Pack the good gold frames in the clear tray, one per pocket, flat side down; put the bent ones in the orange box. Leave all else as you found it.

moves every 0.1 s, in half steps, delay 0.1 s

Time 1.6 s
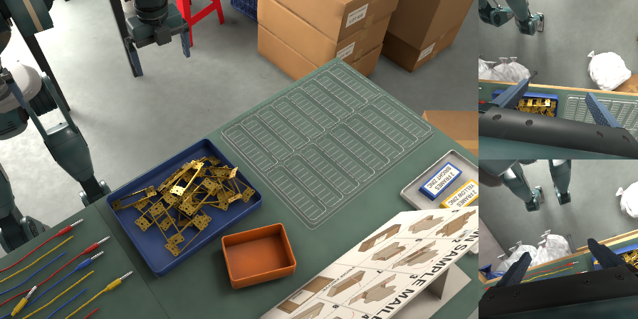C554 R370661394500600500586500551110e316617343 L455664437500600500586500552110e437614510

hold
B500501500
B501503499
B502507498
B504511498
B505515497
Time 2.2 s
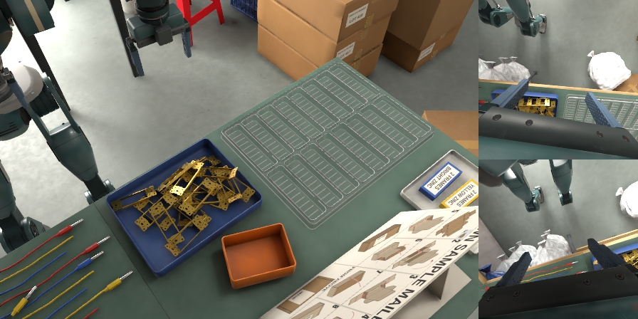C554 R372661395500600500586500551110e319617344 L456664437500600500586500551110e440614510

B505518496
B506521496
B507524495
B509527494
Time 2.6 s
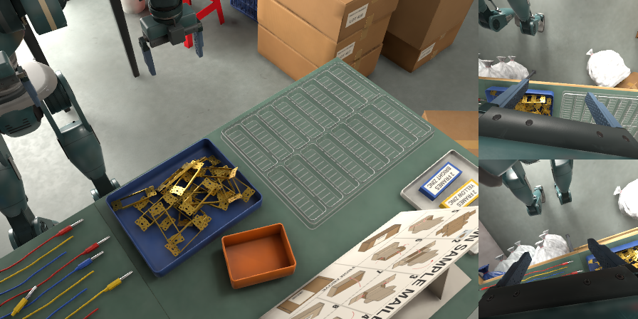C554 R379661396500600500587500550110e326617346 L464664437500600500586500551110e450614511

B509530494
B510532494
B510534493
B511535492
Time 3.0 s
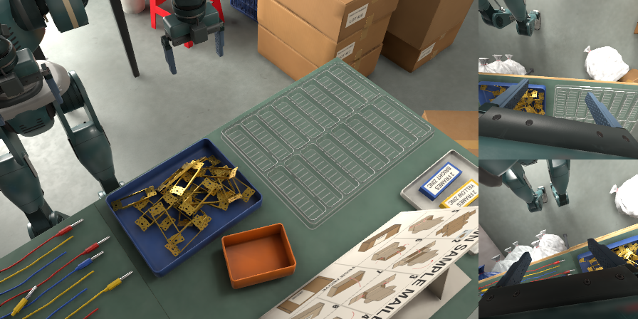C554 R392661398500600500588500548110e338617349 L478664438500600500587500549110e465614512

B511537492
B512538492
B512539492
B512539492
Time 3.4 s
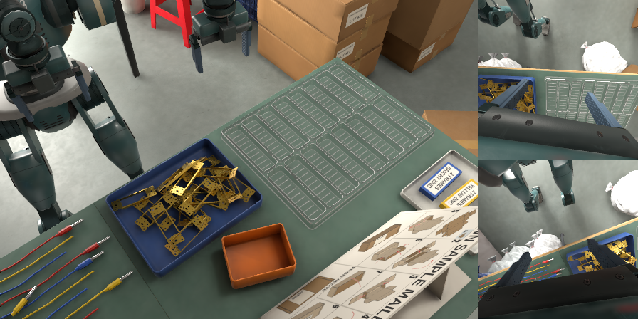C554 R407661400500600500589500546110e352617353 L494664438500600500588500547110e483614512

B512539492
B512539492
B512539492
B512538492
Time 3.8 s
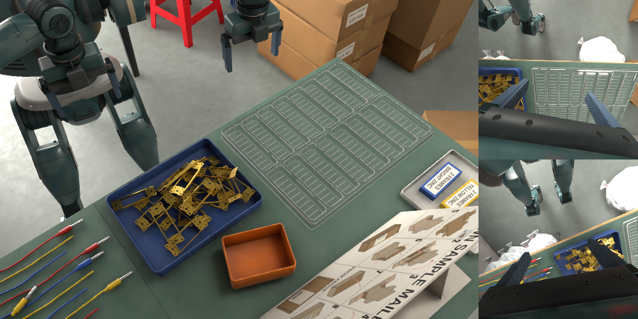C554 R423661402500600500590500544110e367617356 L511664438500600500589500545110e501614512

B512536492
B511535493
B510533494
B509531494
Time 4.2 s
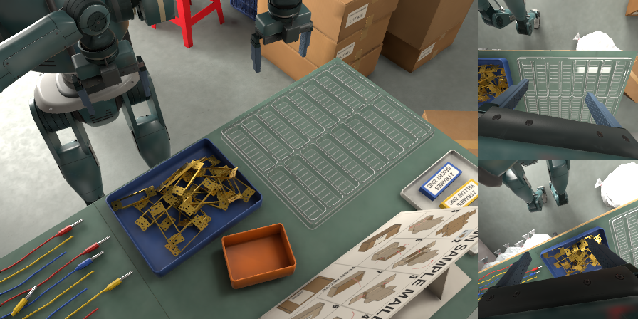C554 R439661404500600500591500542110e380617359 L528664437500600500591500542110e518614512

B509529494
B508526494
B507523495
B506520496
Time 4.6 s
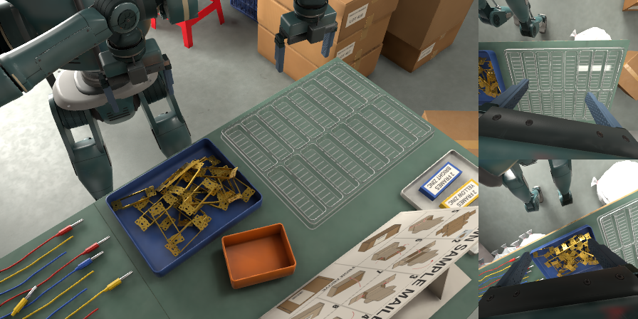C554 R449661405500600500591500540110e391617361 L538664437500600500591500541110e531614511

B505517497
B504513497
B503510498
B502506498
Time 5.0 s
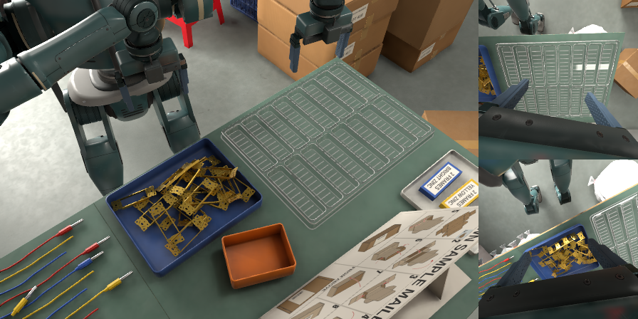C554 R456661405500600500592500539110e396617361 L545664436500600500592500540110e538614511

hold
hold
hold
hold
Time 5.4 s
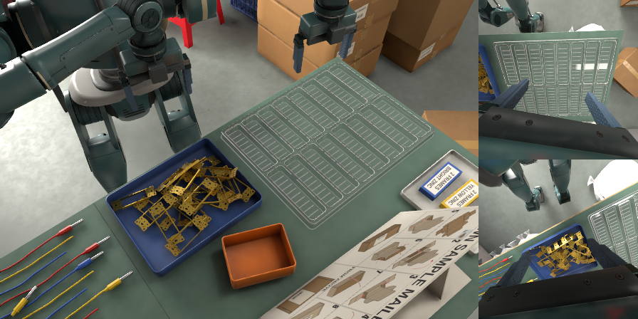C554 R456661405500600500592500539110e396617362 L546664436500600500592500540110e538614511

hold
hold
L498502494497500500500
L497504482492498499500
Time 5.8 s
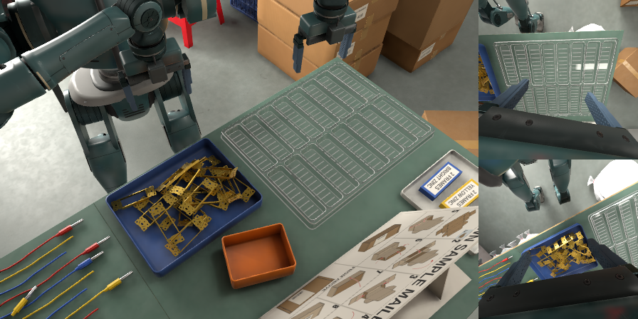C554 R456661405500600500592500539110e396617362 L546664436500600499592500540110e538614511

L498506470486498498500
L496508456482498498500
L492508442476496497500
L487508429469494497500
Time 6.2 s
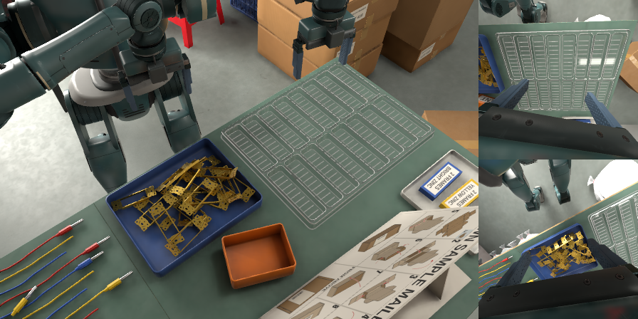C554 R456661405500600500592500539110e396617362 L545666427502599486591504542110e540618509

L481502416463494499500
L475494405455494502500
L471484399449494504500
L466470392441494507500
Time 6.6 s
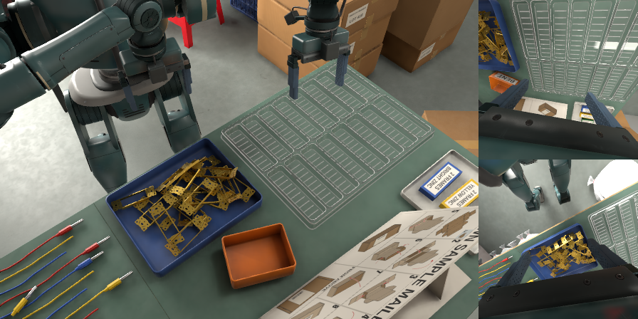C554 R456661405500600500592500539110e396617362 L540665407503590456589518543110e544628505

L462454390436496510500
L463440391434498510500
L470424397430500508500
L479414407428502501500e505548472
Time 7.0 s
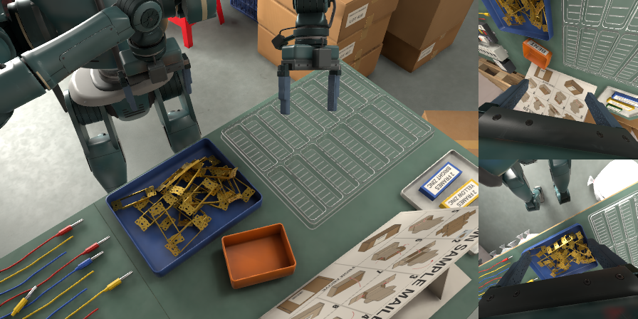C554 R456661405500600500592500539110e396617362 L534655387500564423586539533110e547642499

L490410419431506492500e504538475
L502414433436508479500e504528478
L511424446442508465500e502518479
L511436456448510453500e503512481
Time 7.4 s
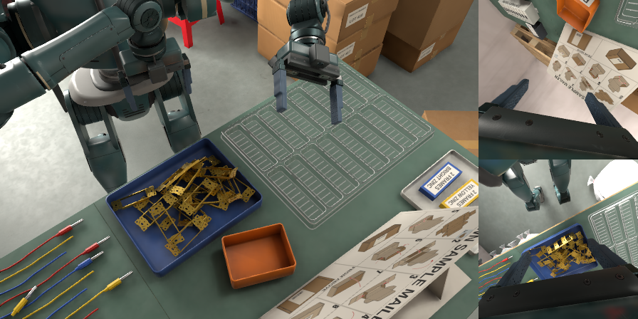C554 R456661405500600500592500539110e396617362 L533635370500517401593537506110e548649494

L506448464454512444500e503506481
L496462473458512439500e503502483
L481476479462516434500e503500483
L464488484467520428500
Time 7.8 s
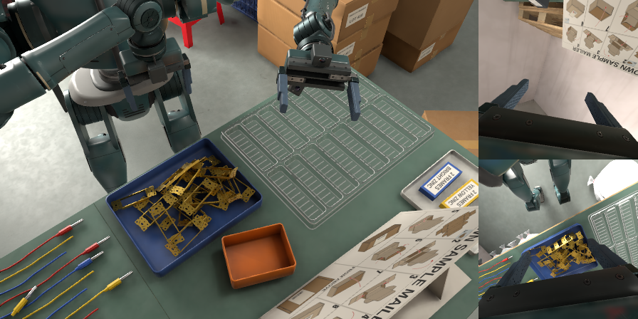C554 R456661405500600500592500539110e396617362 L533627364493490401600499493110e549649490

L453502489470524426500
L441518495475528425500e503500476
L431532502477532426500
L424548507483538427500
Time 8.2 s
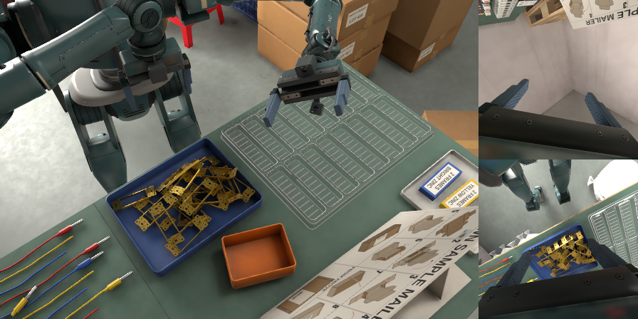C554 R456661405500600500592500539110e396617362 L520630362461482409576439480110e549649486

L423560515487542429500
L426568523491544431500
L432576528493544434500
L443578530497544436500
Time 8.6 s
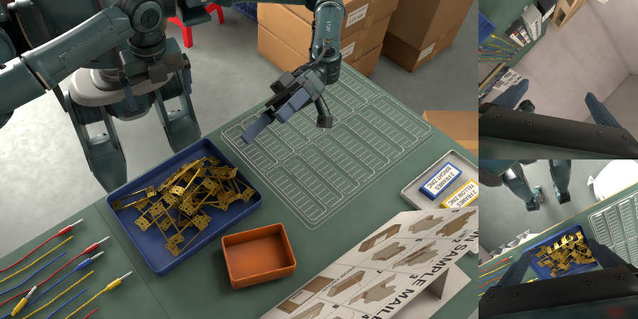C554 R456661405500600500592500539110e396617362 L505642365434501425534411469110e550648480

L454580532503544437500e501504470
L470580533505540441500
L484576533508536445500
L497570531509532447500
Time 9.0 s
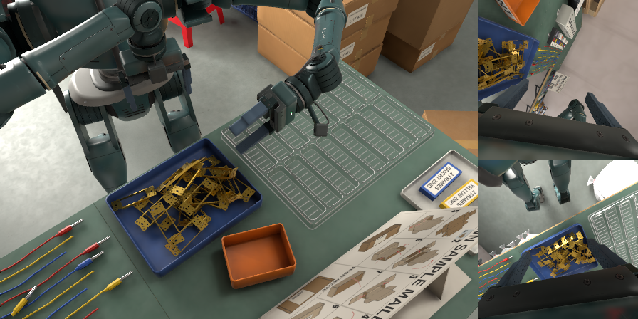C554 R456661405500600500592500539110e396617362 L497659372422535448481408465110e550648473

L508562526511528449500
L516554523511524453500e498500472
L521544520510518459500e497502475
L526538516511514463500e498500480
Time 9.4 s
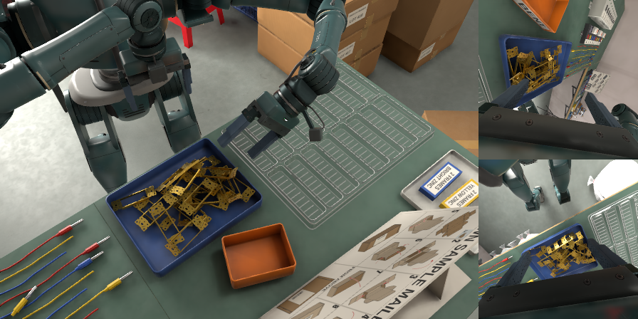C554 R456661405500600500592500539110e396617362 L498672377432566467444425466110e550648468

L525528512509512467500e498496480
L523520508508510473500e499496484
L522516507507506478500e499494488
L516512506504504485500e499498491
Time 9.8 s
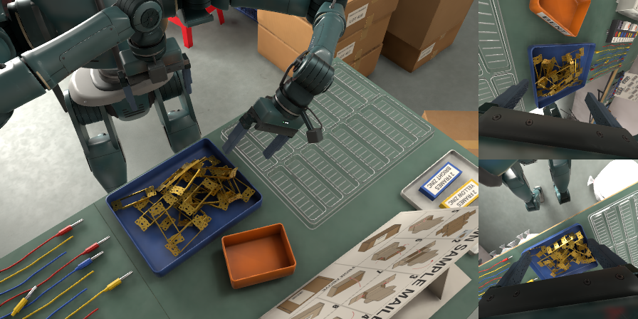C554 R456661405500600500592500539110e396617362 L504677380447581477426442467110e550647464

L509506503503502491500
L506502501
hold
L500500500
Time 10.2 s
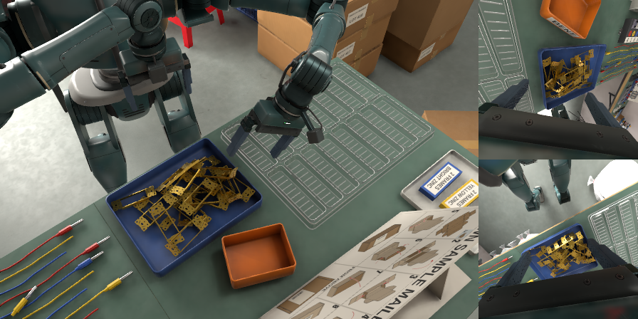C554 R456661405500600500592500539110e396617362 L506679380451585479422447466110e549647464

hold
hold
R504508492500518500460
R509518482500538500460
R513526476500556503460
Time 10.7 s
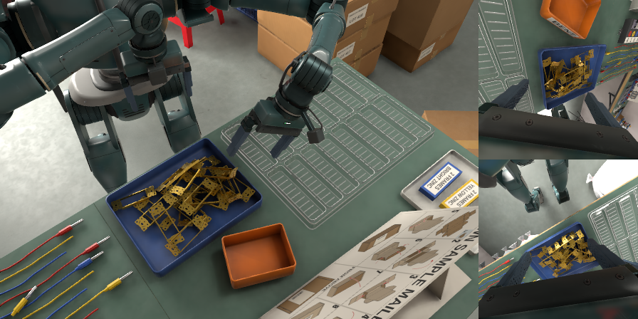C554 R458663403500600500598500522095e396617361 L506679380451585479422447466110e549647464

R515528473500570503460
R515528473498578501460
R512526475498580501465
R511524478498580501500
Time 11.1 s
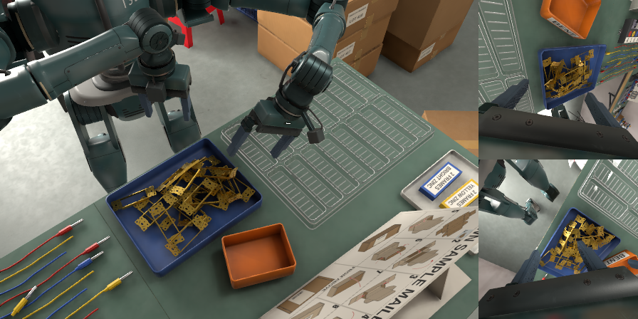C554 R460669397498600500594502465059e396618361 L506679380451585479422447466110e549647464

R512522479498580501500
R512522479497580502500
R511520480497580502500e503490505
R511520480497580502500
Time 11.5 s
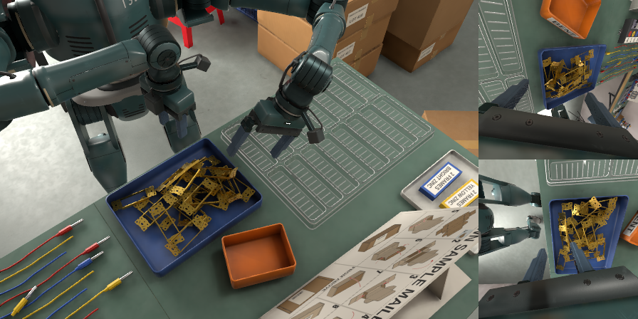C554 R463673393496600500564502423046e397617362 L506679380451585479422447466110e549647464

R508518480497580502500
R509518482496580501500
R509520482496580501500
R509520482496580501500
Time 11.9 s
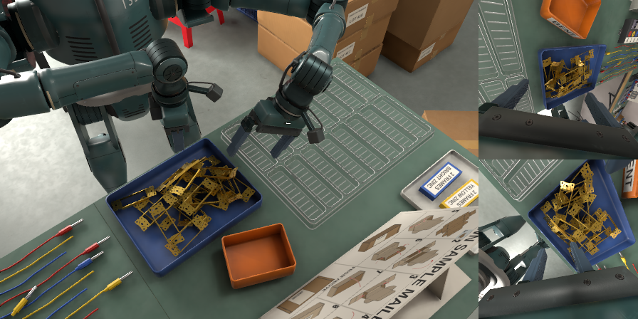C554 R465677389495600500509501400046e398616362 L506679380451585479422447466110e549647464

R509520482494578502500
R509518482494580502500
R511518480494580502500
R511518480494580502500
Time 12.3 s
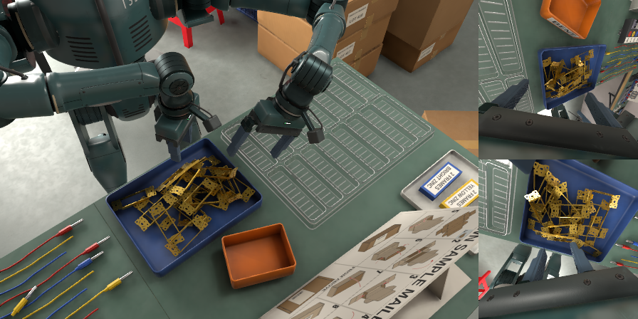C554 R467681385493600500452496412046e400616363 L506679380451585479422447466110e549647464

R509520482494580502500e510492508
R509520482494580502500
R511520480493580500500
R512522479493580500500
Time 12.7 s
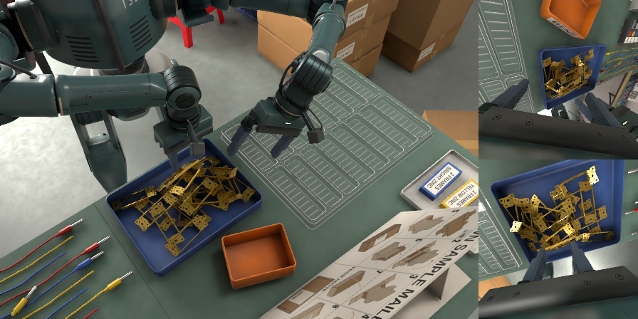C554 R469686381492600500408492461046e402615365 L506679380451585479422447466110e549647464

R510522479492580503500
R511524478492580503500
R513524476491578501500
R513528474491578501500
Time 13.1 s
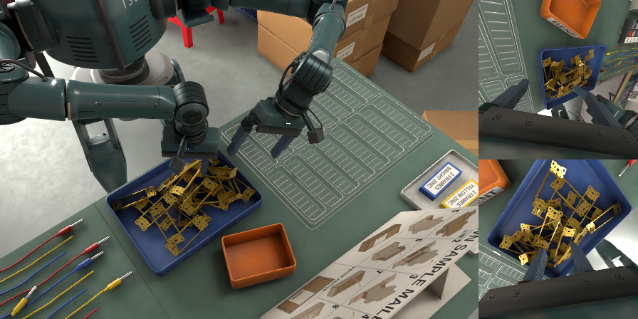C554 R472691376489599500402490519046e406616366 L506679380451585479422447466110e549647464

R515528473491576501500
R514524475493562500500
R511520480494544499500
R505512489497522500500
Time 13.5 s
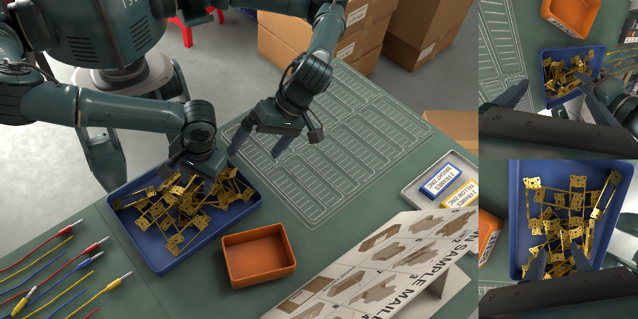C554 R475697371489599500418491557046e409619368 L506679380451585479422447466110e549647464

hold
hold
hold
R500516500500498503500
R500532500
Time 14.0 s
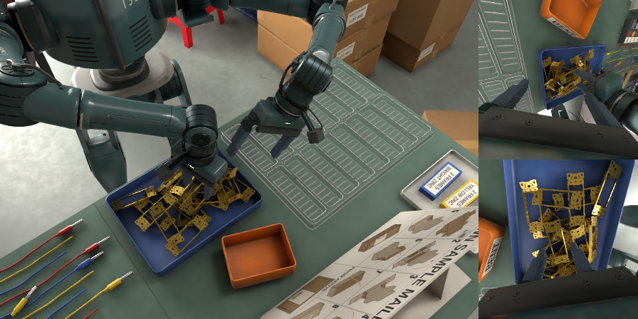C554 R475697371488599500419491557046e410620368 L506679380451585479422447466110e549647464

R498538501
R497534500
R497522500
R497510500500500500482
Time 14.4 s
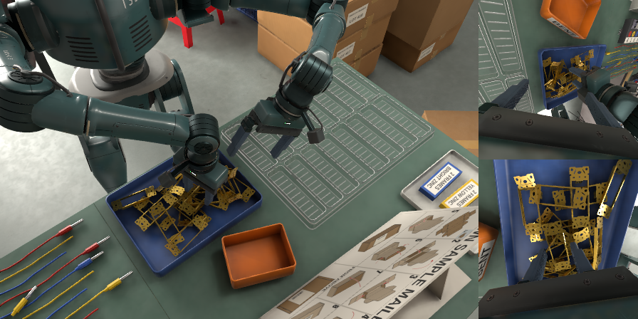C554 R474704371487599500418490557046e411624368 L506679380451585479422447466110e549647464

hold
hold
R500500500
hold
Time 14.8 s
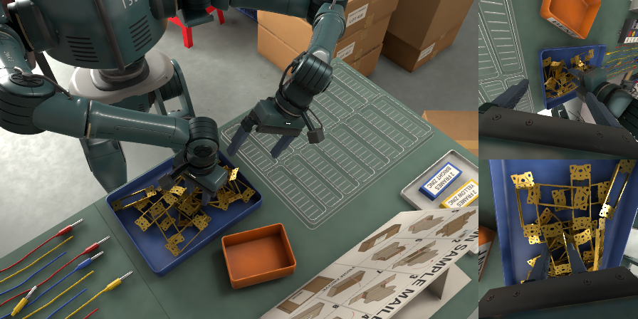C554 R474705371487599500419490557033e411624368 L506679380451585479422447466110e549647464

hold
R500498500500500500494 L498500501500500500460
R503482500 L493500500498502504460
R503458500 L487500502494504509460
R506432501502496496500 L481500501490504514460
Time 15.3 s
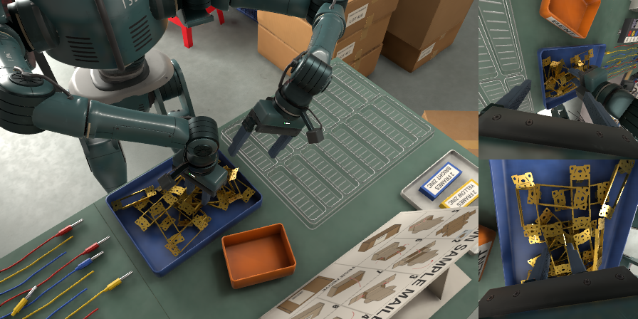C554 R474702371487599500418490557032e411622368 L505679380449584479423445468093e550647464

R508418501506488488500 L477500502488506518460
R509430503515470470500 L470498502484508523460
R511452505523456452500 L470496502479508526460
R509464506523450442500 L470496502479508529460
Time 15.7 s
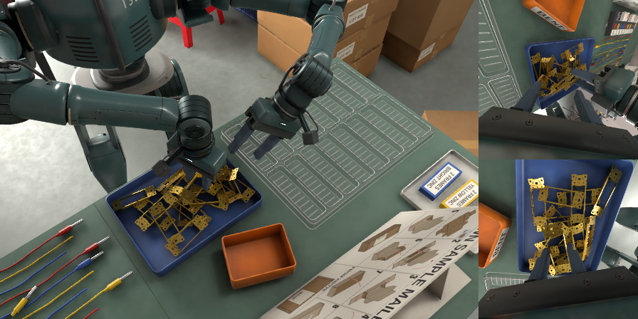C554 R476687371507599509408503539032e399617363 L499678381435571472432429480052e550650469

R507468507519448440500 L472496502479508529460
R507470507514452436500 L474496501476506529460
R505470507511456436500 L474494501476506529466
R501470504505460433500 L475494503478506528500
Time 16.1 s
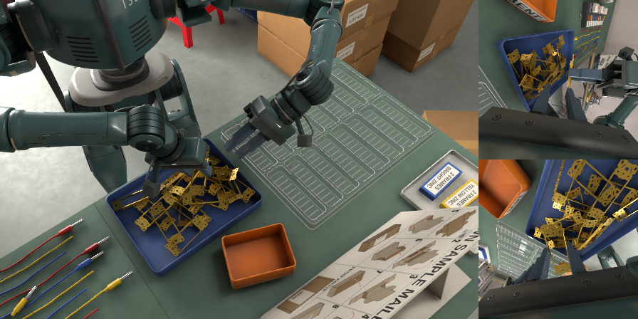C554 R478680373544585529411544508032e378628354 L493677381420550466448415496016e549655474

R498470504501464431500 L475494503476506529500
R495472503497470429500 L475492503476504529500
R493472500493474427500 L475494503476504529500
R489470498487482426500 L475494503478502528500
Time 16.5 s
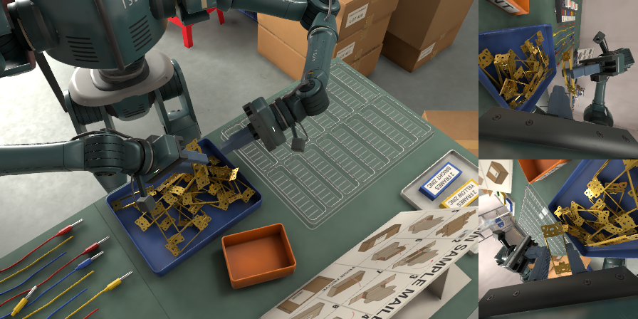C554 R477674373571559540439579491032e361647354 L488676382412529462464407511000e547661477

R486470498485486425500 L477494502477502526500
R482472498482492425500 L478494503479502522500
R479474495481498430500 L481496504484500519500
R479480495483502444500 L483498504489500512500
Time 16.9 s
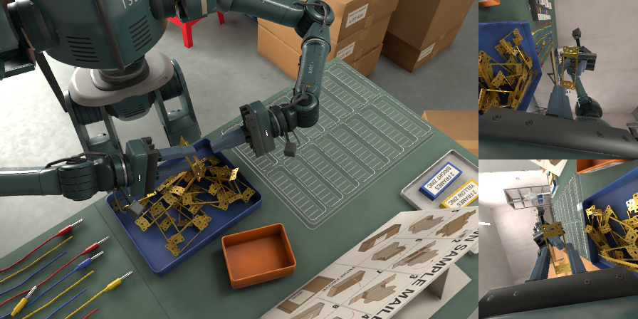C554 R473668372589520541490597476032e350670363 L483675382408507461481406527000e545668478

R482486495487502460500 L488498504493500507500
R490492500492500479500 L494498502496500505500
L497500500
hold
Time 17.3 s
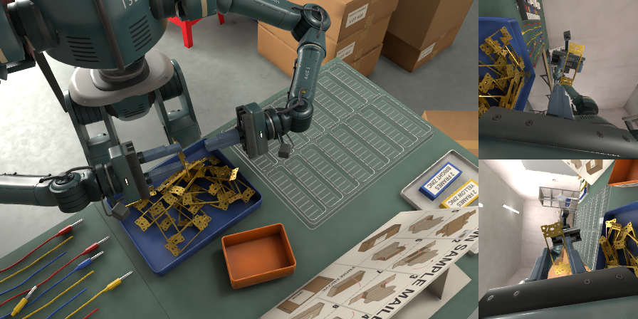C554 R470665371592500539513594469032e348679368 L481675383408500460486406531000e544670479

R500500500
L499498498
L491486484
L481472469498498501500
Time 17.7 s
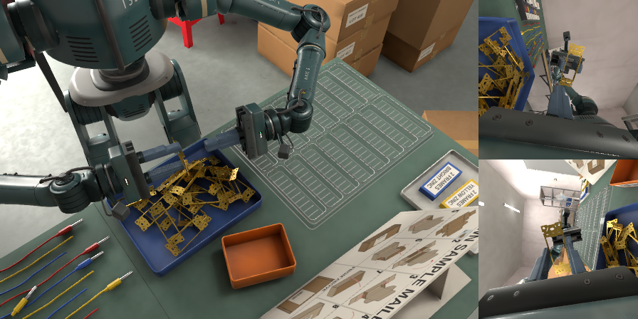C554 R470665371592500540513594469032e348679368 L480673380408500460487406531000e544670477

L468462454497496500500
L457460449497496500500
L458474461
L465492478500498500500
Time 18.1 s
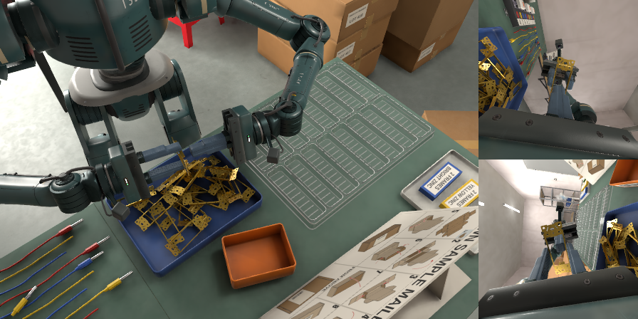C554 R470665371592500540513594469032e348679368 L472666372409499459486407533000e543672467

L478500489
L489500495500498500513
hold
hold
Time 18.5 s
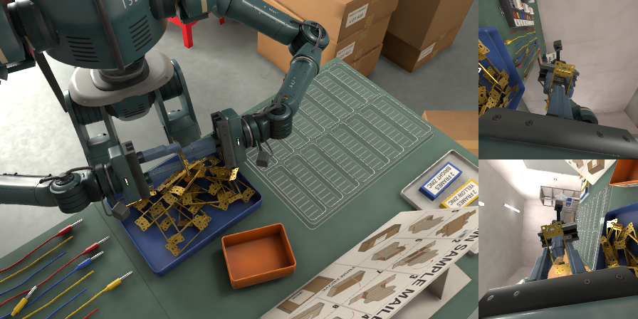C554 R470665371592500540513594469032e348679368 L469666370409499458486406532007e542672465

hold
R500500500502500499514
hold
hold
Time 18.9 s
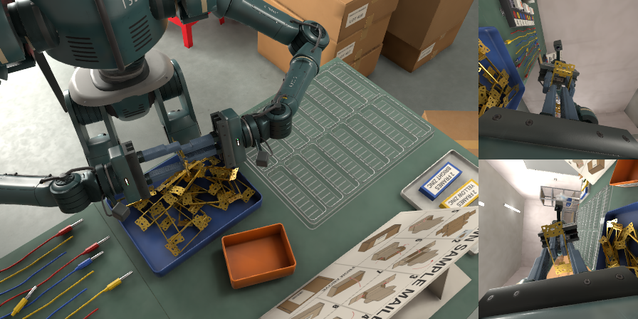C554 R470665371592500540514594469046e348680368 L469667370409499458485406532010e542672465

hold
R499500498 L503500500
R489500495 L518502509503500498500
R475502488498500504500 L536510521511500492500
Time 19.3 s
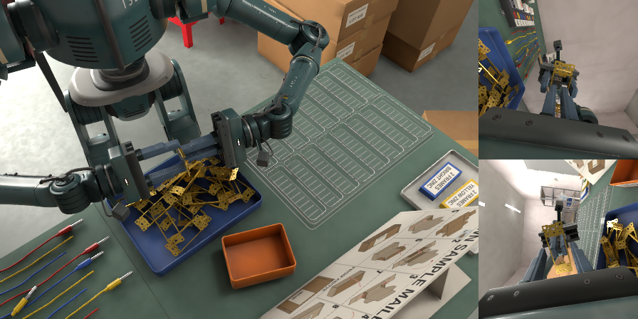C554 R469665371592500540514594469046e347680369 L471667371409500457485406531010e543672466

R459508480498502518500 L549530539531500474500
R446516472497502531500 L554550553548500457500
R437524466498502546500 L553560556558496447500
R437528461496502554500 L548564555560492443500
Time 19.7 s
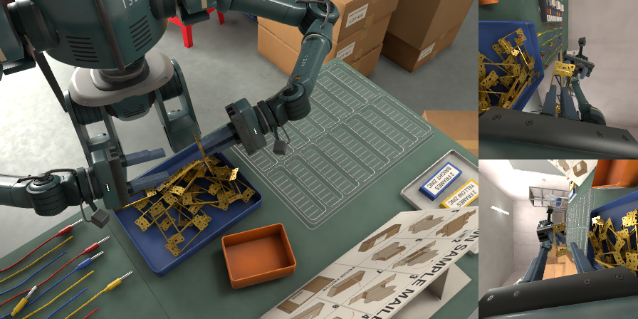C554 R458669365590520538493594468046e338668366 L482676381415537462459409502010e549657474

R438528460494506558500 L545562551558488440500
R438530460493508561500 L545560551554486438500
R438530460493510561500 L548558552549482434500
R438530460492512559500 L551556552544478433500
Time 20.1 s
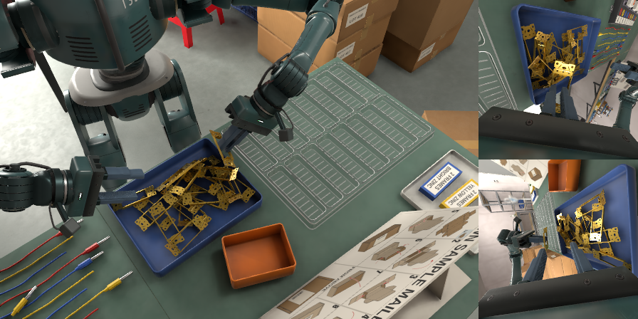C554 R445675357575558532452581465046e333652363 L491689392446581479427442464010e550648473

R434528458490512556500 L555556554540474431500e502482474
R433526456491512550500 L554554557534474433500e499488471
R446522464494508536500 L548548552524478444500e500496478
R464516476496506522500 L536538541515484463500
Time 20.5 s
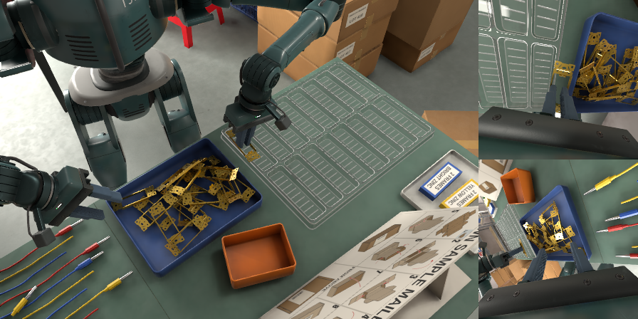C554 R431680348552582523425557467046e333644362 L503700404491600496420491441010e550645468

R482506488497502509500 L520520525508492480500
R494500499498500504500 L506506508
hold
hold
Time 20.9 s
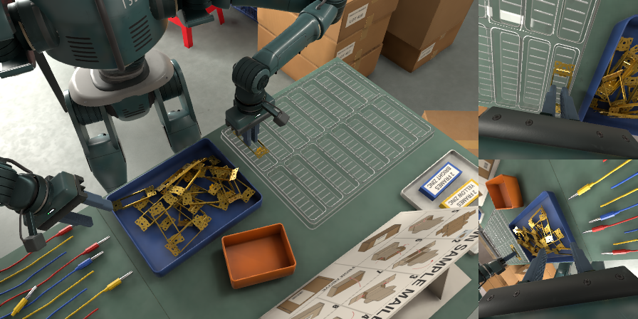C554 R429681347548585521422552467046e333644362 L505703407501600499422500438010e550646468

hold
R500500500
L500510500
L500528503499500498500
L500538503
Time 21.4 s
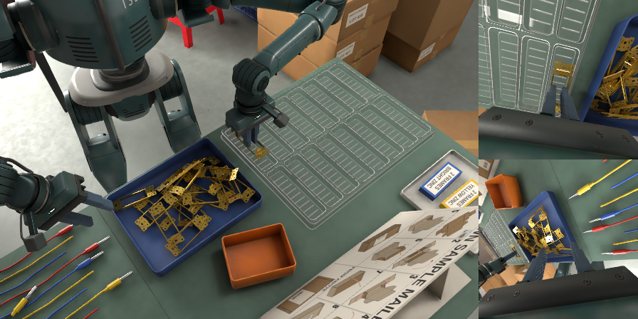C554 R429681347548585521422552466046e333644362 L505706407501600499421500438010e550647468

L498538501497500500500
L499530498
L500518500
L500506500500500500495
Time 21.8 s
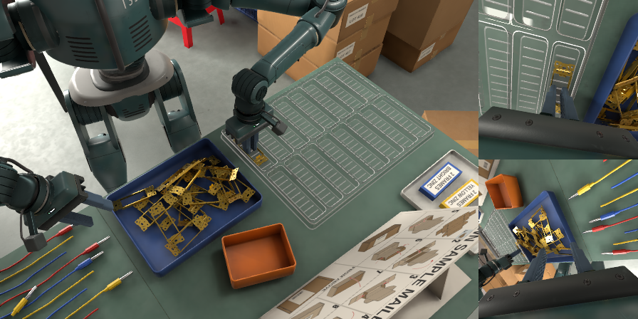C554 R429681347548585521422552467046e333644362 L505712407501600498422499438010e550649468

L500500500500500500495
hold
hold
L500490500
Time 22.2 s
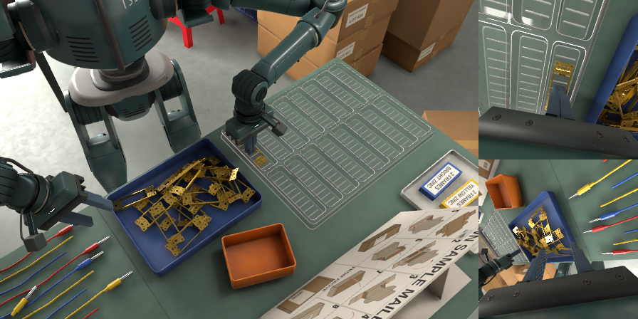C554 R429681347548585521422552467046e333644362 L505712407501600498422499438000e550649468

L500472500
L499444498502504499500
L495416496502510499500
L478414476506526501500
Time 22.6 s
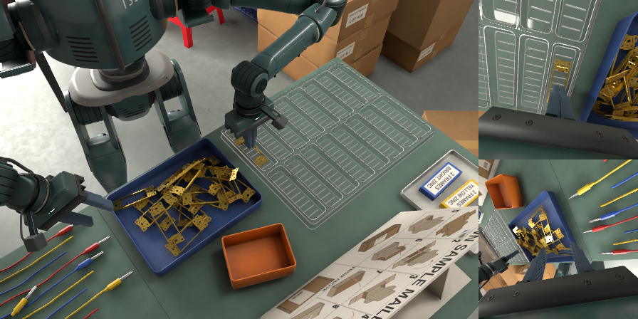C554 R429681347548585521422552467046e333644362 L504700407501600498420500441000e550646467

L454434442508544501500e483478402
L437464417511558505500
L432490409512568506500
L431506412510574508500
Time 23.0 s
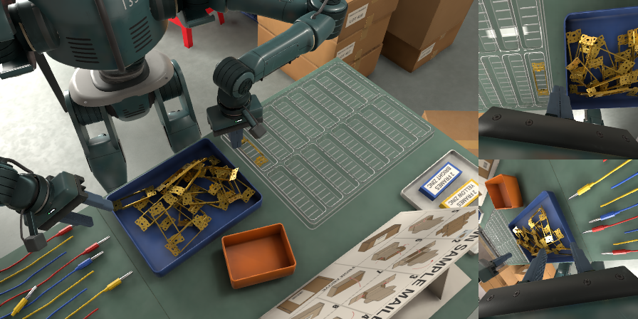C554 R429681347548585521422552467046e333644362 L492691391499600506403500477000e544643444

L433512415510574510500
L432514413509574513500
L433516410507574514500
L432516409507570514500
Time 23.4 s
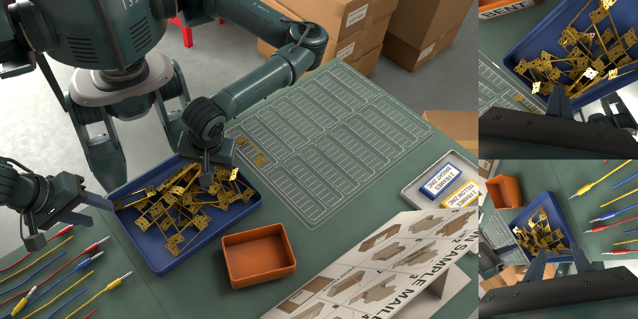C554 R429681347548585521422552466046e333644362 L476694370496599516408490538000e529645422

L430516407506564513500
L437514417504550512500
L453510435501534509500
L475508461501518504500
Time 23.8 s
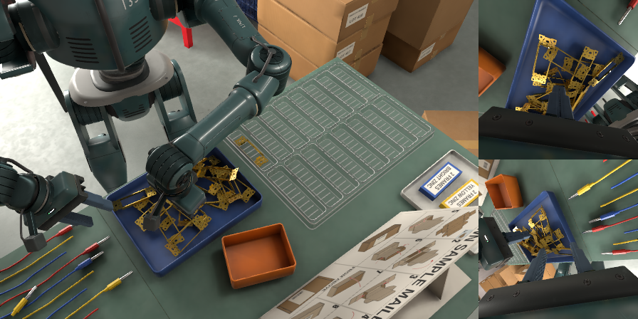C554 R429681347548585521422552467046e333644362 L464696355495598521426482565000e509646408

L490504482498506501500
L499502496
hold
hold
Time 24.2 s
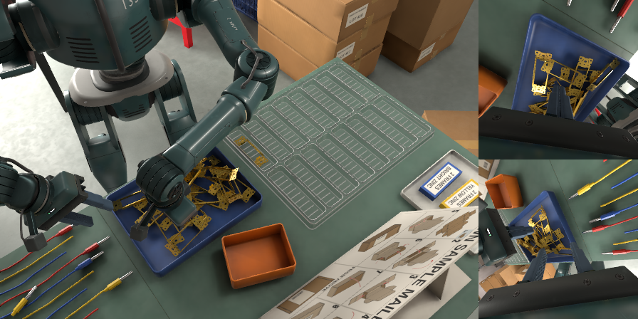C554 R429681347548585521422552466046e333644362 L464696354495598521427482566000e507646406

hold
L512508482
L523520467
L525538463498500501500
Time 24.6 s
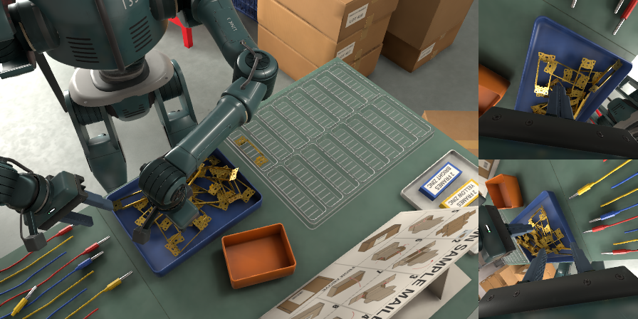C554 R429681347548585521422552467046e333644362 L466698350495598520426482565000e505646405

L521550471
L511550485
L502540499
L498524504
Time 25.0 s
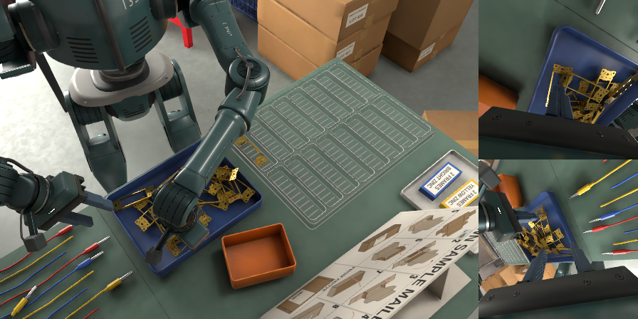C554 R429681347548585521422552467046e333644362 L469708347494598520427483566000e502650405

L500512503500498500513
hold
hold
hold
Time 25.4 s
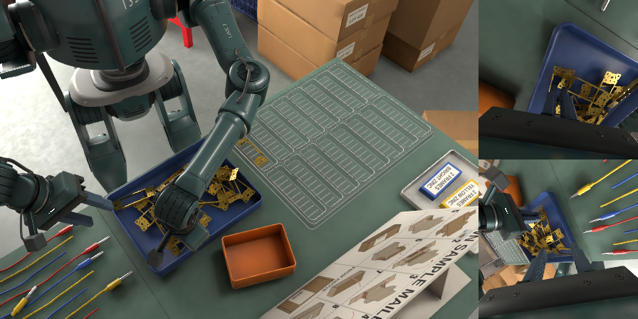C554 R429681347548585521422552467046e333644362 L469710347494598520426482565010e502651405

L500496500
L502478499
R503502500 L504456495498502501500
R519512506500496507500 L515424490496510501500
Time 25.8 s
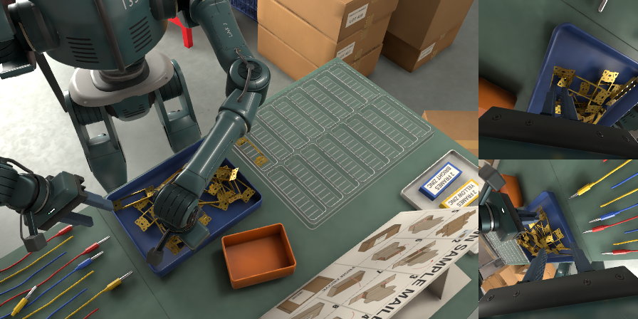C554 R429681347548585521422553466046e333644362 L469705347494598519427483566010e503649405

R538528513497492517500e558492474 L531408486493520500500
R560544517495484535500 L572428481487536502500
R574554522494476548500 L610468479481552504500
R582560523496472554500 L632500479478560503500
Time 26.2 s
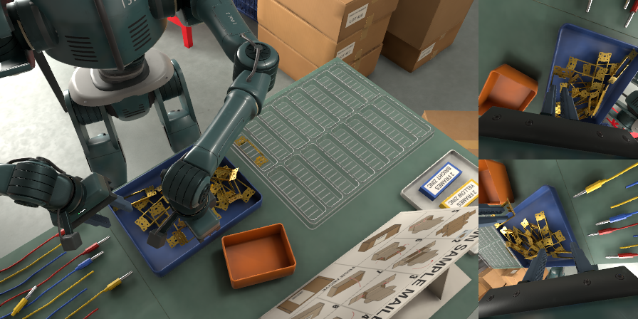C554 R443691351519595523416529454046e354642355 L487691343497600509451491586010e511640408

R578556521498474553500 L627514482480560499500
R561540518497482538500 L600518486486544498500
R543526516498488521500 L571514490492528499500
R522514507499494508500 L537508496
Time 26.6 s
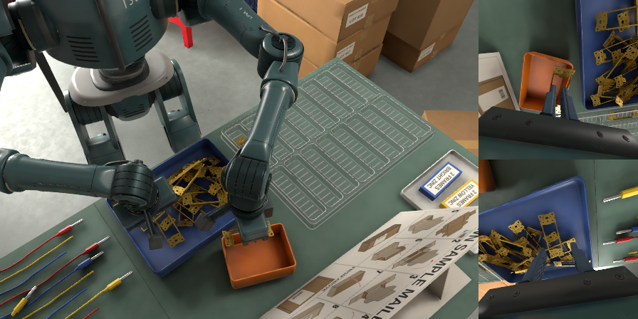C554 R454699355493597523418508444046e384642355 L506693340499600501476499597010e520641414

L510502500499504498500
L500500500499500498500
hold
hold
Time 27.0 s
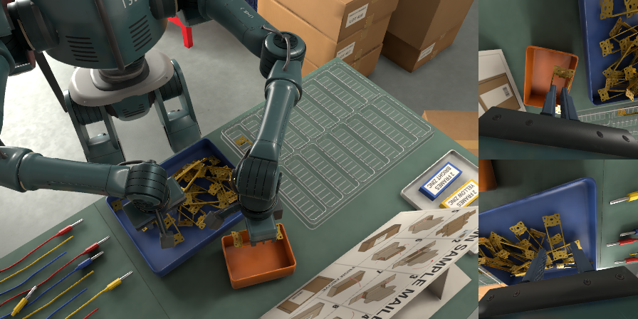C554 R455699355492597523418507443046e386642355 L507694340500600500478500597010e520641414

R507518495500502500500
R510534493500504503500
R509540499
R503532505
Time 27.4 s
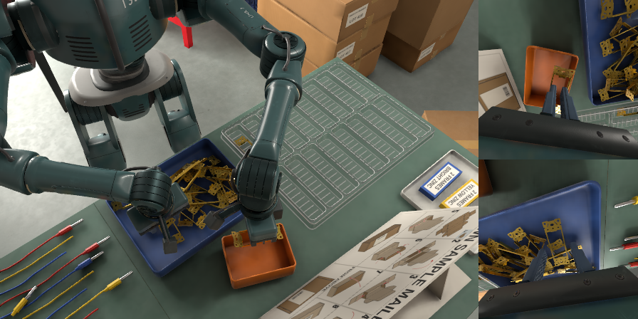C554 R457705354491597523417506444046e388645356 L507694340500600500478500597010e520641414

R498522504
R497512502500500500482
hold
hold
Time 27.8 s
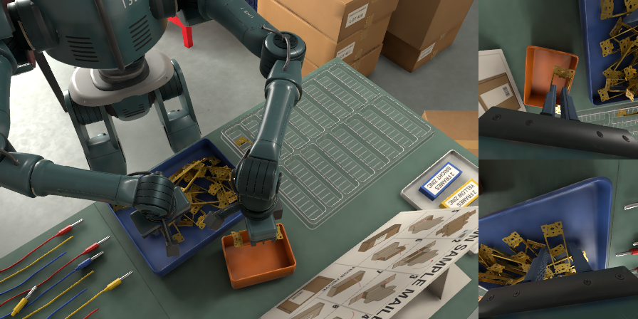C554 R456708355491597523417506444033e388647356 L507694340500600500478500597010e520641414

hold
R500496500
R500480497
R504460495500500497494
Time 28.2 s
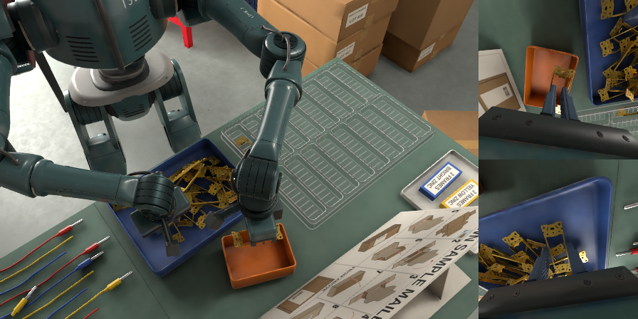C554 R456707355491597523417506444033e388646356 L507694340500600500478500597010e520641414

R507432493503500493500
R508412494507500485500
R514414500514500464500
R520434511522500441500
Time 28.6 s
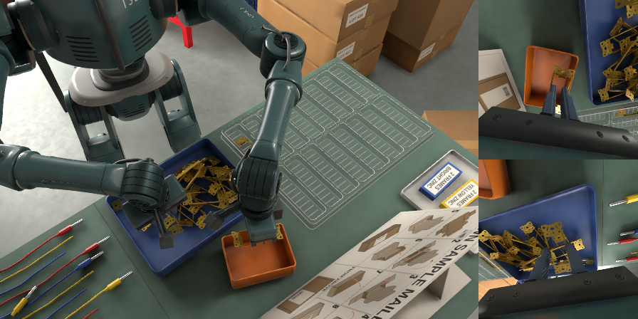C554 R459689354510595530420526445032e383640355 L507694340500600500478500597010e520641414

R523446518526500428500
R523452523525502424500
R524454527522502426500
R523456530519504426500
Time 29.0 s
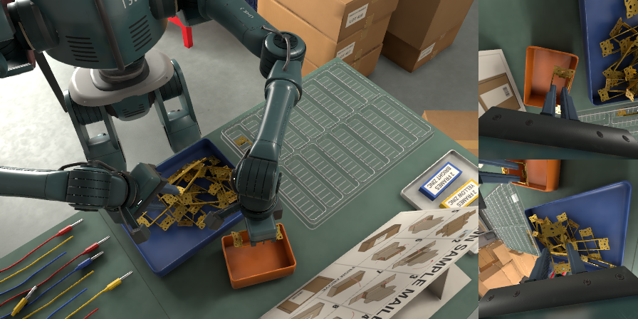C554 R463680358552574542443567453032e363651354 L507694340500600500478500597010e520641414

R523458533518506424500
R520460535515508424500
R519458538513510425500
R517460539514512429500
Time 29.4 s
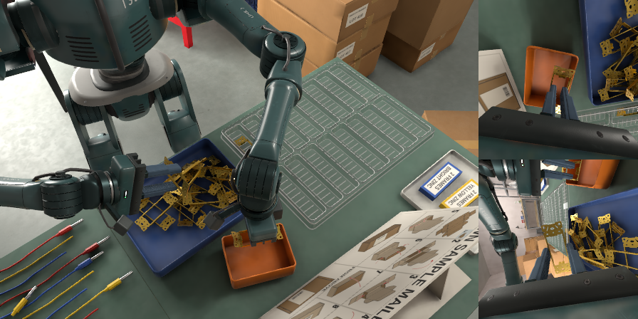C554 R468669366587524544491593465032e351669362 L507694340500600500478500597010e520641414

R515468536512510443500
R511476529506508459500
R505486518502504479500
R502496506503502493500
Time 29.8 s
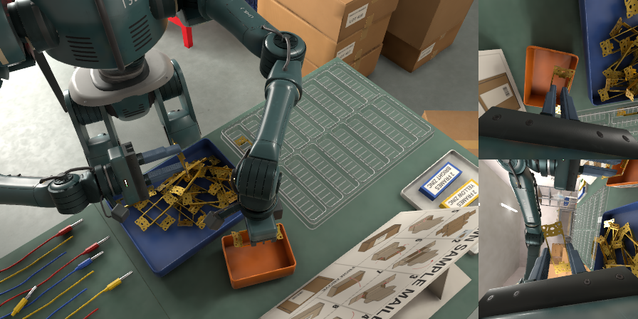C554 R470665371592500539513594469032e349683371 L507694340500600500478500597010e520641414

R501500502
hold
L499502498
L494518495500498500500
L488538494500494500500
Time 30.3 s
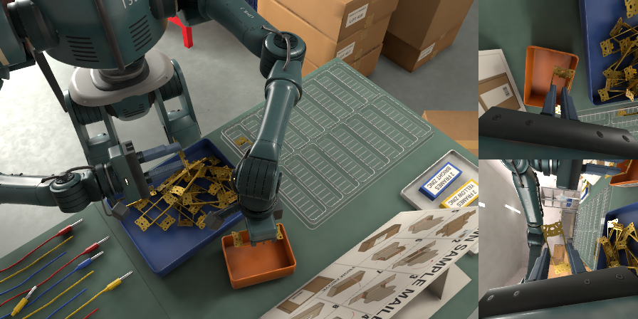C554 R470665371592500539513594469032e349683371 L507694340500600500478500597010e520642414

L492556496
L496564498
L497558500
L500540500
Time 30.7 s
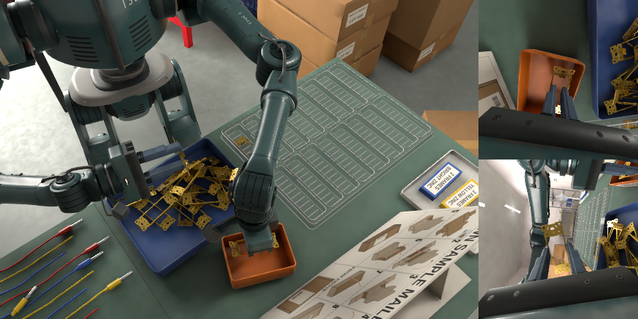C554 R470665371592500539513594469032e349683371 L505708339500600500475500597010e518648413

L500522500
L500510500500500500495
L500504500500500500495
hold
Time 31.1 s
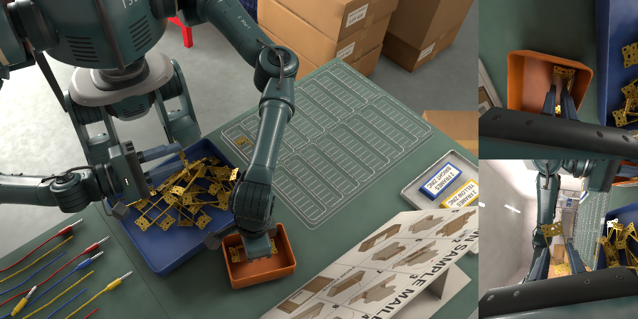C554 R470665371592500539513594469032e349683371 L505711339500600500475500597000e517649413

hold
L500496500
L500482500
L500460500
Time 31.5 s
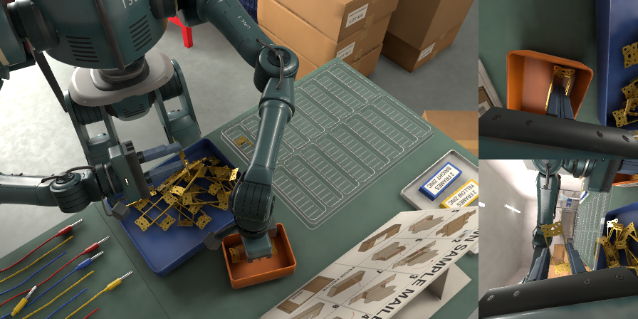C554 R470665371592500539513594469032e349683371 L505709339500600500475500597000e517649413

L500428500
L500402500500498503500
L493398505495482521500
L487406509489464540500
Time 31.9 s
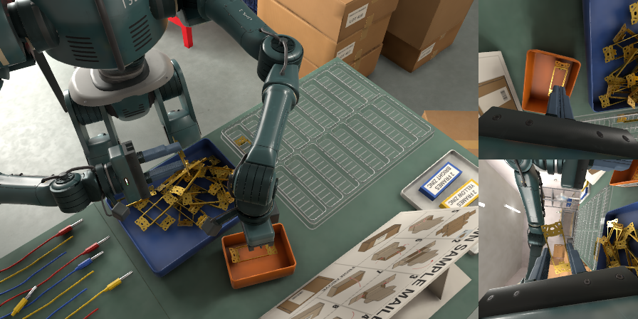C554 R470665371592500539513594469032e349683371 L504688339490599496466500594000e521641415

L482426523488454552500
L475446534491452557500
L473468541495452559500
L470482545500454563500
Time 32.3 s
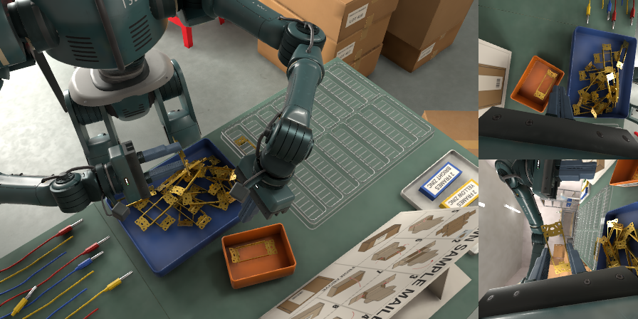C554 R470665371592500539513594469032e349683371 L500678345459589482441489580000e534645428

L472494547506458564500
L472498547510462566500
L473502545512466570500
L476504546515470570500
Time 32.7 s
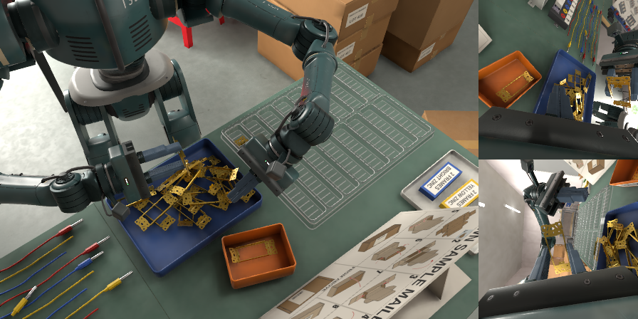C554 R470665371592500539513594469032e349683371 L493678356425558468436448557000e542657446

L477504548518474571500
L477506550520478571500
L476508556522484570500
L477508558521490568500
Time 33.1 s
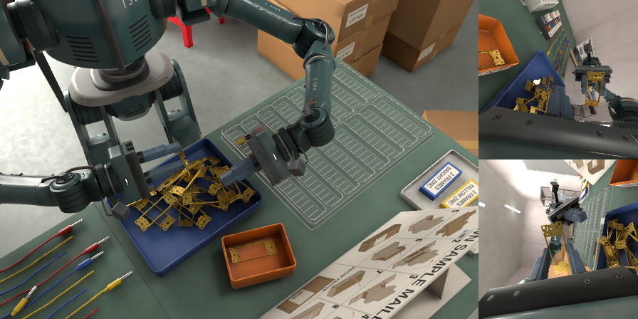C554 R470665371592500539513594469032e349683371 L489679366411524462460418541000e543668462

L482506551517494556500
L485506542513498540500
L490504524507500520500
hold
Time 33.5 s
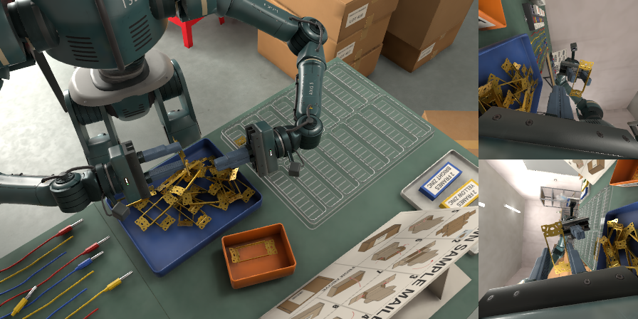C554 R470665371592500539513594469032e349683371 L486681375408500460486406531000e542674472

L500500500
hold
L497496500
L484478499499502498500
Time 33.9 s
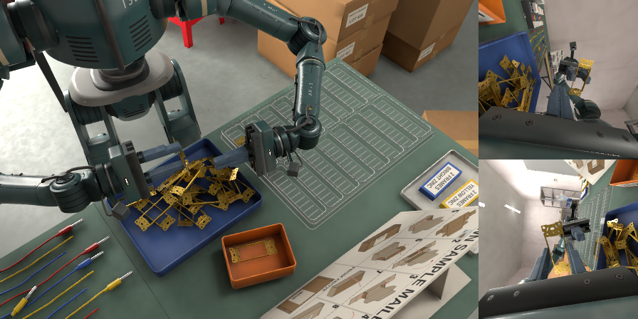C554 R470665371592500539513594469032e349683371 L485680375408500460486406531000e542674472

L469456495
L450436488499502498500
L438430485499504498500
L440454483
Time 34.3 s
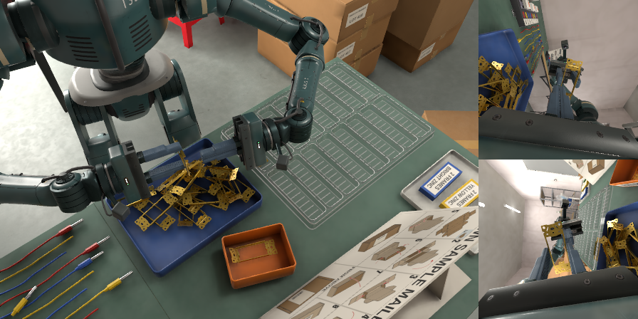C554 R470665371592500539513594469032e349683371 L476668373407501462486406532000e542672467

L454484483
L473498489
L489500495500500500513
L497500500
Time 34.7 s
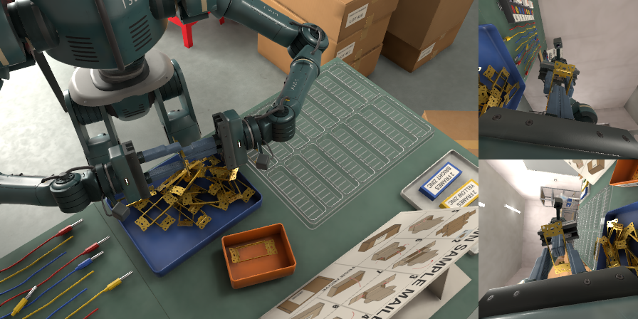C554 R470665371592500539513594469032e349683371 L469666370407501463486406532003e541673463

hold
hold
R500500500500500500514
hold
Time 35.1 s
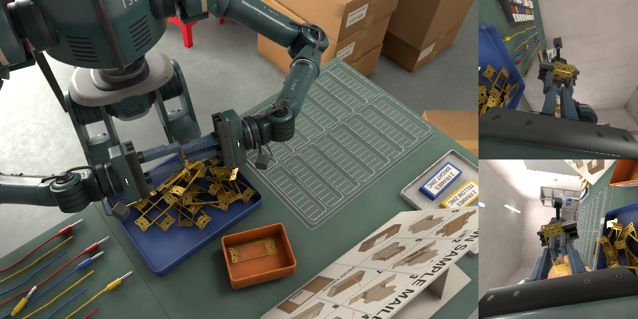C554 R470665371592500539513594469032e349683371 L469666370407501463486406532010e541673463

hold
hold
R496500498498500501500 L503500500
R483502493495500503500 L513500505
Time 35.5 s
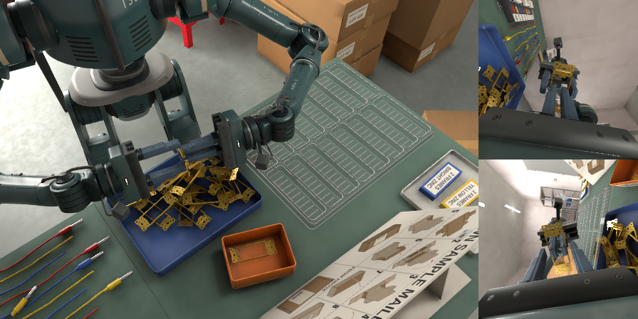C554 R469665371592500539513594469046e349683371 L469666370407501463486406532010e541673463

R467508491491500511500 L528504509504500495500
R457524501478500528500 L550516512515498483500
R452540512462496543460 L567530512527498472500
R452546519452488550460 L576544508537496462500
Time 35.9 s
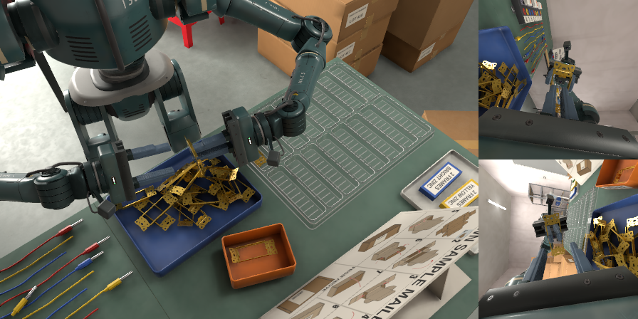C554 R461670371589524538496588454043e341672367 L479670373409515462475406523010e545666467

R456548521449482553460 L573550503542494456500
R462546522448474548466 L569550501543490453500
R463542521449466545500 L569548501542488451500
R466540521448460541500 L566548500542486451500
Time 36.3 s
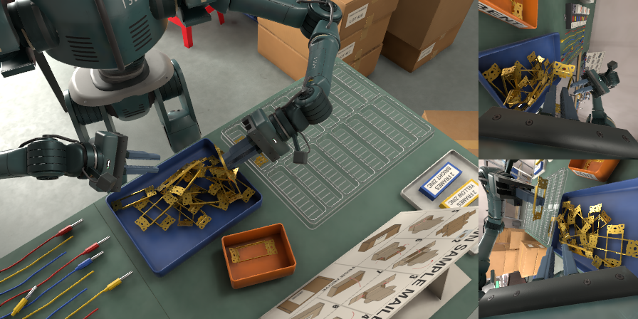C554 R452680376566567534480560422007e343658360 L494680373423555468445417492010e548655465

R466538521446456538500 L566546500541484450500
R468536520444454532500 L564544501538482449500e501462470
R469534519445454529500 L567544502535480449500
R469534519445454526500e546466485 L570544502533478450500
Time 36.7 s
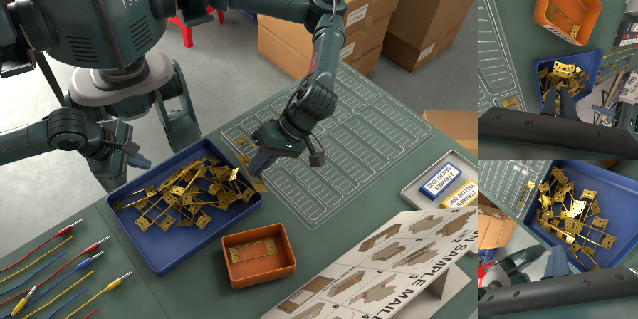C554 R445688380537591518500519402000e353651356 L509690374453586480423449463010e548648459

R469532519446454523500e548468488 L574544502532478448500
R468534520446456523500e552474491 L578544500528478449500
R466536521448460524500e559476493 L578544500523478452500
R472530519459470519500e551484496 L564534501516484464500
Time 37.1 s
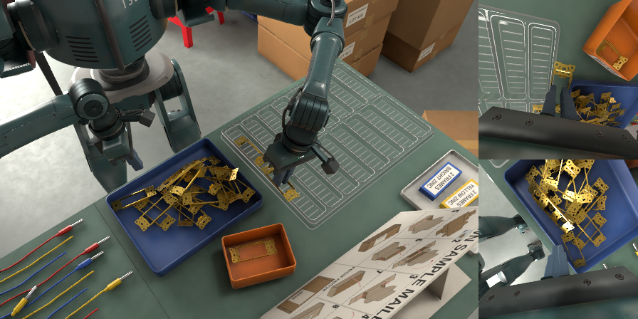C554 R439695384518598488532483407000e363645354 L525699374489599495419488442010e546644451

R478524518471480515500 L546524502510490476500
R488514511486492507500 L522512500
R495504503495498503500
L500502500500500500500
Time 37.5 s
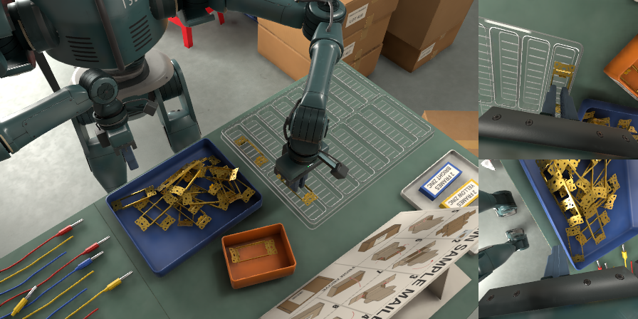C554 R436698387513596476541473413000e369644353 L531702374500600499422499438010e546644448

L500500500
R502498499
R502482489 L498506501
R502472474 L498514501502502499500
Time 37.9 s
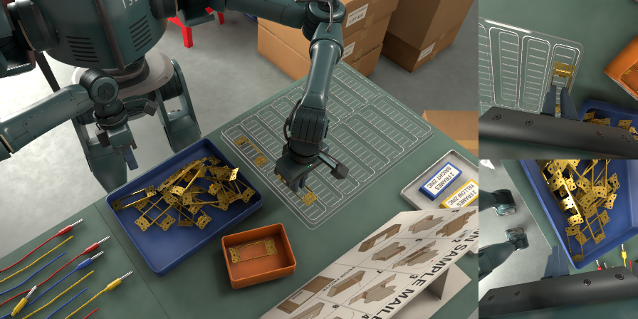C554 R436696385513596476541473413000e369643353 L531703374500600499421500438010e546645448

R507488454501500502500 L500522503
R512516443 L498526501
R511546453500502503500 L500524500
R509564472 L500520500
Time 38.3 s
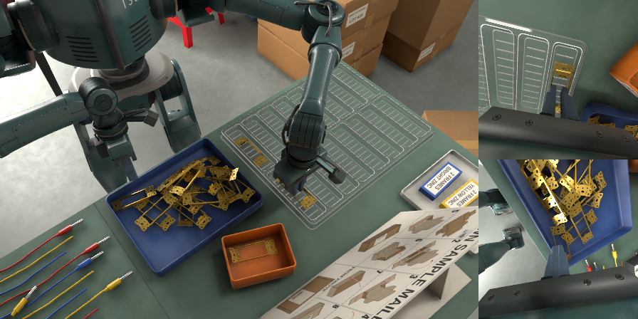C554 R438701375511597476541474413000e365644353 L531708375500600500421500439010e545646448

R507560485500500500500 L500518500
R504542492 L500518500
R504524495 L500512500
R502510496500500500513 L498508501500500500495
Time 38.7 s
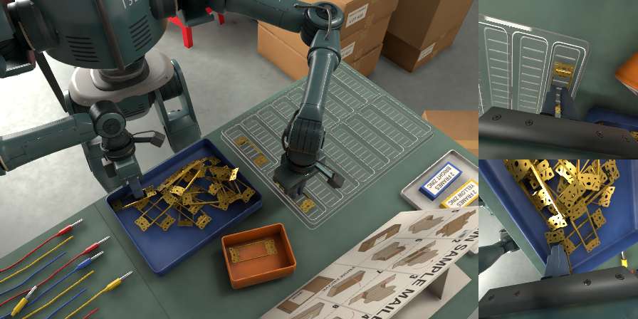C554 R439709373511597477541474413000e365649354 L531711375500600500421500439010e545648448

R500504500 L498504501500500500495
L500500500500500500495
hold
R500498500
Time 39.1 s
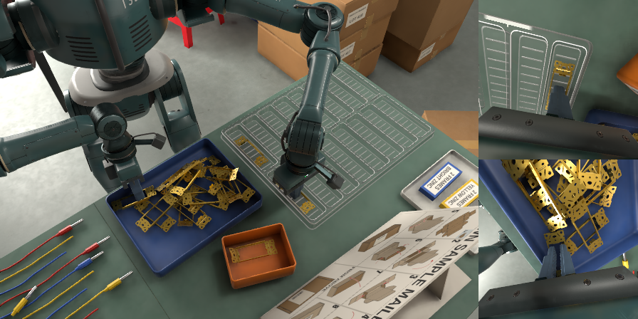C554 R439709373511597477541474413010e365649354 L531712375500600500421500439000e545648448

R498480504 L499486498
R496454505 L500470500
R495418511 L500448500
R495396513505504497500 L496432501498502504500
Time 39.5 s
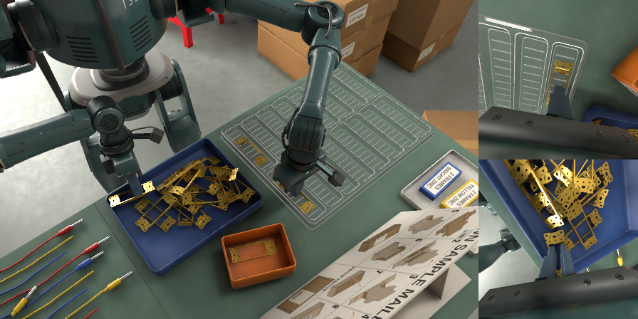C554 R438697375512597477541474413010e365644353 L531703374500600500421500439000e545646448

R501404516522516487500 L481426501489510522500
R507426514546528478500 L462432502481518543500
R518442512557538473500 L448448502475520552500
R523452508559542473500e452516509 L441466502472520551500
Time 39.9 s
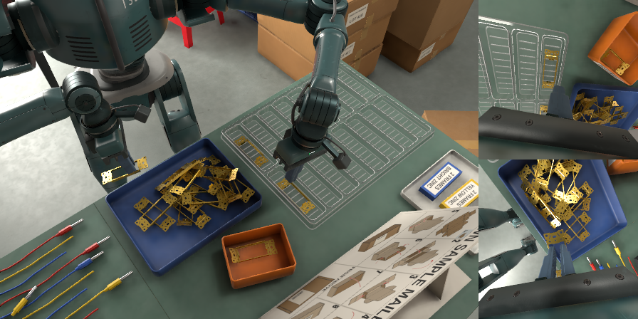C554 R440681378526596505518500402010e356641354 L522691375470595487419468451000e548644455

R531460505559544476500 L439478503469520551500
R536464502558546474500 L439482503467520550500
R539470500557546473500 L440486505465518548500
R543472495557546470500 L443486506464516550500
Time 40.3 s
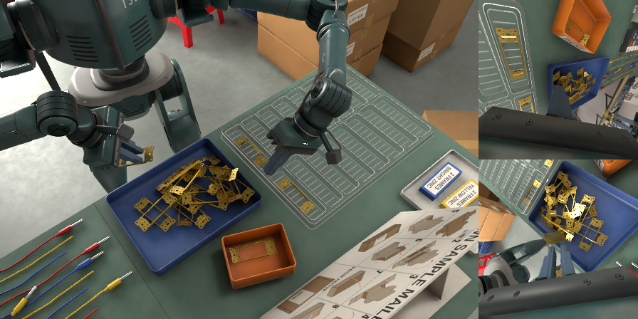C554 R447674378547584529493536407010e349647356 L511687375440576474430435472000e549650465

R545476491555544467500 L445486504463514548500
R546478490553540463500 L445486504462512546500
R547480487554536458500 L444488507459512546500
R549480486553530453500 L442488508459510546500
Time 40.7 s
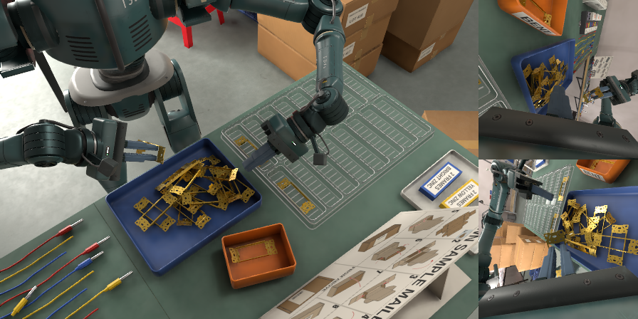C554 R457669376576552539483573434010e343659361 L499685377417542464455411501000e548658472

R550480485549522449500 L440488508460506545500e486548515
R552482483545516449500 L442486508463504541500e484548511
R546488482536508458500 L452490509470502531500e484542509
R537492486525502470500 L464492508479500522500
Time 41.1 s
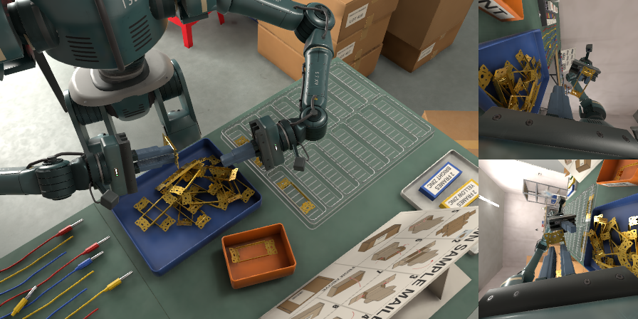C554 R467666372592509539506593463010e346678368 L487683378408506460482405527000e545668474

R520494494513500484500 L481496504
R506498498
L498500501
R500500500500500500500
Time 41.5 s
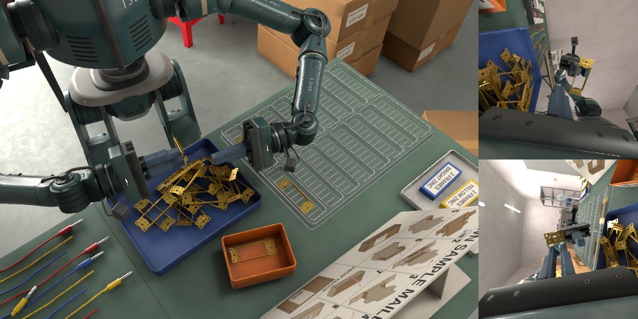C554 R470665371592500540513594469010e349682370 L484682379408500460486406531000e544670475

L497498500
L483478500499502498500
L465458502
L445440502499502498500
L433436498498502497500
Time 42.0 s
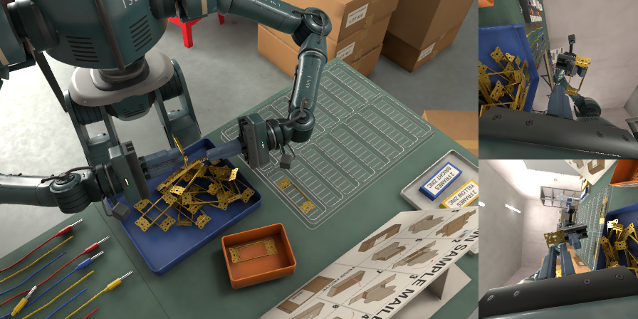C554 R470665371592500540513594469010e349683370 L479676379408501461486406531000e545668474

L438458492
L454486486500502500500
L473500489
L489500495498500501513
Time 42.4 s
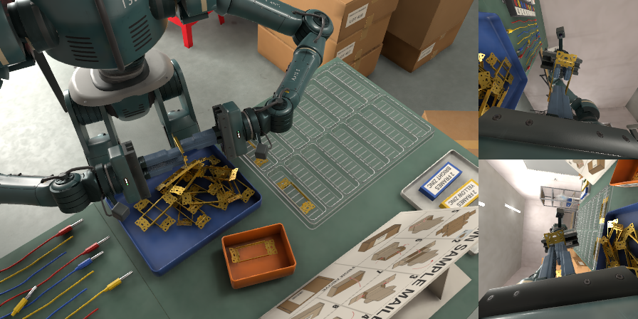C554 R470665371592500540513594469010e349683370 L467669377407502462485407533000e544669468

hold
L500500500500500500500
R500500500
R500500500500500500495
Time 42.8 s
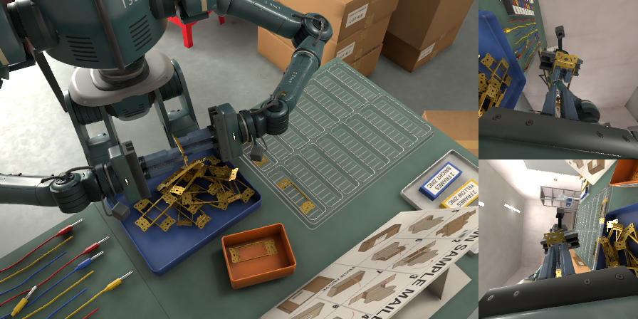C554 R470665371592500539513594469010e349683370 L467669377407501462485407533010e544669468

R500500500500500500495
R500500500500500500495
hold
R497500500 L503500500
R485502493497500502500 L513500505502500499500
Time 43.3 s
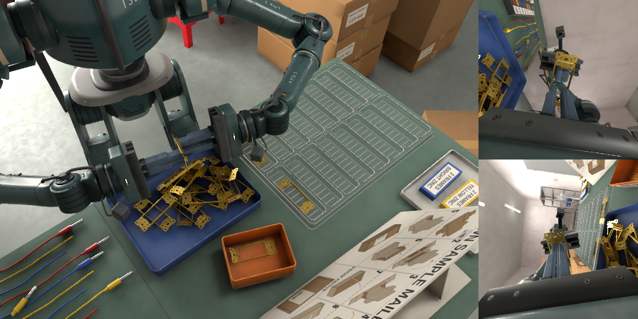C554 R470665371592500539514594469000e349683370 L467669377407501462485407533010e544669468

R472506488486500505500 L528504512505500497500
R466518487466496511500 L544516528516498484500
R469534487445492519540 L555530540527498472500
R475542488434486524540 L558540548536496460500
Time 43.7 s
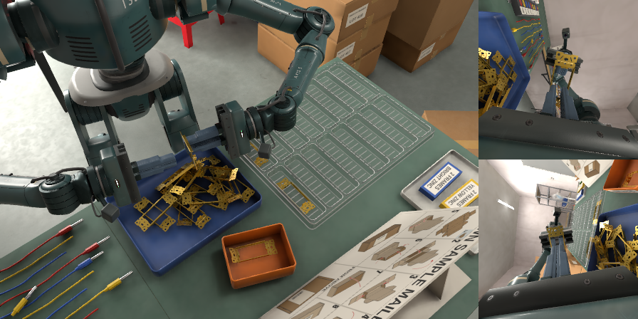C554 R464668369591512540509588453000e344676368 L474671381408512462478406525010e547661475

R478544489431482526540 L554546550541494454500
R480544492431476526535 L550548548543492453500
R481544494433472527500 L549546546543488453500
R483542493436466527500 L549544546542486451500
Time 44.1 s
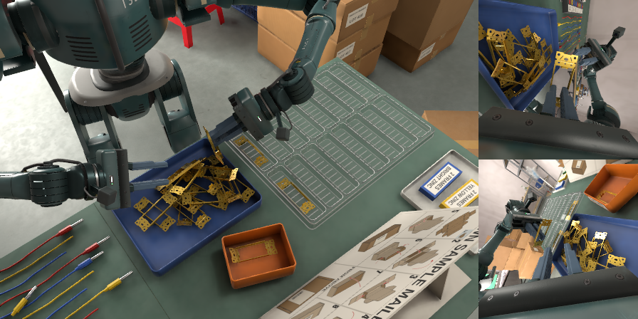C554 R459678367579549537505555416034e345666362 L486681391420551467448415495010e550649483

R483540490439462528500 L546544546541484450500
R483538490441458531500 L549544546538482449500
R482538491447456532500 L551540545536480450500
R480540492451450534500 L553540548533478450500
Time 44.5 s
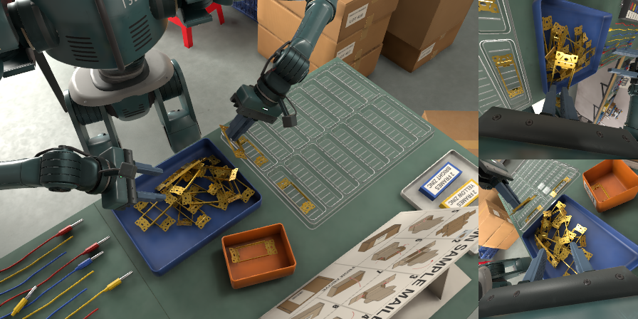C554 R455687365552581526528513405046e354658357 L497691403453586480423449463010e550645484

R480540492455448536500 L554540550529476448500
R480540489460446537500 L558542555528476449500
R480542489466448536500 L558540555526478453500
R484538491475458530500 L546532546518484463500
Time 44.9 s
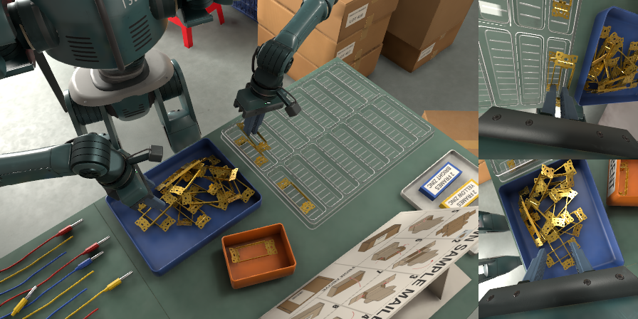C554 R451696363520597514562498421046e366652355 L509700414490599494419488442010e550645484

R487528495484470523500 L532522532510490476500
R493514497492484513500 L515512519505496489500
hold
R500500500
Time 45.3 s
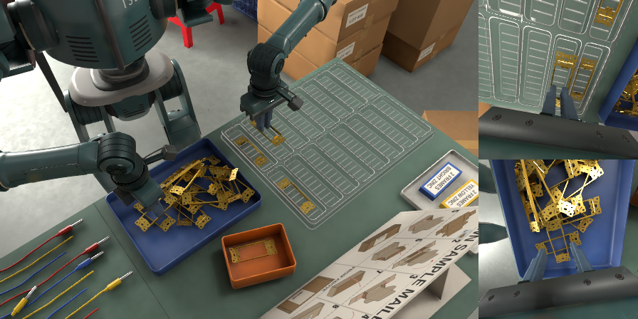C554 R449700362507599508573500431046e371651354 L514703419501600499422500438010e550645485

hold
hold
hold
R506516508500498497500 L500518500
R510530515 L498536501
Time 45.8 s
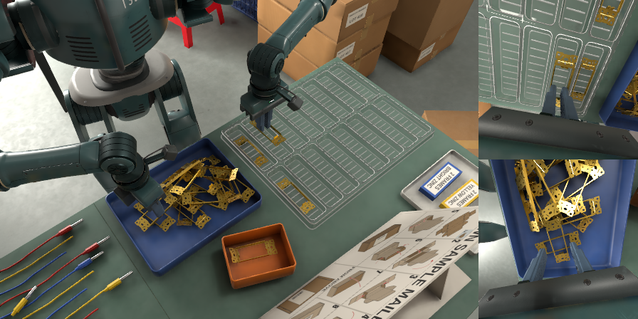C554 R450701362508599508573500431046e370651354 L514704419501600499421500438010e550645485

R511536512 L498542501501502502500
R506534505 L499536498e501502494
R502524503 L499522498
R501510502500500500482 L500510500499500498495
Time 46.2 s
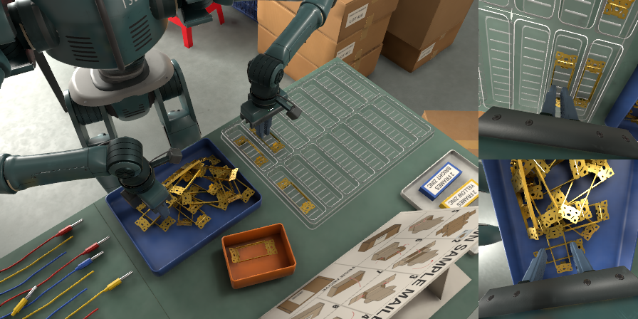C554 R451708364508599508573499432046e372655355 L513711418500600500421500439010e550646484

L501504502500500500495
L500500500500500500495
hold
R500498500 L500498500
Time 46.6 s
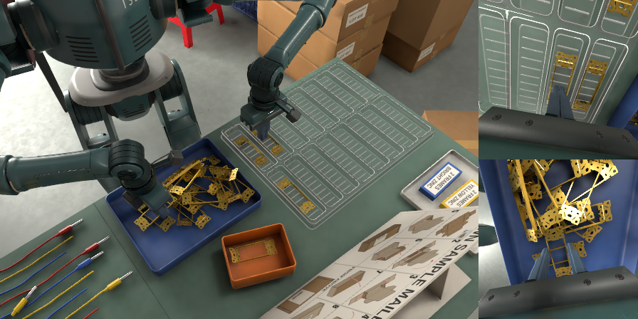C554 R451708364508599508573500432033e372655355 L513712418500600499421500439000e550646484

R499482498500500500494 L500486500
R499460498 L500470500
R498432497500504497500 L500450500
R500416497506512491500 L497434500498502504500
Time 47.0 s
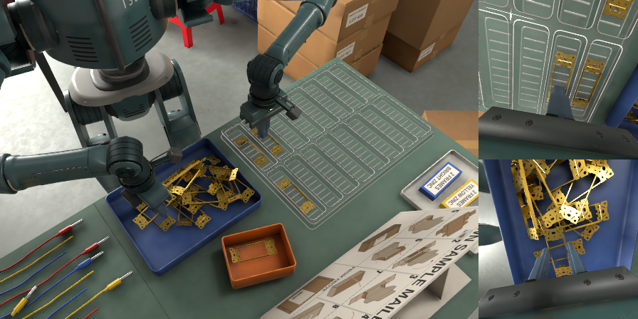C554 R451702364508599508573499431032e371651354 L513708419500600499421500439000e550645484

R506426501517530479500 L485428489490508521500
R511446505526546467500e445504502 L473430475483516541500
R516458506535554463500 L463444465475522552500
R519464506541554464500 L459460458471522552500
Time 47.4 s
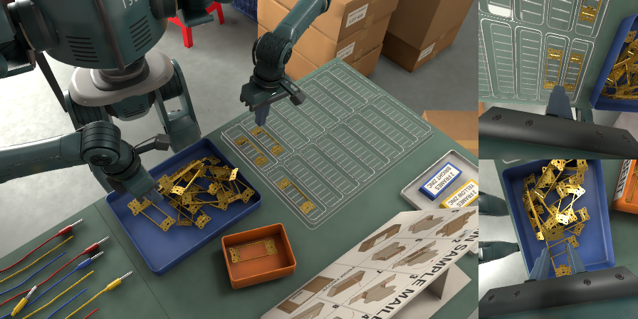C554 R453687365533592519548500413032e361651355 L508691414475596489418473449000e550641490

R520466508546552465500 L458470456469520551500
R521468510549550466500 L456474455468518549500
R521468510553546468500 L458478456465518548500
R523468508557542470500 L460480457463516548500
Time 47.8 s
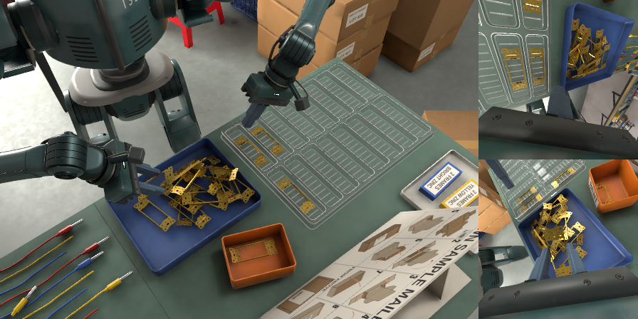C554 R457681366560574529520522404032e350659358 L500686406444579475427439468000e549642492

R523468508560536471500 L461480459463514548500
R524468510563532471500 L461480459460514547500
R524468510565528474500 L460480457457512547500
R527468511568524475500 L461478454457508547500
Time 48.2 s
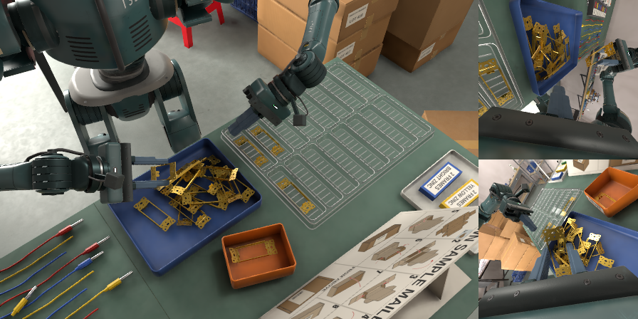C554 R462674368582544538504560420032e345669364 L492682397419546465451413497000e549647489

R530468511568518475500 L462478453460506545500
R530470511566514476500 L462478453463504541500e494552453
R526476509553508482500 L467482460470502531500
R520482508538504488500 L475488471479500519500
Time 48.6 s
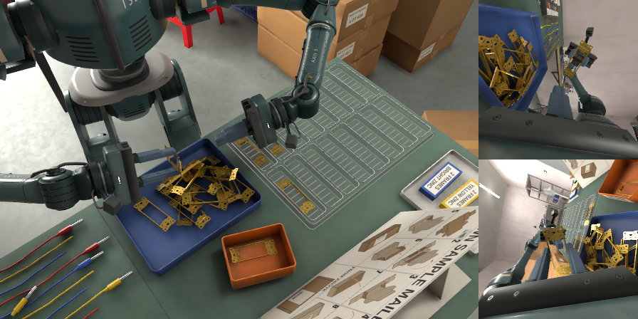C554 R468667370591509540510590457032e348681369 L484678386408509461480405525000e548658479

R512490506520502493500 L487492485490500510500
L497498495
L500500500498500501500
hold
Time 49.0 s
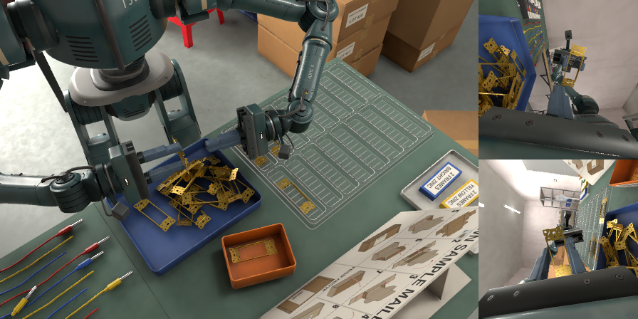C554 R470665371592500539513594469032e349683371 L481677384408500461486406531000e547661477

hold
L490482485
L477466470500498500500
L462456456500496500500
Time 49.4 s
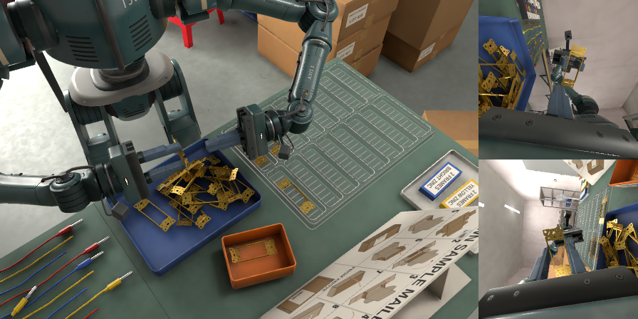C554 R470665371592500539513594469032e349683371 L480674381408500460487406532000e547661474

L455456453501496502500
L455472463
L462490477
L478498489
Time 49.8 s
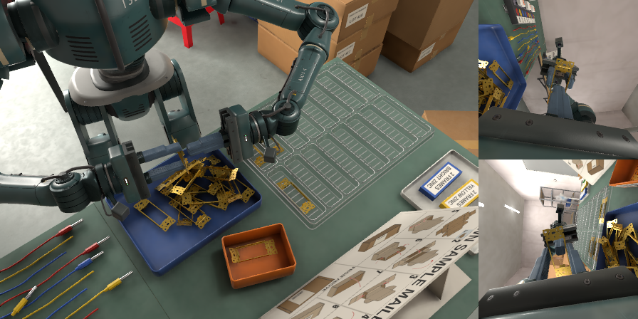C554 R470665371592500539513594469032e349683371 L471667373409499459487406531000e546662466

L489500495500500500513
hold
hold
hold
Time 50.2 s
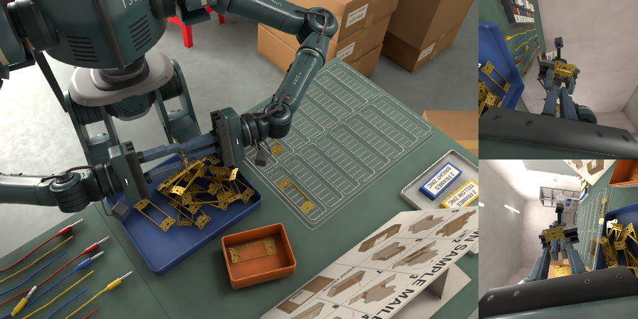C554 R470665371592501539513594469032e349683371 L469667372409499459487406531010e546663465

R500500500500500500514
hold
hold
hold
L500500500
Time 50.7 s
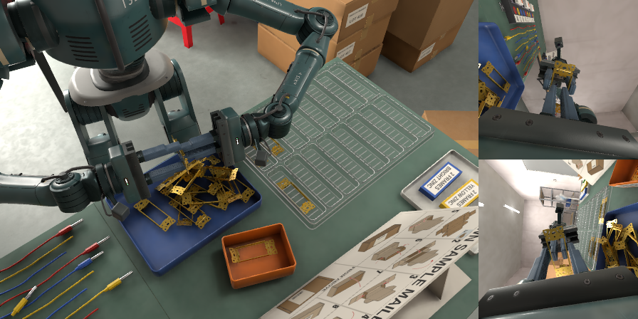C554 R470665371592500539513594469046e349683371 L469667372409499459487406531010e546663465

hold
R497500500 L503500500
R484502494498500504500 L520502508502500496500
R469508487495498511500 L545510515509498492500
R463528485485498530500 L577530520525498473500
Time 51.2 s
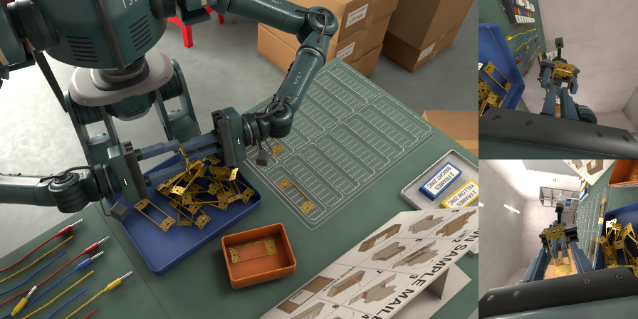C554 R467666370592503539511594468046e346681370 L472667373409501458485406530010e547660468

R464550486472498551500 L603550518542498456500
R468562486466496563500 L611560516553494443500
R471564486464494567500 L610566514557488438500
R473562485463494570500 L607564511556484437500
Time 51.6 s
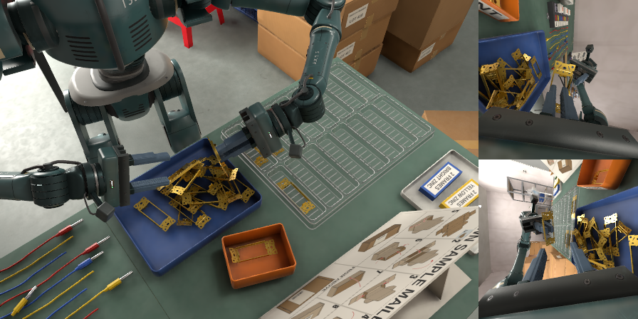C554 R459678367579550535473580447046e343663362 L496680377421550463449414493010e550646472

R474560487463496570500 L605560510553480436500e502456474
R474558487463496570500 L605558510551478433500e499458464
R472556488464494567500 L608556512548476432500e496464456
R471558486466494567500 L616558512545474432500
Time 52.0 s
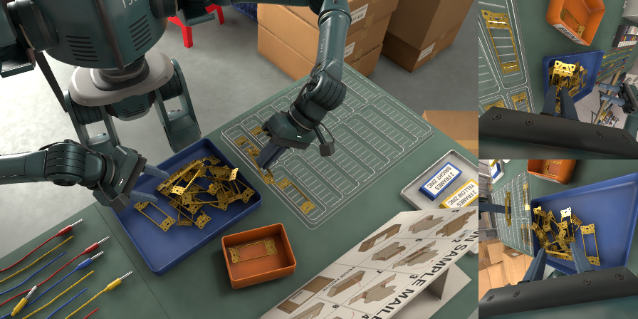C554 R455689365547586521446547430046e356650355 L516690380454586478424449461010e550638465

R473558485468494566500 L621556513539474434500
R476548487473496553500 L603546511528480449500
R482536491481498535500 L572534509516488467500
R488520496491498518500 L535520505507494483500
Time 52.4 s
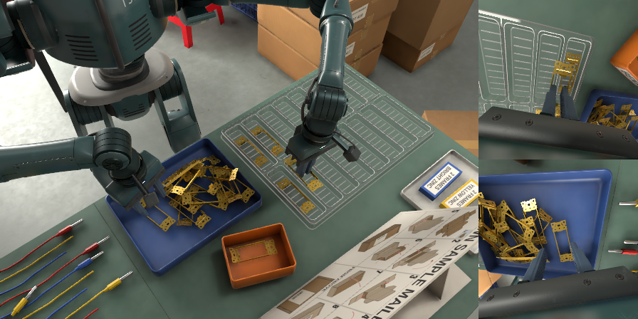C554 R449700362507600502437506422046e372644354 L539700382495600497421494439010e549636458

R497506500497498507500 L510508500
hold
hold
hold
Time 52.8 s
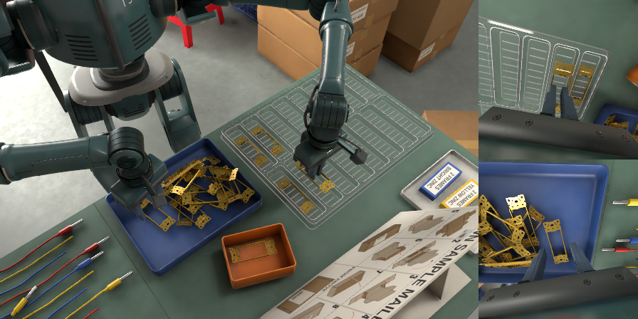C554 R448702361501600499438500422046e373644354 L542702383500600499422500438010e549636457

hold
hold
L499500498
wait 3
R501518502501500502500 L497518502
R502534503502500503500 L496536505499500498500
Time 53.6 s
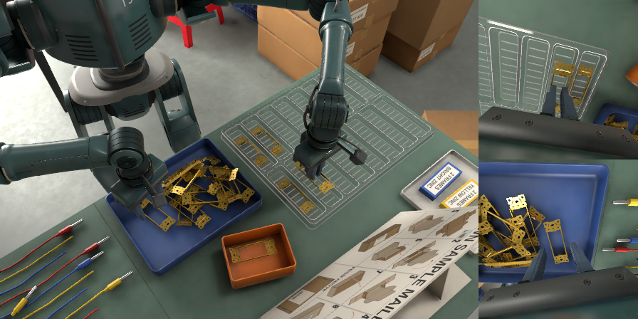C554 R448704362500600500438500422046e373645354 L541705383500600499421500438010e549637457

R502538503 L500544503
R501532502 L500536500
R500522500 L500522500
R500512500500500500482 L500510500500500500495
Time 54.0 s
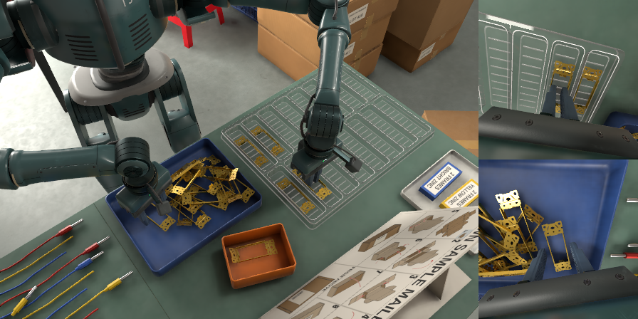C554 R449710362500600501438500422046e375648354 L542711383501600499421500438010e548639457

L500504500500500500495
hold
hold
hold
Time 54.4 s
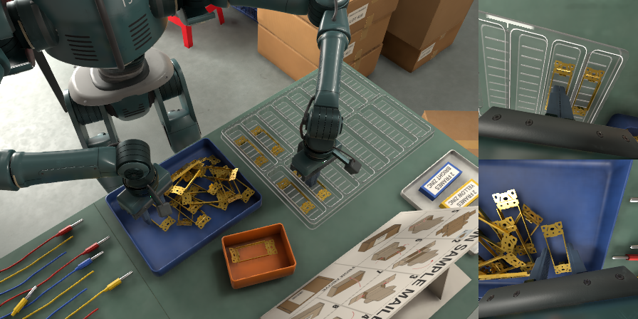C554 R449710362500600501438500422033e375648354 L542712383501600499421500438000e548640457

hold
R500496500500500500494 L500496500
R500480500 L500480500
R502460499e499494498 L497460500498500501500e502478506
R502432499502500496500e489470495 L483432500494506512500
R504412502505502487500e474458494 L464414501488512528500
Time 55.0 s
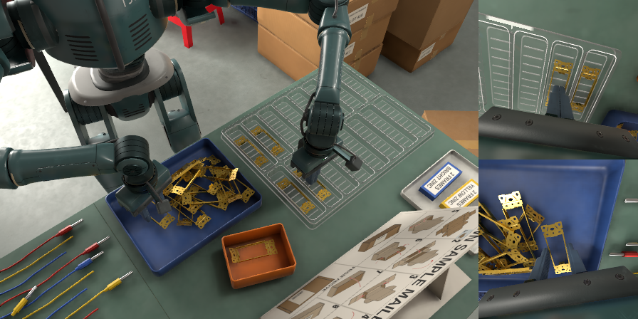C554 R449705362500600501438501422032e374645354 L541706383500600498421498438000e549636459

R515416507516504464500 L437422500478520545500
R522434511529506443500 L413444497470526558500
R528448512534506433500 L404460496464526564500
R531452513532506431500 L407468496460524562500
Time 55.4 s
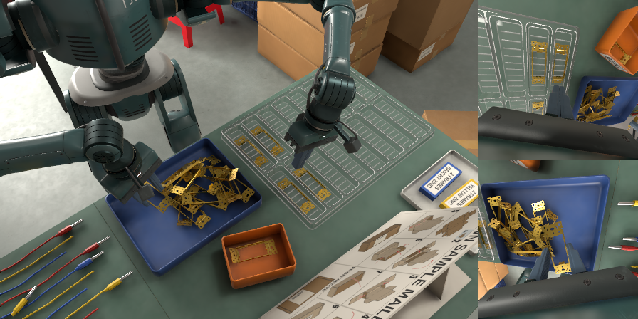C554 R452688363530594514440530426032e359647354 L526691382465592483420461455000e551638468

R535452515534506433500 L411472498456522562500
R535452515535506432500 L413472497453522562500
R535454515535506432500 L414470499452518560500
R536454516535504432500 L412470500451514559500
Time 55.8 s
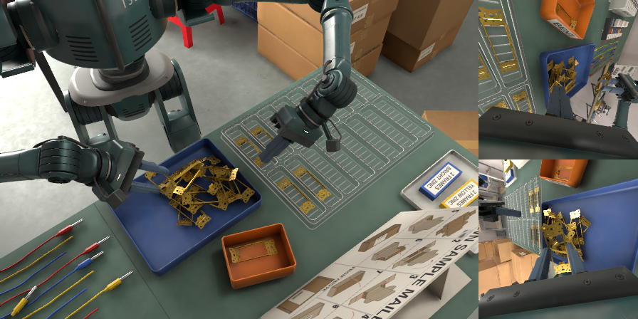C554 R459678367572562532464572441032e346661360 L507685382426558467442419488000e551645475

R537454518536504433500 L411466501450510557500
R539456517534504437500 L411466501450508554500
R535462515528502449500 L423472502461504542500
R528472512519502465500 L442478501473502528500e494530492
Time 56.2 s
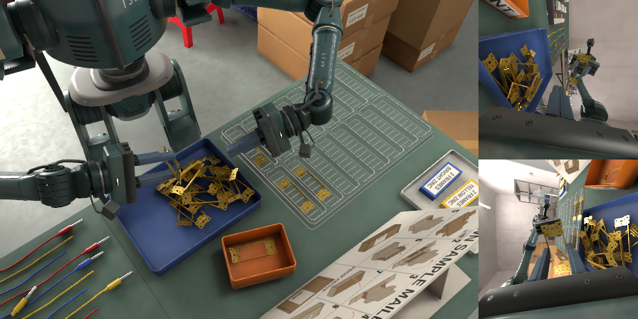C554 R468667370591509539506593465032e347679369 L486678382409508460480405526000e549655476

R516484509509500482500 L470488502488500514500
L488496501496500505500
R500498500500500500500
R500502500
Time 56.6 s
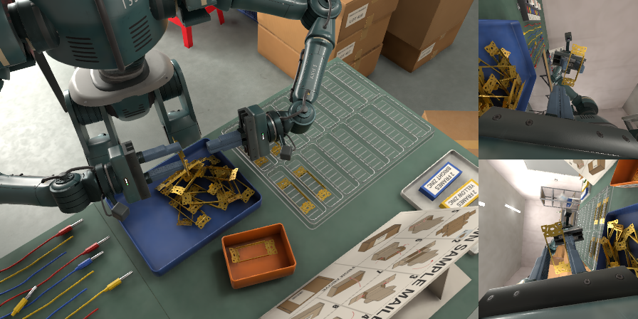C554 R470665371592500539513594469032e349684371 L482676382408500460486406531000e549657475

hold
hold
L488484486
L476468468498498501500
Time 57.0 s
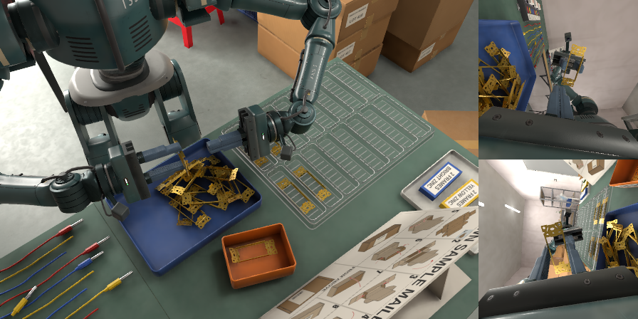C554 R470665371592500539513594469032e349684371 L482675381408500460486406531000e549657474

L461456454498496501500
L453454450
L453468460499498498500
L461490476
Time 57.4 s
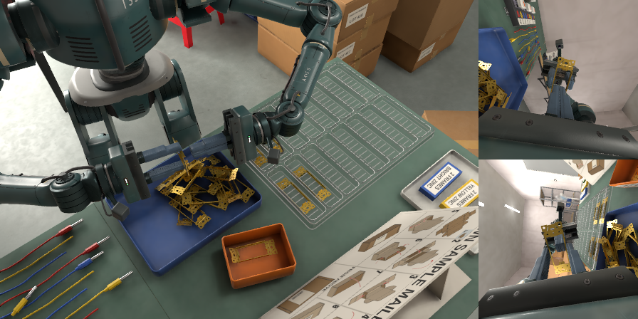C554 R470665371592500539513594469032e349684371 L471666371409500459486406532000e548658465

L476500490
L489500495500500500513
hold
hold
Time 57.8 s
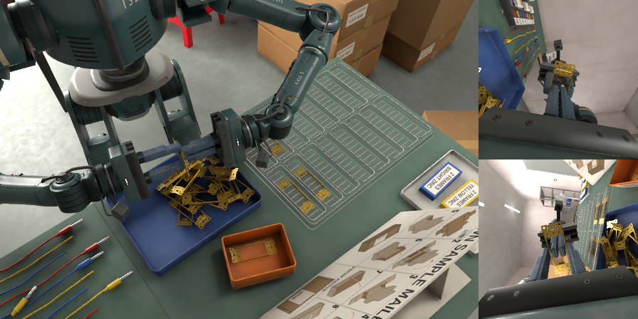C554 R470665371592500539513594469032e349684371 L469666370409500459486406532010e547658462

hold
R500500500500500500514
hold
hold
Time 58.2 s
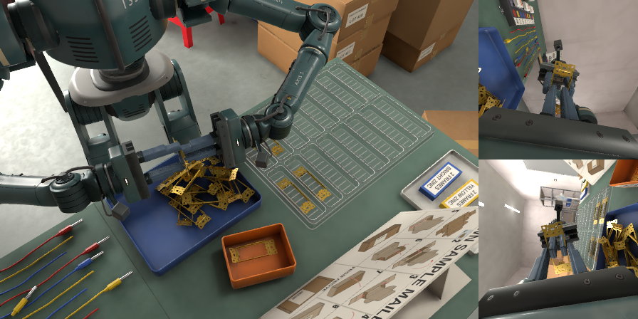C554 R470665371592500539513594469044e349684371 L469666370409500458486406532010e547658462

hold
R497500500 L503500500
R487502495503500505500 L516502509502498499500
R474508491507502517500 L534506520507498495500
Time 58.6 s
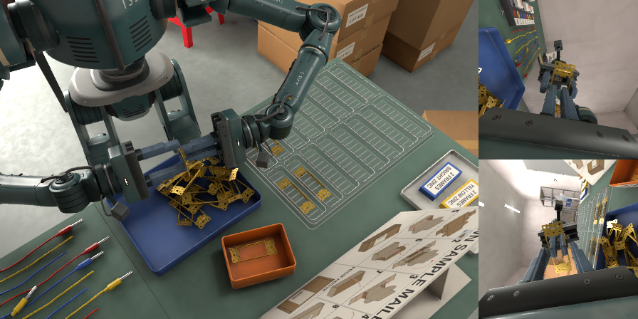C554 R469666371592501539512594469046e348683371 L470667371409500458485406531010e547658464

R478524496517504549500 L555522540519500482500
R488542504527508577460 L570538559532500468500
R495550506527514591460 L578552570542496456500
R499550508525518595460 L576558574548492447500
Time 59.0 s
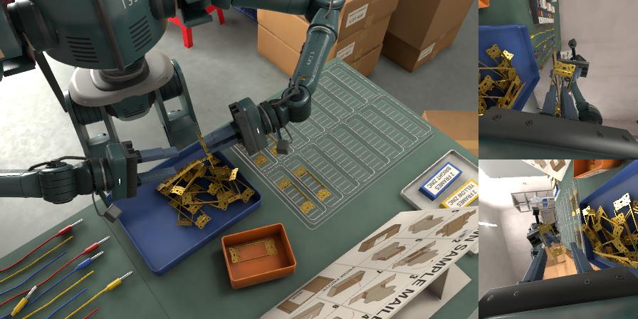C554 R466673371584538537464592485037e346663361 L484674382413528459465407511010e550647477

R500542507520522591463 L572558572552488445500
R502538506511526582500 L571558570550486443500
R502534506500530573500 L571556570549484441500
R503532505492534562500 L571554570547482441500
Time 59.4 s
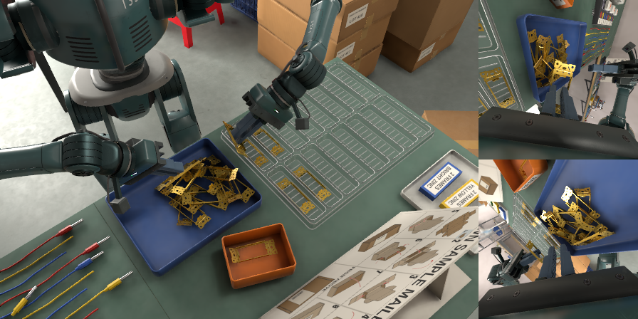C554 R466682373554579529417555504001e361643354 L500686397438572470432431475010e550640487

R504530502484540550500 L574552571544478440500
R507528503477544540500 L577550573541476440500
R509528503472548529500 L582550579537476440500
R512528504469550522500 L580548580532478444500
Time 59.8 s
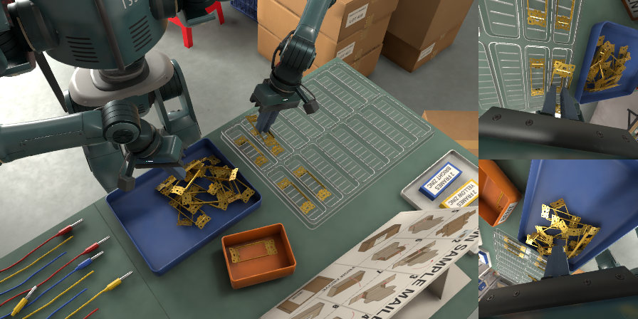C554 R467688373531595502408530526000e377631354 L516696413479597488419475447010e549638492

R512524504472542512500 L566540566522484458500
R512518504480532507500 L545528547513492474500
R507510503490518502500 L522514524506496488500
hold
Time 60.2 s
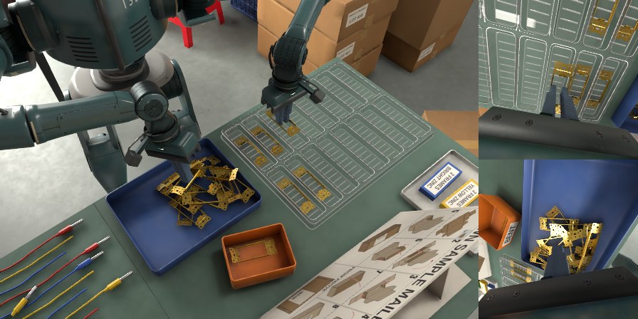C554 R470692374523595480415529543000e389627357 L526703424501600498422499438010e548639496

hold
hold
hold
R482500520 L498510501
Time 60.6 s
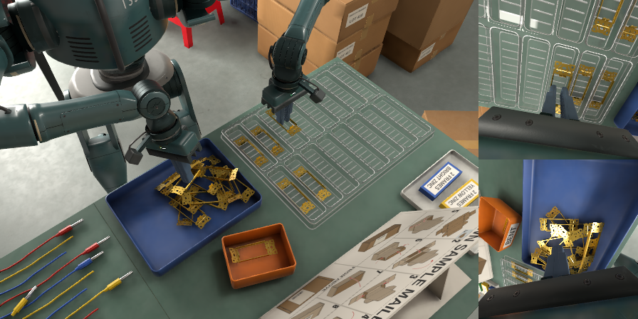C554 R469692374523595480415529543000e389627357 L526703424501600498422500438010e548639496

R467504537 L497522502
R472532537501500502500 L497528502
R484560526 L500528500
R495564511e513528501 L502528499
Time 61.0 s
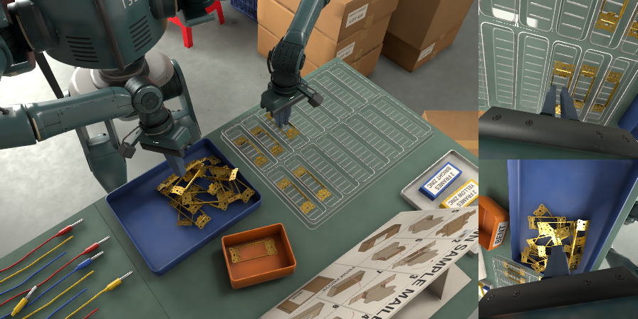C554 R464699381522596480414529543000e388630356 L526708424501600499422500438010e548640496

R503548498 L499524498
R507528495 L500516500499500498500
R503514498500500500513 L500510500499500498495
L500502500500500500495
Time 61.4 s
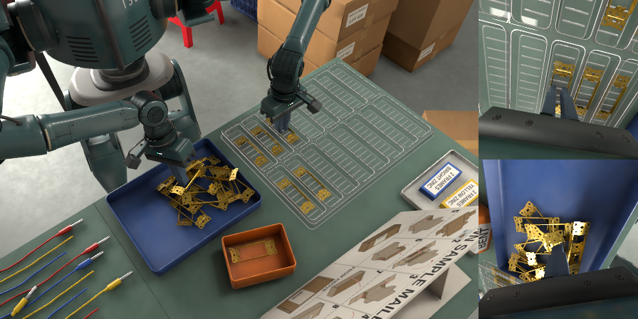C554 R465706380522596480414528543000e390634356 L526712424502600498421500438006e549640495

hold
hold
R500496500 L500498500
R498482501 L500484500
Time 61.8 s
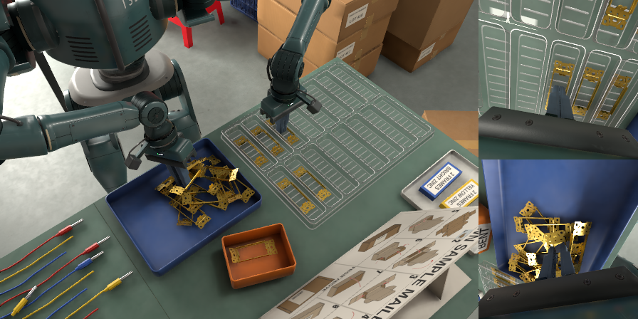C554 R465706380522596480415529543010e389634356 L526712424501600498421500438000e549640495

R496460505502498499500 L500466500498502501500
R493432507504494499500 L495442496496504508500
R491416508506488498500 L483426490493508517500
R495426511517472493500 L461428471484514533500
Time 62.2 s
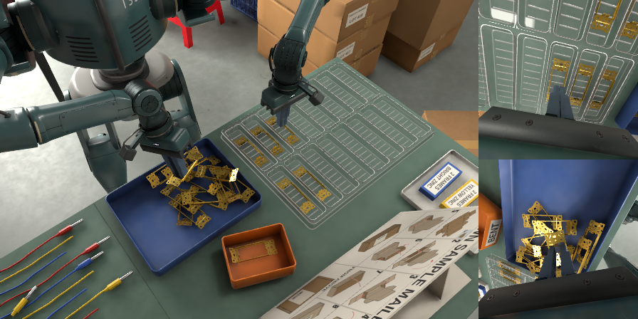C554 R464693382524596484413528540010e385627356 L524700423495600495420493441000e548639498

R500446510528454488500 L441444453475520549500
R503460505532448480500 L433460446470524555500
R506464501531450471500 L433468446467524557500
R508466497524456461500 L436474450466522556500
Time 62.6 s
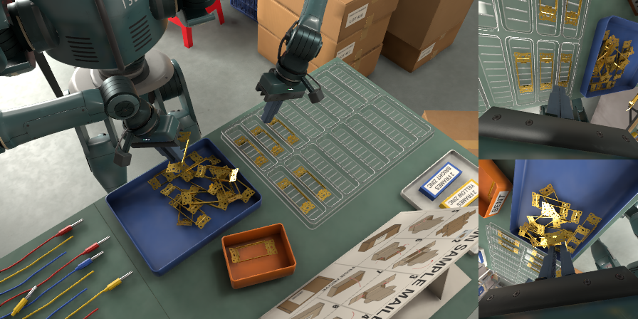C554 R464682383538591515408535515010e372633353 L511690413457588479422452460000e548638498

R510466493517460451500 L437476449463520555500
R511468488508466441500e464536501 L440478452459518553500e505502479
R513468484501470431500e429570513 L440476452456516552500
R513466481493476420500 L441472451456514552500
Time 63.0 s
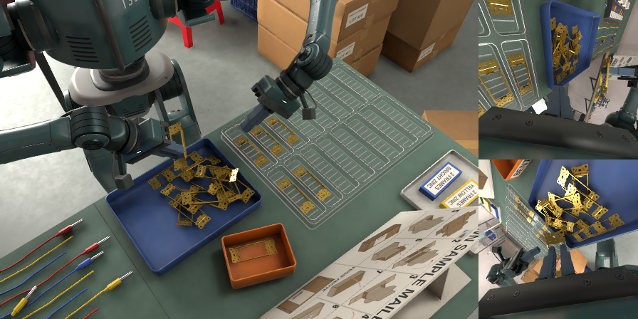C554 R467675381565568535429570496010e357645354 L498685402424556466444418490000e549639494

R511468478487480414500 L443474450458510551500
R512468475481484416500 L449472451459506546500
R512472475477488418500 L451474454460504540500
R509476472476492427500 L453478457465502534500
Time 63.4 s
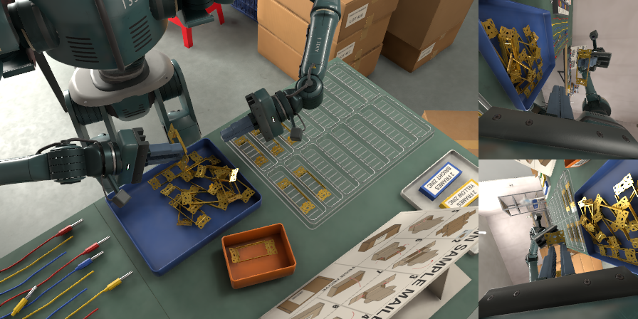C554 R469668375589524539483596479010e347668363 L487680391410517461474405519000e550646483

R506480474481496440500 L460482464477502526500
R505486482487498460500 L474488477487500516500
R503492493492498481500 L489494491493500507500
hold
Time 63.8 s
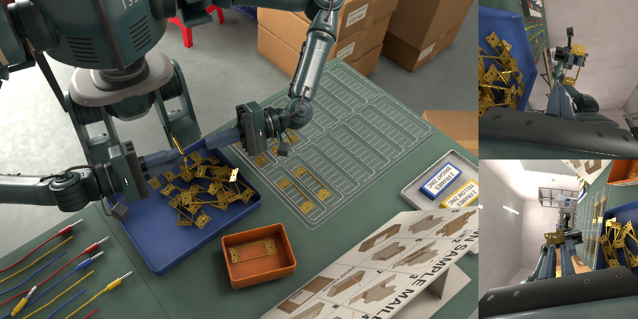C554 R470665371592500539513594469010e349683370 L481678386408500460487406531000e550651476

hold
L500500500
L493492493
L479476483500498500500
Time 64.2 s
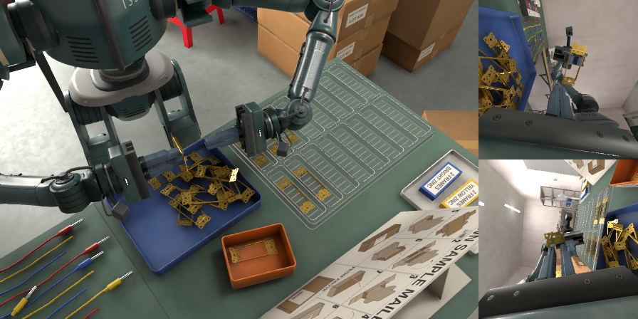C554 R470665371592500540513594469010e349683370 L480676385408500460487406531000e550651475

L463462472500496500500
L452458463500494503500e499492464
L449466465500496503500e497500461
L456484475e496504466
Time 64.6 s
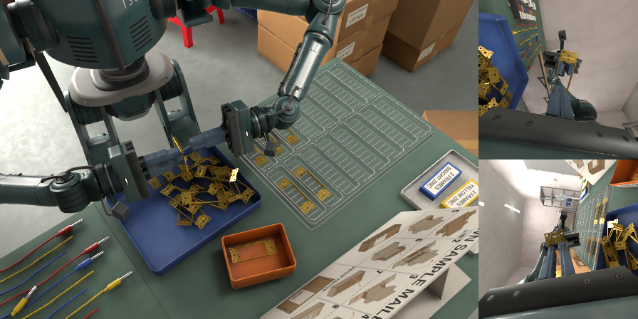C554 R470665371592500540513594469010e349683370 L470669378409498458487406531000e550650469

L470496485
L484500491
L495500496500500500513
hold
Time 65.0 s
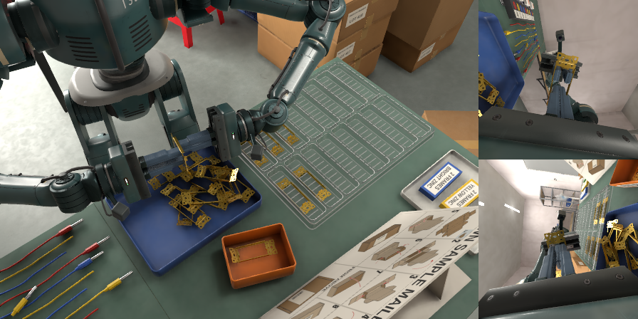C554 R470665371592500540513594469010e349683370 L466669376409498458487406531000e549651465

L500500500
hold
hold
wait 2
R500500500
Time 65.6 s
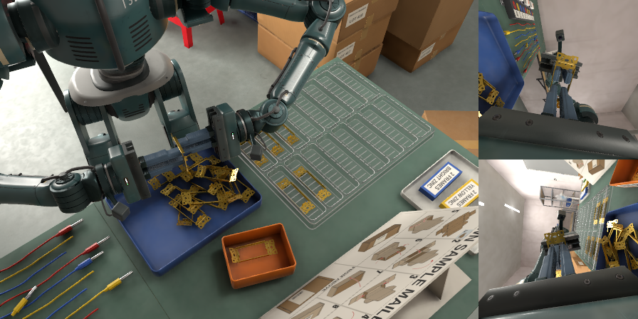C554 R470665371592500540513594468010e349683370 L466669376409498458487406531010e549651465

R500500500502500499495
R500500500502500499495
hold
hold
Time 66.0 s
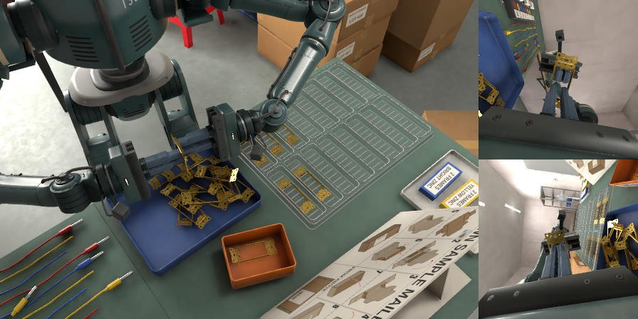C554 R470665371592500540514594469000e349683371 L466669376409499458487406531010e549651465

R496500498 L508500504
R485500493 L525502512503500498500
R472502488499500506500 L553512519511498488500
R460508481497500517500 L581528522523498474500
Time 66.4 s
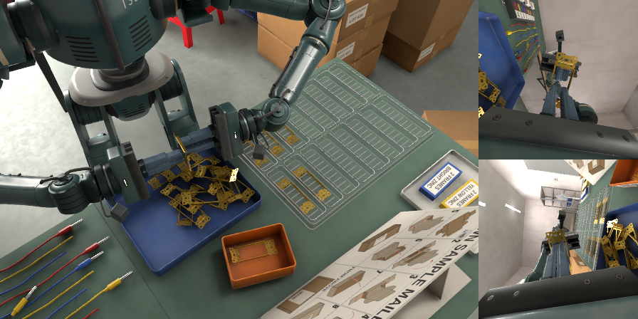C554 R467666370592501540512594469000e347682371 L472670379410503457483405528010e550649469

R454514476496502529500 L599542524537498462500
R448520471497502541500 L610552521547496452500
R446524467497502548500 L611556520550492446500
R444526466495504552500 L611556520552488442500
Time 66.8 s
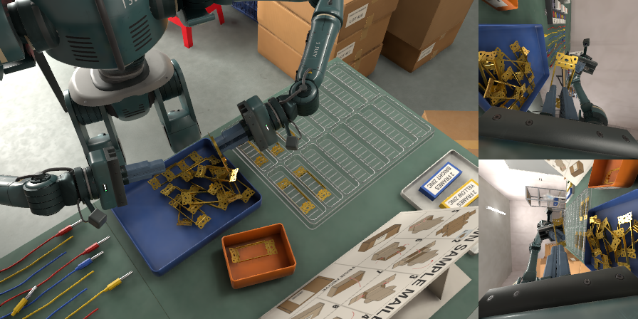C554 R457669365590523538490594467000e337669366 L492678383417538460457410502010e551638477

R448526468495506552500 L609554519551484440500e498458494
R448526468495508552500 L610552518548482440500e497458482
R447526466492510552500 L613550519545480439500e496460473
R444524466492510552500 L616550519544478438500
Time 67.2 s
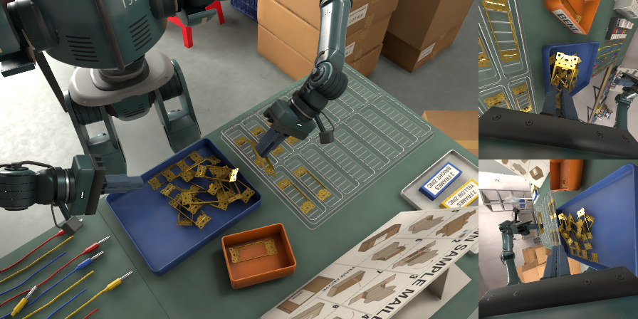C554 R446674358576556532454582465000e334656363 L515689387447580473427440466010e550629475

R443522464493510549500 L620548521540478438500
R442522462492512545500 L625548522537478440500
R451520468492510535500 L611540520527480452500e497498468
R462514477494506523500 L584530515518488466500
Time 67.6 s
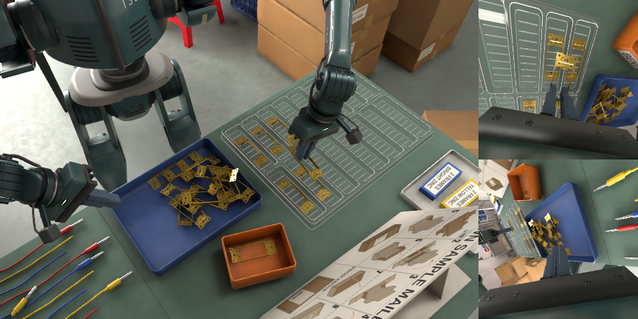C554 R433679349553582522425557467000e334648362 L544700393492600495420491440010e550626468

R479508488498502511500 L549518507509494482500
R491504494 L521508502
L503502500500500497500
hold
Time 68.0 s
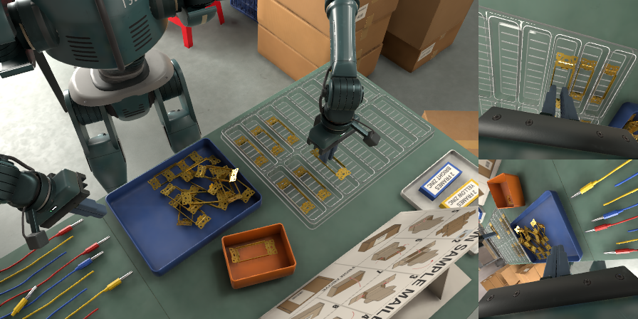C554 R430680348549585521422553467000e334648362 L550702394500600499422500438010e550626467

hold
L500520500499500498500
L500538500498500497500e503526505
L498544501
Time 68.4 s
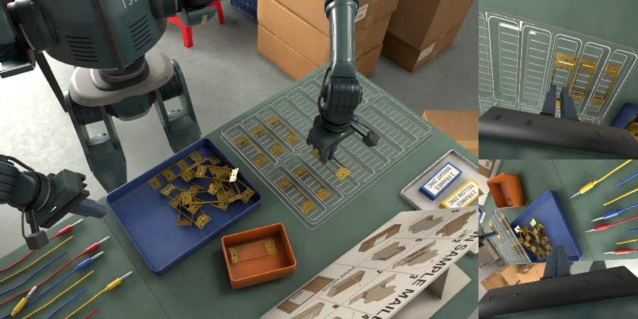C554 R430680348549585521422553467000e334648362 L550705394501600499422500438010e550629466

R500498500498500501500 L500536500
L500522497
L500510500497500500495
L500502500497500500495
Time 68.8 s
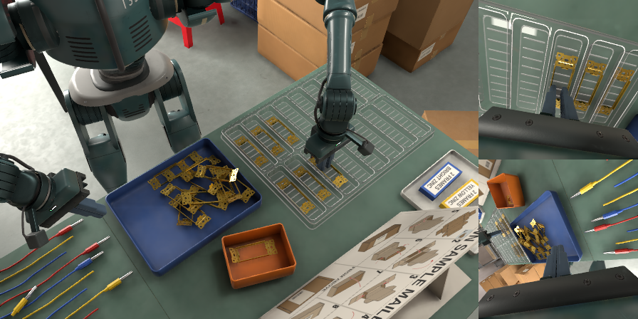C554 R430680348548585520422553466000e334647362 L550711394502600498422500438010e550631466

L501500502500500500500
L500500500
L500496500
L500478500
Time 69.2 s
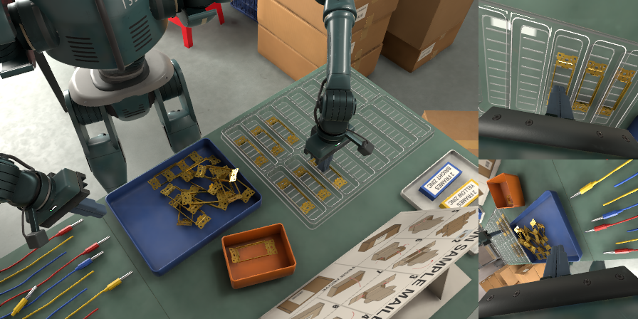C554 R430680348548585520422553466000e334648362 L550711394502600498422500438000e550631466

L497452500
L486420498502494499500
L467402494503488498500
L427422480505476497500e491462472
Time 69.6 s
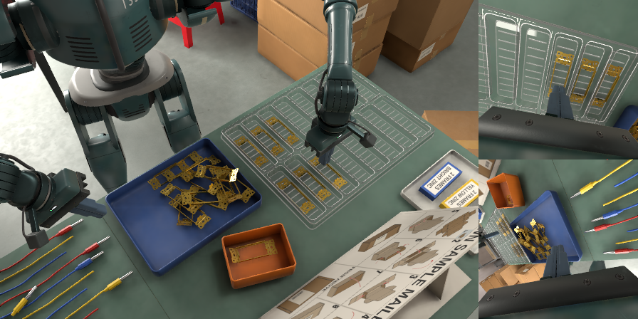C554 R430680348548585520422553466000e334648362 L547696393503600498424501435000e550627468

L394460467507466495500e484462438
L378494461508458494500e477470414
L372510460508454494500e467476401
L372518460508454494500e456484392
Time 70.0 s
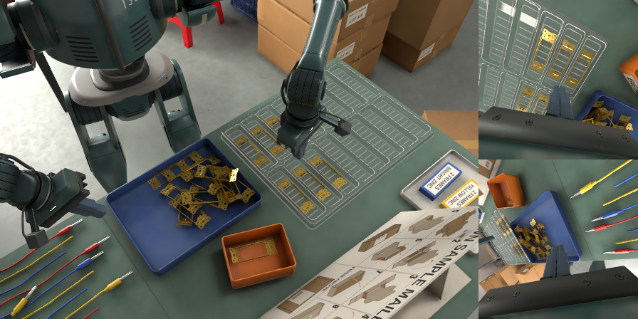C554 R430680348548585520422553466000e334647362 L522692385506600505446507416000e545620451

L374518459507454493500e446488391
L374516459504456492500e436492394
L379516462504462492500e430496403
L402514468504474495500
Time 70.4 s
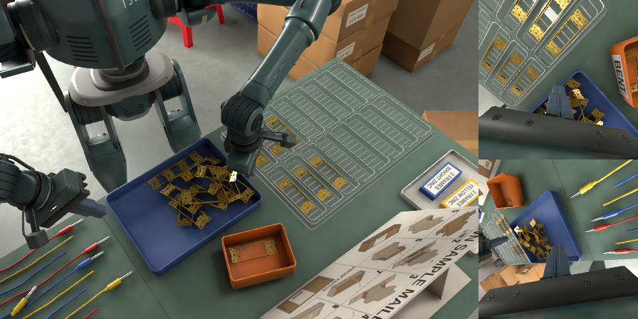C554 R430680348548585520422553466000e334648362 L498695377509599511472513405000e531618428

L431510478500484497500
L465504488499492498500
hold
L500500500
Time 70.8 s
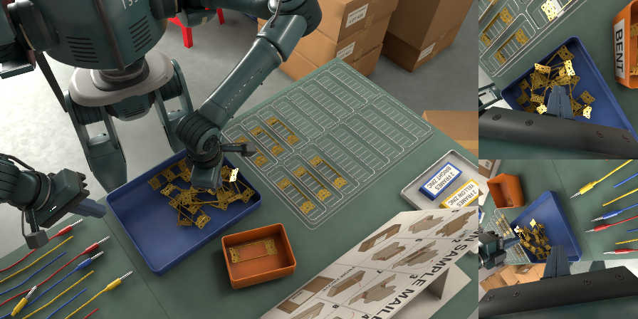C554 R430680348548585520422553466000e334648362 L486697373511599513483514403000e525619421

hold
hold
hold
L502500499
L503500500
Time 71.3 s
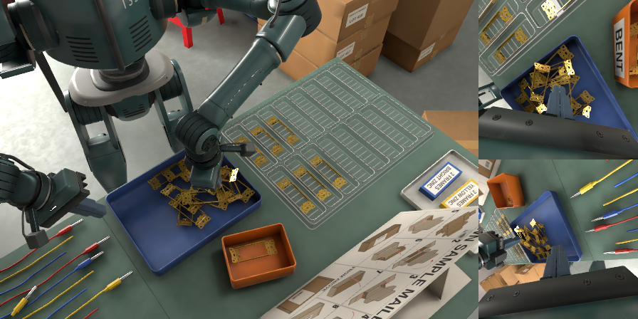C554 R430680348549585520422553466000e334648362 L486697373510599512483514403000e525619421

hold
hold
hold
L496482522497500502500
L492472547493502505500
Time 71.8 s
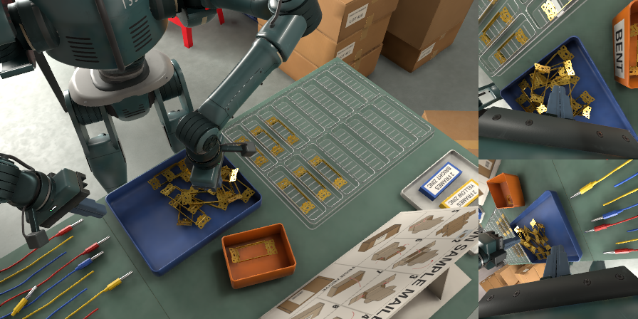C554 R430680348549585520422553466000e334648362 L486697374510599512483514403000e526618423

L493502556491502504500
L497542551491502504500
L498558533
L502550513
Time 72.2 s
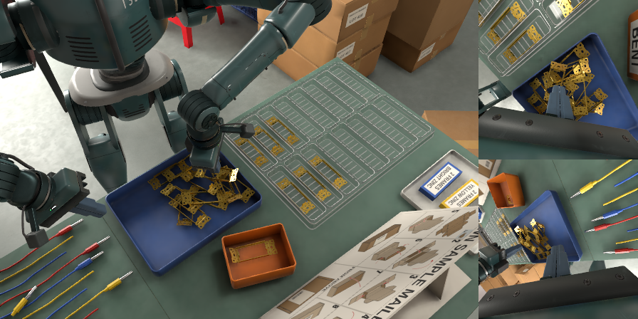C554 R430680348549585520422553466000e334648362 L485701385507600505481507402000e532619429

L502532503
L500514500500500500513
hold
hold
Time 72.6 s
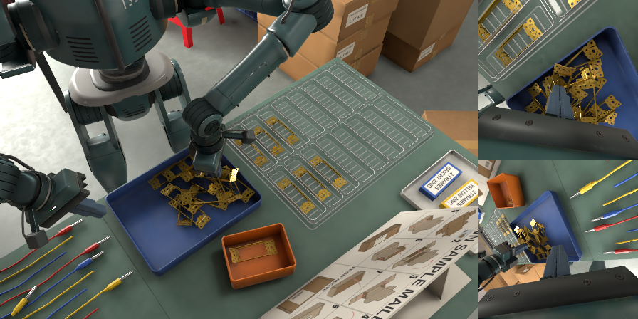C554 R430680348548585520422553466000e334648362 L485705385507600506481507402010e532621428

hold
L500496500
L500480500
L501462494500504500500
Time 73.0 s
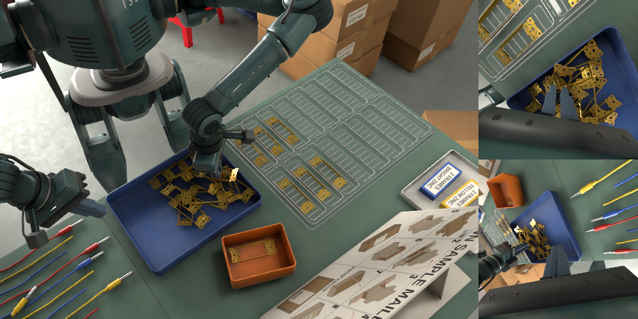C554 R430680348548585520422553466000e334648362 L485704385507600506481507402010e532620429

L506446481501526502500
L514440464501548504500
L519454450501566504500e493486497
L523476442502574503500
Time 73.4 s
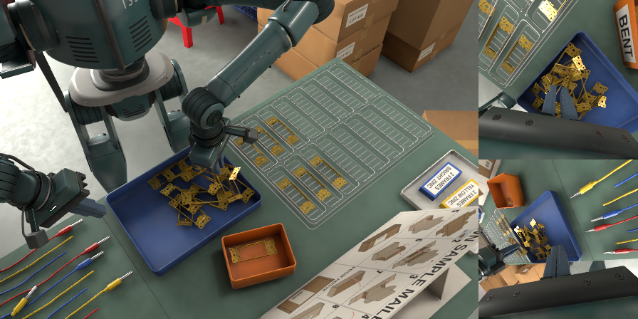C554 R430680348549585520422553466000e334647362 L487693379507600504452507413010e532617430

L523490442501578502500
L523496445501580502500
L522498448501580502500
L521498449501580502500
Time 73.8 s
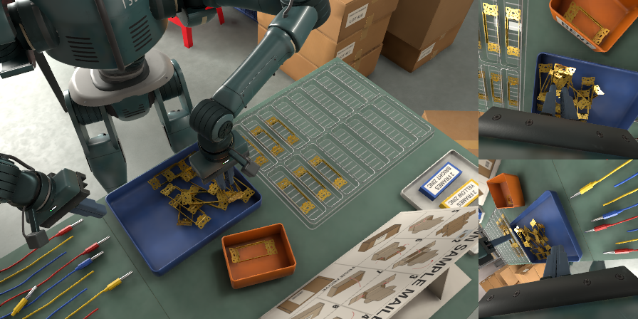C554 R430680348548585520422553466000e334647362 L492691367508600502412508454010e530620426

L520500452501580502500
L520500452501580502500
L518500453500580500500
L520500452500580500500e486508483
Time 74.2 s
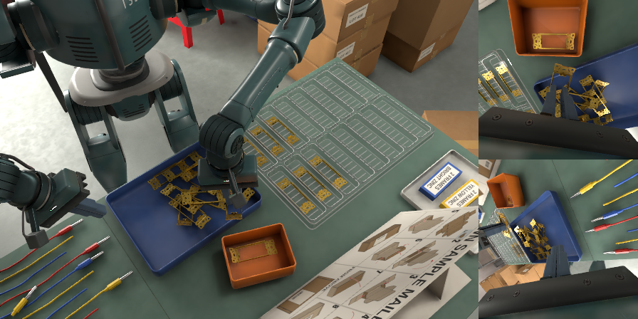C554 R430680348548585520422553466000e334647362 L497691355507600498402508518010e528623423

L520500452502580499500
L522500451500580497500
L522500448500580497500
L523500445500578497500
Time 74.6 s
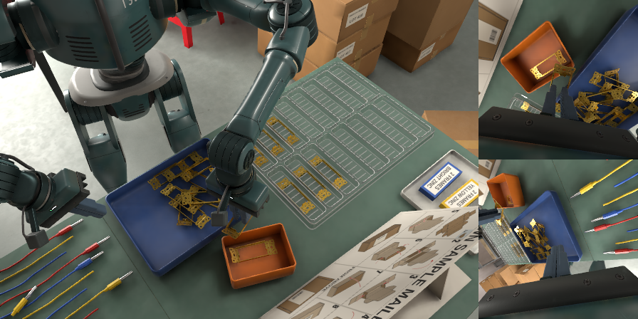C554 R430680348548585520422553466000e334647362 L502691346508600496423509564010e524626418

L524500440500578497500
L525502438500576497500
L523500442500562497500
L520500455500542497500
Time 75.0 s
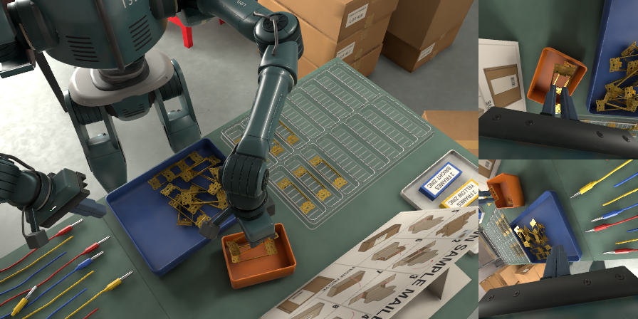C554 R430680348548585520422553466000e334647362 L507691334507600493466509594010e515630411

L511500473499522498500
L504500492499508498500
hold
hold
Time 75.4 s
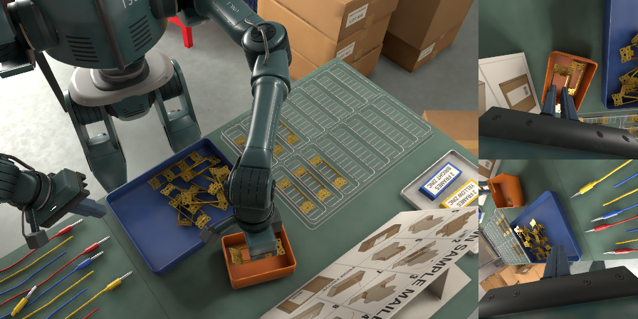C554 R430680348548585520422553466000e334647362 L508691330507599493476509597010e512631409

hold
L500522497
L500544497
L500564497
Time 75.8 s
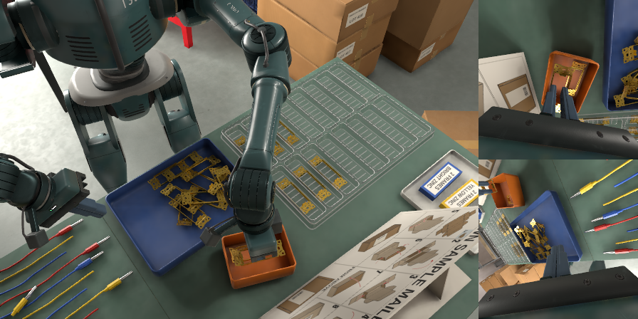C554 R430680348549585520422553466000e334647362 L508695330507599493476509597010e512634409

L502570499
L500560500
L500544500
L499524498
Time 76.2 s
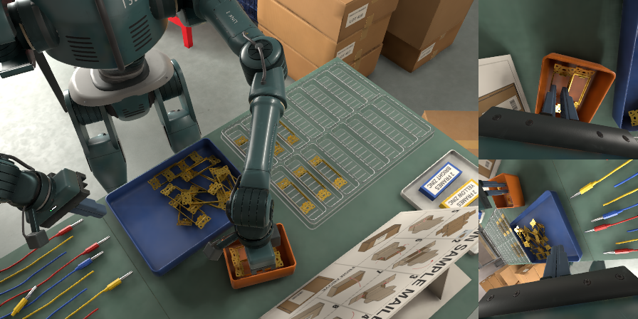C554 R430680348548585520422553466000e334647362 L509708330508599493475509597010e510641408

L497512500500500500495
L498502501500500500495
hold
hold
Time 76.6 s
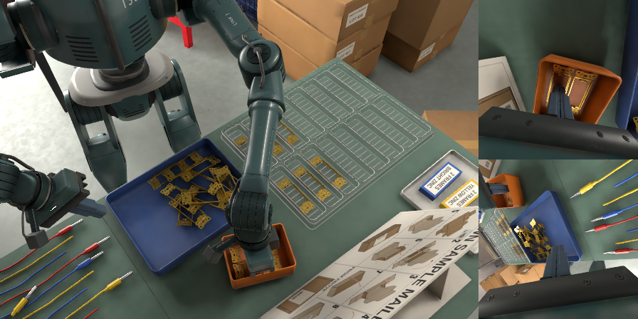C554 R430680348549585520422553466000e334647362 L508709330508599493475509597000e510641408

L500496500
L498478501
L498452504
L494418509498498501500
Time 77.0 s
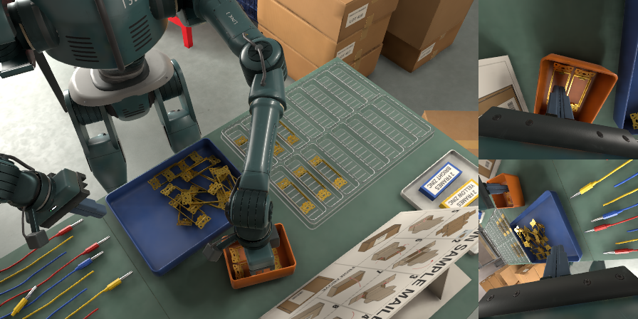C554 R430680348549585520422553466000e334647362 L508704330508599493476509597000e511638408

L488396518497494500500
L479410544496488501500
L472440568494484502500e563444556
L470468587492480503500e567454565
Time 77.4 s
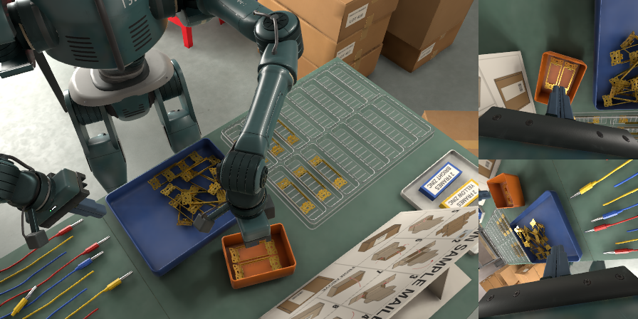C554 R430680348549585520422553466000e334647362 L504686339508599489468513594000e522626416

L463494601491476504500
L460514611489474505500
L457524617489472505500
L456528623489470505500
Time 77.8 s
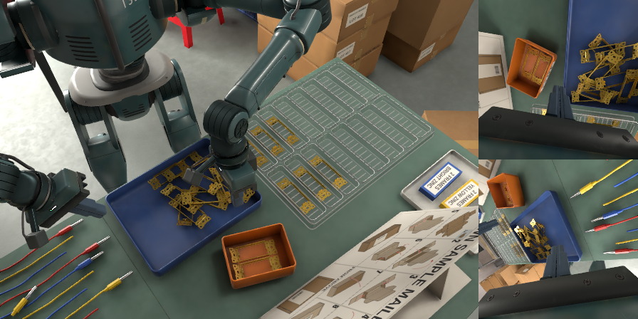C554 R430680348549585520422553466000e334647362 L496687361507598482451519585000e535622432

L456530623489472505500
L458528615490476507500e526500548
L468520588493484505500
L478514559498490504500
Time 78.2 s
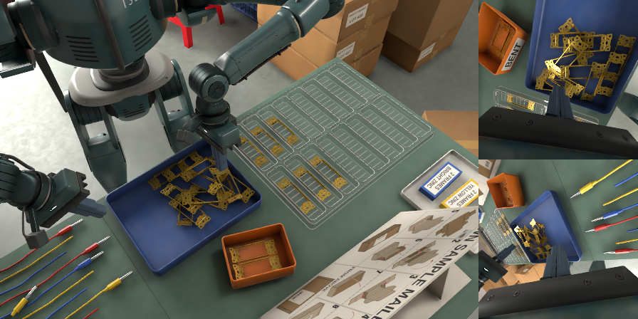C554 R430680348549585520422553466000e334648362 L487692385508597475437524574000e541622442

L489508530
hold
hold
hold
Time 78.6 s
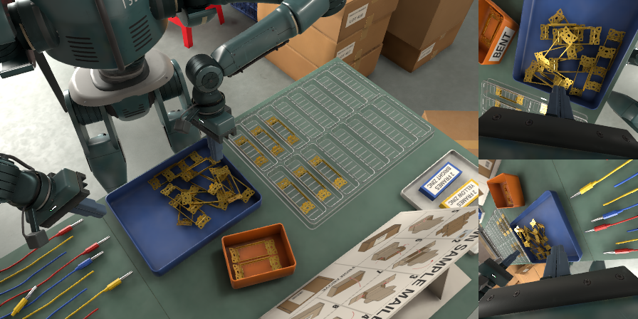C554 R430680348548585520422553466000e334647362 L486693388507597476435523573000e542622443

hold
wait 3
L482496513
L464496525
L448512534499500498500
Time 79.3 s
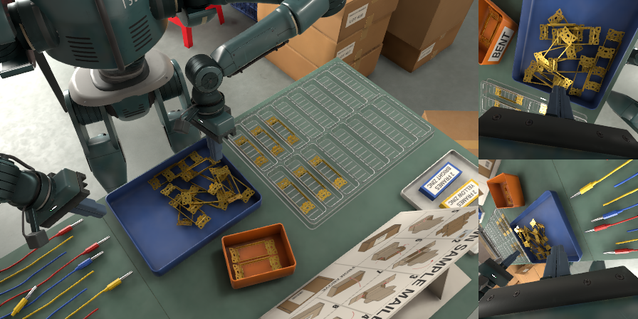C554 R430680348548585520422553466000e334647362 L483693390507597476435523573000e541622441

L445534536
L464556518
L489566495
L504558488e498530487
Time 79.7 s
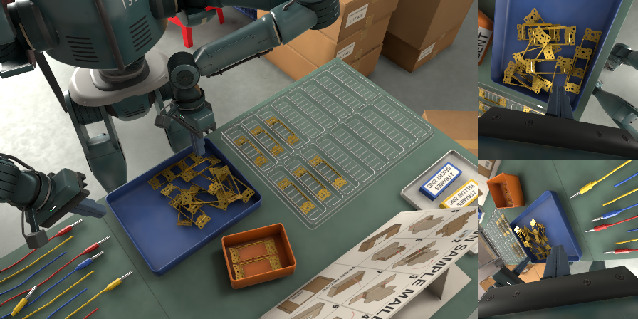C554 R430680348549585520422553466000e334647362 L474702395508597475435524572000e537627433

L503542491e499518491
L501522494
L500510497498500501513
L500504497
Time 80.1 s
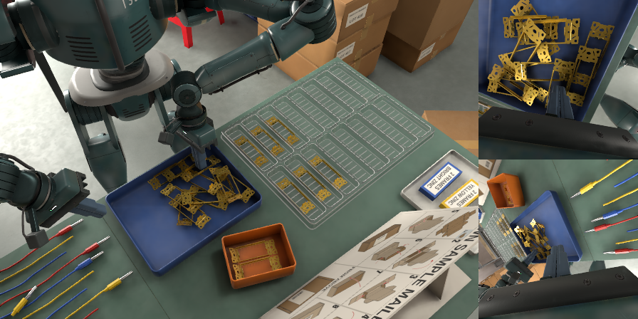C554 R430680348549585520422553466000e334647362 L475710393508597475435524573004e536630431

hold
L500500500
L500496500
L500480503
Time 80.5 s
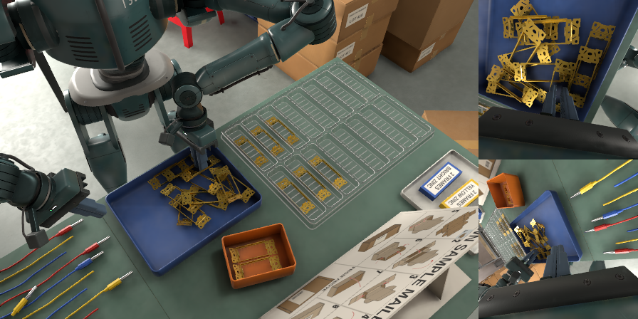C554 R430680348548585520422553466000e334647362 L475709393507597475435524572010e537630432

L499454506
L501420512501494502500
L509396520502486503500
L541410537503468508500e532454578
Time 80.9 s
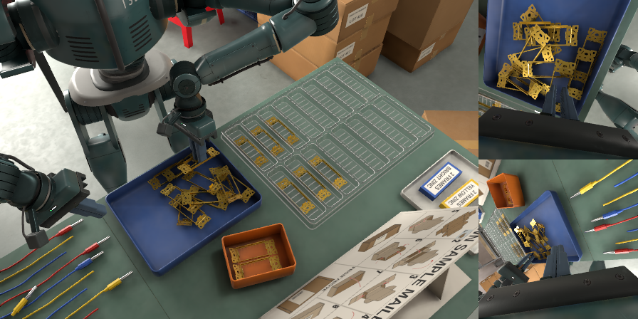C554 R430680348549585520422553466000e334647362 L475697395507597475433523570010e539622437

L576440557506448513500e551480618
L598482568509430516500e553516639
L605516566510424518500e545546644
L604532562509420516500e528552641
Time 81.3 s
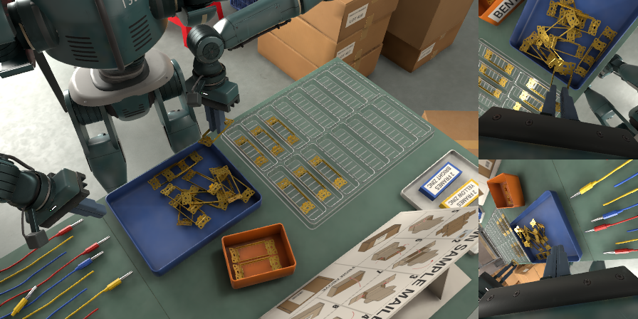C554 R430680348549585520422553466000e334647362 L494688408505598483406510532010e549624465

L604536562509418513500
L604538562510418510500
L607538562511418509500
L611538564512424506500
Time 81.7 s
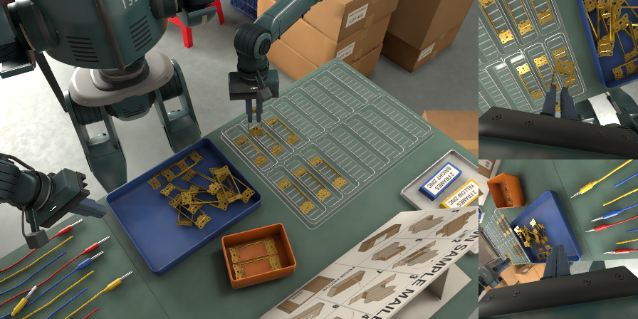C554 R430680348549585520422553466000e334648362 L517696422502600492404500472010e549635493

L607536562511434505500
L586530550507452503500
L561522535506472501500
L534512518504486499500
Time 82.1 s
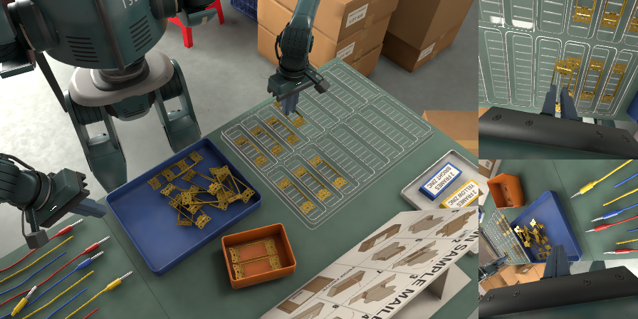C554 R430680348549585520422553466000e334647362 L535702433500600498420499440010e544640508

hold
L502500499
hold
L500502500
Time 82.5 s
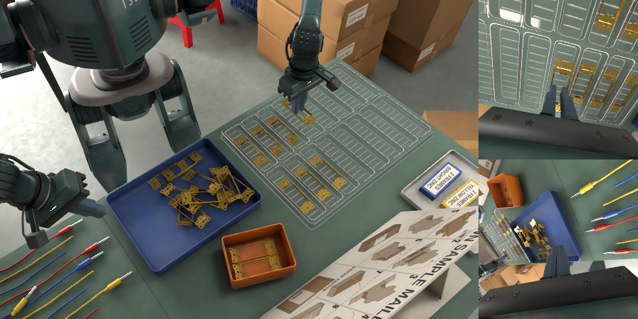C554 R430680348549585520422553466000e334647362 L536703434501600499422500438010e544641508

L499518498499500498500
L499536498
L497540500
L500534500
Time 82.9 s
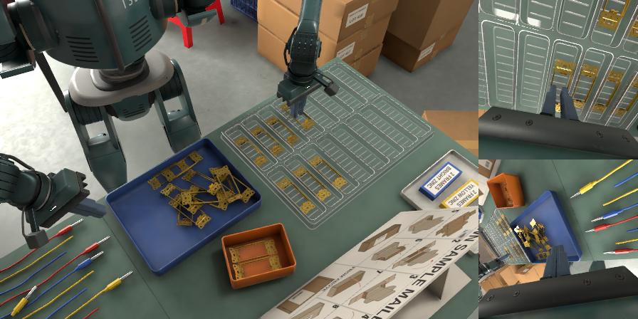C554 R430680348548585520422553466000e334647362 L536709433501600499422501438010e544640507

L500524500498500501500
L500512500498500501495
L500504500500500500495
hold
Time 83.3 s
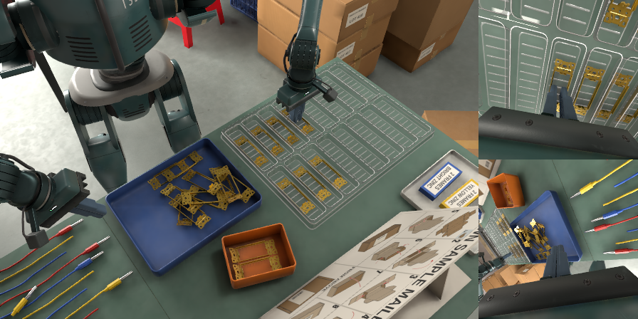C554 R430680348549585520422553466000e334647362 L536712433501600498422500438000e544640507

hold
L500496500
L500478500
L497456500
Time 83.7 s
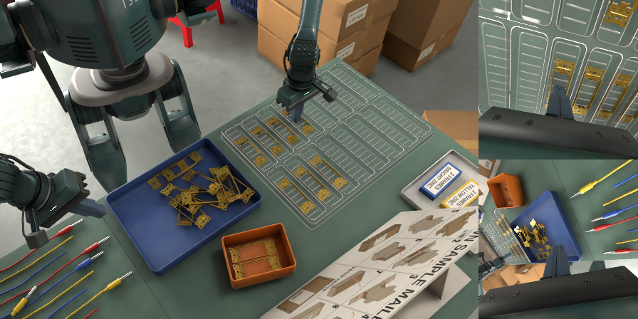C554 R430680348548585520422553466000e334647362 L536710433501600499422500438000e544640507

L482432491497498500500
L461420479496494498500
L430438459494490495500
L401470442493488493500
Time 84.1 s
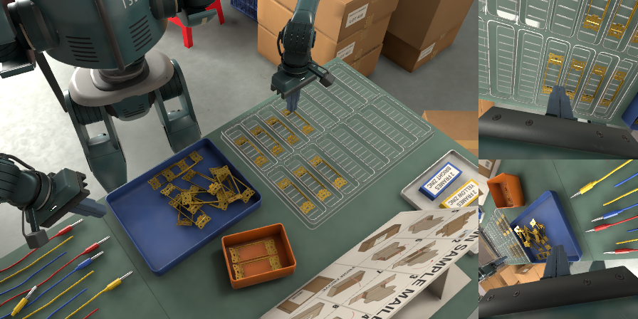C554 R430680348548585520422553466000e334647362 L528696429503600495424499435000e546639504

L385494433491486494500e531454381
L385502434489484495500e522450356
L388504434487482495500e504450341
L385510434488482496500
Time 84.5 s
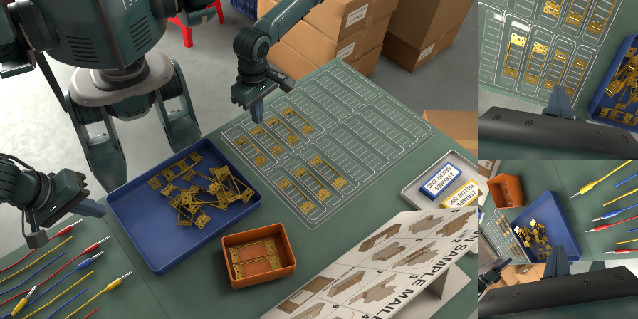C554 R430680348548585520422552466000e334647362 L501695413510599487433497426000e550629474

L387510432488484496500
L389510436489488498500
L411508450492492499500
L438508463494494499500
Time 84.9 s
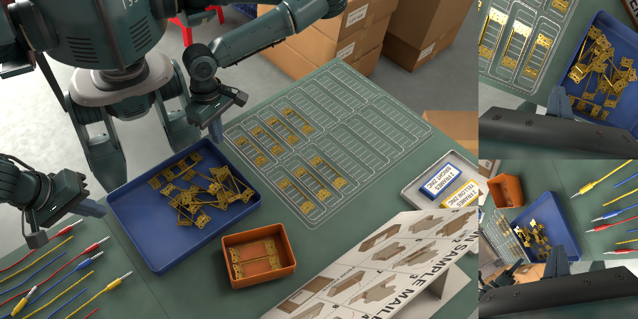C554 R430680348548585520422553466000e334648362 L481697401513598482439494421000e541625440

L469504480
hold
L500500500
hold
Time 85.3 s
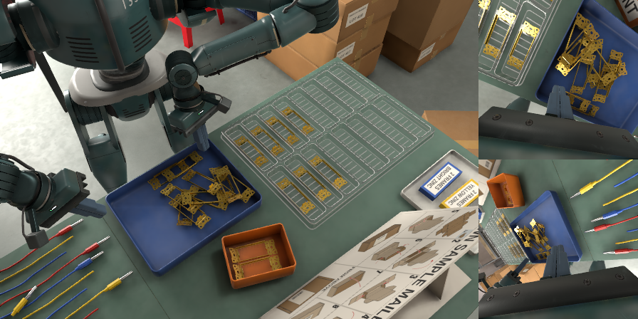C554 R430680348548585520422553466000e334648362 L477697399514597481440493420000e538626434

L500500497
L496490481
L490482461502498499500e481480477
L483488437503498498500
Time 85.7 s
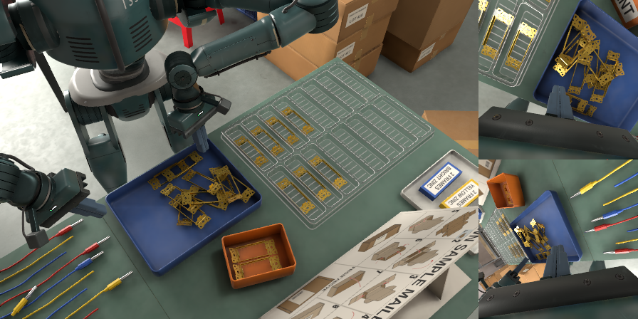C554 R430680348548585520422553466000e334648362 L476696395514597482440494420000e536624432

L481506423504498499500
L492538442
L504564471500500500500
L508562487
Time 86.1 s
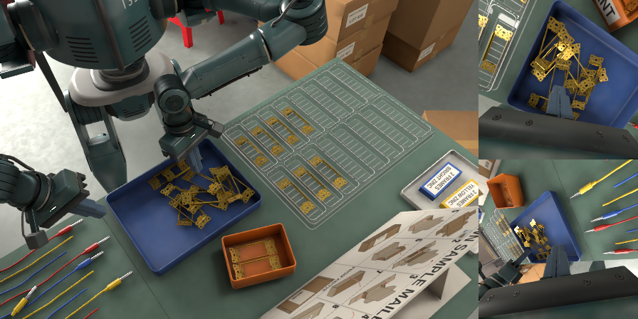C554 R430680348548585520422553466000e334648362 L474702383515598484441496419000e530628424

L507544493
L502524496500500500500
L502512499500500500513
hold
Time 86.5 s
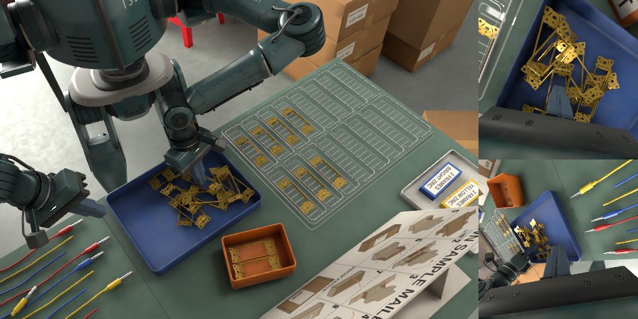C554 R430680348548585520422553466000e334648362 L475709382515598484441496420002e530632423

hold
hold
L500496500
L498480501
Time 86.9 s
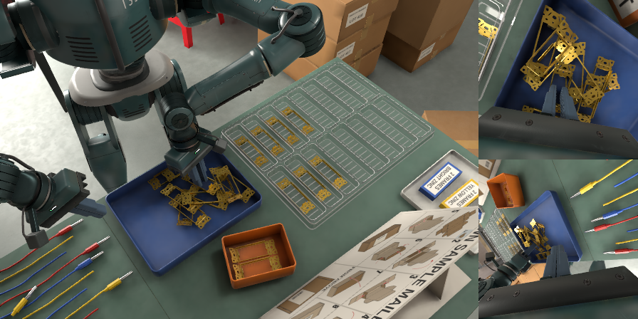C554 R430680348549585520422553466000e334648362 L475709382515598484441496420010e530632424

L498456504
L506424508502502499500e511454519
L522408514503504500500e522444538
L563428520504506502500
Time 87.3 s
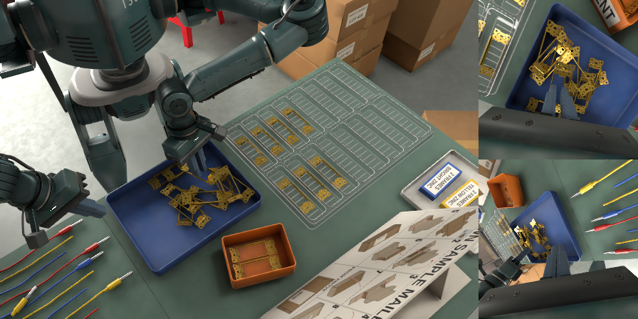C554 R430680348549585520422553466000e334647362 L477694383515598484440496420010e533623428

L601466522507508503500
L622496522508510504500
L625514522508510504500
L625522522508512504500e541520601
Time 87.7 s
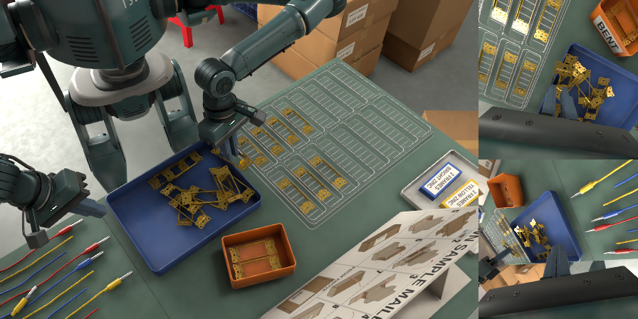C554 R430680348549585520422553466000e334647362 L501691388510599488435498424010e545625449

L624524521509512506500
L624522521509514506500
L625522522508514504500
L622522522508512504500
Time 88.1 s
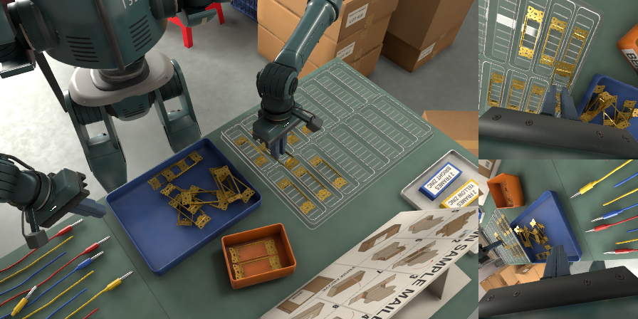C554 R430680348549585520422553466000e334647362 L528696393505600494428499431010e550630467

L624522521508512504500
L623522519505512504500
L617520518505510504500e501504519
L596516516504506502500
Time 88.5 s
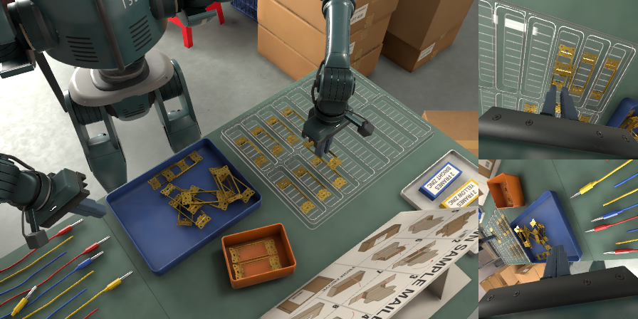C554 R430680348549585520422553466000e334647362 L554701398501600498423500437010e551633473

L566510510503504500500
L532506504
L510500500
hold
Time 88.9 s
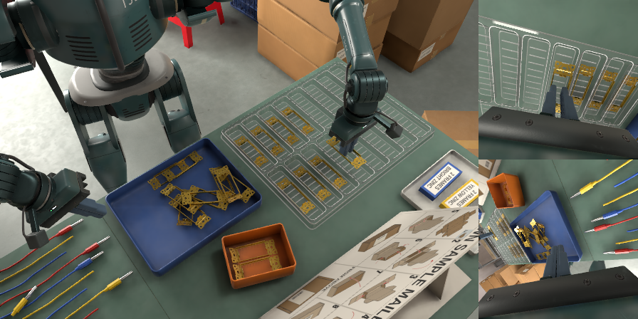C554 R430680348548585520422553466000e334647362 L563702400500600500422500438010e551633473

hold
hold
L498520501499500498500
L497538502
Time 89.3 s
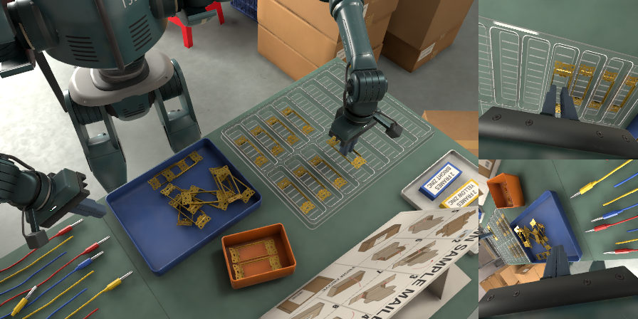C554 R430680348549585520422553466000e334647362 L563703400501600499421500438010e551634473

L498544501
L500536500
L500524500
L500512500498498501495
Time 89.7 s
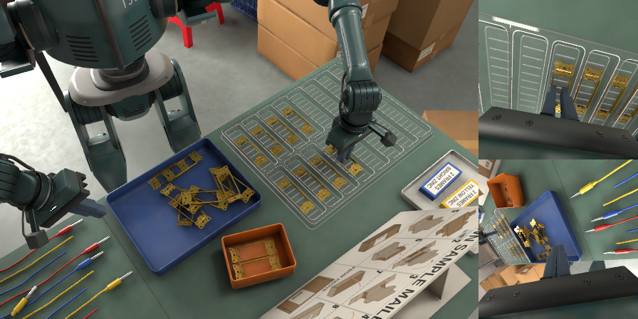C554 R430680348548585520422553466000e334647362 L563711400501600499422501438010e551636472

L500504500500498500495
L500500500500500500495
hold
hold
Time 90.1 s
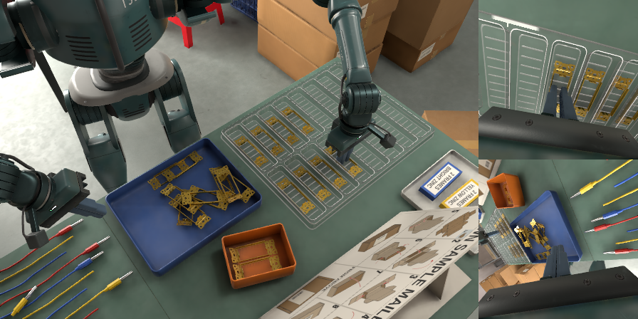C554 R430680348549585520422553466000e334647362 L563712400501600499422500438000e551636472

hold
L500496500
L500480500
L497458500
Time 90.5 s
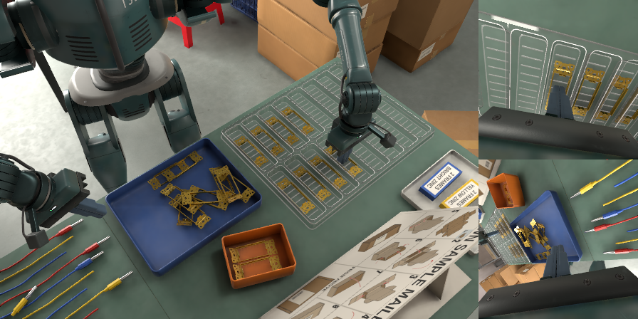C554 R430680348548585520422553466000e334647362 L563710400501600499422500438000e551636472

L483432497502502499500
L462416495502506496500
L427432490504510495500e498472490
L397458482507512495500
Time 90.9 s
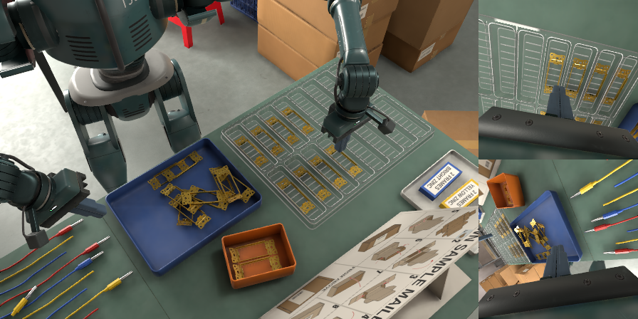C554 R430680348548585520422553466000e334647362 L551694398504600501419503442000e551631473

L380480479508514494500
L375492478510516493500
L377498478510516493500
L375498478508516494500e478478416
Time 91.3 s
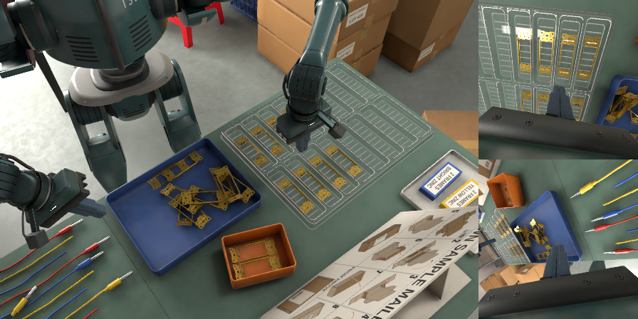C554 R430680348548585520422553466000e334647362 L528692393509599506414511451000e549628460

L379498477507516495500e471478413
L383496479508514497500e464482410
L406498485506508498500
L434500490504504499500
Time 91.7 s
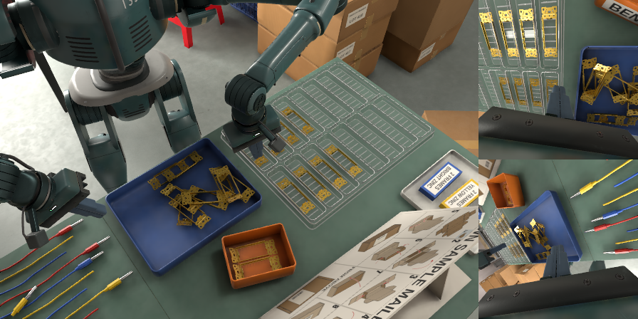C554 R430680348548585520422553466000e334648362 L504692389513599510410516460000e542624442

L467500494
hold
L500500500498500501500
hold
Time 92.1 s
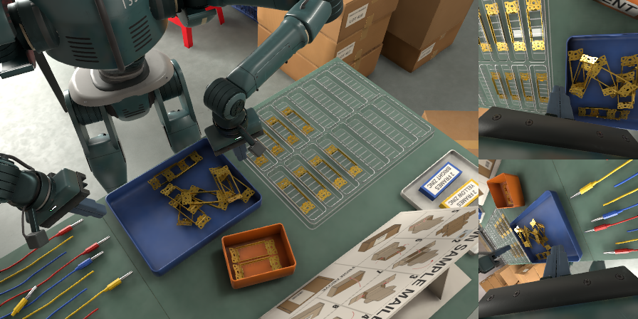C554 R430680348548585520422553466000e334648362 L500692388513599510410516460000e540624439

hold
L482508478
L463520460497500500500
L455544453
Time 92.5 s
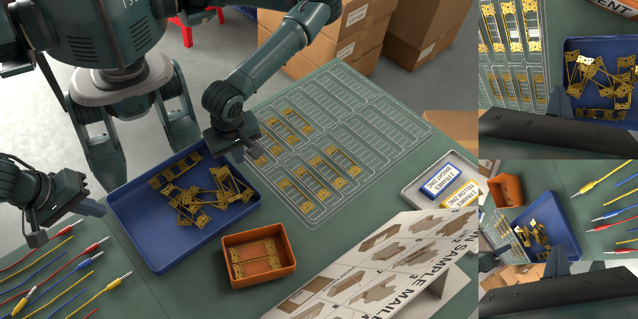C554 R430680348548585520422553466000e334648362 L495695383513599509410516460000e537625434

L461564459497502500500
L481564477
L497550495
L503530500
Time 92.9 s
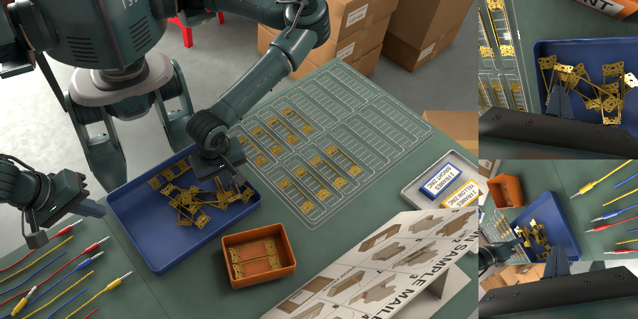C554 R430680348548585520422553466000e334648362 L491707379513599509409516461000e533631427

L501514502498500501513
hold
hold
L500500500
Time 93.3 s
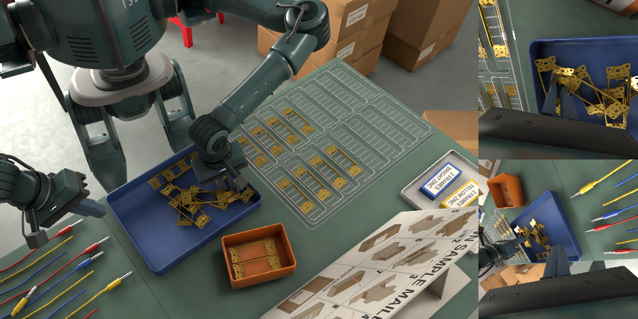C554 R430680348549585520422553466000e334648362 L491708379513599508409515461010e533632427

R502502503500498500500 L500498500
R512508524493488500500 L500482500
R522516546482474503500 L498460497500502500500
R531522566472456505500 L500436486501518502500e497464502
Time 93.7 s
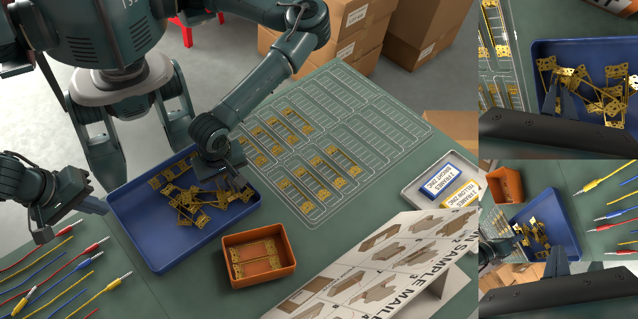C554 R432682353546587520425550456000e336648361 L491704378513599508409515461010e533630427

R534524576465440505500 L505426472503538505500
R533526575463432506500 L512440455504558509500
R530524567464432508500 L517464444505572511500
R529522563468430510500 L522482441505576511500
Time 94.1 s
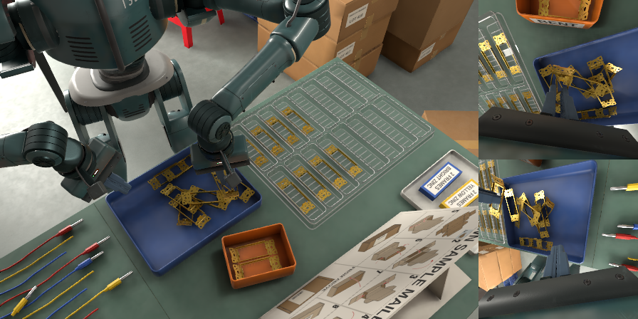C554 R440688370531594514459526413000e347648357 L494691368510599506401510506010e532625426

R528520561471430511500 L520492442504578512500
R526520562472428512500 L520498445501578512500
R526520562475428513500 L520498445500578510500
R529522563478428513500 L522500444499578508500
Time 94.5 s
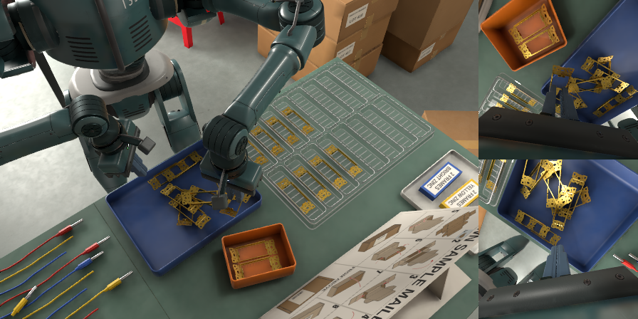C554 R445692381518598508503507400000e364647354 L498690358505600504415503553010e529628423

R530522564481426515500 L520500442499578508500
R532522570485426517500 L523502438499578508500
R533524575487432516500 L523500435497574507500
R528522565492448513500 L523500442496558505500
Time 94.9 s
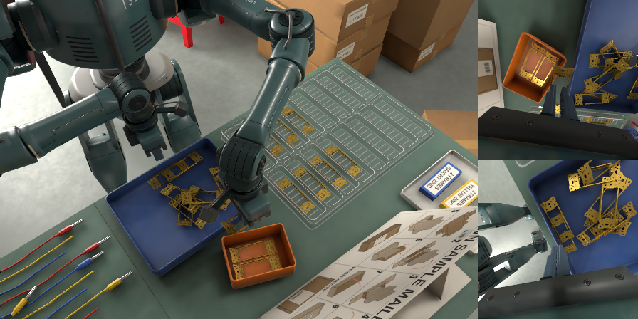C554 R452697396503600502554499416000e387646356 L503690345501600501457499590010e523632416

R523516550496464508500 L518500453497542502500
R512508528498482504500 L509500472498522501500
R504502509
hold
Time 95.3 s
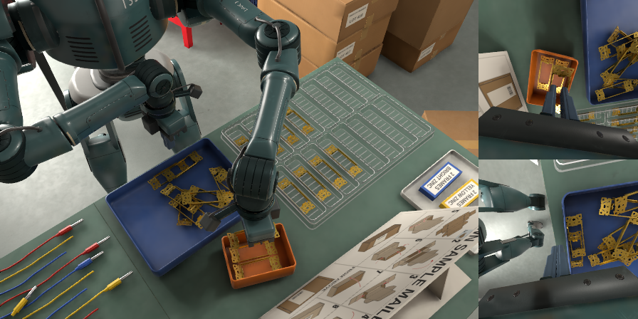C554 R455699403499600499567500426000e396646359 L505690338500600500475500597010e517633412

hold
hold
hold
R505484487 L506514501
R513470469 L508530501
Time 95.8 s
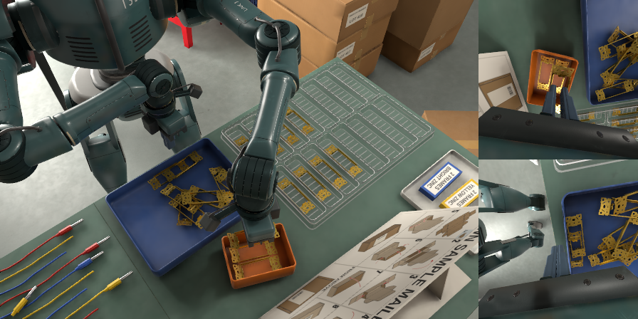C554 R456698402499600500567500426000e395646359 L506691338500600500475500597010e518634412

R519480450 L511548502
R520504445500502500500 L510558500
R513540462 L506558501
R505570487 L500548500
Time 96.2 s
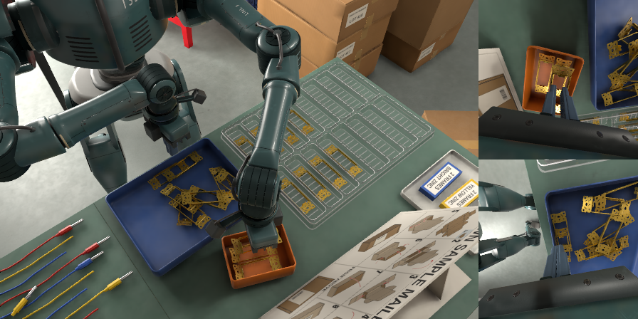C554 R459697393499600500566500425000e393645358 L508701339500600500475500597010e518639413

R500568500 L500536500
R498546501 L500528500
R500524500 L500518500
R500512500500500500513 L500510500500500500495
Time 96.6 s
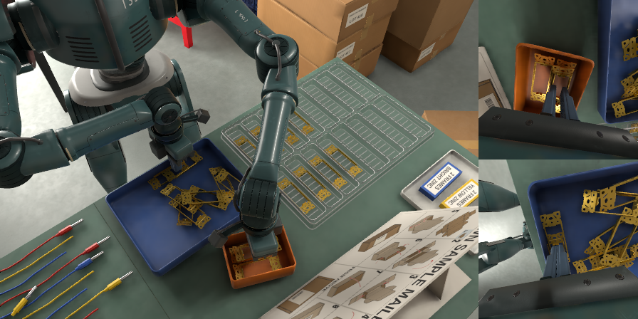C554 R459709393499600500566500425000e393651358 L508708339500600500475500597010e517643412

L500504500500500500495
hold
hold
R495506503 L500496500
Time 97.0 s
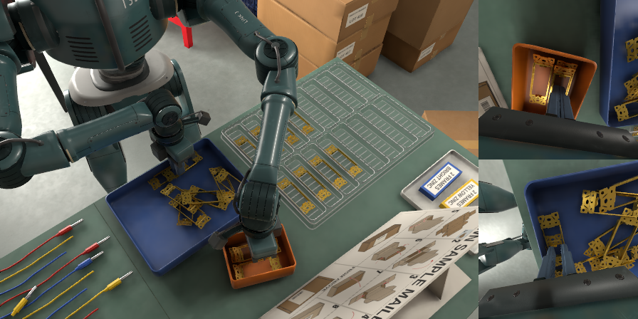C554 R460709392500600499566500425013e393651358 L508709339500600500475500597000e517643412

R495488503 L500480500
R497462502 L500460500
R502422499 L502426499
R503396500500502497500 L500402500498498504500e509446506
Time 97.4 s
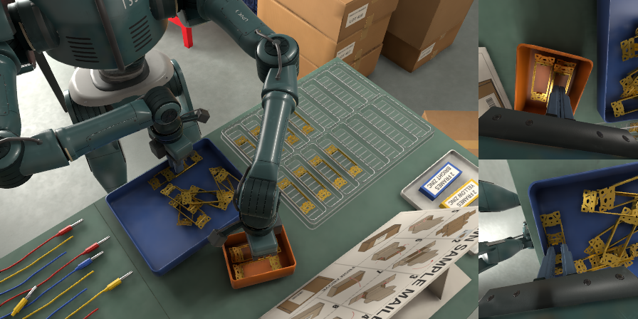C554 R459704392499600500566500425013e393646358 L508703339500600500475500597000e518639413

R507402503513514481500 L492398503492482520500
R511424502528528463500 L486408507489464540500
R513446498542536459500 L481430518489454551500
R514454495547538460500 L475448527491452557500
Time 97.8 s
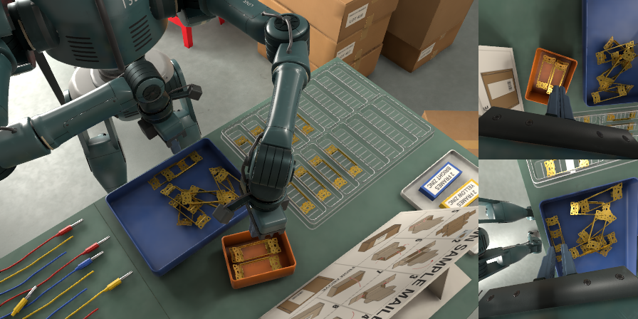C554 R461683392522596516553502415013e382645355 L505681340477597490454498589000e527632420

R513460491551540465500 L472466537496452561500
R515462487554540470500 L471480542500454563500
R515466483559542473500 L469492543506458564500
R514470478563542475500e434554517 L472498544510462566500
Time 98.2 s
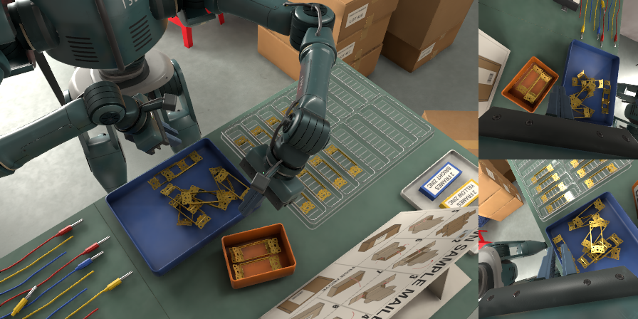C554 R464675390552576539528528408013e366657356 L499676349442577475433472569000e540640437

R513472474566542476500 L474500543512466567500
R513474469567542478500 L474502543515468570500
R513478466567540478500 L475504544518474571500
R514478461567538478500 L476506546520480571500
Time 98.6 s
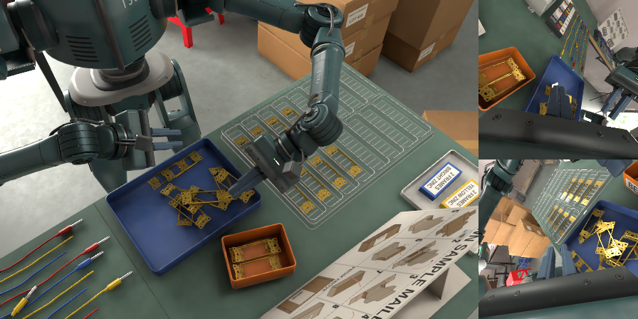C554 R467669383576542549510567426013e354669361 L493677358417544465444434549000e546652453

R514480456567534478500 L478506549522484570500
R511484453564530477500 L478508552521488568500
R509488457553524478500 L480508548516494555500e498536546
R508492465536514485500 L485506537512498538500
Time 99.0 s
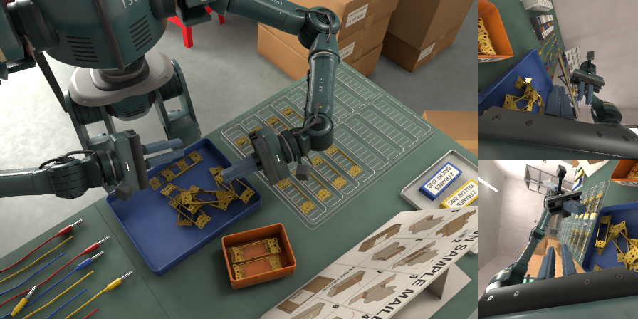C554 R469666375590510543510590458013e350682370 L489679368409510460474410535000e546662464

R505496479519508492500 L492504523506500520500
R503498493505502497500
R500500500
hold
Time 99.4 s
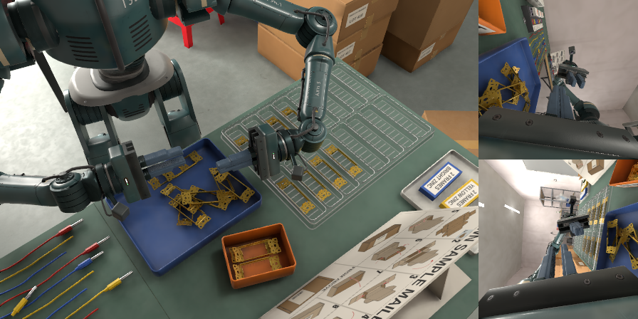C554 R470665371592500539513594469013e350685372 L488679372408500460486406531000e546664467

R501504502498500501533 L503502500
R505516504488496511500 L511502505505500497500
R511530505473492521500 L521502510510500490500
R513542505457486532500 L535502515516500481500
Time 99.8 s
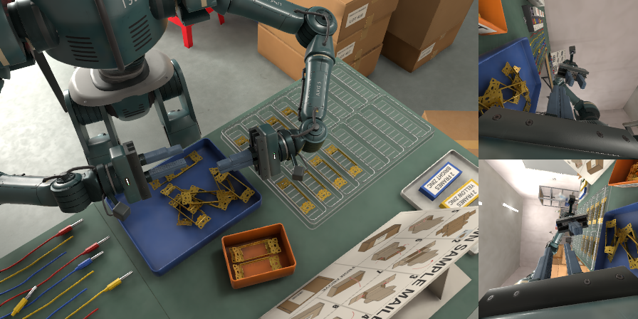C554 R471669372590510541508592461037e351681369 L490679373408505460483405528000e547662468

R512550506445480540500 L544504518522500475500
R509550506438476543500 L548506520527498469500
R507550503438472543500 L546506521529496465500
R504544499438470543500 L546506521531496464500
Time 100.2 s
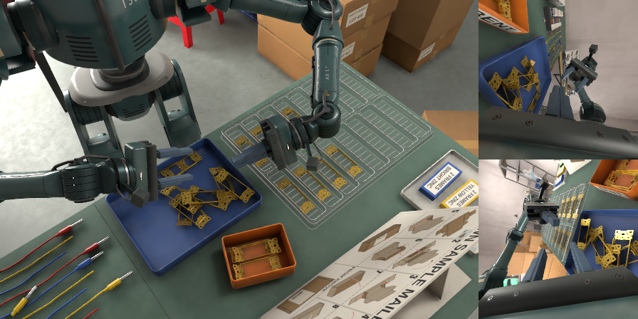C554 R473679373573554542493566426046e360666359 L500680377413531462463408510000e549652472

R503542498439470545500 L548508520531494464500
R502540496442470546500 L548506520530494462500
R502538496444470549500 L548506520530492462500
R501536494448470551500 L551504521528490463500
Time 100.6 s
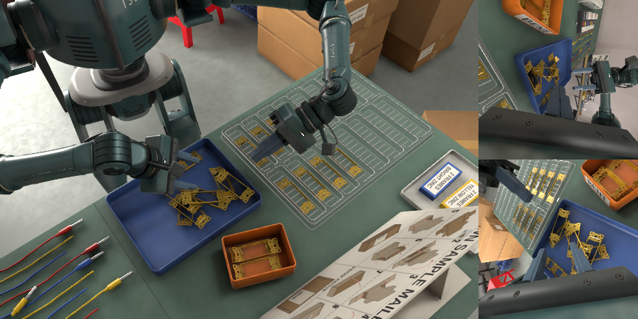C554 R474687372545585526496531405046e378651355 L509681381425558468442419491000e551645474

R503536493450472554500 L552504522528490463500
R503538493456474555500 L552502522523492467500
R502536496461476556500 L549502522519492472500
R503530498472482547500 L541500517515494480500
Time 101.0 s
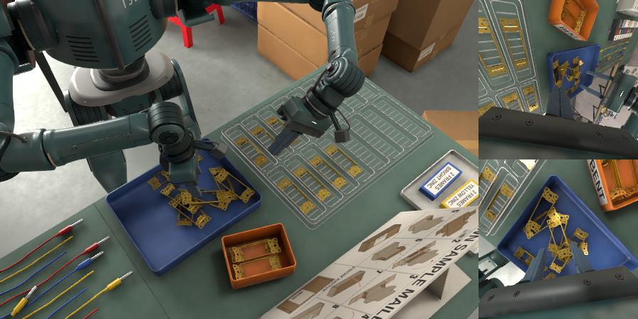C554 R474695371504600498511498401046e401640361 L520682385444580476425439472000e551641474

R504522499481488533500 L527500511509496489500
R502514499491494518500 L512500504504498495500
L504500502
hold
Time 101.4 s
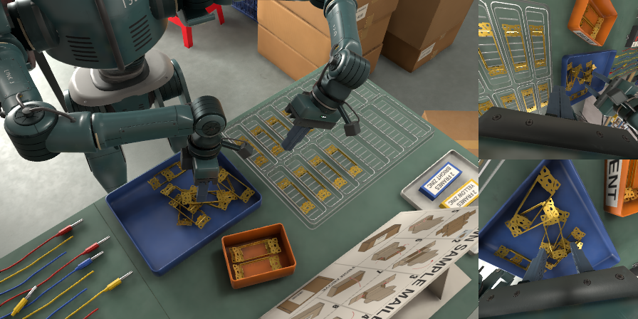C554 R475699371483597486520490403046e411639366 L525682387452585479422447466000e551640474

hold
R511516505
R517532507
R513538505
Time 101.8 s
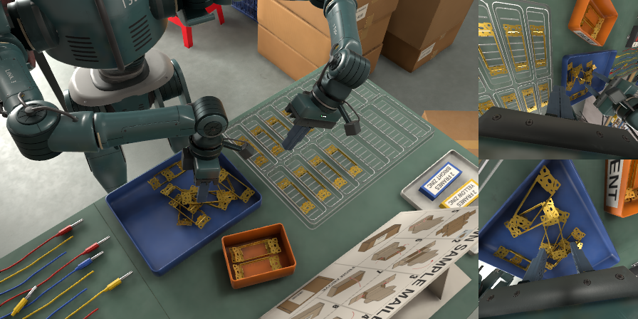C554 R476701372483598486520490403046e413641367 L525682388452585479422447467000e551640474

R502536499
R498524497
R496512498502500499482
hold
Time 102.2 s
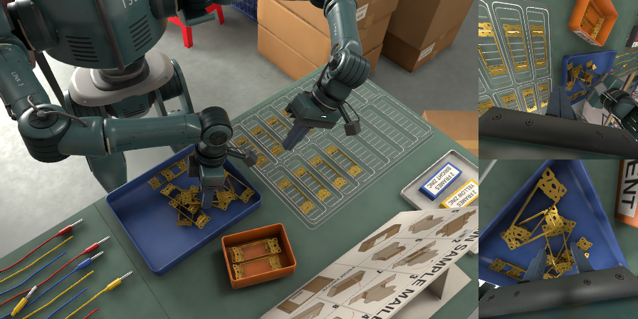C554 R477707372483598486520490402045e413644368 L525682388451585479422447467000e551640474

R500500500500500500500
hold
R501496502 L497500500
R501478502500500500494 L489500498498502504500
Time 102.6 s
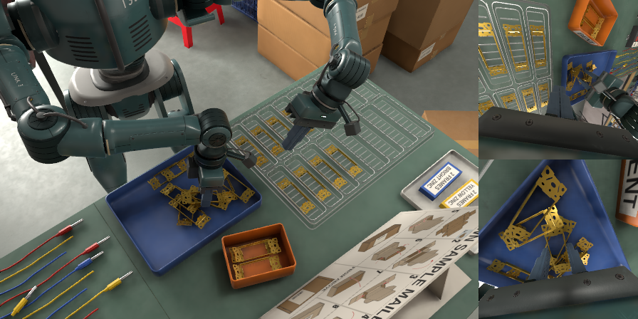C554 R477708371483598486520490402033e413644368 L525682388451585479422447467000e551640474

R505456504500500497500 L476498497496504508500
R509428506503502491500 L463498496490504514500
R510412508511506480500 L452496494483506521500
R510424510523514462500 L448494495481508528500e500506514
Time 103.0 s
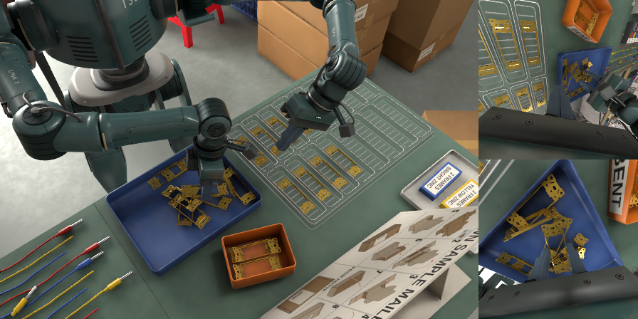C554 R478696373488599488518491402032e410637365 L519682387444580476426439472000e551641476

R510446510534520447500 L447494493478510532500
R506460508545524442500 L447492491474510533500
R502462506550526443500 L448492492474508533500
R497464507554528448500 L452490494474506533500
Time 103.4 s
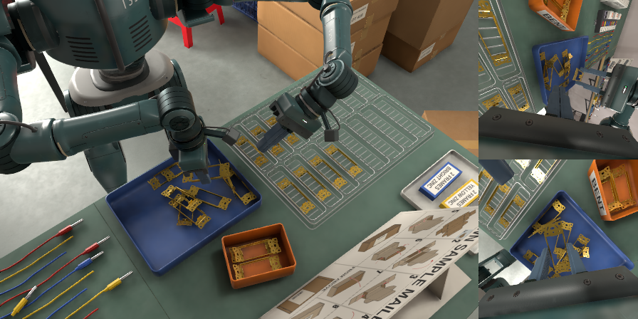C554 R480683374531594517501518402032e389644356 L506680385425557468442419491000e551644478

R495464506556530451500 L453492496474506533500
R492466503558532454500 L453492496474506533500
R490466500561532455500 L452490494472504534500
R487466495564532455500 L449490494471504532500
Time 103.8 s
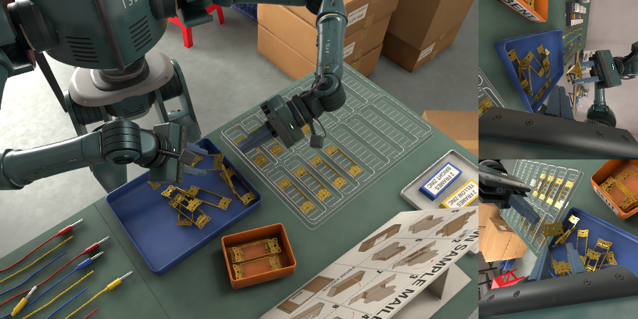C554 R478676375562568538493553416032e369661357 L497679384413534463461408508000e550650479

R483466493564530455500 L451490495473502531500
R477466492564528455500 L452490494477502526500
R473466489561524458500 L458492495480500521500
R474472487548518464500 L466496497486500515500
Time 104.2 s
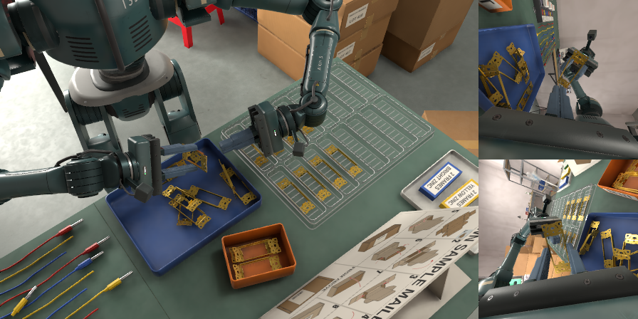C554 R473668373589518543504589455032e354679366 L486676382408506460482406528000e549657477

R478480489533510474500 L477498499492500510500
R487488495517504486500 L488498501496500505500
hold
R501500502502500499500
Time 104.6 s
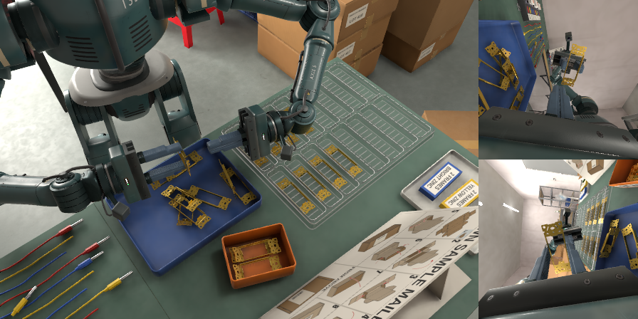C554 R470665371592500539514594469032e351686372 L482676382408500460486406531000e548659476

hold
L499498496
L490484485
R500500500 L478468469498496501500
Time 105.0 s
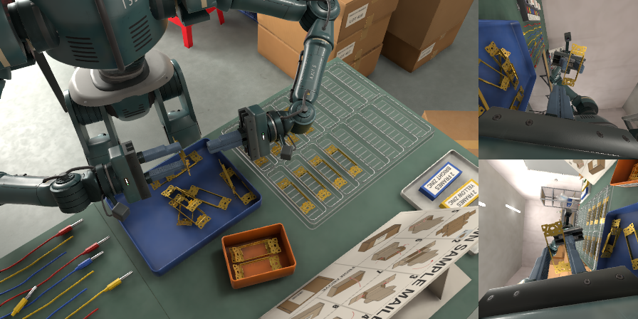C554 R470665371592500539514594469032e351686372 L482675381408500460486406531000e548659475

L465456456500494503500
L454454452500494503500e498496455
L454468462
L461488476500498500500
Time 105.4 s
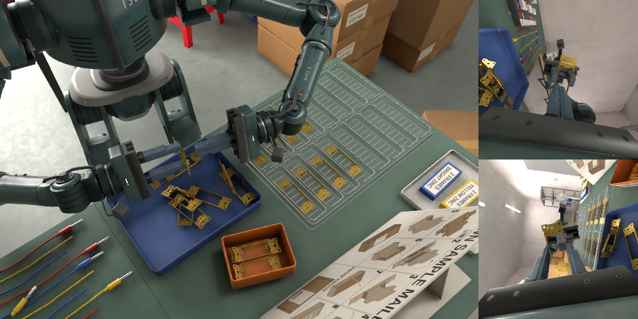C554 R470665371592500540514594469032e351686372 L473666372410498457487406532000e547659466

L476500487
L489502495500498500513
hold
hold
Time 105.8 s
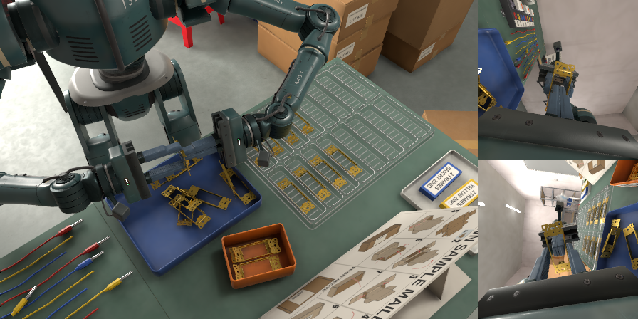C554 R470665371592500540514594469032e351686372 L470666370410499456486406531004e547660464

hold
R500498500500500500514
hold
R500500500 L500500500
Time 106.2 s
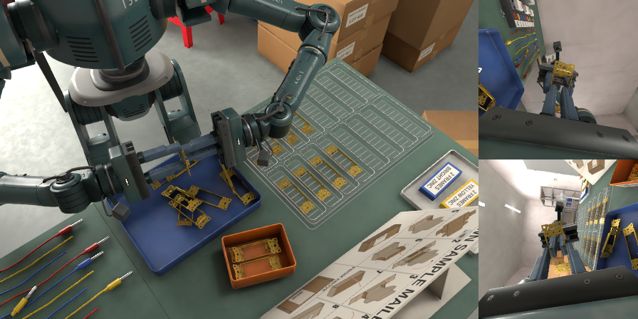C554 R470665371592500540514594469040e351686372 L470666370410499456486406531010e547660464

hold
R499502498 L503498500
R491500497 L516500509502500499500
R483500493 L536504521504500495500
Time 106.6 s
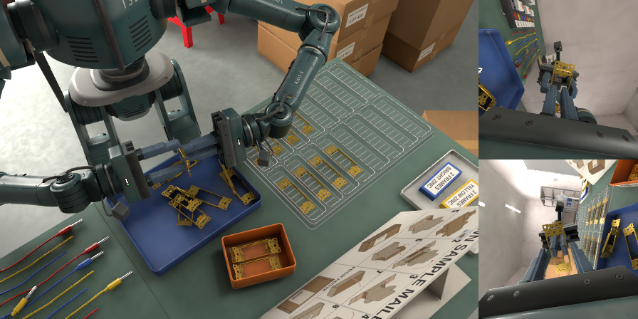C554 R470665371592500540514594469046e350686373 L470666370410499456486406531010e547659465

R472502488500500507500 L559516542514500485500
R466508482499500516500 L577530561524500476500
R458514478497502527500 L586542574533498467500
R452520473496502537500 L588550580540496460500
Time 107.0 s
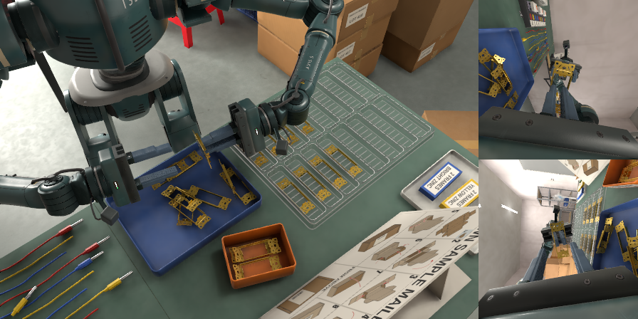C554 R463667368592507539506595469046e343680371 L484671381411516456474405519010e550649480

R449520469496502544500 L587552583543494453500
R451522471496504547500 L589554586547490448500
R453524472496504547500 L594556590550486446500
R455524473495506545500 L596554589549484444500
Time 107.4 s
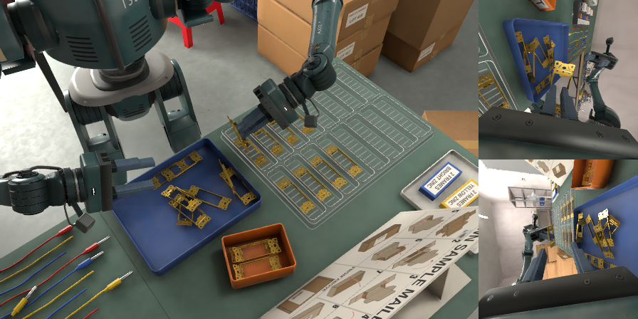C554 R452671362585537536475591466046e336667366 L503682399427557463443419486010e548640496

R455522470493508546500 L598552588545482442500
R453522472493508546500 L598548588542480441500
R451522471493508546500 L599546590539480444500
R449522469494510543500 L599544590536480446500
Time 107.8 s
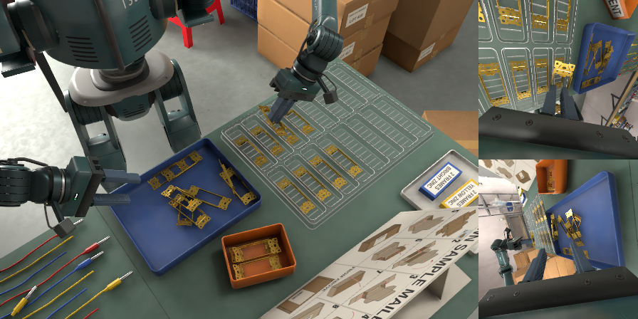C554 R441676355567568529441573465046e335657363 L526694421467593482420462453010e545637506

R451520468493510539500 L597542586530482452500
R452518470493508532500 L592538582525484458500
R465512478496504522500 L570528566517490471500e486496532
R474508484498504514500 L548520547511494480500
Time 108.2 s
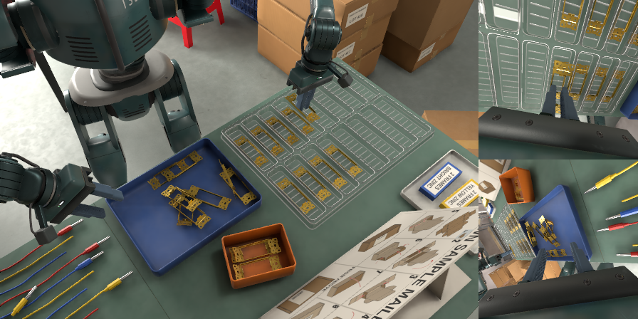C554 R431680349551583522424555466046e335652362 L545701438496600497421495439010e541635514

R487506492497502507500 L525510522
L507504507
hold
hold
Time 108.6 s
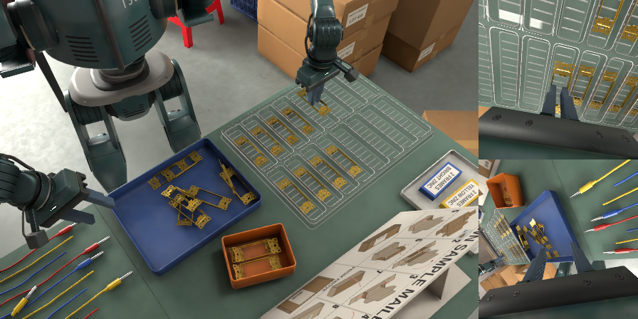C554 R430681348548585520422553467046e335651362 L548703441501600499421500438010e540635515

L498518501498500497500
L497534502495500496500
L497540502
L500538500
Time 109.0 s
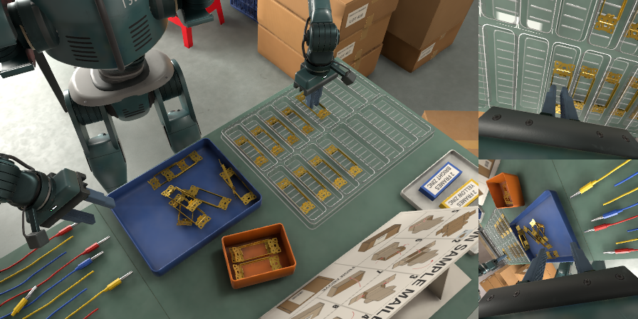C554 R430681348549585520422553467046e335651362 L547709441502600497421500438010e540634515

L502526499
L500512500500500500495
L500502500500500500495
L500500500
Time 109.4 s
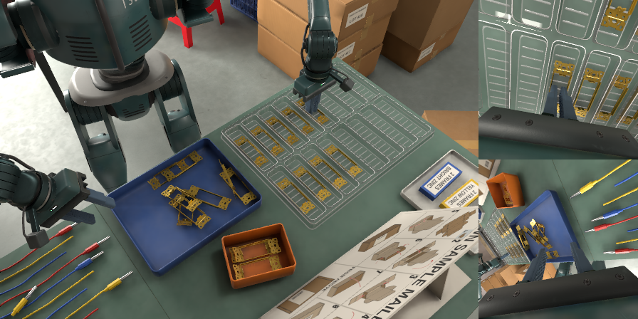C554 R430681348549585520422553467046e335651362 L548712441502600497421500438000e541635514

hold
L500496500
L498478501
L496456501
L480432489499498498500
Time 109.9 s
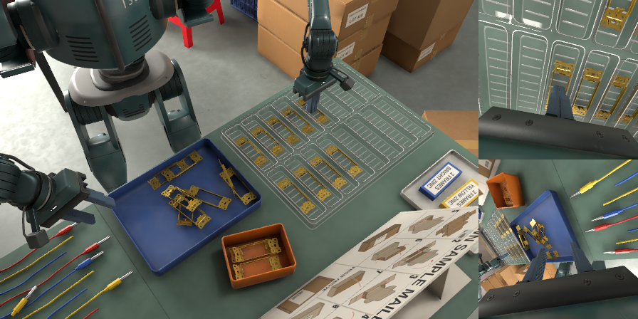C554 R430681348549585521422553467046e335651362 L547709441502600497421500438000e540634516

L461418476499496498500
L430438456496494498500
L403470438495492496500
L392492429495490496500
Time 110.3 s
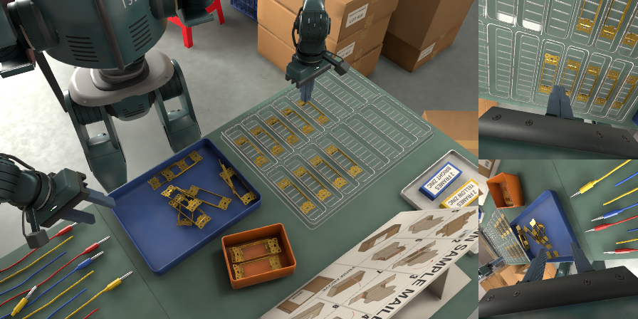C554 R430681348549585520422553467046e335651362 L536695434504600495424500436000e543636509

L391502427493490497500
L391506427491490497500
L391506427491488497500e522526353
L391504427491486497500e507528342
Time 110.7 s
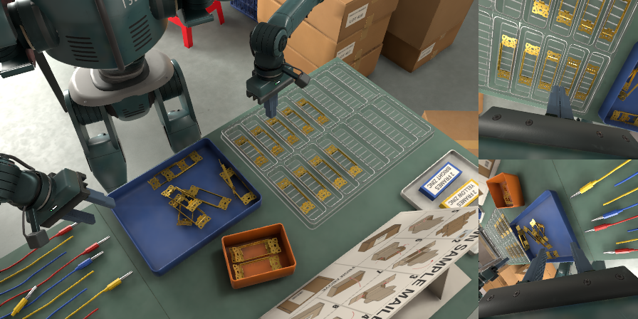C554 R430681348548585520422553467046e335651362 L512695418508599490428498430000e551642482

L393502426491488497500e488530335
L388506427492488499500e468528332
L390506426493488497500
L390506426492490499500
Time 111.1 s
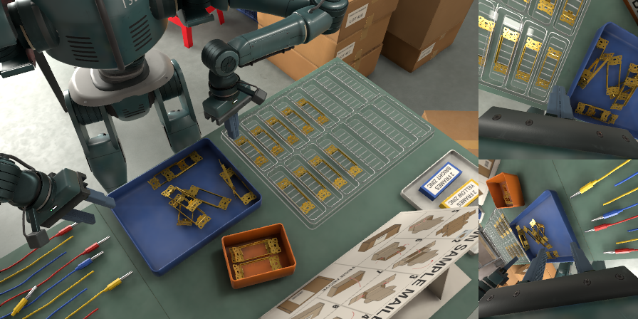C554 R430681348548585520422553467046e335651362 L489696403512598485435496424000e544648447

L393508431492492499500
L413508446494494499500
L439506462
L469502480
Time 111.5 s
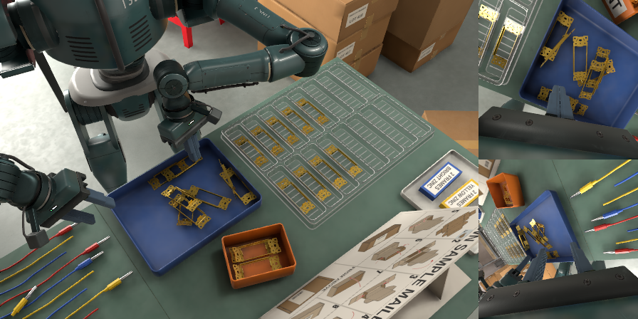C554 R430681348548585520422553467046e335651362 L469698389514597482439494421000e530652425

L489500495
hold
L500500500
L499500496
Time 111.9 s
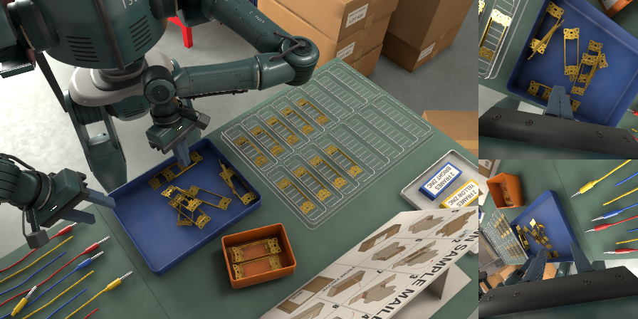C554 R430681348549585520422553467046e335651362 L466698388514597481439494421000e529652424

L492494471
L484492445
L483516427498500501500
L485544425
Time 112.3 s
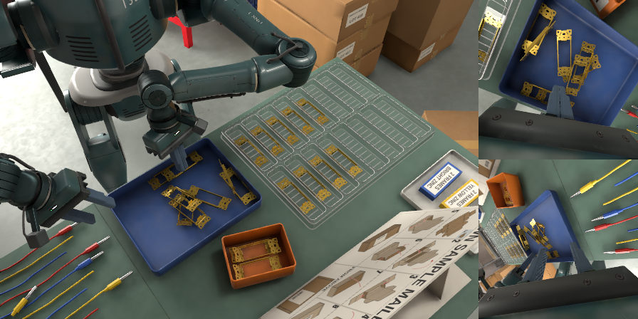C554 R430681348549585520422553467046e335651362 L464698378514597481439493421000e524652419

L495556450
L503550476e494514499
L504532492
L500514497497500500513
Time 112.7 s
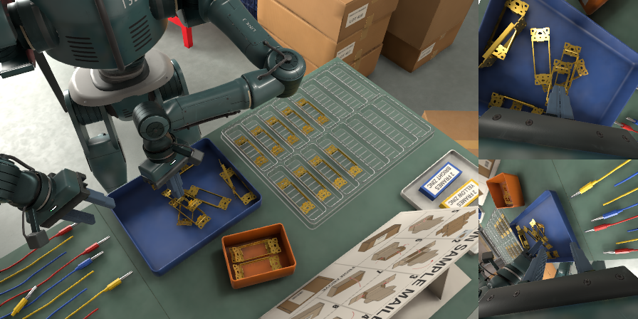C554 R430681348548585520422553467046e335651362 L464708371514597481439493421000e522655418

L500504500
L500502500500500500500
hold
L501498502
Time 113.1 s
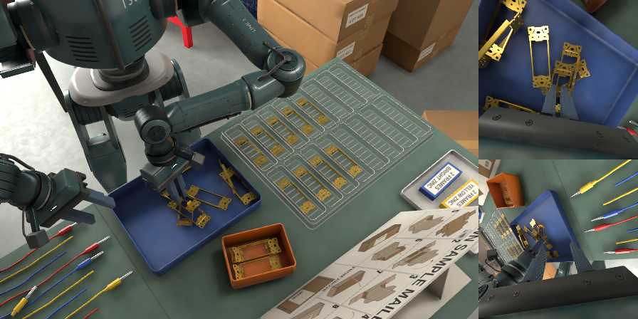C554 R430681348549585520422553467046e335651362 L464708370514597480439492421010e522655418

L500480503
L499456506
L505424511
L520408518503502500500
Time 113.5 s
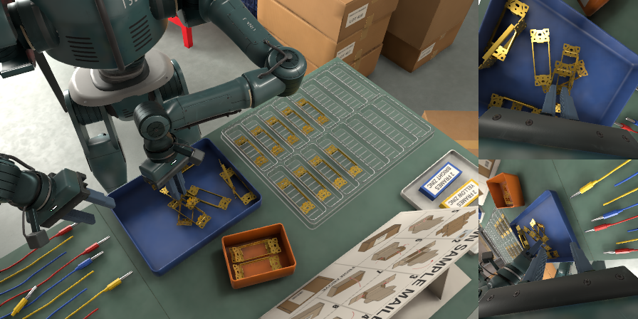C554 R430681348549585521422553467046e335651362 L463702371514597480439492421010e523651418

L558424528504504502500
L596460536506506501500
L618490540507506503500
L620508539507508503500
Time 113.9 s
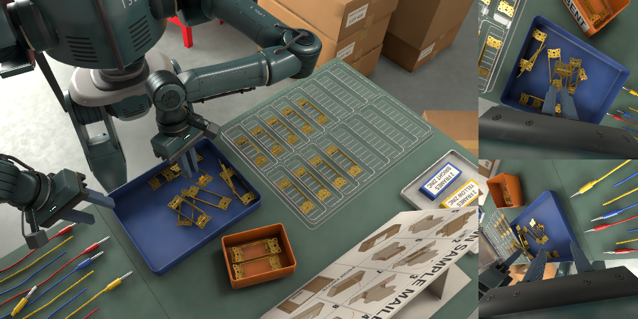C554 R430681348549585521422553467046e335651362 L481689379511598483436494423010e536646431

L620516539508508501500
L621518538508508501500
L620518536508510504500
L618518537508510504500
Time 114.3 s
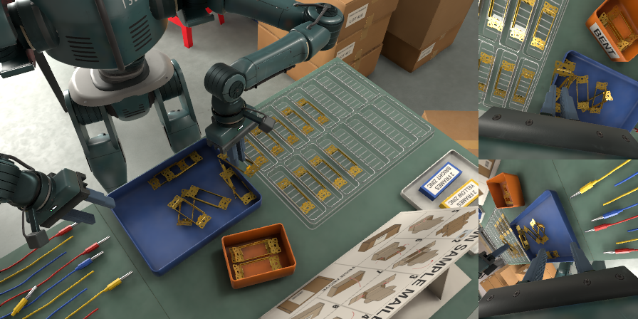C554 R430681348549585521422553467046e335651362 L507692387508599488432497427010e547646454

L621518538508510504500
L621518538508510501500e513488579
L621518538508510501500e508486568
L620516536507510503500
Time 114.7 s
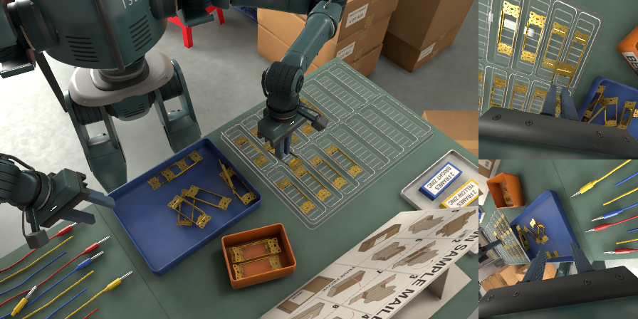C554 R430681348549585521422553467046e335651362 L530696394505600493427499431010e551644471

L621518538505508504500
L620518536505508504500
L620516536507508503500
L612516534506506501500
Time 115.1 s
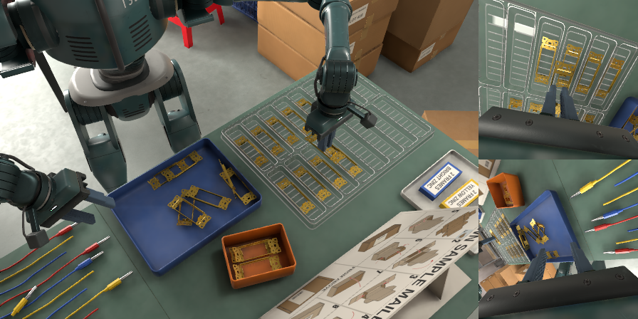C554 R430681348549585520422553467046e335651362 L556700402502600497423499436010e551644480

L590514528503504500500
L564508519
L533504509500502500500
hold
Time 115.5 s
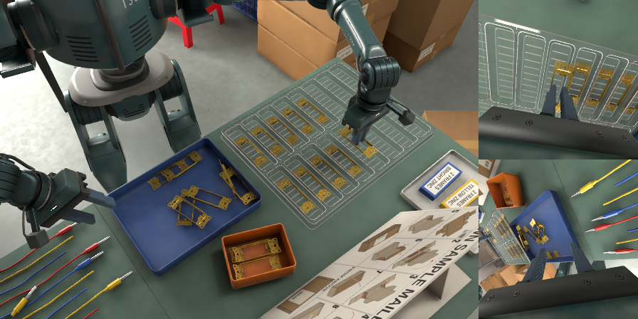C554 R430681348549585520422553467046e335651362 L574702408501600499422500438010e551644480

hold
hold
hold
hold
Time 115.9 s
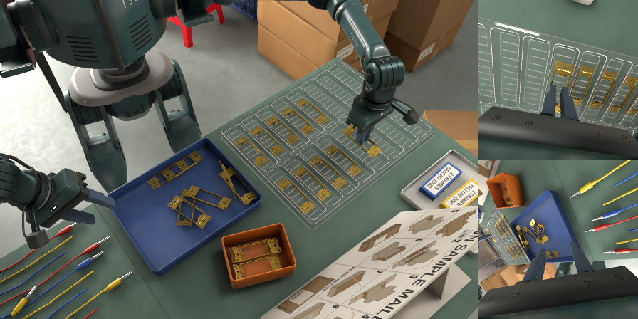C554 R430681348549585521422553467046e335651362 L574702408501600499421500438010e551644480

L498518501
L497538502499498498500
L497544502
L500538500
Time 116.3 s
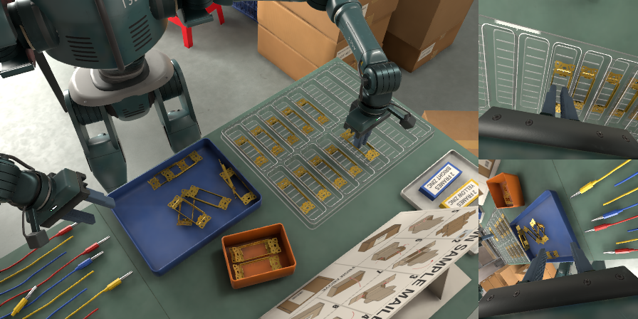C554 R430681348549585521422553467046e335651362 L573708408501600498422500438010e550645481

L500524500
L500512500500500500495
L500504500500500500495
hold
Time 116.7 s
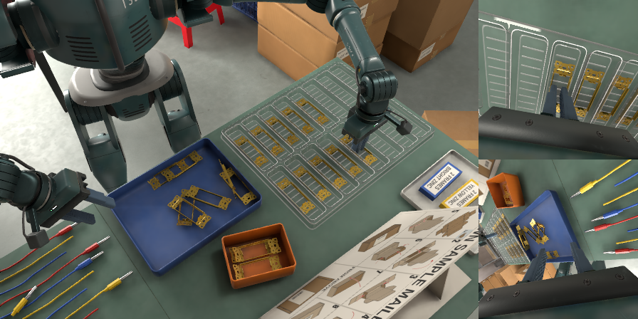C554 R430681348549585520422553467046e335651362 L574712408501600498422500437000e550646480

hold
L500496500
L500480500
L497458500
L482432495
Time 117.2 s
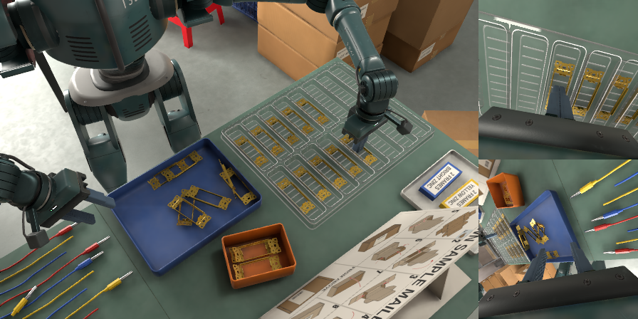C554 R430681348549585521422553467046e335651362 L573708408501600498422500438000e550645481

L464418491500498500500
L429434479500496500500e502480496
L399464470502494499500
L381486466503494500500
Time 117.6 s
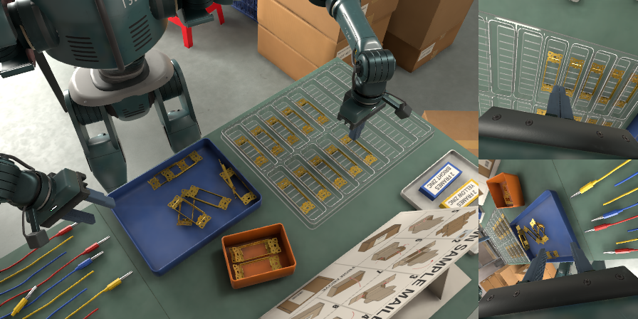C554 R430681348549585520422553467046e335651362 L562695405502600498423500436000e551642480

L380498464501492502500
L377504464501490502500
L377504464500490500500
L379504462500492500500
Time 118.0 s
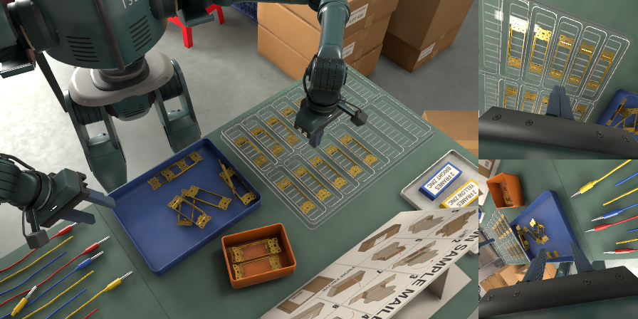C554 R430681348548585521422553467046e335651362 L536694397502600499427501431000e550644469

L380504464501492502500
L378504465501490502500e482506415
L377504464501490502500
L379502462498490501500
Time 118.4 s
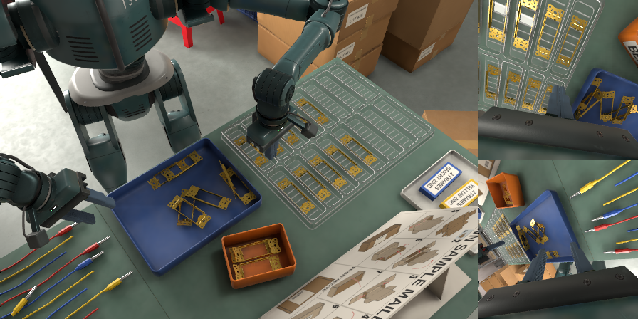C554 R430681348548585520422553467046e335651362 L507695388502600500432501426000e547646451

L382502463498492501500
L382504463501492502500
L388504466501494502500
L408502474500496500500
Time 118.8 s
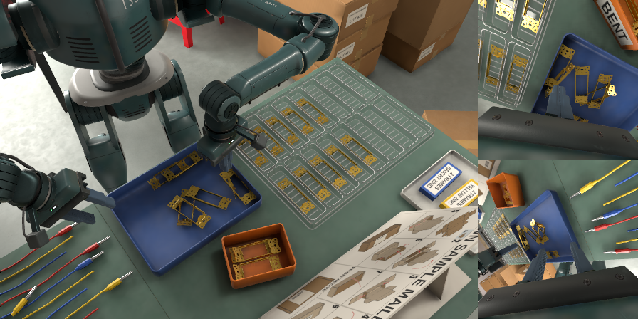C554 R430680348548585520422553467046e335651362 L484696381501600500436501423000e536649431

L436500481
L469500490498498501500
hold
hold
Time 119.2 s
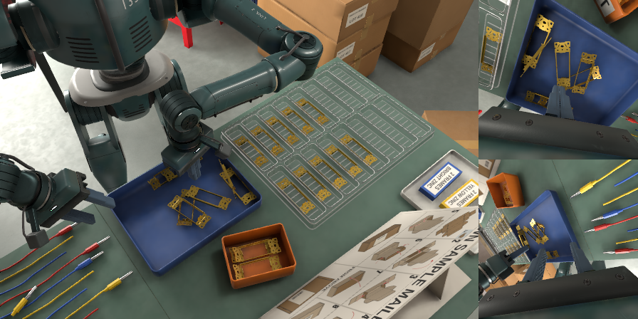C554 R430681348549585521422553467046e335651362 L473696378501600500438501422000e530649425

hold
hold
hold
L491500470
L485504440500498500500
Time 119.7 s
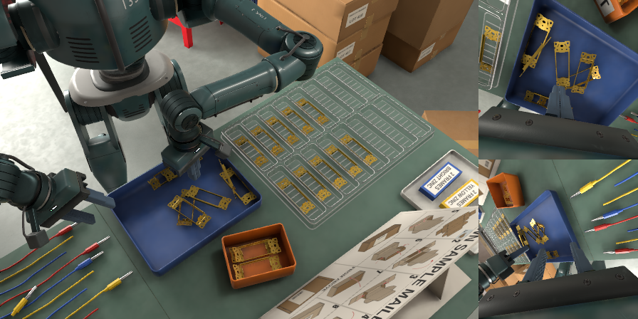C554 R430681348549585520422553467046e335651362 L473696377501600500438500422000e529649423

L481530428500496500500
L482560435498494501500
L488566462
L495556486
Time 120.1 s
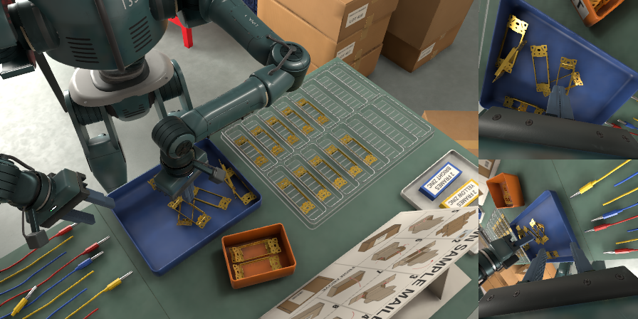C554 R430681348548585520422553467046e335651362 L469706363501600500440500420000e521653417

L500532497
L500516500500500500513
hold
L501502502
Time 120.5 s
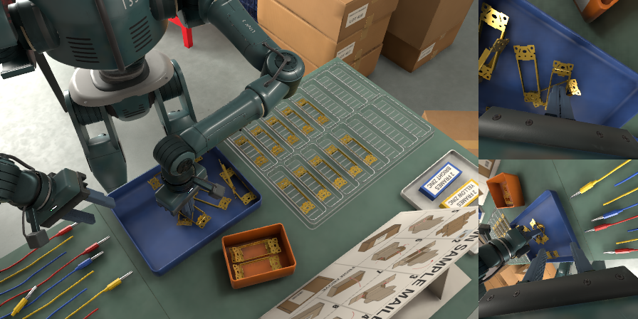C554 R430680348549585520422553467046e335651362 L469710363501600499440500420008e521655417

hold
R503500500500500500460 L500500500
R508502504498498501460 L500482500
R515506507495496503460 L505462504
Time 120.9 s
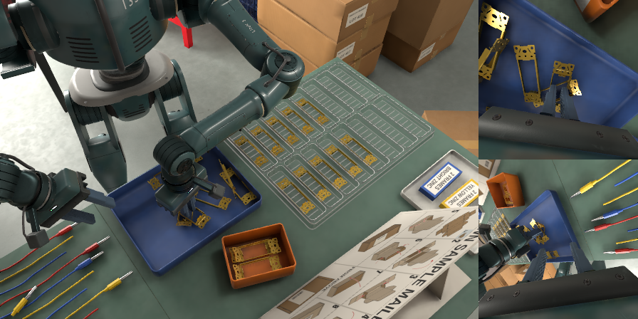C554 R430681348548585520422553466041e335651362 L469710363501600500440500420010e521655417

R524510513492492506463 L529450528500502500500
R533512519486488507500 L557452553500504500500
R540514523481482511500 L579468574500506500500
R544516525479478515500 L588486585500506500500
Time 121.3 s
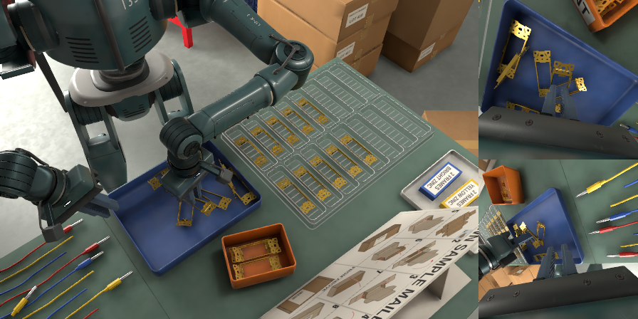C554 R436683351543589517422546457005e343651359 L477700370501600499439500421010e532651427

R543518524477476516500 L591498588500506500500
R541518520477474519500 L591502588502508499500
R538516520478474520500 L589502589502510499500e552486617
R538514520479474519500 L591504588503510500500e545478624
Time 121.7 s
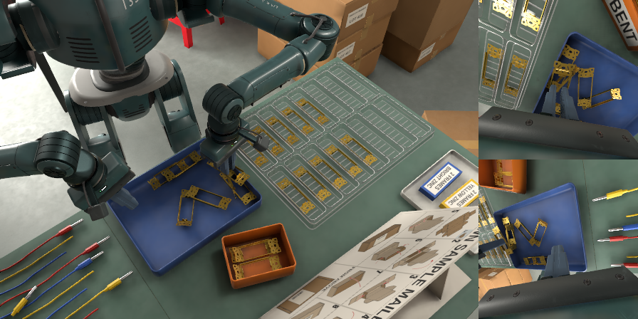C554 R445687356528596508427527437000e358649355 L496699389501600499435500424010e546649451

R536514521481474518500 L589502586500508500500
R536516521480472521500 L591502588500508500500
R538514520482472523500 L591502588502510499500
R541514520483474521500 L591502588502510499500
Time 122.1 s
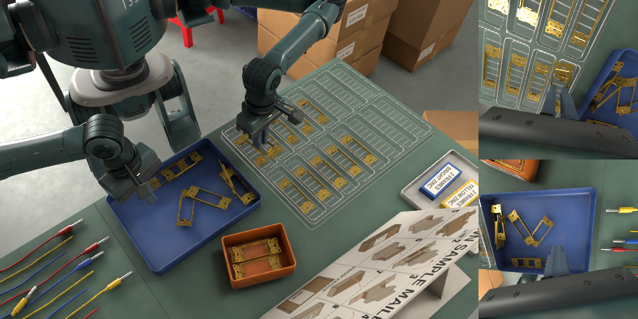C554 R453690360513599498440506421000e375646354 L516700408501600499430499429010e551644479

R542514522486474522500 L589502586502510499500
R543514524488476521500 L589502586501508502500
R538514523490480517500 L589504586501508502500
R531512517494486512500 L591504585500508500500
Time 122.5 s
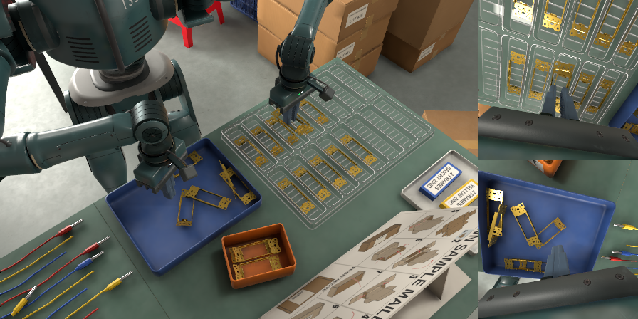C554 R462693365498599489455489411000e391643357 L535700427500600499425500434010e546638504

R522508511496492508500 L588506585502506499500
R516504509498494504500 L586508581502506499500
R508502504 L567510565
R504500502500500500500 L545506544500504500500
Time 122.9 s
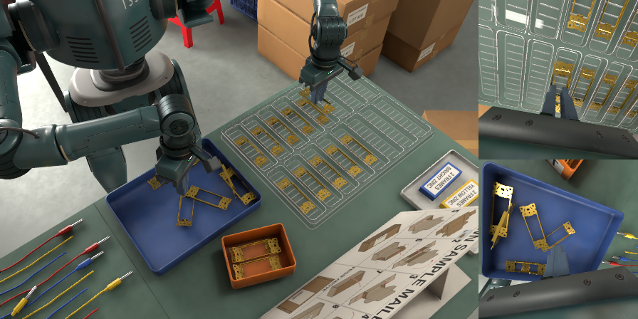C554 R467694368494599486462485409000e397643359 L555702447500600499422500437010e538632519

L525504522
R500500500
L500500500
hold
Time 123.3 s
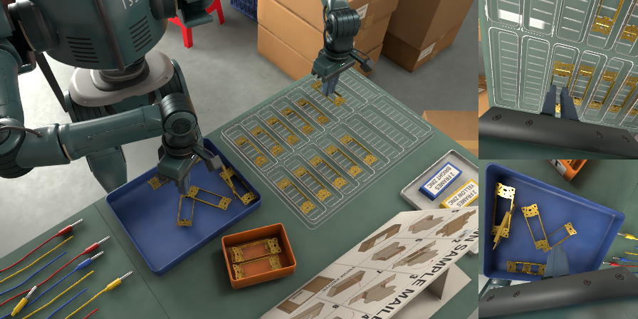C554 R467694368493599486462485409000e397643359 L558703449500600499421500438010e537631520

hold
hold
R515516511 L498512501499500498500
R530532523 L500522503499502498500e500506503
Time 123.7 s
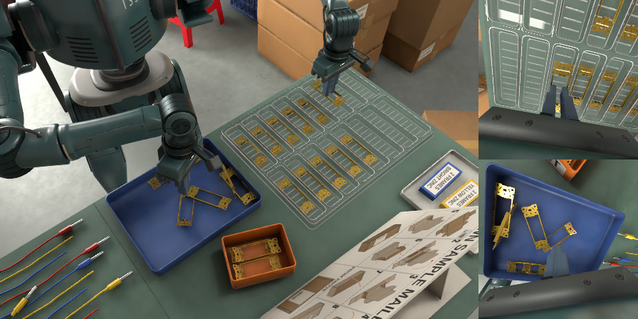C554 R468696369494599486462485409000e398643360 L558703449501600499421500438010e537631520

R541548530 L500528503
R542556529502500499500 L500528500
R527556518 L500528500
R508542504 L500524500
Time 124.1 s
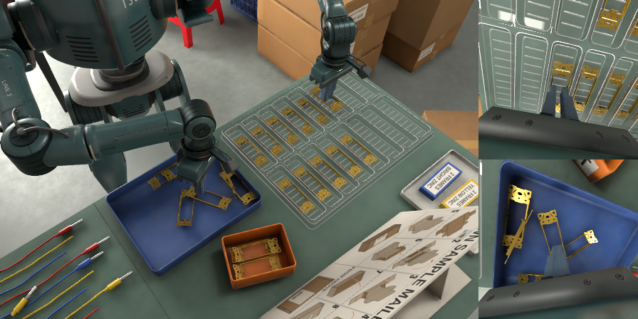C554 R476707374493599487462486409000e406649364 L558710450501600499421500439010e537632519

R499524498 L499516498
R499512498499500498513 L500508500500500500495
L500504500498500501495
hold
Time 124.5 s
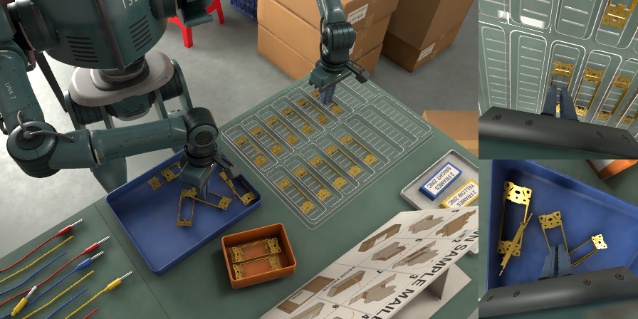C554 R476710374494599487461486409009e406651364 L558712450501600499421500439000e538632519

L500500500500500500500
R500496500 L500496500
R501484502 L500480500
R501466502 L497458500
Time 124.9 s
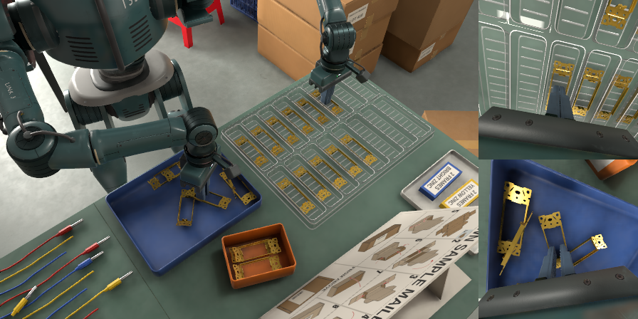C554 R476708374494599487461485409010e406650364 L558709450501600499421500439000e538632519

R502438503 L489430491497504507500
R502418506502500499500 L474410477493506515500
R506414508510498486500 L450414452488510525500
R508424509520496469500 L424430429484516536500
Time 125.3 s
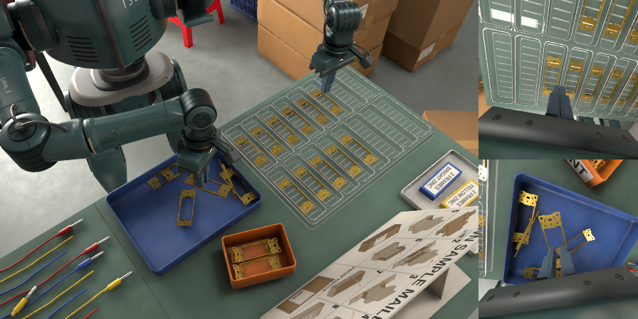C554 R477691376502600491462493408010e405643363 L550692442487599492418485444000e537632520

R510440508531496457500 L409444412478520545500
R510454510538496449500 L404452408473520548500
R507460510542498449500 L402456408468520552500
R503462508545502449500 L402454408464520554500
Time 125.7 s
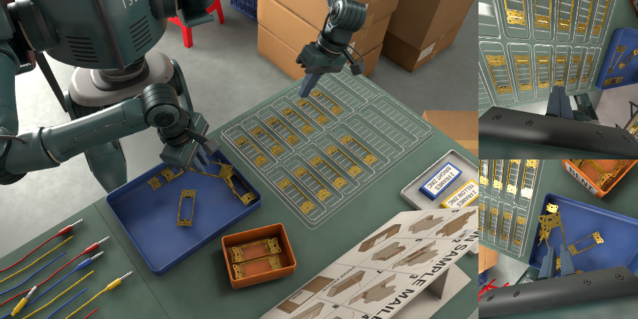C554 R478682377533593515467526409010e388649357 L532683425456587479422452461000e543635511

R501462504549506451500 L402452405461520556500
R498464501547508452500 L405452405460518555500
R494466499546512454500 L407450409459514553500
R491468494548516454500 L408448410456512552500
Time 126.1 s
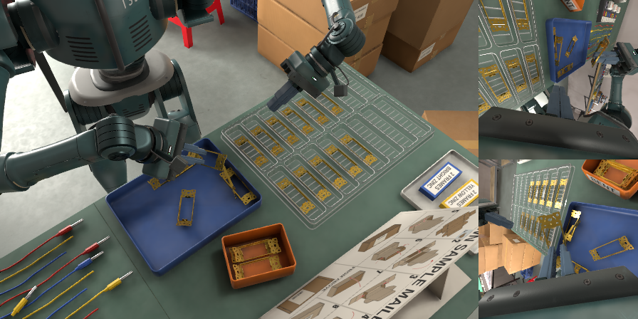C554 R477673377568561541480569431010e372664358 L509670403420550465449414495000e548639498

R487468492547518452500 L408448410457510550500e518520431
R484470487543518453500 L413452410460506545500
R479472483541518454500 L416452410464502540500
R476476480538518454500 L420456417470500533500
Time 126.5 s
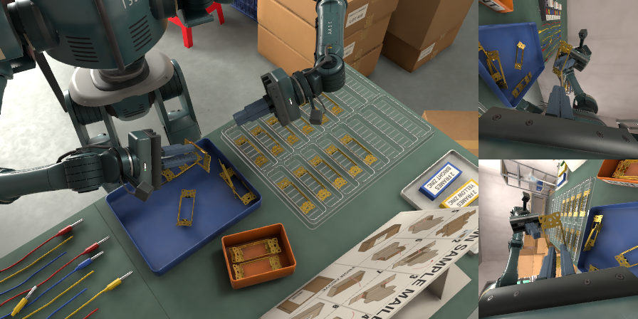C554 R474668374586525545497589455010e359681367 L493661386409516461475405520000e550645482

R476484480530516462500 L436466432477500523500
R479492483519510475500 L455478453486500515500
R489496491 L478490476
R499498498502500496500 L494498492
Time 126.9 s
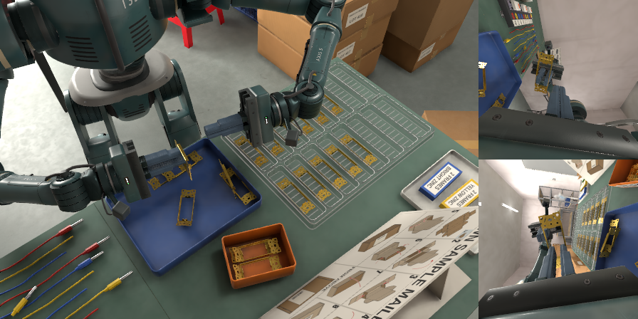C554 R469665371592500539513594469010e353691376 L482655375408500461486406531000e550650470

hold
hold
hold
L494516485498498501500
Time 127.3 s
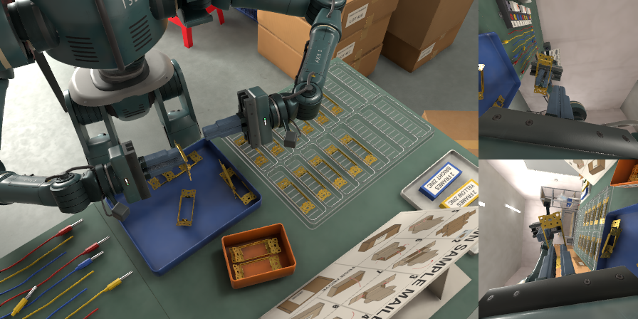C554 R470665371592500539514594469010e354691376 L482655375408500461486406531000e550650470

L486530469498496501500
L475538457498496501500
L467536452500496500500
L462524463500496500500
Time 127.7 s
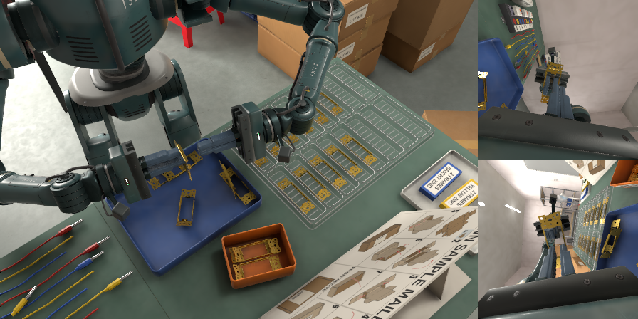C554 R470665371592500540513594469010e354691376 L477662367409499458486406532000e548655462

L468508478
R498500501 L479500490
L489500495500500500513
hold
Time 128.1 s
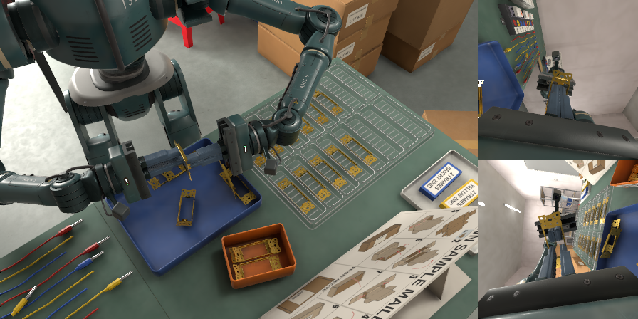C554 R470665371592500540514594469010e354691376 L472663363409499458486406532008e546657458

hold
hold
R500500500500500500495
R500500500500500500495
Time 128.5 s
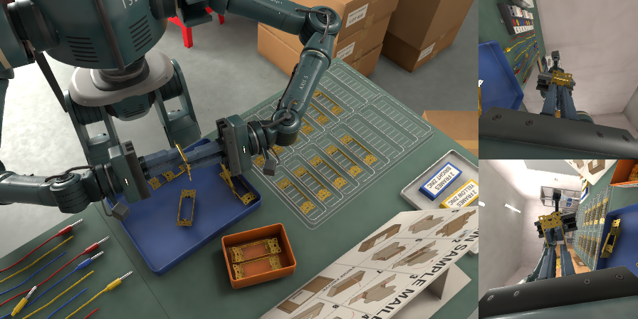C554 R470665371592500540514594469001e354691376 L472663363409499458486406532010e546657458

hold
hold
R499500498 L503500500
R487500495498500501500 L517500507502500499500
R476504490492500506500 L537504518505500497500e511480526
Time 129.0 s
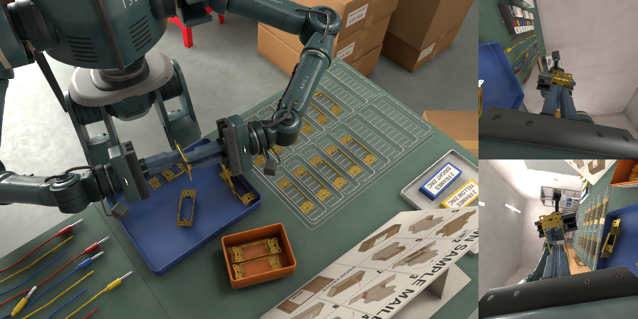C554 R468666370592501540513594468000e353691376 L475664365409500458485406531010e547657459

R476520497475496513500 L568514531512500489500e516464545
R485534506458490520500 L595526541520500479500
R495542513447484525500 L611538547527498472500
R500542514441480527500 L615546549532496466500
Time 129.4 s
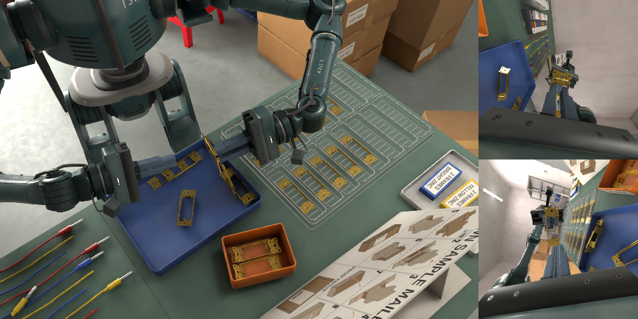C554 R465671371588524542504583444000e350684371 L492669372411518458473406518010e550648470

R502540513441476527500 L616548551539494461500
R502538513441472527500 L619550551541492457500
R502536513442468526500 L621550552541490454500
R502534510445466526500 L624550552542488451500
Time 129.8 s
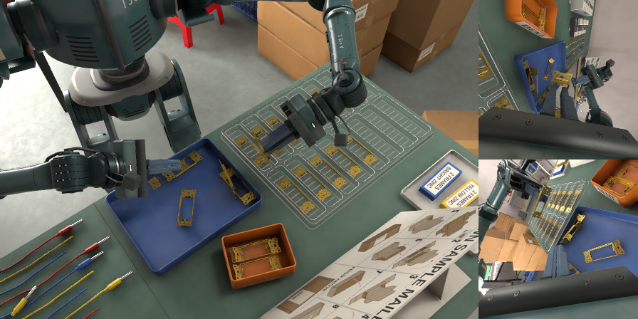C554 R466680374571558540506552415000e357674363 L518679384424554463446417490010e551641478

R502532510446464528500 L626550551542486449500
R502530510447462529500 L627548553542484449500e502480506
R501530509452460529500 L627546553538482449500e501482504
R501528509453460530500e569458486 L629544552535482449500e500486503
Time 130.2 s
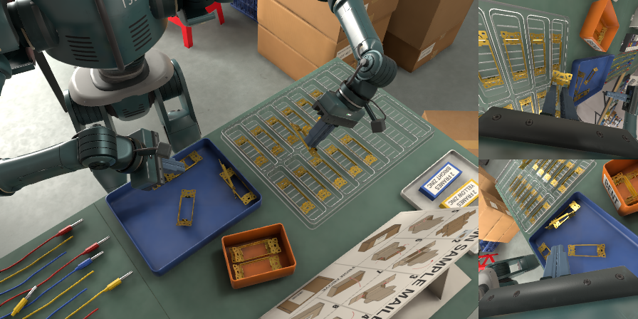C554 R466686376546584529524520405000e369663358 L545689395454586477424448461010e551637481

R501528509456458531500e575462492 L627544553532482451500
R501528509460458533500 L627542553528482453500
R504528509465458534500 L626540551523484460500
R505530511469460536500 L619536549519488465500
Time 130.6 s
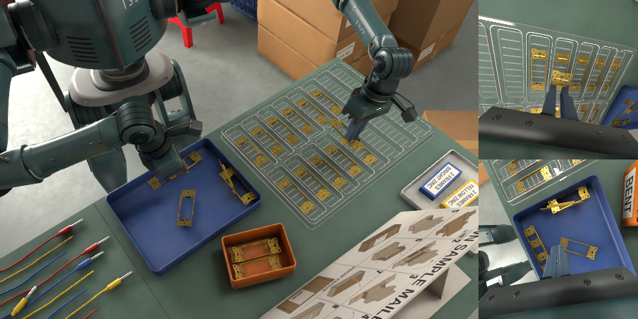C554 R467693378517598512551501414000e385655357 L572697407486599492420484443010e551637481

R505526511477468530500 L595530539513492474500
R504518509487480519500 L564520526507494483500
R502510506494490509500 L532510512503498491500
hold
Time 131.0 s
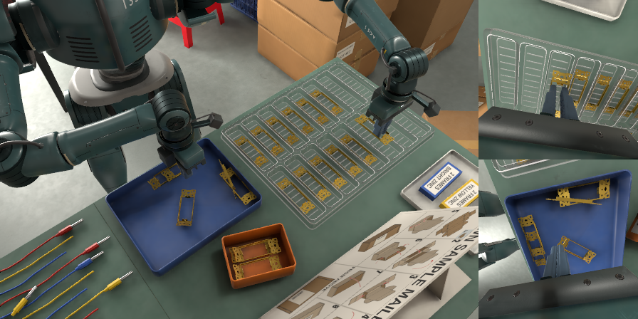C554 R468697380500600501565501424000e396651360 L587702414500600499422499438010e551638480

R500500500500500500500
hold
hold
R498496521 L500508500499500498500
R493494546 L500516500498500497500
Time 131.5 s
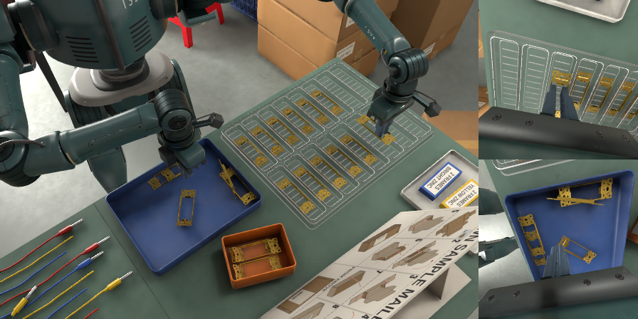C554 R467696382500600501565501424000e396651360 L587703414501600499421500438010e551638480

R491500575 L500522500498500497500
R487516587500498503500 L500524500498500497500
R489544561 L500524497
R496564525 L502522499
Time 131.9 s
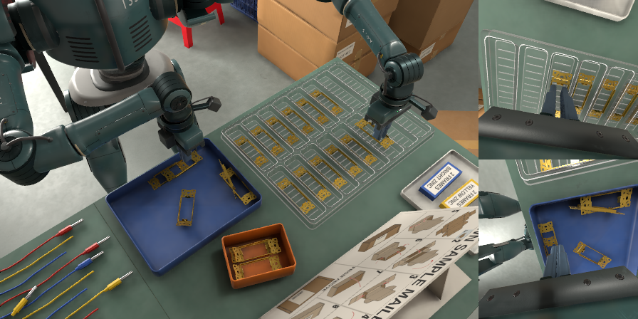C554 R465700397499600500566501425000e400654362 L587708414503600497421501438010e551639481

R499562506 L500520497
R500544500 L500518500e500496497
R500524500 L500512500
R500510500500500500513 L500506500500500500495
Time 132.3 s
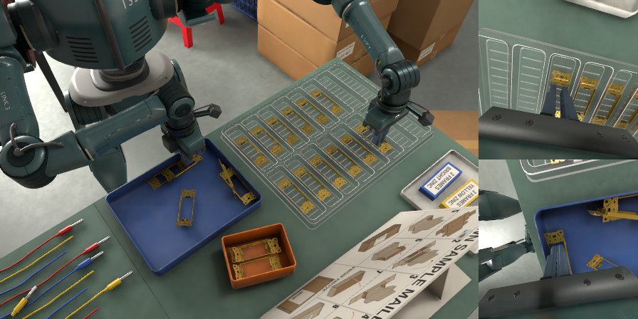C554 R465710397498600501565502424000e399659363 L587711413503600497421501438010e551639480

R500504500 L500504500500500500495
hold
hold
hold
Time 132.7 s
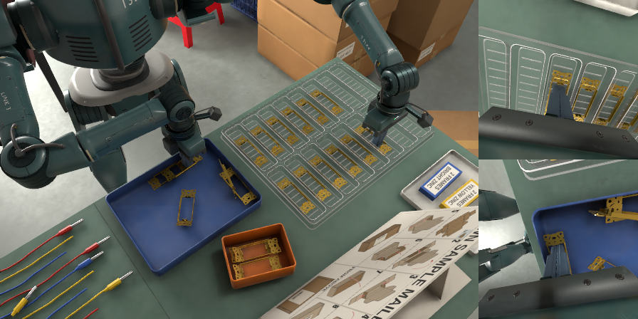C554 R465711398498600501565502424008e399659363 L587712413503600497421501438000e551639479

hold
R499498498 L500496500
R499480498 L500480500
R500454500 L497460500498500501500
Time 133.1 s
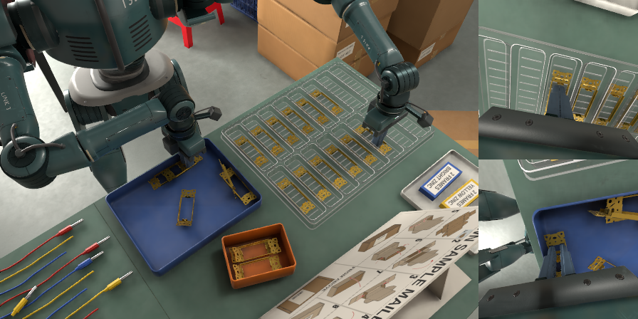C554 R465710397498600501565502424010e399658363 L587711414503600498421501438000e551639480

R500420500 L483432497497504507500
R502398499502502496500e504438488 L462416495493508515500
R506402498515514480500e474452479 L424426482488512525500
R509420499529526465500e438492475 L391450473484514536500
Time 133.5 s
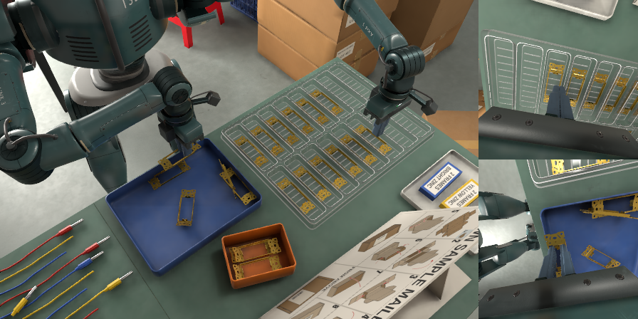C554 R465692397502600503564501423010e398649360 L581696412495600493419492441000e550636484

R510438493540534460500e421526477 L372468467479518544500
R510448490547538462500 L367478466474522550500
R510456486552538466500 L363484464469522553500
R509462482557540470500 L363482464464522557500
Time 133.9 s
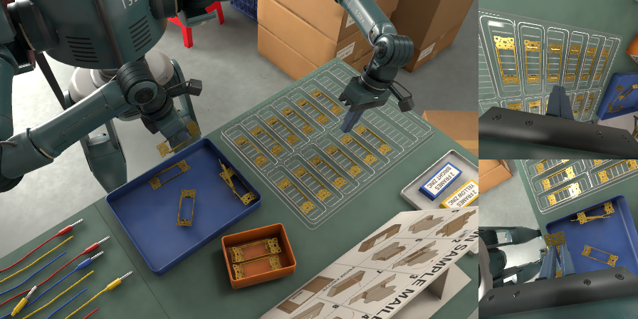C554 R467679396533591527544511411010e381656356 L554690405463591480420458458000e550638488

R507466475559540473500 L363480464461520556500
R507470471562540477500 L367478463458518556500
R507474468563542478500 L368478465457516554500e503510493
R506476464564544480500 L371476465457514554500
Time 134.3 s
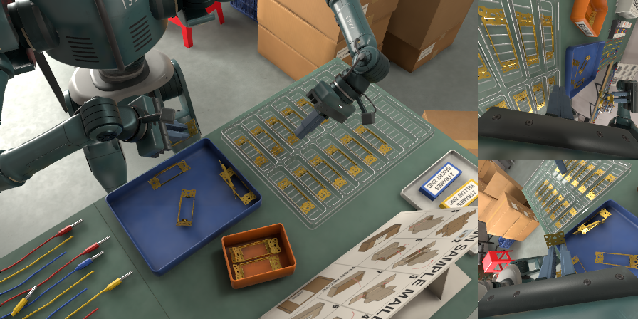C554 R469672390560564548522545413010e366670360 L525685398428560466440421487000e550640488

R504478461567542480500 L374474466458512551500
R505480455568540479500 L375478468460508547500
R503482449566536476500 L378478468464504540500
R501484446563534475500 L385480471470502533500
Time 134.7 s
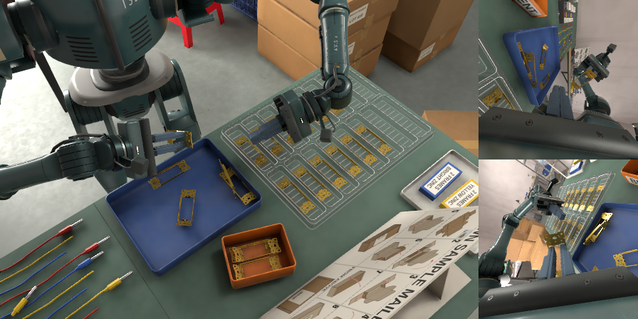C554 R470667381583528549508580441010e356683369 L499680390410520461471406517000e550646482

R500490451550524480500 L409486478478500525500
R501492460536516485500 L438492485487500516500
R501494477518508490500 L470496492493500507500
hold
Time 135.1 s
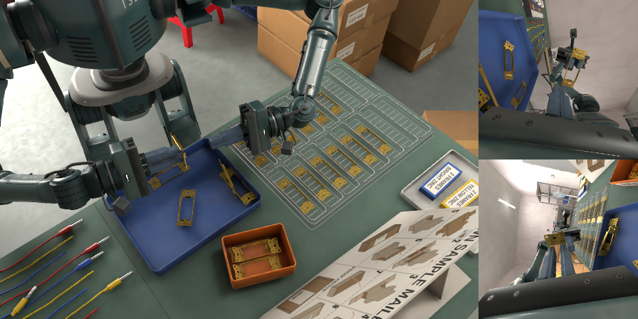C554 R470665371592500539513594469010e353691376 L481677386408500461486406531000e550652476

R500500500500500500500
hold
hold
L485486489
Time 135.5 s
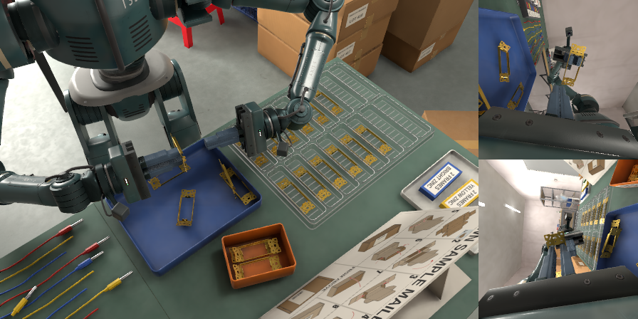C554 R470665371592500539513594469010e354691376 L481677386408500460486406531000e550652476

L471470476e501492477
L454460466500498500500e499494464
L447460462e499496460
L451474468e496502459
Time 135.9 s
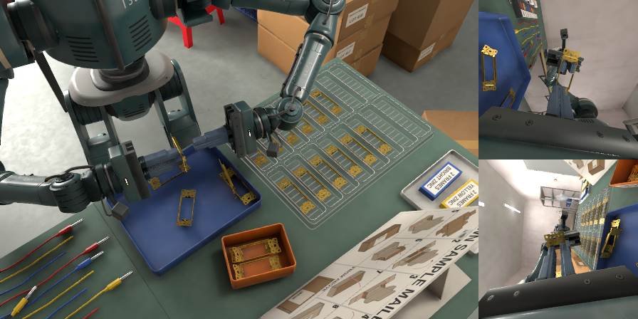C554 R470665371592500539513594469010e354691376 L472670379408500460486406531000e549651469

L464490479e495504469
L476500490
L488500496498498501513
hold
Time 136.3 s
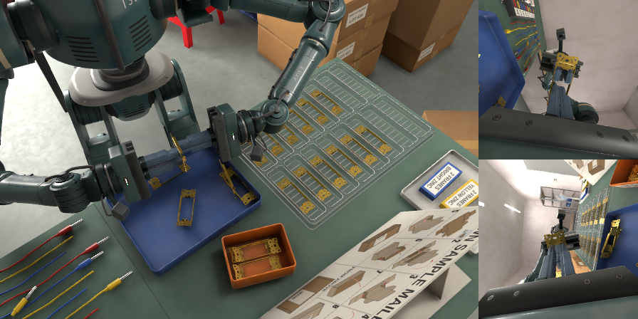C554 R470665371592500539513594469010e354691376 L466669376409500459486406532000e549652464

L500500500500500500500
hold
R501500502500500500495
R501498502500500500495
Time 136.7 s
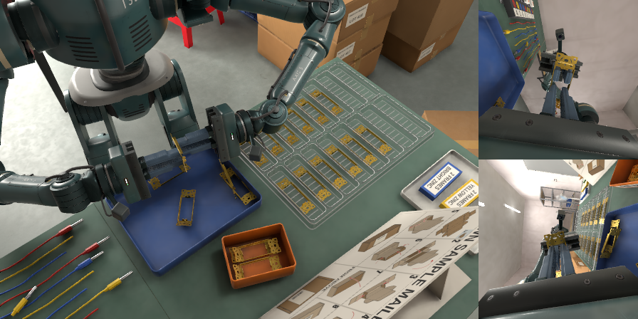C554 R470665371592500539513594469002e354691376 L466669376409499459486406532010e549652464

hold
R500500500
R497502500 L504500502
R489502495 L521502510502500499500
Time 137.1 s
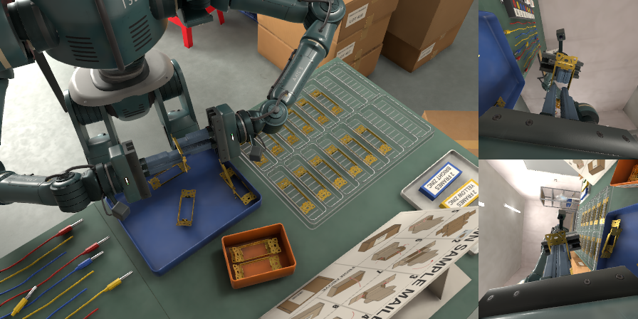C554 R469665371592500539513594469000e353691376 L467669376409500459486406531010e549652465

R480502492500500503500 L543504524505500497500
R481512497499498516500 L569514547512500486500
R489524505497494531500 L587526566520500476500
R502532513495494542500 L599536580528498471500
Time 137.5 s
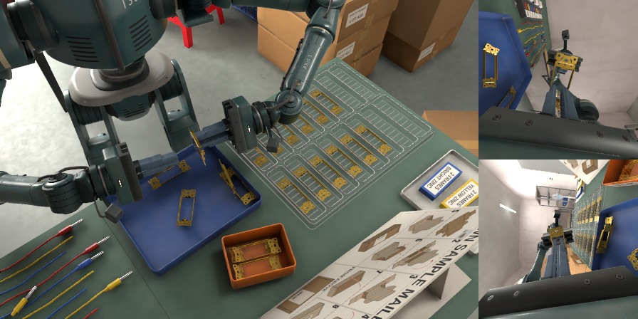C554 R466668371591511541503595468000e350686373 L480672385409512459477405523010e551646477

R511536516492494552500 L601540586534496464500
R514534517490496556500 L602544590537494459500
R513530515490498556500 L601544588541492457500
R511530512487500555500 L604546591543490453500
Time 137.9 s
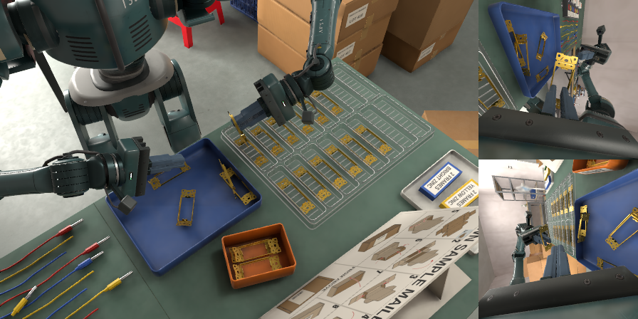C554 R469675374578547542468587462000e356672362 L502680404419546462452413497010e548639498

R510528510486502554500 L607544591542488451500
R510526510485504552500 L608544593541486450500
R510524510482506551500 L611542593539484448500e476498553
R508524509479510551500 L610540592538482449500e475500549
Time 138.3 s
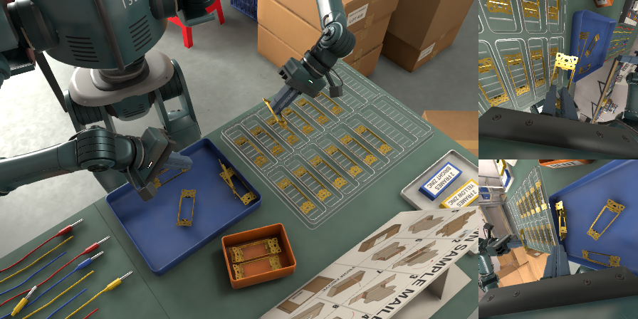C554 R471681377551580531434559454000e369659356 L528691427450583476425444464010e542638512

R510524508478514549500 L612538590535480449500e476498546
R510522508477516550500 L613536592532482451500e475494542
R511520509475516549500 L611534593527482455500e474496540
R512520511478518545500 L611534593522484458500e471494539
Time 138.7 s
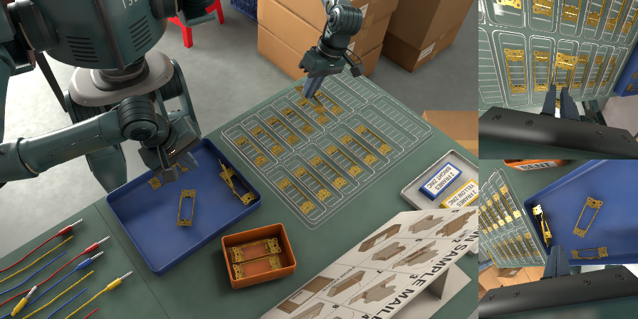C554 R473686378524596514415528455000e388647356 L548697444479597489419477446010e536637521

R512520511479516539500 L604530586518486463500e476492532
R511516509483512529500 L582522569513490474500e483496521
R510510508489510520500 L559516549509494482500e489498512
R505506504 L530508525e493494507
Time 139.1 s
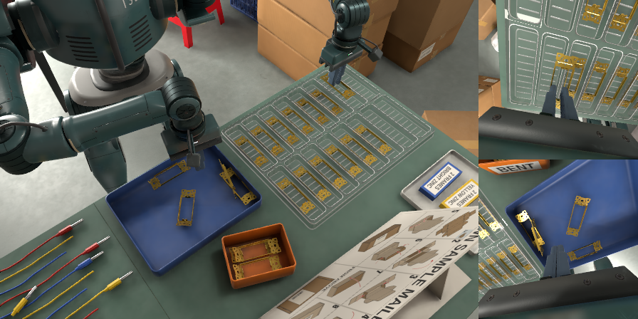C554 R476689380502600500407502463000e403641361 L566702459500600498421499438010e532636527

Le498494501
R500500500500500500500 L500500500
L500500497
hold
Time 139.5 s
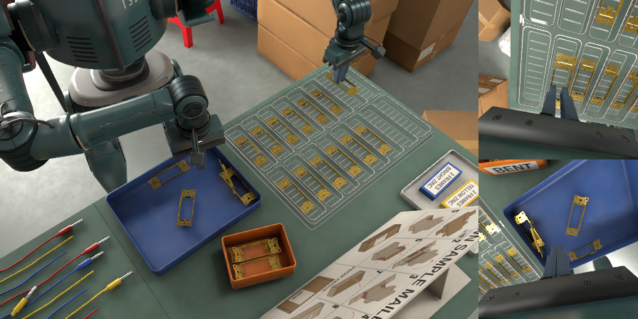C554 R476689381501600500407501463000e404641362 L567703460501600499421500438010e532635527

hold
hold
R519514503 L498510501
R543528509 L497522502
R561542514 L498530501
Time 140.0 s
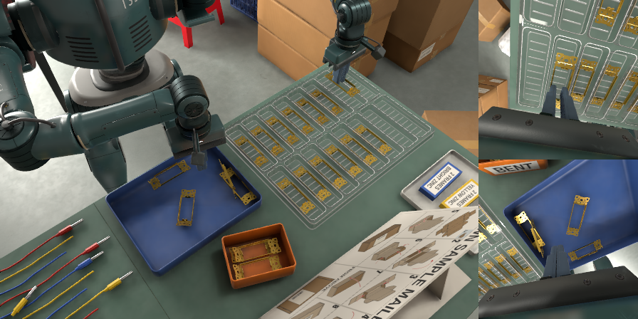C554 R480692382501600500407501463000e407643364 L567705461501600499421500438010e532635527

R565548516 L500530500
R547546511498498501500 L500526500
R523538506 L501524502
R508524501 L500516500
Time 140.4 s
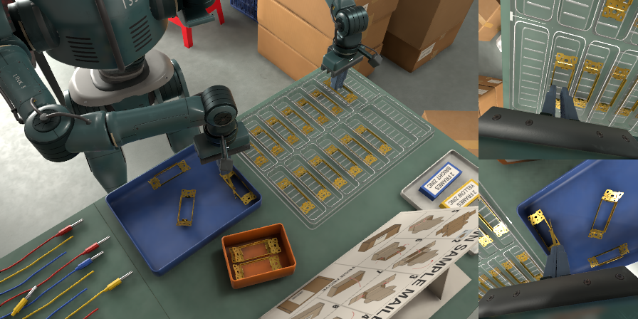C554 R490701384499600500407499463000e417646371 L567710461501600499421500438010e533635525

R502512499 L500508500499500498495
L499502498499500498495
R499504498
hold
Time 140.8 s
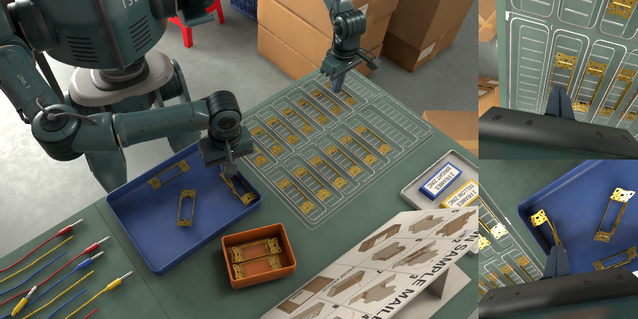C554 R491703384500600500407500463000e417647371 L567712461502600499421501438000e533635525

hold
R491504497
R483502493
R480502492
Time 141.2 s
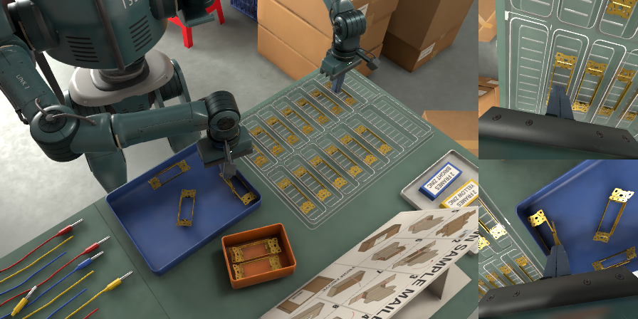C554 R488703383500600500407500463000e415647370 L567712461502600499421501438000e533635525

R483500493 L500496500
R489492495 L501478502
R496482498 L500454500e492508510
R496472498502500499500 L491420497500506500500
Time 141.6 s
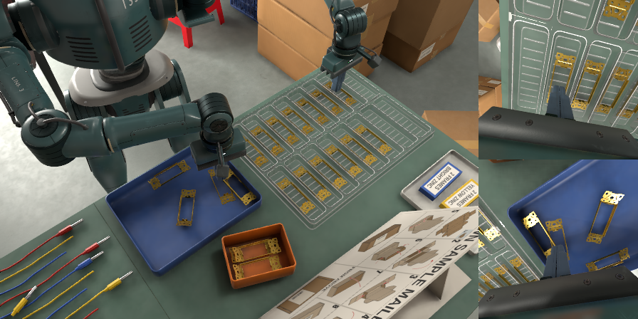C554 R487701382500600499407500463000e413646368 L567707461502600499421501438000e532635527

R489466495502500496500 L475398488500512500500
R473464485503500493500 L441410471501520502500
R461462476504500492500 L406434453503530500500
R452470470506500488500e430504463 L388460441502536499500e522506475
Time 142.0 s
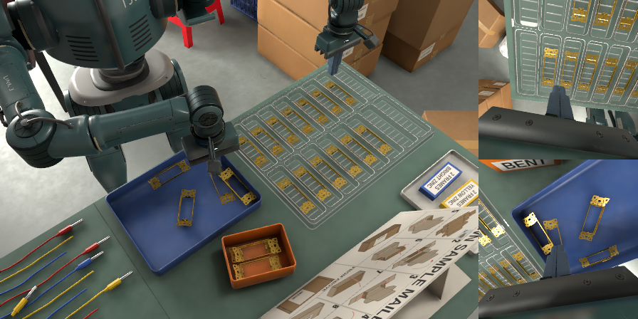C554 R482694379504600501407505463000e406643363 L555689455502600498413501450000e532635527

R446476467507500485500 L381476437500540500500e531512461
R442482465507500485500 L381486437501544502500
R442484465507498485500 L378488436501548502500
R442486465509498484500 L377488435500550500500
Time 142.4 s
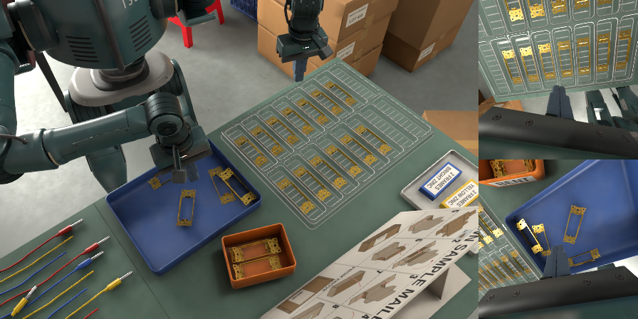C554 R469689372516599506409517463000e388646356 L529684441502600499402501480000e540637515

R442488465509500484500 L379488435500550500500
R442490465507500483500 L379488435501552502500
R442488465509498482500e447510498 L379486435501554502500e537496328
R442488465507498483500e412512503 L381486437500552500500
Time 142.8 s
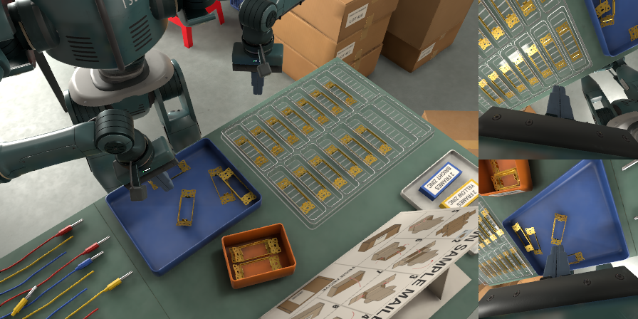C554 R457686365528595512412530463000e368649354 L503681427502600499402502519000e550637484

R439486465507500483500e406514509 L381486434500550500500
R439486465507500483500e413514515 L378492434501550502500
R442488465509498484500e419510517 L378500434501548502500
R442488465507500485500 L385522436501544502500
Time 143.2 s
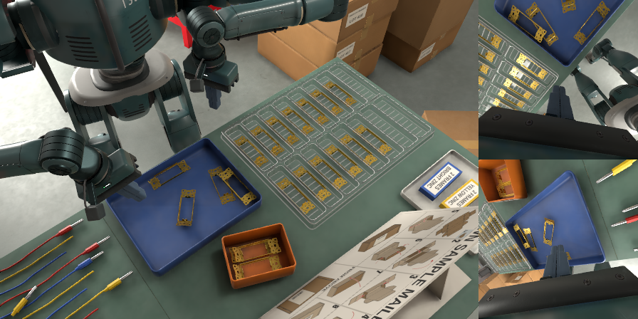C554 R444683357540590517417544465000e350651357 L478680413502600499415502553000e544634445

R442488465505500487500 L389544438498542501500
R448488468505500489500 L399572446498538501500
R457490474504500492500 L416588456500532503500
R467494481 L441582468501524502500
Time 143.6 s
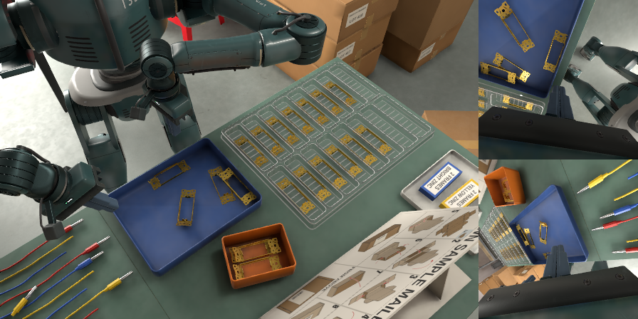C554 R432681350548585520421552467000e337652361 L454695401502600499435502576000e528641421

R479496488500500497500 L464562479498514501500
R489498495 L482534488498506501500
R496500498 L495512496
hold
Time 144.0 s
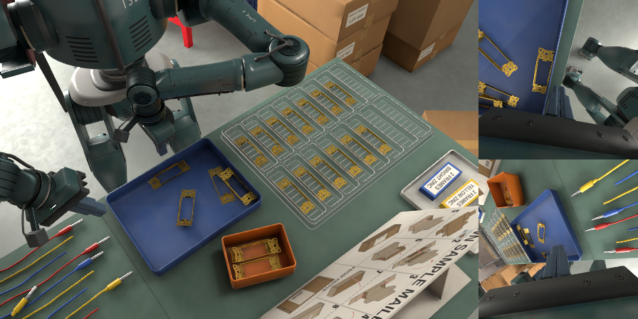C554 R430680349549585520422553467000e334652362 L451702399502600499438502579000e523646417

hold
hold
L505484487501502502500
L511468470
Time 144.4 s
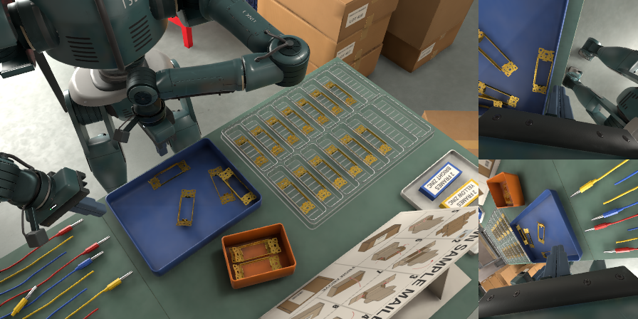C554 R430680349549585520422553467000e334652362 L451700398501600499439502579000e524645417

L516474453501502504500
L519498447501502504500
L514536464
L502568486501500502500
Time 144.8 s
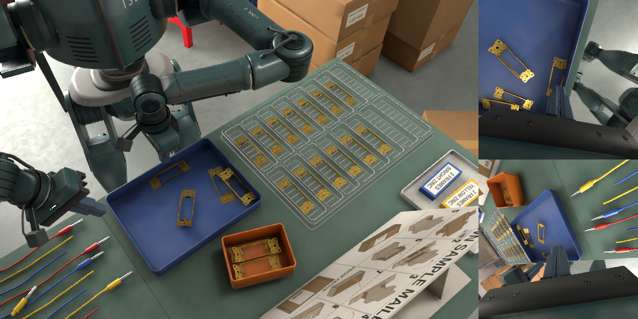C554 R430680348549585520422553467000e334652362 L455700388499600499440500580000e525645418

L497568500
L498548501
L498526501
L500512500500500500513
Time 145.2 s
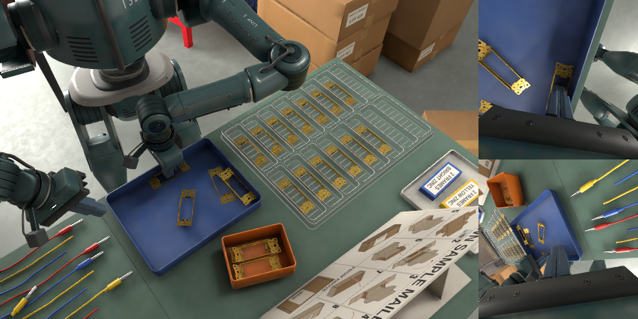C554 R430680349549585520422553467000e334652362 L455711388499600500440499580000e524651419

hold
hold
hold
R503500500 L500496500
R508502504498498501500 L500476500
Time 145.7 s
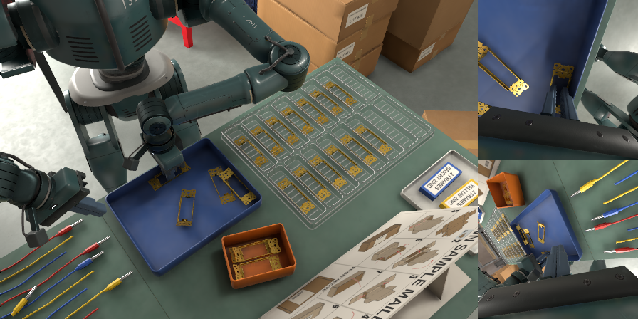C554 R430680349549585521422553467000e335652362 L455711388499600500440499580010e524651419

R516504509500498503500 L501450502
R523506516498498504500 L506416501499498498500
R531508520496496508500 L514394502499492498500
R540510523494496509500 L550402512500484500500
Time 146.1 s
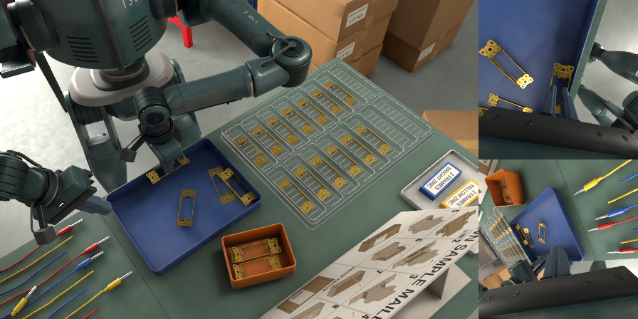C554 R434681351546586520421550465000e340652360 L455698388499600499439500579010e526643419

R548512527494494512500 L586430523502476499500
R551514531493492515500 L613468529502468499500
R549514529491492516500 L622496532500464500500
R548514527491492516500 L626512534500462500500
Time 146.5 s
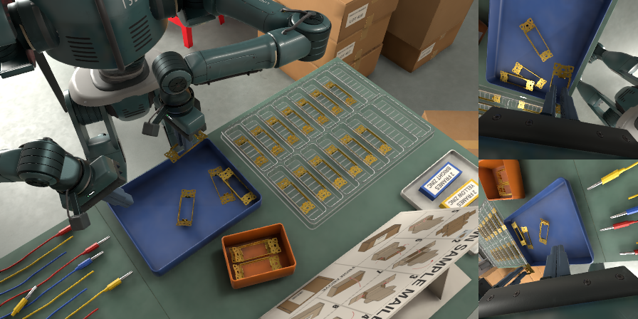C554 R445685357535592517418539458000e353651356 L478686394499600499422500563010e540639437

R548514530491492518500 L625516532502458499500
R548512530491490518500 L627518531502456499500e541500618
R549512529491490518500 L627518531502454499500e530498616
R548514527491490518500 L625518532500452497500e518500607
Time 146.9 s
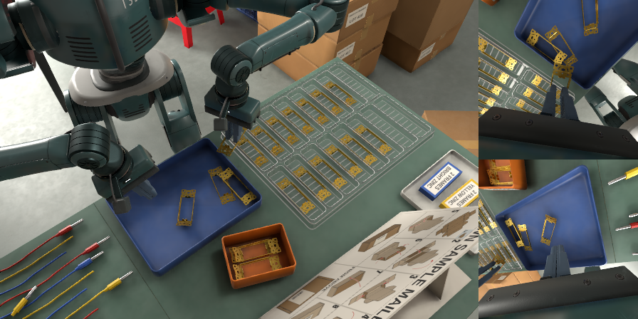C554 R454687363523596514417527451000e370649354 L502689400499600499408499539010e550640462

R548514527491490518500 L625518532500452497500e510498598
R547514528494490519500 L625518532500452500500
R548510530493492517500 L627516531500450500500
R548512530493492517500 L627518531500452497500
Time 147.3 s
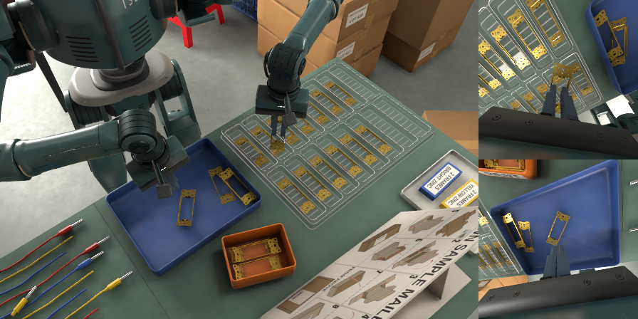C554 R464690369508599510418512444000e388646356 L529693408499600499400499503010e551640482

R549512529494492516500 L625518530500454497500
R548512527496492515500 L627518531499454498500
R545510527495492513500 L625518532500456500500
R540510523495494511500 L627516531499460498500
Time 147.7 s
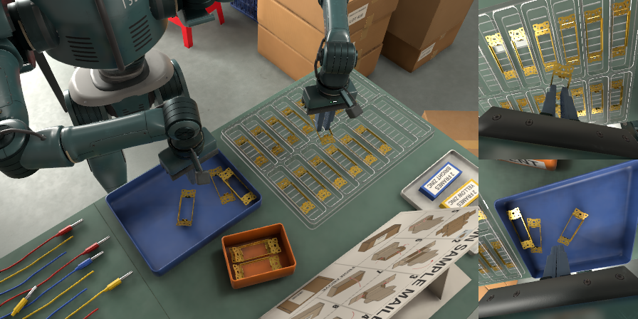C554 R475693375495600506421500439000e405644363 L556697415500600499405500469010e549640491

R534508518497496507500 L625518530500464497500
R524506513 L625518530500466497500
R517502510498498501500 L619516527500472500500
L594512523500480500500
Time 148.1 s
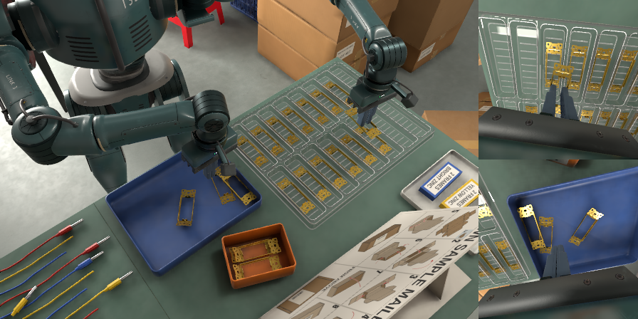C554 R481694379491599504423495437000e413643367 L583701422500600499417500445010e550641489

R503500500 L566510515499488498500
L532506504499494498500
L510500500
hold
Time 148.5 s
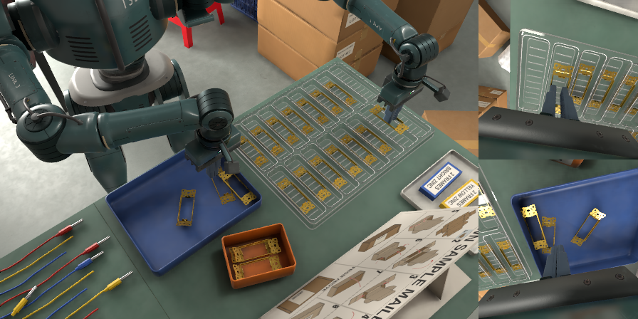C554 R482694379490599503423495436000e413643368 L595702425500600499422499438010e550642486

hold
hold
hold
L500520497499502498500
L500538497e500502497
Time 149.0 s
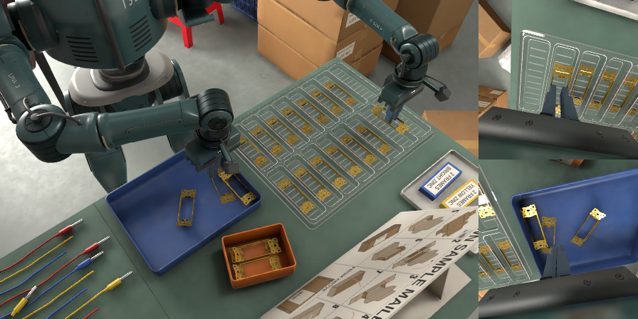C554 R482694379490599503423495436000e413643368 L595703425501600499421500438010e550642486

L500546497499502498500e501502494
L500536497
L499524498
L500510500500500500495
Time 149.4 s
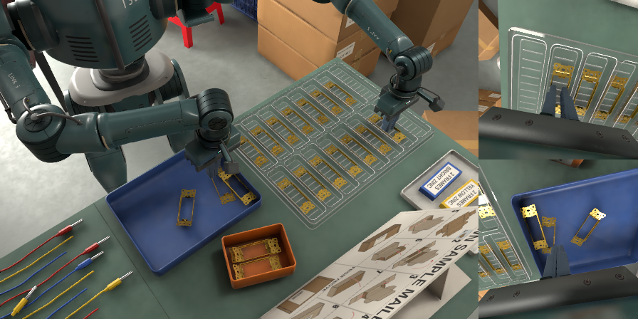C554 R482694379490599503423495436000e413643368 L595711424502600498421500439010e550643485

L500504500500500500495
L501502502500500500495
hold
L500496500
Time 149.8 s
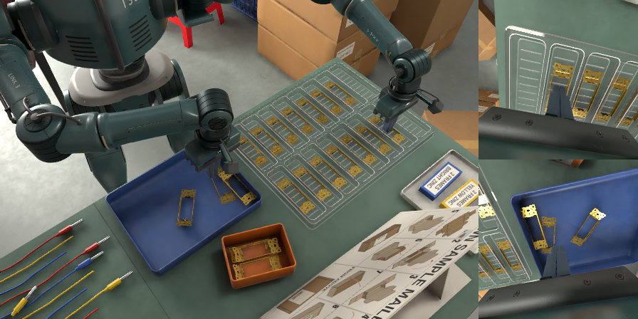C554 R482694379490599503423495436000e413643368 L595712424502600498421500439000e550643485

R492498496502502499500 L500476500
R482496491500502497500 L497450500
R471494483501504494500 L488418496500502500500
R464492479503504491500 L469400487500506500500
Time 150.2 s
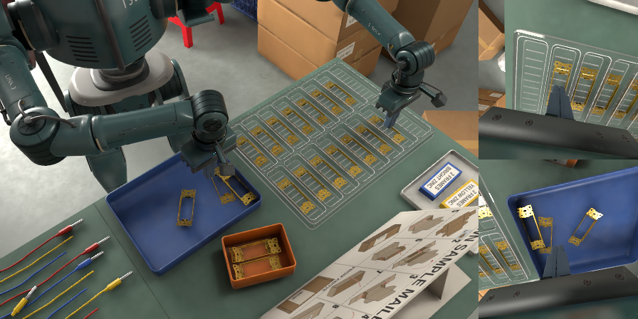C554 R479693377493600504422497438000e408643365 L594702424502600498420500440000e550641487

R455490473505506489500 L433420471502510499500
R448488471505508487500 L399454456502514499500
R448486471507508483500 L382484446503518500500
R447486469506508481500 L377500442501520502500
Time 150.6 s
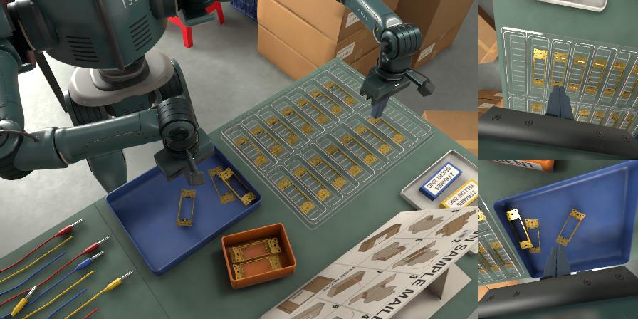C554 R468691371504600508419507442000e392645357 L576690416503600498415501448000e550639488

R447488469508510480500 L374512441501522502500
R447488469508512480500 L375512443501522502500e506498457
R447486469510512479500 L374512441501524502500
R449484469511510480500 L377510442501526502500
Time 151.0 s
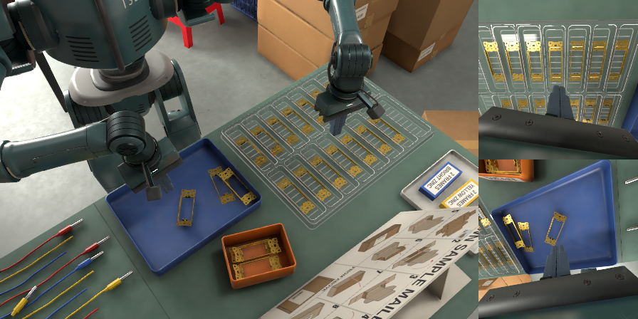C554 R455687364522597513417526451000e372648354 L546692401502600499406502465000e551639479

R449486469511510480500 L378512444501526502500
R448486468509510482500 L378510444501524502500
R447486469509510482500 L378510444501524502500
R447484469509508482500 L377510442501524502500
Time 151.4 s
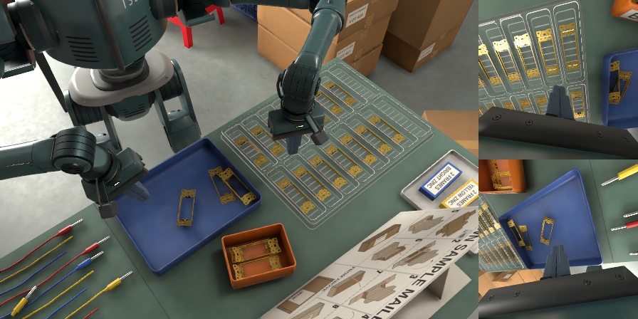C554 R445685358535592517418539458000e353651356 L523694391502600500402502480000e549642461

R447486469510508483500 L378510441500522503500e469502395
R449486469510508486500 L380510442498520501500e461504398
R455488473506506488500 L380508442500518500500e449510395
R462490477504504492500 L385508446501516502500e444506402
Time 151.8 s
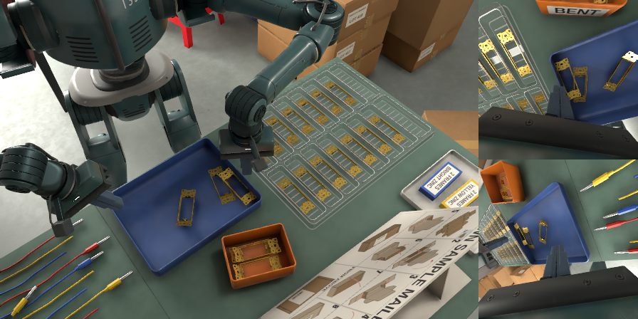C554 R435681352546586520421550465000e339652360 L496696378501600500400501496000e541643438

R471494483502502496500 L406508456500510503500e450502425
R480496489 L434506468498506501500e458506446
R492496496502500499500 L466502482
hold
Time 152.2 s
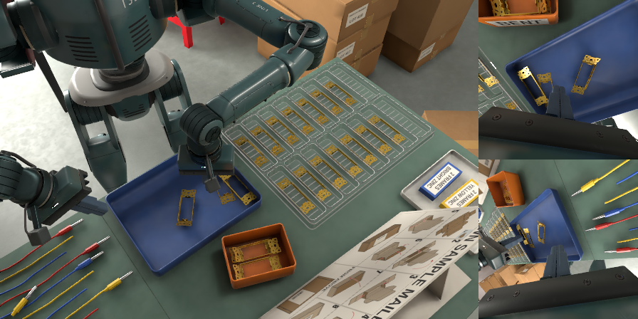C554 R430680349548585521422553466000e335651362 L481698371501600500400501501000e532644425

L502500499500500500500
hold
L496500501
L474502491
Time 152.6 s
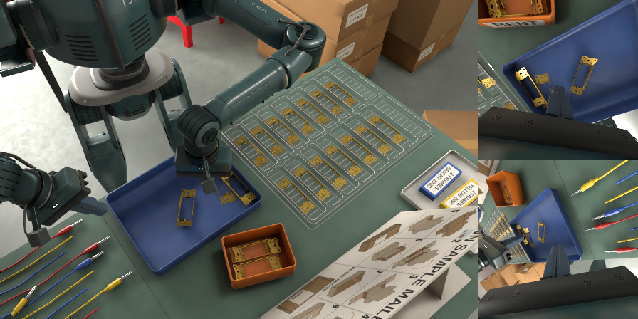C554 R430680349548585521422553467000e335651362 L481698371501600500400501501000e532644425

L447510481498502501500
L434534475
L438556477498502501500
L463560485
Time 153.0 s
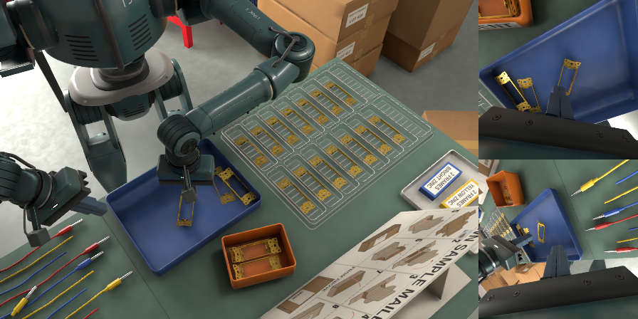C554 R430680349548585521422553467000e335651362 L468706366501600499400501503000e523648418

L487548495
L499530498498500501500
L500514500498500501513
hold
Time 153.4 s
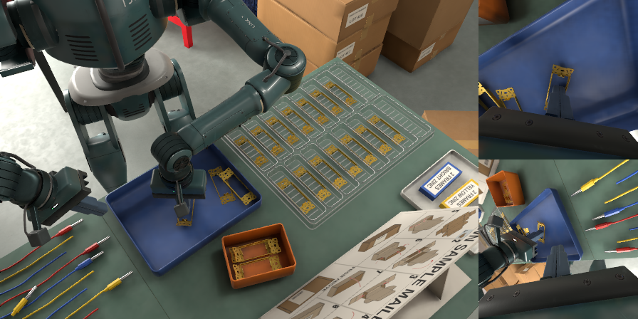C554 R430680349548585521422553467000e335651362 L467711365500600499400500503005e522651417

hold
hold
L501498502
L501484502
L503464498500502500500
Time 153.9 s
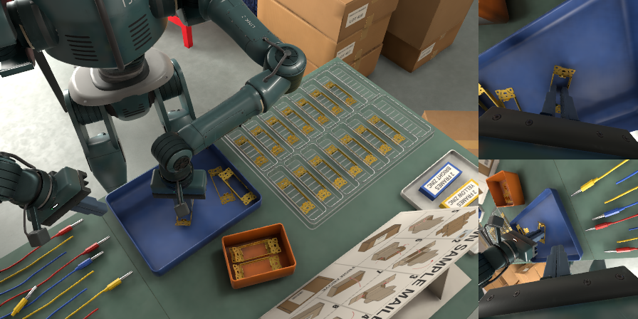C554 R430680349548585521422553467000e335651362 L467711365500600499400500503010e522651417

L519440485499516498500
R502500503 L537428469495534496500
R520506511497498502500 L557440453494552495500
R542514522493496507500 L573460440493566493500
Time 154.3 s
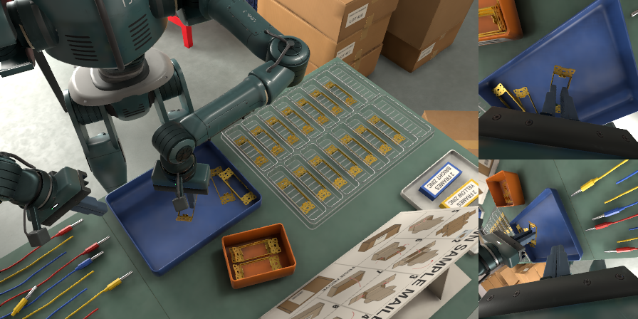C554 R431681349548585521422552466000e336651362 L472698361502600496402502520010e524643417

R570524537488492514500 L576474435493572490500
R587530544483488517500 L573482437492572489500
R596532550479486522500 L573486437494574487500
R595532549477484526500 L576488437495574486500
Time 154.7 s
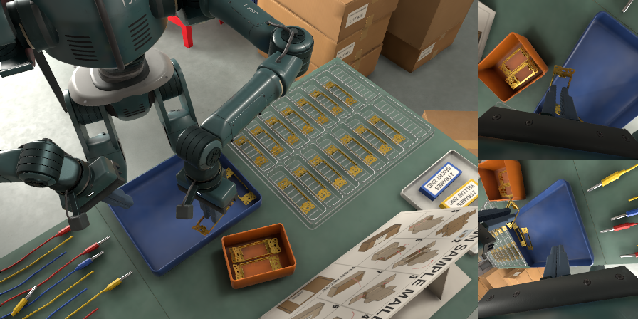C554 R446686357537592515419540456000e356651355 L489693347505599490425511566010e524640417

R595532549478484528500 L579486435494570485500
R595530549478484528500 L579484435494564485500
R595530549481484525500 L564488445496550488500
R591528546484486523500 L546492461498532494500
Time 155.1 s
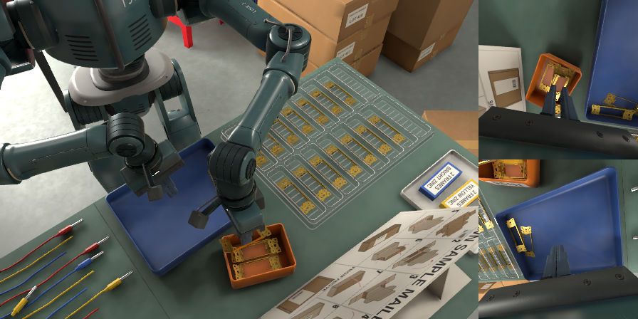C554 R469694369514599501420512441000e388648357 L507689333510598483470519593010e521637415

R570522537489490515500 L522496480499514496500
R548514527493494507500 L507496493499504498500
R525506514
hold
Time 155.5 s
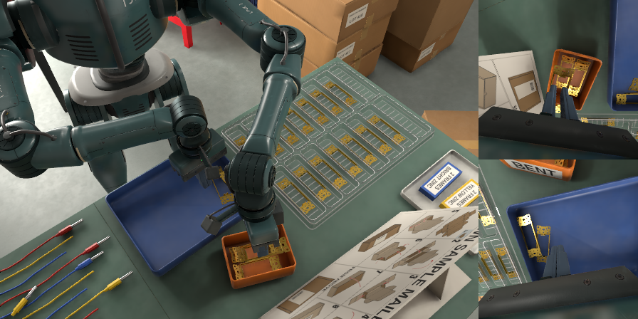C554 R480697375506600496423502436000e404647363 L510689330510598482476520595010e520637414

R502500499500500500500
hold
hold
L500520500
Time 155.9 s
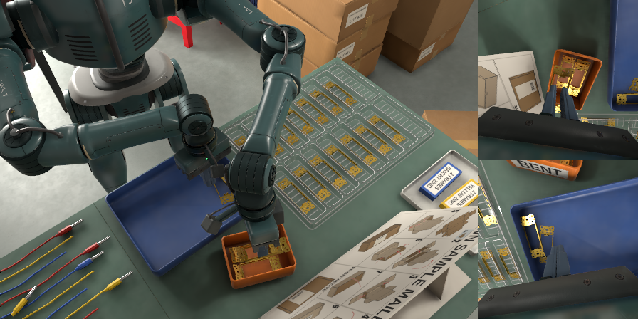C554 R481697375505600496423502436000e404647363 L510689330510598482476520595010e520637414

L499542498
L499560498
L500564500
L498556501
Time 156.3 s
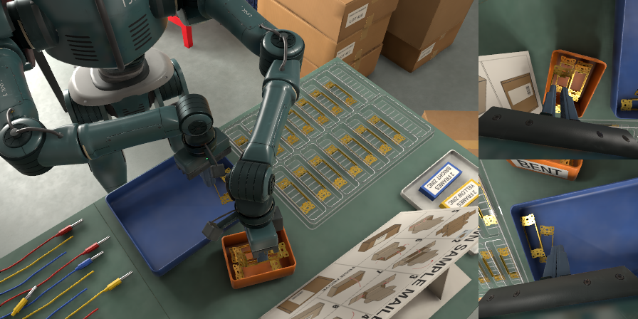C554 R481697375506600496423502436000e404647363 L510700330510598482476520595010e519642414

L498540501500502500500
L500522500
L500510500500500500495
L500504500500500500495
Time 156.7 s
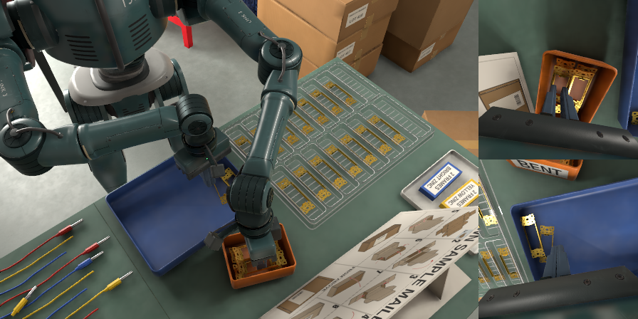C554 R481697375506600496423502436000e404647363 L510706330510598482477520595010e519645414

hold
hold
L500496500
L498480501
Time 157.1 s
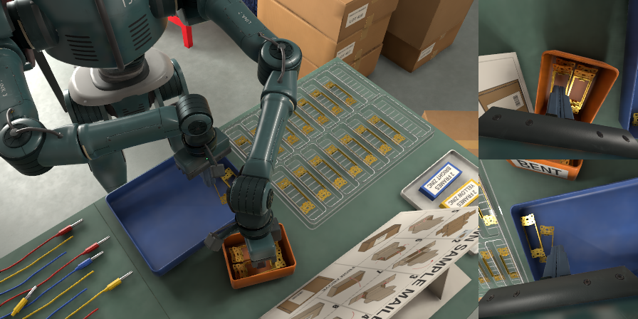C554 R481697375506600496423502436000e404647363 L510706330510598482477520595000e519645414

L498460504498498501500
L504430512498490504500
L513414522498480511500
L533424540498462521500
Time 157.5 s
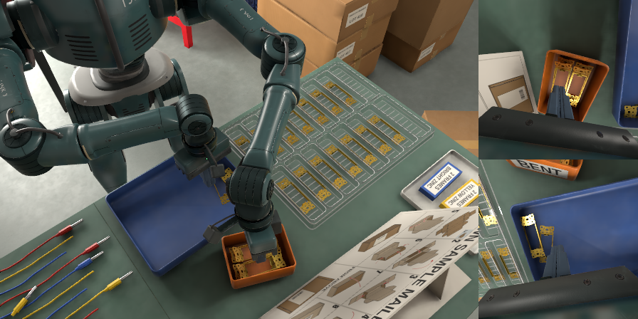C554 R481697375506600496423502436000e404647363 L510695332509598481472521594000e523639417

L556448559498444533500
R500500500 L562470564499434537500
L558482562503432539500
L545486561507434539500
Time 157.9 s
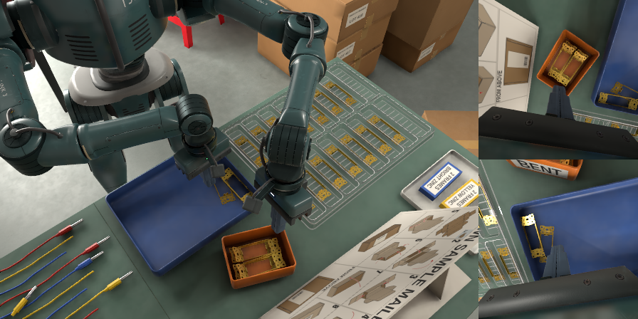C554 R481697375506600496423502436000e404647363 L521685344493598480433511573000e536639431

L537488564509434538500
L528490571514436537500
L518492575517436539500
L506494579520436540500
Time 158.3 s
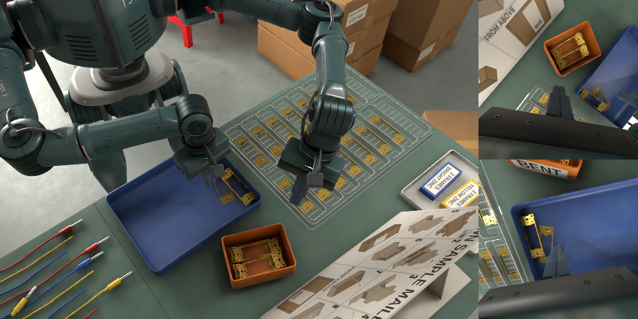C554 R481697375506600496423502436000e404647363 L528682358475595479407483533000e545641446

L496496586522438538500
L486496592525440536500
L481496596527444535500
L481498581522460528500
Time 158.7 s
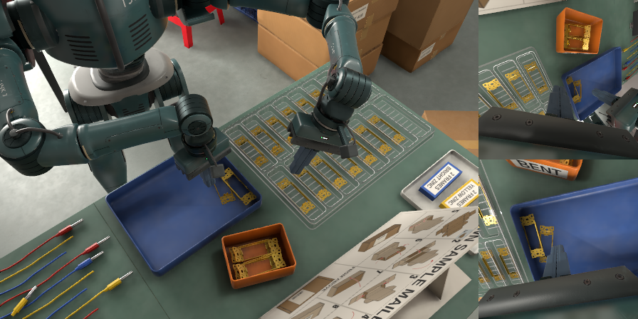C554 R481697375506600496423502436000e404647363 L527682377459589479412456485000e550643466

L486498561515474519500
L491500533507488510500
L497500509502496503500
hold
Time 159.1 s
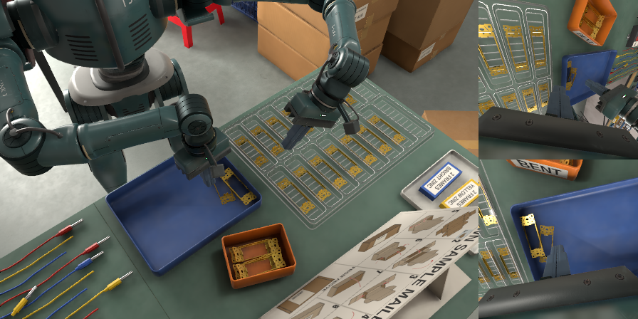C554 R481697375506600496423502436000e404647363 L524681388452585479422447467000e551642474

hold
hold
L500500500
R511498502
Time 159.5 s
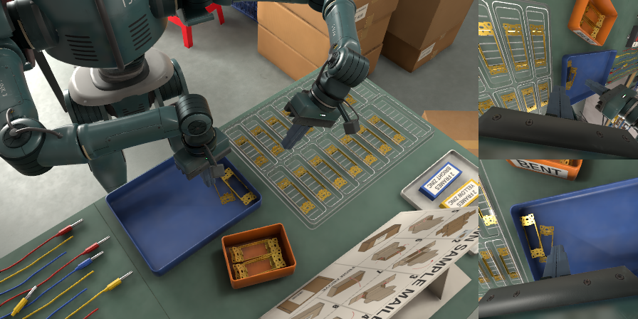C554 R481697375506600496423502436000e404647363 L524681388452585479422448466000e551642474

R531492503501500502500
R558492503503500505500
R581500504503500508500
R578522507503498508500
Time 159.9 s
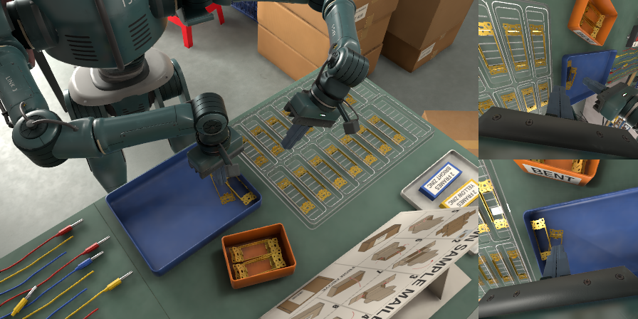C554 R492696376502600499423501436000e416645370 L524681388452585479422448466000e551642474

R545552505
R516566501501500502500
R503556498
R502538499
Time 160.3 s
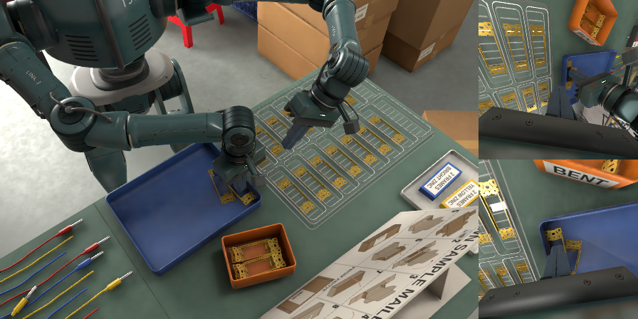C554 R498708376500600500423500436000e423649378 L524681388452585479422448467000e551642474

R500520500
R500508500499500498513
hold
R500500500500500500500
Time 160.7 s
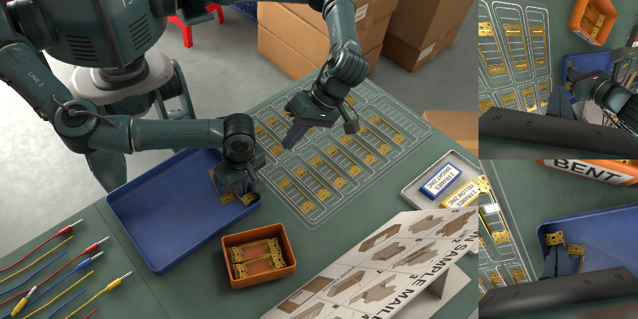C554 R498710376500600500423500436009e423651378 L524681388452585479422448467000e551642474

hold
R500490500
R500472500
R500442500 L493498500500502503500
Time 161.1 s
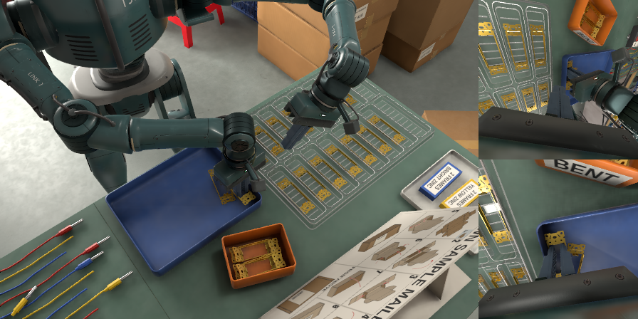C554 R498708376500600500423500436010e423649377 L524681388452585479422448466000e551642474

R500410500 L477492499496502508500
R498392501506496488500 L457482498489506515500
R498392504523488462500 L437472497481508528500
R491404504535484442500 L423466495475510537500
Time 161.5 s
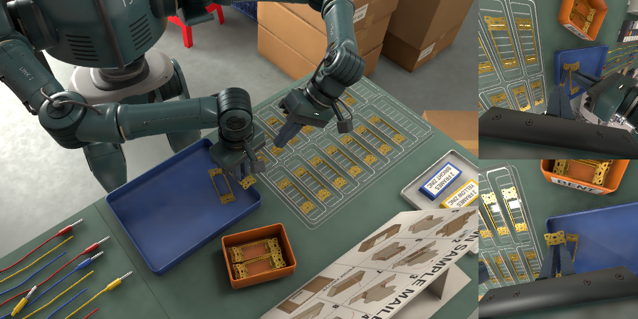C554 R498687377512599507427514433010e417642370 L516678387441577475427436474000e551643476

R477424502541484433500 L419466493470512541500
R467440501541486430500 L422464493466512543500e499510520
R459454497541492430500 L428464494465510544500
R455464495540498431500 L432462496465508544500
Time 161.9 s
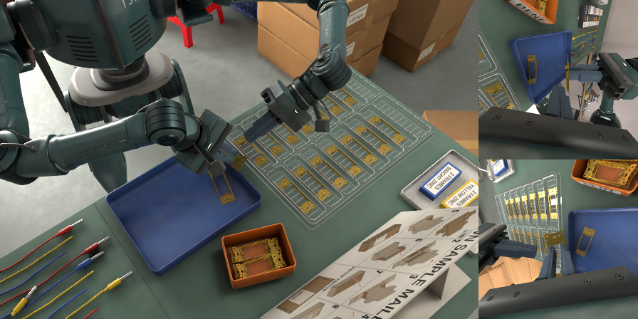C554 R491673377556575535453564439010e390656359 L499670386419548465449414498000e550646480

R450470491540504431500 L430462498465506544500
R443476488536510429500 L429462496465504541500
R435480484533514428500e390626569 L429462496467502537500
R434484482526514436500e412612581 L438466499473502531500
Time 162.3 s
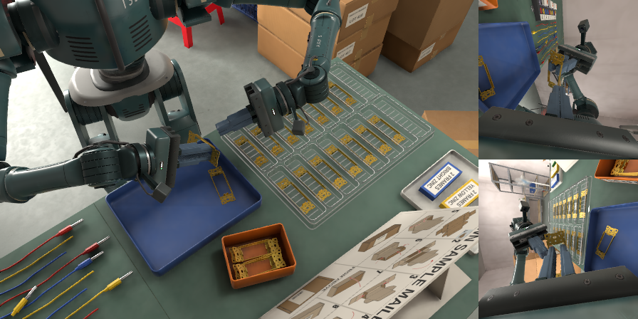C554 R477666373588521544497593463010e365681366 L482661385409509460480405525000e549652480

R441490482519512450500 L454476500482502520500
R458496485512508468500 L473486499491500511500
R480500492 L487494499496500505500
R496500498502502496500
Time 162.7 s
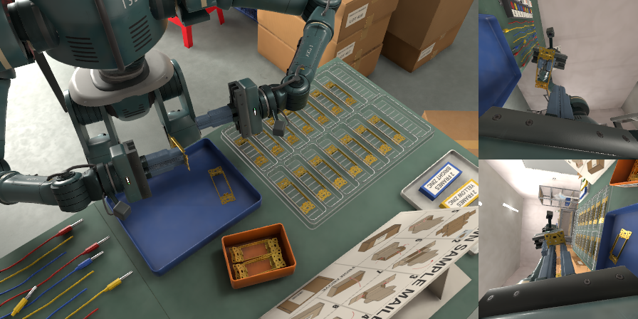C554 R470665371592500540514594469010e355693378 L477659385408500460487406531000e549656479

hold
hold
L492518491498496501500
L481536479498490504500
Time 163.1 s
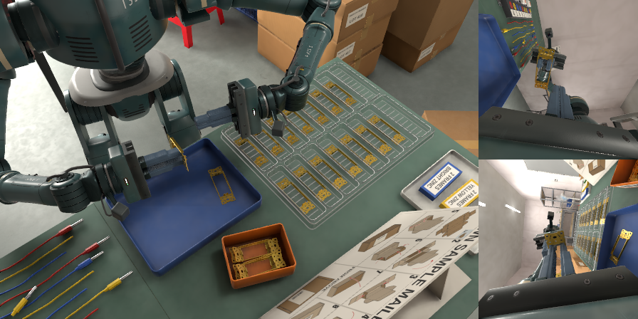C554 R470665371592500539514594469010e355693378 L477660384409499459486406532000e549657478

L468544468499484506500
L460540464499482506500
L461526471498488504500
L466508480
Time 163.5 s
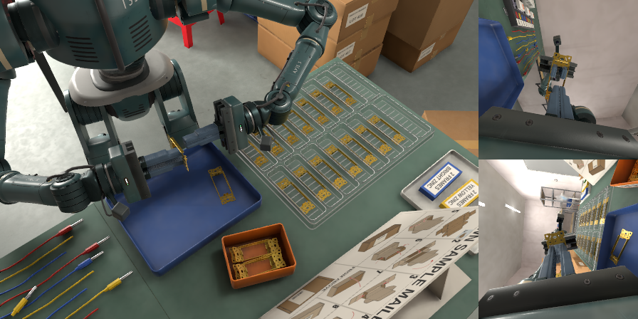C554 R470665371592500539514594469010e355693378 L469668377413495450487406532000e546665474

L479500488
L490500492502500499513
hold
hold
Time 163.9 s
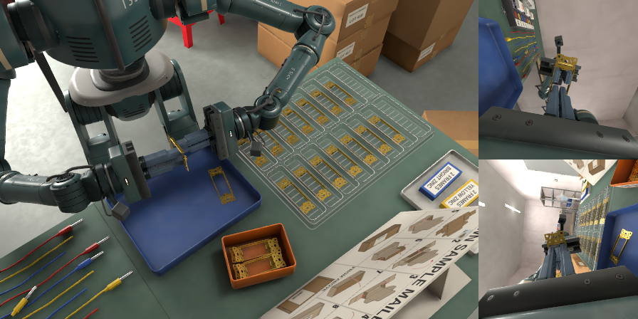C554 R470665371592500539514594469010e355693378 L466668375413496450487406531010e546666471

hold
R498500501500500500495
R498500501500500500495
R500500500500500500495
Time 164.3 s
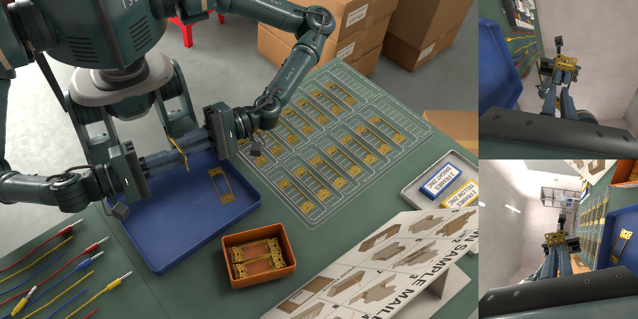C554 R470665371592500539514594469000e355693378 L466668375413496450486406531010e546666471

hold
R500500500 L504500502
R493500497 L518500512
R484500494 L538504527502500496500
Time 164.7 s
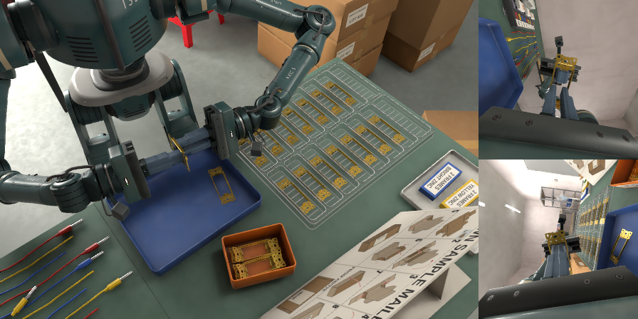C554 R469665371592500539514594469000e355693378 L468669376413496450486406531010e546665473

R476502490499500506500 L565514548511500488500
R471506486500500510500 L586524567519500482500
R465510481499500520500 L596530579524500476500
R457514476497500531500 L600536584531498471500
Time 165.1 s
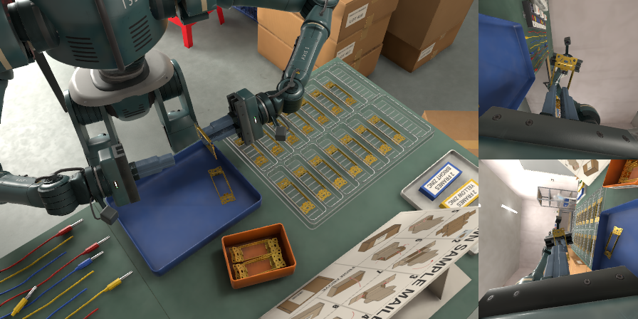C554 R462667367592510539503595468000e349690376 L487674392415517450472406517010e549652489

R455518473497502538500 L601538586535498466500
R455522473497504541500 L601540588536496465500
R457522474497504541500 L603542589537494462500
R457520474495504542500 L606542589540492460500
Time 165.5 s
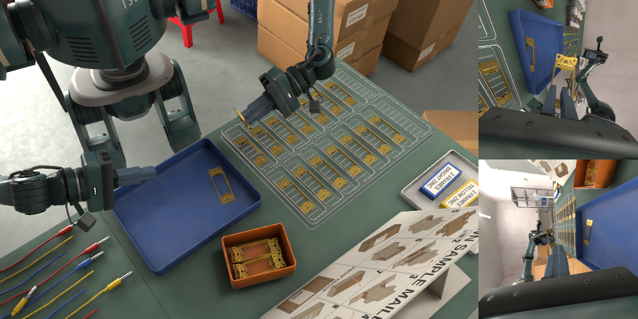C554 R453671362586534537478592467000e341678370 L506681408424546454451413494010e545636506

R458520475494504541500 L608540588541492457500
R458520475494506541500 L609540590541490457500e474460543
R457520474494508541500 L610538592540488455500e473462538
R457520474494508541500 L611538593538488457500e476464529
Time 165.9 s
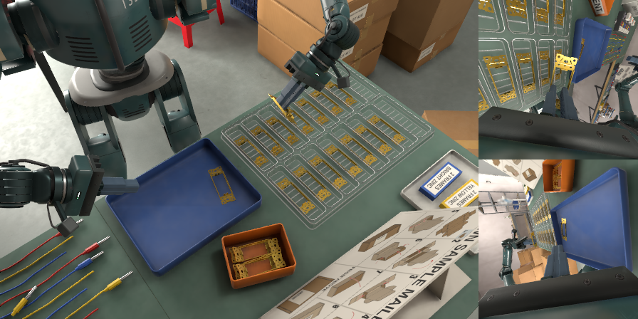C554 R444675357574560531450579465000e338668366 L529689428447578467429438467010e539626515

R456520472494508541500 L610536592535486456500e477464523
R452520470493510539500 L612534590534486457500
R453518472494508533500 L610532592530486459500
R460516474494506526500 L610532592527488462500
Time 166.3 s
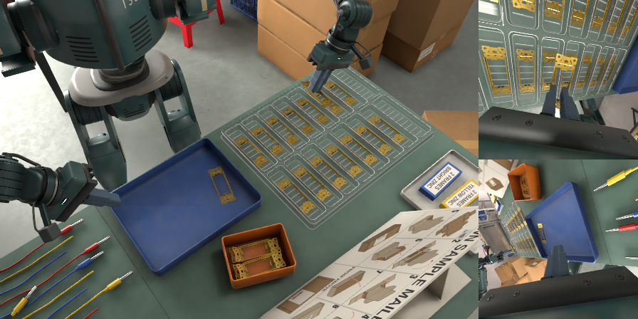C554 R434679351556580524428560466000e338661363 L553696448476596485420471447010e534618519

R470512482495504518500 L608530588522488465500
R479508488498504511500 L605528585519490467500
R490504492 L584522568513494476500
L559516549510496486500
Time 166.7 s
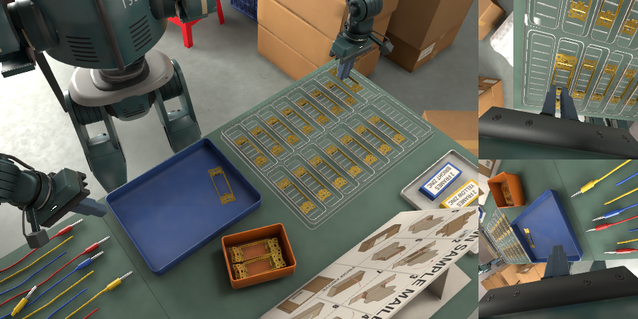C554 R430681348549585521422553467000e337659363 L574702466498600497421497439010e533614520

L530508525504498492500
hold
hold
hold
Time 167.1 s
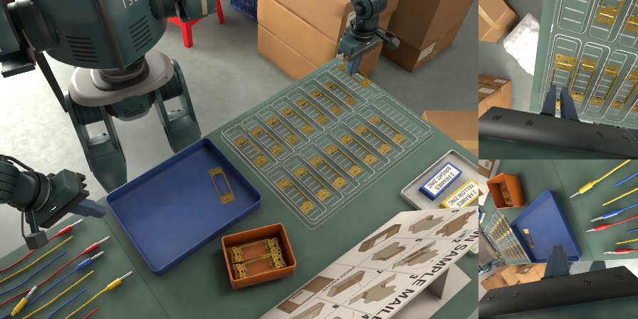C554 R430681348549585521422553467000e337659363 L577703469501600499421501438010e533614520

hold
L502518499
L503536500
L503542500
L500536500499500498500
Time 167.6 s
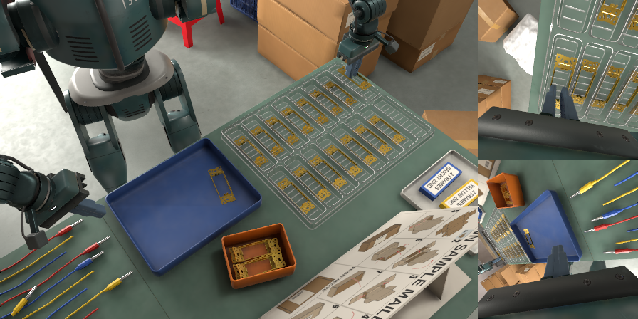C554 R430681348549585521422553467000e337659363 L578708469501600499421501438010e535616518

L499524498
L500510500500500500495
L501502502500500500495
L500500500500500500495
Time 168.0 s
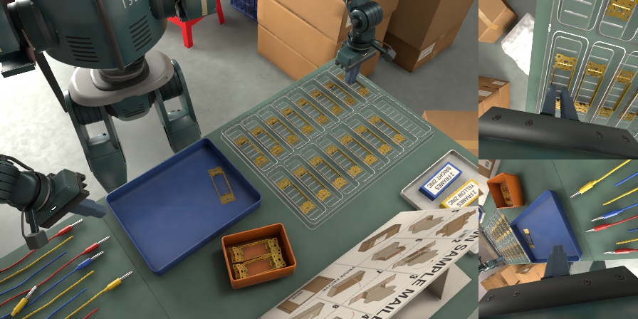C554 R430681348549585521422553467000e337659363 L578712469502600499421501438005e535617518

hold
L500498500
L500480500e492500510
L498458497
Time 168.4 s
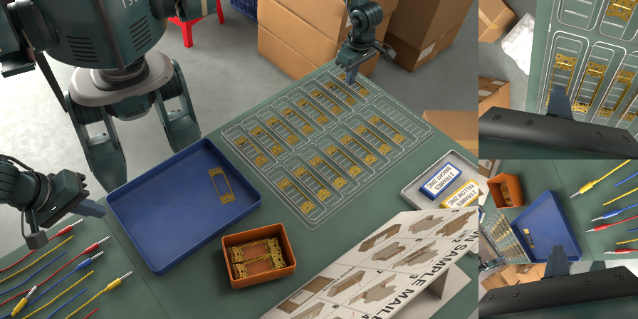C554 R430681348549585521422553467000e337659363 L578711469502600499421501438000e535617518

L486430488500502500500
L468418471500504500500
L441436446500506500500
L417468423501506502500
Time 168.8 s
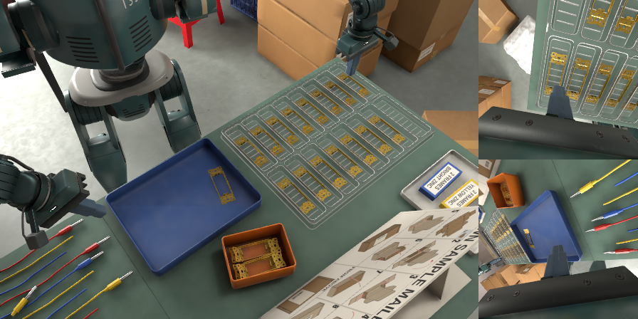C554 R430681348549585521422553467000e337659363 L573697464502600499420501440000e531612521

L407492411501508502500
L406502410500510500500
L404506411500510500500e543554463
L406506410500510500500e551580450
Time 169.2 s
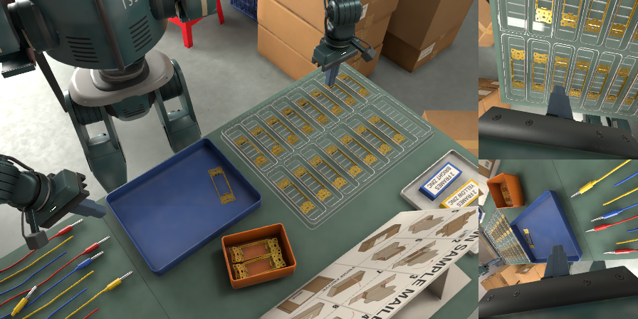C554 R430681348549585521422553467000e337659363 L553695445502600499416501445000e538619514

L407506409498512501500
R500500500 L408506410498512501500
L407506409500510500500
L407506409500510500500e520638374
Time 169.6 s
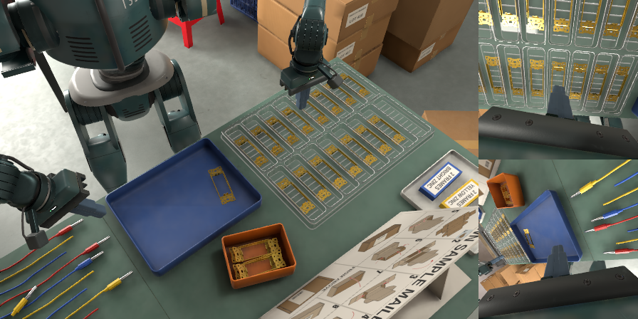C554 R430681348549585521422553467000e337659363 L533696426501600499412501452000e548645497

L407506409498510501500e500612364
L404506408498510501500e489574359
L403506409501510502500e488528360
L408504413501508502500e485492369
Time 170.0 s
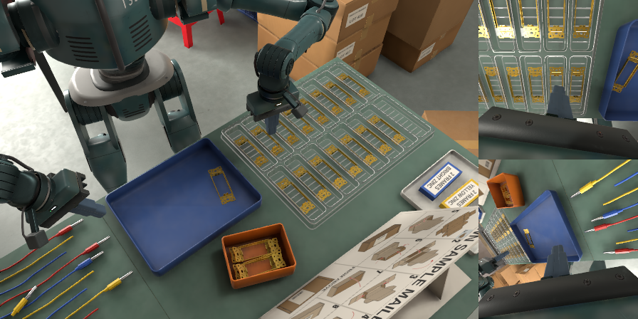C554 R430681348549585521422553467000e337659363 L513697406501600499409500459000e547661467

L426504429498506501500e482484398
L449504451e485486433
L473502475e492492467
hold
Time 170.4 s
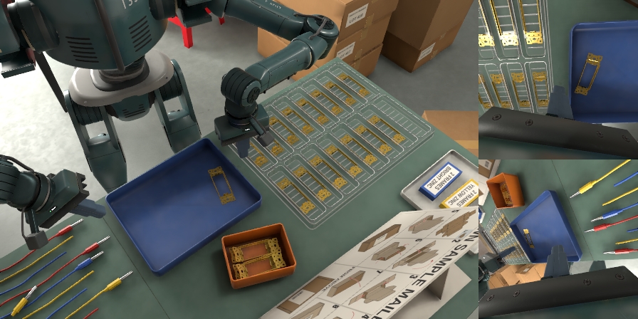C554 R430681348549585521422553467000e337659363 L498698392501600499408501462000e544659450

hold
hold
hold
L478498479e489496471
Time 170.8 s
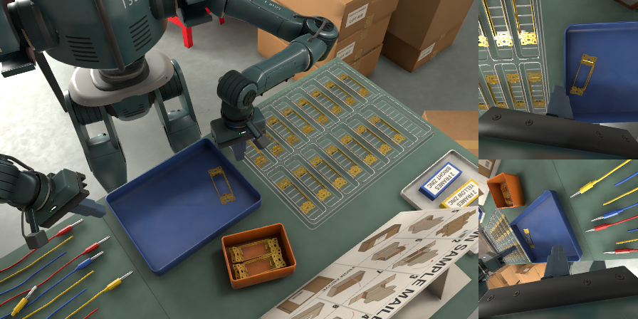C554 R430681348549585521422553467000e337659363 L498698392501600499408500462000e544659451

L454502459501502502500e479488442
L446528450e471502437
L451558454500502503500
L471566472
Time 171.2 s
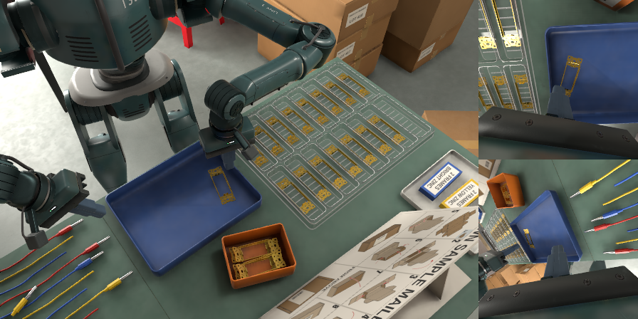C554 R429681348549585521422553467000e337659363 L489702384500600499407500463000e538660439

L489554488
L499530498
L500514500500500500513
L500504500
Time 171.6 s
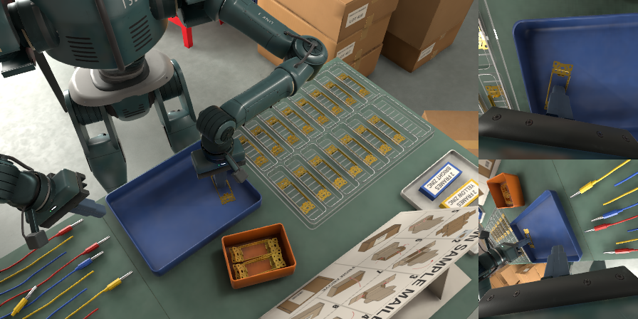C554 R430681348549585521422553467000e337659363 L487711381499600499407499463002e536663439

hold
hold
L501498502
L501480502
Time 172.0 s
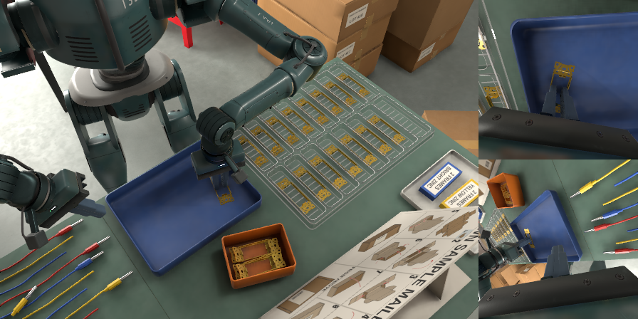C554 R430681348549585521422553467000e337659363 L487712381499600499407499463010e536663438

L503458500
L509426503
L522406511499498498500e521442505
L556422524499496498500e539434539
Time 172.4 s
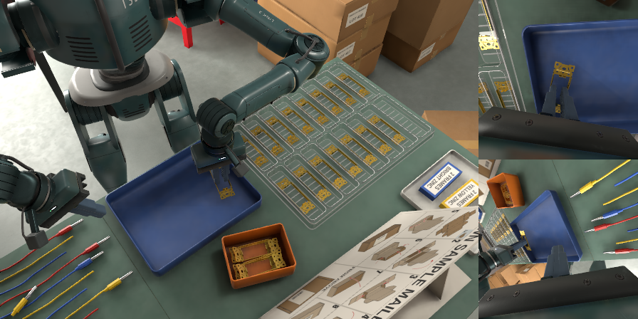C554 R430681348549585521422553467000e337659363 L488700382499600499407499463010e539656438

L591454539500494500500
L611482547503494500500
L616500551502492499500
L616510551500492500500
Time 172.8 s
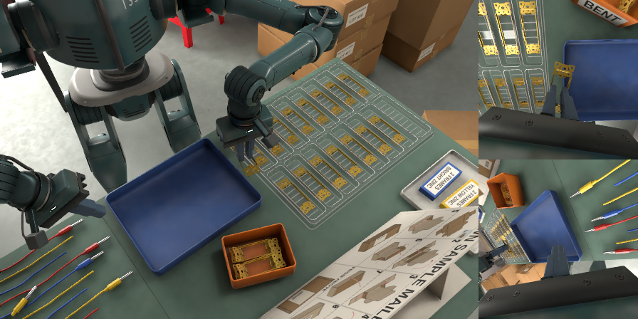C554 R430681348549585521422553467000e337659363 L511691392500600499409499458010e548649457

L616512551500492500500
L616514551502492499500
L615514549502490499500
L616512548502490499500
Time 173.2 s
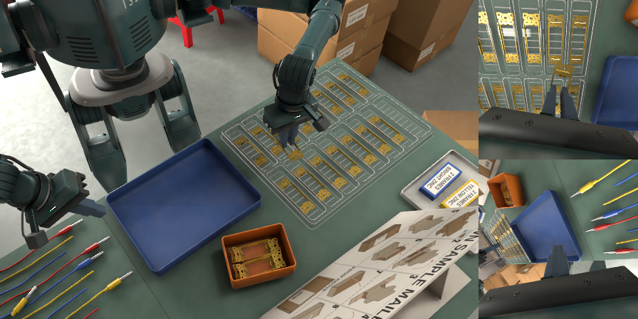C554 R430681348549585521422553467000e337659363 L533694402500600499412499453010e550646477

L616512548499490498500
L616512548499490498500
L616512551500490497500
L615512549502492499500
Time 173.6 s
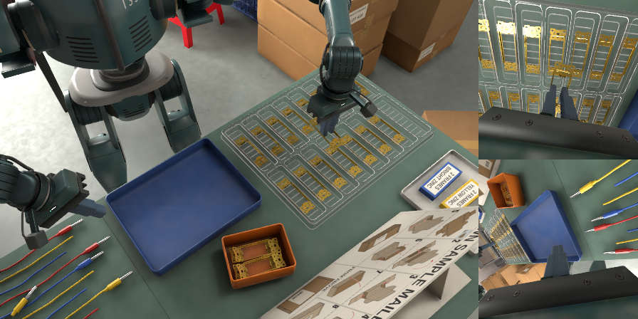C554 R430681348549585521422553467000e337659363 L558697412500600499415499447010e550644489

L616514548500492500500
L616514548499492498500
L615512549500492497500
L614512548500492497500
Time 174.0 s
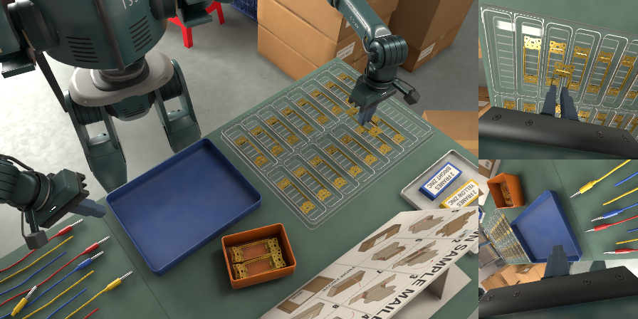C554 R430681348549585521422553467000e337659363 L586700425501600499419500441010e549643491

L609512544500494500500
L587510534500496500500
L559506522
L531504510
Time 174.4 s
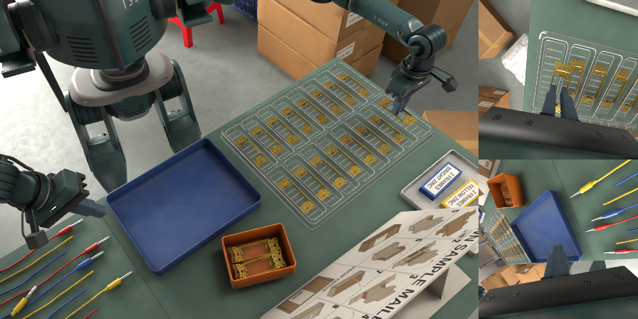C554 R430681348549585521422553467000e337659363 L604702433500600499421500438010e550645486

hold
hold
hold
hold
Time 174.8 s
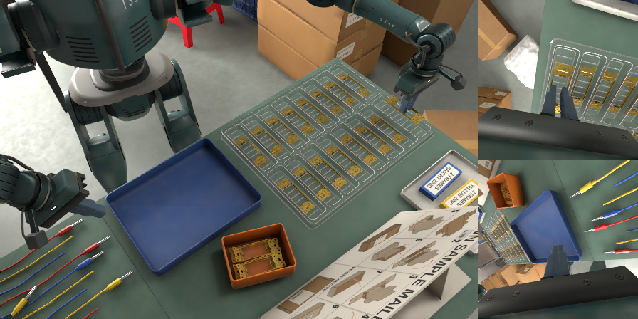C554 R430681348549585521422553467000e337659363 L606702433501600499421500438010e550645485

L497520500
L496540501499498498500
L496546501
L497538500
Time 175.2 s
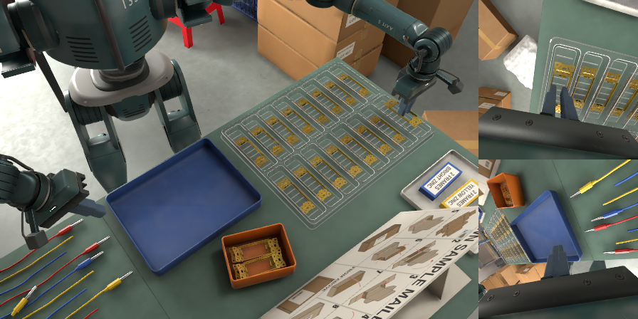C554 R430681348549585521422553467000e337659363 L605708434502600499422501438010e550647485

L499524498
L499512498500500500495
L500504500500500500495
L500500500498500501495
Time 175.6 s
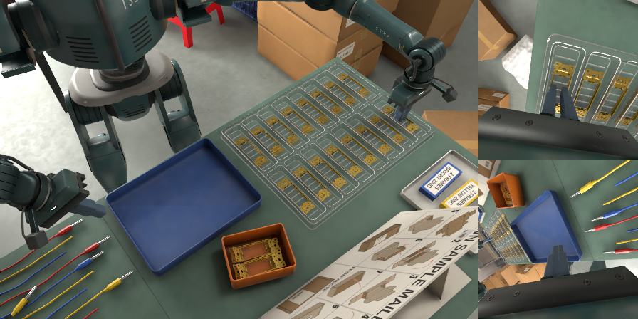C554 R430681348549585521422553467000e337659363 L605712433502600499422501438001e550648485

hold
R498500501498500501540 L500496500500500500500
R491496501497500502540 L500480500
R481492504495500503540 L497460500
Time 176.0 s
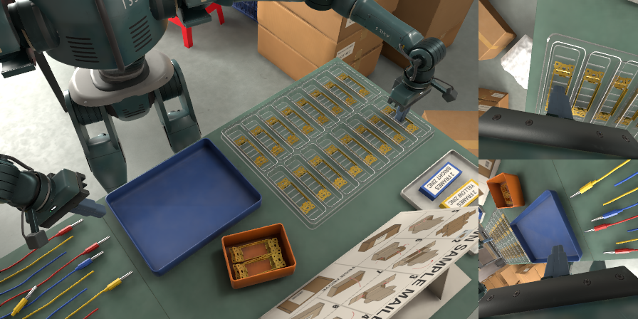C554 R429681348548585520422552466005e337659363 L605711433501600499422500438000e550647485

R469486505490502507540 L478436493498502501500
R456482504484504511540 L455420485498504501500
R445478504478506518540 L424428475496506501500
R437476505473506521540 L400444465493506500540
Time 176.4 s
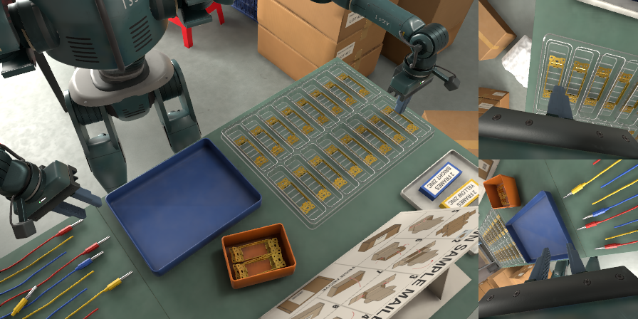C554 R422677349543590511418544464041e331654365 L599697431501600497421499439000e549643491

R436474506472506522540 L387460460492508503540
R439474506473506521540 L383466457492508503540
R445478504478506518537 L381470456490510502540
R455482505485504513500 L384470456490510502540
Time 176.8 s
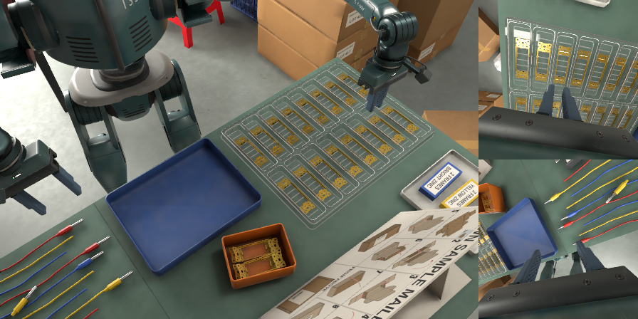C554 R408672350528595490411523461077e324648368 L575688422501600491417495444026e548640498

R466486504491502508500 L381470456490510502540
R478490503495500506500 L380470454490510502540
L382468453490510502540e508500477
L383468455490510502540e512500468
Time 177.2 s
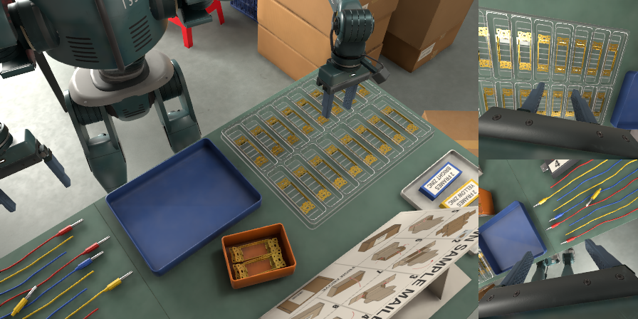C554 R402669351523596484409515461100e321646369 L550681412499599483413491451062e549640495

L384470456488510501534
L385470458490508500500
L387468457491508501500
L393470458492506503500
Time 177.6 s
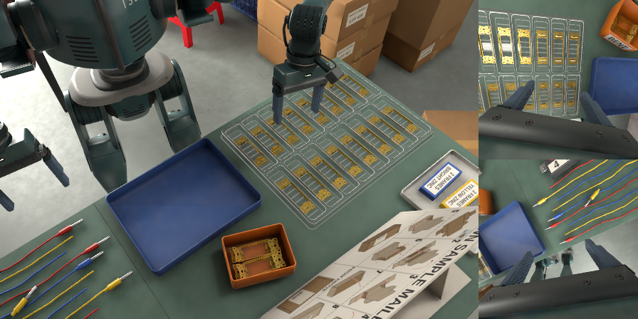C554 R402669351522596484409515461100e321646369 L525675403498597476410488458098e551642482

L414476467494504502500
L441484478
L470492489498502501500
R500500500 L491498497
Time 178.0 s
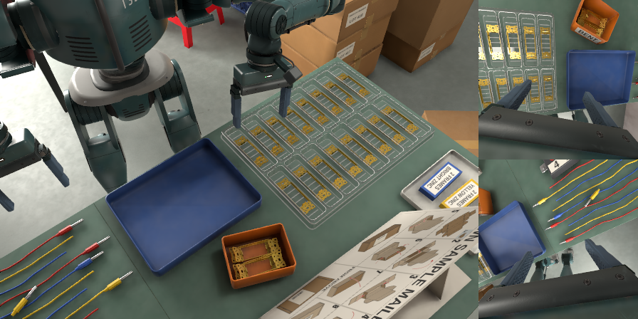C554 R402669351522596484409515461100e321646369 L508670396497596472409485461101e551643470

hold
hold
hold
hold
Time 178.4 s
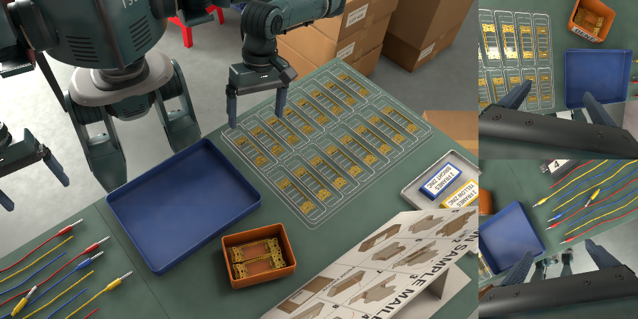C554 R402669351523596484409515461100e321646369 L508670396496596472409485461101e551643470

hold
hold
hold
hold
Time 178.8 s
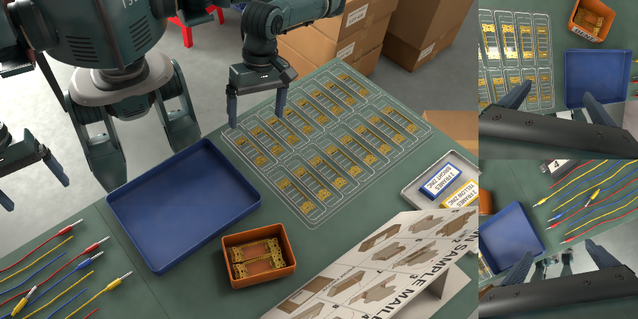C554 R402669351522596484409515461100e321646369 L508670396496596472409485461101e551643470

done
